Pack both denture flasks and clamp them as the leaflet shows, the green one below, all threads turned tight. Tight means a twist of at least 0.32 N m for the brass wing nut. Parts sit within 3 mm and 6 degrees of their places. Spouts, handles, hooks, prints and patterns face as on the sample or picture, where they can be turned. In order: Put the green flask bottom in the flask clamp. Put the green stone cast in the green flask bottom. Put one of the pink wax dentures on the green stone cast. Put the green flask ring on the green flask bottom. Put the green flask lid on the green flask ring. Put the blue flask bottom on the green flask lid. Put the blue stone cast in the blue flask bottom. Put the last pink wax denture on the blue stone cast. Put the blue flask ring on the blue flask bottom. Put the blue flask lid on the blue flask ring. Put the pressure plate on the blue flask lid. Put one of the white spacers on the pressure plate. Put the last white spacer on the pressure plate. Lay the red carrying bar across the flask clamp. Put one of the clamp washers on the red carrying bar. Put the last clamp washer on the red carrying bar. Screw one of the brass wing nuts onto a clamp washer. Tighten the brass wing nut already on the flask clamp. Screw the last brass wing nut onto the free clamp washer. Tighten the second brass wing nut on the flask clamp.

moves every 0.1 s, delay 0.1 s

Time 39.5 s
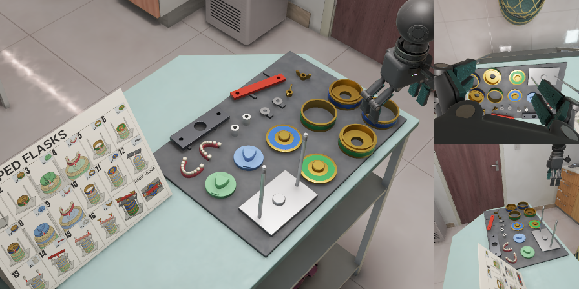C549 R595734476501600499409500458112e690612440

hold
B502500505
B506500518
R498501500 B512500535
B517501550
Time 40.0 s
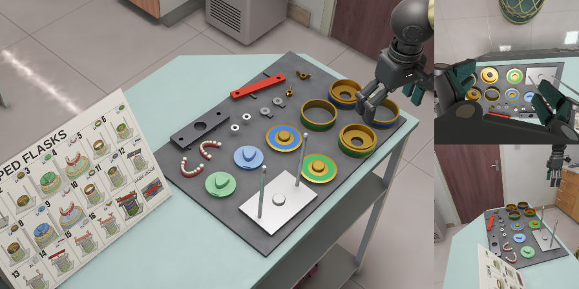C549 R589734475500600500411500454112e687612441

R497501500 B520501560
B522501564
R500499499 B522501563
B520501557
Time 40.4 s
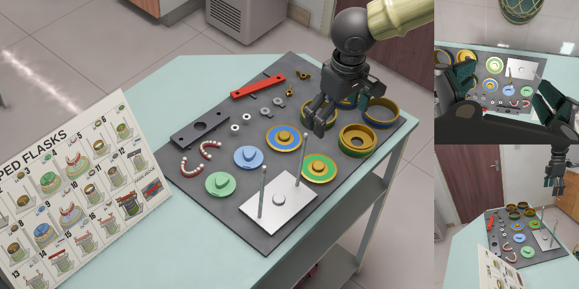C549 R559734467501600500421500439112e664612451

B516501547
B511501532
B505500514
R503498501
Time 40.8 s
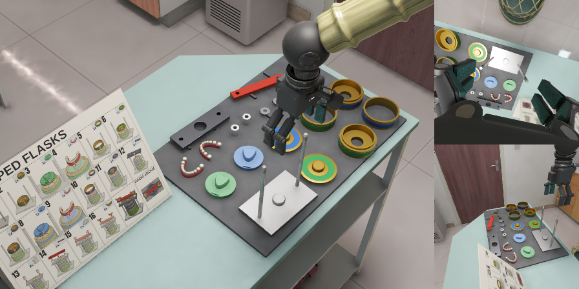C549 R540734458501600500429501430112e643612456

R503499501
hold
hold
hold
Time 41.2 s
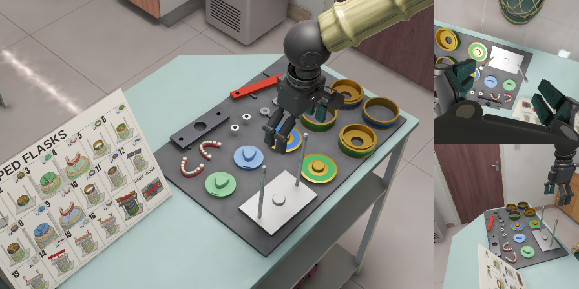C549 R541734459501600500429500430112e643612456

hold
hold
hold
hold
hold
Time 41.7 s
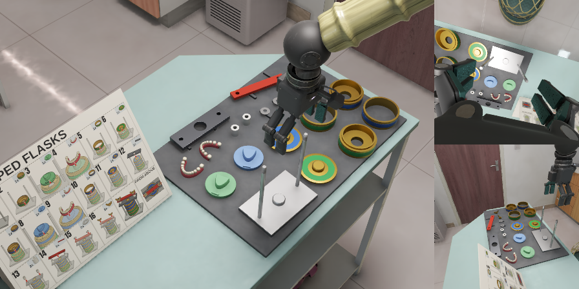C549 R541734459501600500429500430112e643612456

hold
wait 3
R503500503500502500500
R508501507500504500500
R515501514500507500500
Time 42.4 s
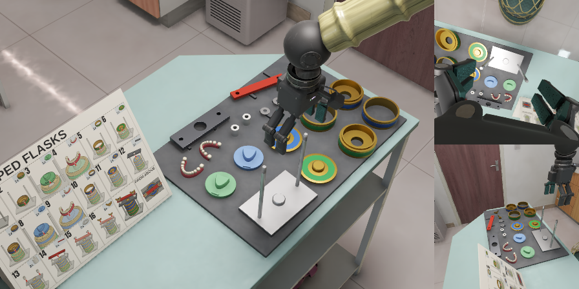C549 R541734459501600500428500431112e643611456

R521501520500511500500
R528502526500514500500
R532504531500517500500e523495503
R534506533500518500500e523496504
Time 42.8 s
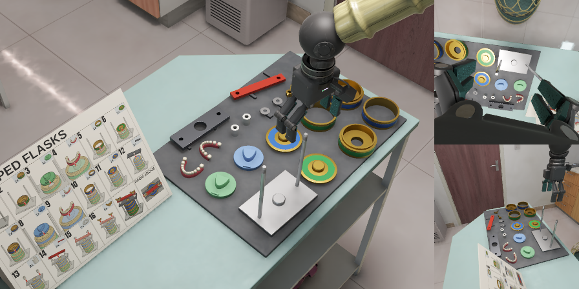C549 R550735468501600500418500443112e650609456

R535509534501518500500e520497502
R533517532501517500500
R531524530500516499500
R528533527500515499500
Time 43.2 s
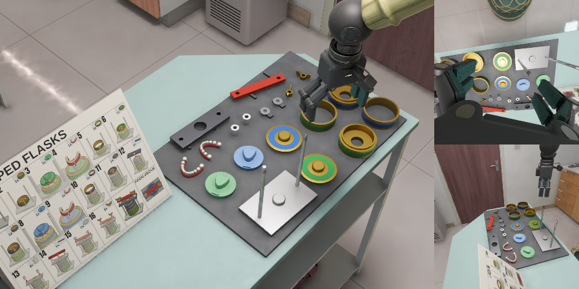C549 R567741484500600500405500470112e659609459

R524538525501513500500
R523541522501512500500e488510513
R522541521501512500500e487512516
R522542521501511500500
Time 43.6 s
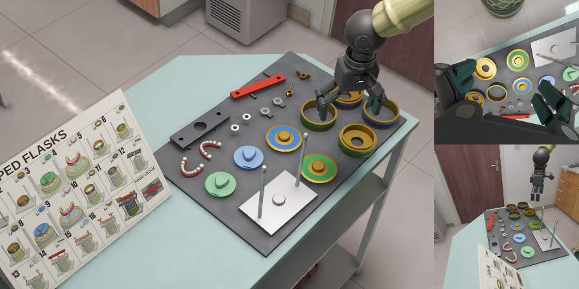C549 R577756494500600500401500488112e656612463

R522542522500511500500
R521541521500511500500
R521540520501511500500
R518536517501509500500
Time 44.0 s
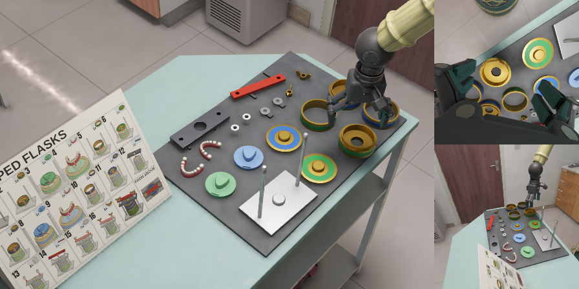C549 R587774503500600499400500505112e650619472

R513530512501507500500e487516515
R507522507501504500500e490512511
R502513502e491508505
R500506500e494504501
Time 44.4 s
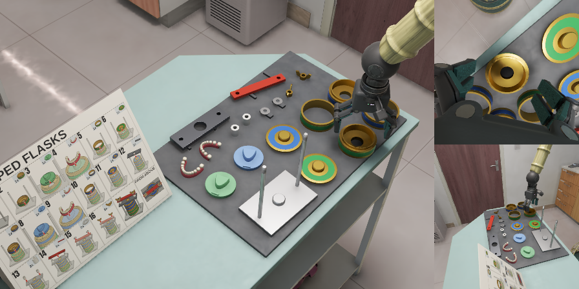C549 R593788509500600500401500516112e645625478

hold
hold
hold
hold
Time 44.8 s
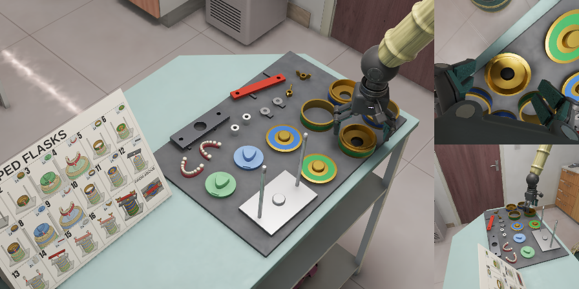C549 R593790509500600500401500516112e644626479

hold
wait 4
R499503499
R499508499
R499514499
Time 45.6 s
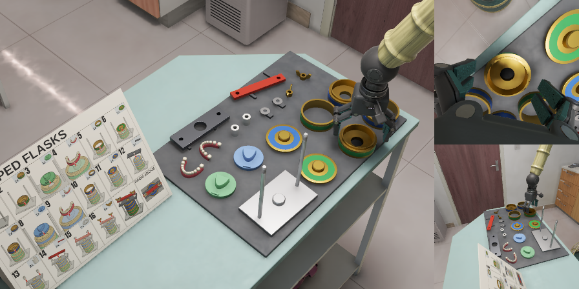C549 R593791509500600500401500516112e643626479

R499518499
R499516499
R500511500
hold
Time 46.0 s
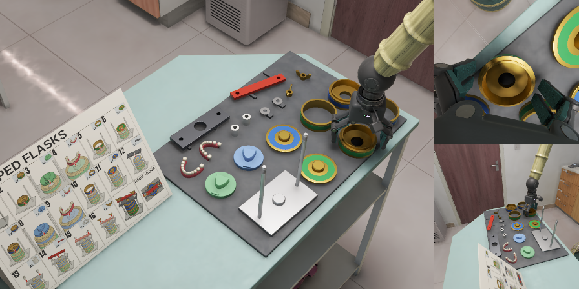C549 R593798509500600500401500516112e638631481

R500500499
R500500499500500500474
hold
hold
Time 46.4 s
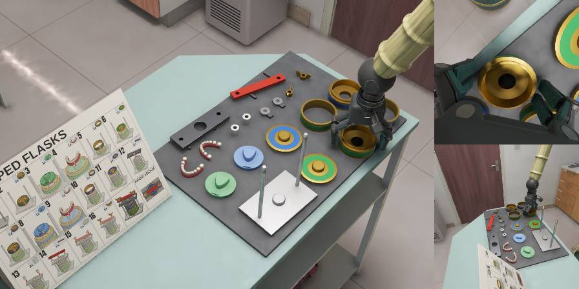C549 R593798509500600500401500516110e637631481

hold
hold
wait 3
R500495500
R499488499
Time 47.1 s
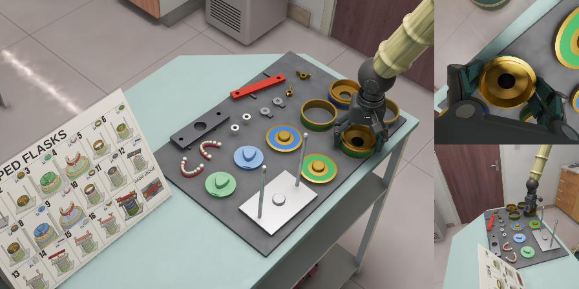C549 R593798509500600500401500516094e638631481

R498477498
R495466495
R489457490e519478482
R483454485
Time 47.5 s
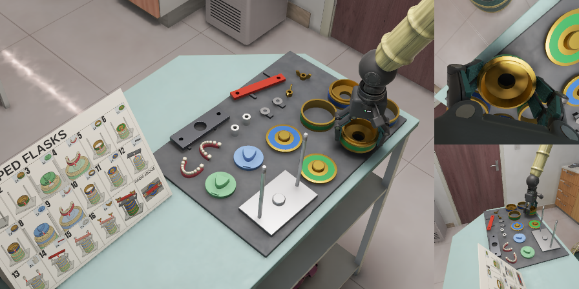C549 R592790508500600500401500516094e642626477

R480453482
R479454481
R478454481
R479454482e513484478
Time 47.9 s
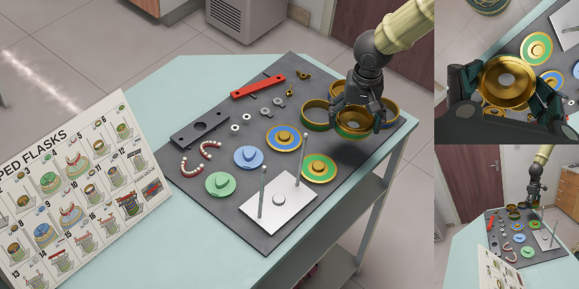C549 R583768500500600501401500516094e648613463

R479454482e513485479
R479454481e512487479
R478454480
R476456480
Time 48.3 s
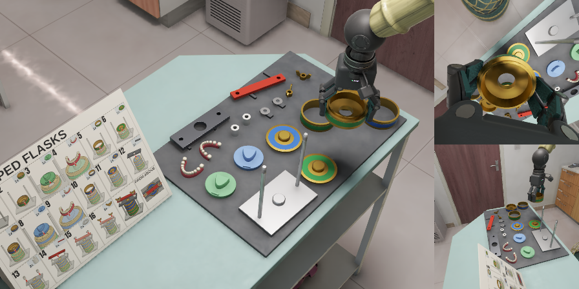C549 R575751493500600501401500516094e652608456

R473461477
R469467473
R465476469e485497483
R462484468e479500485
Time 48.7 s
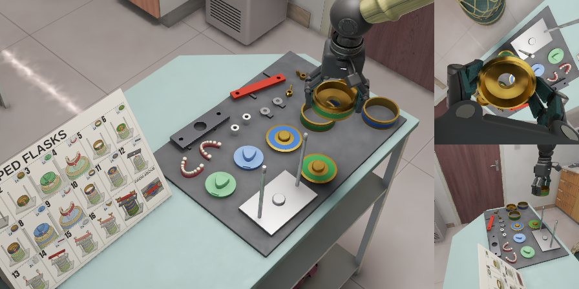C549 R563735483500600501401500516094e651604445

R461492467e474502484
R462497467e472504485
R468505471
R475516477
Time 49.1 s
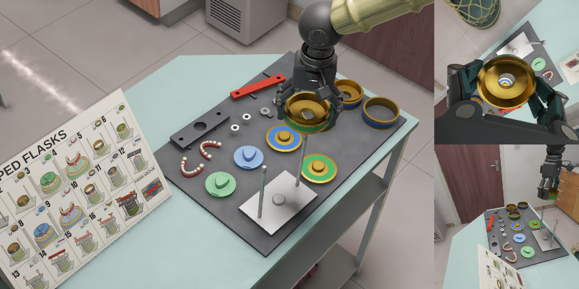C549 R546731469500600501401500516094e640604438

R484530487
R492541494
R497547498e473517512
R500549500e473519514
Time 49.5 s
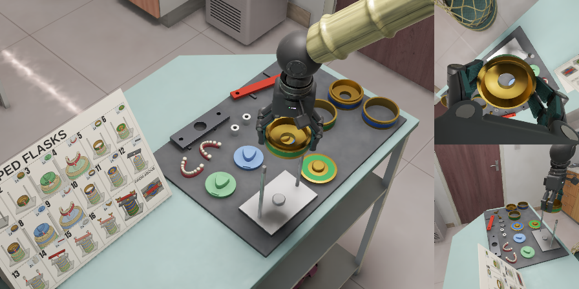C549 R538744462500600500401500516094e628609436

R501550501
R501550500
R501550500500501500500
R501549501
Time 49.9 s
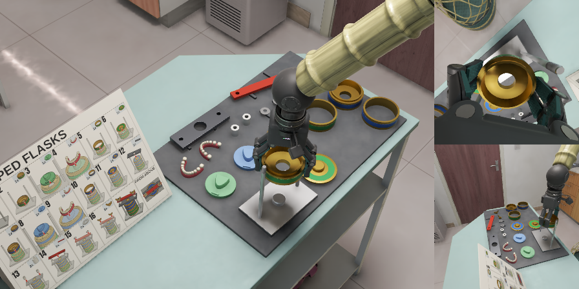C549 R538767462500600500401500516094e615618441

R501542501500500500500
R502534501e481520509
R502522501
R501512500
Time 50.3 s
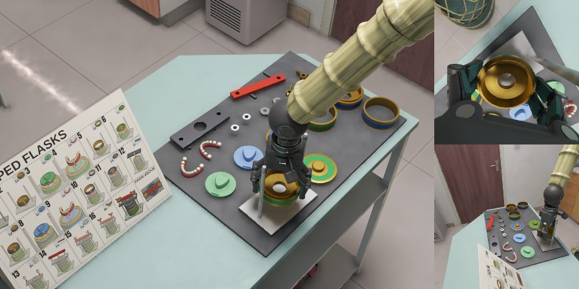C549 R538786462500600500401500516094e603628445

R501504500
hold
hold
R500497500
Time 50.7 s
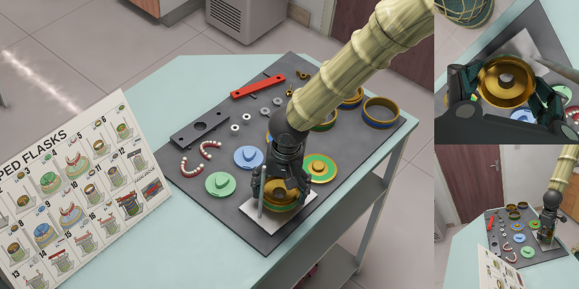C549 R538790462500600500401500516094e601630445

hold
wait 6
R501499499
R501501499
R501503499
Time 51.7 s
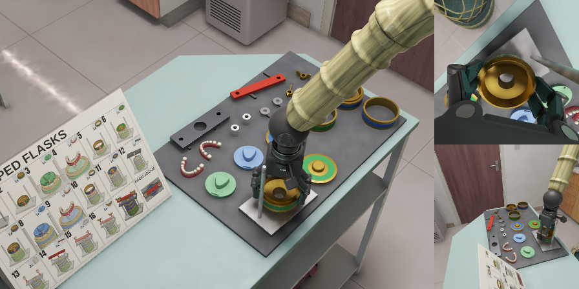C549 R538791462500600500401500516094e601630445

R500503499
R500503499
R501503500
R501503500
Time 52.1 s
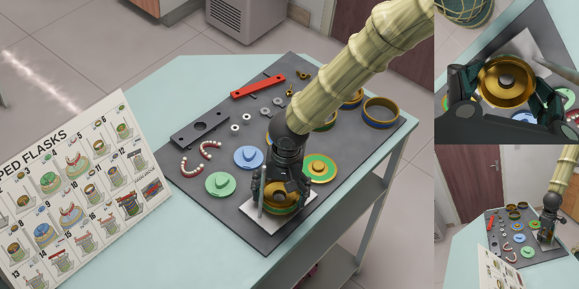C549 R538793461500600500401500516094e599632445

R500503500
R500503500
R500503499
R500501499
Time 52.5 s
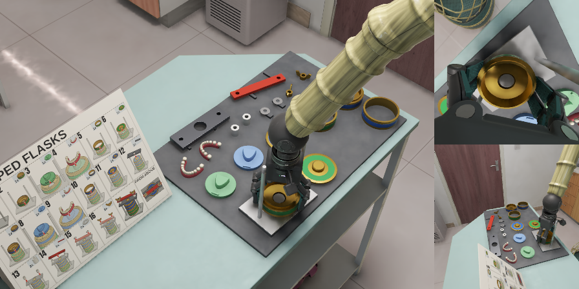C549 R538795462500600500401500516094e598633446

hold
R500500500
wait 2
R500499500
R500500500500500499511
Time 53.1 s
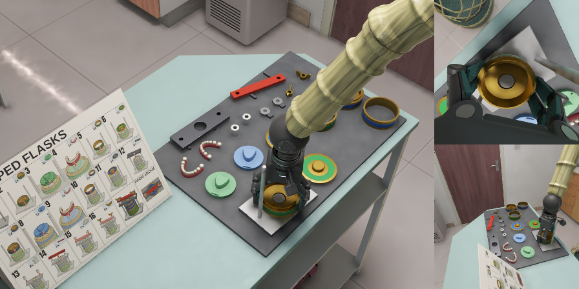C549 R538796462500600500401500516094e598633446

hold
hold
hold
hold
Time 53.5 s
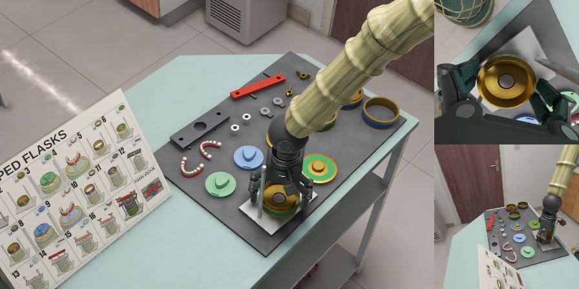C549 R538796462500600500401500516106e598634446

hold
R500495499
R500488499
R500478500
R500470500500500500497
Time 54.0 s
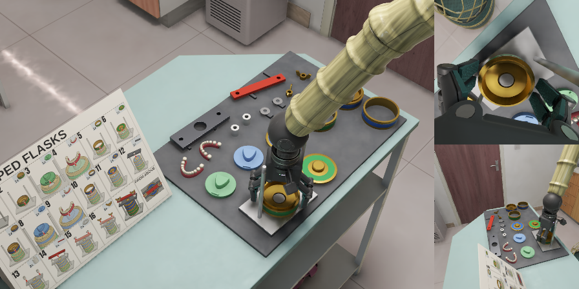C549 R538793461501600500401501516106e599632445

R496465501499501501500e522483502
R489465503497503501485
R479474508495505502500
R469487511492506503482
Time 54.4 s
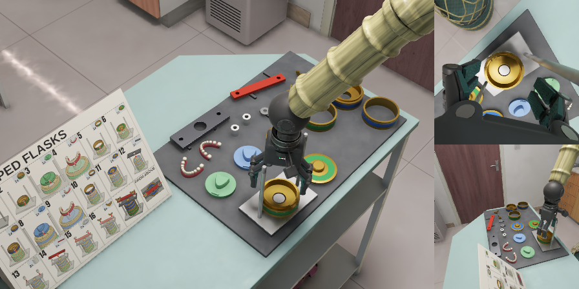C549 R535777463499600497402499519090e609625447

R459498514490508503500
R454505516489509503482
R454508516489509504500e490536540
R458508514489509504492
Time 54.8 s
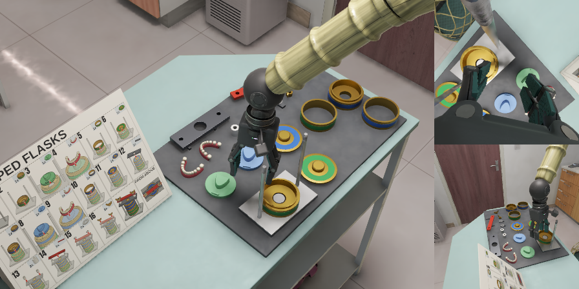C549 R519776468494599485405499530062e606634459

R467508512491508503500
R476510508494505502500
R486510504497503502500
R495510501
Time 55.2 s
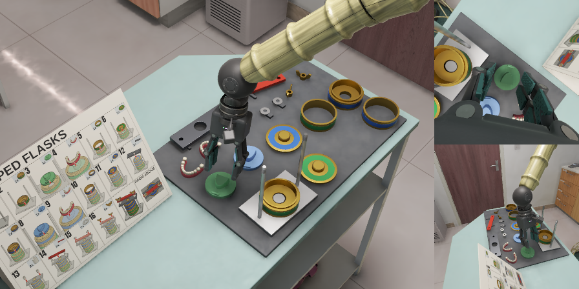C549 R504780473489596473408500540054e602647471

hold
hold
R500500499500500500500
hold
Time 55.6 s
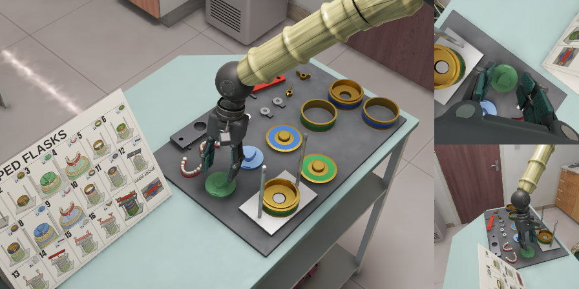C549 R503783474487595472409500541054e601650472

R500500500
hold
hold
hold
hold
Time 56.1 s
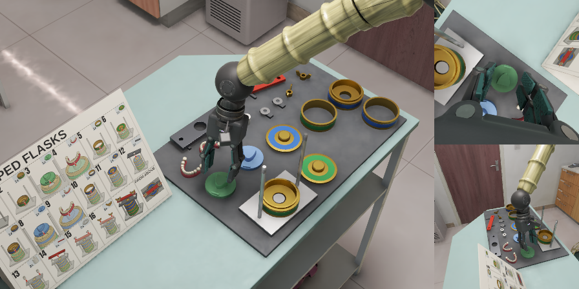C549 R503783474487595472409500541054e601650472

R500504500
R500509499500499500500
R500517498
R500521498500499500500
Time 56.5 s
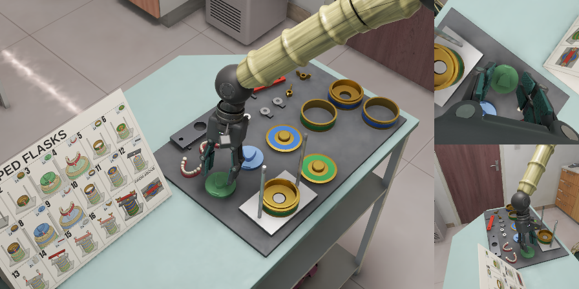C549 R503786473488595472409500540054e600651472

R500519499
R500512500
hold
R501501500
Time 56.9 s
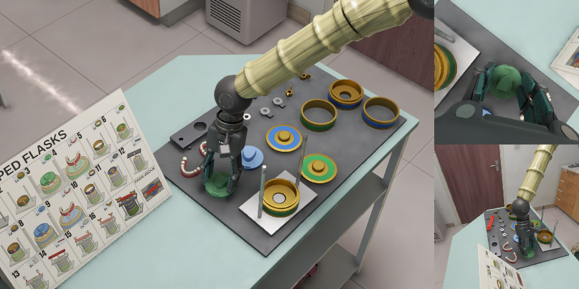C549 R503793473488595472408500540054e598655474

R500500500500500500474
hold
hold
hold
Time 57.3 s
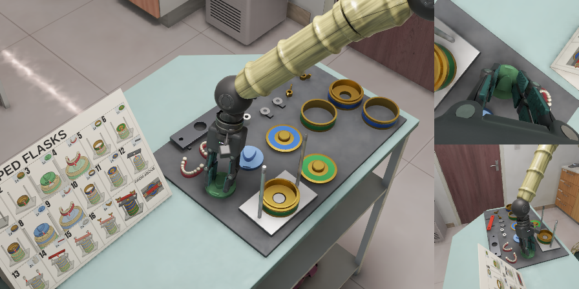C549 R503793473488595472408500540034e597656474

hold
hold
R500495500
R500490500
R501484500501498500500
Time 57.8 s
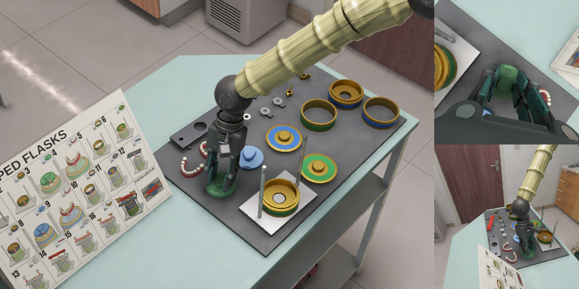C549 R503792473488595472408500540034e598655474

R503481500501496500500
R504482501501492500500e509493503
R506486503502488500500
R507490504502486500500
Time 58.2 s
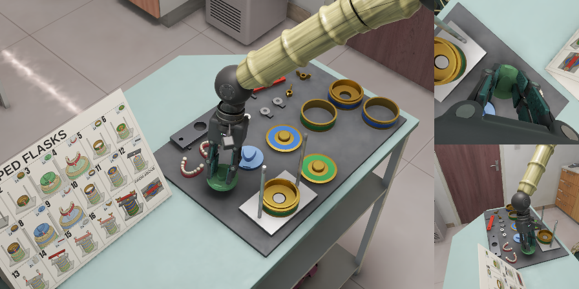C549 R504785474490596472405499531034e601651473

R508492503502484499500
R508493503502483499500
R508494504502483500500
R509495504501483500500
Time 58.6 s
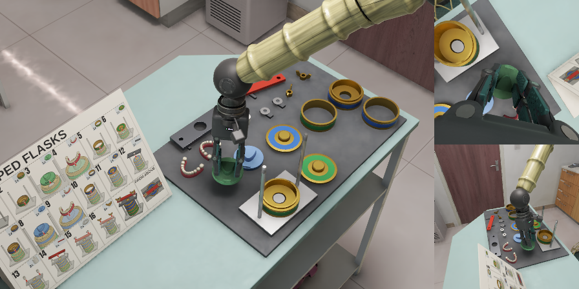C549 R508781475497596474400499507034e603650474

R509495504500483499500
R508495504500483499500
R508495503501483499500
R509494503500483499500e505502507
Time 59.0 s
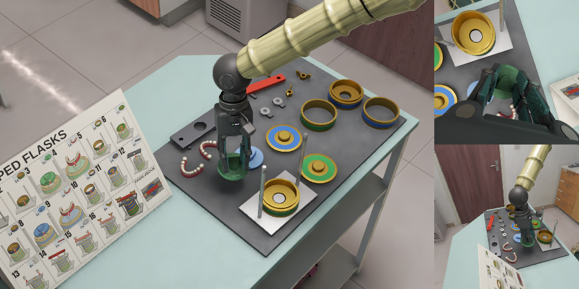C549 R512780477505597474402500481034e605651477

R510494502500483499500e506503508
R511495502499483499500
R511495501499482499500
R511494499499483499500
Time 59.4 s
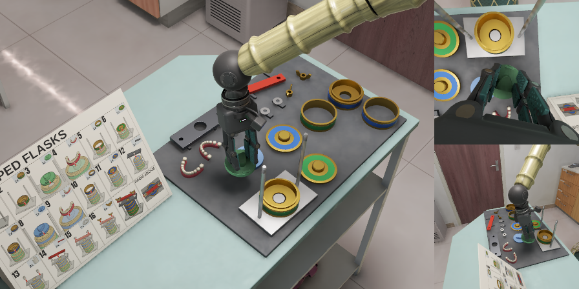C549 R516777478513596476410501456034e607652480

R513495498498484499500
R515496496498485499500
R517496492498487499500
R519497485499491499500
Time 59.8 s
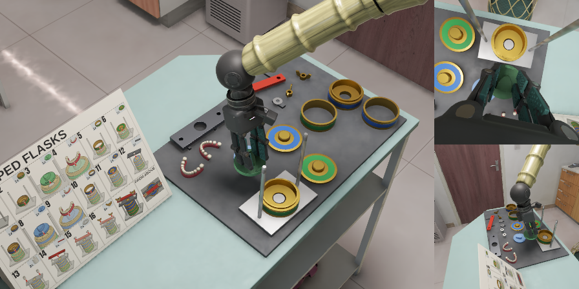C549 R522776477519595477424500435034e610651481

R522498478500496499500e511487499
R526498473500499500500
R528499472
R523501476
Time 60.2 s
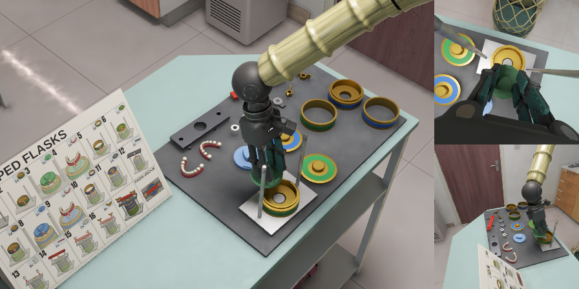C549 R534775466521595478428500431034e616643480

R516504482
R508508490
R503509497
R501506500
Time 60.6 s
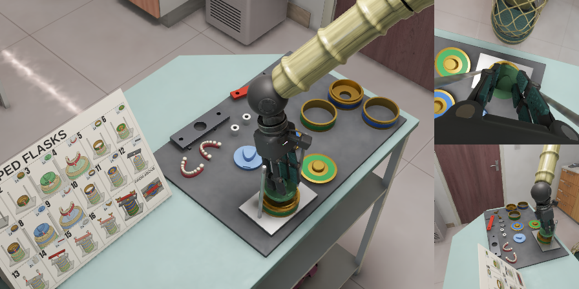C549 R539778460521595478428500431034e617641479

hold
hold
hold
hold
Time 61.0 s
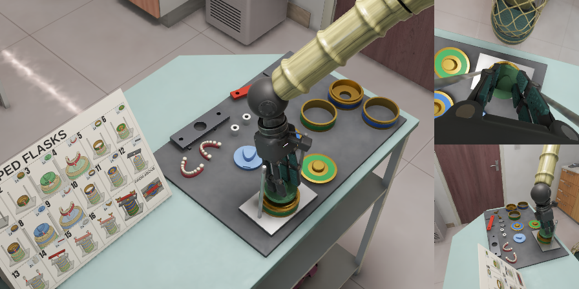C549 R539779461521595478428500431034e616642479

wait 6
R500501499500499500500
R500503499
R500505500500499500500
R501505500
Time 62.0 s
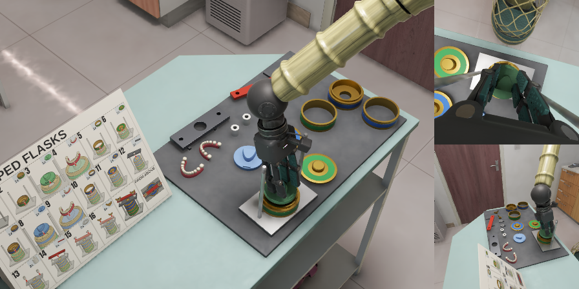C549 R539780460521595478428500430034e616643479

R501504500
R500504500
R500505500
R500505500e499505503
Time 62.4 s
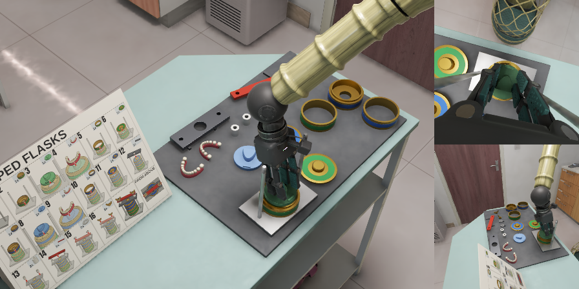C549 R539782461521595478429500430034e615644479

R500505499
R500505499
R500504500
R500504500
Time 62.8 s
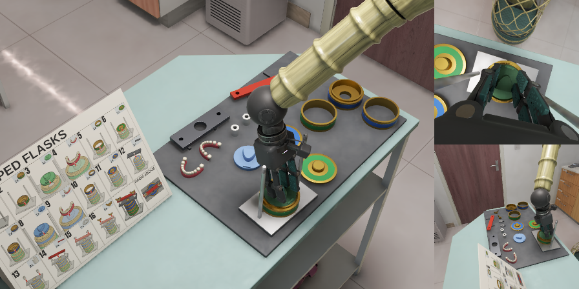C549 R539785461522595478429500430034e614646480

R500505500
R500505500
hold
hold
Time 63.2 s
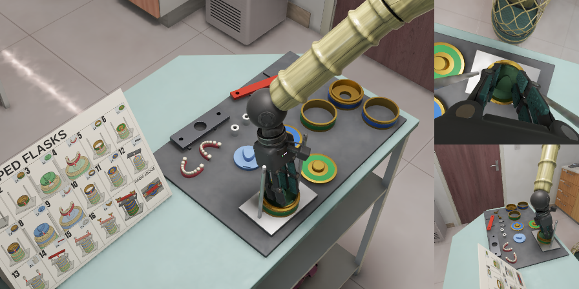C549 R539787461521595478429500430034e613647480

hold
R500500500500500500510
R500500499500500500506
hold
hold
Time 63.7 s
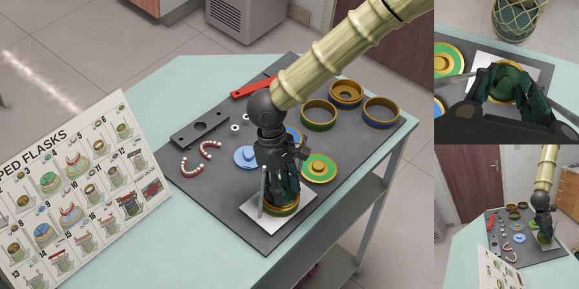C549 R539787461521595478429500430041e613647480

hold
hold
R500495500
R499490501
R497486503501499501503
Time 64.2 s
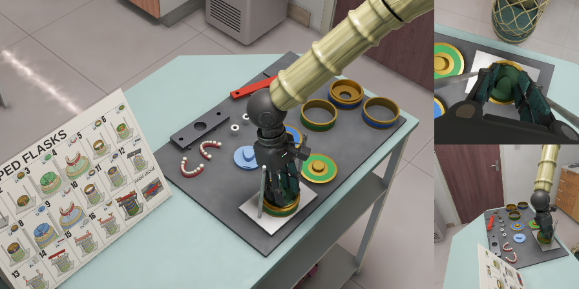C549 R539786461521595478429500430040e613646480

R493485507501499501506
R484490515502498502500e501502503
R477498523503496504506e496509505
R471502529503495505500
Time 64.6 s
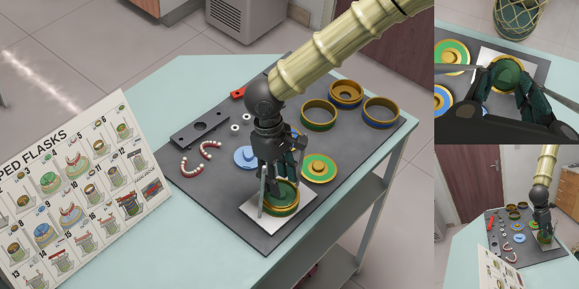C549 R535780464520596480430500429046e615645480

R466502533504495506506
R464501535505494507500
R464502535506494507505e488516504
R464502536506494507500
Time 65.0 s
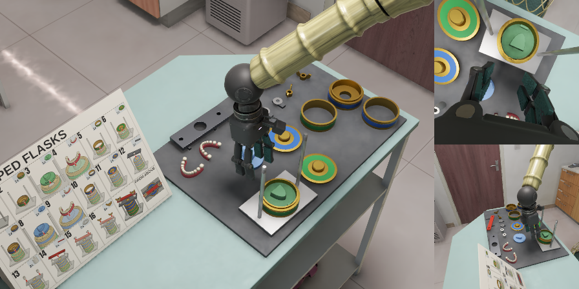C549 R521781478513598487436498423059e610651481

R464502535505494506505
R466501533505494506500
R469502530506495506500
R476504524505496505500
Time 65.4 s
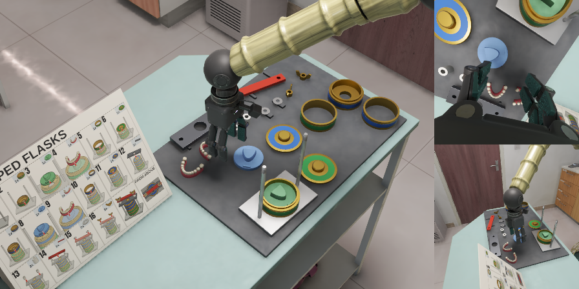C549 R506782494505600495444498417070e604659483

R483506517503497503500e493514503
R491509509502498502500e496511503
R496509503501499501503
R499506499501500501500
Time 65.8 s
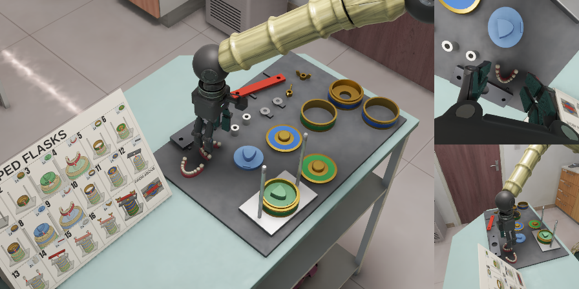C549 R498785502500600499448500415070e600665484

R500501499
hold
hold
hold
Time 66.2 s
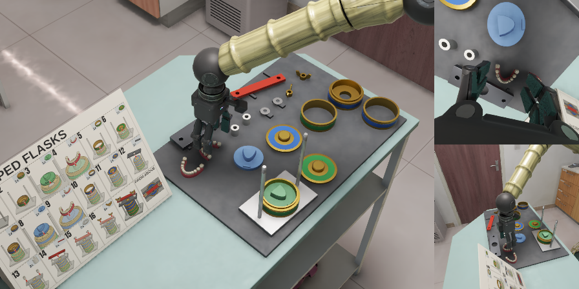C549 R498786502500600500448500415073e600666484

hold
hold
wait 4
R500504500
R500509500
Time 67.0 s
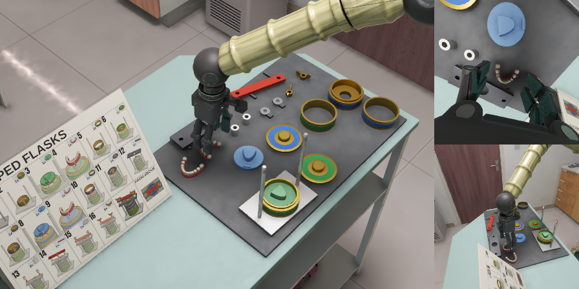C549 R498786502500600500448500415073e600666484

R500516500500499500500
R500520500
R500517500
R500511500
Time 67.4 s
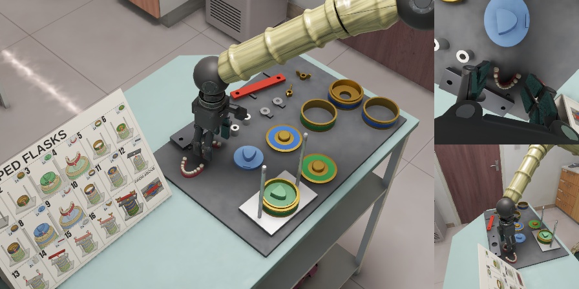C549 R498794502500600500449500414073e598669484

R501505500
hold
hold
R500500500500500500481
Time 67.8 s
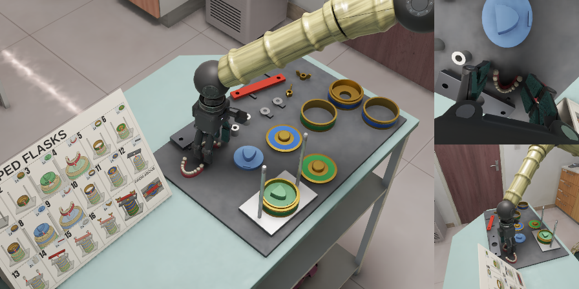C549 R498796502500600500448500414073e597671484

hold
hold
hold
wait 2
R500494500
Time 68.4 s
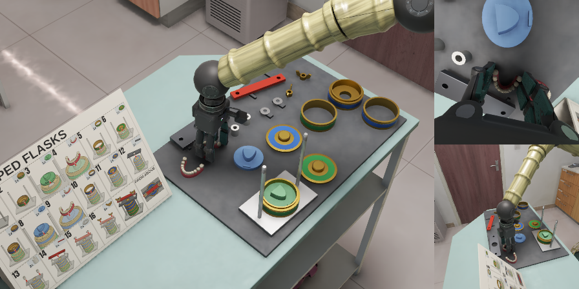C549 R498796502500600500448500414056e597671484

R500488499500499500500
R502482498500495500500e508492503
R504479495500488500500
R508482493500478500500
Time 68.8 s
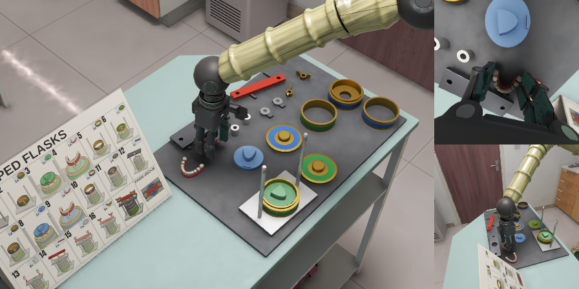C549 R499790501500600500453500411056e601667485

R511488489500469499500
R513492486500461499500e517497513
R515494485500457500500e520499516
R516495485500455500500e520500516
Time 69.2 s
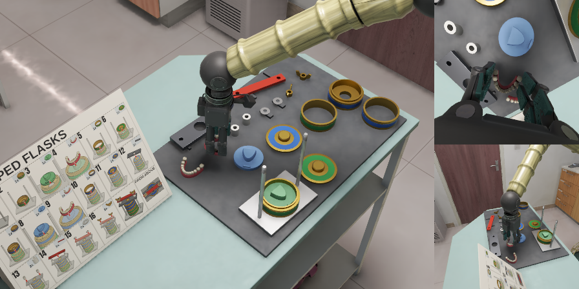C549 R503785497500600500494500400056e606665488

R516494485500455500500e519501515
R515494484500455500500e519502515
R515495484500455499500e518504515
R516495485500455499500e517504514
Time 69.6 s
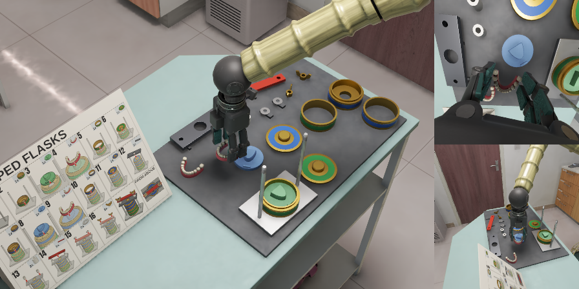C549 R510783491499600500559500419056e615665495

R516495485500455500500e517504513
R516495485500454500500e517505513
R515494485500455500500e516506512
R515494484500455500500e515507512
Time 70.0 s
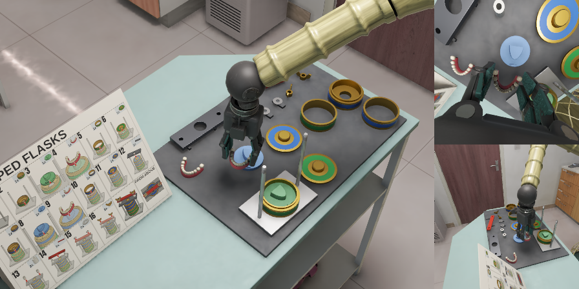C549 R517780484500600500597500476056e623666501

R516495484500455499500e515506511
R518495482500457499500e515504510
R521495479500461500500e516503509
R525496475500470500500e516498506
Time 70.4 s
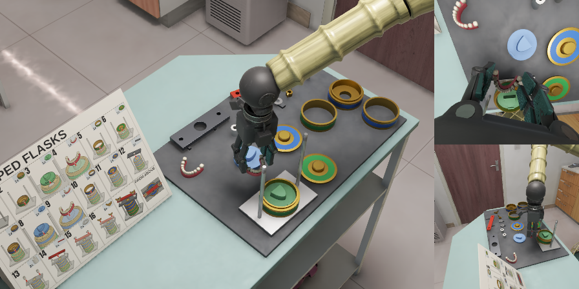C549 R525778475500600500587500549055e631669507

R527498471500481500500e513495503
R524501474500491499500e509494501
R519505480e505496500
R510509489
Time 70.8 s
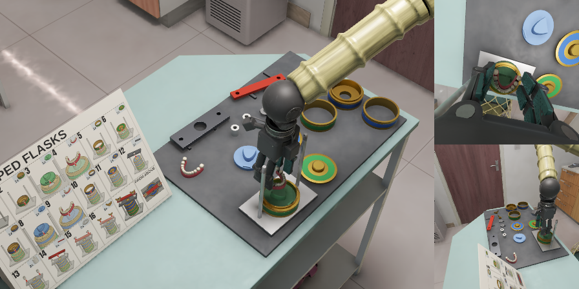C549 R535777465500600500572500570055e635667507

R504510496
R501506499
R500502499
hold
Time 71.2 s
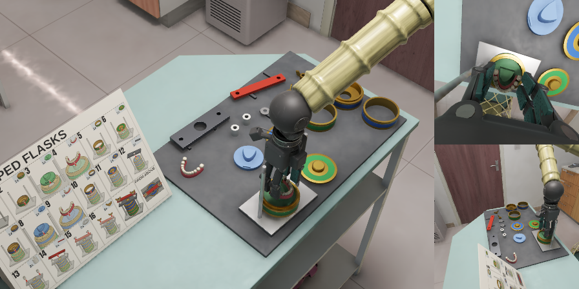C549 R538781462500600500572500569055e635667507

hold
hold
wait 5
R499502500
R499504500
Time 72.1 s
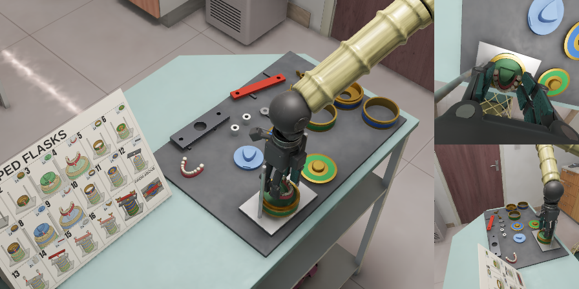C549 R538781462500600500572500569055e635667507

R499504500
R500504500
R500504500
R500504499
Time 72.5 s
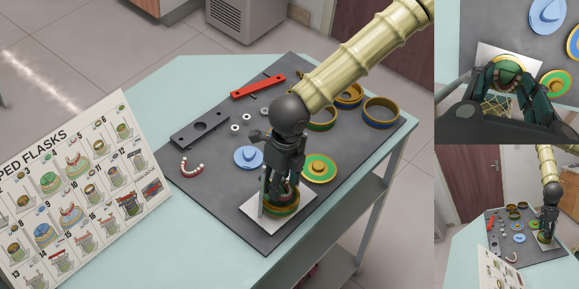C549 R538783462501600500572500569055e634668507

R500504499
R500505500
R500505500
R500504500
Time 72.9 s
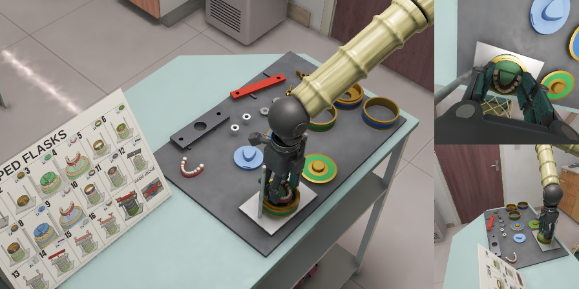C549 R538785462500600500572500569055e633669507

R500504500
R500504500
R500500500
hold
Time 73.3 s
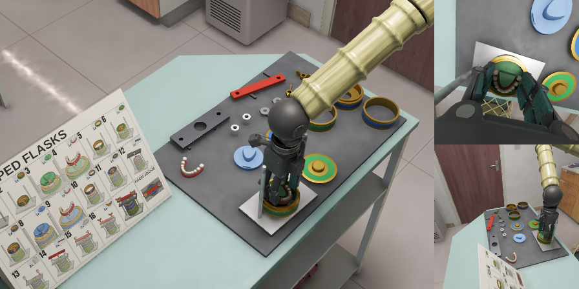C549 R538786463500600500572500569055e633669507

hold
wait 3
R500500499500500500510
hold
hold
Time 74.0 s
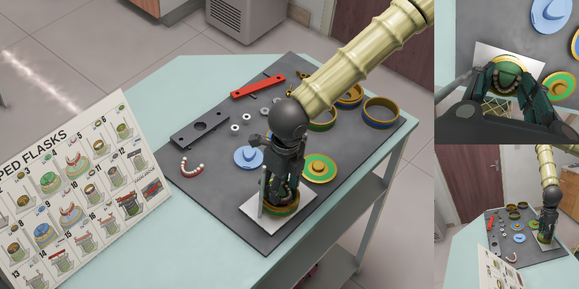C549 R538786462500600500572500569060e633669507

hold
hold
hold
R499495500
R500488500
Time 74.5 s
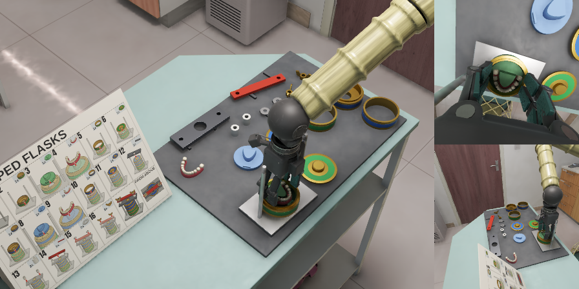C549 R538786462500600500572500569065e633669507

R500478500
R500469499e511487498
R500460499e514484497
R500453500e515481496
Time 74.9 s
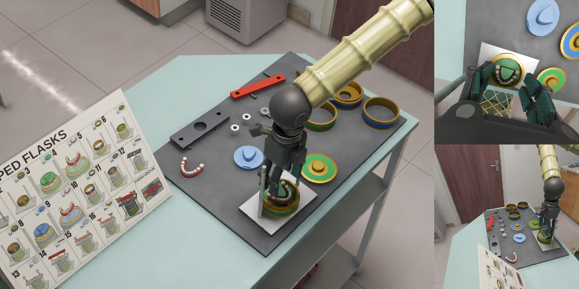C549 R537775462500600500572500569065e636665506

R500451500e515480495
R499453501e513482494
R494462506e508488495
R489473511
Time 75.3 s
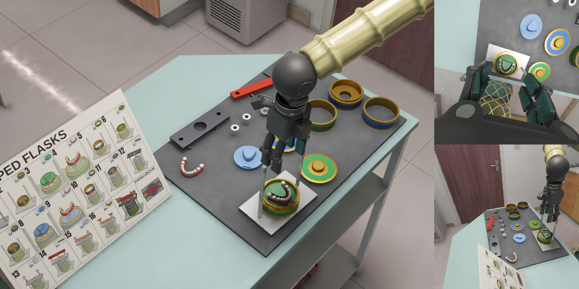C549 R537754463500600500572500569065e643656504

R486486513
R486495513
R487500514500501500500
R489502518500502500504
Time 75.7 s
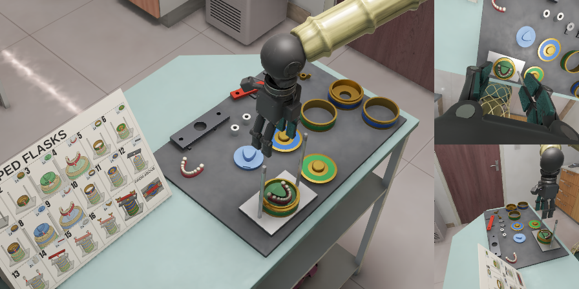C549 R531749469501600500572500569065e642655503

R496507524500505500500e502509506
R504512530500509500507e509510509
R515518534500513500500e518509512
R524522535501515500505e524507513
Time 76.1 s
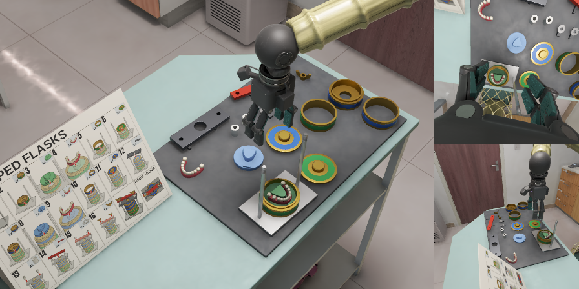C549 R531753481501600499579500561076e642658505

R528523535501516501500e527507512
R528523536500517501506e528507511
R527523536500517500500e526509511
R527523536500517499506e524509510
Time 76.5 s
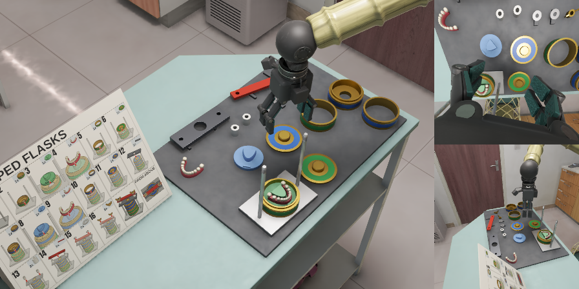C549 R543763496500600499592500540088e654662511

R528523535500516500500e524510510
R528522535501516500505e525510509
R528523536501517500500e523510508
R527523536500517500506e522511507
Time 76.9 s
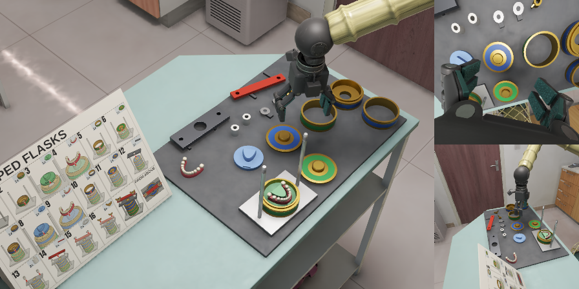C549 R556773512500600500599500515101e665667515

R526522535500516500500e521511507
R525522533501515500500e519511506
R521520527501512500503e514510505
R516519519500509500500
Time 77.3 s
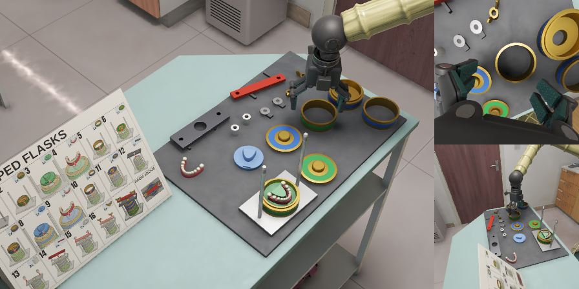C549 R568785529500600500599500489111e676673519

R508515510500505500500
R503511503
R500505500
hold
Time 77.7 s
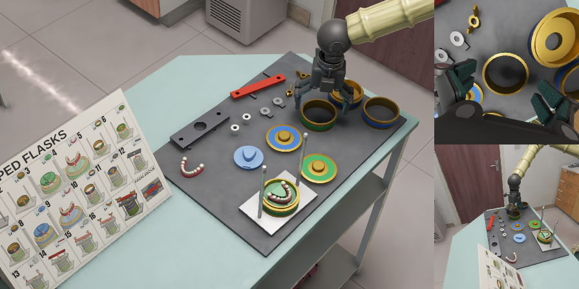C549 R570790531500600499599500485111e677675520

hold
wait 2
R499499499
R499499499500501500500
R499499499
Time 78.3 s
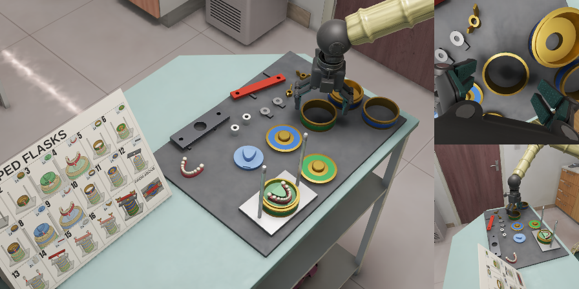C549 R570790531500600500599500485111e677675520

hold
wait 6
R499503500
R499508501
R499514501
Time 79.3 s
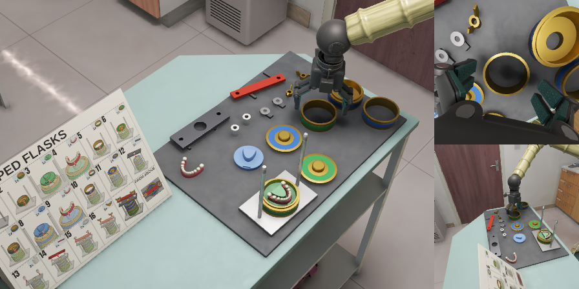C549 R570790531500600500599500484111e676675520

R499518500
R499516500e495509503
R500510500e496506502
R500504500e499503501
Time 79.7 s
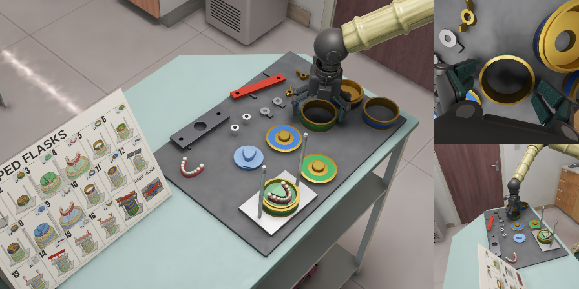C549 R569797532500600500599500484111e674678521

R500501499e500502501
Re500500500
hold
hold
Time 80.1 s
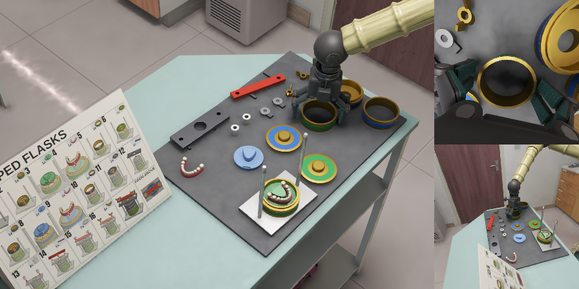C549 R570798532500600500599500484111e673679521

R500499500500500500475
hold
hold
hold
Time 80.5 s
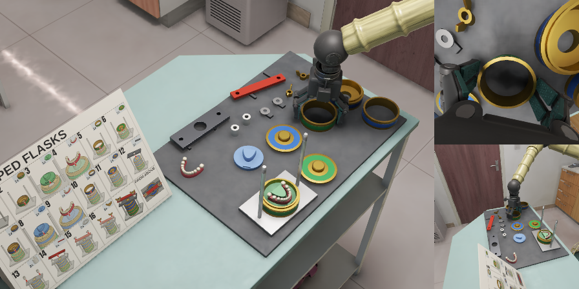C549 R570798532500600500599500484096e673679521

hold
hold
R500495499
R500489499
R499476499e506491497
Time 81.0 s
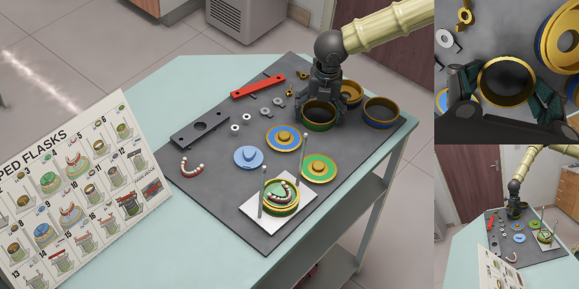C549 R570797532500600500599500484095e674678521

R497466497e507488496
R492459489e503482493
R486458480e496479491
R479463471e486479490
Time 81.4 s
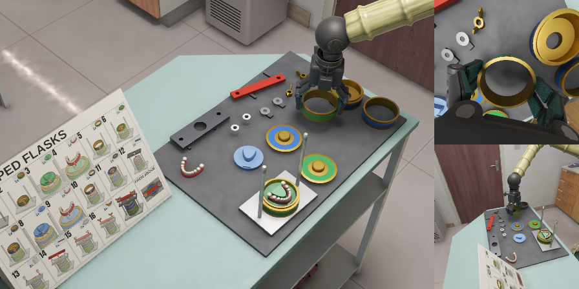C549 R568785530499600500599501484095e676673519

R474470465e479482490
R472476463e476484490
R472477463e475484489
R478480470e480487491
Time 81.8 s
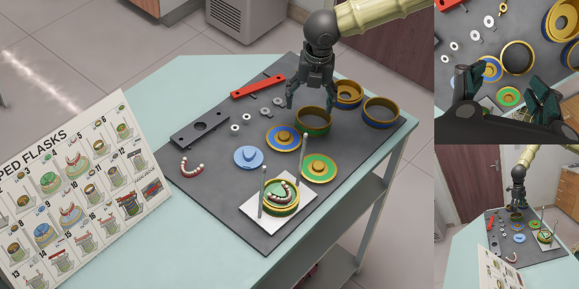C549 R556769514500600500599500484086e666662513

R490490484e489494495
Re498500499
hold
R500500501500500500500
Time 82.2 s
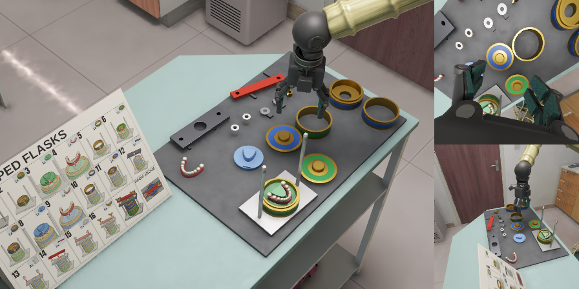C549 R552766508500600500599500484086e663661512

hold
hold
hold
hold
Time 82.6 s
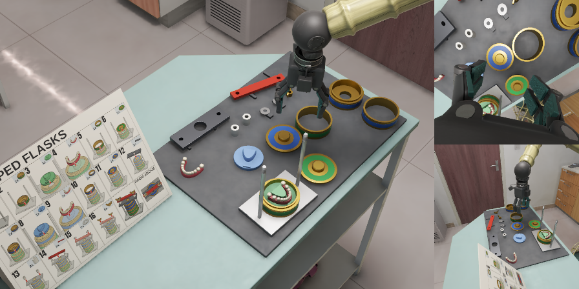C549 R552766508500600500599500484086e663660512

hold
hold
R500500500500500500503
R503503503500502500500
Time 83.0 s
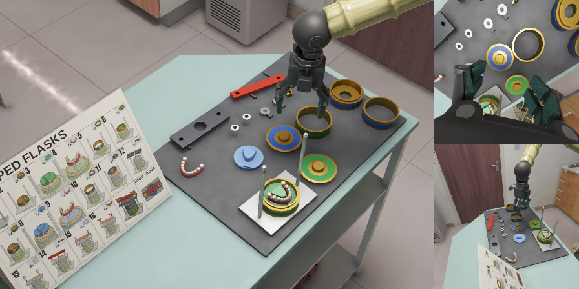C549 R552766508500600500599500484086e663660512

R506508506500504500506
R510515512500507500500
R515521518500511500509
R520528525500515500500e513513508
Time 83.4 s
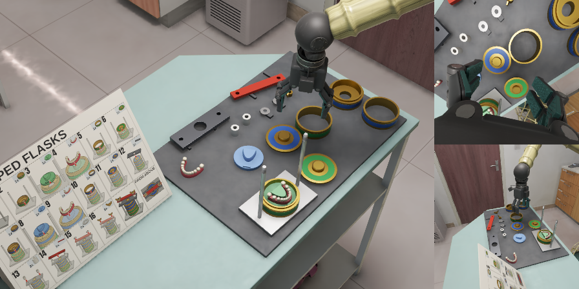C549 R554769511500600500598500478095e665662512

R523532528500516500506
R521532525500514500500
R516527519500511500500
R508520509501507500500
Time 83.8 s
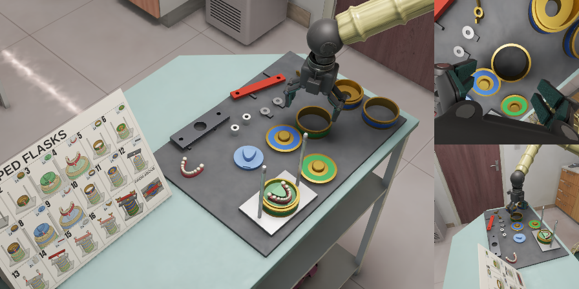C549 R564783522500600500590500457111e670667516

R503513503
R500506500
hold
hold
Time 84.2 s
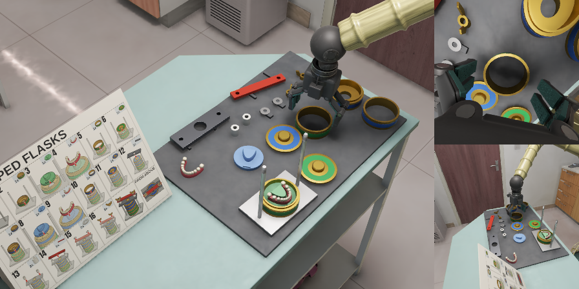C549 R566789525500600500587500451111e669669517

hold
hold
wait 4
R499503500e501505503
R499508500
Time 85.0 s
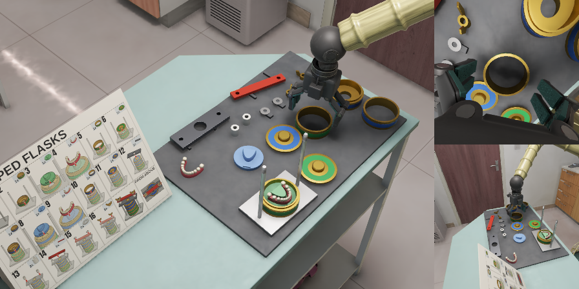C549 R566789525500600500587500451111e669669517

R500515500
R500519500
R499516500
R499510500
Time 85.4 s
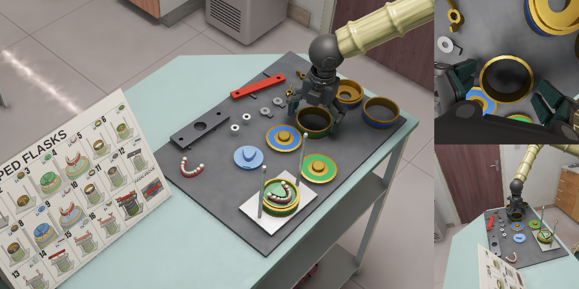C549 R566796525500600500587500451111e668673518

R500505499
hold
hold
R500499500500500500475
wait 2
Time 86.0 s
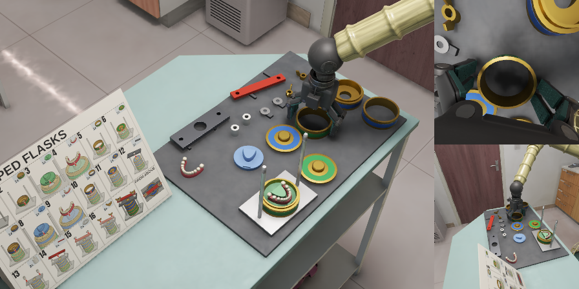C549 R566798525500600500587500451111e666674518

hold
hold
hold
hold
hold
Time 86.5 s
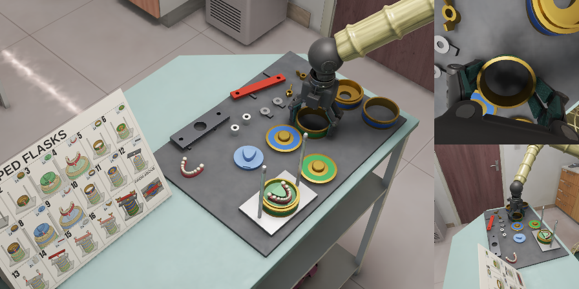C549 R566798525500600500587500451095e666674518

hold
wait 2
R500495499
R500488499
R497477497500499500500e506492497
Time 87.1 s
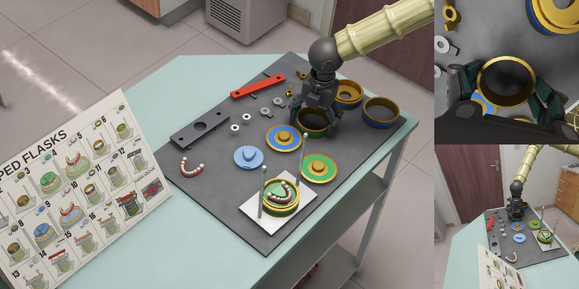C549 R566797525500600500587500451095e667673518

R492468492e504488495
R483464483500497500500e494486493
R474465475500494500500
R469467471500493500500
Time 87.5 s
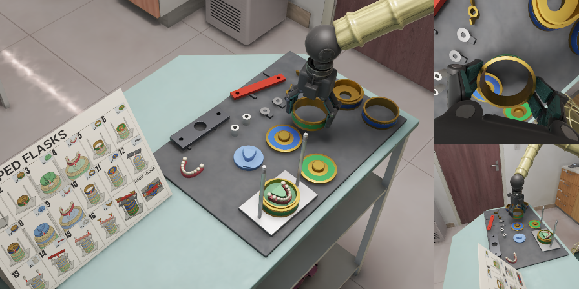C549 R561784520500600500589500455095e667669516

R468467469500493500500
R469468469500494500500e477487489
R469467470500494500500
R468467470500493500500
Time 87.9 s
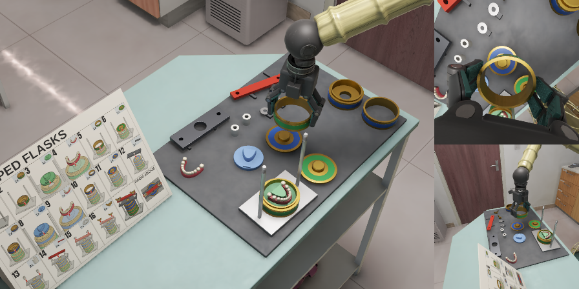C549 R547770507500600500593500464095e657661511

R468467469500493500500
R468467469500493500500e477490487
R469467469500493501500
R472469469500493501500
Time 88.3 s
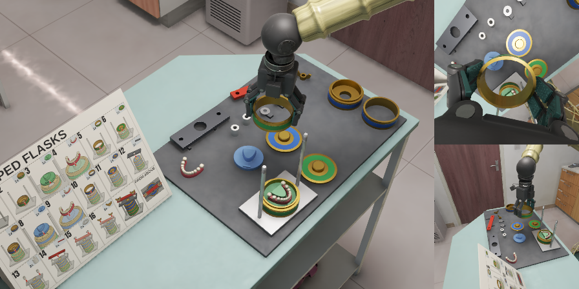C549 R532756494500600500597500474095e646655505

R475469466499494500500
R488474464500495500500e489489487
R503481462500496500500
R520491462
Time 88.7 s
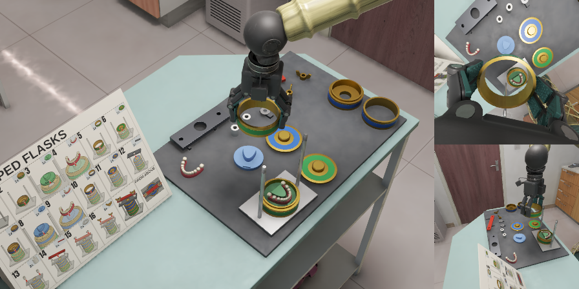C549 R524744479500600501599500483095e638650498

R530499462
R529512468e514493501
R522524477
R512539488
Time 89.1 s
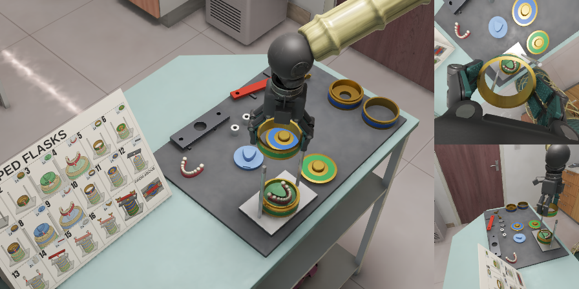C549 R535747464500600501599500484095e643644496

R505549495e486516507
R502552498e483521508
R501550499e482520506
R500544500500500501500e483518504
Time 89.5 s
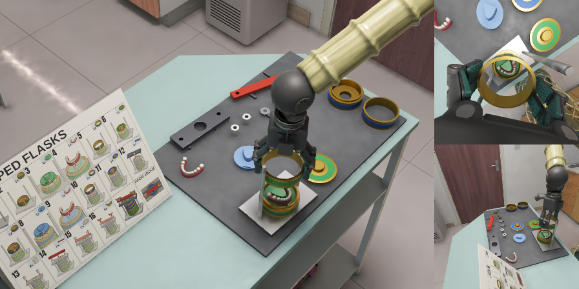C549 R538769461501600500599499484095e637650498

R500536500e485515503
R501524499e490511502
R500513499
R500505500
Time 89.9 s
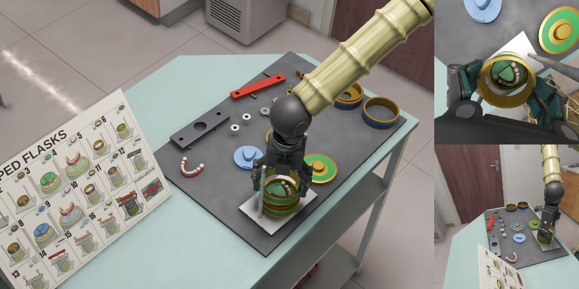C549 R538783461500600500599500484095e631657500

hold
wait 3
R501498500
hold
hold
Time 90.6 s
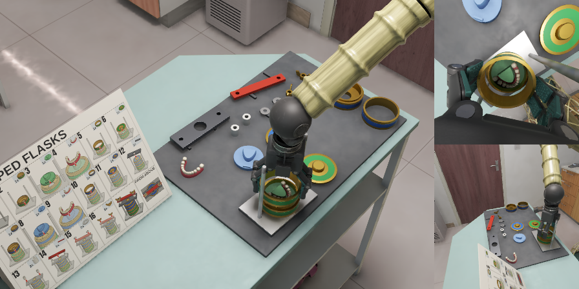C549 R538784461500600500599500484095e630658500

hold
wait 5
R500500500
R501502500
R501503500
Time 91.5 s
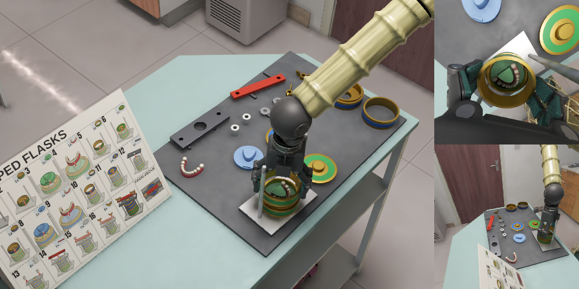C549 R538784462500600500599500484095e630658500

R501504500
R501504499
R500504499
R500504500
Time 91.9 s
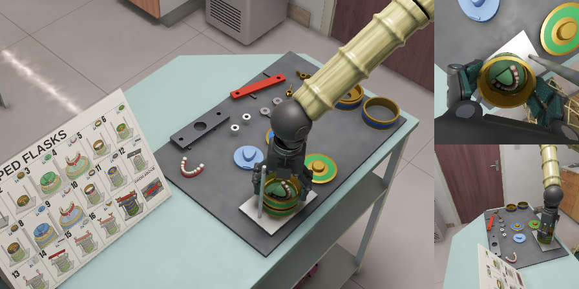C549 R539787462500600500599500484095e630659500

R500504500
R500503499
hold
hold
hold
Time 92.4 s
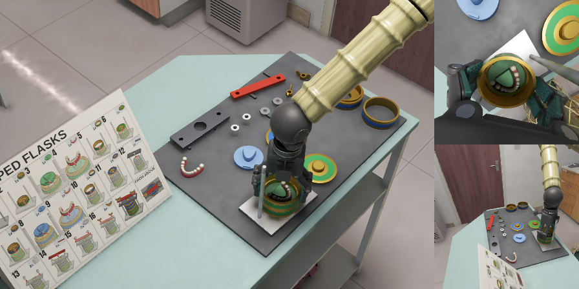C549 R538788462500600500599500484095e629660500

R500500500
R500500500500500500511
hold
hold
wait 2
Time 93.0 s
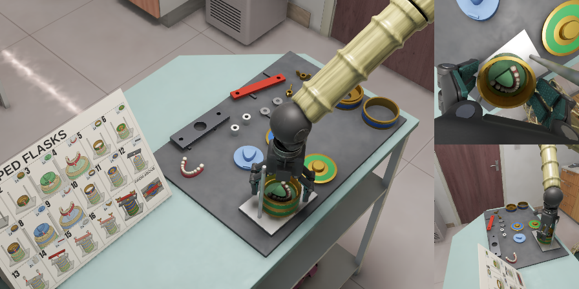C549 R538788462500600500599500484106e629660500

hold
R500495500
R500489500
R500480499
R501470499500500500496e514489500
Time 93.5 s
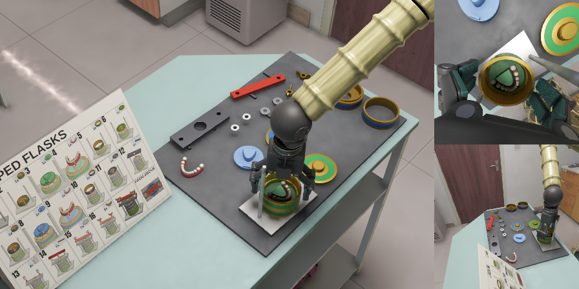C549 R538786462500600500599500484106e630658500

R503461503e521486501
R507456507500500500489e527483501
R513456513
R520459519500500499486
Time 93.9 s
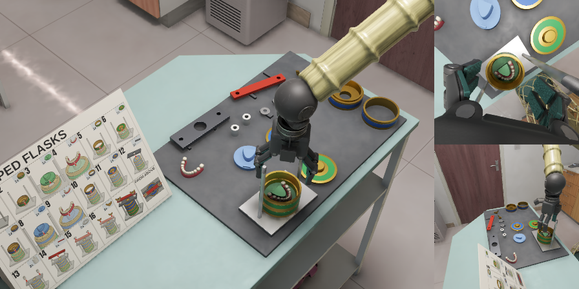C549 R540770463499600500599501484092e639652500

R524463523
R527467526500500500484e545494508
R527468527e545497508
R527469526500500499488e542497505
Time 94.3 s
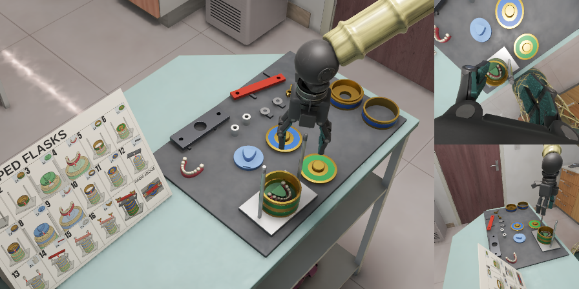C549 R550753473499600500599501484065e657647502

R524475523500500499500
R521483521500500499495
R517496517
R512510512
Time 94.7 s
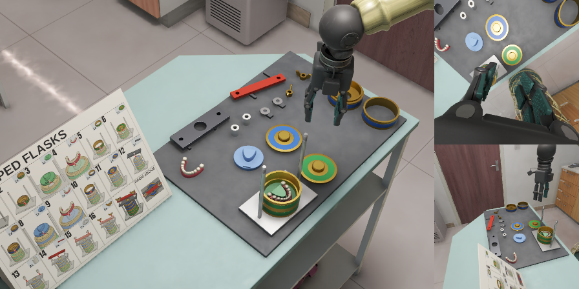C549 R562742485500600500599500484048e676646504

R506526507
R501538503e492514510
R500546500e487517511
R500549500e485516510
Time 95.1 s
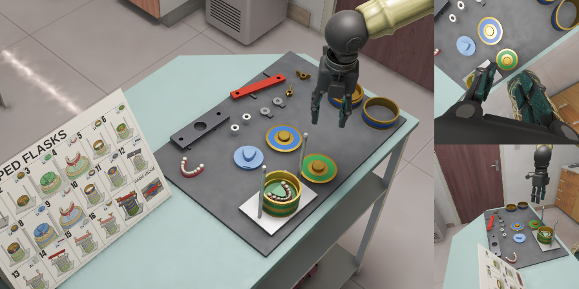C549 R564752487500600500599500484048e675650507

R500549499e483517509
R499546499e483517508
R500541500e485515507
R500533500e488513506
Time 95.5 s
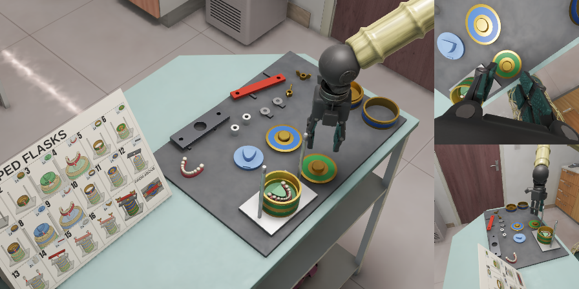C549 R565774487501600500599499484048e668658511

R500522499
R500513499
R500506499
hold
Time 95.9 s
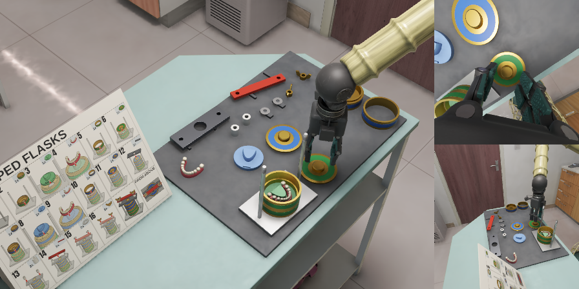C549 R565785487500600500599500484048e663662512

R500499500
hold
hold
hold
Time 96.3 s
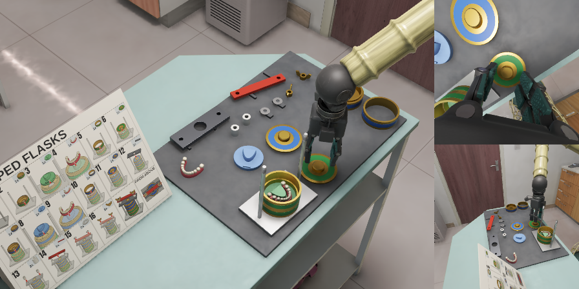C549 R565785487500600500599500484048e663662513

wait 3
R500504500
R500509500
R500516500
R500520500
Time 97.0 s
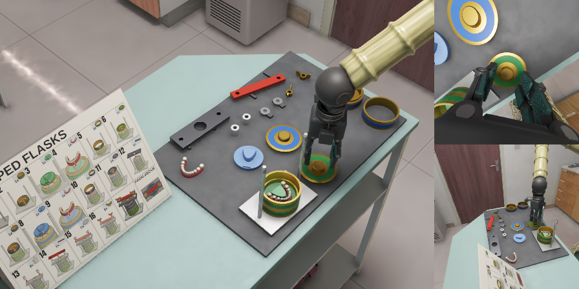C549 R565788487500600500599500484048e662663513

R500518500e494510504
R501512500
R501505500
hold
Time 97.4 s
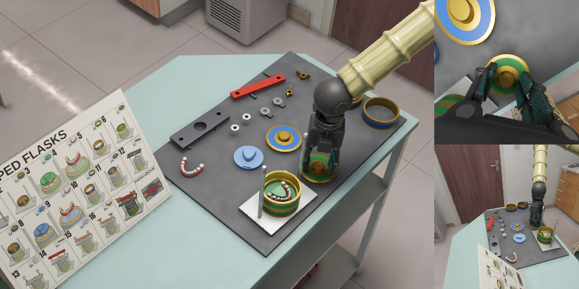C549 R565795487500600500599500484048e659666514

hold
R499500500500500500472
R500500500
hold
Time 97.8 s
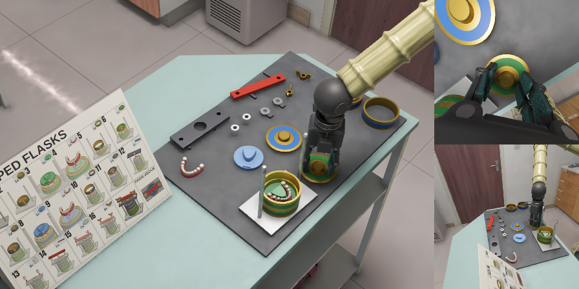C549 R565795487500600500599500484045e659667514

hold
hold
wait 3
R499494499
R499488499
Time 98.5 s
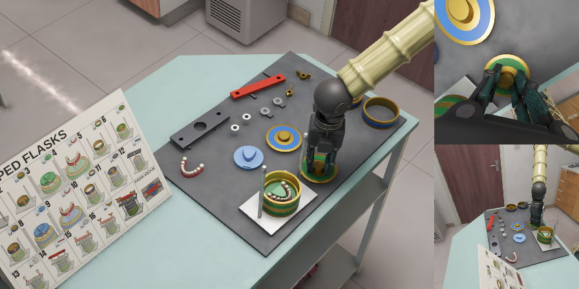C549 R565795487500600500599500484029e659667514

R500476499
R501463499e516486495
R500453499e520483494
R500448499e520480492
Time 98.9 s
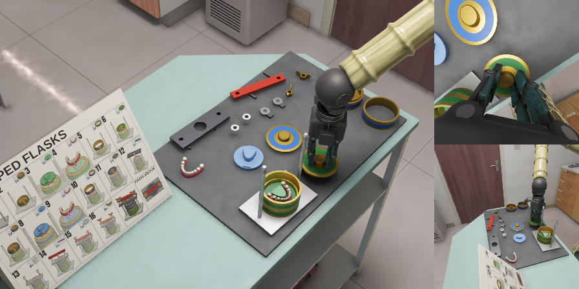C549 R565786487500600500599500484029e663662513

R500446500e520480491
R499445499e520481490
R499445499e517481489
R497445498e514481489
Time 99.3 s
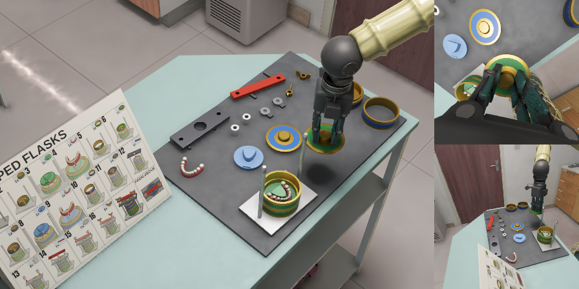C549 R565763487500600500599500484029e672654509

R488448496e503481488
R478453492e489483487
R466462488e475485487
R458470485e464488487
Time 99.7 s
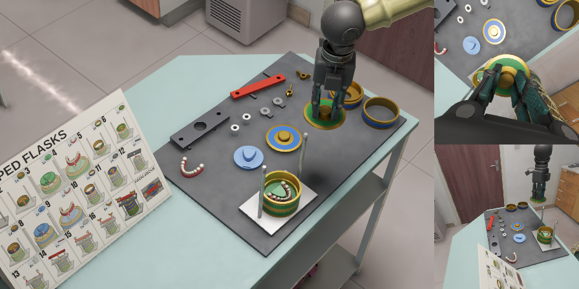C549 R560741486500600500599500484029e673646504

R454476484
R454478484
R459480484
R466484484e470497488
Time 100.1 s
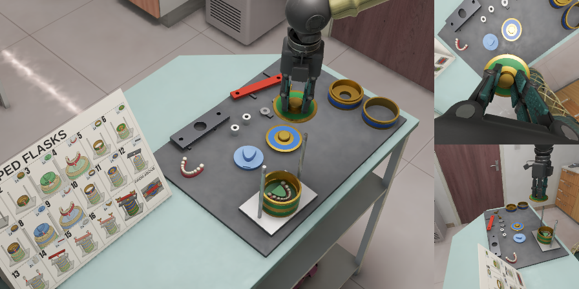C549 R541730479501600499599499484029e656641497

R479491482
R492499481
R502503482
R508505485
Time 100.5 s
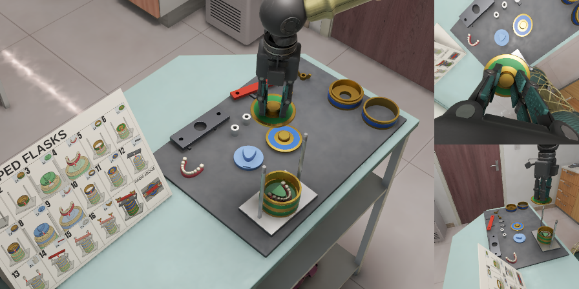C549 R530727472501600500599499484029e646640493

R511509487
R513514487
R514524487e502504505
R513535487e498508506
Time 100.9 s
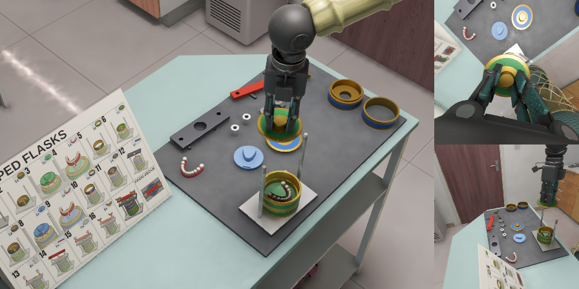C549 R535732465500600500599500484029e647639492

R508545492500500500500e491512506
R502549497e485515507
R500550499e482517507
R500548499e482517506
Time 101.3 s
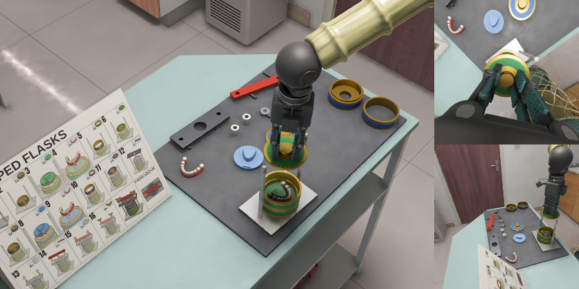C549 R538751462500600500599500484029e643644495

R501542499e483516505
R500534500e486514504
R500523500
R500513500
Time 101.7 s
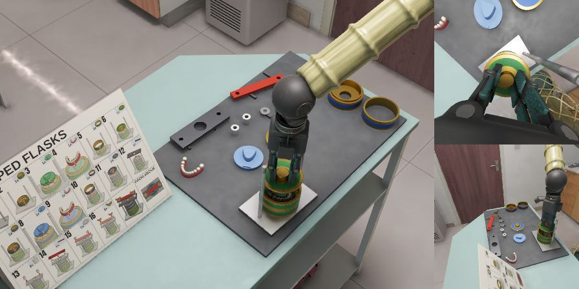C549 R538771462500600500599500484029e636651498

R500503499
R501499499
hold
R500498500
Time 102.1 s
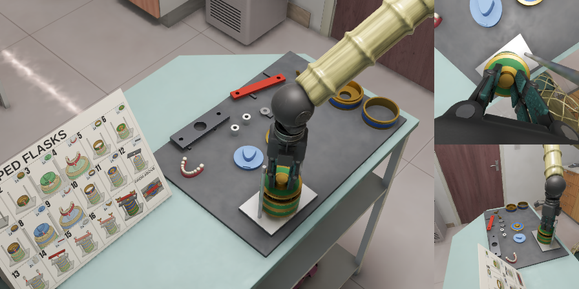C549 R538775462500600500599500484029e634652498

hold
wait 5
R500500499
R500502499
R501503500
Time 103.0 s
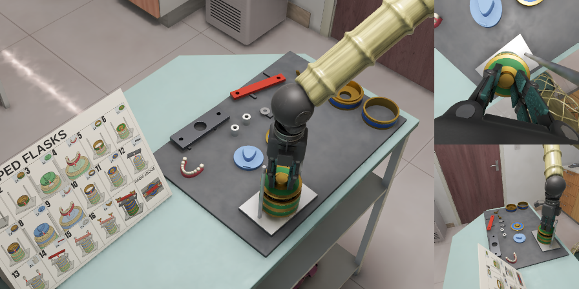C549 R538775462500600500599500484029e634653498

R501503500
R500503499
R500503499
R500503499
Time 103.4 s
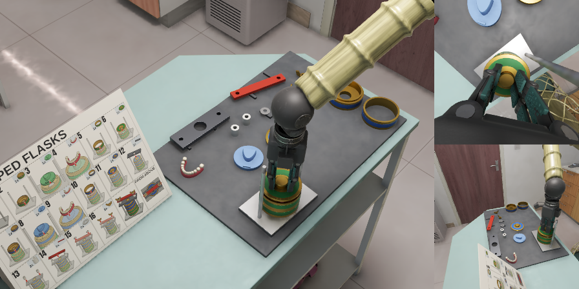C549 R538778462500600500599500484029e633653498

R500503500
R500501500
hold
hold
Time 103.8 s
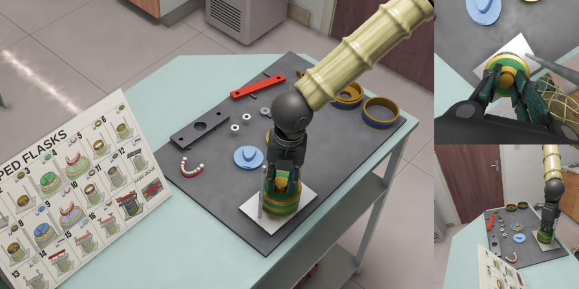C549 R538779462500600500599500484029e632654498

hold
R500500499500500500512
hold
hold
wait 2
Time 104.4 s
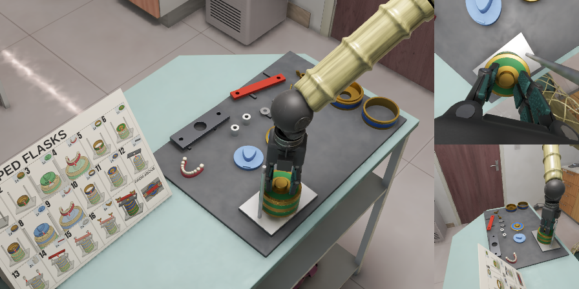C549 R538779462500600500599500484041e632654498

hold
R500495500
R499489501
R496482504
R491477509e507497502
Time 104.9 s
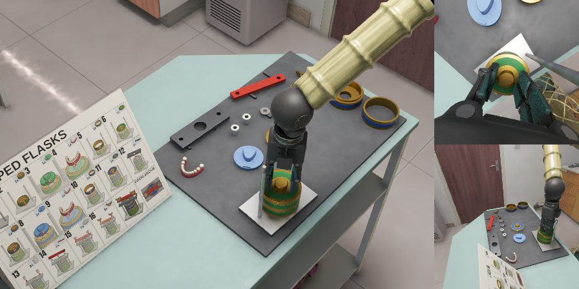C549 R538777462500600500599500484041e633653498

R483476519e504502503
R478478527500500500504e501504503
R484484532500499500500e504506506
R496491533500498500507
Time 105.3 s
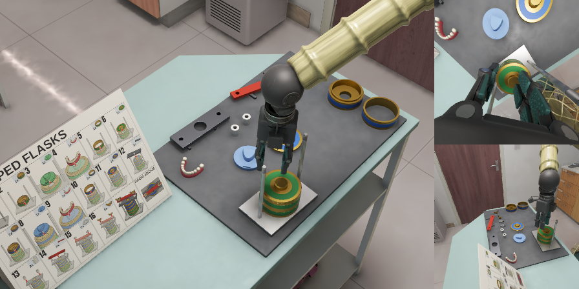C549 R532767470500600500599500484045e635653499

R513500536500496500500
R525507538501495500507
R531510539501495500500e534511519
R532511539500495500507
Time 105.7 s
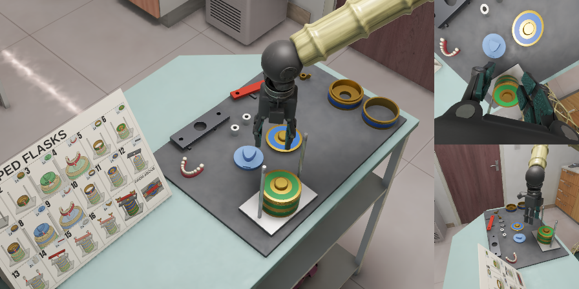C549 R536766486500600500599500489061e643656504

R533512540500495500500
R533511539501495500507e536511514
R533510538501495500500e536513514
R532511539500495500508e535514513
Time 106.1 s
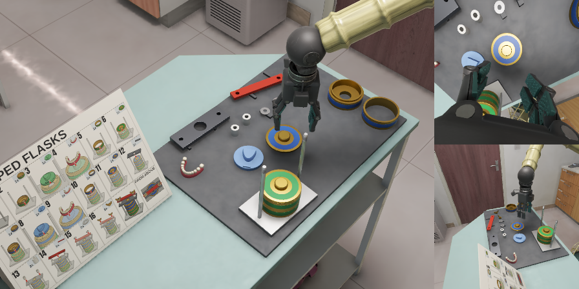C549 R550771503500600500600500497077e659662512

R532511539500495500500e534514511
R533512539501495499507e532514509
R532511538501495499500e531513508
R532510539500495500507e531514507
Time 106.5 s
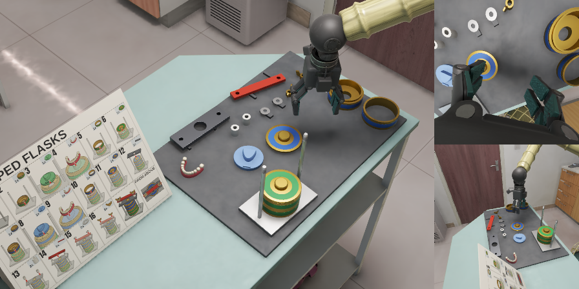C549 R565776520500600500600500505093e675668517

R532511539500495500500e531514506
R532511539501495500506e529515505
R531511538501496500500e527514504
R530511535500496499503e524514503
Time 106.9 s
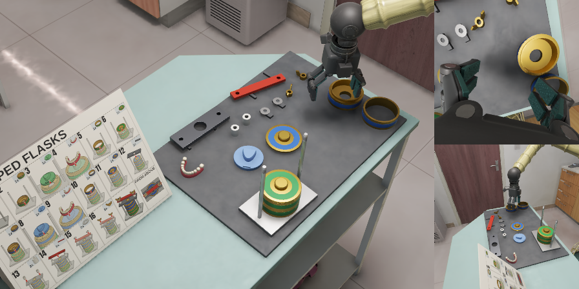C549 R581782540499600500599501514107e692676520

R524511528500496499500
R517511520501497500500
R508510511
R503509504
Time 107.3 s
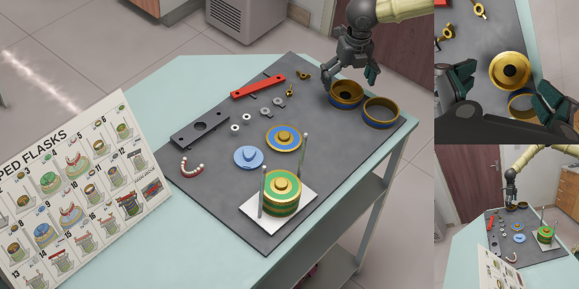C549 R590787551500600499598501519111e697680520

R500505500
hold
hold
hold
hold
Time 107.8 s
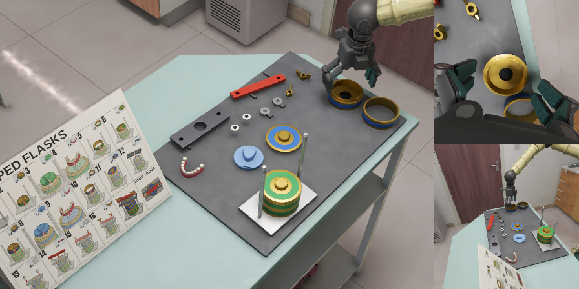C549 R591789552500600500598500519111e697681521

R499500499
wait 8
R499503499
R499508499
R499514499
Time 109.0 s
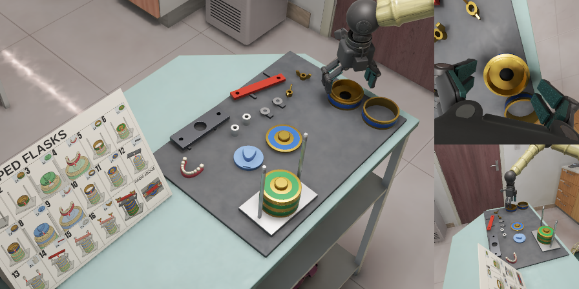C549 R591790552500600500598500519110e696681521

R499518499
R500516499e497509503
R500510499
R500505499
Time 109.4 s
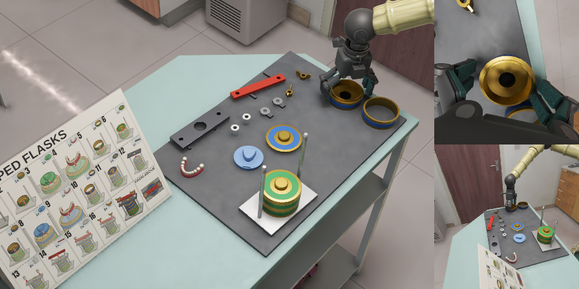C549 R591797552500600500598500519111e694684522

hold
hold
R500499500500500500475
hold
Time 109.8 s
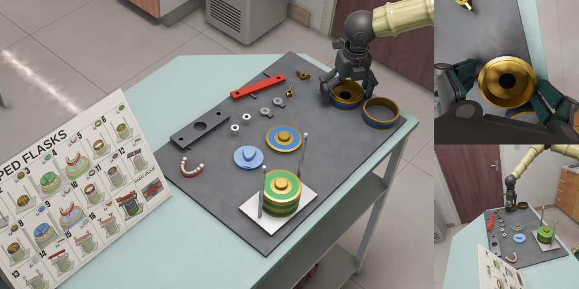C549 R591798551500600500598500519111e694685522

hold
hold
hold
hold
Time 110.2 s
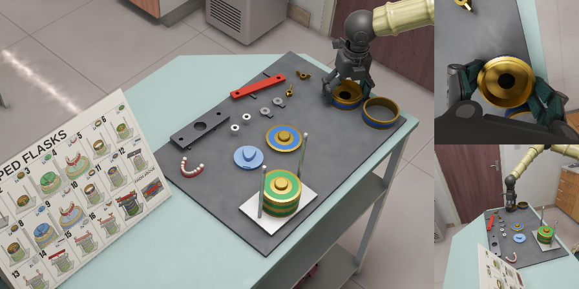C549 R591798552500600500598500519094e694685522

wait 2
R500494499
R500487499
R499474499
R499462498
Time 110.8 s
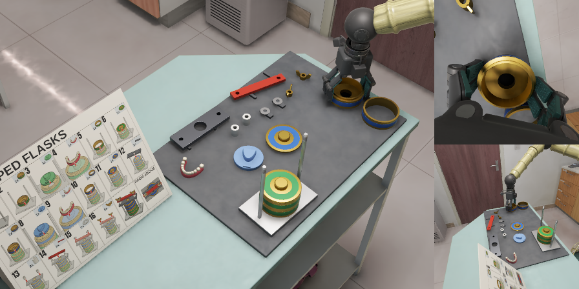C549 R591795552500600500598500519094e695684522

R497451496e509484494
R493448492500501500500e506483493
R485454482500502500500e497481493
R477464472500504500500
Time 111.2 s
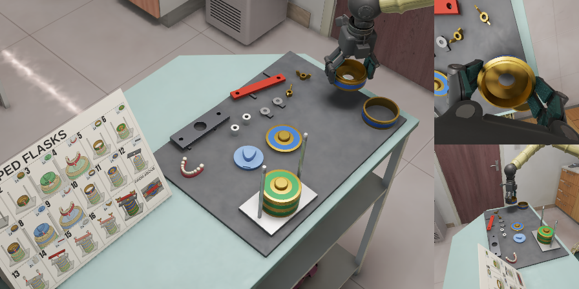C549 R589775549499600500598501518094e698677519

R470474464500505499500
R467481460500505499500e473482495
R466483459500505500500
R467484459500505501500
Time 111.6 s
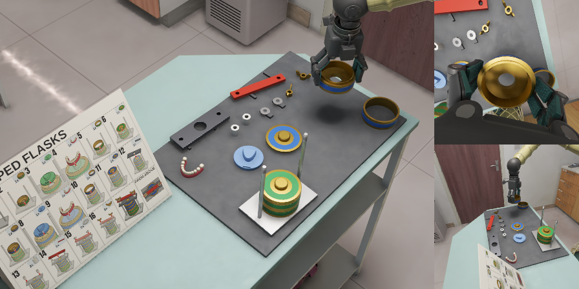C549 R575766534501600500599499510094e690668516

R467484459500505501500
R466484458499505500500e469486492
R466483458499505500500e467487491
R466484459500505500500e466485488
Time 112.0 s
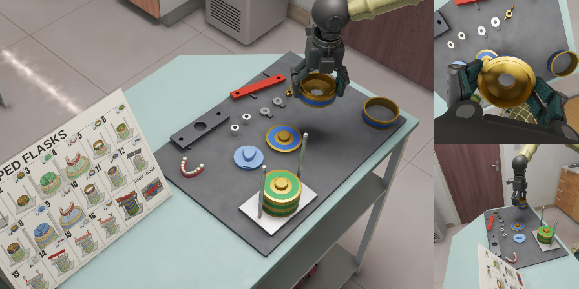C549 R559759514500600500600500501094e672659512

R466484459500505501500
R466484459500505501500
R467483459500505500500e466486485
R467484459500505500500
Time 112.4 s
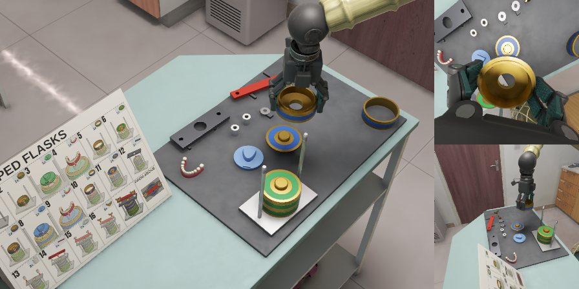C549 R546754498500600501600500494094e660653507

R467485460499505500500
R468484460499505501500
R477486461500504501500e475489483
R488489463500503500500e483490486
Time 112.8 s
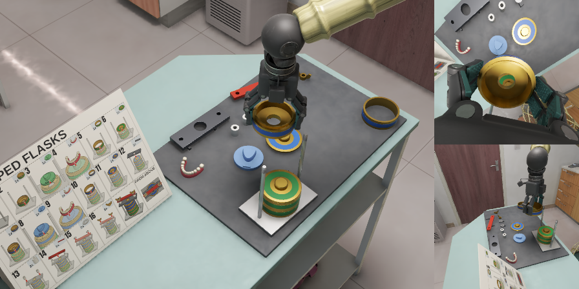C549 R531748480500600500599500486094e645647499

R500492471500502500500e494491490
R509495478
R513497483
R514501485
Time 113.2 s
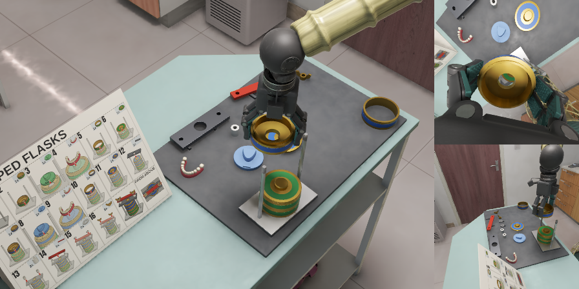C549 R532746468500600500599500484094e641643494

R514511486
R513522486
R509535491e492510505
R503543497e485517508
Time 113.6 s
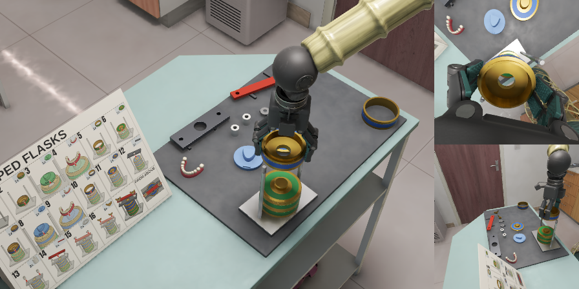C549 R538754462500600500599500484094e642642493

R500543500
R500536500
R501523499
R501512499
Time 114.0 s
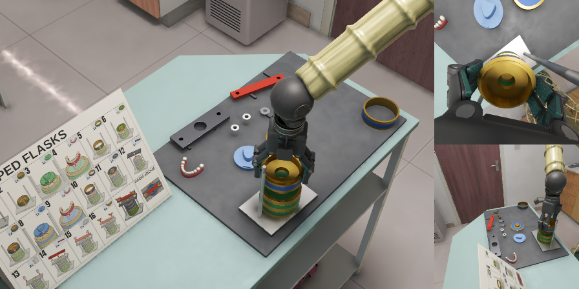C549 R538773462500600500599500484094e634650496

R500504500
R500500500
hold
hold
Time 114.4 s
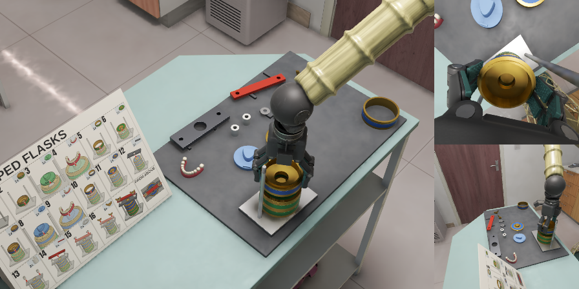C549 R538775462500600500599500484094e633650496

R500497499
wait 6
R500499499
R501501499
R501502499
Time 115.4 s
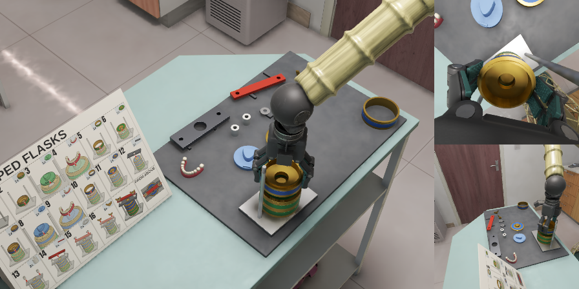C549 R538775462500600500599500484094e633650496

R501503499
R501503499
R500503500
R500503500e499505503
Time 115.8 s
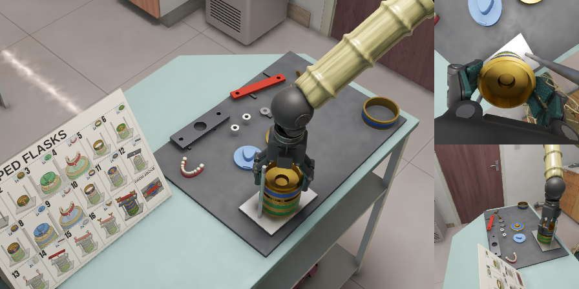C549 R538777462500600500599500484094e632651496

R500503500e499505503
R500503500
R500503499
R501502499
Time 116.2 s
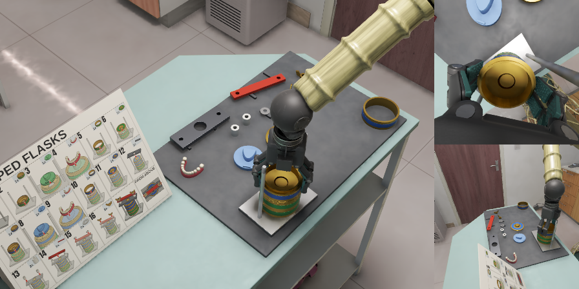C549 R538780462500600500599500484094e631653497

hold
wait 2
R500499500
R500500500500500500511
hold
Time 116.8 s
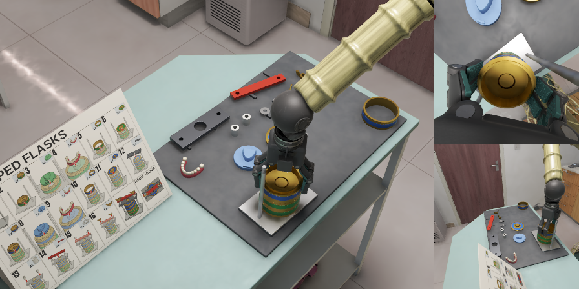C549 R538780462500600500599500484094e631653497

hold
hold
hold
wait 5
R500495500
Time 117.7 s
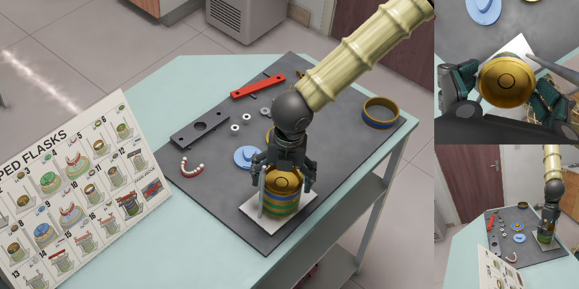C549 R538780462500600500599500484105e631653497

R500489500
R501479499
R501469499
R500458499e518485497
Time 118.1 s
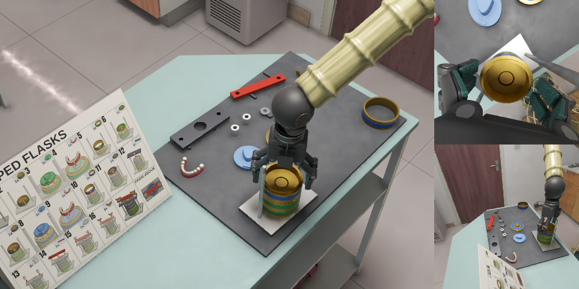C549 R539775462500600500599500484105e633650496

R500453500e520485497
R499453502e519486497
R497458505499500500500
R493470512496500500500
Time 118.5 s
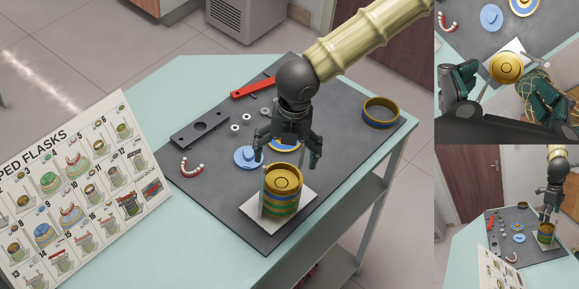C549 R539755462500600500599500484105e642643495

R490482518495501500500
R490493519495501501500
R491500516496500501497
R491504516495500501500
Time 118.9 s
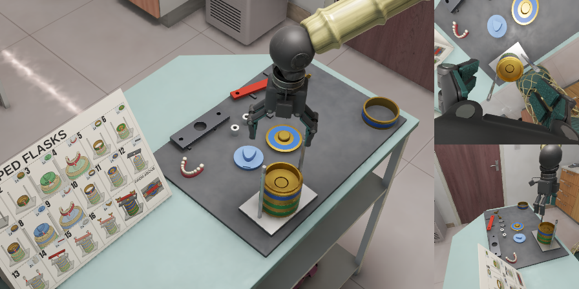C549 R535746469499600494599500483105e646645497

R489508520495500501500
R486517526494501501488e496528517
R485527529492501501472
R486537528492501502500
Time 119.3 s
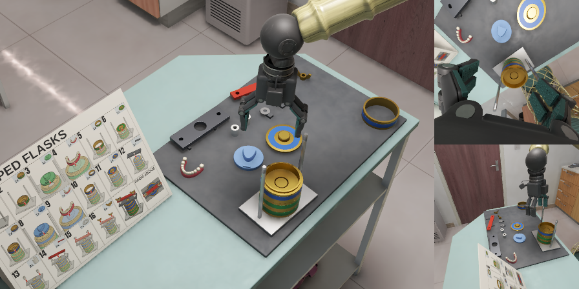C549 R530750478498599486599500483105e645654503

R487542524494501502471
R488543522495501501500
R488542521495500501488e490538514
R490538518496500502500
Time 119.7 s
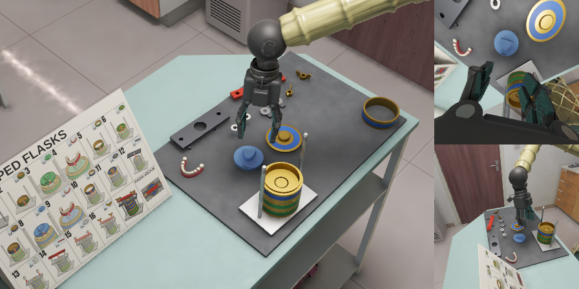C549 R524770490496596474598499482059e639675512

R494532514497501501500
R497520506498501501500
R498512500
R499505500
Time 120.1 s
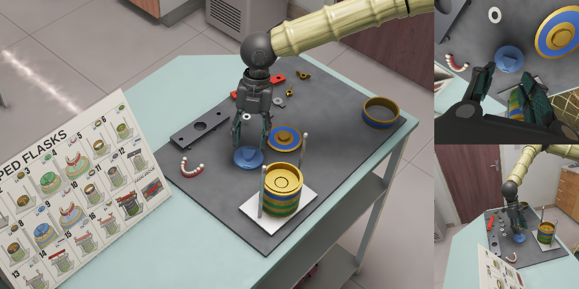C549 R521782495495595469598500482054e637682514

R500502500
hold
hold
hold
hold
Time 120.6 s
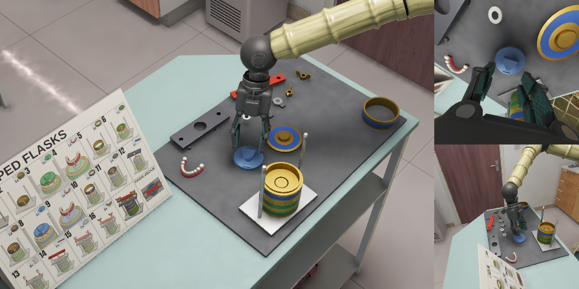C549 R521783495494595470598500481054e637683514

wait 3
R500504500
R500509500500499500500
R500517499
R500521499
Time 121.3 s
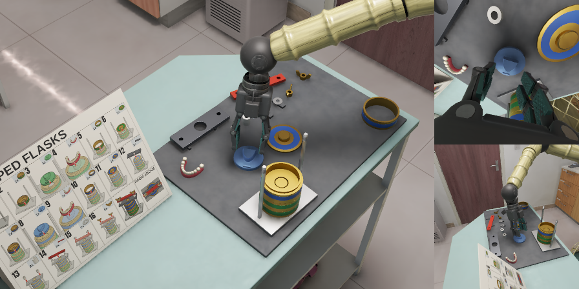C549 R521785495494595470598500482054e636684514

R500517499
R500511499
R500505499
hold
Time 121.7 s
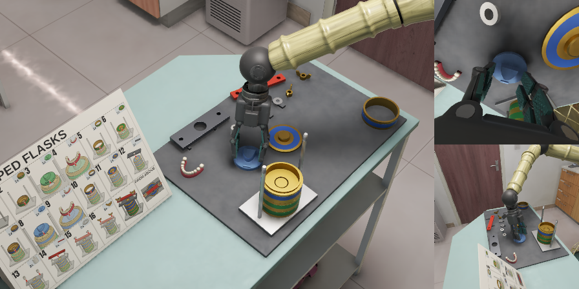C549 R521792495494595469598500482054e634687515

hold
R500500500500500500475
hold
hold
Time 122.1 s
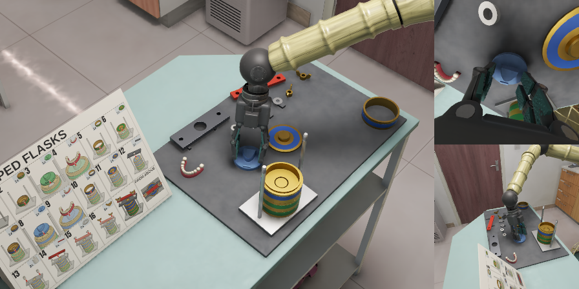C549 R521793495494595469598500482046e634687515

R500499499
hold
hold
R500499500500500500494
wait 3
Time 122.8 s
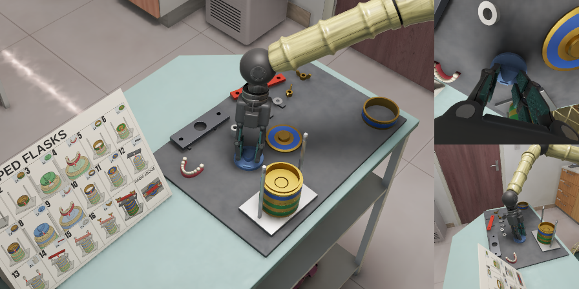C549 R521793495494595469598500482034e634687515

hold
R500495499
R500489499e503497500
R500482499501498500500e504495500
R500477498501495500500e503490498
R500476496501492500500e500489497
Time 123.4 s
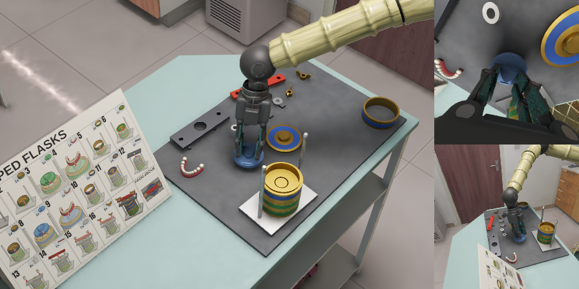C549 R521789495495595470599500484034e635686515

R499479493501489500500
R499482492501486500500
R499484492502484500500
R499485491502483500500
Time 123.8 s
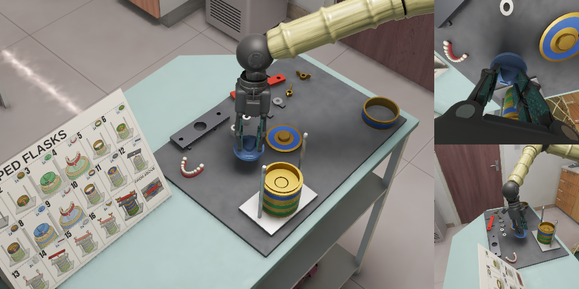C549 R521779492499596471600501500034e635682513

R499485491501483499500
R499485491500484499500
R499485491500484500500
R500484491500483500500e494499497
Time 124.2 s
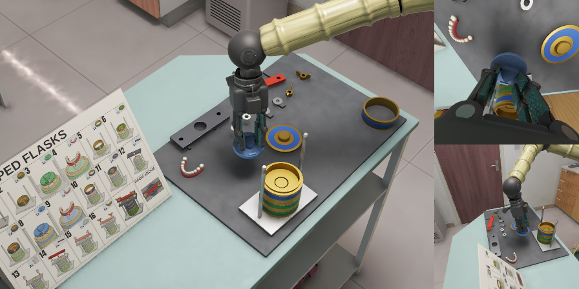C549 R521773489507596473597500525034e631679511

R501484490500483499500
R502485488499484499500
R503485486499484499500
R507485483499484499500
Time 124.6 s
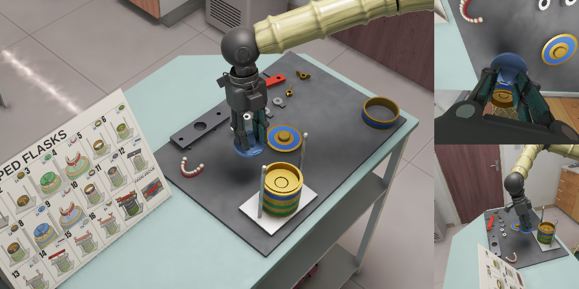C549 R521766484514596475587500549034e629678509

R511486480499486499500
R516489476499489499500e507495501
R521492473499492500500
R526496471499495500500
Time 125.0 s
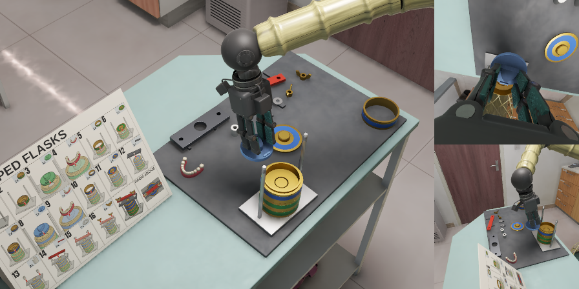C549 R526761476520595477575500566034e630675508

R528498471
R523502475
R516505482
R508509491
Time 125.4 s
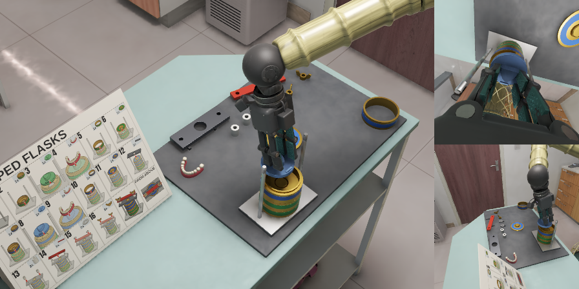C549 R537760463520595478572501570034e636670509

R503509497e500507503
R501506500
hold
hold
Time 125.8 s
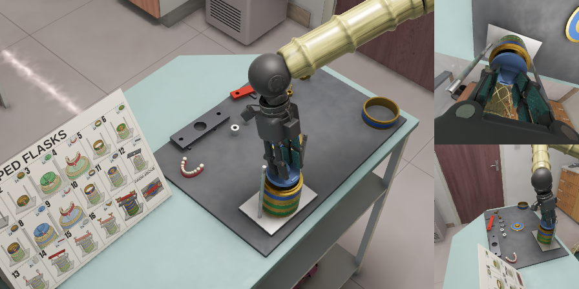C549 R539764461521595478572500569034e637672510

hold
hold
hold
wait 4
R499501499
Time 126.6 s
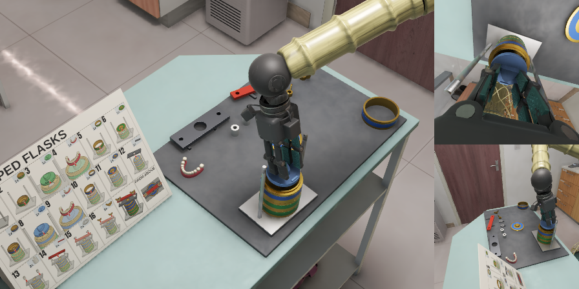C549 R539764461521595478572501569034e637672510

R499503498
R500505499
R500505500
R500505500
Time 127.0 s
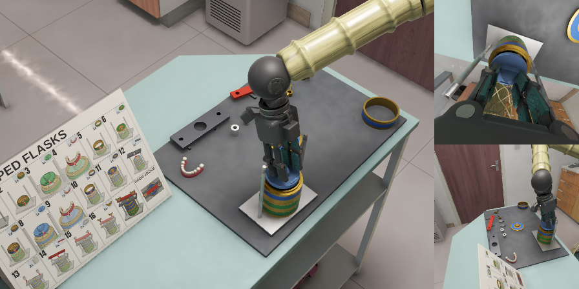C549 R539765461521595478572500569034e636673510

R500505499
R500505499
R500504500
R500504500
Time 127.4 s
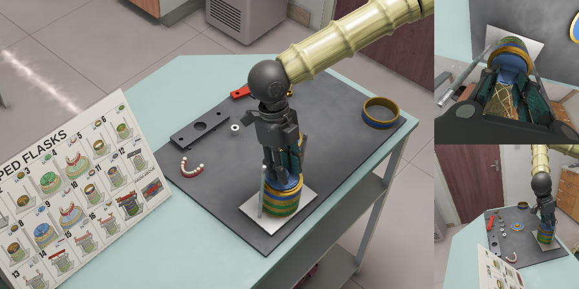C549 R539768461521595478572500569034e635674510

R500505500
R500505499
R500505499
R500505500
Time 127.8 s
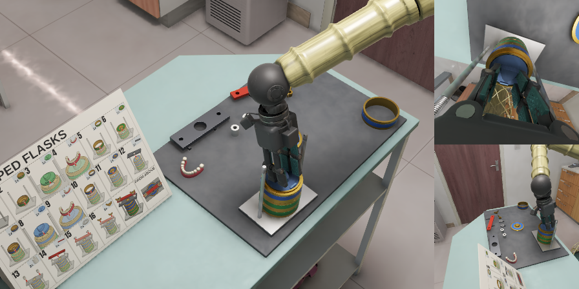C549 R539770461521595477572501569034e635675511

R500504500
R500502500
hold
R500501500
hold
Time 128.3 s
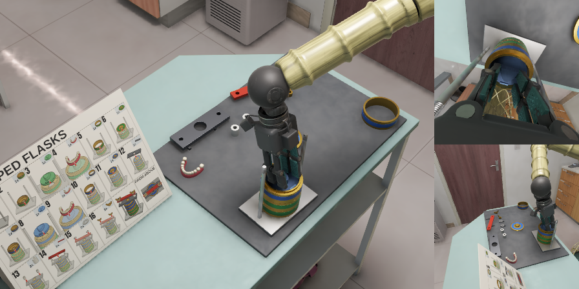C549 R539771461521595478572500569034e634675511

hold
hold
R500500500500500500510
R500500500500500500507
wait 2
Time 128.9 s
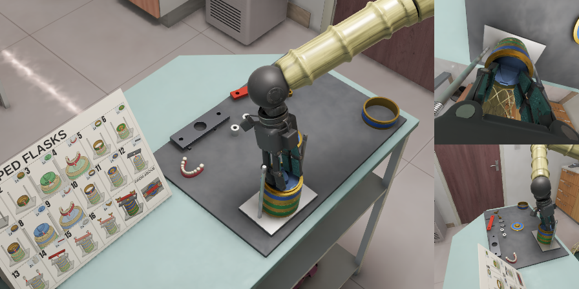C549 R539772461521595478572500569041e634675511

hold
hold
R500494500
R499489500
R495485504
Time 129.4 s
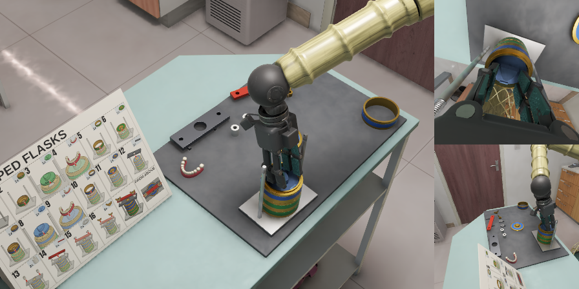C549 R539770461521595478572501569041e635675511

R490486509e498500499
R482491518500501500500e493505499
R474498525500502500503e486507497
R469503525502506499500e480505493
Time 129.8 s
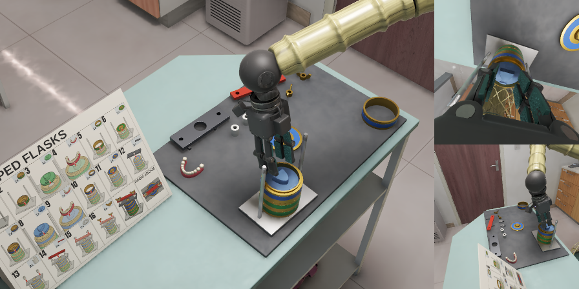C549 R531765469521595477573501568043e632675509

R468506521505511499505e478504491
R471508515507516500500
R474509511508518500504
R476509509508519501500
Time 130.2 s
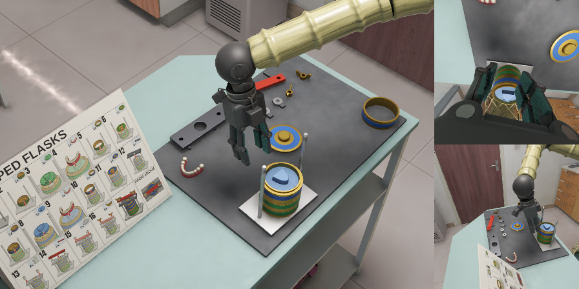C549 R520768476518596480584495554051e625676506

R476510507507519501504
R477510507507519501500
R477509507507519501504
R477508507506520501500e484501490
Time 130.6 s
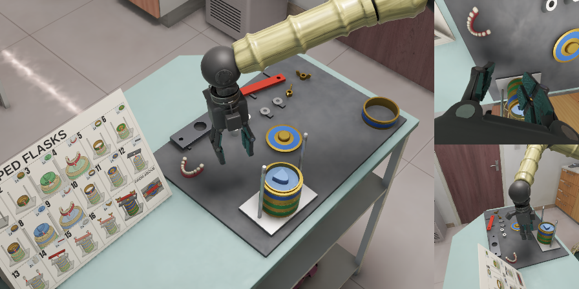C549 R509772480513598486596491527059e616675501

R477508506506520502504
R478510507506519502500
R477509507505519502504
R477509507505519502500
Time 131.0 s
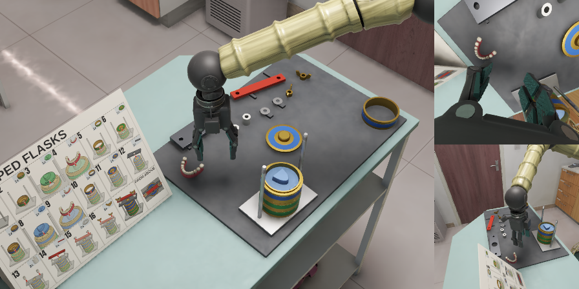C549 R499776483508599492600492496068e608675496

R477509507505519503504
R478509507505519503500
R479508507504518503500e486506490
R482509505503515503500
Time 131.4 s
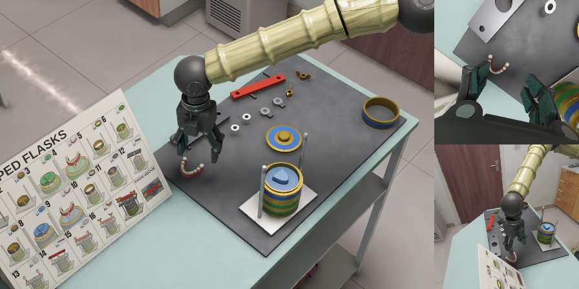C549 R489780486503600497594496467073e600676490

R487511504503511502500
R493511503502506502500
R497510501501503501503
R500506500500501500503
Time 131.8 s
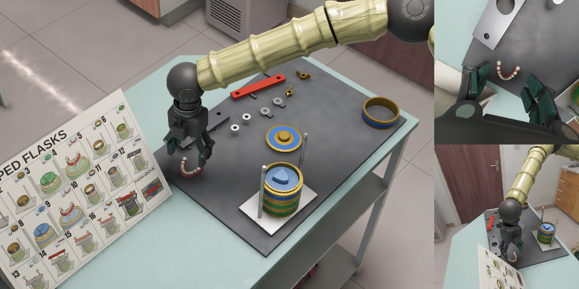C549 R484785488500600500588500453076e595680487

hold
hold
hold
R500500500
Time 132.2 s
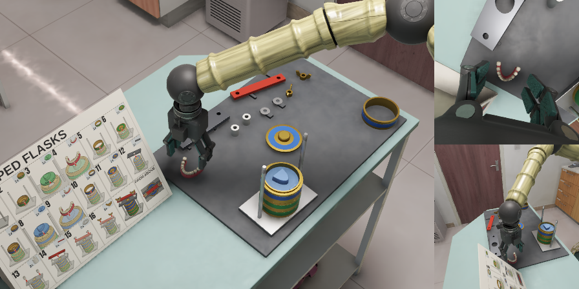C549 R484786488500600500588500453076e595680487

hold
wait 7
R500504499
R500509499
R500516500500499500500
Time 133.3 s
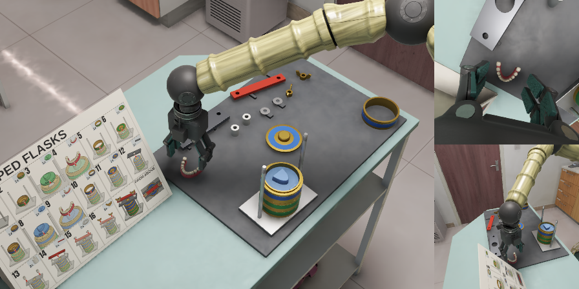C549 R484787488500600500588500453076e595680487

R500520500
R500517500
R500511499
R500505499
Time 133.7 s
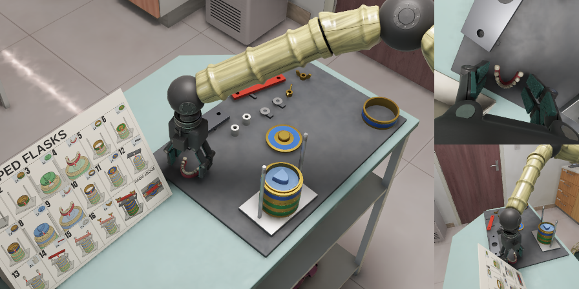C549 R484795488500600500589500454076e593684487

hold
hold
R500499500501499500478
hold
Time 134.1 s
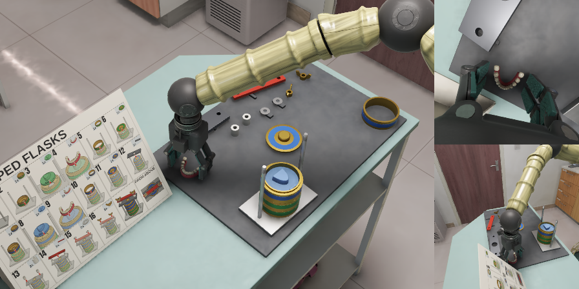C549 R484796487500600500589500454076e593685487

R500500500500500500500
hold
hold
hold
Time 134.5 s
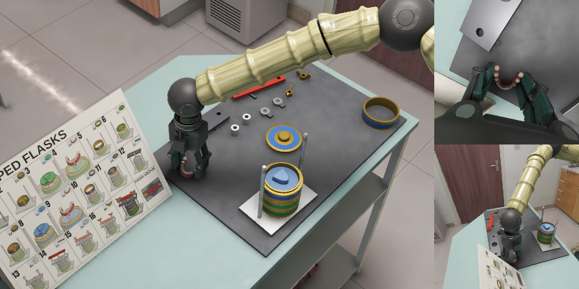C549 R484796487500600500589500454055e593685487

R500496500e503501503
R501490500
R502481500500498500500
R505475498500495500500
R509477497500491500500
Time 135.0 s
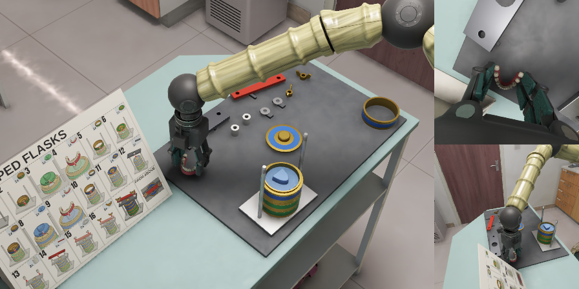C549 R485791488500600500590500456055e595683488

R513482497500487500500
R516485498500484500500
R518485497500482500500
R518486496500481500500e519492512
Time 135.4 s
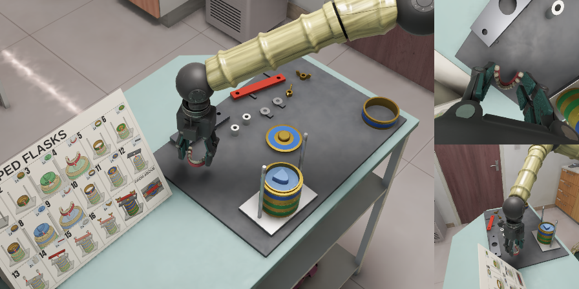C549 R490783487500600501596500473055e601676490

R518486496500481499500
R519486497499481499500
R518486496500481500500
R519487496500481500500
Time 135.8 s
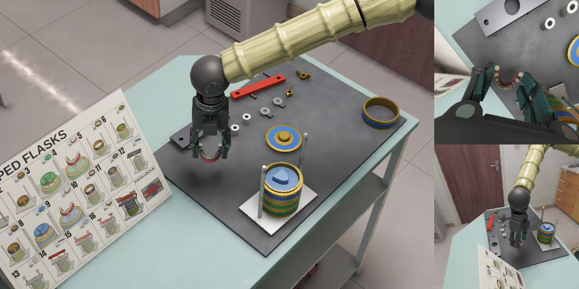C549 R498776485500600500600500502055e609671495

R519486496500481499500
R518486497500482499500e519496510
R518486496500482499500
R520487495500481499500
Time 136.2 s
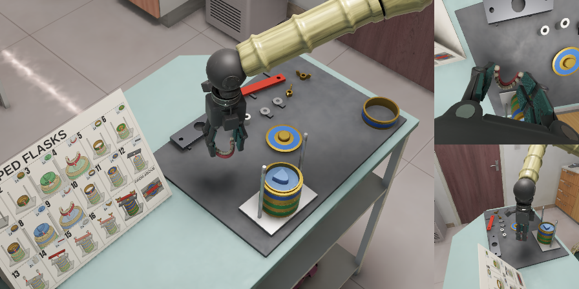C549 R506770484499600500595500531055e618668499

R521486494500481500500
R524486490499482500500
R528487486499483500500e525493509
R532489479500486500500e525491507
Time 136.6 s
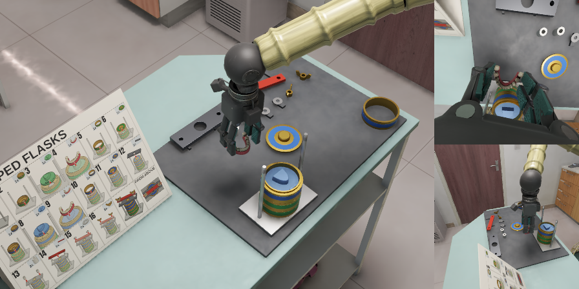C549 R516764481499600500583500556055e628664502

R534492472500489499500e523488504
R534496468500494499500e519488501
R530499469e515489500
R524503475
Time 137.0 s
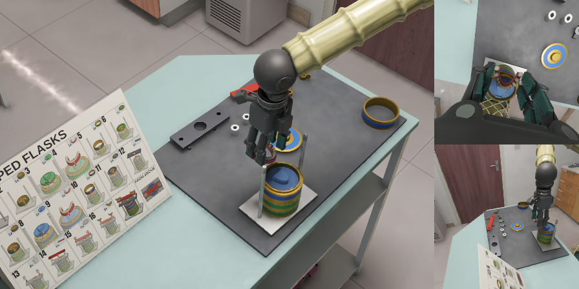C549 R530761469499600500572500570055e638659504

R517506482
R509509489
R503510496
hold
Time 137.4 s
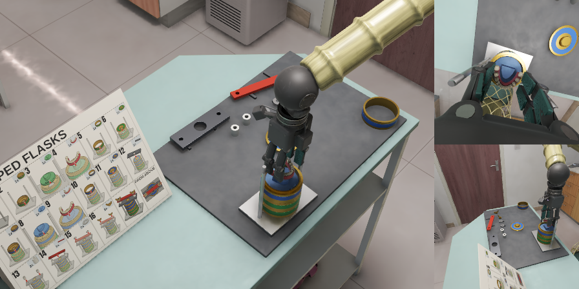C549 R538763461499600500572500570055e641657504

R500502500
hold
hold
hold
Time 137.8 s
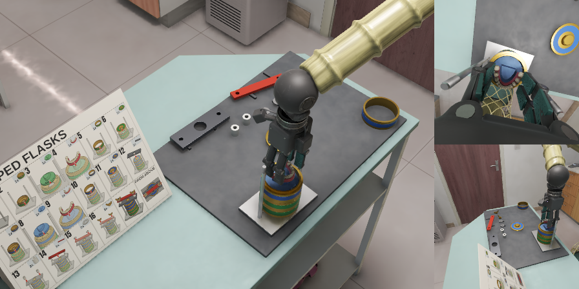C549 R539765461500600500572500569055e640657504

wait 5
R500502499
R501503499
R501504499
R500505499
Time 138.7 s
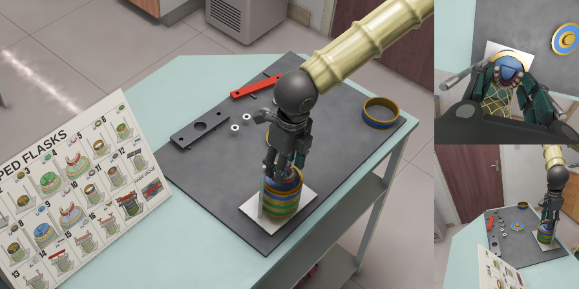C549 R539766461500600500572500569055e640658504

R500505500
R500504500
R500504500
R500504499
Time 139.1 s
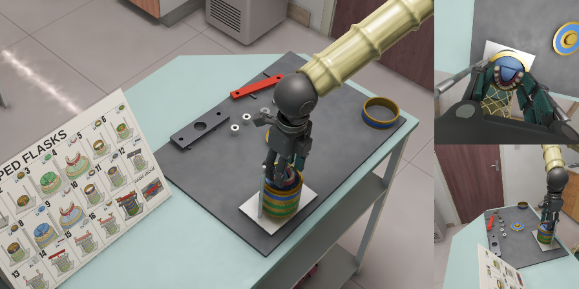C549 R539768461500600500572500569055e639658504

R500505499
R500505500
R500504500e500505503
R500504500
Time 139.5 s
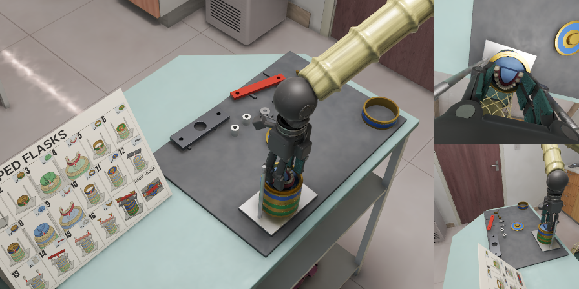C549 R539770461500600500572500569055e639659504

hold
hold
hold
R500500500500500500510
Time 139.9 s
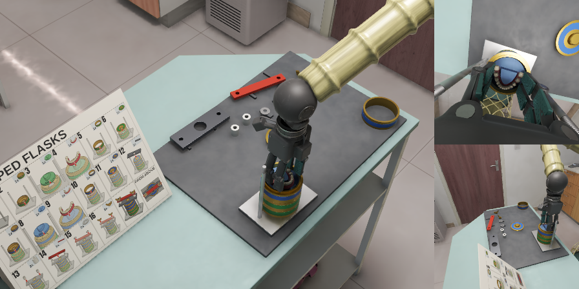C549 R539771461500600500572500569055e639660505

hold
hold
R500500499
hold
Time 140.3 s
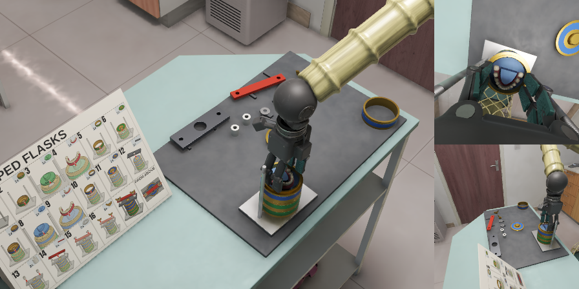C549 R539771461500600500572500569065e639660505

hold
R500495500
R500489500
R500479499
R499470500
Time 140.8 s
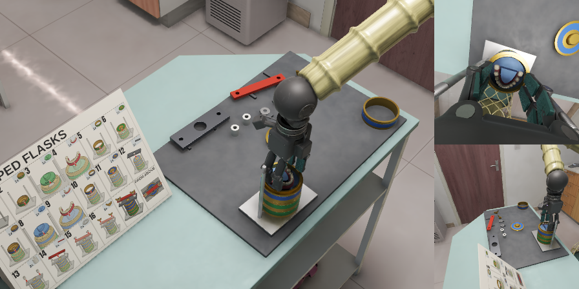C549 R539769461500600500572500569065e639659505

R495466504e510489497
R492468508e507494499
R487478514
R484489516
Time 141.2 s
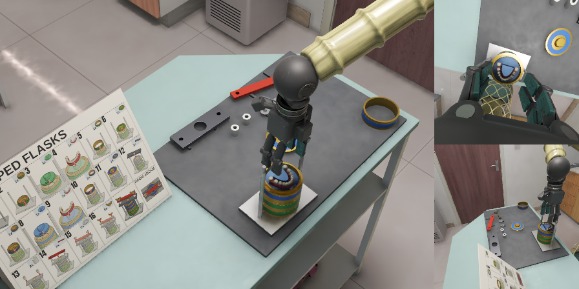C549 R537755463500600500572500569065e643655503

R486497515
R489500513
R493502518500502500500
R498505524500504500505
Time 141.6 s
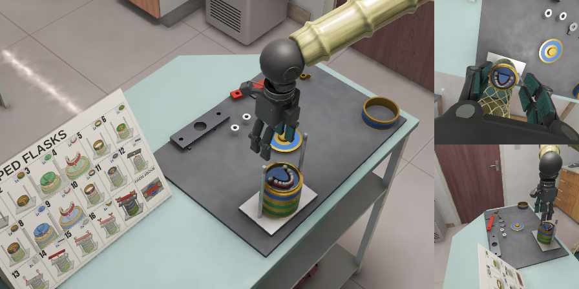C549 R531752469500600500572500569065e641656503

R511509527500507500500e516507510
R525512526500510501510e527506513
R535514527500511501500e535504513
R539514527501512500504e538503512
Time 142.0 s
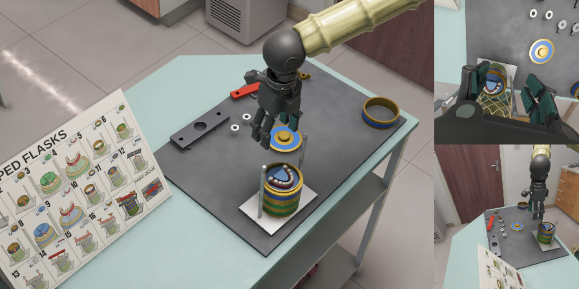C549 R536756481500600499579501562076e647659507

R540515527501513499500
R540515527500513500505
R540516527500512500500e540507510
R540516528500512499504e539509509
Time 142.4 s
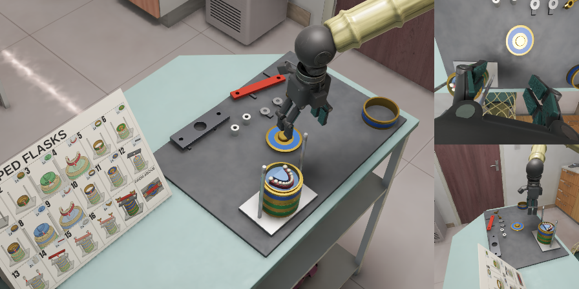C549 R553763493499600500589501545086e664660512

R540515528500512499500e538509507
R539515527500512500504e539509506
R540515526500513500500e539511505
R540515527500513499505e538511503
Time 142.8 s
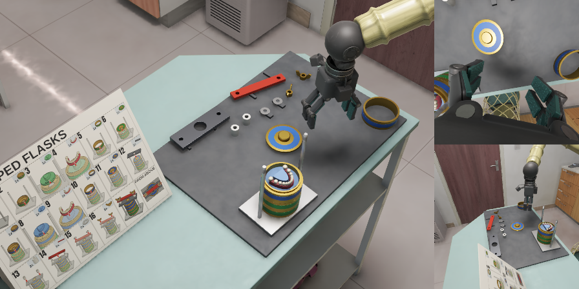C549 R573771506499600500597501526094e687666516

R540516527500512499500e538512502
R540516528501512499504e538512501
R540515527501513499500e538513500
R539515527500512500504e538515499
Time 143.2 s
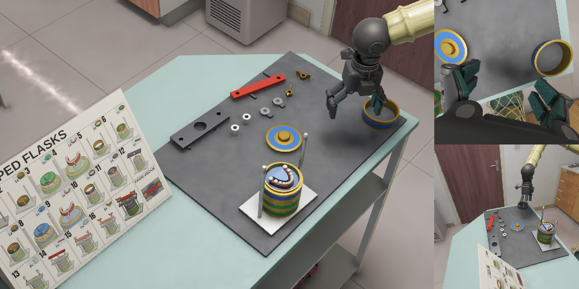C549 R589777517499600500600501509105e700670516

R538515526500512500500e536516498
R536514525500511499500e533516498
R529513520500509499500e525514498
R521514514501507499500e517511499
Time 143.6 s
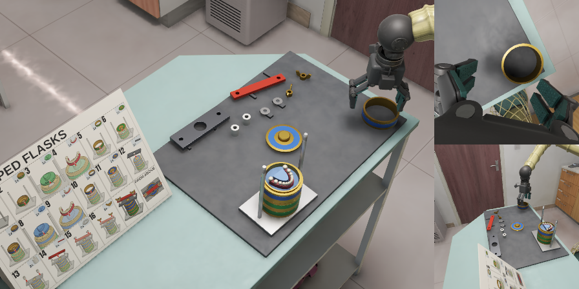C549 R606784529499600499600501491109e716678515

R511512507e507507500
R503510503
R500506500500501500500
hold
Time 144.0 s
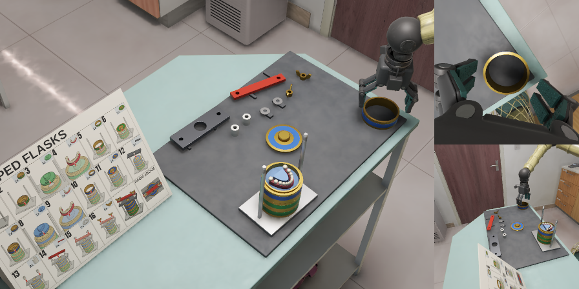C549 R612789533500600500599500485109e721681515

R500499499
hold
hold
hold
hold
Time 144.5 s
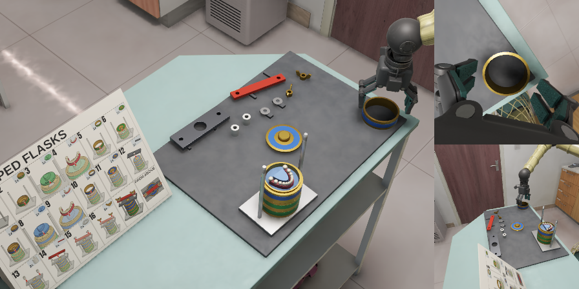C549 R612790533500600500599500484109e721681515

R499499499
hold
hold
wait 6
R499503501
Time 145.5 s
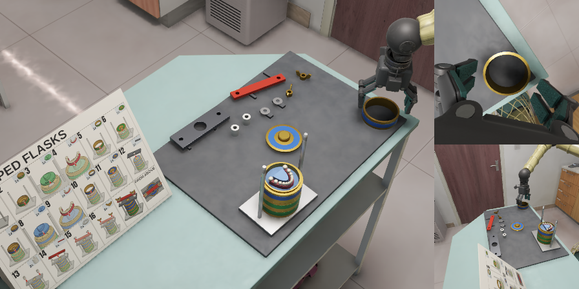C549 R612790533500600500599500484109e721681515

R499507502
R499513502
R499517501
R500515500
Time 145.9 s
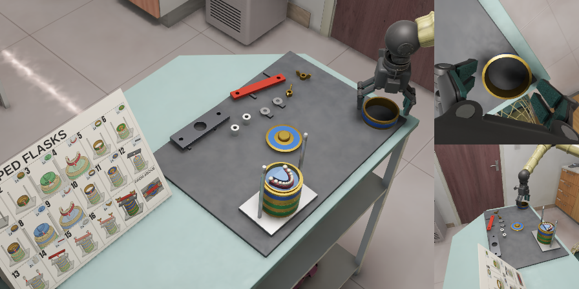C549 R612793534500600500599500484109e719682516

R500510499
R500504499
hold
hold
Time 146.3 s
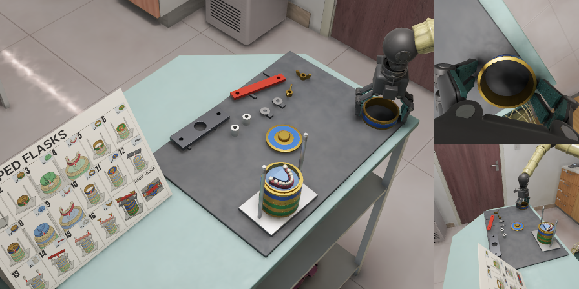C549 R612798534500600500599500484109e717683517

R500500500500499500477
hold
hold
hold
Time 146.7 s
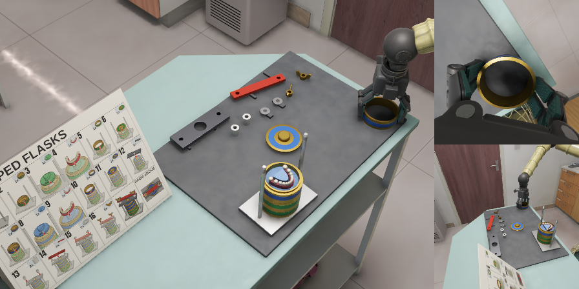C549 R612798534500600500599500484095e717683517

hold
hold
hold
R499500499
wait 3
R500495499
R500488499
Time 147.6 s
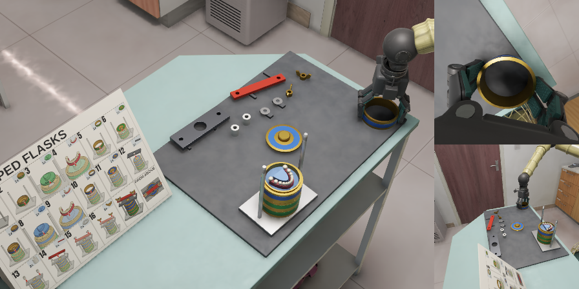C549 R612798534500600500599500484094e717683517

R499476500e508495496
R499466499e511492494
R498456497e510487492
R494450494e507485492
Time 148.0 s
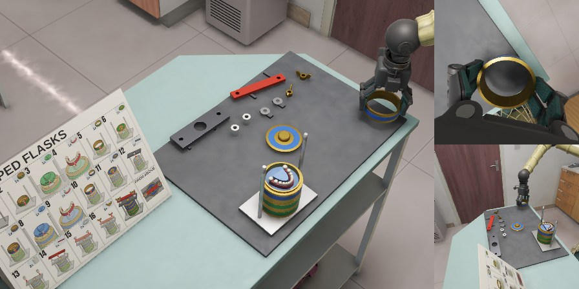C549 R612789534500600500599500484094e720681515

R486452486e498482494
R478460478e487479496
R471469472e476476497
R467476467e470477498
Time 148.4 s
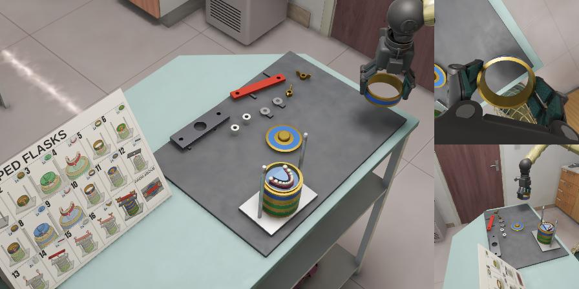C549 R606770529500600500599500484094e720673513

R465479465500500500500e467478498
R465480465e465478497
R465480465e465479496
R465480465e465480495
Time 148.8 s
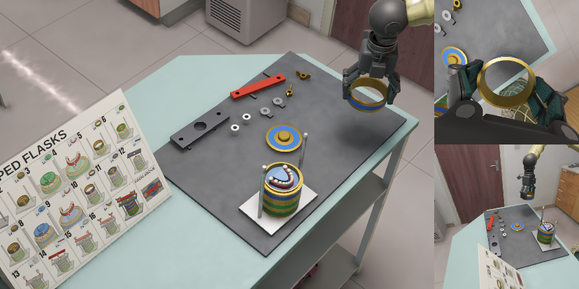C549 R592761514500600500599500484094e705663511

R465480465e464481494
R465480465e464481492
R465480466e464482491
R465480466e463482489
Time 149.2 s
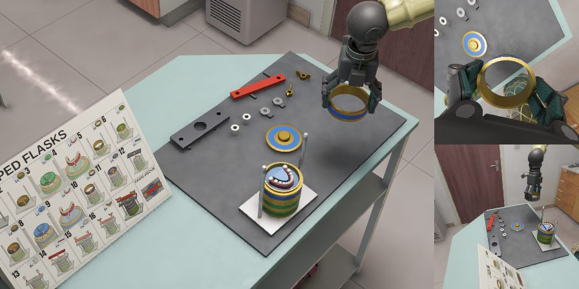C549 R576753499500600500599500484094e689654509

R465480465e463483488
R465480465e463485487
R465480466e464485486
R465480466e464486485
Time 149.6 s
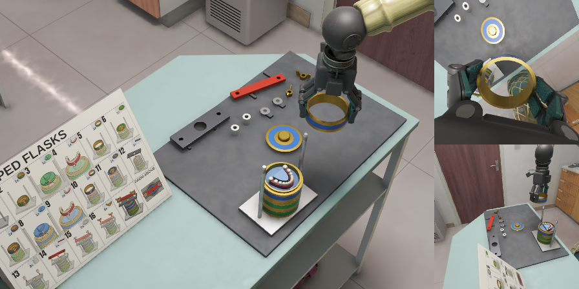C549 R561745484500600500599500484094e672646504

R466481466e464487484
R467483467e466489484
R471492471e469494486
R477503477e472499490
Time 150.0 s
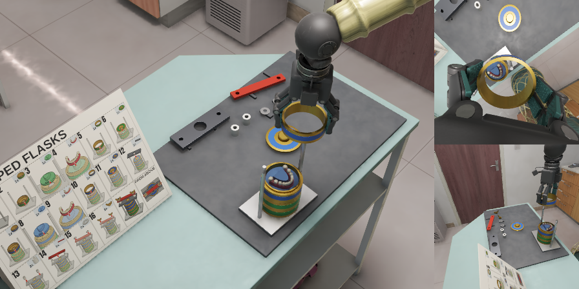C549 R546738469500600500599500484094e656640497

R484519485
R491533492
R497543497
R500546500e484517508
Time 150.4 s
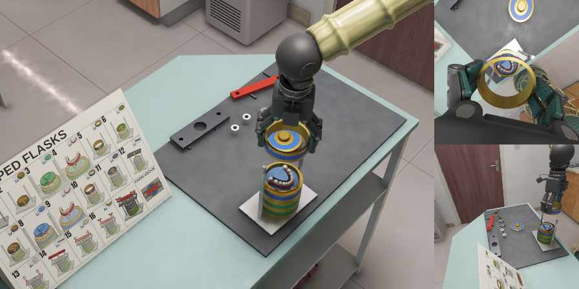C549 R538746462500600500599500484094e645641494

R501542501e485518508
R501535501e487514505
R501523500e491509503
R501512499
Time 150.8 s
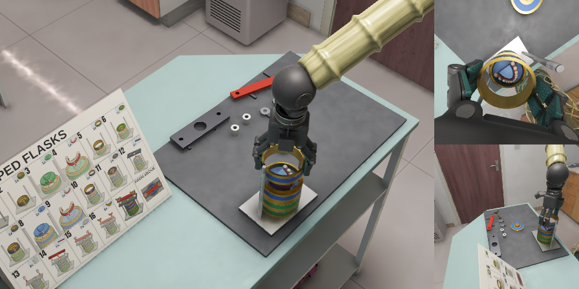C549 R538765462500600500599500484094e638648497

R500504500
R500501500
hold
hold
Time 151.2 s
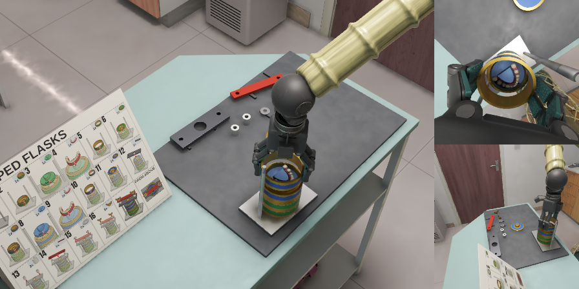C549 R538768462500600500599500484094e636650497

hold
hold
R501498500
hold
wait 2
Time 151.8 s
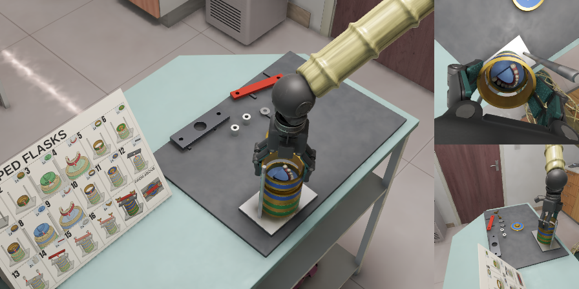C549 R538768462500600500599500484094e637650497

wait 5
R501499499
R501502499
R501503500
R501504500
R501504500
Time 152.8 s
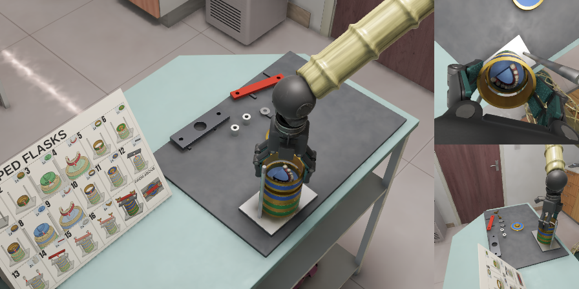C549 R538770462500600500599500484094e636650497

R500504499
R500503499
R500503499
R500502500
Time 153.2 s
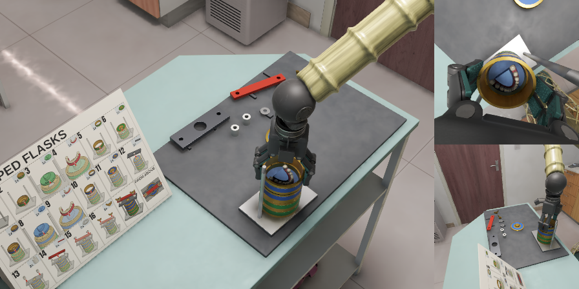C549 R538772462500600500599500484094e635651497

R500501500
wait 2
R500499500
R500500500500500500511
hold
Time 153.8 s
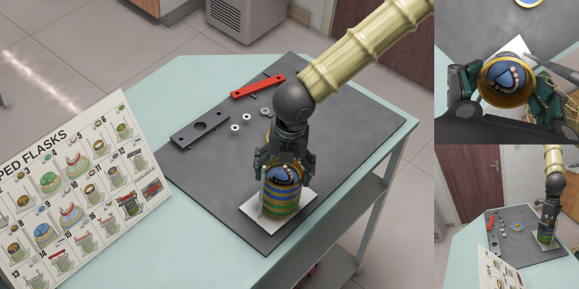C549 R538773462500600500599500484094e635651497

hold
hold
hold
hold
R500495499
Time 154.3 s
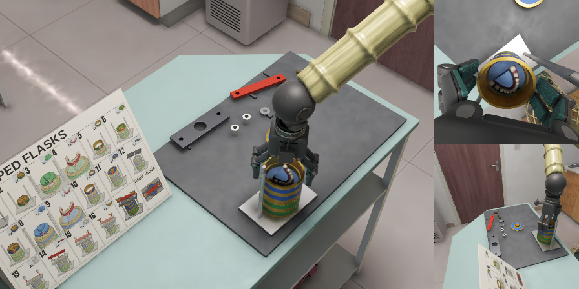C549 R538773462500600500599500484105e635651497

R500489499
R500479500e509494499
R500470500e513491499
R500460500e516486496
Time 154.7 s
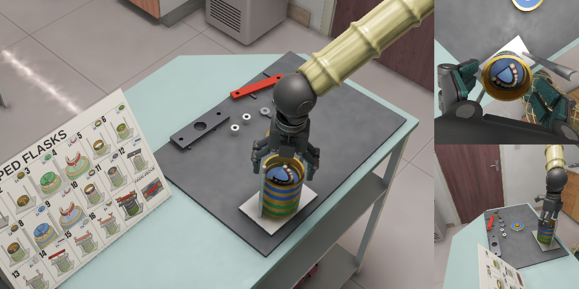C549 R538766462500600500599500484105e637649497

R499455501e516485495
R495461504e511489496
R490470509e504495497
R486483513
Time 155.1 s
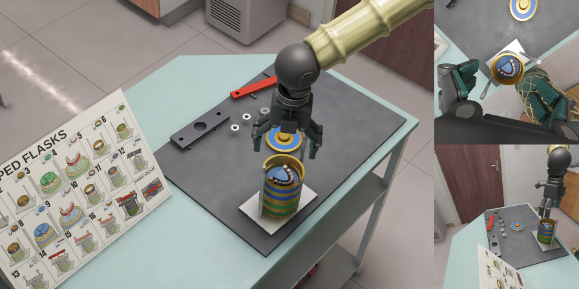C549 R537748463500600500599501484105e644643495

R485493515
R487498514
R489501515500500500494
R490507521
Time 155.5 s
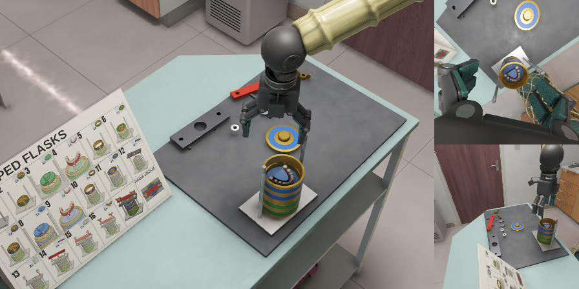C549 R531745470500600500599500484105e642644495

R493514528501500500486e497514510
R502522533
R511529535500500500488
R516530535
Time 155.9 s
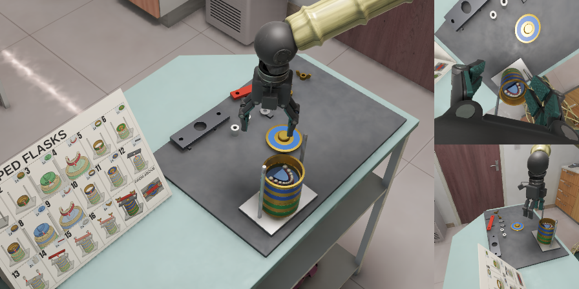C549 R530753482500600500599500484086e641650499

R517532535500500501487
R517532534e514520517
R517532534501500500488e513521516
R517532535e512519514
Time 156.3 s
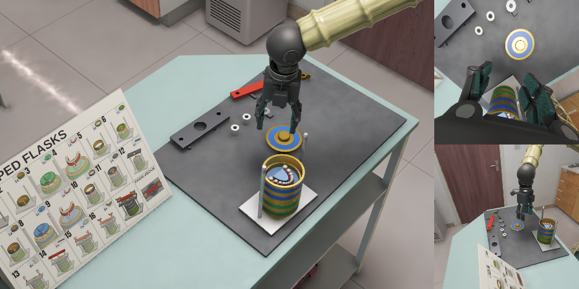C549 R538767498500600500599500484062e647658507

R516531533500500500494e511518513
R513528527e508516511
R509524519e504514508
R505518510e501510505
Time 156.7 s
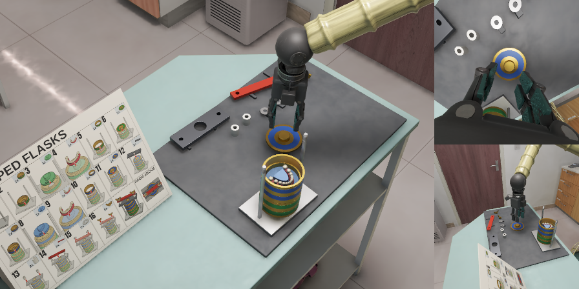C549 R544780511500600499599500484048e652667512

R502511503e499506502
R500505500e498502500
Re499500500
hold
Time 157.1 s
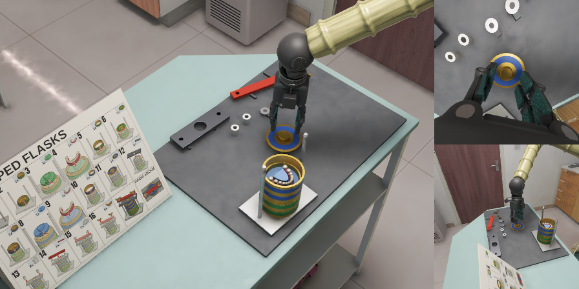C549 R545785513500600500599500484048e652670514

hold
hold
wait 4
R500504499
R500509499
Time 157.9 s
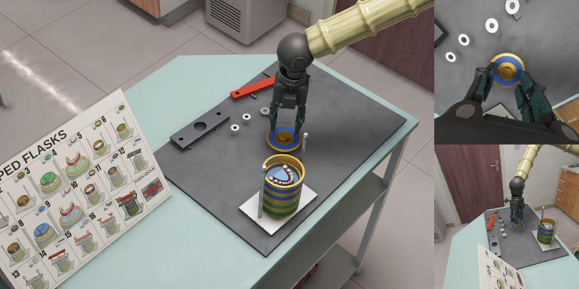C549 R545785513500600500599500484048e652670514

R500517498
R500521498501501500500
R500518499e494509502
R500512500500500500500
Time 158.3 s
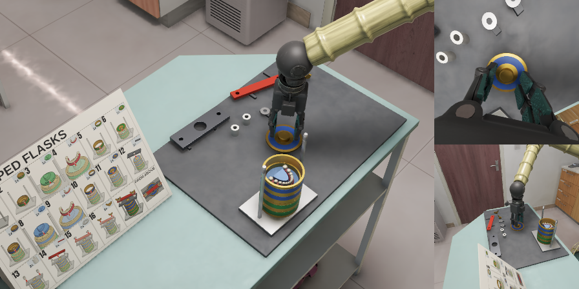C549 R545791512500600500599500484048e649672514

R500506500
hold
hold
R500499499500500500472
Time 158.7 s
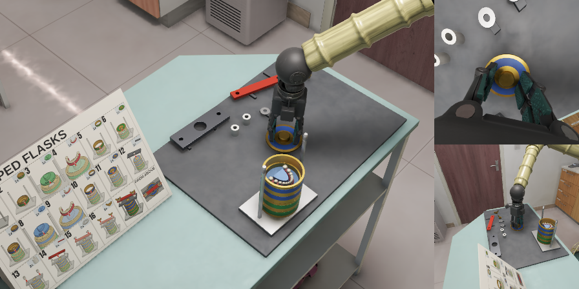C549 R545795512500600500599500484048e648674515

hold
hold
R500500500
hold
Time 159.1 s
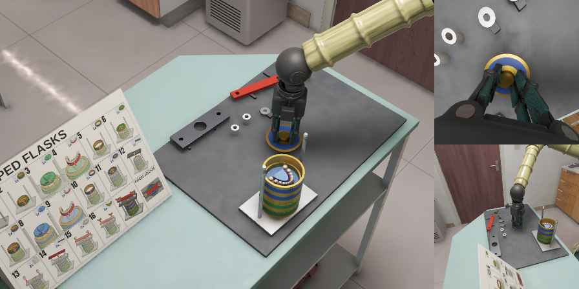C549 R545795512500600500599500484029e649674515

hold
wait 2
R500495500
R500489500
R500477500
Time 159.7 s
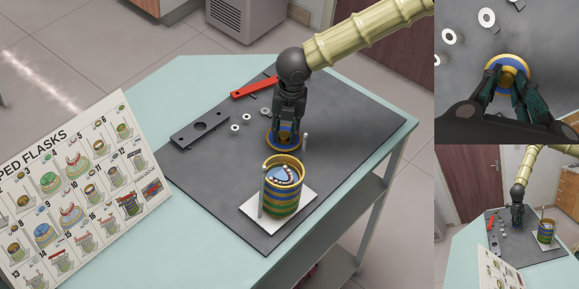C549 R545794512500600500599500484029e649674515

R500467499
R499456497e511482495
R497450494e511481494
R493451486
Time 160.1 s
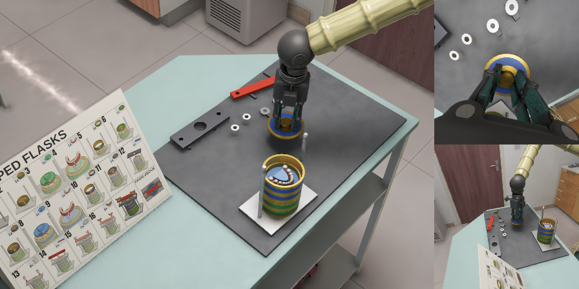C549 R545779512500600500599500484029e652668513

R489456477
R484463467
R481470462e485483486
R480473460e482486486
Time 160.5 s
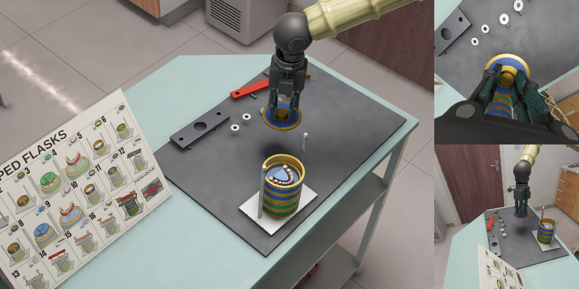C549 R538760499500600500599500484029e650656506

R481474460e482485484
R481474460e482484483
R483476460e482485483
R490484462e487487486
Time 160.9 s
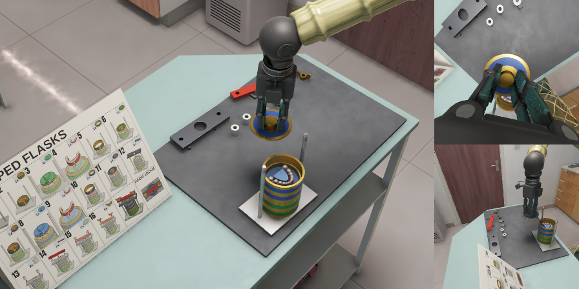C549 R531751484500600500599500484029e644651501

R499493464e493490489
R511504466
R520514469
R521517476
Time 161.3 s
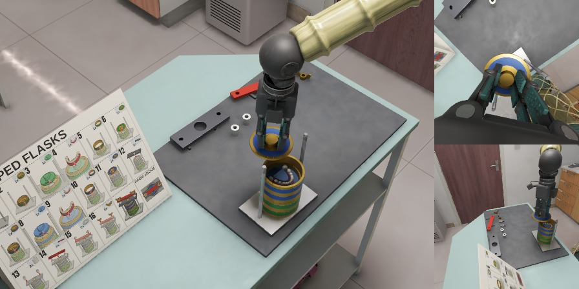C549 R532751468500600501599500484029e640646496

R517517483
R509514491
R503510497e497505503
R501504499
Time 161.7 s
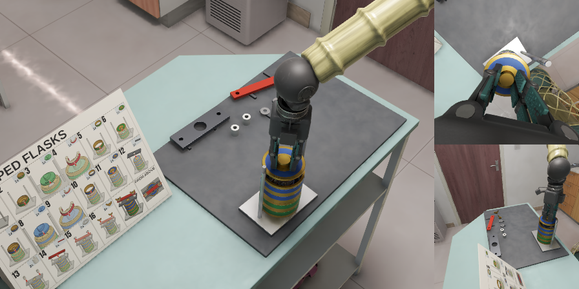C549 R538758462500600500599500484029e641645495

hold
hold
hold
R499498500
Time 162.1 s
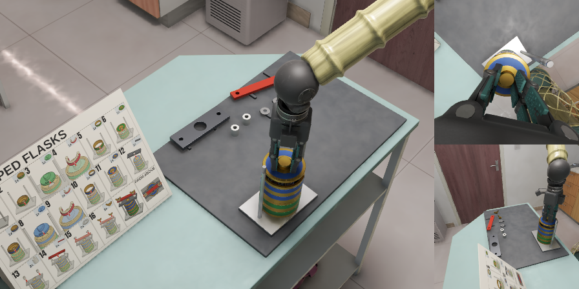C549 R538759462500600500599500484029e640646496

hold
hold
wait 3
R500500499
R501502499
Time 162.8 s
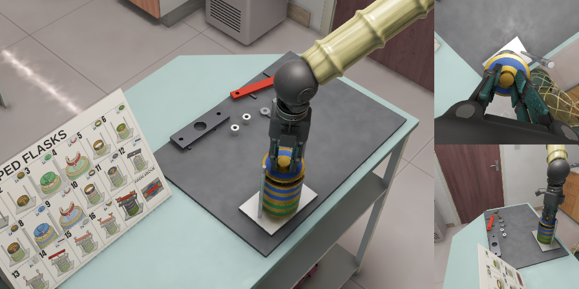C549 R538759462500600500599500484029e640646496

R501503499
R500503499
R500503499
R500503499
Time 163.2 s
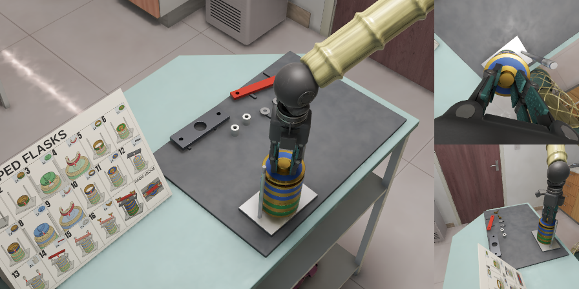C549 R538761462500600500599500484029e639646496

R500503499
R500503500
R500502500
hold
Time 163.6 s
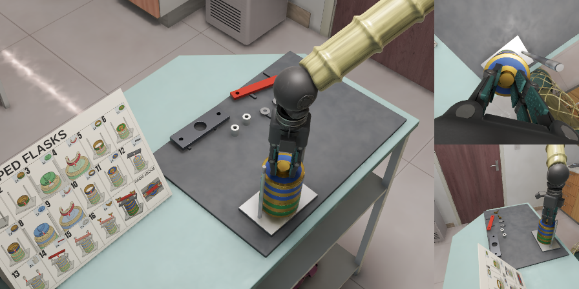C549 R538763461500600500599500484029e638647496

hold
R501499499
R501500499500500500512
R500500500
hold
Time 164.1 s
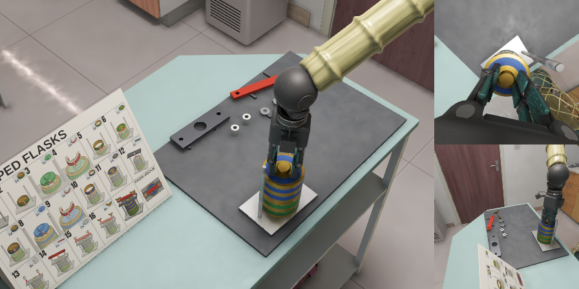C549 R538763461500600500599500484042e639647496

hold
hold
hold
R500495499
R500489499
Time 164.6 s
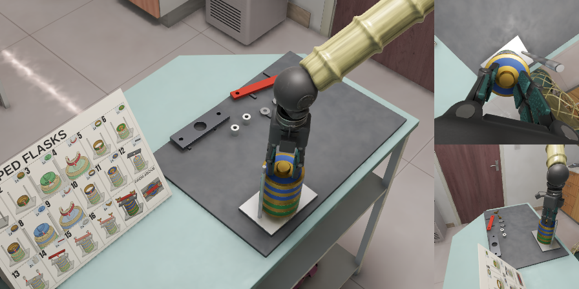C549 R538763461500600500599500484041e638647496

R499481501e507495499
R498476503500501500503e508494499
R493479508500503500500e504496499
R487488515500505500505e498501499
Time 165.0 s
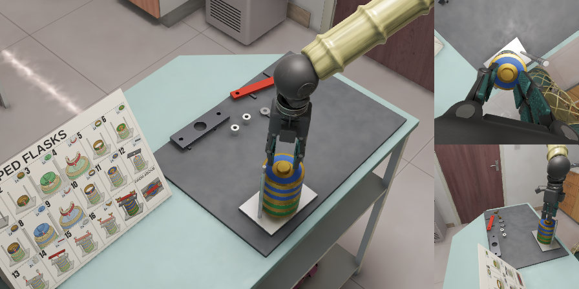C549 R538755463500600500598500483044e641645495

R480501523500508500500e490507501
R475509530500510500504e484512502
R472513535500511500500e480515503
R470515536500511500504e477518502
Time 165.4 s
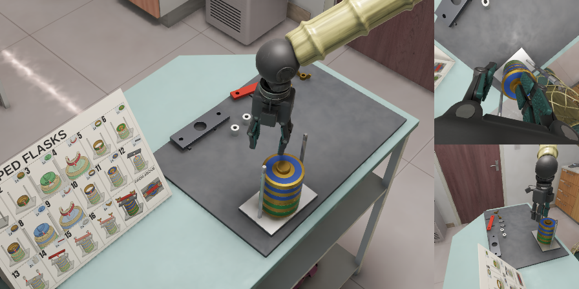C549 R528756474500600500595500470051e638647496

R469515536501512500500e477518501
R469515537501512501504
R469515537501512501500
R470515537501512501504
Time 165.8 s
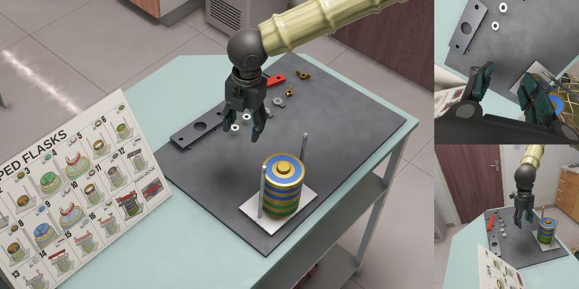C549 R515762490500600500589500454059e627656497

R470515537501512500500e475525500
R469514537500512500504
R469515537500512501500
R470515536501512501503
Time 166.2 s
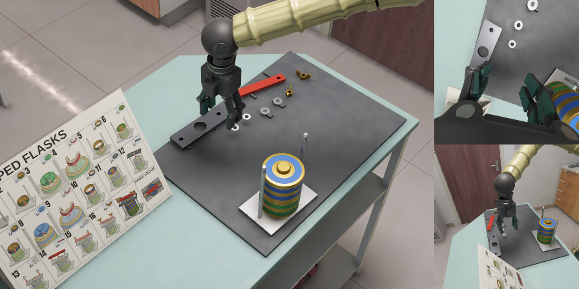C549 R502769507501600499579499438067e616667497

R473518532501510501500
R477521526501508501500e477531497
R486526517501506501500e484527500
R493528508e490520500
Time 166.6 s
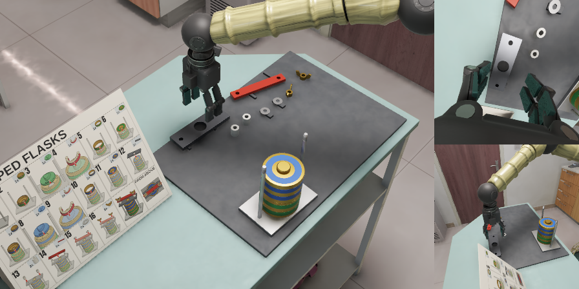C549 R491777519500600499569499428070e604680495

R498522503e495511500
R499513500e498507501
R500505500501500500500
hold
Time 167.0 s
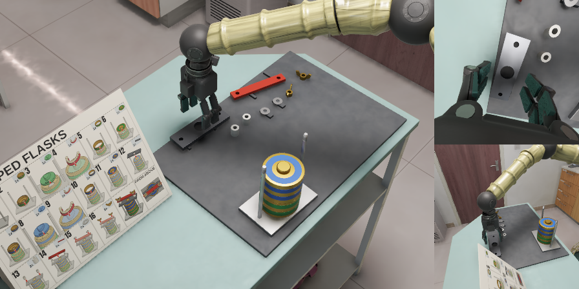C549 R490786521500600500568500427070e601687495

hold
hold
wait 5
R500504499
R500509499
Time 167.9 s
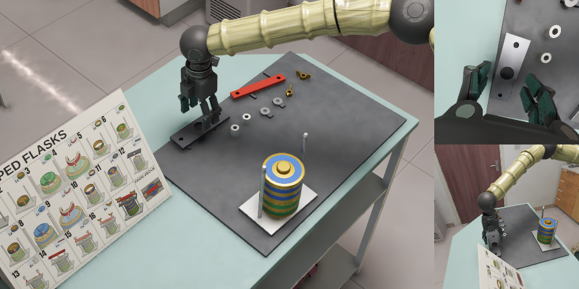C549 R490786521500600500568500427070e601687495

R500517499
R500522499
R500519499
R500511500
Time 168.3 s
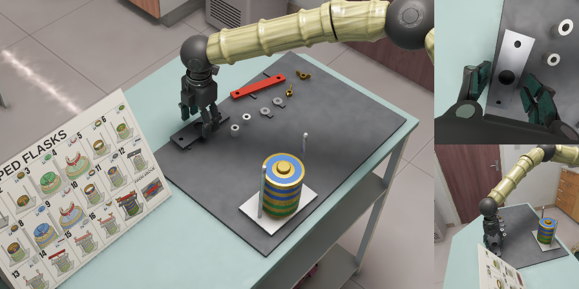C549 R490794521500600500568500427070e600691495

R500505499
hold
hold
R500500500500500500473
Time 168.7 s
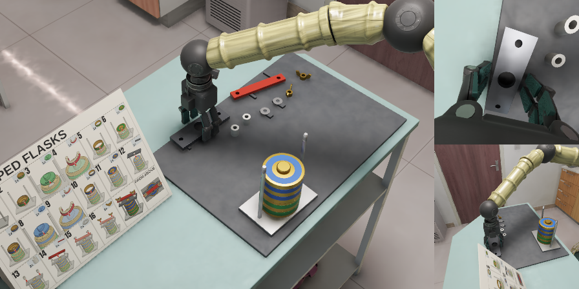C549 R490796520500600500568500427070e599692495

hold
hold
hold
hold
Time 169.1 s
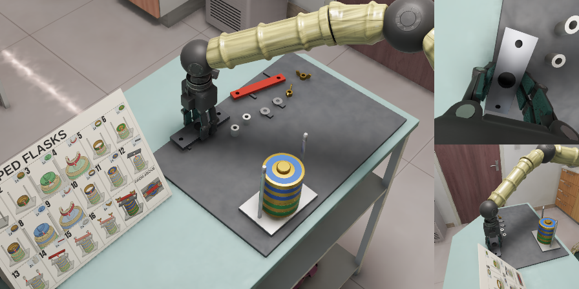C549 R490796520500600500568500427053e599692495

hold
R500494500
R501487499
R503476496
R507466491e512477502
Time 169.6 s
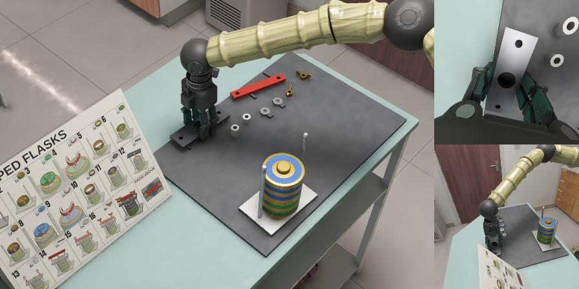C549 R490794520500600500568500427053e599691495

R514462482e520468504
R521464473
R525464467
R527464465
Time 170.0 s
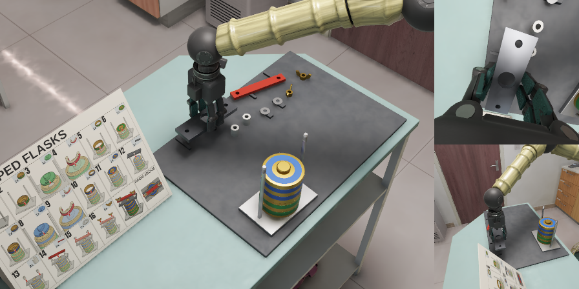C549 R496780513500600501568501427053e607677496

R527464465499499500500
R527465466e527466497
R527464466e526468496
R526464466e525468493
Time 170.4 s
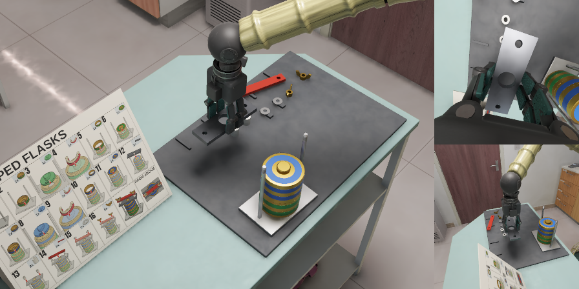C549 R507765498499600501569501427053e619659494

R526464465e525469492
R526465465e525471491
R527467465e525471490
R529470464500499499500e525473490
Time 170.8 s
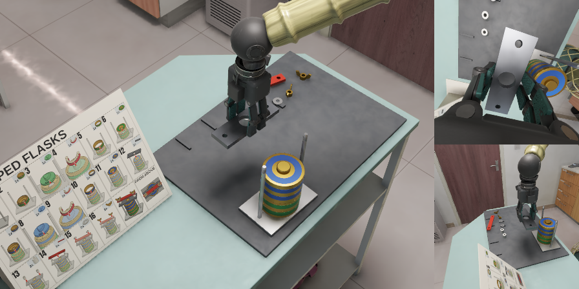C549 R519750483499600501568501427053e631645491

R531478463
R531488464
R526497471
R519503479
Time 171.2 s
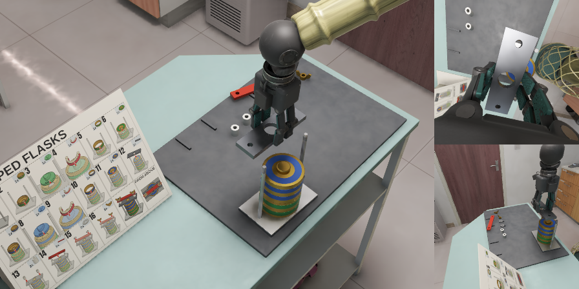C549 R532741468500600501569501428053e641634486

R510507488
R504508495499500500500e500505504
R501506499
hold
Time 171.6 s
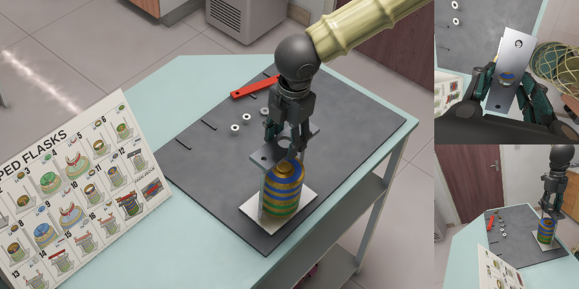C549 R537744462500600500569500428053e643633485

hold
hold
R500498499
hold
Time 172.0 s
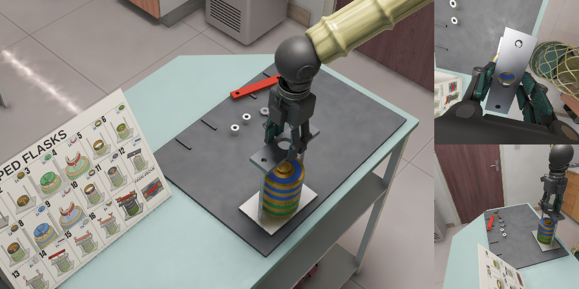C549 R538745462500600500569500428053e643633486

hold
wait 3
R501500500
R502502499
R501503499
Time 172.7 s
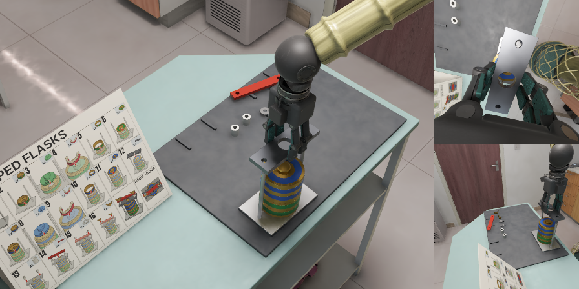C549 R538745462500600500569500428053e643633486

R500503499
R500504500
R500504500
R500503499
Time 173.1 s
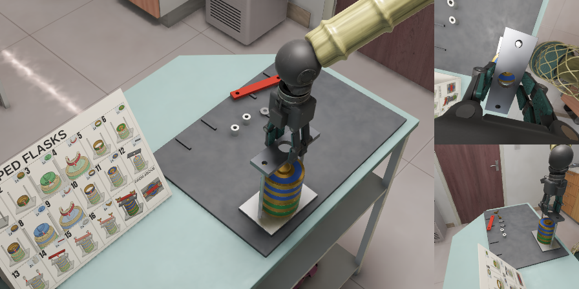C549 R538747462500600500569500428053e643634486

R500503499
R500504499
R501504500
R501504500
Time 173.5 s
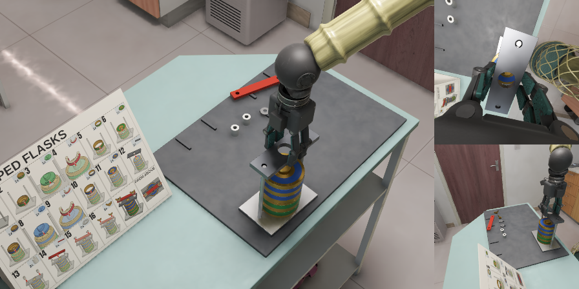C549 R538750462500600500569500428053e642634486

R500504499
R500504499
R500504499
R500503500
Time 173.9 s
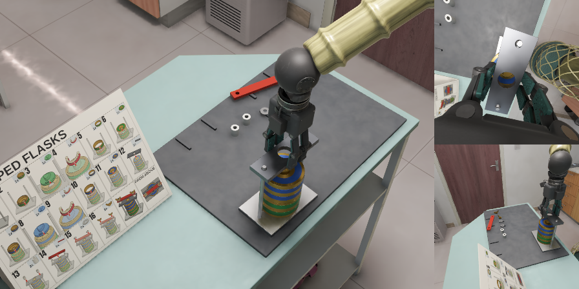C549 R538752462500600500569500428053e641635486

R500503500
R500503500
R500504499
R500504499
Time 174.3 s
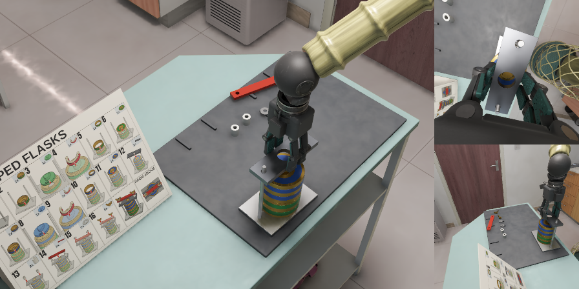C549 R538755462500600500569500428053e639636486

R500503500
R500503500
R500503499
R500503499
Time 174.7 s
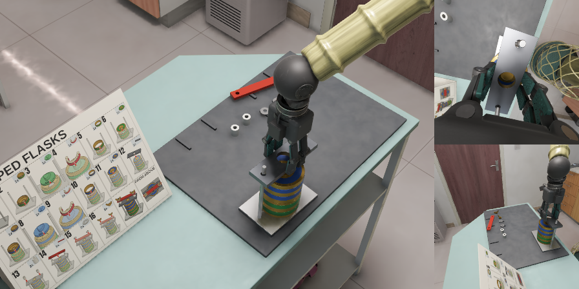C549 R538757462500600500569500428053e639636486

R500503500e498504503
R501504500
R501504500
R500504499
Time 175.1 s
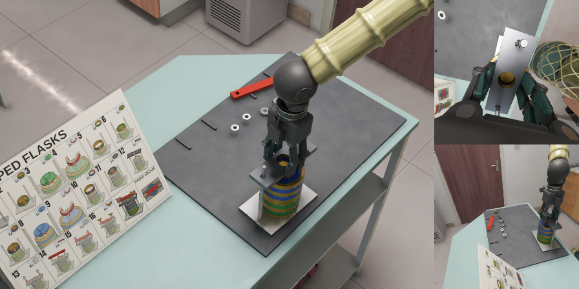C549 R538759462500600500569500428053e638637487

R500503499
R500503499
R500504500
R500504500
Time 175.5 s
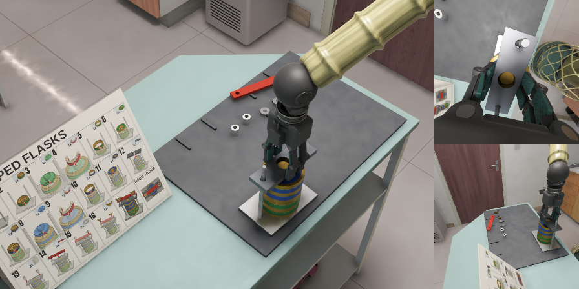C549 R538761462500600500569500428053e637638487

R500503500
R500503500
R500503500
R500502500
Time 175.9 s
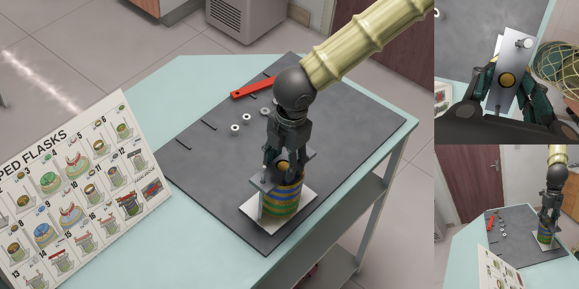C549 R538764462500600500569500428053e636639488

hold
hold
R500500500
R500500500500500500512
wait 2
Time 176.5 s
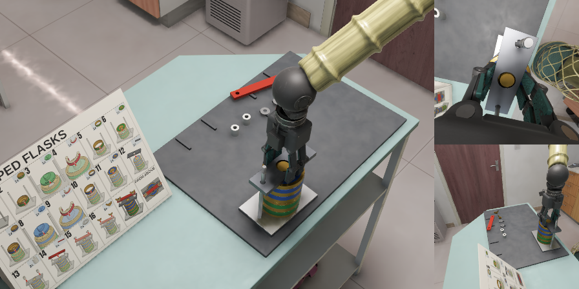C549 R538764462500600500569500428055e635639487

hold
hold
hold
R500494499
R500488499
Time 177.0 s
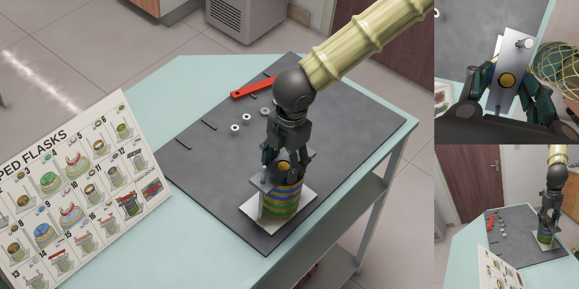C549 R538764462500600500569500428065e635639487

R500478500
R500471501e514493500
R498472507
R496479514500500500495
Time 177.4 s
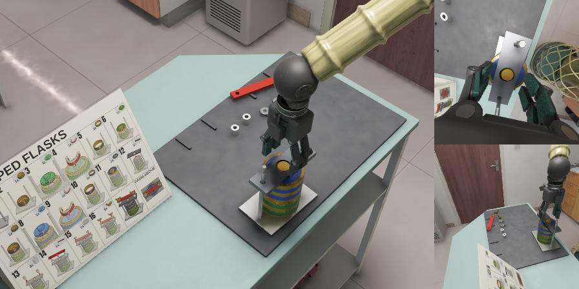C549 R538755462500600500569500428065e639636487

R493493524
R491507532500500500494
R490518539
R489523543500500500496e494524518
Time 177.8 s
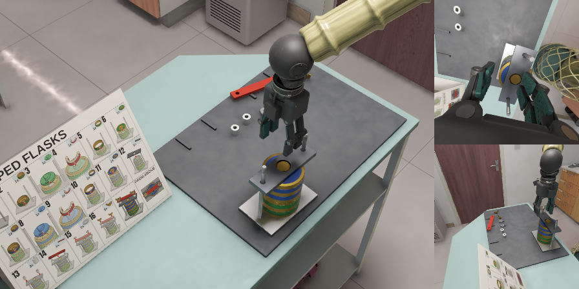C549 R535752474500600500569500428055e641640491

R488524544e493527519
R488525545500500500496
R488525544
R488525544501500501495
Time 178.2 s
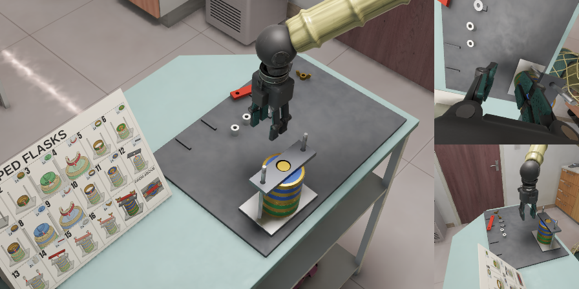C549 R530763494501600499569499428046e637652499

R489524544
R489524545501500500496e490528513
R488524544e489530513
R488524542e489528510
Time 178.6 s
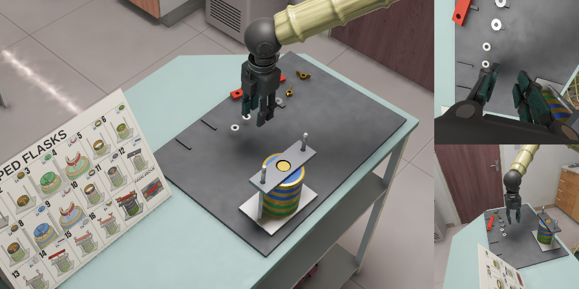C549 R526772511501600499569499428037e633661503

R490521534e490524507
R493518525
R496515513
R498512504501500501497
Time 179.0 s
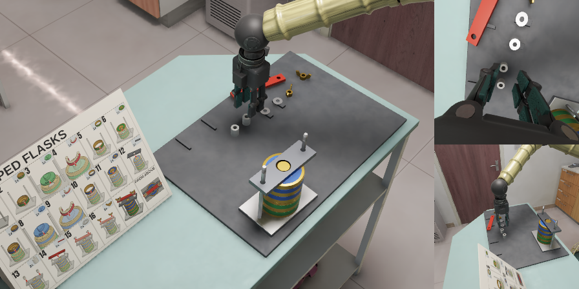C549 R521782527501600499569499428037e629672507

R499505500
R500501499
hold
hold
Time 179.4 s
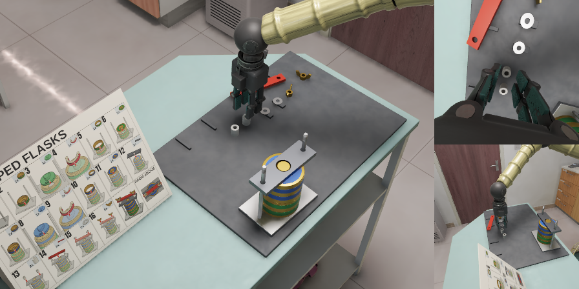C549 R521785528500600500569500428034e628674507

hold
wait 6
R500504500
R500510500
R499519500
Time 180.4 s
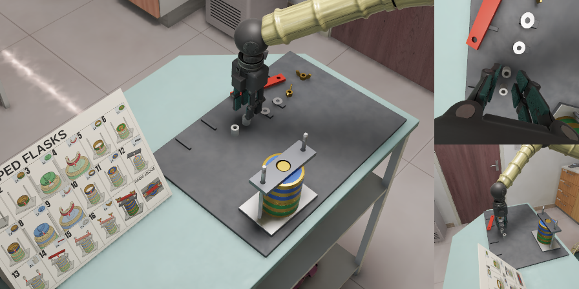C549 R521787528500600500569500428034e628674507

R499524500
R500521500
R500513500
hold
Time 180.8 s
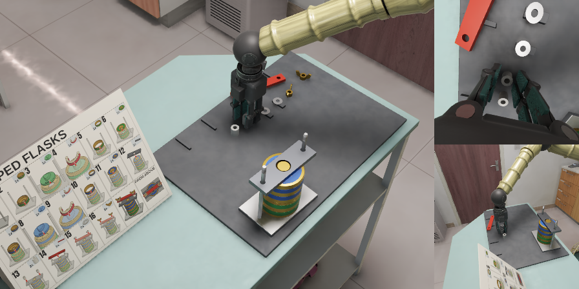C549 R521796528500600500569500428034e625679508

R500501499
R500500500500500500480
hold
hold
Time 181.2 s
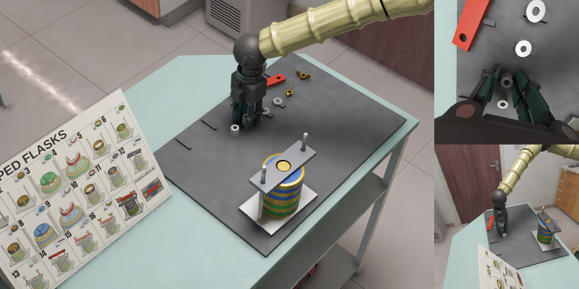C549 R521797528500600500569500428029e625680508

R500499499
hold
hold
hold
R500495500e503499501
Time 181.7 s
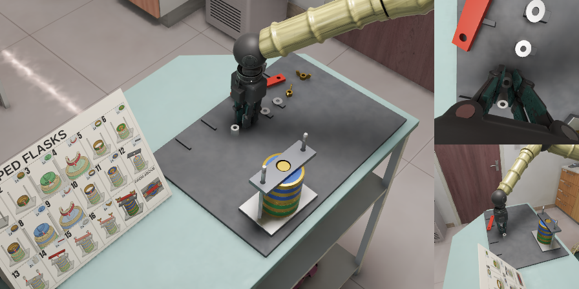C549 R521797528500600500569500428017e625679508

R500489499e504497501
R501480497e506490499
R504473493e509482497
R508468483e513476496
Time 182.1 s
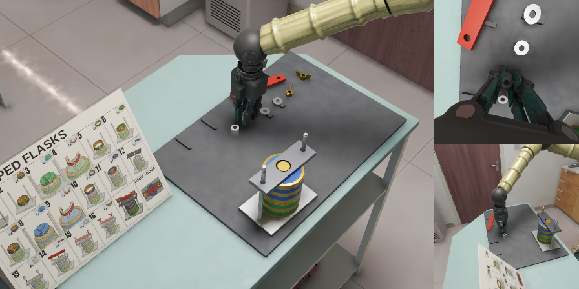C549 R521792528500600500569500428017e626677508

R513468473
R516468467
R517468465
R517468464e519471491
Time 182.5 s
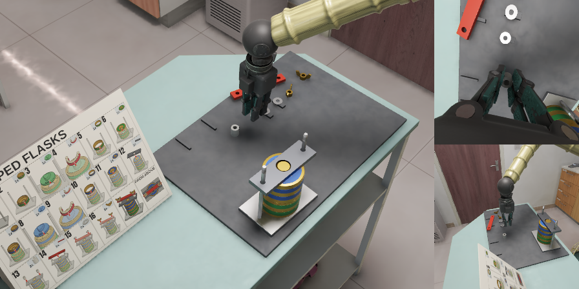C549 R526778517499600501569501428017e633665505

R518468464e520472491
R518467464e519473490
R517467464e519474489
R517468463e518475488
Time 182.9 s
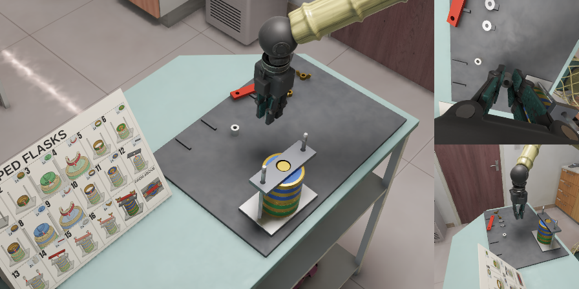C549 R534764502499600501569501428017e642651501

R517468464e518475488
R517468464e518476487
R517469465e518478487
R515472468e516481488
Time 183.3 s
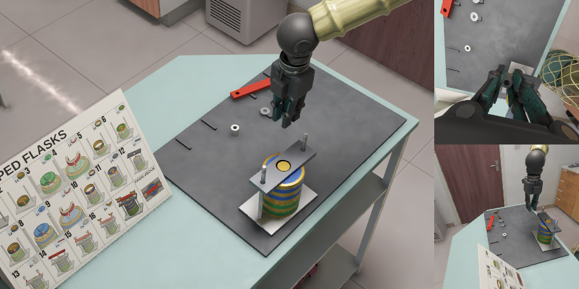C549 R541750486499600501569501428017e651640495

R513476473e514485490
R510485480
R506493486
R503501492
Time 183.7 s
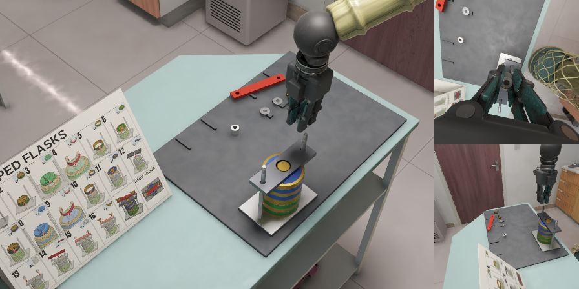C549 R547740474500600501569501428017e657633490

R501507497
hold
R499502500
hold
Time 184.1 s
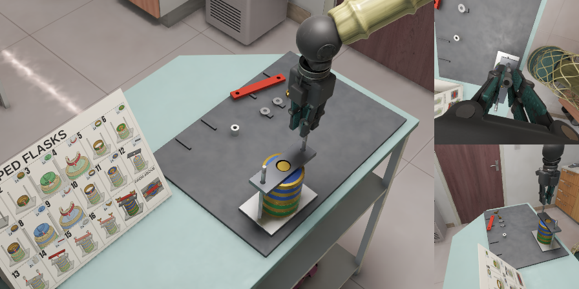C549 R548741472500600500569500428017e657633490

hold
hold
hold
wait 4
R502501500
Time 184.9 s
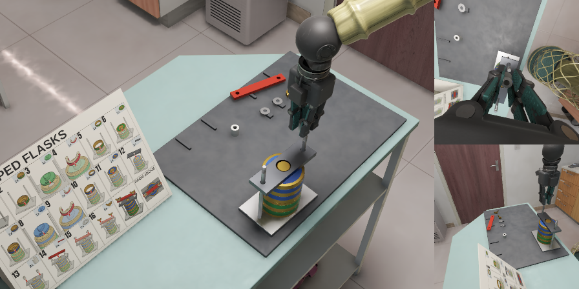C549 R548741472500600500569500428017e656633490

R503502501
R504503502
R504504501
R503504501
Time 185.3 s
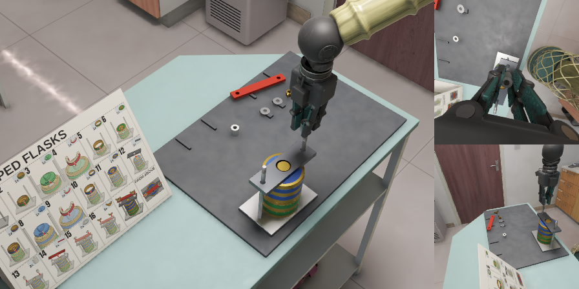C549 R549742473500600500569500428017e657633490

R503504501
R502505500
R501505500
R500505500
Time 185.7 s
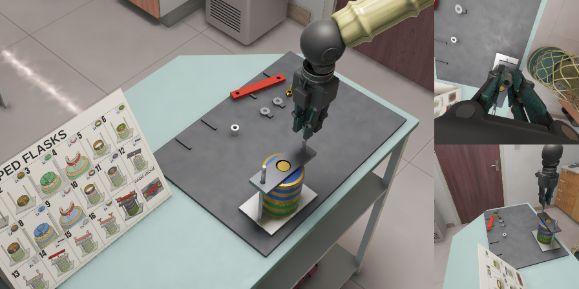C549 R550745473500600500569500428017e657633491

R500505500
R500505500
R500505500
R500506500
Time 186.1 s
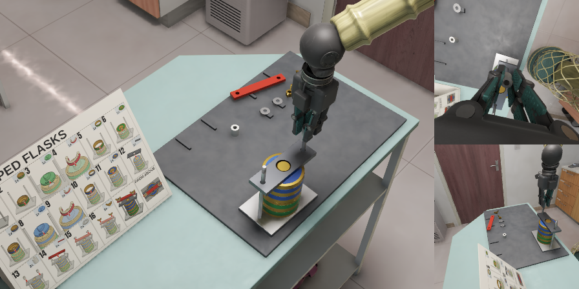C549 R550747473500600500569500428017e657634491

R500505500
R500505500
R500505499
R500505499
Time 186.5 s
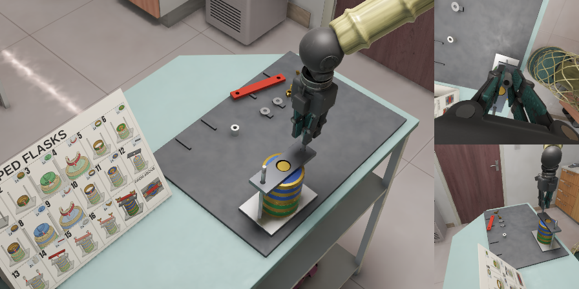C549 R550749473500600500569500428017e656634491

R500505500e498504503
R500505500
R500505500
R500505500
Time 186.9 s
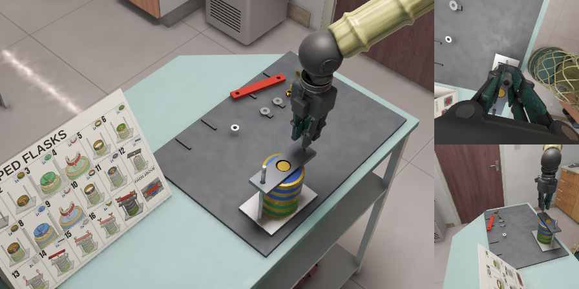C549 R550752474500600500569500428017e655636492

R500506499
R500506499
R500505500
R500505500
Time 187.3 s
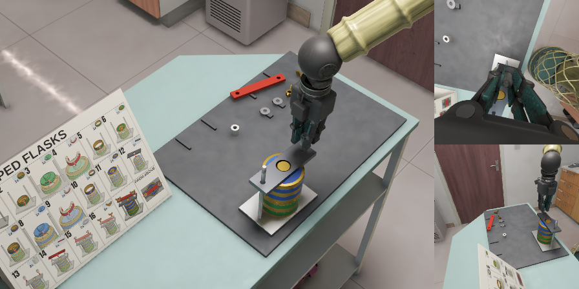C549 R550754473500600500569500428017e654636492

R500505500
R500505500
R500505499
R500505499
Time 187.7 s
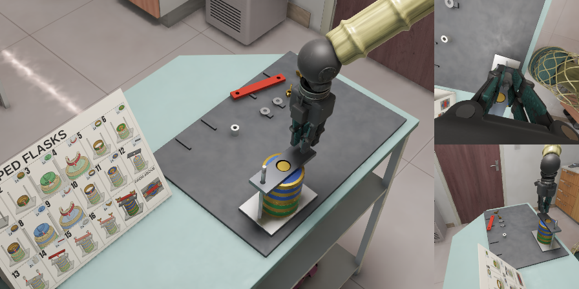C549 R550757474500600500569500428017e653637493

R500505500
R500505500
R500505499
R500503499
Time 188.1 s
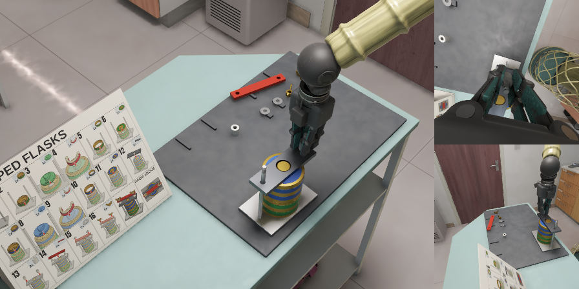C549 R550759473500600500569500428017e652637493

R500501500
hold
hold
R500500500500500500513
hold
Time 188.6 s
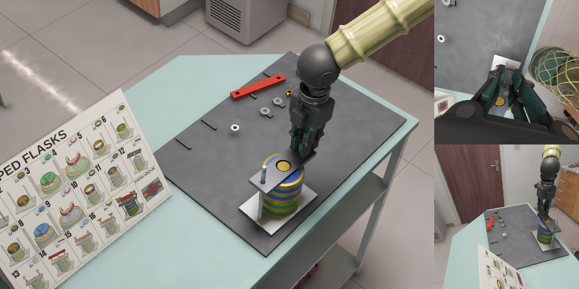C549 R550759473500600500569500428017e651638493

hold
hold
hold
hold
R500495499
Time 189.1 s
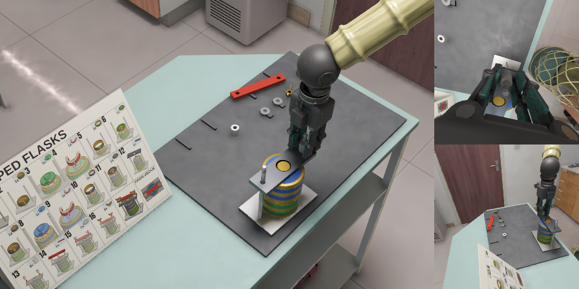C549 R550760474500600500569500428030e651638493

R500489499e505498500
R500479499e509496499
R500471500e512492496
R499464501e514490494
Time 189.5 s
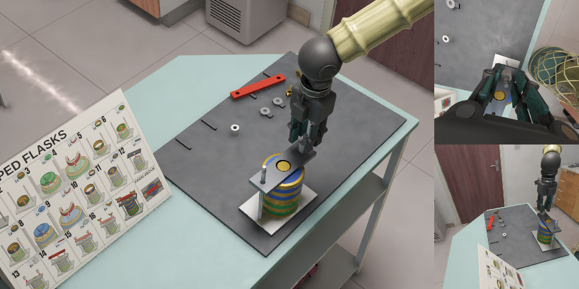C549 R550753473500600500569500428030e654637493

R498462502e513491494
R494471506e507495497
R490485511e499500500
R485502517e489507504
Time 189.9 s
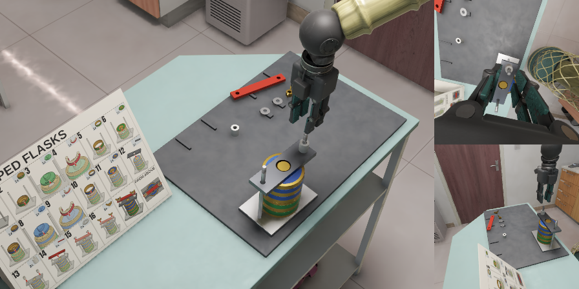C549 R549739475500600500569500428030e659633490

R481515521e482513508
R478524526e477518510
R476530529500500500503e474521510
R475533529e473524511
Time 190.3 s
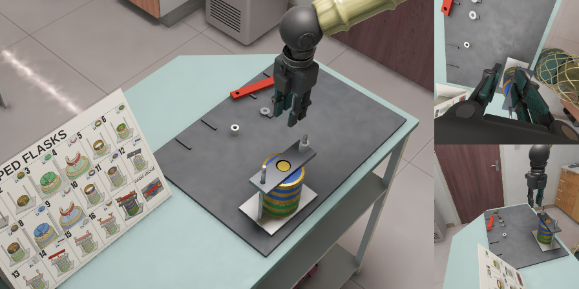C549 R540746486500600500569500428030e652638494

R475533529e474525511
R475532529e474526509
R475532530e474527508
R474533530e474529508
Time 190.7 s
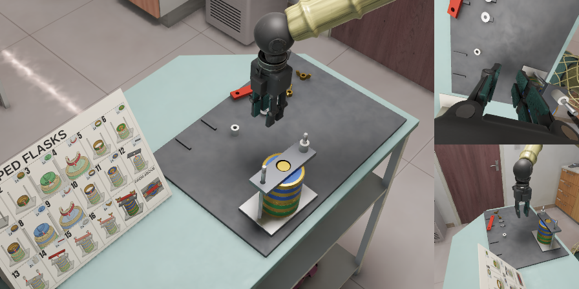C549 R529761499501600499569499428033e640649498

R475533530e474530508
R475533529e475530506
R476531528e476531505
R480528523e480528504
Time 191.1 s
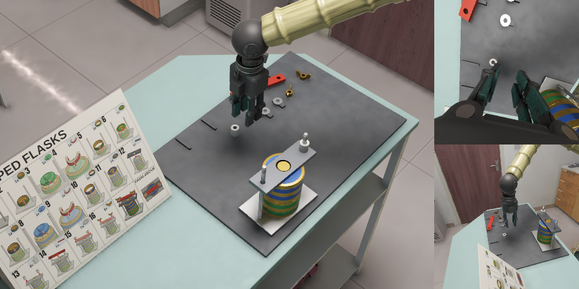C549 R518775512501600499569499428033e628663502

R486524517e485521502
R492518509e491513501
R497512503e496507501
R500505500e499502500
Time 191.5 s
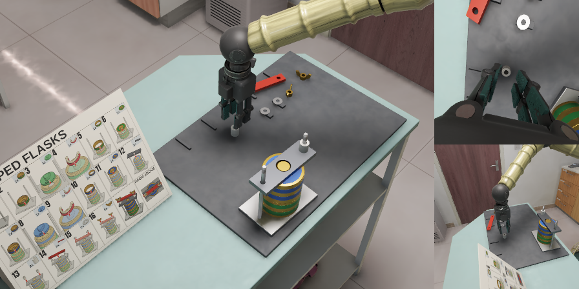C549 R513785518500600499569499428033e621673503

R500502499
R500500499
hold
hold
hold
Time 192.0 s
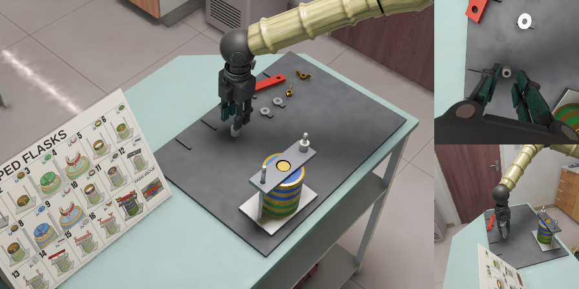C549 R513786518500600500569500428033e620674503

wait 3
R500504500
R500510500
R500519500
R500523500
R499520500e496512503
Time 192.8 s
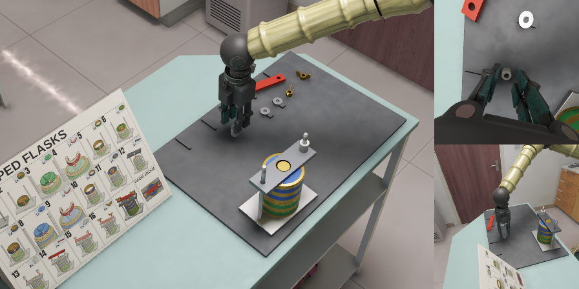C549 R513790518500600500569500428033e619676503

R500513500e498509503
R500506500
hold
R500499499
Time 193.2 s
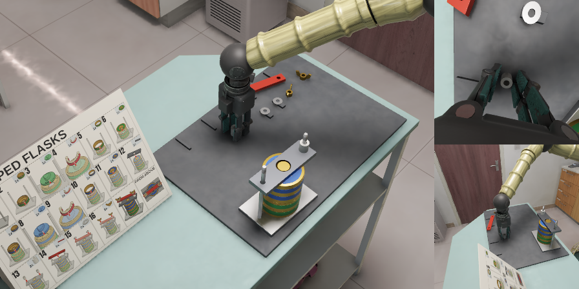C549 R513797518500600500569500428033e618680504

R500499499501500500480
hold
hold
hold
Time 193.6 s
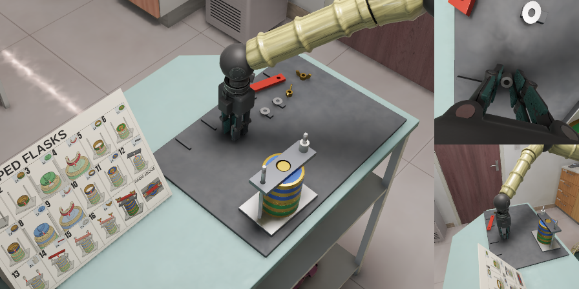C549 R513797518500600501569500428018e618679504

hold
hold
R500495500
R500488499
R501478496
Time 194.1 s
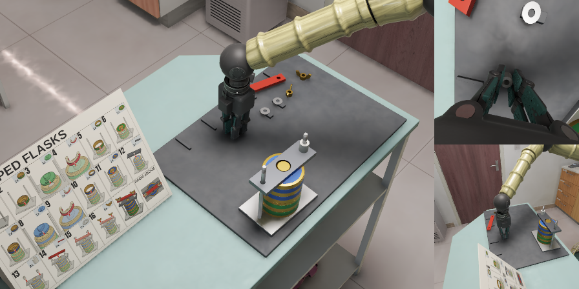C549 R513796518500600501569500428018e618679504

R502471490
R504468477e509477495
R505469466
R506469460
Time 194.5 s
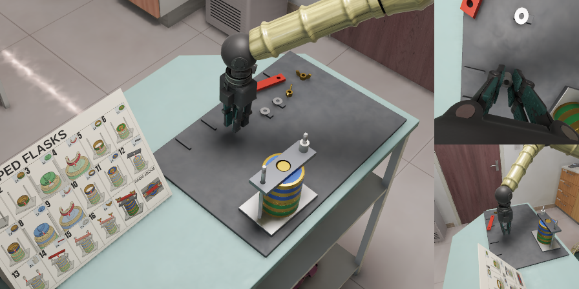C549 R514785513500600501569501428018e621671502

R506469457
R507469456
R507469457e508475487
R507469457
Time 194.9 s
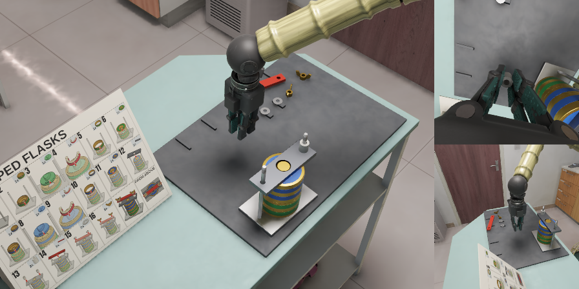C549 R517771495500600501569501428018e624657496

R507469457
R507469457
R506469456499500500500
R506469456e506478485
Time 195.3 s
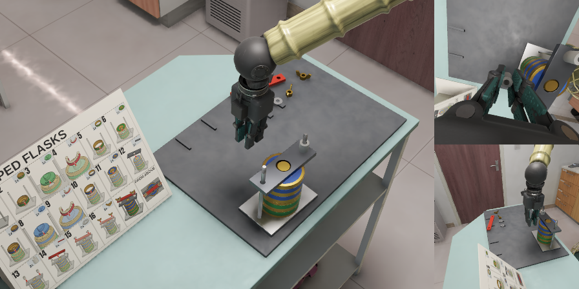C549 R520756474500600501569501428018e628642486

R507469458e506480485
R506471461e505481484
R505476465e504484485
R504484474e502489489
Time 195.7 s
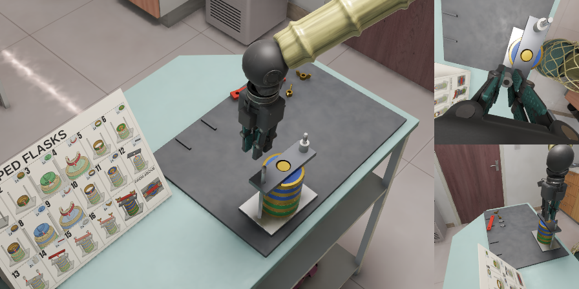C549 R523743456499600501569501428018e631634479

R502492482
R501501491
R501507497
R500506499
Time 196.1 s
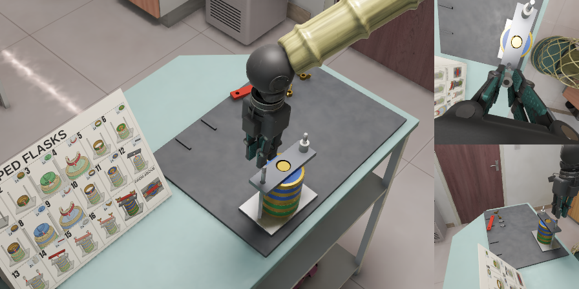C549 R524740450500600501569501428018e630632477

hold
hold
hold
hold
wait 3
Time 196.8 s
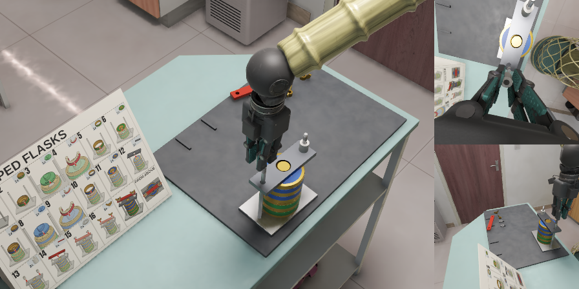C549 R524741449500600500569500428018e630632477

hold
R501501500
R503502501
R503502501
R503503501
R503504501
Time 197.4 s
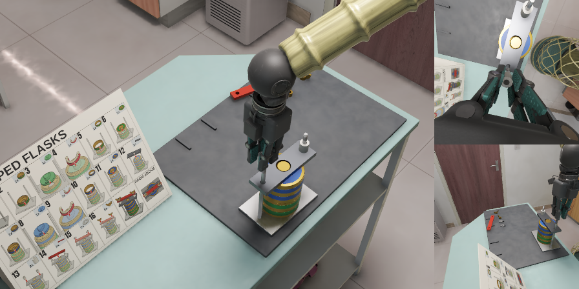C549 R525742450500600500569500428018e630632478

R503504501
R503504501
R502505500
R500506499
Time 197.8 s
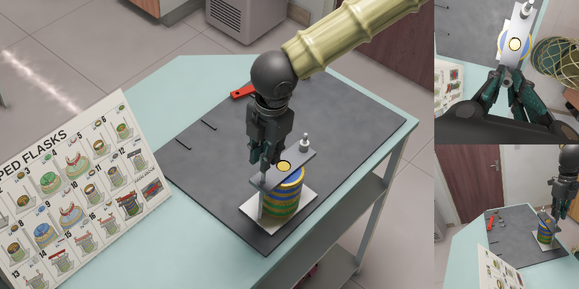C549 R526744450500600500569500428018e631632478

R500506499
R500505500
R500504500
R500505500
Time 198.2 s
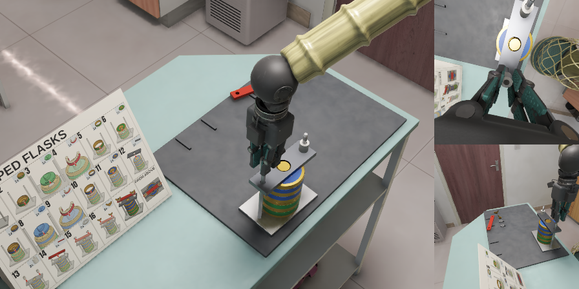C549 R526747450500600500569500428018e630633478

R500505500
R500505500
R500505500
R500505500
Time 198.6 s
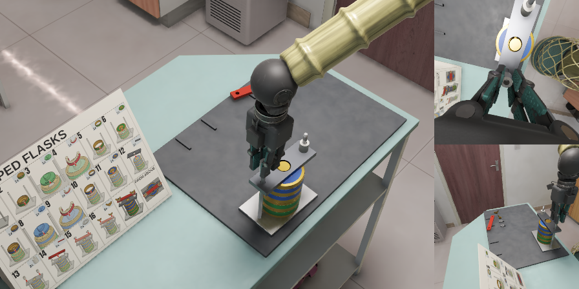C549 R526749450500600500569500428018e629634479

R500505500
R500505500e498504503
R500505500
R500506500
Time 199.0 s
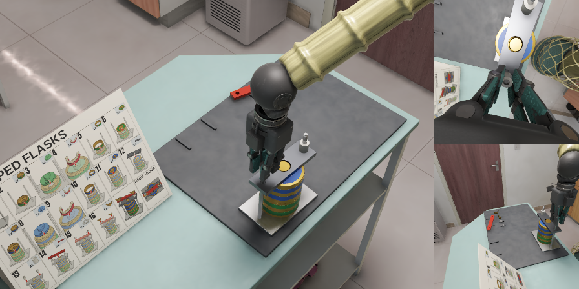C549 R526751450500600500569500428018e628635479

R500506500
R500505500
R500505500
R500505500
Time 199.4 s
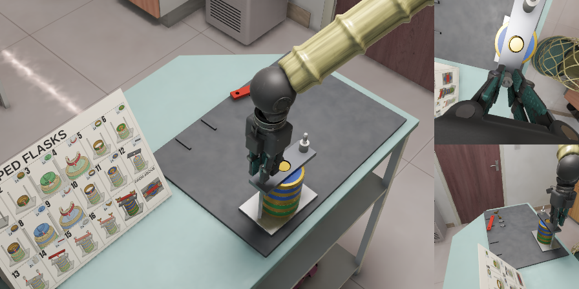C549 R526754450500600500569500428017e627636480

R500505500
R500505500
R500506500
R500506500
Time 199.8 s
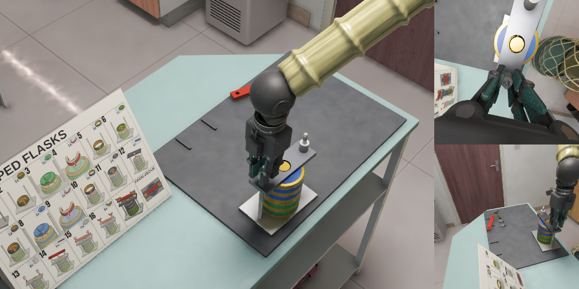C549 R526756450500600500569500428017e626636480

R500505500
R500505500
R500505500
R500505500
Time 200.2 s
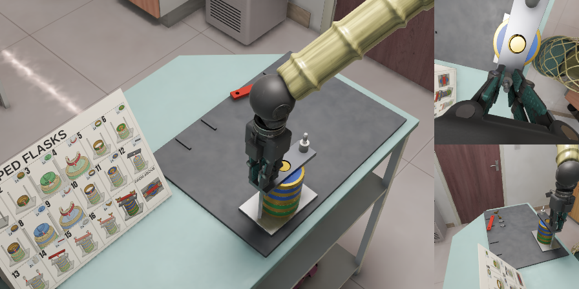C549 R526758450500600500569500428017e625637480

hold
hold
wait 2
R500500500500500500513
hold
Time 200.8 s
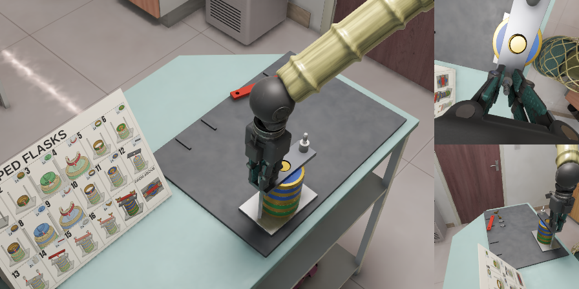C549 R526759450500600500569500428017e624638480

hold
hold
R500500499
hold
hold
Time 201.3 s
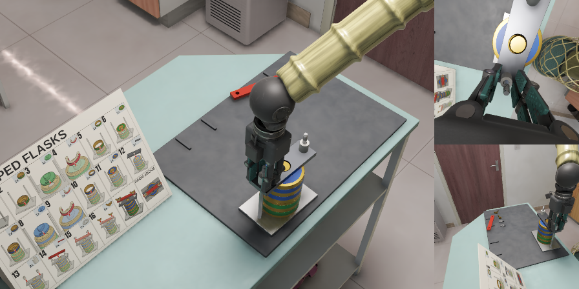C549 R526760450500600500569500428031e624638480

R500495500
R500488500
R500476500e510493500
R500467500e514491499
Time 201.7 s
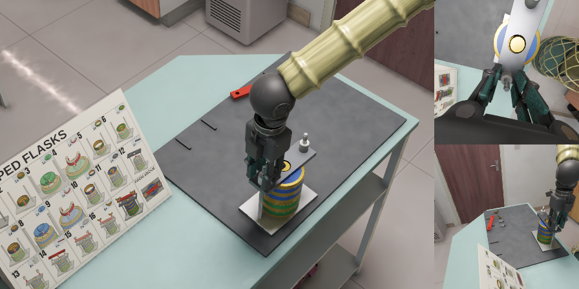C549 R526756450500600500569500428031e625637479

R501461502e516489498
R501460506500501500500e517489499
R500470515e514494503
R500486524500502500503e510501507
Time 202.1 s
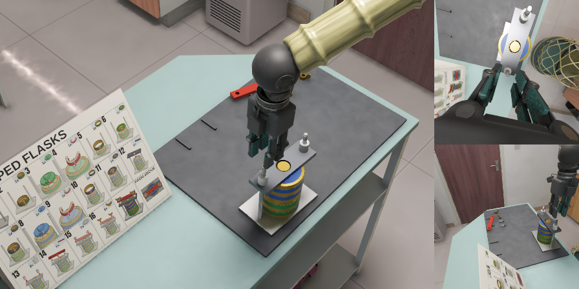C549 R526739452499600501569501427031e633632479

R500503535500503499503e508509513
R501514543500503499500
R502520547500504500500
R502521548500504501500
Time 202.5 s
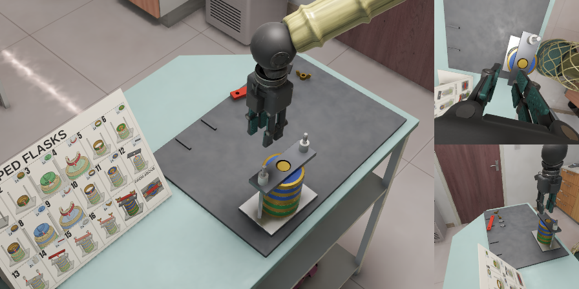C549 R527741469500600500565500424034e636635484

R502522548500503500500
R502522549501503500503e503520519
R501522549501504500500
R502521548501504500500
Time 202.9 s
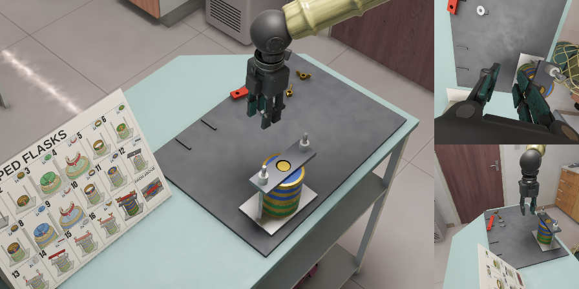C549 R528751490500600500561500421037e638643493

R502521548501504500500
R501521548501504500500
R501522548500504501500e501524517
R502522549500503501504e501525517
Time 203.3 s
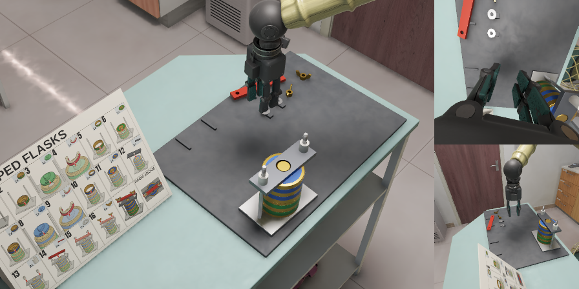C549 R528761512500600500556500417037e638652499

R503522549501503500500e498524515
R501521548501504500504
R501521548501504500500
R502521548501504500500
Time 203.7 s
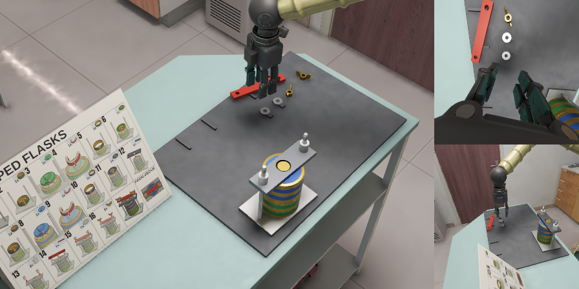C549 R529771534500600500552499414042e637663506

R502521547501504501500
R501520545501503501500
R501519538501503500500e493527508
R500517528
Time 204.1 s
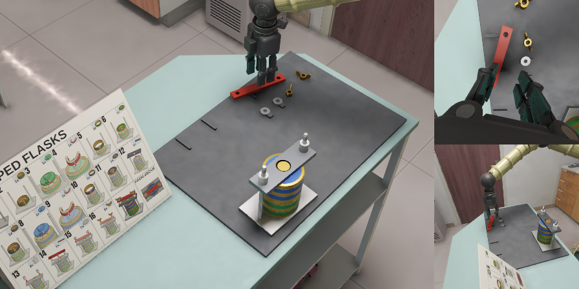C549 R531780554500600500547500412042e634675510

R500514514
R499510504
R499505499
R499501499500501500500
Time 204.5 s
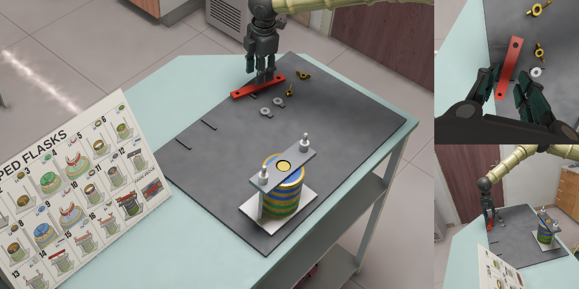C549 R530786560500600500546500411042e632682512

hold
hold
R500500499
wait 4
R500504500
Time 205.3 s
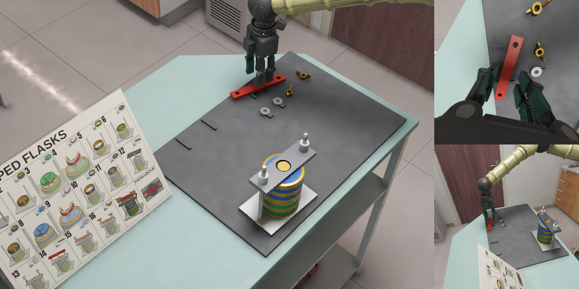C549 R530786560500600500545500411042e632682512

R500509500
R500517499500499500500
R500521499
R500518500
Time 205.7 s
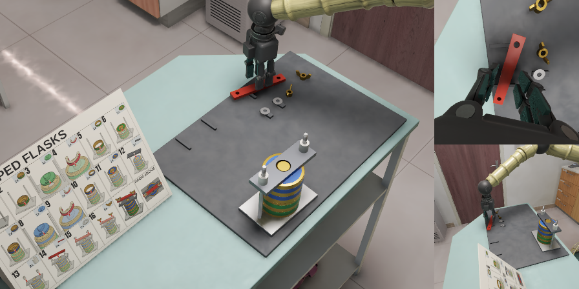C549 R531792560500600500546500411042e631685513

R499511500
R500505499
hold
hold
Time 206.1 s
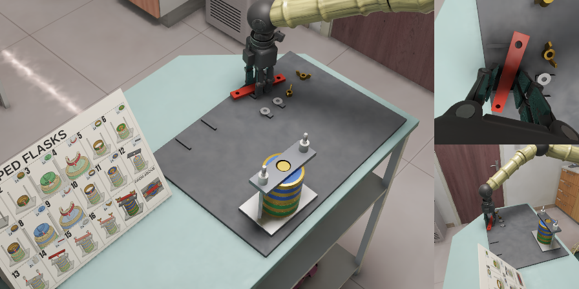C549 R531796560500600500546500411042e630687513

R500500500500500500476
hold
hold
hold
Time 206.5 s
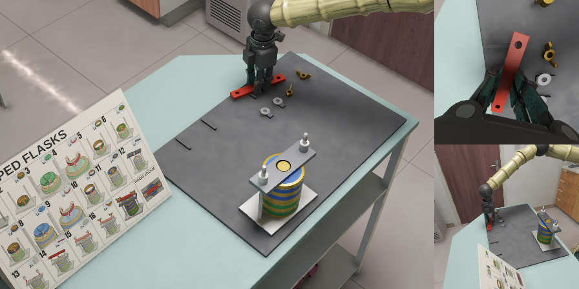C549 R531796560500600500546500411025e630688513

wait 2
R500494499
R500488499
R500478495e507488499
R500471489500499500500e510483498
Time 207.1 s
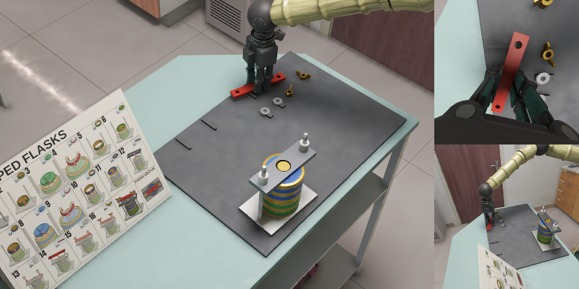C549 R531794560500600500546500411025e630686513

R501470477500498500500
R503475465500497500500
R503477456500496500500
R503476452500496500500
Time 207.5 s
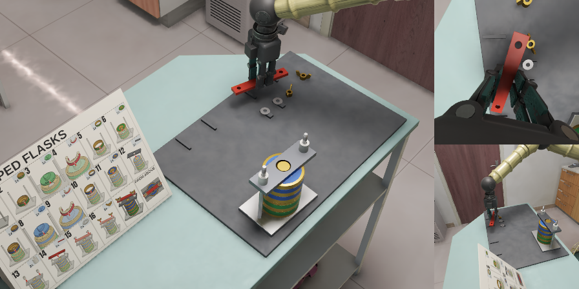C549 R531783551500600500549500413025e635676511

R503476451500496500500e511472491
R503476451499496500500e510475492
R504477452499496499500e508475490
R504477452499496499500e507475488
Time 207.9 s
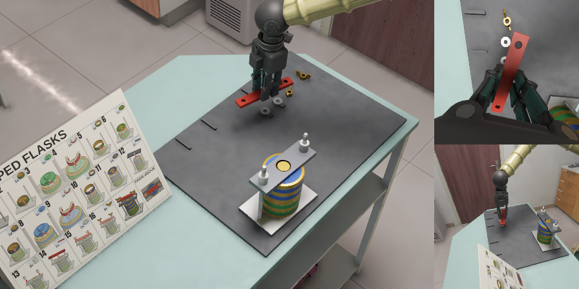C549 R533772527499600501554501416025e641660506

R503477451499496500500e506476487
R503476451500496500500e506477487
R503476451500496500500
R503476451499496500500
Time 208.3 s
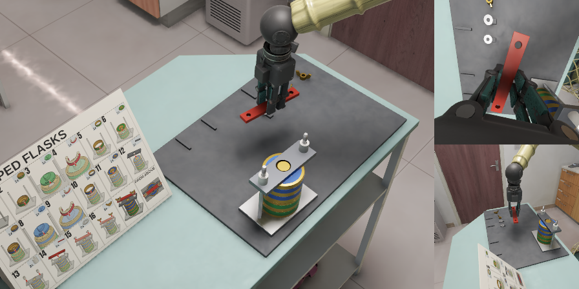C549 R534763509500600501559501419025e643652501

R504477452499496499500
R504477451499496499500
R503477451499496500500e502481485
R503477452500496500500e502483486
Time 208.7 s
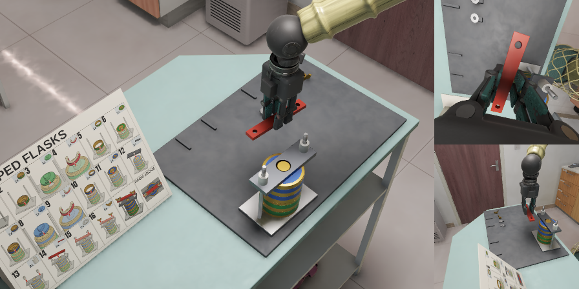C549 R536754488500600501563501423025e644642494

R503478456500496500500
R503481460499497499500
R502487468499498499500
R501494478500498500500
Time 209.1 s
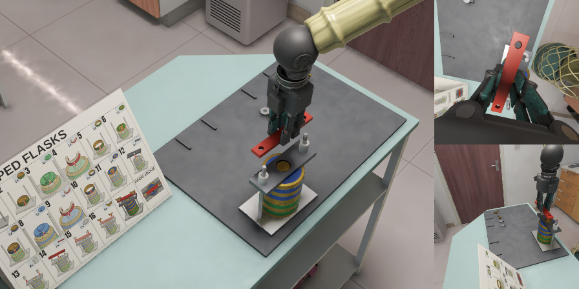C549 R537744469500600501568501426025e645634487

R500501489
R500507496
R500506499499500500500
hold
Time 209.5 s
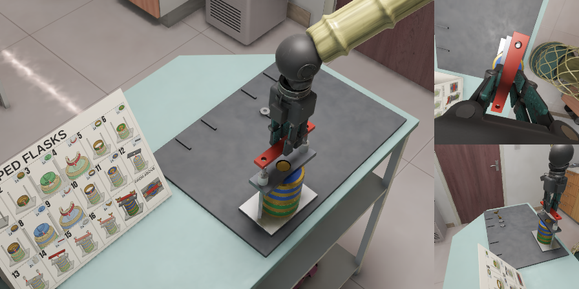C549 R538745463500600501569501427025e643632485

hold
hold
hold
hold
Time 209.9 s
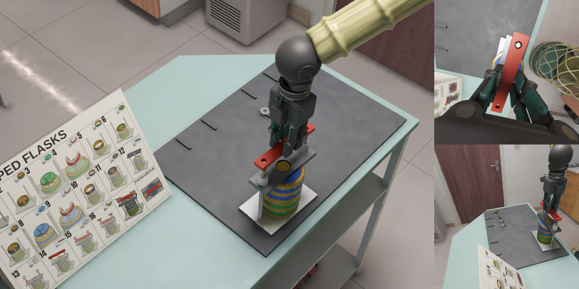C549 R538745462500600500569500427025e643633485

hold
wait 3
R501501499
R502502498
R501503498
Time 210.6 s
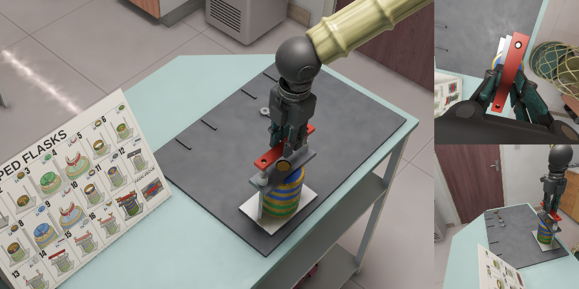C549 R538746462500600500569500427025e643633485

R500504499
R500504499
R500504500
R501504500
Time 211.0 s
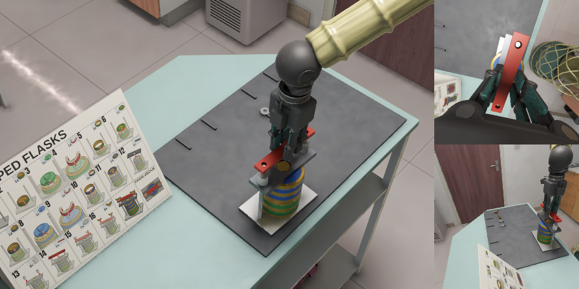C549 R538748462500600500569500427025e643633485

R501504499
R500504499
R500504500e498504503
R500505500
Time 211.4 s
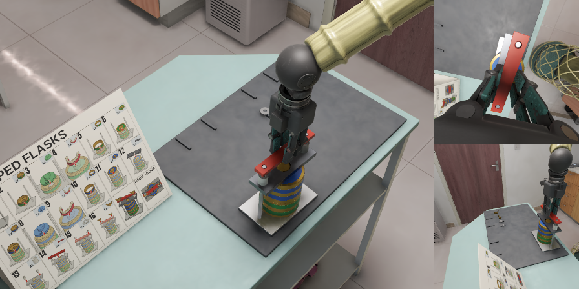C549 R538750462500600500569500427025e642634486

R500505500
R500504499
R500504499
R500504500
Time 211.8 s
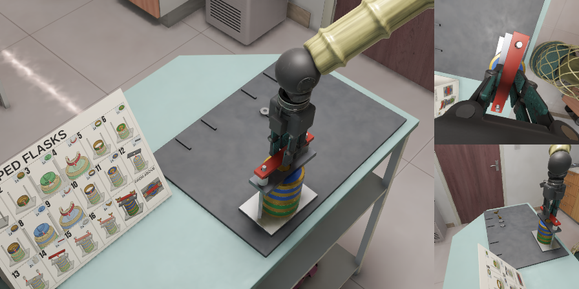C549 R538753462500600500569500428025e641635486

R500504500
R500504500
R500503499
R500501499
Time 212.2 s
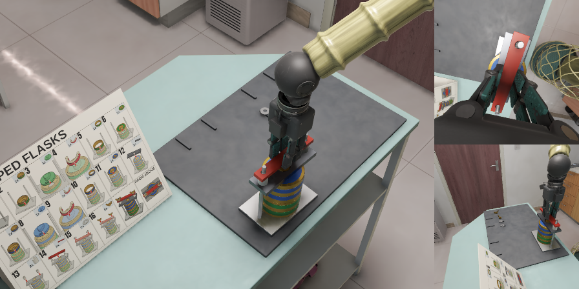C549 R538755462500600500569500427025e640636487

hold
R500501500
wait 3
R500500500500500500512
hold
hold
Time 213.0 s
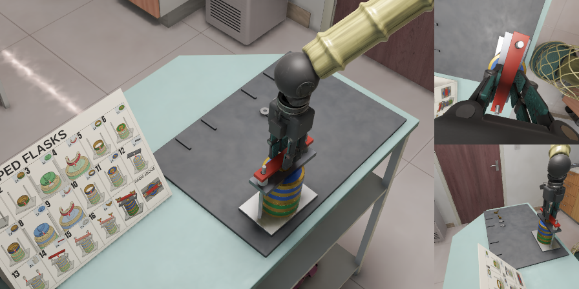C549 R538755462500600500569500427035e639636486

hold
hold
hold
R500495500
R500489500
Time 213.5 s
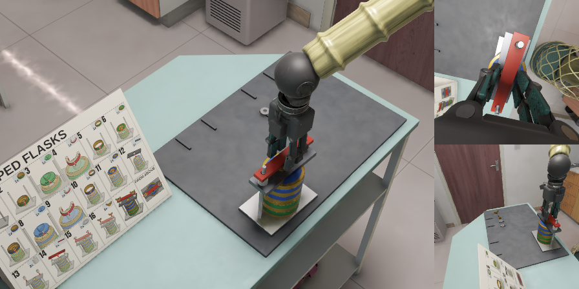C549 R538755462500600500569500427037e640636487

R500481502500501500500
R500478507500504500500e511495500
R499485516500510500500
R498494525500515500500
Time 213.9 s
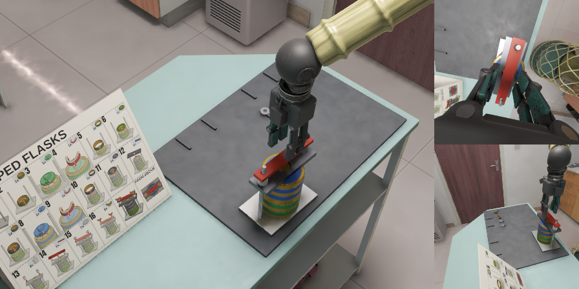C549 R538747464500600500565500424037e643633486

R497499533500519500500
R497501537500522500500
R498502540500523500500e501503504
R498504541500524500500e500504504
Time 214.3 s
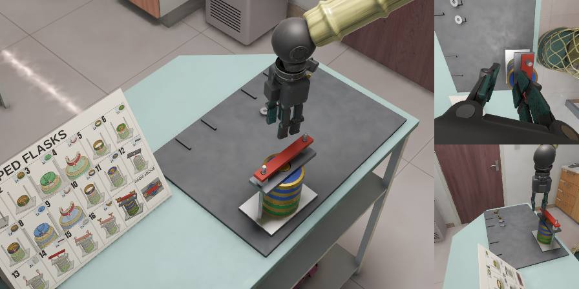C549 R537747482500600500536500407037e645634487

R498507541500524500500e497504503
R497509540500524500500e494505502
R497514540501524500500e491508503
R497520540501524500500
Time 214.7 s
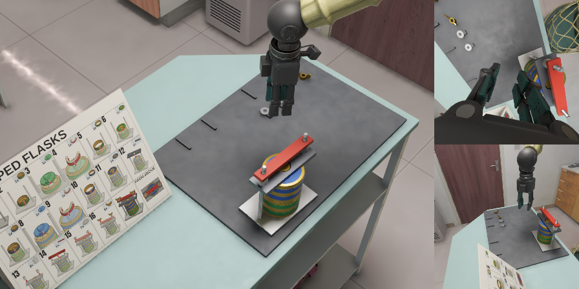C549 R536750498500600499504499400037e643635488

R497527541501524500500
R497531540501523500500
R497534538500523500500
R498534539500523501500
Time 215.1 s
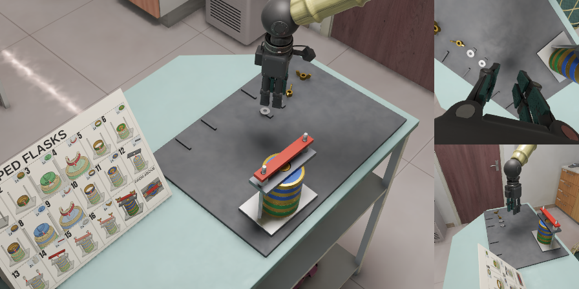C549 R535762515501600500468500405037e637642491

R498534539501523501500e484524511
R498534537501522500500
R498532530501518500500
R498527522501513500500
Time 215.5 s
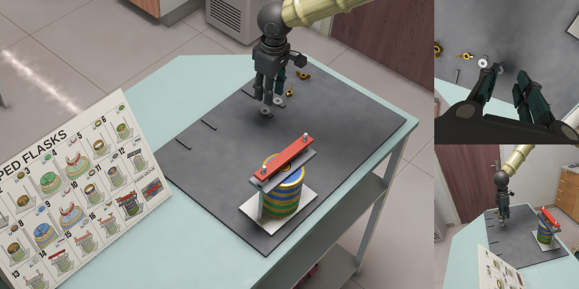C549 R534779534501600500436500423037e628655496

R499519512501508500500
R499512504
R500506500
hold
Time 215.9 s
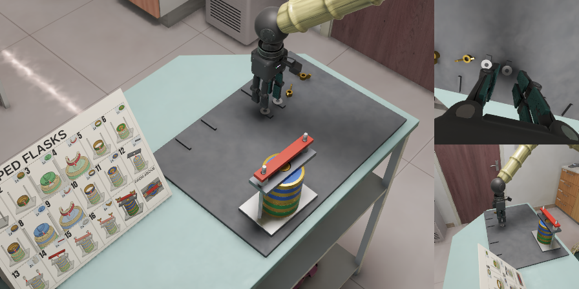C549 R534785537501600500430501428037e625658497

hold
hold
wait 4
R500505499
R500511499
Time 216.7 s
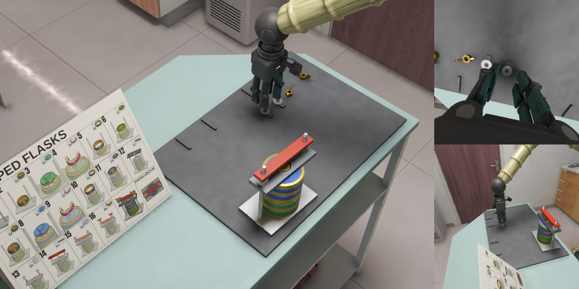C549 R534785537500600501430501428037e625658497

R500520500
R500524500e496514507
R500521499e497513507
R500514499e498508503
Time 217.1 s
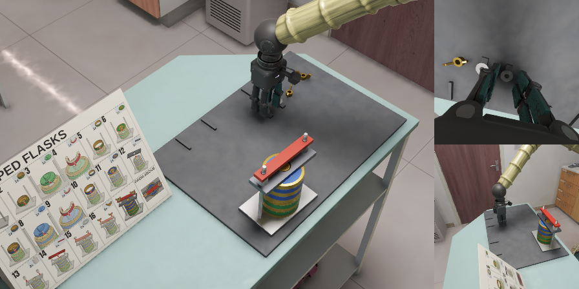C549 R534794537501600500431501428037e623663499

R500506499e499504501
Re500501500
R500499500
hold
R500500500500500500481
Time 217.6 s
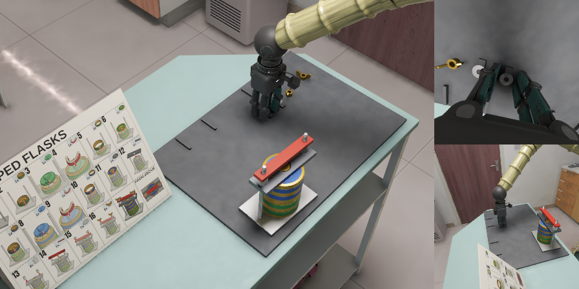C549 R534797537501600500431501428037e622665500

hold
hold
hold
hold
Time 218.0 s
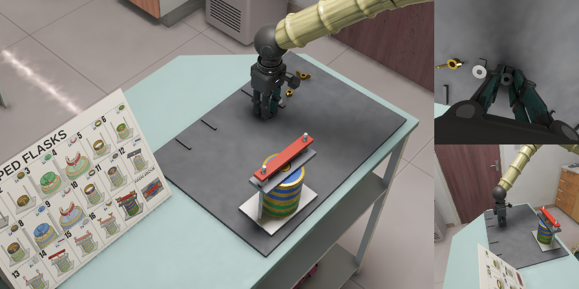C549 R534797537501600500431501428022e622665500

hold
R500495500
R500489500
R500479499
R501470497
R503462490
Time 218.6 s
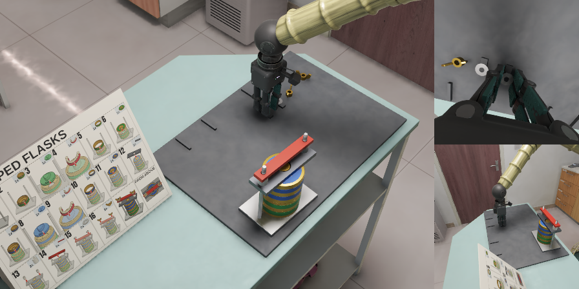C549 R534792537500600500430501428022e624662499

R505459480
R507462470499500500500
R508468462
R509472459e514469482
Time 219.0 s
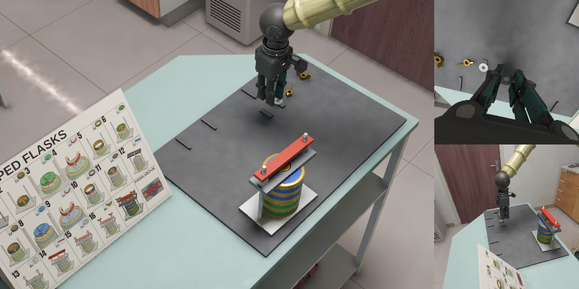C549 R536776529500600500431500428022e629649493

R510473458e515470482
R510473458e514471480
R510472458e514472478
R509472458e514473478
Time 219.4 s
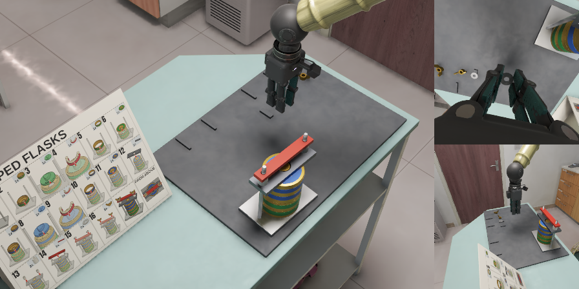C549 R541763511500600500430500428022e635635484

R509472458e514474478
R510472458e515475477
R510473459e515477477
R508475462e514480479
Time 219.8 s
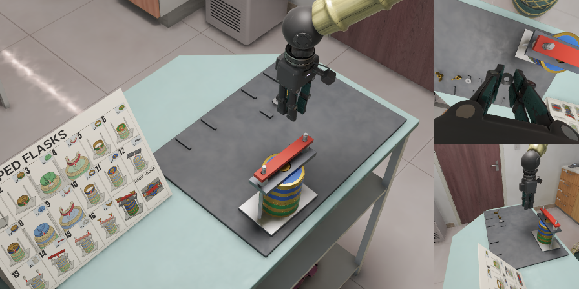C549 R545751493500600500430500428022e642623473

R507479467e512484482
R505487476e508489488
R503495484e504494493
R501503491e500499498
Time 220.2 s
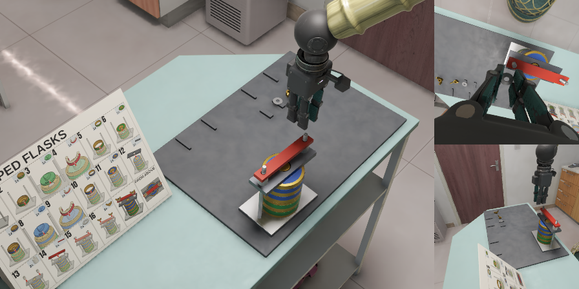C549 R548742478500600500430500428022e647615464

R500507496
R500505499
R500502500
hold
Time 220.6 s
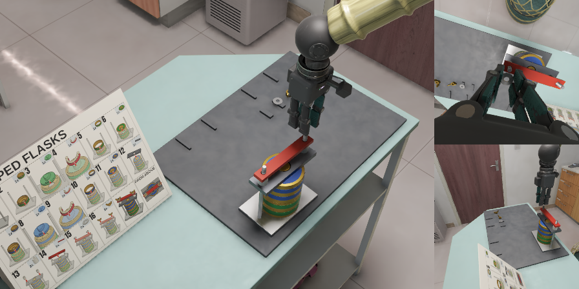C549 R549744476501600500430500428022e646615464

hold
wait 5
R501500499
R502501497
R502502496
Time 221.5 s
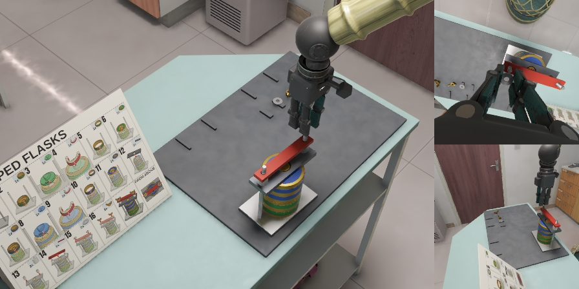C549 R549744476500600500430500428022e646615464

R502503496
R502503496
R502503496
R502504496
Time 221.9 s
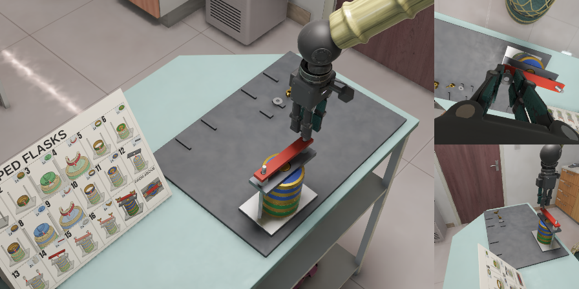C549 R550745474500600500430500428022e646615464

R501505497
R501505498
R500505499
R500505500
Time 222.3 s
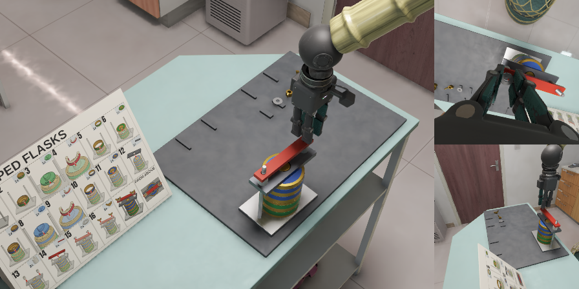C549 R550748473500600500430500428022e645615463

R500505500
R500506500
R500506500
R500505500
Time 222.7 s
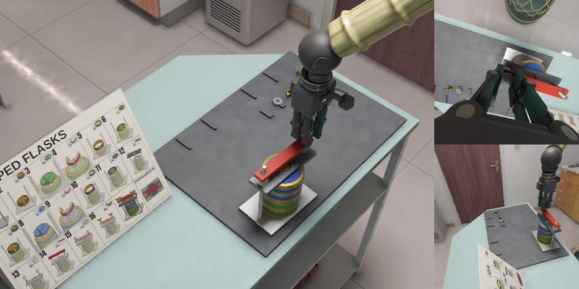C549 R550750473501600500430500428022e644616464

R500505499
R500505499
R500505500
R500504500
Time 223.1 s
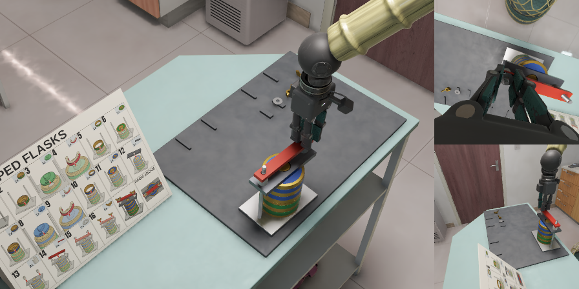C549 R550753473500600500430500428022e642617464

R500500500
hold
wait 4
R500500500500500500511
hold
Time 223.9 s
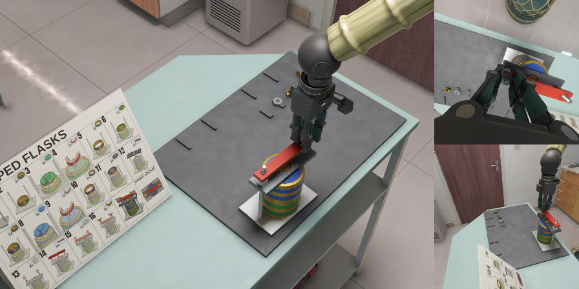C549 R550753473500600500430500428022e642617464

hold
hold
hold
hold
R499495499
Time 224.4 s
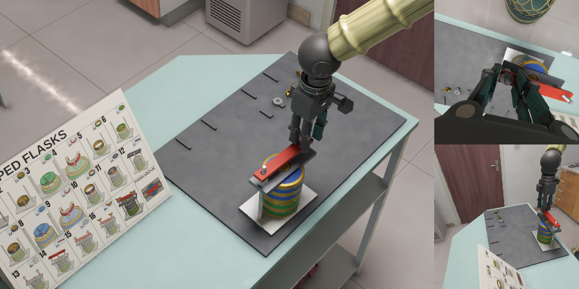C549 R550753473500600500430500428033e642617464

R499489499
R500481500
R500475502
R499479509500499500500
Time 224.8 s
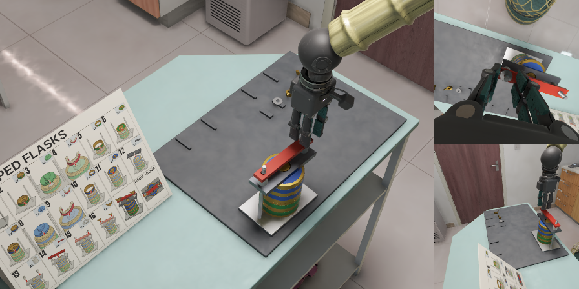C549 R550747474500600500430500428033e646614462

R498489516500498500500
R497504525500497499500
R495514533500497500500e495516523
R494521538500496500500e493521528
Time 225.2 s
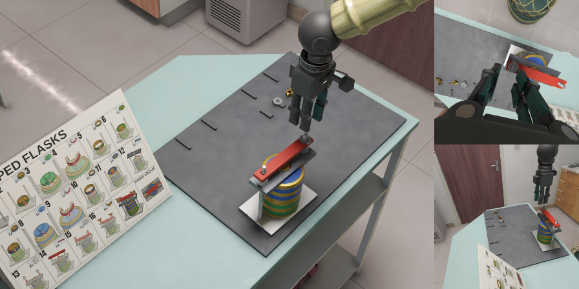C549 R550743480501600500433500426033e647616466

R494524542500495500503e491523528
R494525544501495500500e491525527
R494525544501495500500
R494525543501495501500
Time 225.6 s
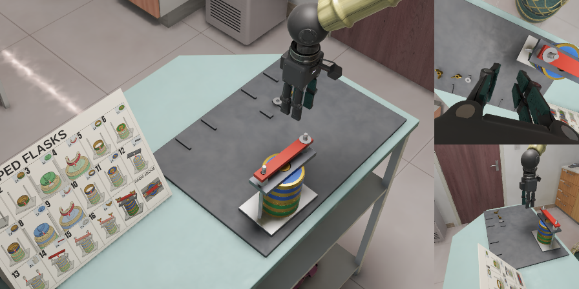C549 R547753498501600500438500422036e644626478

R493525543501496501500
R493525543501496500500
R494525543501495500500
R494525544501495501500e494532525
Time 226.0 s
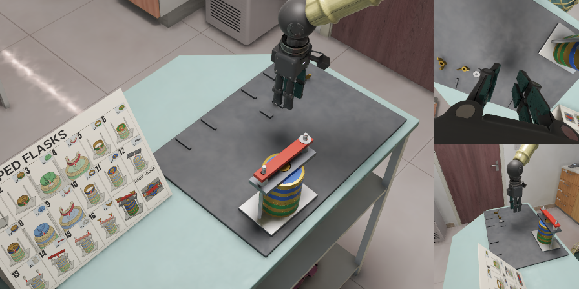C549 R544764517501600500443500418036e640638489

R494525544501495501500
R494525543501495501500
R494524540501496500500
R494521532501497500500
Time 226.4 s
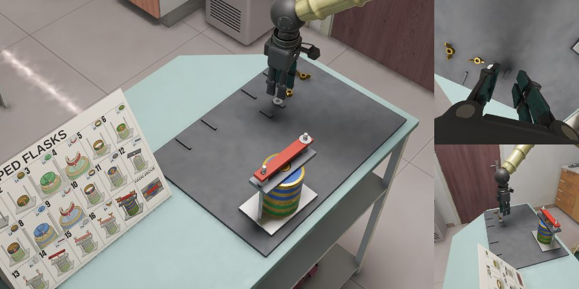C549 R542776537500600500450500413036e637653499

R496519523501497501500
R498515512
R499510504
R499505500
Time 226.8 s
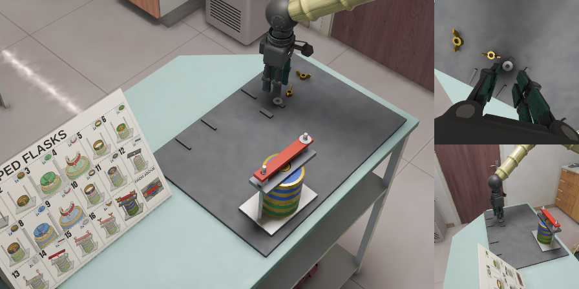C549 R541784548500600500453500412036e634663504

R499501499500500500500
hold
hold
hold
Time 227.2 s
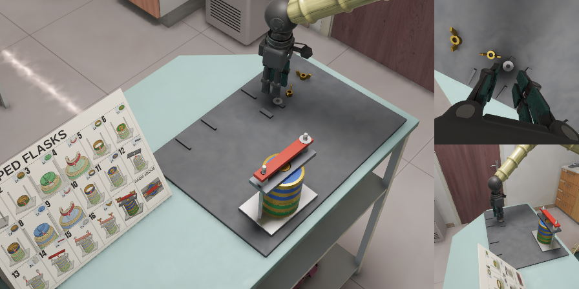C549 R540786548500600500453500412036e633663504

hold
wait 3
R500505499
R500511499
R500519500e497512505
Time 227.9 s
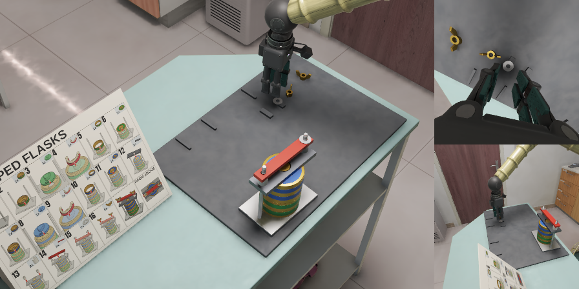C549 R540786548500600500453500412036e633664504

R500523501e496515506
R500520501
R499513500
hold
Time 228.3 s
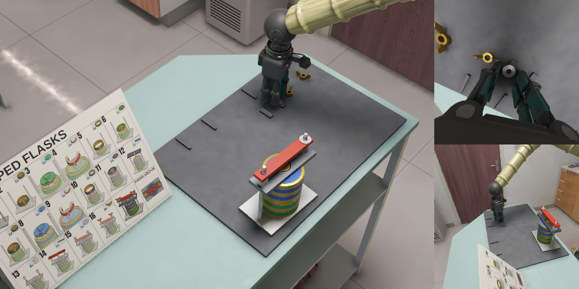C549 R540795548500600500453500412036e631669506

hold
R501500499500500500486
hold
R500500500
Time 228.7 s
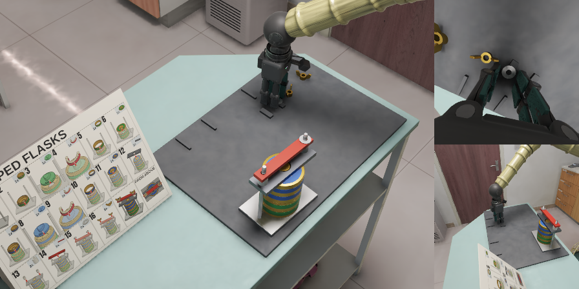C549 R540797548500600500453500411036e630670506

hold
hold
hold
R500495499
R500488499
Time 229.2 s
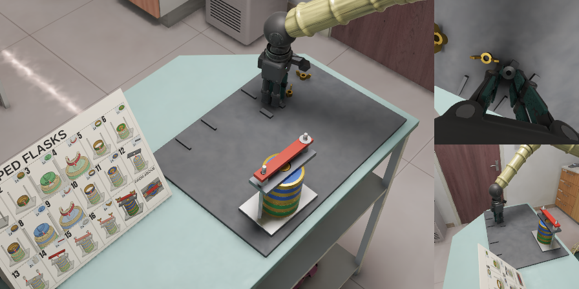C549 R540797548500600500453500412025e630670506

R499479495
R498473489
R495472477
R492475465e501476486
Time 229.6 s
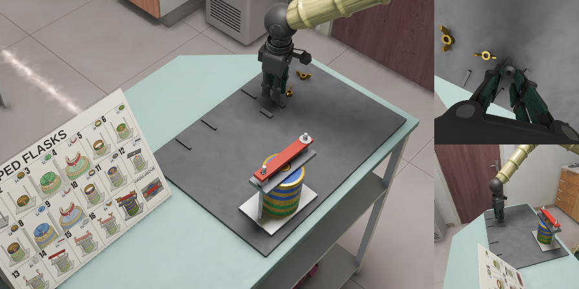C549 R539786543500600500453500412025e632661503

R490477457e499475484
R490477454e497474481
R490476453e496474479
R490476453e496476479
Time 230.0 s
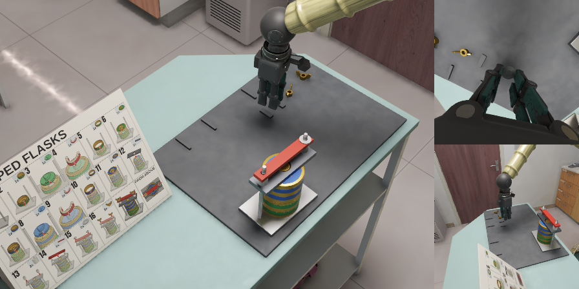C549 R535777526500600501453500412025e631653497

R490476452e496477479
R490477453e496478479
R490477453e495478478
R490477453e495479477
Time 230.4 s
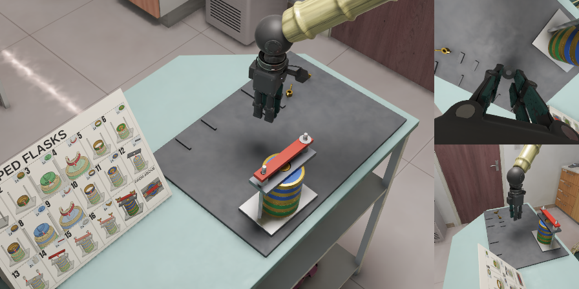C549 R531767505500600501453500412025e629642487

R490477453e495481477
R490476453e496481476
R490476453e496482476
R490477453
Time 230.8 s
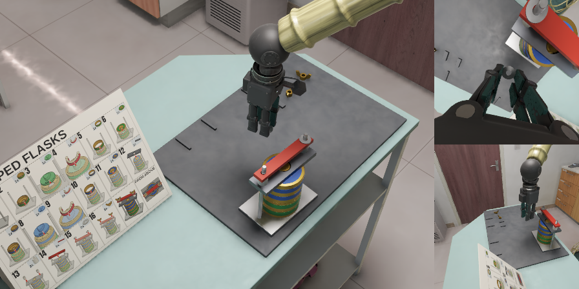C549 R527756485500600501453500412025e627632476

R490477454
R490477454
R491478457
R492481461e497490482
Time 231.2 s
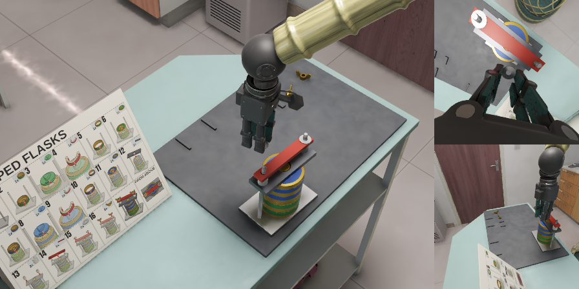C549 R522746464500600501453501412025e625625464

R494488470
R496495480
R497502489
R499507496
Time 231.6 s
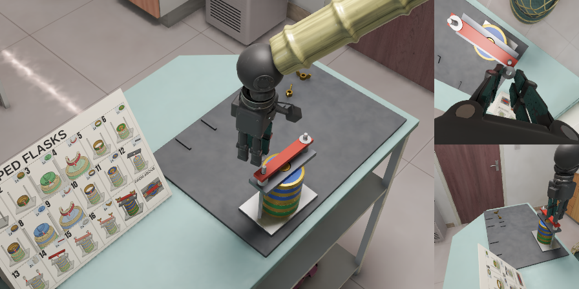C549 R520742452500600500453500412025e623621457

R500507500
hold
hold
R500499499
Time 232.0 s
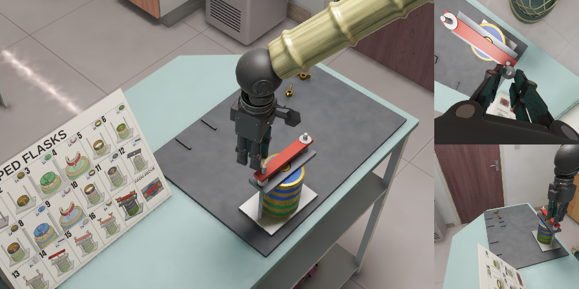C549 R520744452500600500453500412025e622622457

hold
hold
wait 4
R502501500
R504502500
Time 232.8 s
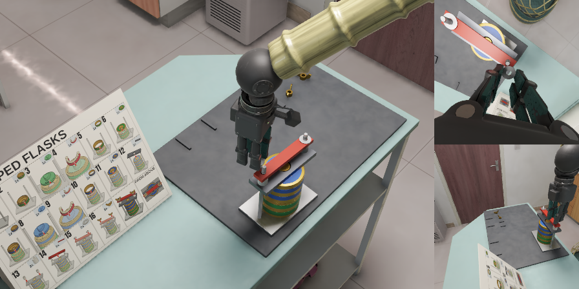C549 R520744452500600500453500412025e622622457

R504502500
R504502499
R504503499
R504503500
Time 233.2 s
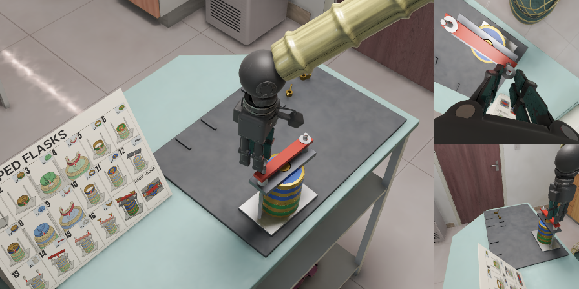C549 R521745452500600500453500412025e623621457

R503503500
R503504500
R502505499
R501505499
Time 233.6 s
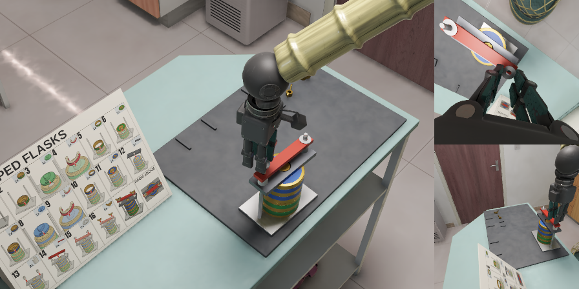C549 R523747452500600500453500412025e623621457

R500505500
R500504500
R500504500
R500505500
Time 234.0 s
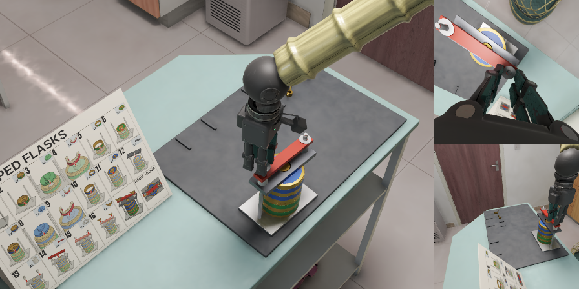C549 R523749452500600500453500412025e622622457

R500505500
R500505500
R500505500
R500505500
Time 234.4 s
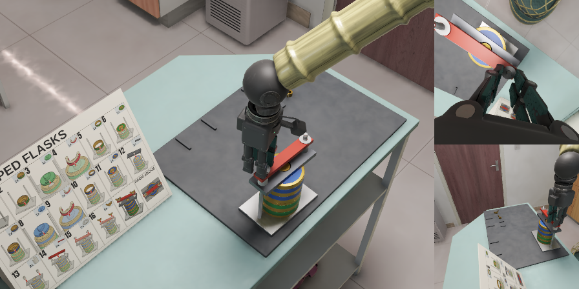C549 R523751452500600500453500412025e621622457

R500505500
R500504500
R500503499
hold
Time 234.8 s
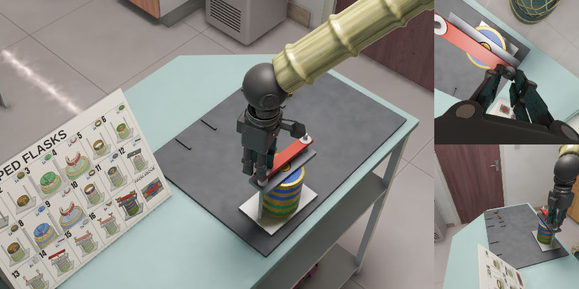C549 R523753452500600500453500412025e620623457

R500500500
hold
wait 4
R500500500500500500510
hold
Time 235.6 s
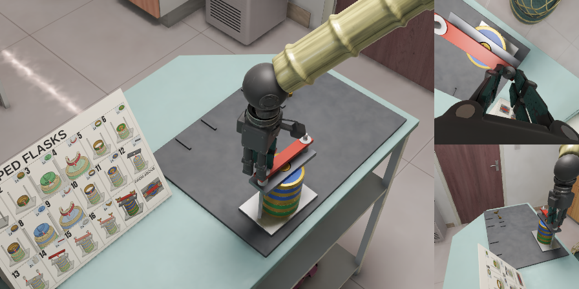C549 R523753452500600500453500412025e620623457

hold
hold
R500500499
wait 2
R500495500
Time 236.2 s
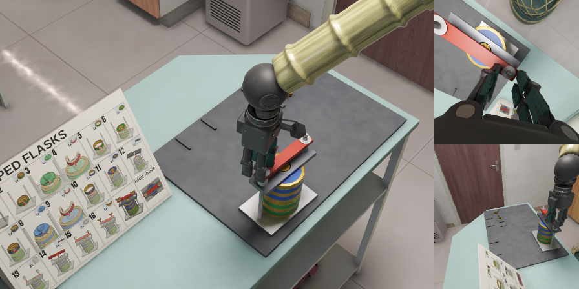C549 R523753452500600500453500412035e620623457

R500489500
R500479501
R501473503
R504478511500499500500
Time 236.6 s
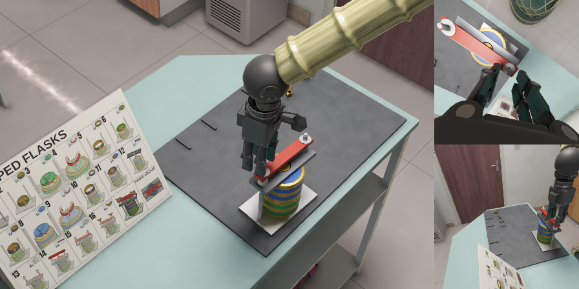C549 R523746452500600500453500412035e622621456

R506489520
R508503531500499500500
R510513538e509511525
R512517543500498500500
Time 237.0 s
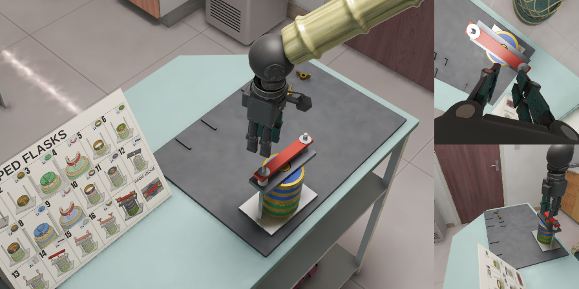C549 R526744463500600500455500411035e628620460

R513519546
R513520547500498500500
R513520547
R513519546501498500500
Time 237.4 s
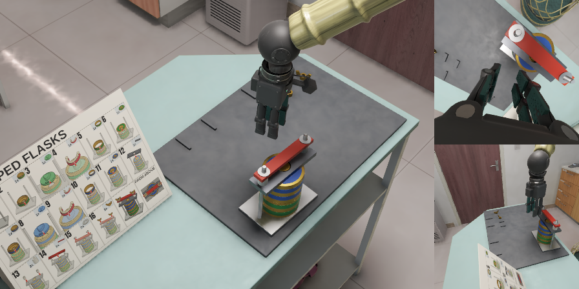C549 R532752483500600499457499410035e632627473

R513519546501498500497e509517525
R513519547501498500500e510519527
R513520547e509520525
R512519547501498500500
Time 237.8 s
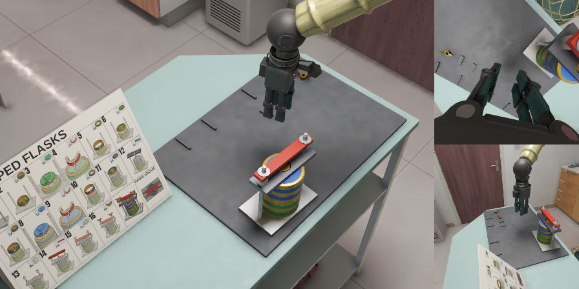C549 R538761504500600500460500408035e636635484

R513519546
R513519546500498500500
R513519547
R513520547501499500500e508523521
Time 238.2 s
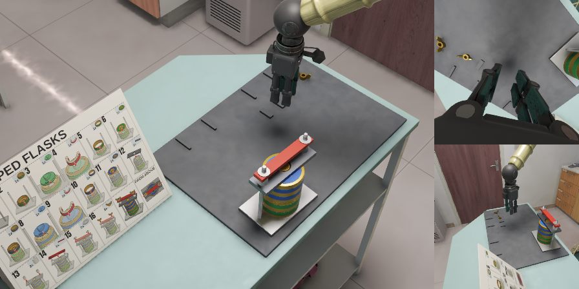C549 R544769525500600499463500407032e640644494

R513519546501498500500
R512518545501498500500
R511518542501498500500
R510518535
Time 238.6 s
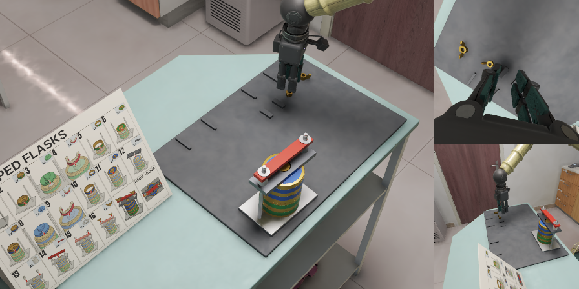C549 R550779547500600500465500406032e643658505

R508516526
R504513514
R501511504e501509505
R499506500501499500500e502505503
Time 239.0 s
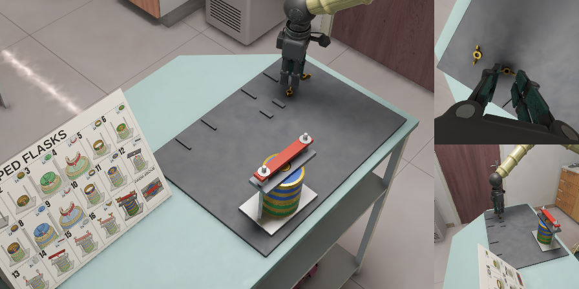C549 R552785555500600500466500406032e643663508

Re501501501
R500499499
hold
hold
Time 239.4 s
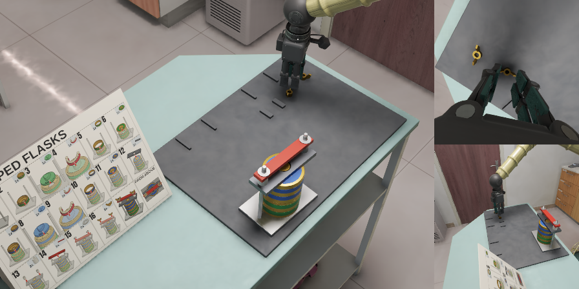C549 R552786555500600500466501406032e644664509

hold
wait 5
R500505499
R500511499
R499519500
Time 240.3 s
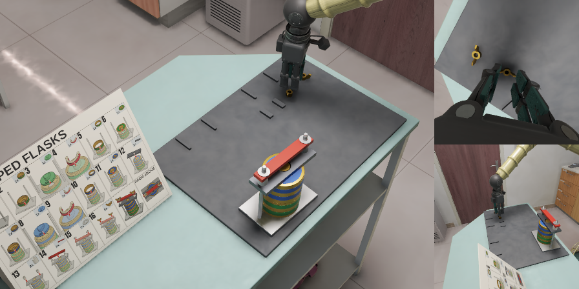C549 R552787555500600501466501406032e644664509

R499524500
R500521500
R500513500500501501500
R500506499
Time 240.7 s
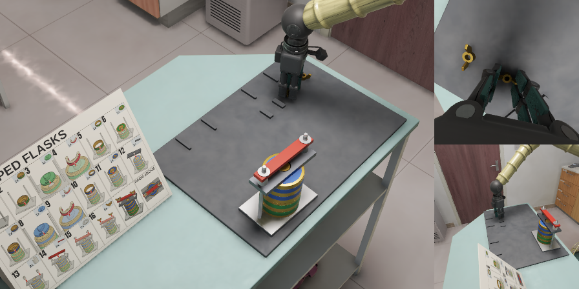C549 R552796555500600500466500406032e641669510

R500501499500500500500
hold
hold
R500499499500500500476
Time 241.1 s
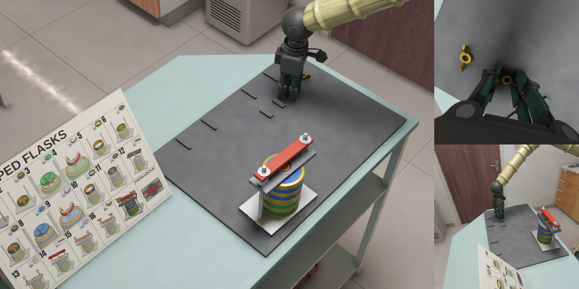C549 R552797555500600500466500406032e640670511

hold
hold
R500500500
hold
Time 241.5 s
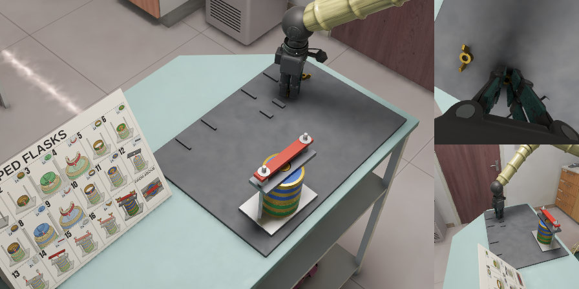C549 R552797555500600500466500406013e640670511

hold
R500495500
R500489499
R500478498500499500500
R500469497500497500500
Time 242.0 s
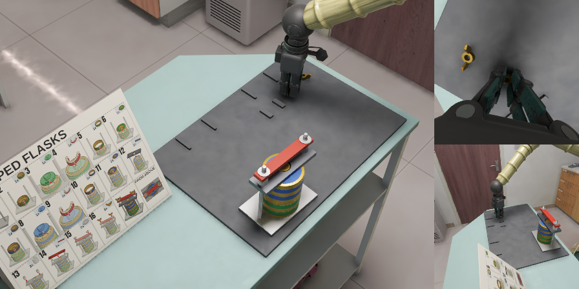C549 R552795555500600500466500406013e641668510

R500463489500488500500e515482496
R500463479500478500500e519482496
R500469471500468500500e520484497
R500475464500461499500e519488499
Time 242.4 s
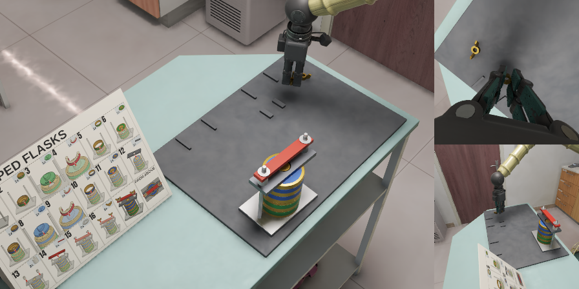C549 R552779548499600501490500401013e650659508

R499479462500458499500e518491500
R500481462500457499500e517494500
R500481462499457500500e517496501
R500481462499458500500e516496501
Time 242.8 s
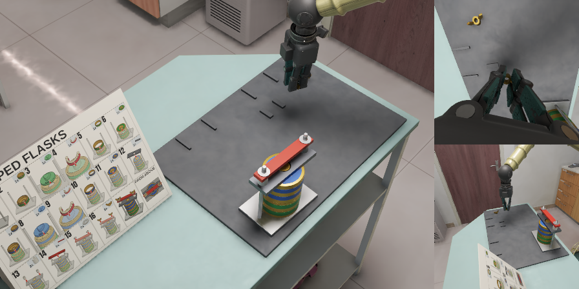C549 R552771534500600501545501411013e655656507

R500480462500457500500e514497501
R500481461500457499500e512499502
R500481461500458499500e510500502
R500481462500457500500
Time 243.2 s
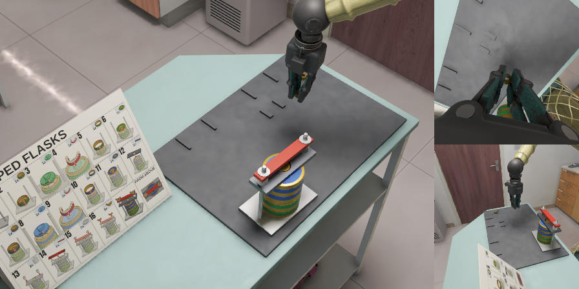C549 R552762517500600501590501457013e662654508

R500481462499457500500
R500481462499457499500
R499481462500458499500e504502502
R499481462500457500500
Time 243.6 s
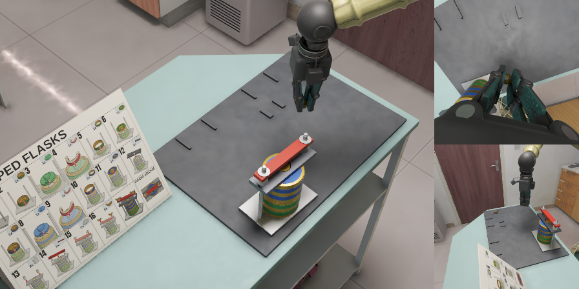C549 R552753501500600500598500521013e665653507

R500481462500457500500
R500481463500458500500e499501501
R500482464500461499500e498503502
R500485469499465499500
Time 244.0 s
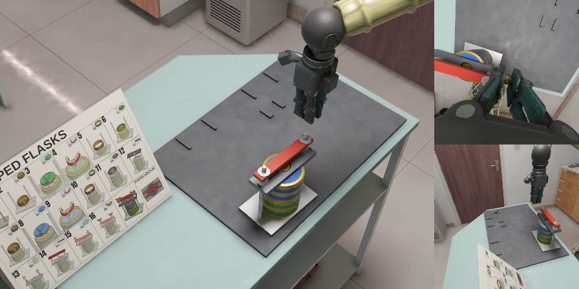C549 R552745484499600501565500576013e666653508

R500491476499472500500
R500497483499481500500
R500504490500490500500
R499508496500496500500
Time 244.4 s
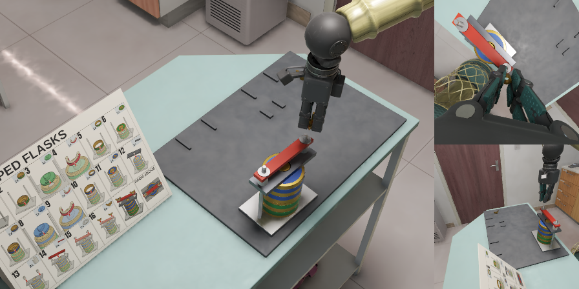C549 R552741473500600500527500596013e664654508

hold
R500502500
R501500500500500500500
hold
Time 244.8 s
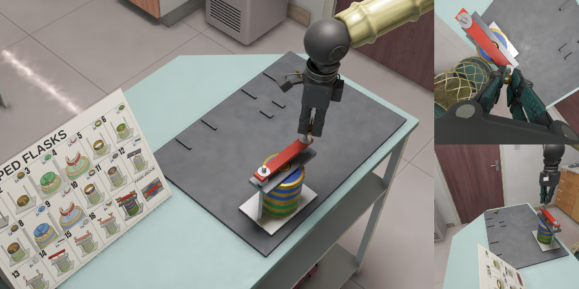C549 R552743472500600500523500597013e663655508

hold
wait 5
R498501500
R497502501
R496503502
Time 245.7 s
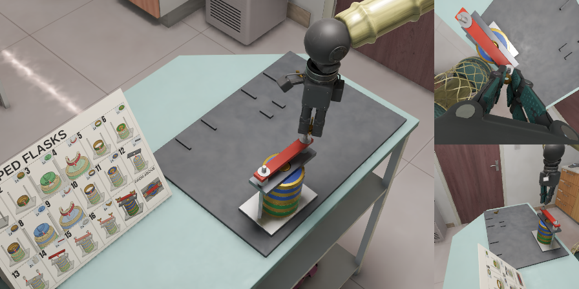C549 R552743472500600500523500597013e663655508

R496503502
R497503501
R498504501
R499505500
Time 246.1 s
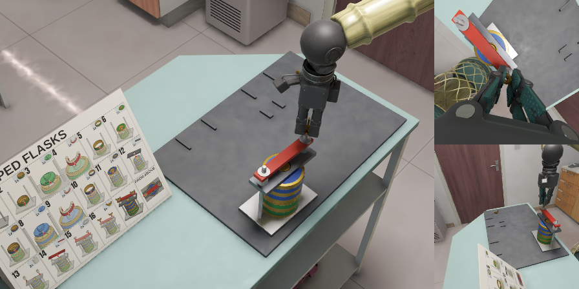C549 R550745473500600500523500597013e662655508

R500505500
R500505499
R500505499
R500505500
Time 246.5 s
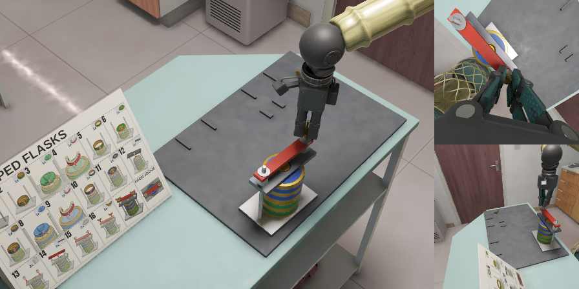C549 R550747473500600500523500597013e661656509

R500504500e499505503
R500504500
R499504500
R499503499
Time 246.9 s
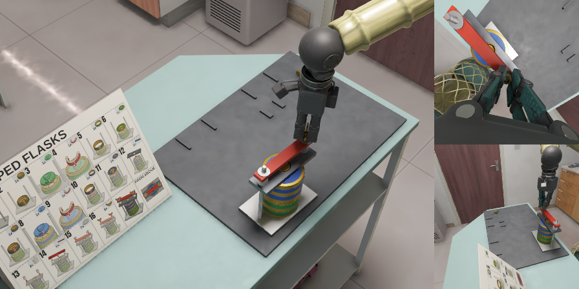C549 R550749473500600500523500597013e661658510

R500501499500500500500
hold
hold
R500500499500512500500
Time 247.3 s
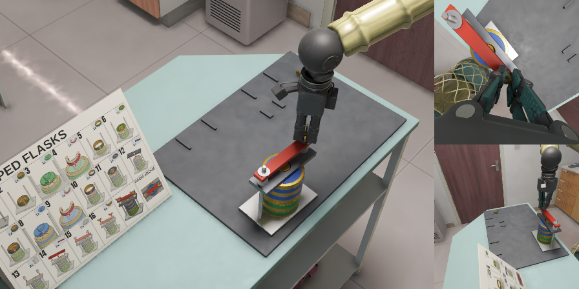C549 R550750473500600499523500597013e660658510

R500500499500525500500
R500500499500537500500e499487491
R500500499499547500500
R500500499499552500500
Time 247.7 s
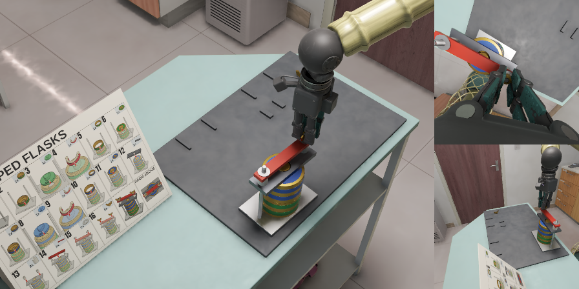C549 R550750473500600500562500578013e660654507

R499500499499553500500e496477484
R499500499500553500500
R499500499499553500500e494477481
R499500499499553500500
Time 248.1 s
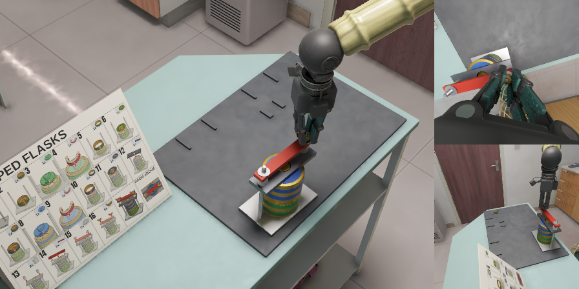C549 R550750473500600499600500499013e657641498

R499500499499553500500e492476477
R499500499499553500500
R499500499500552500500e490476473
R499500499500552499500
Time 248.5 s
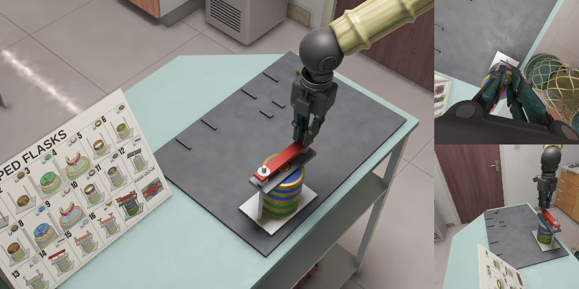C549 R550750473499600500569500427013e654630487

R499500499499553500500
R499500499499553500500
R499500499499553499500e484478463
R499500499500552499500
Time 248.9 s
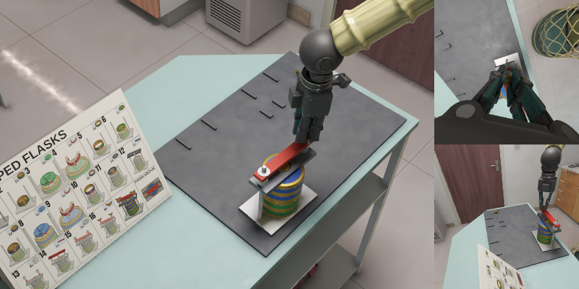C549 R550750473499600500505500400013e649622475

R499500499500552500500
R499500499500553500500e480483461
R499500499499553499500
R499500499499552500500
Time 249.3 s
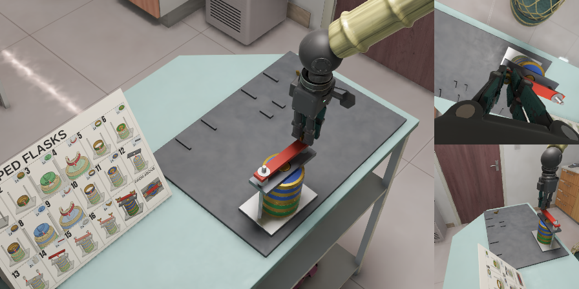C549 R550750473500600500431500428013e641613458

R499500499500552500500
R499500499500552499500
R499500499500553499500e477496458
R500500499500553500500
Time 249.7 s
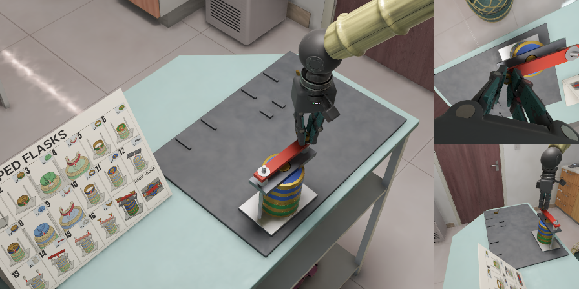C549 R550750473500600500400500499013e631609439

R500500499499552500500
R500500499500552499500
R499500499500551499500e475505461
R499500499500543499500e487503481
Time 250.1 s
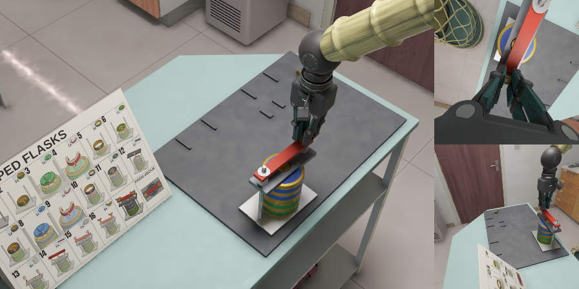C549 R550750473500600500430500572013e620609421

R500500499500533500500e499500499
R500500499499519500500
hold
hold
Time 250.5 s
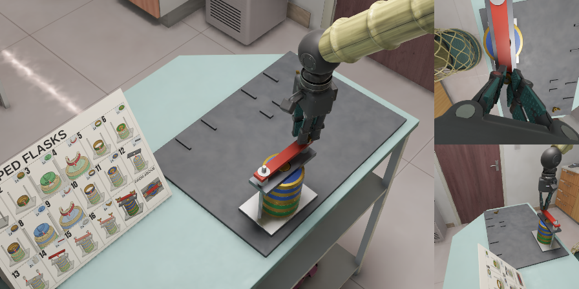C549 R550750473500600500465500594013e617610416

R499500500500497500540e506499511
R499500500500492500540e511498520
R500500500499482500538e516497529
R500500500499471500500
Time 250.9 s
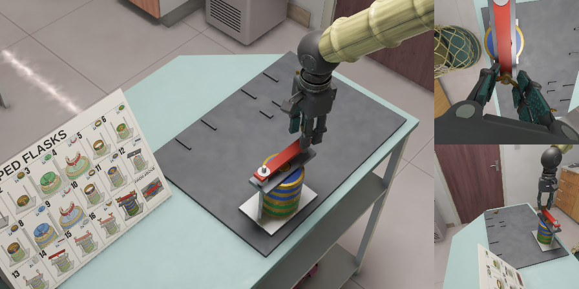C549 R550750473500600500457500590050e620609420

R500500500500460500500e520499536
R500500500501452500500
R500500500500450500500
R500500500500449500500e524506543
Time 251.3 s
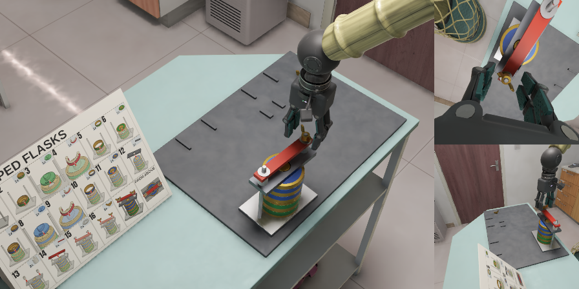C549 R550750473500600500412500547055e628609435

R500499500500449500500
R500500500500449500500
R500500499500449501500e521513543
R500500499500449500500
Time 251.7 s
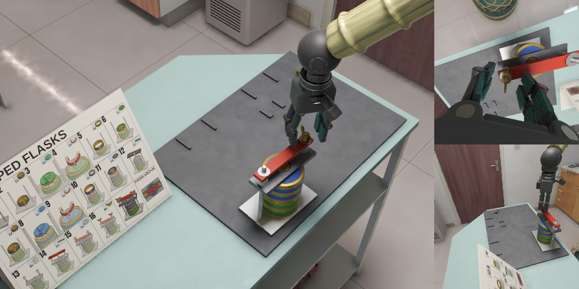C549 R550750473500600500405500470055e638612453

R500500500500450500500e519518541
R500500500500450500500
R500500500500449500500e517522538
R500500499500449500500
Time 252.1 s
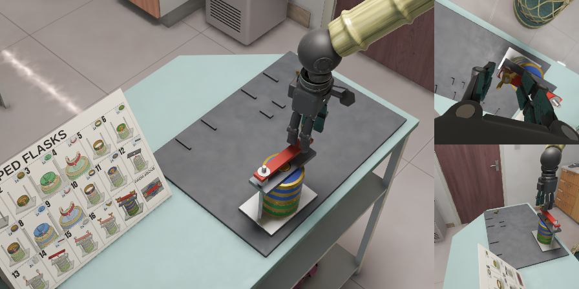C549 R550750473500600500453500412055e647620471

R500500499500449501500e515524535
R500500500500449501500
R500501500501450500500e511526531
R500501499501449500500
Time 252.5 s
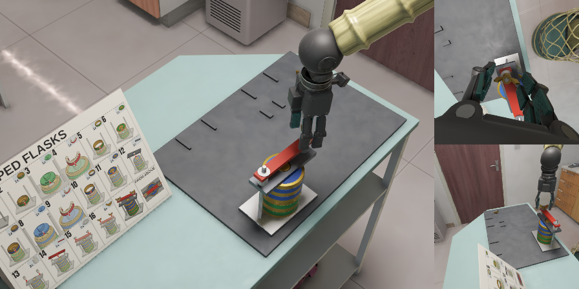C549 R550750474500600500529500404055e653630486

R500500499500449500500
R500500499500449500500e508525524
R500500500500449500500
R500500500500451500500
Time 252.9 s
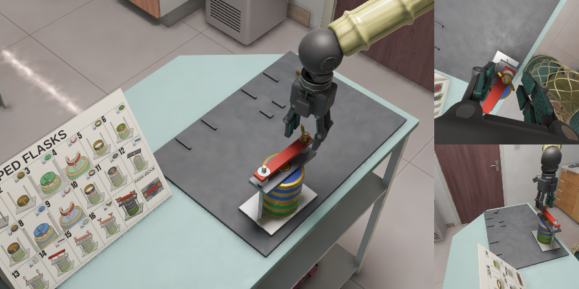C549 R550750473500600499588500453055e657641498

R500500499500457500500
R500500499501466500500
R500500500500482500500
R500500499500494500500
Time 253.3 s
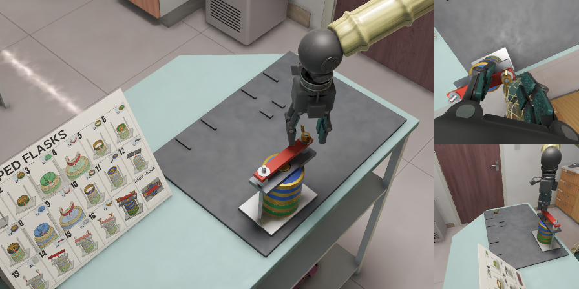C549 R550750473500600500600500510055e659648504

hold
hold
R500500500500504500460
R500500500500508500460
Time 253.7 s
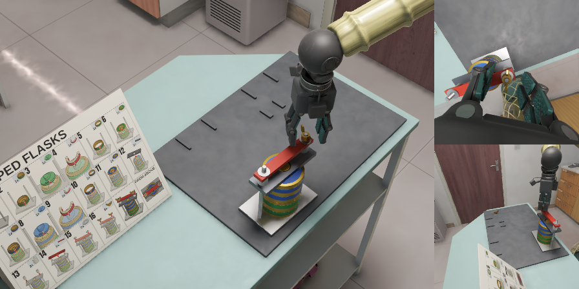C549 R550750473500600500599500511055e659649504

R499500500500517500460
R499499499500528500467
R500499499499540500500
R500499499500547500500e495478481
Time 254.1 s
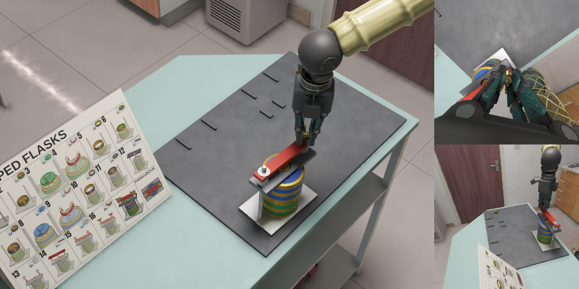C549 R550751473500600499598500478014e658645501

R500499499500550500500
R499499499500551500494
R499499499500551500500e491475473
R499499500499551500500
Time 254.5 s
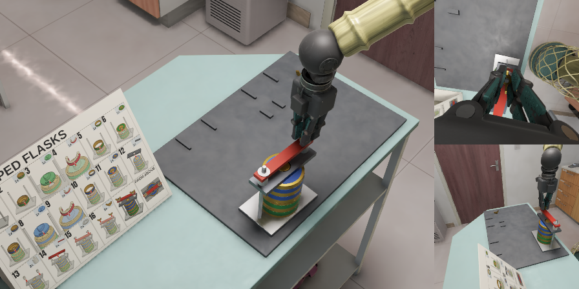C549 R550751473500600500547500412013e654632489

R499499500499551500500
R499499500499551500500e487476468
R499499499499551500500
R499499499499551500500e485479466
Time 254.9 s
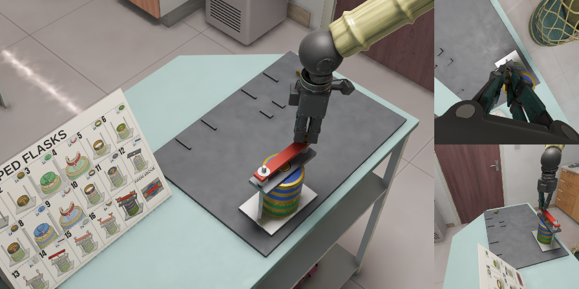C549 R550751473500600500480500402013e650624478

R499499500499551500500
R499499500499551500500
R499499500500550500500e482484462
R499499500500550500500
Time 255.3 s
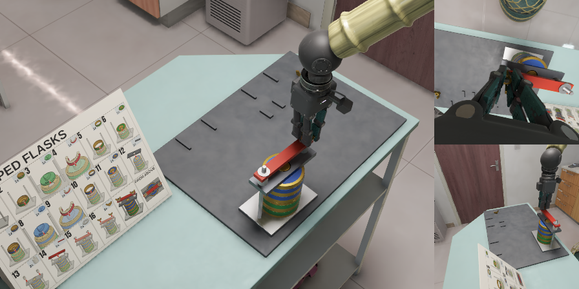C549 R550751473500600500417500444013e642615462

R499499500500551500500
R499499500500551499500
R499499500499551499500e479494460
R499499500499551499500
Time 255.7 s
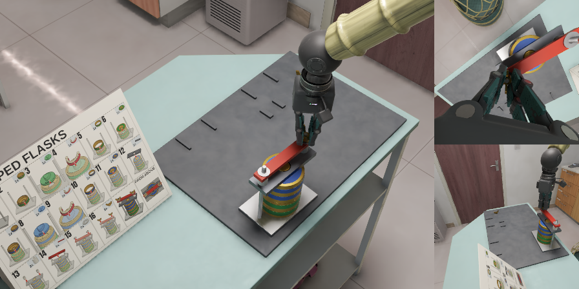C549 R550751473500600500402500518013e633610444

R499499500499551499500e477498460
R499499500500549499500
R499499500500542499500
R499499500499533500500e488502481
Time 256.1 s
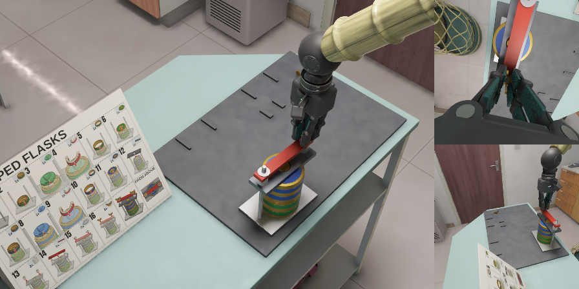C549 R550751473500600500441500581013e623609426

R499499500499519500500e497501496
hold
hold
R500500500500500500500
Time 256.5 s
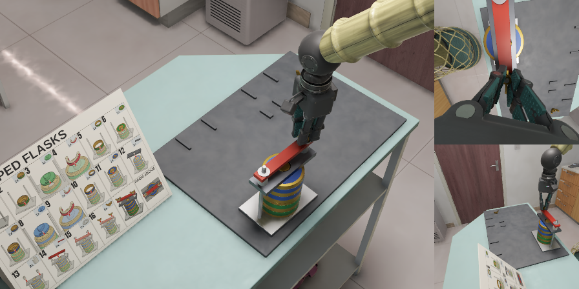C549 R550751473500600500462500593013e620609420

hold
hold
hold
R500500500500500500500
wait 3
R500500500500499500540
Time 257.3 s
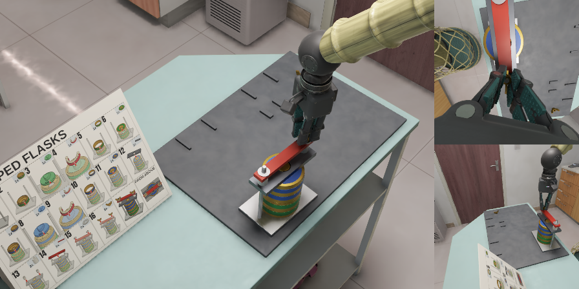C549 R550751473500600500463500593013e620609420

R500500500500496500540
R499500500499492500540
R499500500499482500500
R500500500500471500500
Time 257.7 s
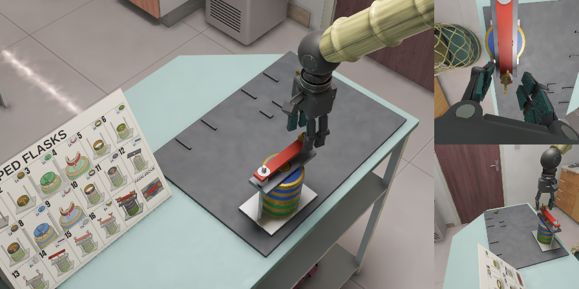C549 R550751473500600499454501589054e620609422

R500499500501461500500
R500499500501453500500e522500538
R500500499500449500500
R500500500500449500500
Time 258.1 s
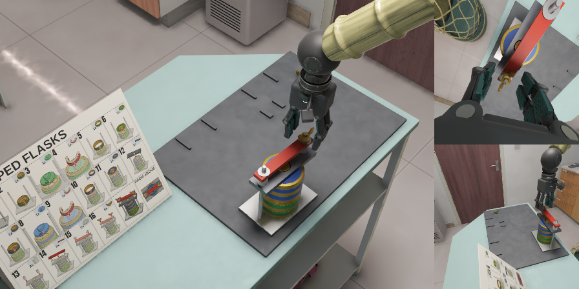C549 R550751473500600500410500544054e628609435

R500500500500449500500
R500499499500449500500e523511543
R500500499500449500500
R500500500500449500500e521515542
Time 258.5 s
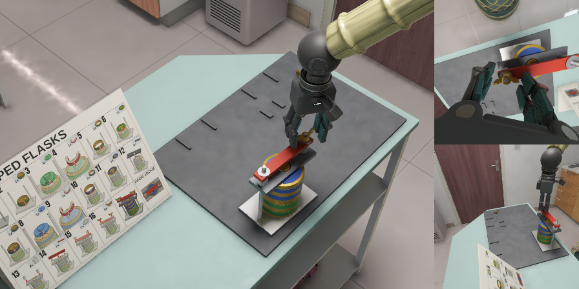C549 R550750473500600500406500467054e638612453

R500500500500449500500
R500500499500450500500e519519540
R500500499500450501500
R500500500500449501500
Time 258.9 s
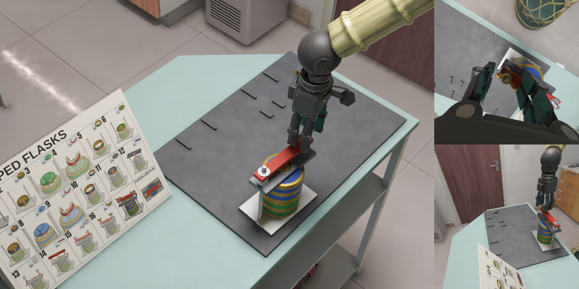C549 R550751473500600500456500410054e646620471

R500500500501449500500e514524535
R500500499501449500500
R500500499500449500500
R500500500500449500500e510527529
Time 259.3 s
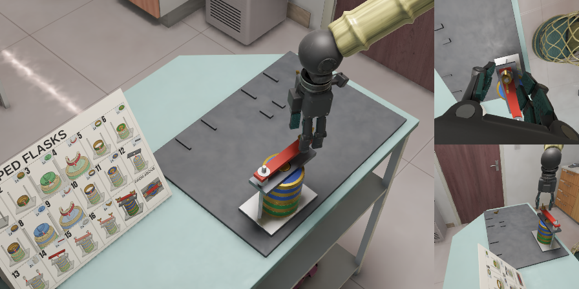C549 R550751473500600500533500405054e653630486

R500500500500449500500
R500500500500449500500e508525524
R500500499501449500500
R500500499501449500500e506524520
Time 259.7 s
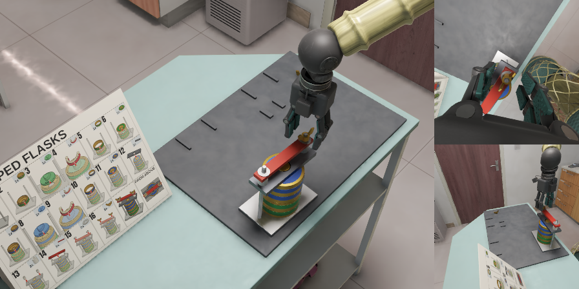C549 R550750473500600499590500456054e657641497

R500500499500449500500
R500500500500449500500
R500500500500449500500e504523516
R500500499500449500500
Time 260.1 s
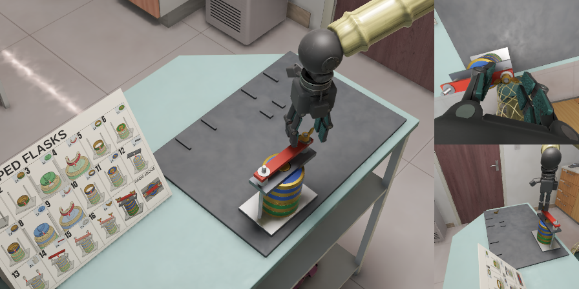C549 R550750473500600500591500542054e660654507

R499501500500449500500
R500500500500449500500e502520512
R500500499500449501500
R500500499500450501500e502519510
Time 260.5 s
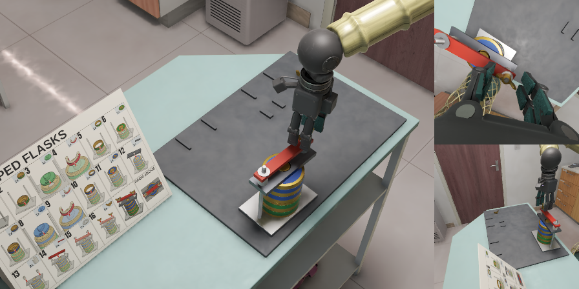C549 R550750473500600499535501594054e661662512

R500500500501457500500
R500500499501467500500
R500500499500481500500
hold
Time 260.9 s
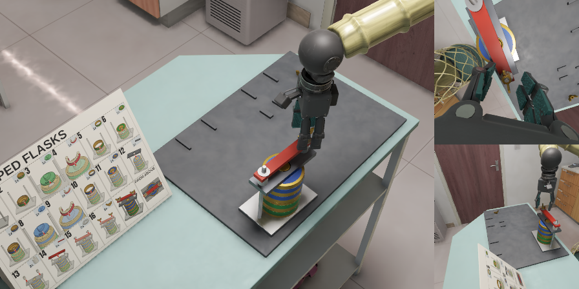C549 R550750473500600500487500599054e661666514

hold
R499500500500500500500
Re499503501
hold
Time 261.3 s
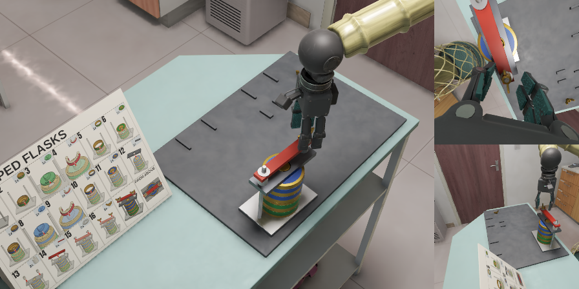C549 R550750473500600499485501599054e661667514

hold
R500499499500503500460
R500499499500508500460
R500500500500518500460
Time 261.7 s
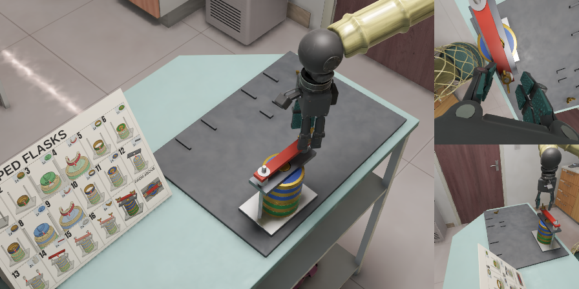C549 R550750473500600499488501599043e661667515

R500500500500528500477e499492496
R500500499500539500500
R500500499499547500500e499484491
R500500499499551500494e498483490
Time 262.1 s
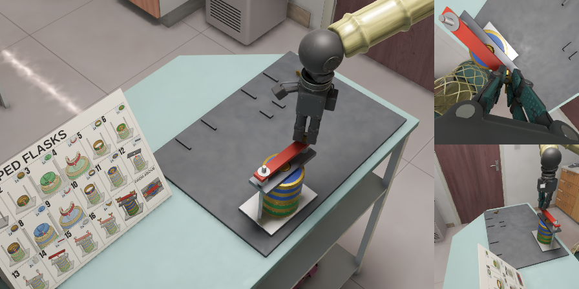C549 R550750473500600499536501593013e661663513

R500500500500552499500
R500500500499552499500e497481488
R500500500499551500500
R500500500500551500500e496480486
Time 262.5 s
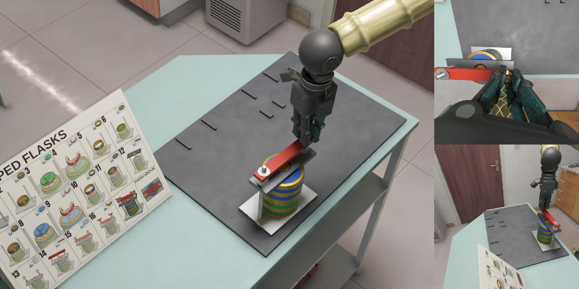C549 R550750473499600499595501531013e660652506

R500500500500551499500
R499500500499551499500e494478483
R499500500499551499500
R499500500499552499500e493478480
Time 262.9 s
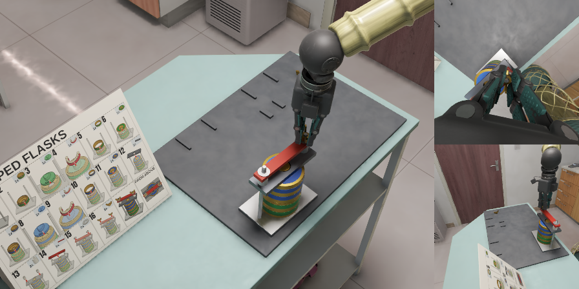C549 R550751473499600500593501464013e658645501

R500500500499552499500
R499501500499551499500e491477477
R499501500499551500500
R499501500499552500500e489477473
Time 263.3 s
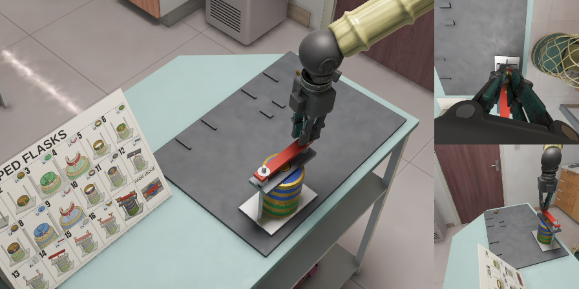C549 R550751473500600500531500405013e653631487

R499501500499551500500
R499501500499551500500
R499501500499551500500e486479468
R499501500499551500500
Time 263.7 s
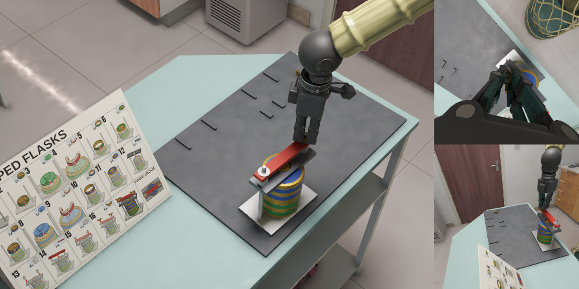C549 R550751473500600500464500407013e649623477

R499501500499552500500
R499501500499552500500e482482462
R499501500500551500500
R499501500500551500500e480487461
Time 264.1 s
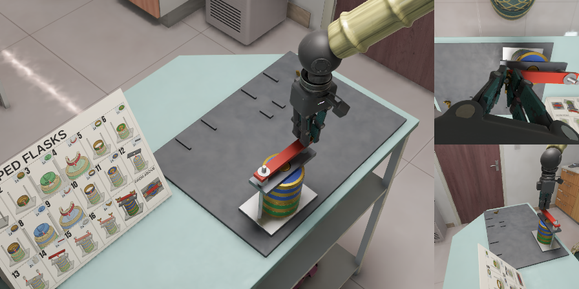C549 R550751473500600500408500460013e642615461

R499501500500551500500
R499501500499551500500
R499501500499551500500
R499501500500551499500e476497460
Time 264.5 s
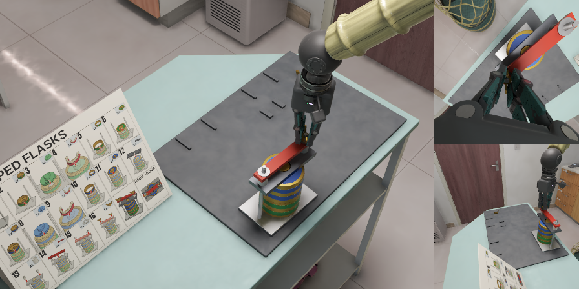C549 R550751473500600500407500537013e633610443

R499501500500550499500
R499501500499543499500
R499501500499533500500
R499501500499519500500
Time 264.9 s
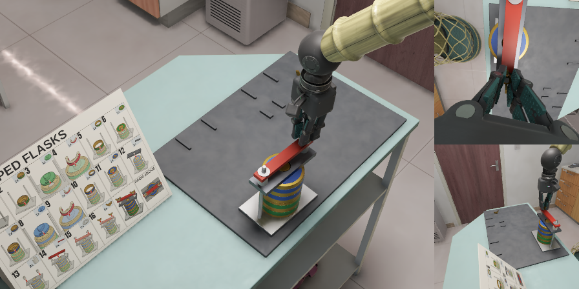C549 R550751473500600500452500588013e623609426

hold
hold
R500500500500500500500
hold
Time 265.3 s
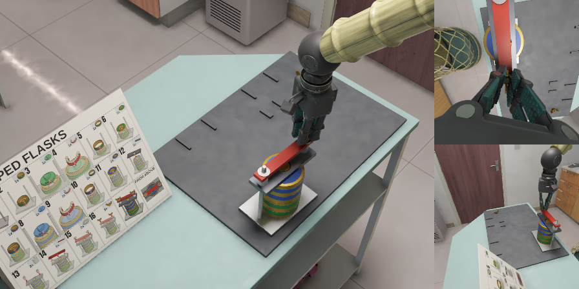C549 R550751473500600500462500593013e620609422

hold
hold
R499500500500496500540
R499501500500491500540
R499501500500481500538
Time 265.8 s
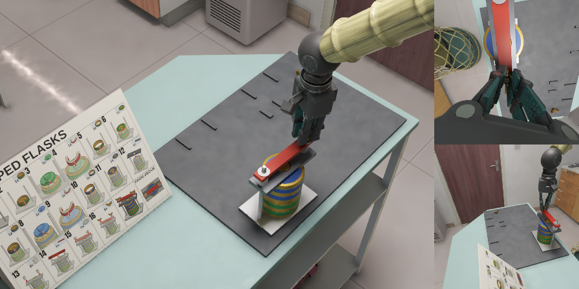C549 R550751474500600500461500592017e621609422

R500500499500471500500
R500500499500460500500
R500500499500452500500e522502541
R500500500500449500500
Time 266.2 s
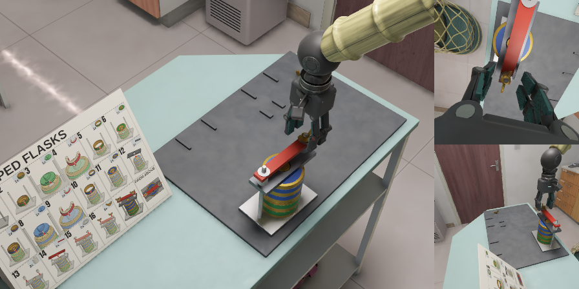C549 R550751473500600500427500568055e626609431

R500500500500449500500
R500500499500449500500e522509543
R500500499500449500500
R500500501500450500500e521513542
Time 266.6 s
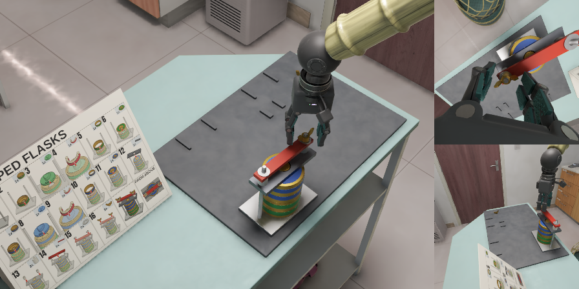C549 R550751473500600500400500496054e636611450

R500500500501449500500
R500500499501449500500e519518540
R500500499500449500500
R500500500500449500500
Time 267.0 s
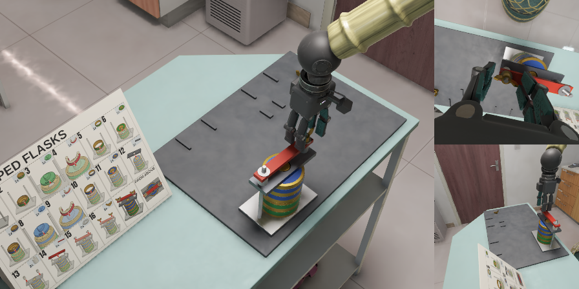C549 R550751473500600500432500427055e645618468

R500500500500449500500e516523536
R500500499500449500500
R500500500500450500500
R500501500500449500500e512526530
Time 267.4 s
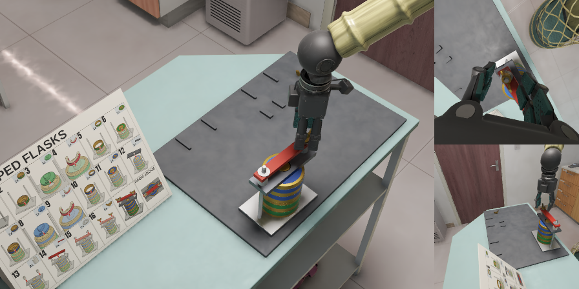C549 R550751473500600500504500400055e652628484

R500500500500449501500
R500500500500449500500e510526527
R500500499501449500500
R500501499501449500500e506524521
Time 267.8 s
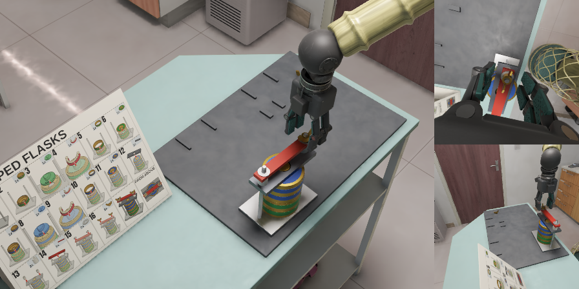C549 R550751474500600499573500432054e656640496

R500500499500449500500
R500500499500449500500e505524518
R500500499500449500500
R500500500500449500500
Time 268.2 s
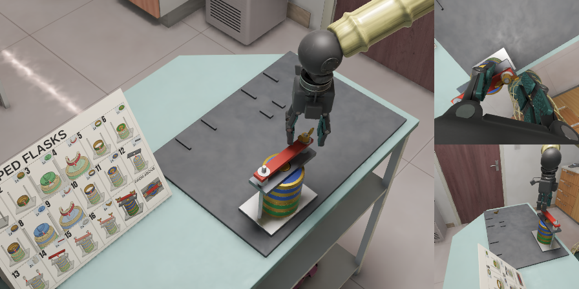C549 R550751473500600500600500504054e659650504

R500500499500449500500e503521514
R500500499500449500500
R500501500500449500500e502521512
R499500500501449501500
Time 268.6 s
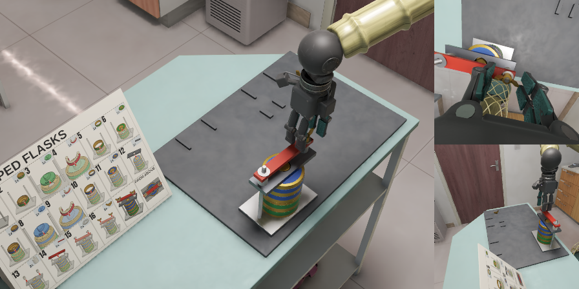C549 R550751473500600499568500573055e660659510

R500500500500450501500e502519510
R500500499500457500500
R500501499500466500500
R500500499501481500500
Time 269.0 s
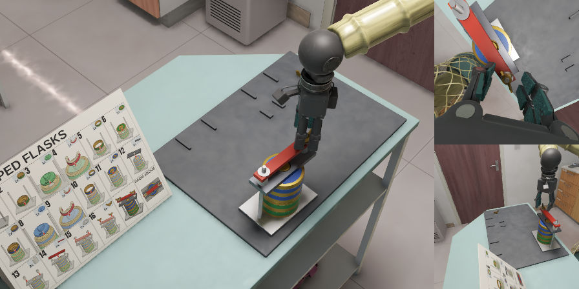C549 R550751473500600499502501600054e661666514

hold
hold
hold
hold
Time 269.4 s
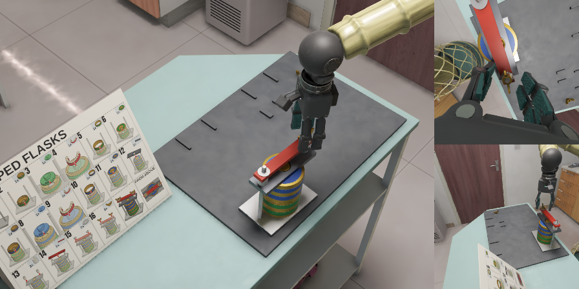C549 R550751473500600500485500599055e661667515

hold
R500500500500503500460
R500500500500507500460e499501500
R499500500499517500460
R499500500499528500500
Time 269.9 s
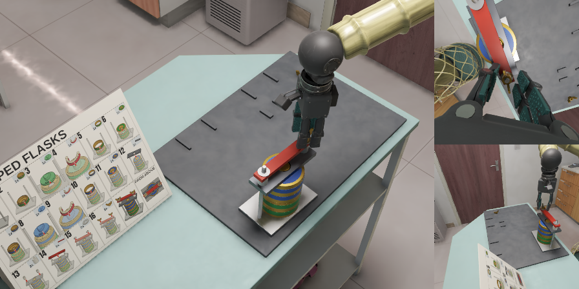C549 R550751473500600500490500600026e661667515

R500500499500540500500e499487493
R500499499500548499500
R500499499500551499494e498483491
R500499499500551500500
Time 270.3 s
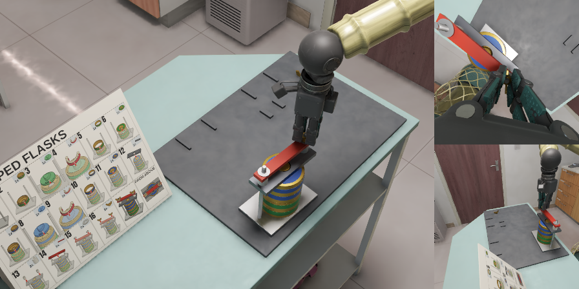C549 R550751473500600499545501589013e660662512

R500499499500551500500
R500499499500551500500e497480487
R500499499499552500500
R500499499499552500500
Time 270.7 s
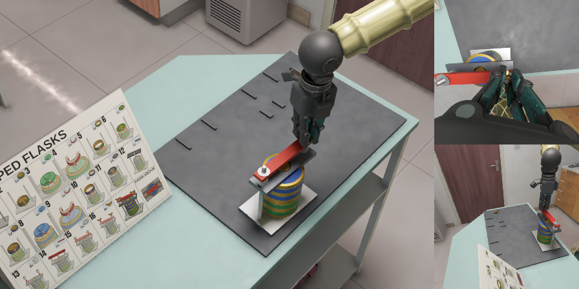C549 R550751473500600500595500531013e659654507

R499499499499551500500e495479484
R499499499499551499500
R499499499499551499500e494477481
R499499499499551500500
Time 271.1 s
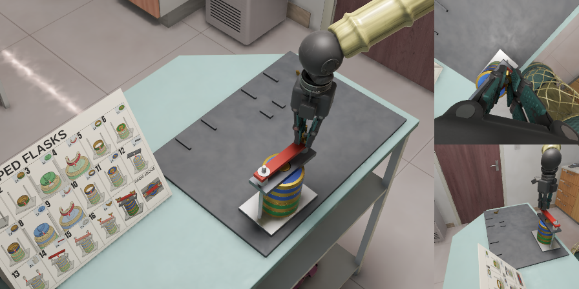C549 R550751473499600500589500455013e657643499

R499499499499552500500e492477477
R499499499499552500500
R499499500499551500500
R499499500499551500500e490478473
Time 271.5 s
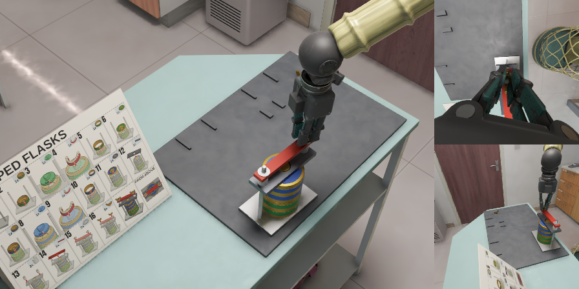C549 R550751473500600500531500405013e653632488

R499499499499552500500
R499499500499551500500
R499499499499551500500e486479466
R499499499499551500500
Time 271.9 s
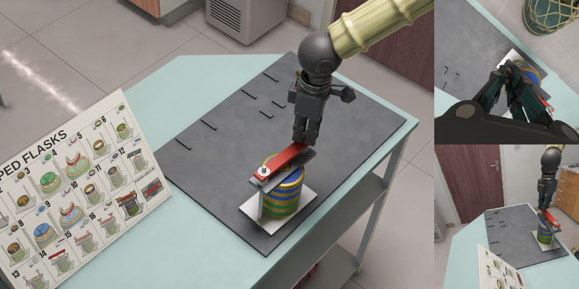C549 R550751473500600500455500411013e647622474

R499499500499551500500
R499499500500551500500e482484462
R499499500500552500500
R499499500500552500500
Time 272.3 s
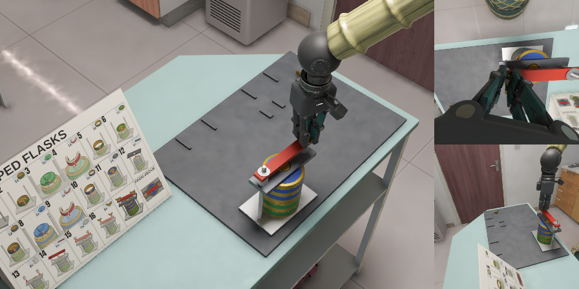C549 R550751473500600500405500469013e640614458

R499499500500552500500e478490458
R499499500500551500500
R499499500500551500500
R499499500500549500500e478498461
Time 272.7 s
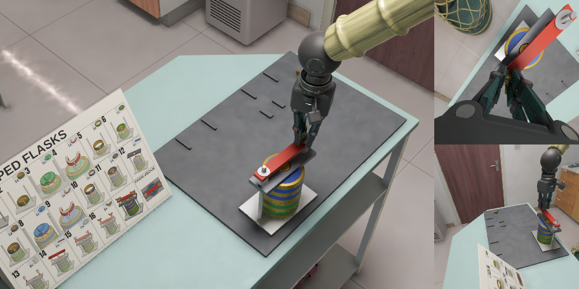C549 R550752473500600499411500545013e631610440

R499499500500535499500
R499499500500520500500
R499499500500513500500
R499499500500512500500
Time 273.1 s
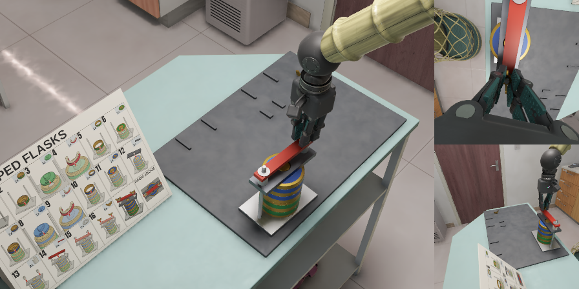C549 R550752473500600499445501584013e624609428

R499499500500512500500
R500500500500498500500
hold
hold
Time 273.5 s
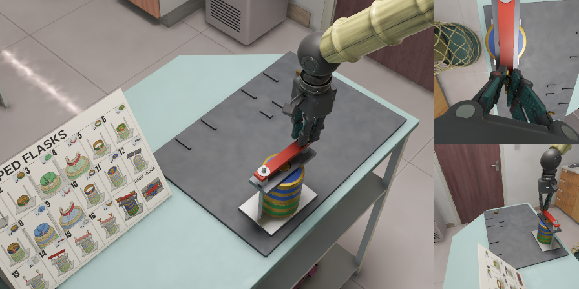C549 R550752473500600500453500588013e622609426

hold
hold
R500500500500502500500
R500500500500504500500
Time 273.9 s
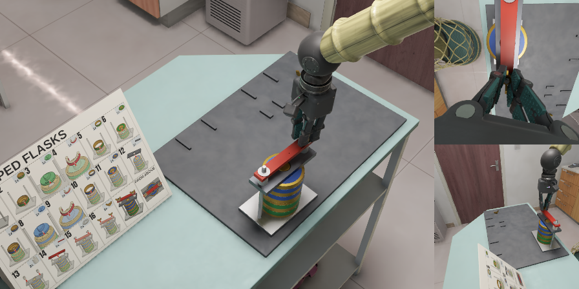C549 R550752473500600500452500588013e622609426

R500500500500506500500
R500500500500507500500
R500500500500508500500
R500500500500508500500
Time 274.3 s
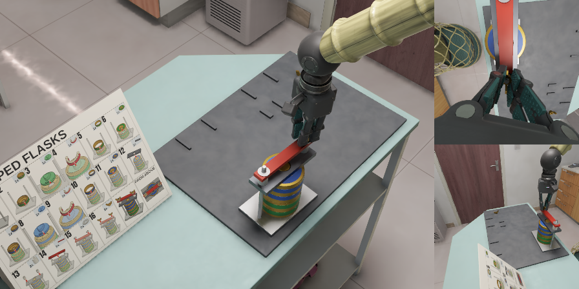C549 R550752473500600499458501591013e621609424

R500500500500508500500
R500500500500509500500
R500500500500511500500
R500500500500513500500e496501494
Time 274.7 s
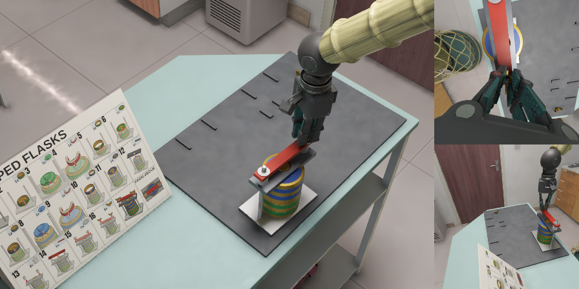C549 R550752473500600500468501595013e620610422

R500500500500515500500e499500499
R500500500500517500500e500500501
R500500500500517500500
R500500500500516500500
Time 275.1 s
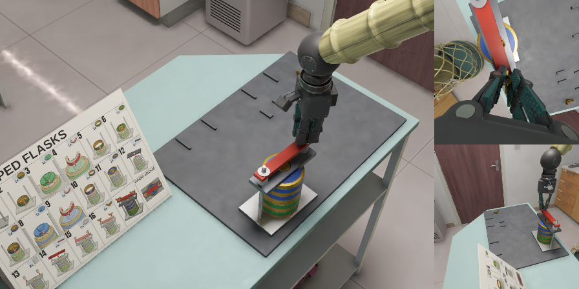C549 R550752473500600500487500599013e619610421

R500500500500511500500
hold
hold
R500500500500508500500
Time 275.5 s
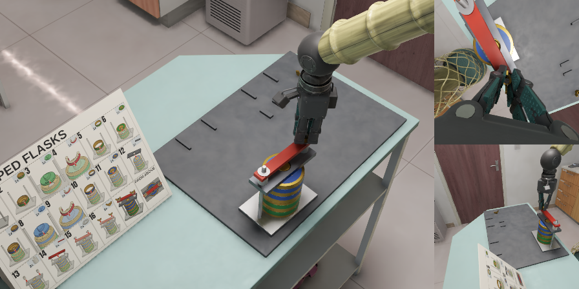C549 R550752473500600499501501600013e618610418

R500500500500514500500e495502492
R500500500500518500500e498501496
R500500500500521500500e499500497
R500500500500498500500e499500498
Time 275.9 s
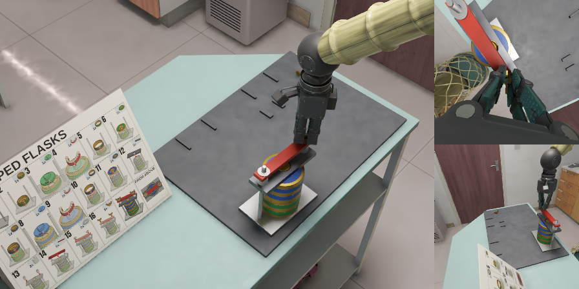C549 R550752473500600500513500599015e618610418

Re497501496
hold
hold
hold
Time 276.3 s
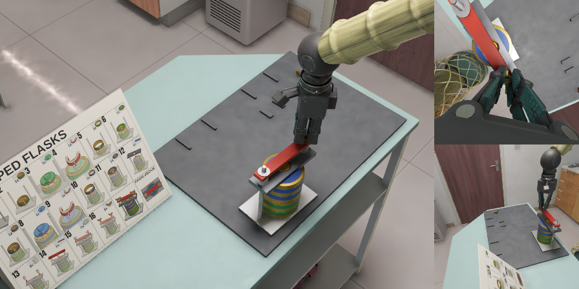C549 R550752473500600499507501600013e617610418

R500500500500506500500
R500500500500508500500
R500500500500510500500e497501495
R500500500500512500500e498500497
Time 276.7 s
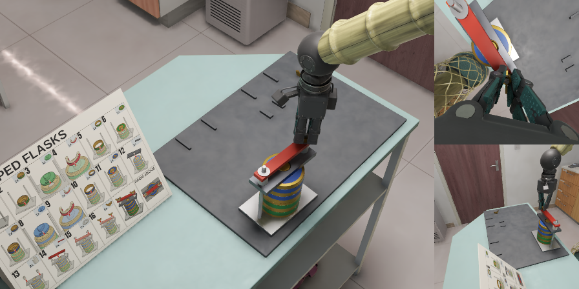C549 R550752473500600499509501600014e617610417

R500500500500500500500e500500500
hold
hold
hold
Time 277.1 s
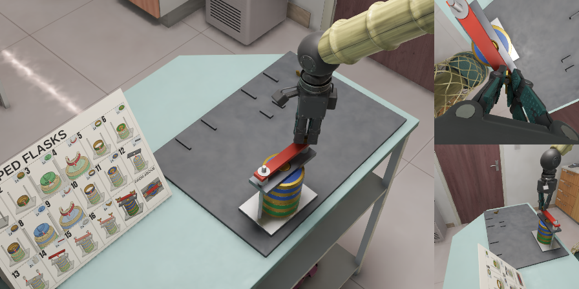C549 R550752473500600499508501600013e618610418

hold
R500500500500502500514
hold
hold
hold
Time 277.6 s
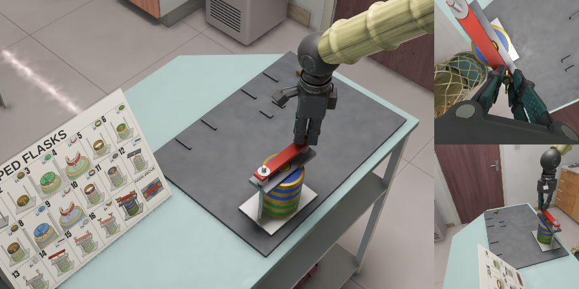C549 R550752473500600499509501600027e618610418

hold
hold
R500495500
R500489500
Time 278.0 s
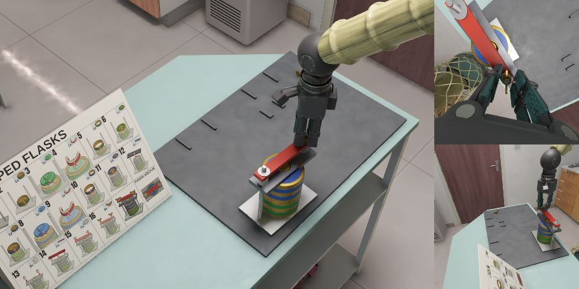C549 R550752473500600499510501600028e617610418

R500480500
R501474502500499500500
R502476509500497500500
R503485516500494500500
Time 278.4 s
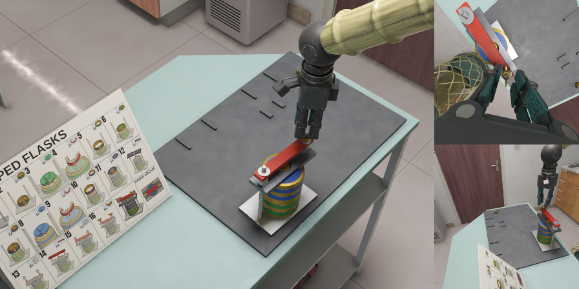C549 R550744474500600500509500600028e621608415

R503499526500491500500
R504510535500488500500e503506538
R505518541500486500500e502510547
R506520545500484500500e502513548
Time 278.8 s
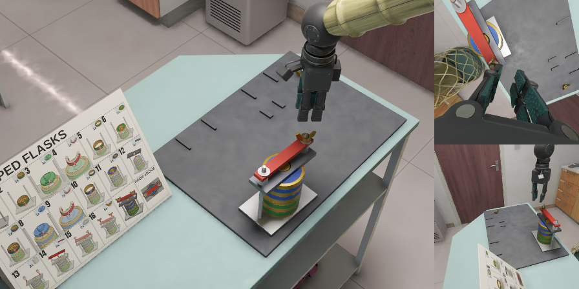C549 R552742485500600499496501600028e624608425

R506521546501484500500e502515548
R506520545501484500500
R506520545501483500500
R506521545501483500503
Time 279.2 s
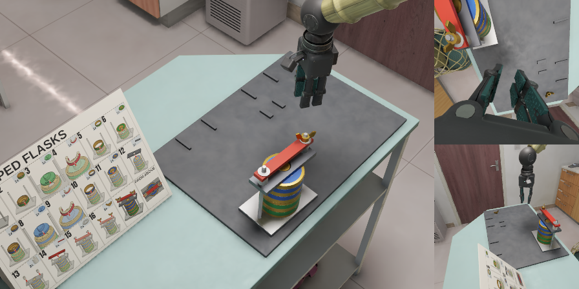C549 R554751505500600499472501596028e625615447

R506521546501484500500
R506520546501484501500
R506520545500484501500e510525543
R506520545501484500500e510527542
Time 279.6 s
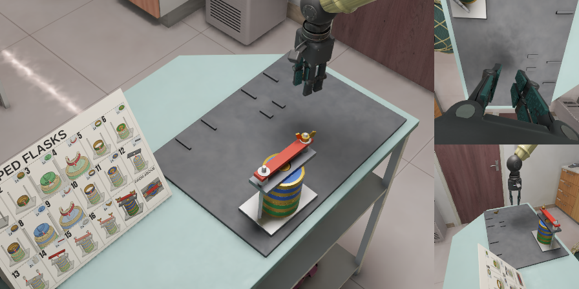C549 R557760525500600499448501586031e628624466

R506521545501484500500e509528539
R505521545501483500500
R505520545501483501500
R506520544501484501500
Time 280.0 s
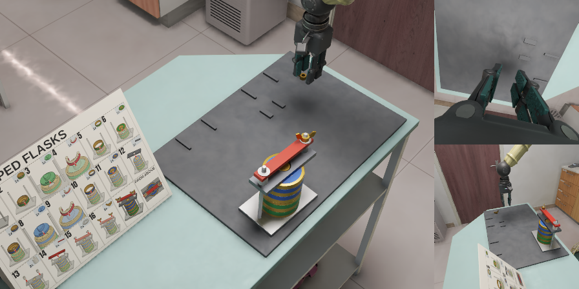C549 R560771548501600499426501567031e633640487

R506520544501485500500
R505519542501485500500
R504518533501488500500
R503516523501491500500
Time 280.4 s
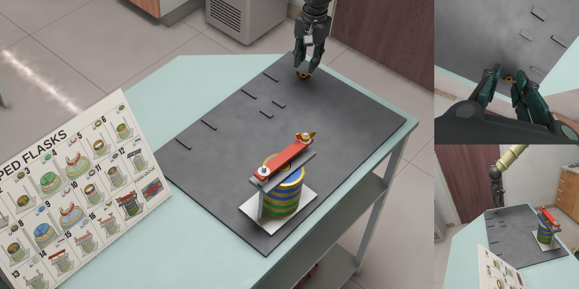C549 R563779565500600499414501551031e635651497

R501513512501495500500
R499509504
R499505499e503504504
Re504501503
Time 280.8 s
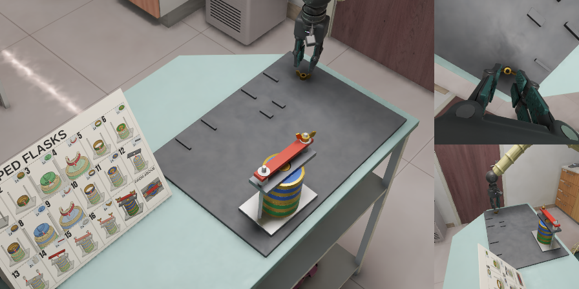C549 R564785572500600500410501543031e634659502

R501499500500500501500
R500499500
hold
hold
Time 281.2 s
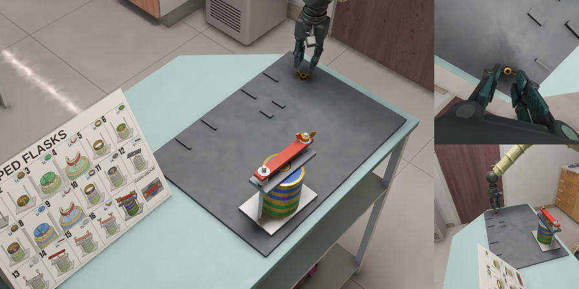C549 R564785572500600500410500543031e636659503

hold
hold
hold
R500505499500499500500
R499511499500498500500
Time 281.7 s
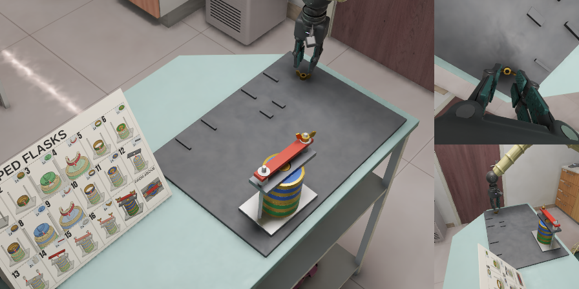C549 R564785572500600500410500543031e636659503

R499520499500498499500
R499525500500498499500
R499521500
R500513499
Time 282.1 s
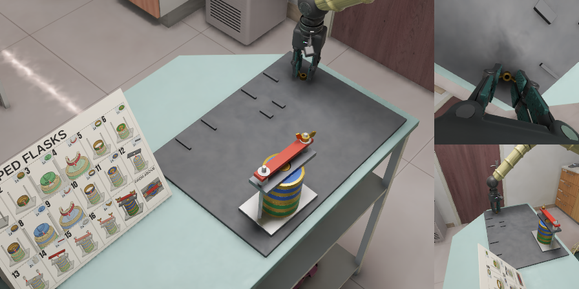C549 R563795572501600500408501540031e634664505

R500506499
R500501499
hold
hold
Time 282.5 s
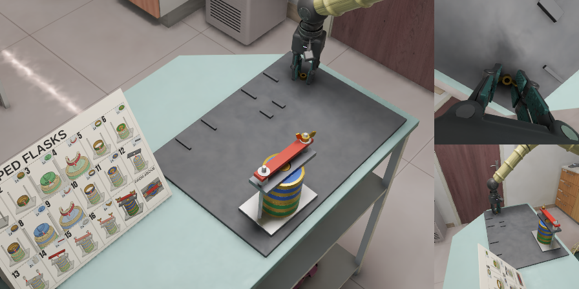C549 R563797571501600500408501540031e632666505

R500499500500500500477
hold
hold
hold
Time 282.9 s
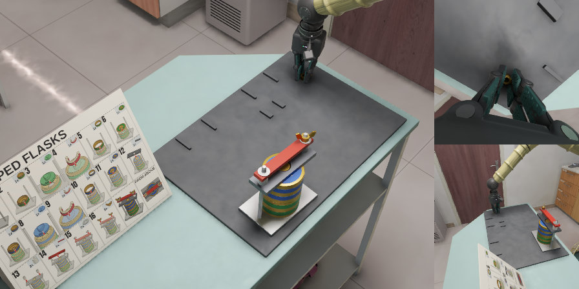C549 R563797572501600500408501540014e633666505

hold
hold
R500495499
R500489499
R500478499500499500500
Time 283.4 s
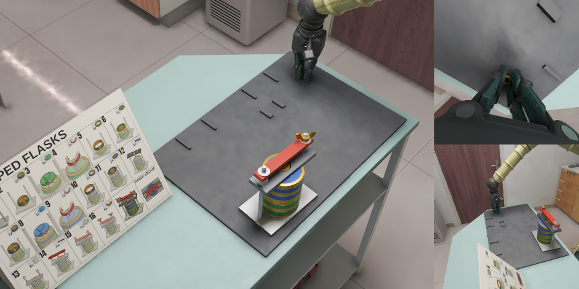C549 R564796571501600500408501540013e633665505

R499469497500497500500
R497465488500489500500
R494466479500478500500e516477492
R491473470500468500500e517481494
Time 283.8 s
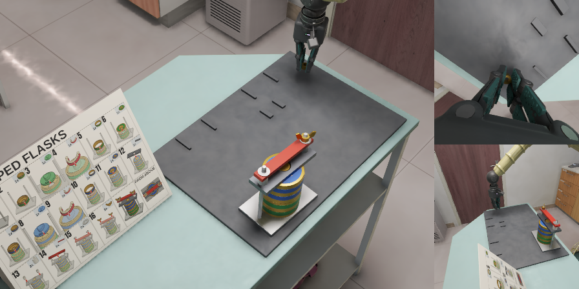C549 R563783568500600500404500528013e636658502

R489480463500461500500e516484496
R488485460500458499500e515487497
R488486459500457499500
R488486459499457500500
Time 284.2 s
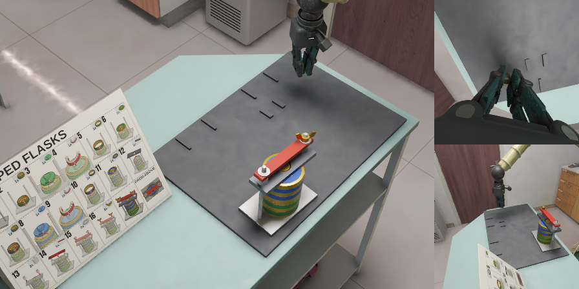C549 R558774552500600501405501469013e643650500

R488485459499457500500
R488486459500457500500e513496501
R488486459500457500500e513498503
R488486460500457500500e510499503
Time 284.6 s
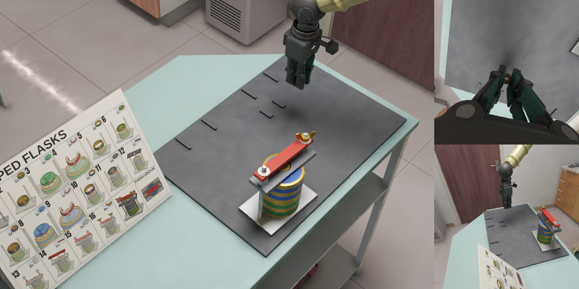C549 R553768534500600501444501417013e648646499

R488486460500457500500e507500502
R488487459499457499500e506502502
R488486459499457499500e504503503
R489486460500457500500e503503503
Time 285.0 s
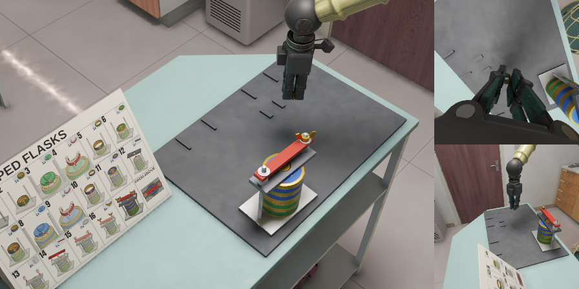C549 R547762516500600500507500400013e652646499

R489487460500457500500e501503503
R488487459500457500500e498504503
R488486459500457500500e497504502
R488486460499457500500e495505502
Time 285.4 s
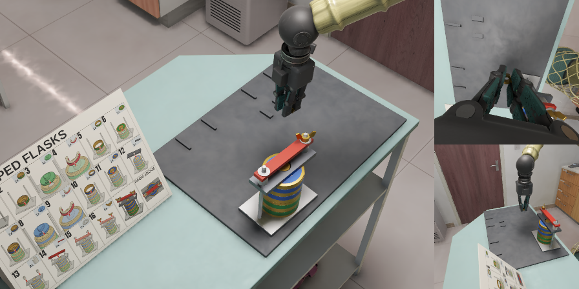C549 R542756499500600501567501426013e652647500

R488486460499457500500e493506502
R488486460500457500500e491506502
R489487459500457500500e489506501
R488486460500457500500e487506500
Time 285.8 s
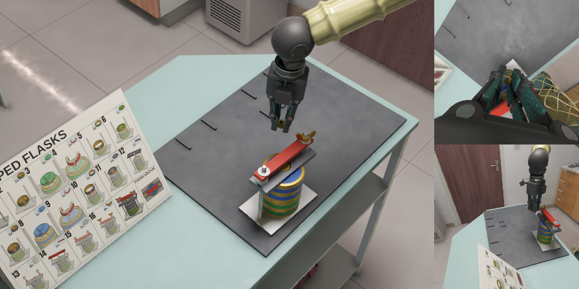C549 R537750481500600500598500483013e649648501

R488486459500457500500e485506499
R489487459500457500500e484507499
R489487460500458500500e483507498
R489488463500460499500e482507497
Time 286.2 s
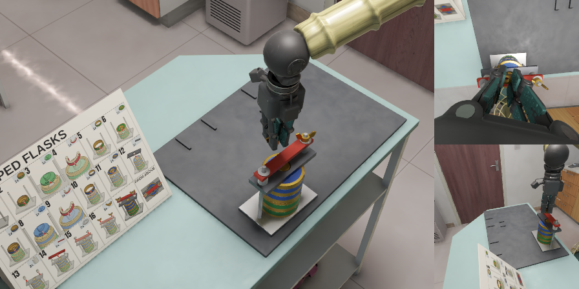C549 R532744463500600500588500547013e643651500

R490489467500464500500e483506497
R492493474499472500500e486506498
R495499481499480500500e489506499
R497505490500489500500e493506501
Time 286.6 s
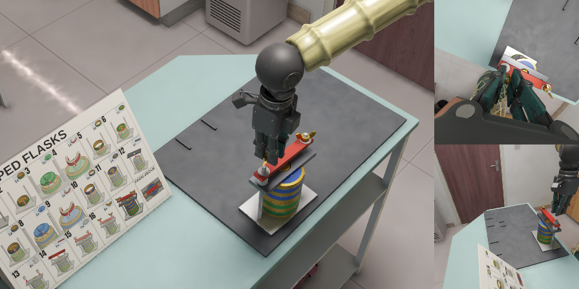C549 R528740450500600500556500583013e635653499

R499508496500496500500
R500506499
hold
hold
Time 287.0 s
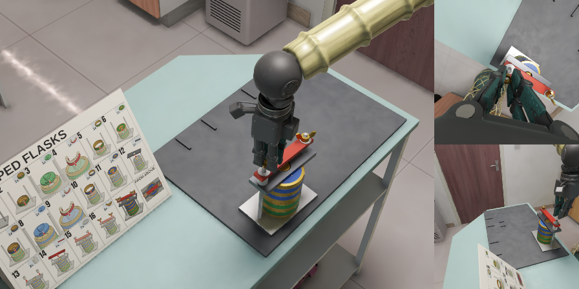C549 R527742448500600500550500587013e633655499

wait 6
R499501501
R498502502
R497503503
R497504503
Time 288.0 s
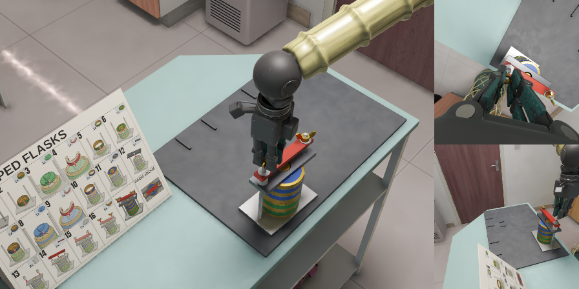C549 R527743449500600500550500587013e633656499

R498504502
R498504501
R499504501
R500505500
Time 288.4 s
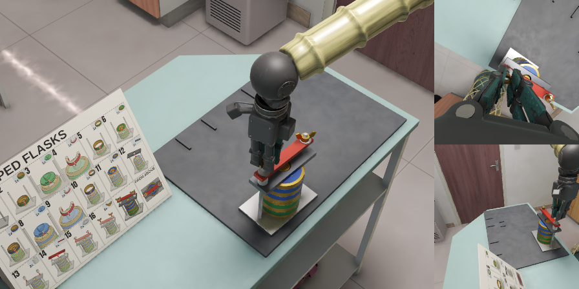C549 R526745450500600500550500587013e632656499

R500505500
R500505500
R500505500
R500506499
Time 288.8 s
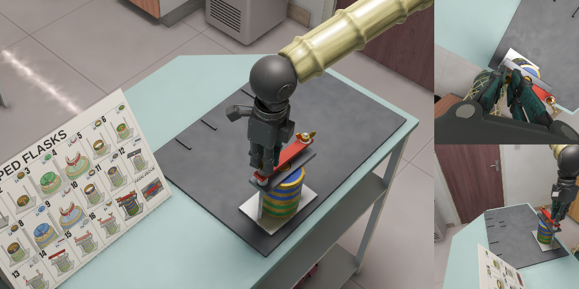C549 R526747450500600500550500587013e631657500

R500506499
R500505500
hold
hold
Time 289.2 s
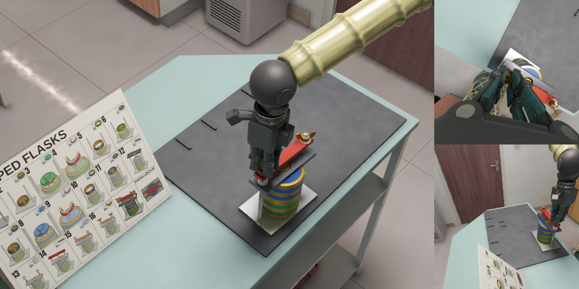C549 R526749450500600500550500587013e631658500

R500500500500512500500
R500500500499525500500e500492495
R499500499500538500500
R499500499499547500500e499481486
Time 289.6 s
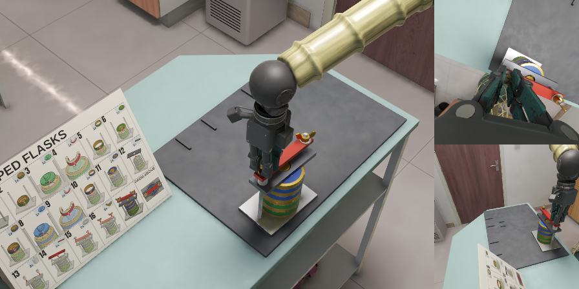C549 R526750450500600500565500576013e631656499

R500500499499551500500
R500500499500552500500e499477481
R500500499500552500500
R499500499500552500500e497476477
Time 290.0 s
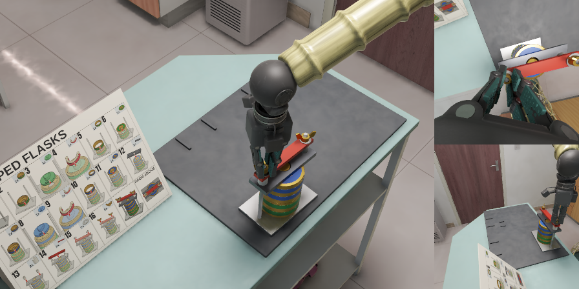C549 R526750450500600499599500511013e630646491

R499500499500553500500
R499500499499553500500
R499500499499552500500e495476471
R499500499500552499500
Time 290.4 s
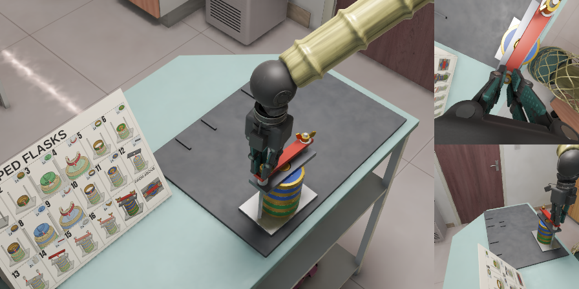C549 R526750450500600499570500429013e628633477

R499500499500552499500e493477466
R499500499500552500500
R499500499500552500500
R499500499500552499500e490481461
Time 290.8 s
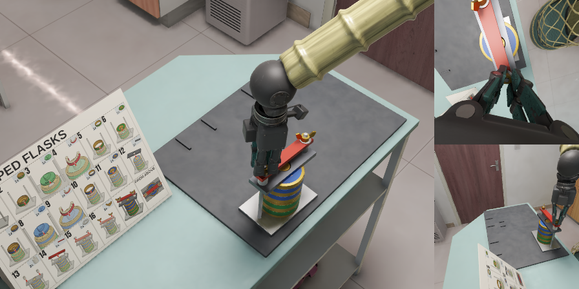C549 R526750450500600500508500400013e626625465

R499500499500552499500
R499500499499552500500
R499500499500552500500
R499500499500552499500e487490456
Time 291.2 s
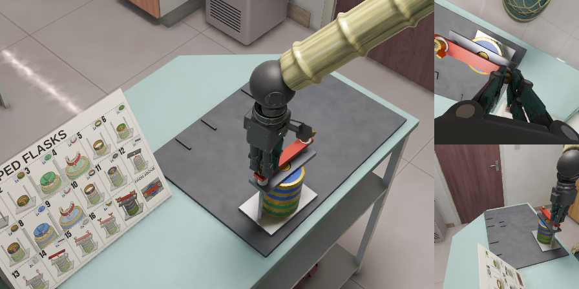C549 R526750450500600499434500425013e621617447

R499500499500552500500
R500500499500552500500
R499500499500550499500e486497458
R499499499500546499500e488499466
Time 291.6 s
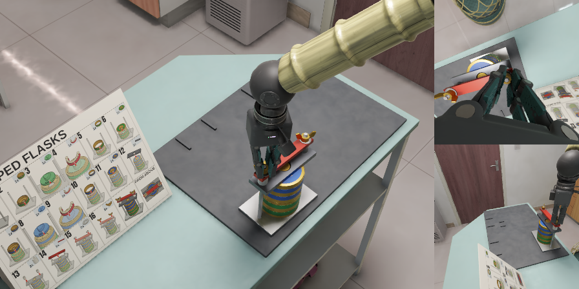C549 R526750450500600499400500495013e615614427

R499499499500545500500e495500485
R499499499500545500500e499500497
R499499499499543500500e501500504
R499499499500537500500e503500509
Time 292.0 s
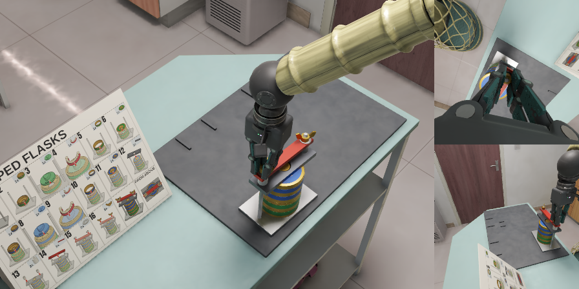C549 R526750450500600500426500567013e612614419

R499499499500527500500e504500512
R499499499499513500500
hold
hold
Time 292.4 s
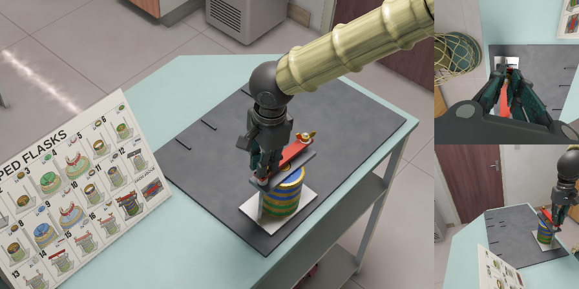C549 R526750450501600500452500588013e613614422

R499499499499496500540
R499500500500491500540
R500500500500481500540
R500500500500471500500
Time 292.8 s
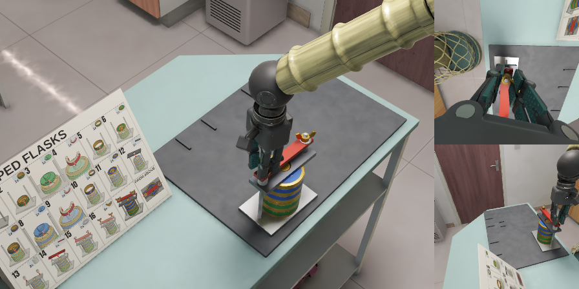C549 R526750450500600500447500585032e613614423

R501500501500460500500e512504538
R500500500500452500500
R500500500499450500500
R500500499500449500500e513511545
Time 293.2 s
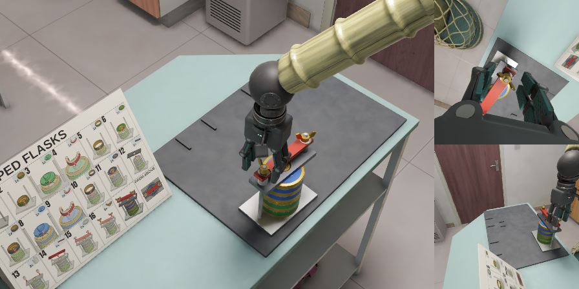C549 R526750450500600500409500542055e618615437

R500500499500449500500
R500500500500449500500
R500500500500449500500e510518542
R500500499500449500500
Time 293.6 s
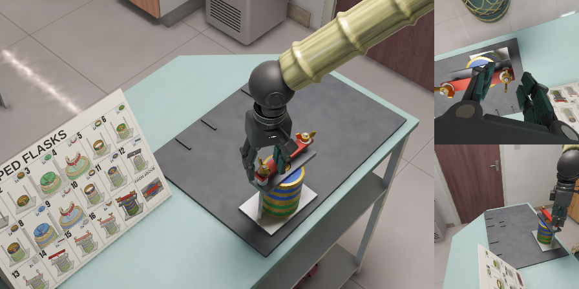C549 R526750450500600500406500466055e623621456

R500500500500449500500e509522538
R500500500500449500500
R500500500500450500500e507524534
R500500499500449500500
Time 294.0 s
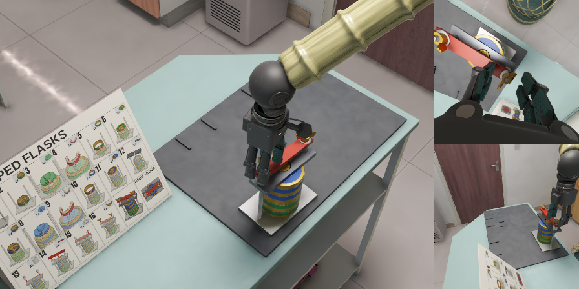C549 R526750450501600500458500409055e627630473

R500501499500449500500e505525530
R500500499500449500500
R500500500500449500500e504525526
R500500500500449500500
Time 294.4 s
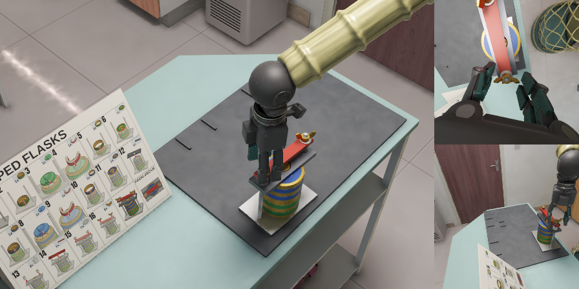C549 R526750450501600500534499406055e629641486

R500501500500449500500e502525522
R500501500500449501500
R500500500500449501500e502524519
R501500499501450500500
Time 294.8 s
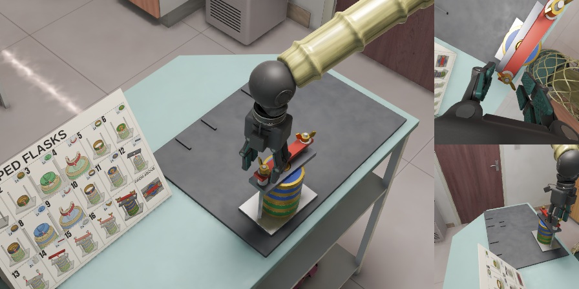C549 R526750450500600499591500458055e631652495

R500500499501457500500e500519512
R499500499500467500500
R500500500500481500500
hold
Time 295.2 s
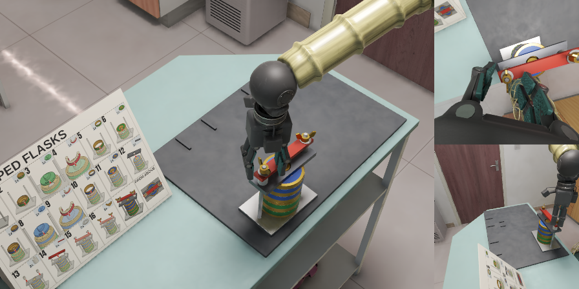C549 R526750450500600500597500524055e631660501

hold
hold
R500500500500503500460
R500500500500508500460
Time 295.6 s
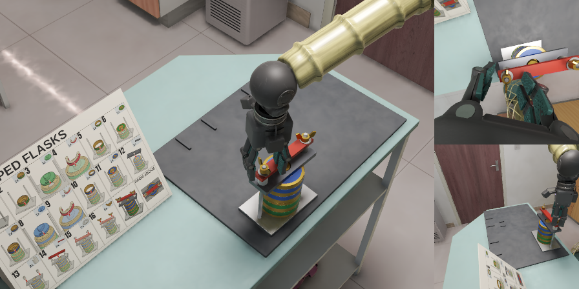C549 R526750450500600500596500526055e631660501

R500500499500518500460
R500500499499528500465e499490494
R500500499499539500500e499487491
R500500500500547500500
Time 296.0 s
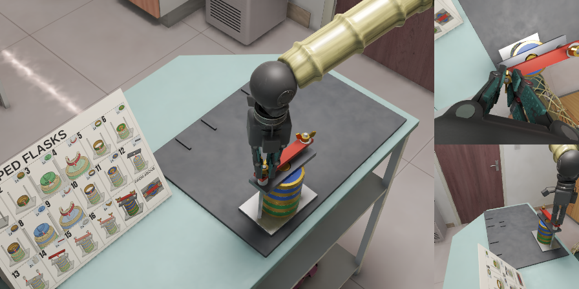C549 R526750450500600499600500501014e631657499

R500500500500550499500e498478483
R500500500500550499494
R500500500500551500500e498477481
R500500500500551500500
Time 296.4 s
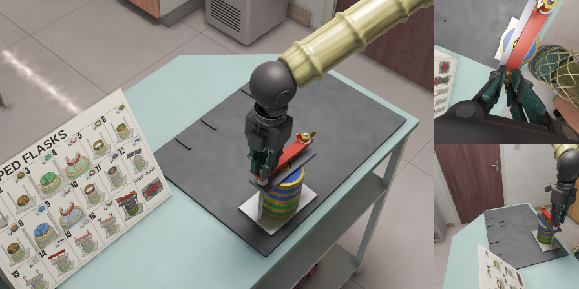C549 R526750450500600500568500426013e630645490

R500500500499550500500
R500499500499550500500e497477475
R499499500499551500500e496479474
R499499500500551500500
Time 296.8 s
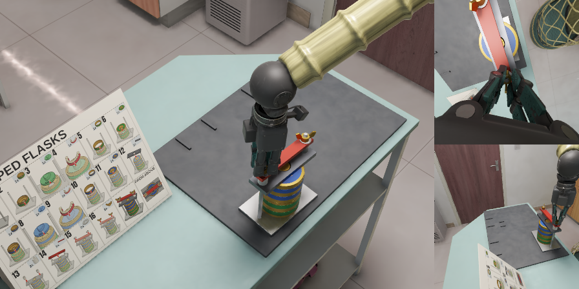C549 R526750450500600500507500400013e629637482

R499499500500550500500e494478470
R499499500500550500500
R499499500500550500500
R499499500500551500500e492480464
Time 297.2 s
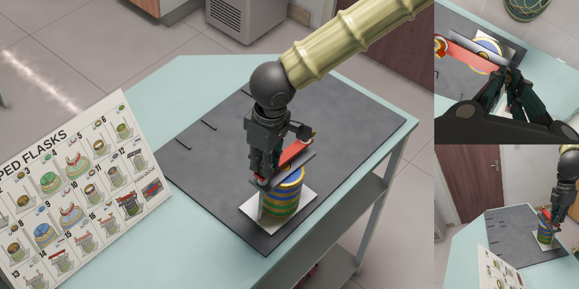C549 R526750450500600500435500424013e626627468

R499499500500550500500
R499499500500550500500
R499499500500550500500e489486459
R499499500500550499500
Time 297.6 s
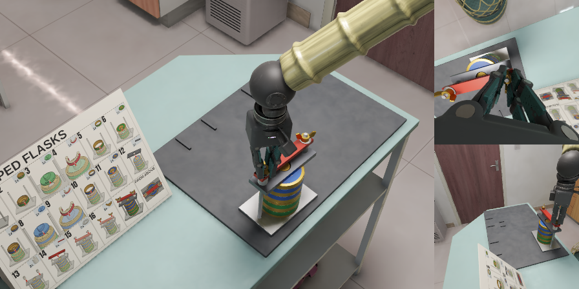C549 R526750450500600499400500501013e621618447

R499499500500550499500
R499499500500549500500e487492458
R499499500500543500500
R499499500500534499500
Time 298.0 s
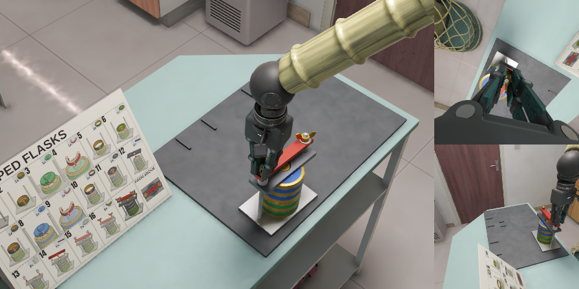C549 R526750450500600500422500562013e617614433

R499499500500518500500
R499499500500505500500
hold
hold
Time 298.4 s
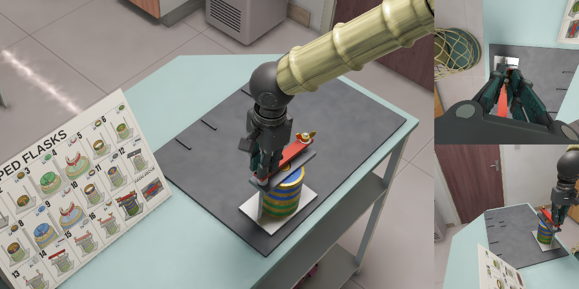C549 R526750450500600500445500584013e614614425

R500500500500500500500
hold
hold
hold
R499500500500496500540
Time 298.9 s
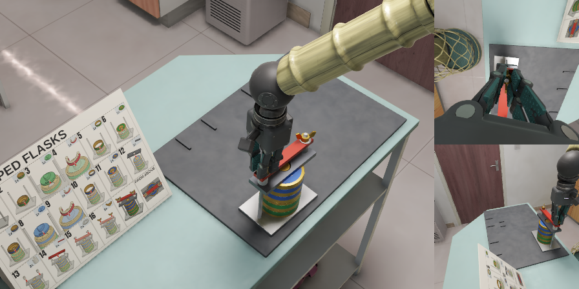C549 R526750450500600500446500584013e614614424

R499500500500492500540
R499500500500482500540
R500500499500471500530
R500500499500460500500e511505536
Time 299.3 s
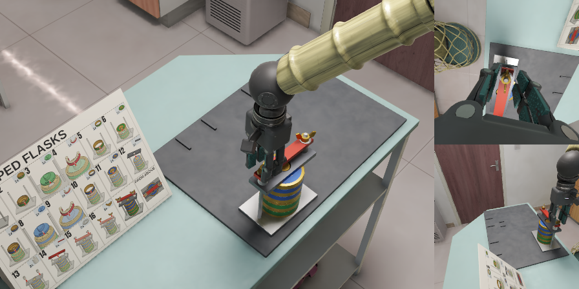C549 R526750450500600500434500575050e615614428

R501500500500453500500
R500500501500450500500
R500500500500449500500e512513545
R500500499500449500500
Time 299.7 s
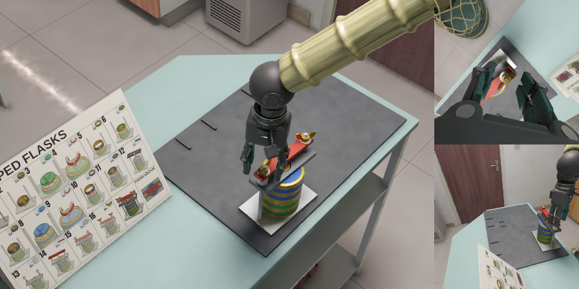C549 R526750450500600500401500517053e620617444

R501500500500449500500e510517542
R500500500500449500500
R500500499500449500500e508521540
R500500499500449500500
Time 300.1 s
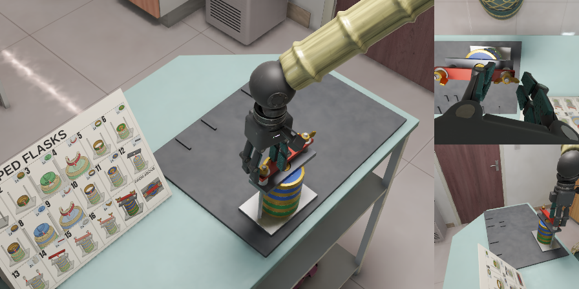C549 R526750450500600500418500442055e625624462

R500500500500449500500e507524535
R500500500500449500500
R500501500500449500500e505525531
R500500499500449500500
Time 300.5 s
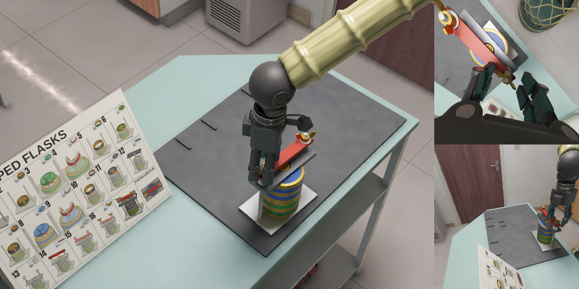C549 R526750450501600500483500401055e628634478

R500500499500449500500e504525527
R500500499500449501500
R500501500500449501500e503526523
R500500500500449500500
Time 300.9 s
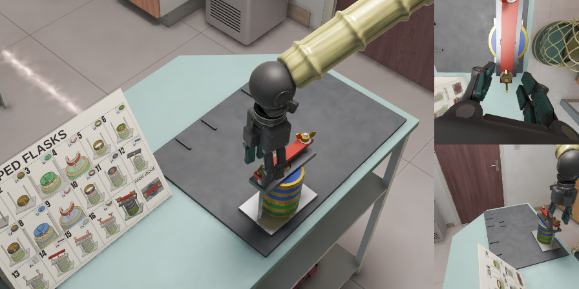C549 R526750450500600499558499418055e630645490

R500500500500449500500e501524518
R500500499501449500500e501524517
R500501499501449500500
R500500500500449500500e500522514
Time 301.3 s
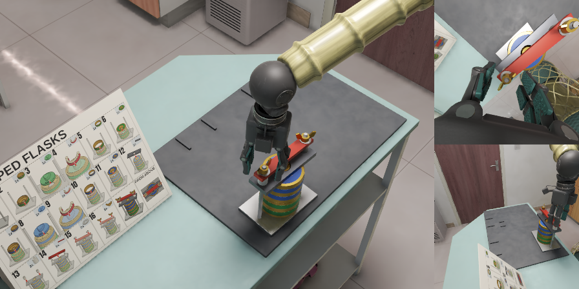C549 R526750450500600500599500483055e631656498

R500500500500449500500
R500501499500449500500e500521512
R500500499500449500500
R500500500500449500500e499520510
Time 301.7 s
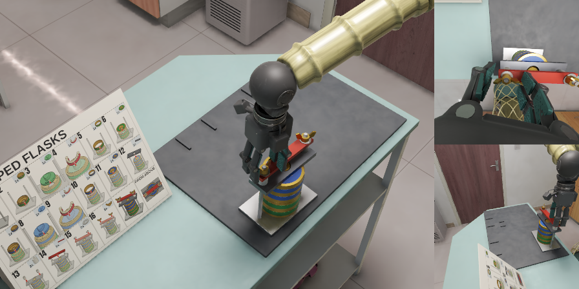C549 R526750450500600500582500558055e631665504

R500500500500449500500
R500501500500449500500e499519509
R500500499500450500500
R500500499500457500500e499515506
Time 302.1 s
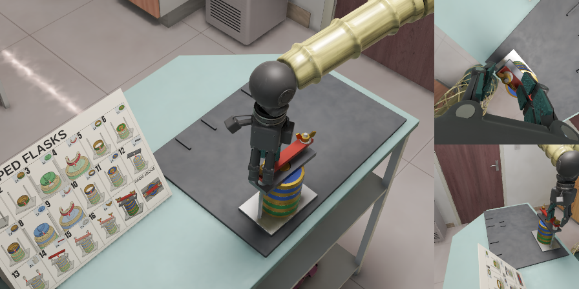C549 R526750450500600499517501598055e630673508

R500500499500466500500
R500500500500481500500
hold
hold
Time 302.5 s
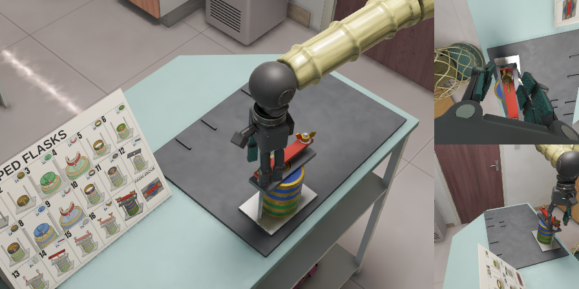C549 R526750450501600499467501595055e630677510

hold
R500500500500503500460
R500500499500507500460
R500500499500517500460e500497499
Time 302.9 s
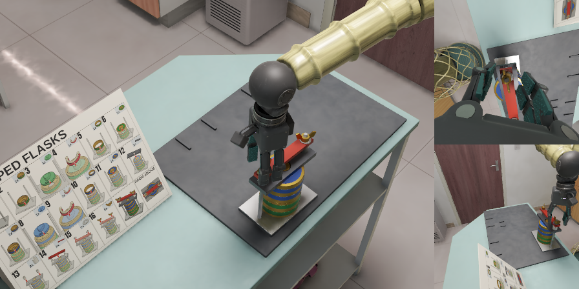C549 R526750450501600499470501595047e630677510

R500500500500529500471
R500500500500540500500e501488495
R500500499500547500500
R500500499500551500500e501483492
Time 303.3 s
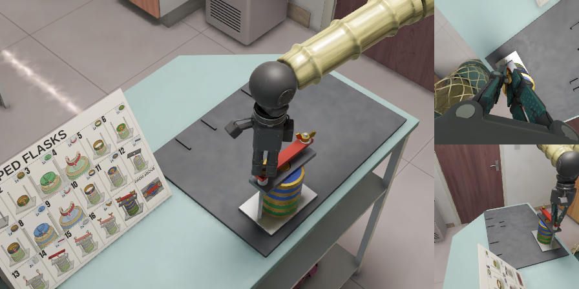C549 R526750450500600499519501598013e630674508

R500500499500552500500
R500500500500551500500e500482491
R500500500500551500500
R500500500500551500500e500481489
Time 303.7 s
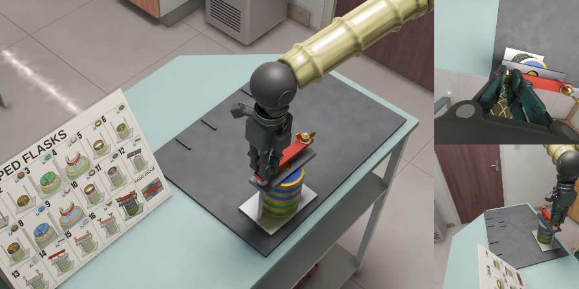C549 R526751450500600500583500556013e631666504

R500500500499551499500
R500500500499552500500e499480487
R500500500500552500500
R500500500500551499500e498478484
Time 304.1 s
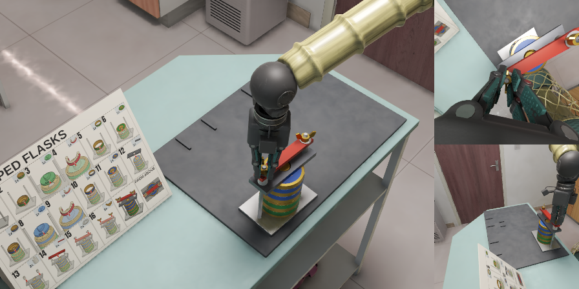C549 R526751450500600500598500481013e631657499

R500500500499551499500
R500500500499552499500e498478481
R500499500499552499500
R500499500499551500500e497477479
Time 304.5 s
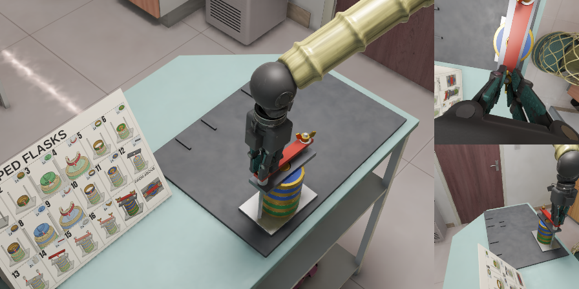C549 R526751450500600500556500417013e630646491

R500499500499551500500
R499499500499551500500e495478475
R499499500499551500500
R499499500499551500500e495478470
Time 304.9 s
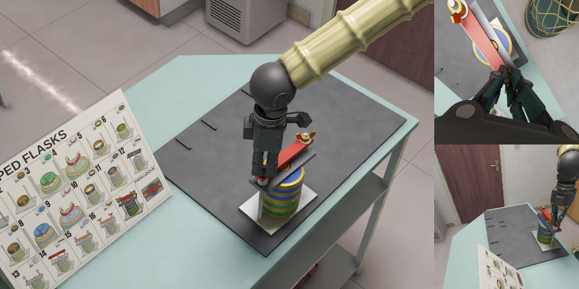C549 R526751450500600500482500402013e628636480

R499499500500552500500
R499499500500551500500e492479466
R499499500500551500500
R499499500500551500500e491481462
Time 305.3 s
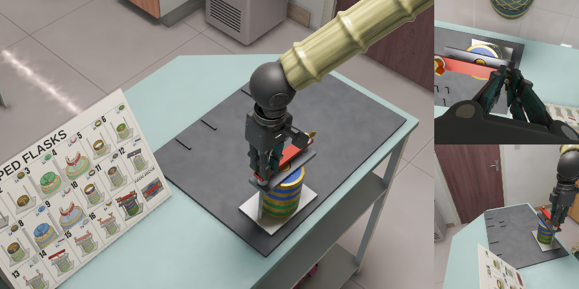C549 R526751450500600500417500444013e625626466

R499499500500551500500
R499499500500551499500
R499499500500552499500e488487458
R499499500500552499500
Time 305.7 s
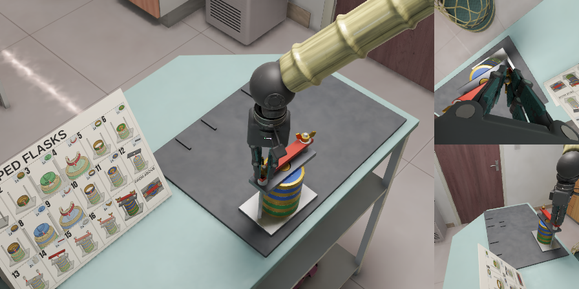C549 R526751450500600500402500519013e621618448

R499499500500550499500
R499499500500543500500e489494464
R499499500500533500500
R499499500500518500500
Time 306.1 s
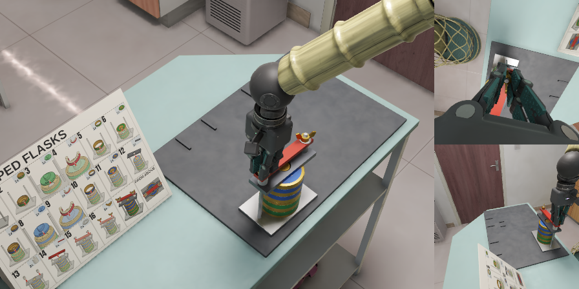C549 R526751450500600500437500577013e616614431

R499499500500506500500
hold
hold
R500500500500500500500
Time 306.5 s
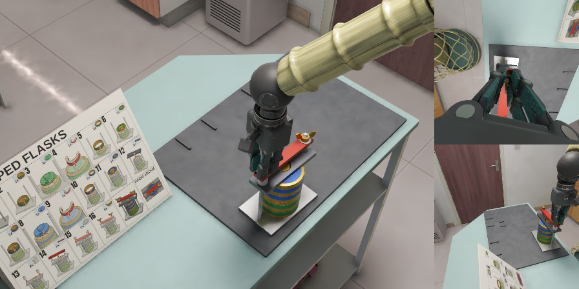C549 R526751450500600500446500584013e614614426

hold
hold
hold
R500500500500500500500
hold
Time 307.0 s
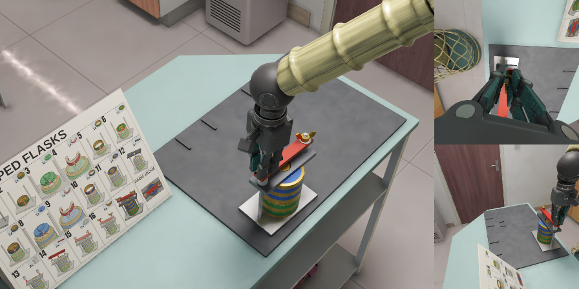C549 R526751450500600500447500585013e614614426

hold
hold
R500500500500495500540
R499500500500490500540
R499500500500480500540
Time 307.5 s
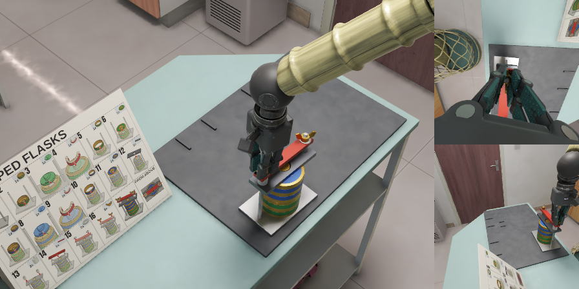C549 R526751450500600500445500584014e614614427

R500500499500470500525
R501500499500460500500e511506537
R501500499500452500500
R500500501500449500500
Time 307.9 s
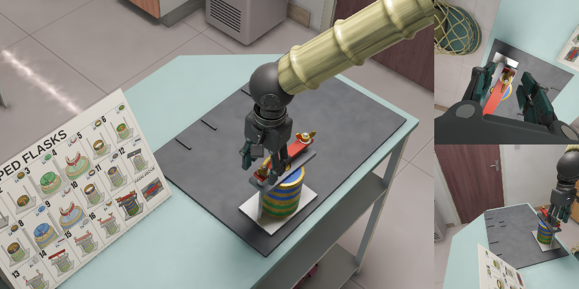C549 R526751450500600500415500553054e617615437

R500500500500449500500e511514544
R500500499500449500500
R500500500500449500500e510518542
R500499500500449500500
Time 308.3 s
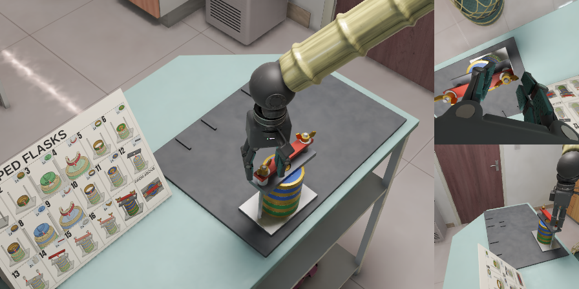C549 R526751450500600500403500478054e623621456

R500500500500450500500e508521538
R500500499500449500500
R500500499500449500500e507524535
R500500500501449500500
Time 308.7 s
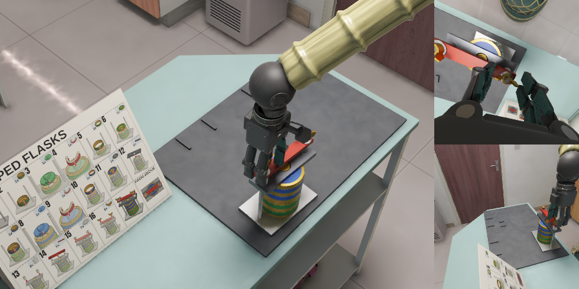C549 R526751450500600499455500410054e627632476

R500500500501449500500e505525530
R500500499500449500500
R500501500500449500500e504526526
R500500500500449500500
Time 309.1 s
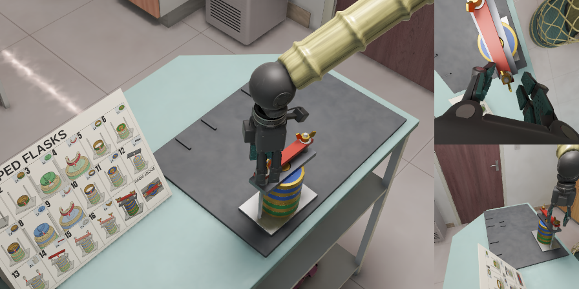C549 R526751450500600500522500403054e629641486

R500500499500449500500e503525522
R500500499500449500500
R500501500500449500500e501524518
R500500500500449500500
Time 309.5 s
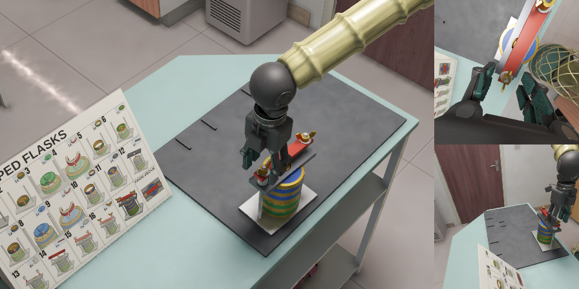C549 R526751450500600500585500447054e630651495

R500500499500449500500e501523515
R500500499500449500500
R500500500500449500500e500521513
R500499499500449500500
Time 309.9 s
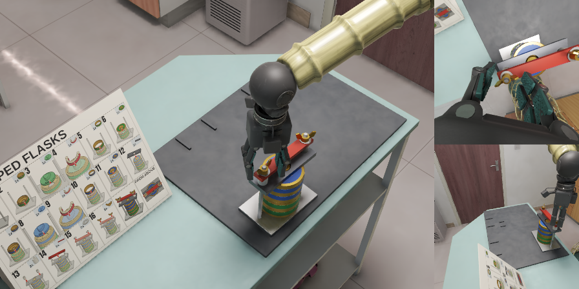C549 R526751450500600499598500522054e631661502

R500500499500449500500e500520511
R500501500500449500500
R500500500500449500500e500519509
R500500499500449501500
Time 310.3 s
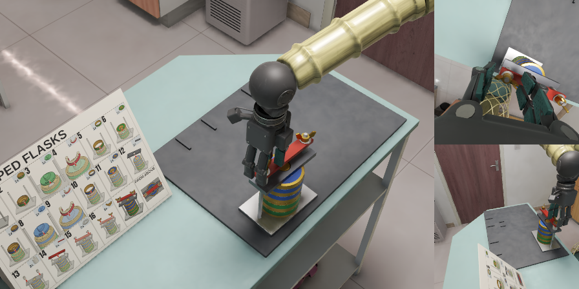C549 R526751450501600499545500589054e630672507

R500500499500450500500e499517507
R500500500501457500500
R500500500500467500500e500512505
R500500500500481500500
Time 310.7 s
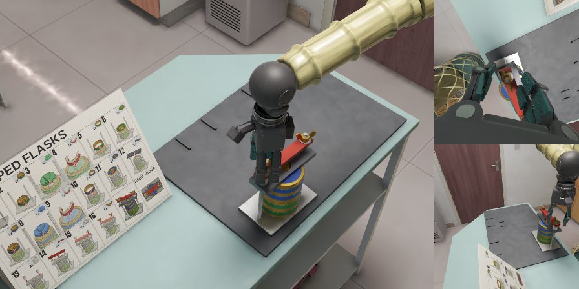C549 R526751450501600500483501599054e630677509

hold
R500500499
hold
hold
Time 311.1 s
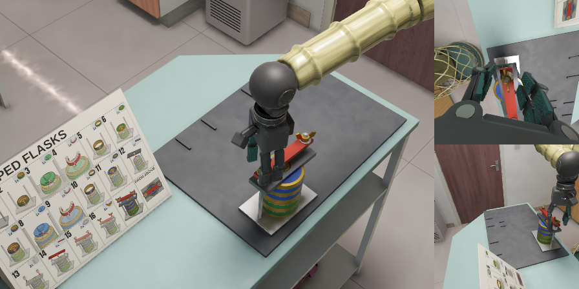C549 R526751450501600499467501594054e630678510

hold
R500500500500503500460
R500500500500507500460
R500500499500517500460
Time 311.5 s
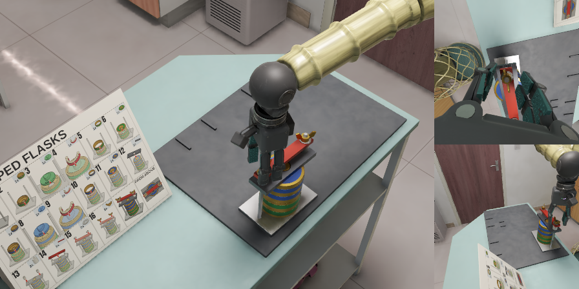C549 R526751450501600499470501595040e630678510

R499499499500529500479e500492497
R500499500500540500500
R500499500500548500500e502485494
R500499500500551500500
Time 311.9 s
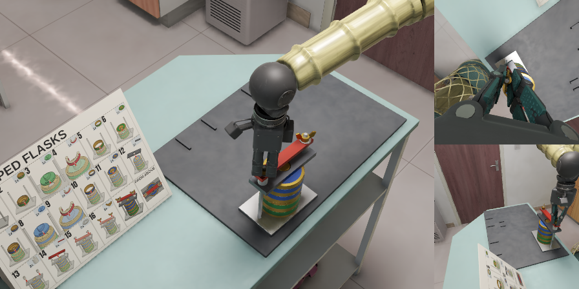C549 R526751450500600500519500598014e630674508

R500499500500551500500e501482492
R500499500500552500500
R500499500500552500500e500481490
R500499500500552500500
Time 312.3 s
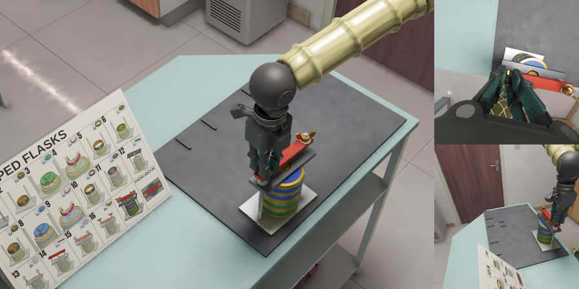C549 R526751450500600500583500556014e630666505

R500499500500552500500e501480489
R500499500500552500500
R500499500500553500500e500477485
R500499500500554500500
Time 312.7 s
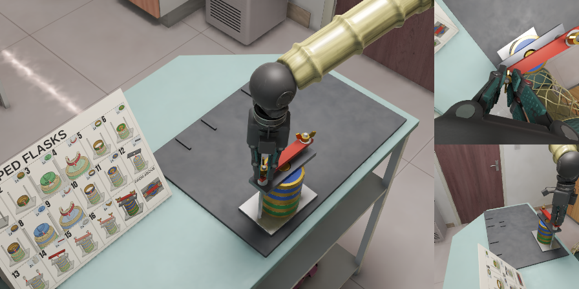C549 R526751450500600500595500470014e630655498

R500500500500555500500e499476482
R500500500500555500500
R500500500499554500500e497475478
R500500500499554500500e497476477
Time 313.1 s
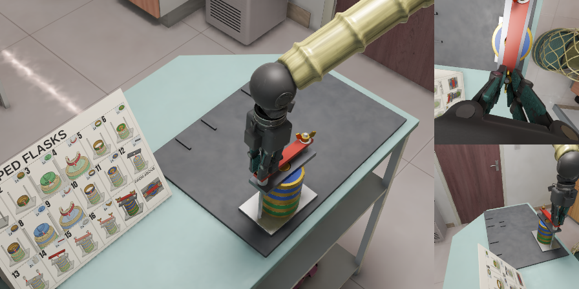C549 R526751450500600500551500414014e630647491

R500500500499555500500
R500500500500555499500e495475472
R500500499500555499500
R500500499500554500500e493475467
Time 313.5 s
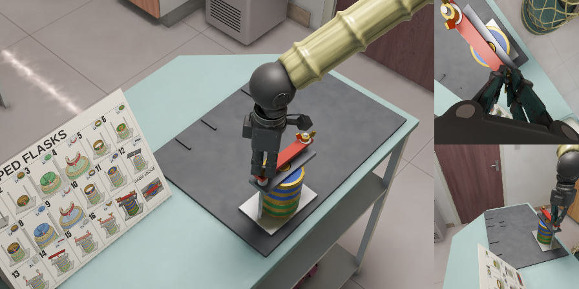C549 R526751450500600500471500404014e628636480

R500500499500554500500
R500500499500555499500e491477462
R500500499500555499500
R499500499500555500500
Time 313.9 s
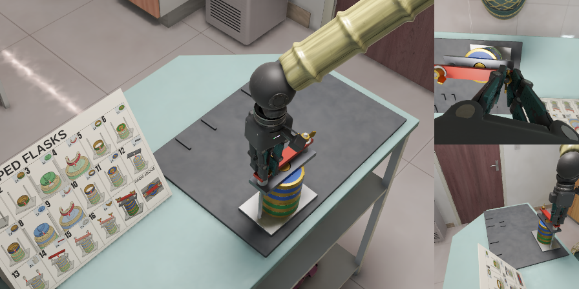C549 R526751450500600499410500456014e625625465

R499500499500554499500e488483457
R499500500500543499500
R499500500500493501500
hold
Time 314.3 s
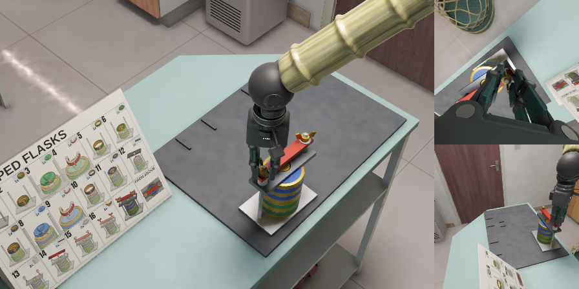C549 R526751450501600500400501509021e621619450

hold
hold
hold
R500500500500506500500
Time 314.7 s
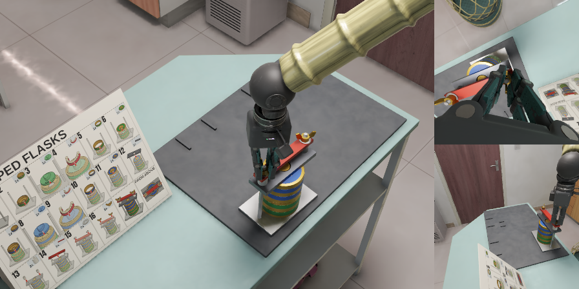C549 R526751450500600499400500492014e622620454

R500500500500509499500
R500500500500511499500
R500500500500512500500
R500500500500499500500
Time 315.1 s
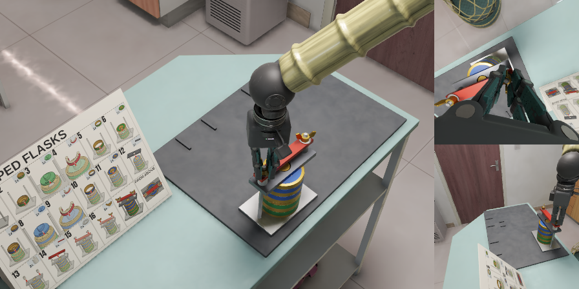C549 R526751450500600499400500495015e622620453

hold
hold
hold
hold
R500500499500503500514
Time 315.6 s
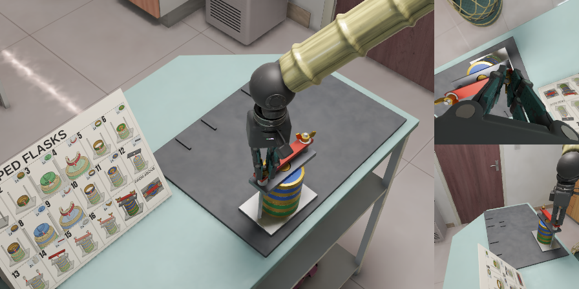C549 R526751450500600500400500491014e622620453

hold
hold
hold
hold
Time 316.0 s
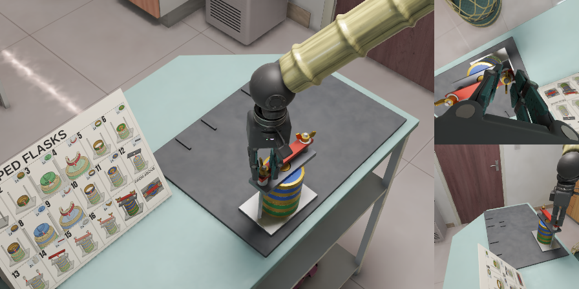C549 R526751450500600500400500493028e622620453

hold
R500495500
R500488500
R500479500
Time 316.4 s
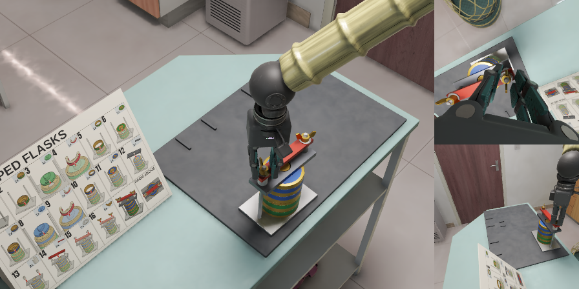C549 R526750450500600500400500494028e622619452

R502471498500500500507e516491500
R508465493
R515463488500500500517
R524466481
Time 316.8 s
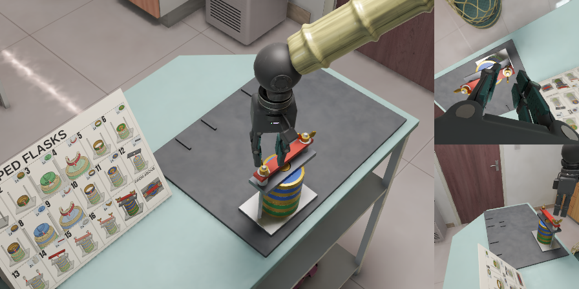C549 R528737448500600500400500494039e629615451

R530471476500500500510e534481488
R528476477e531485490
R523481482
R516488487499500499503
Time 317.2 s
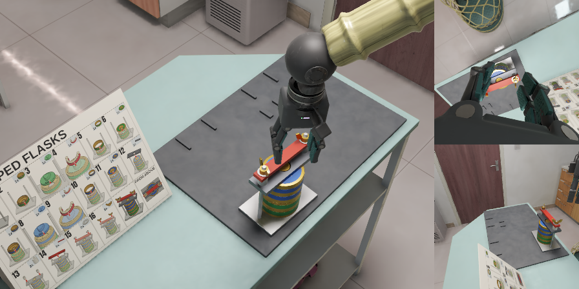C549 R540724439499600500400499494057e643606445

R509493492
R503497497
R501499499
hold
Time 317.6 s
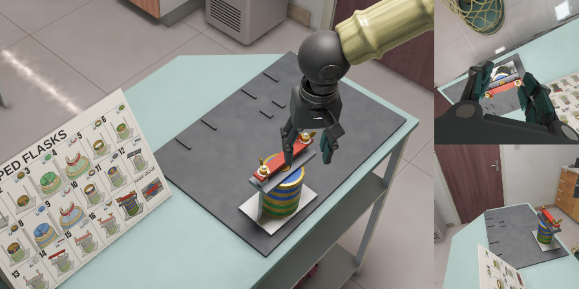C549 R543721436500600499400500494060e649604443

hold
R499500500
hold
hold
hold
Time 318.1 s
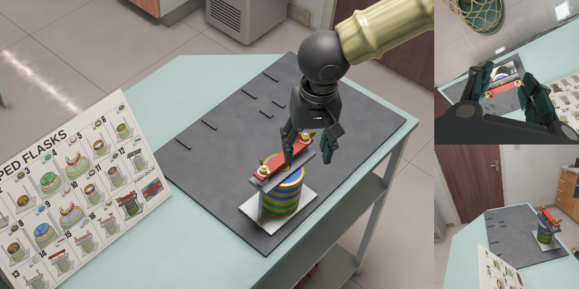C549 R543721436500600499400500494060e649604443

hold
hold
hold
hold
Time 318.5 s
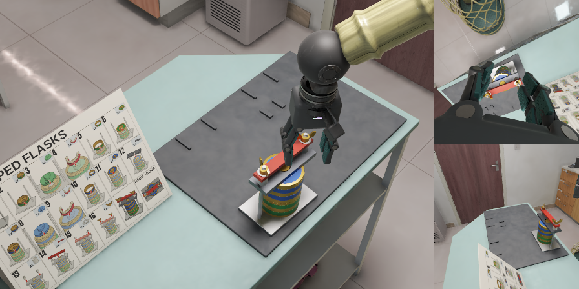C549 R543721436500600499400500494060e649604443

hold
hold
hold
hold
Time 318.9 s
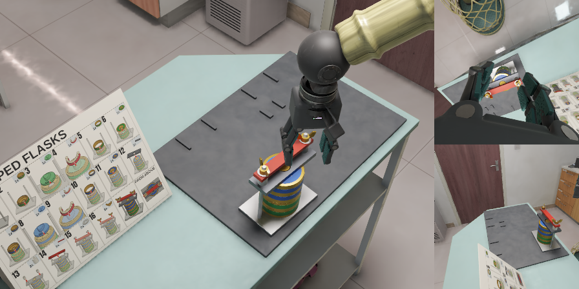C549 R543721436500600499400500494060e649604443

done
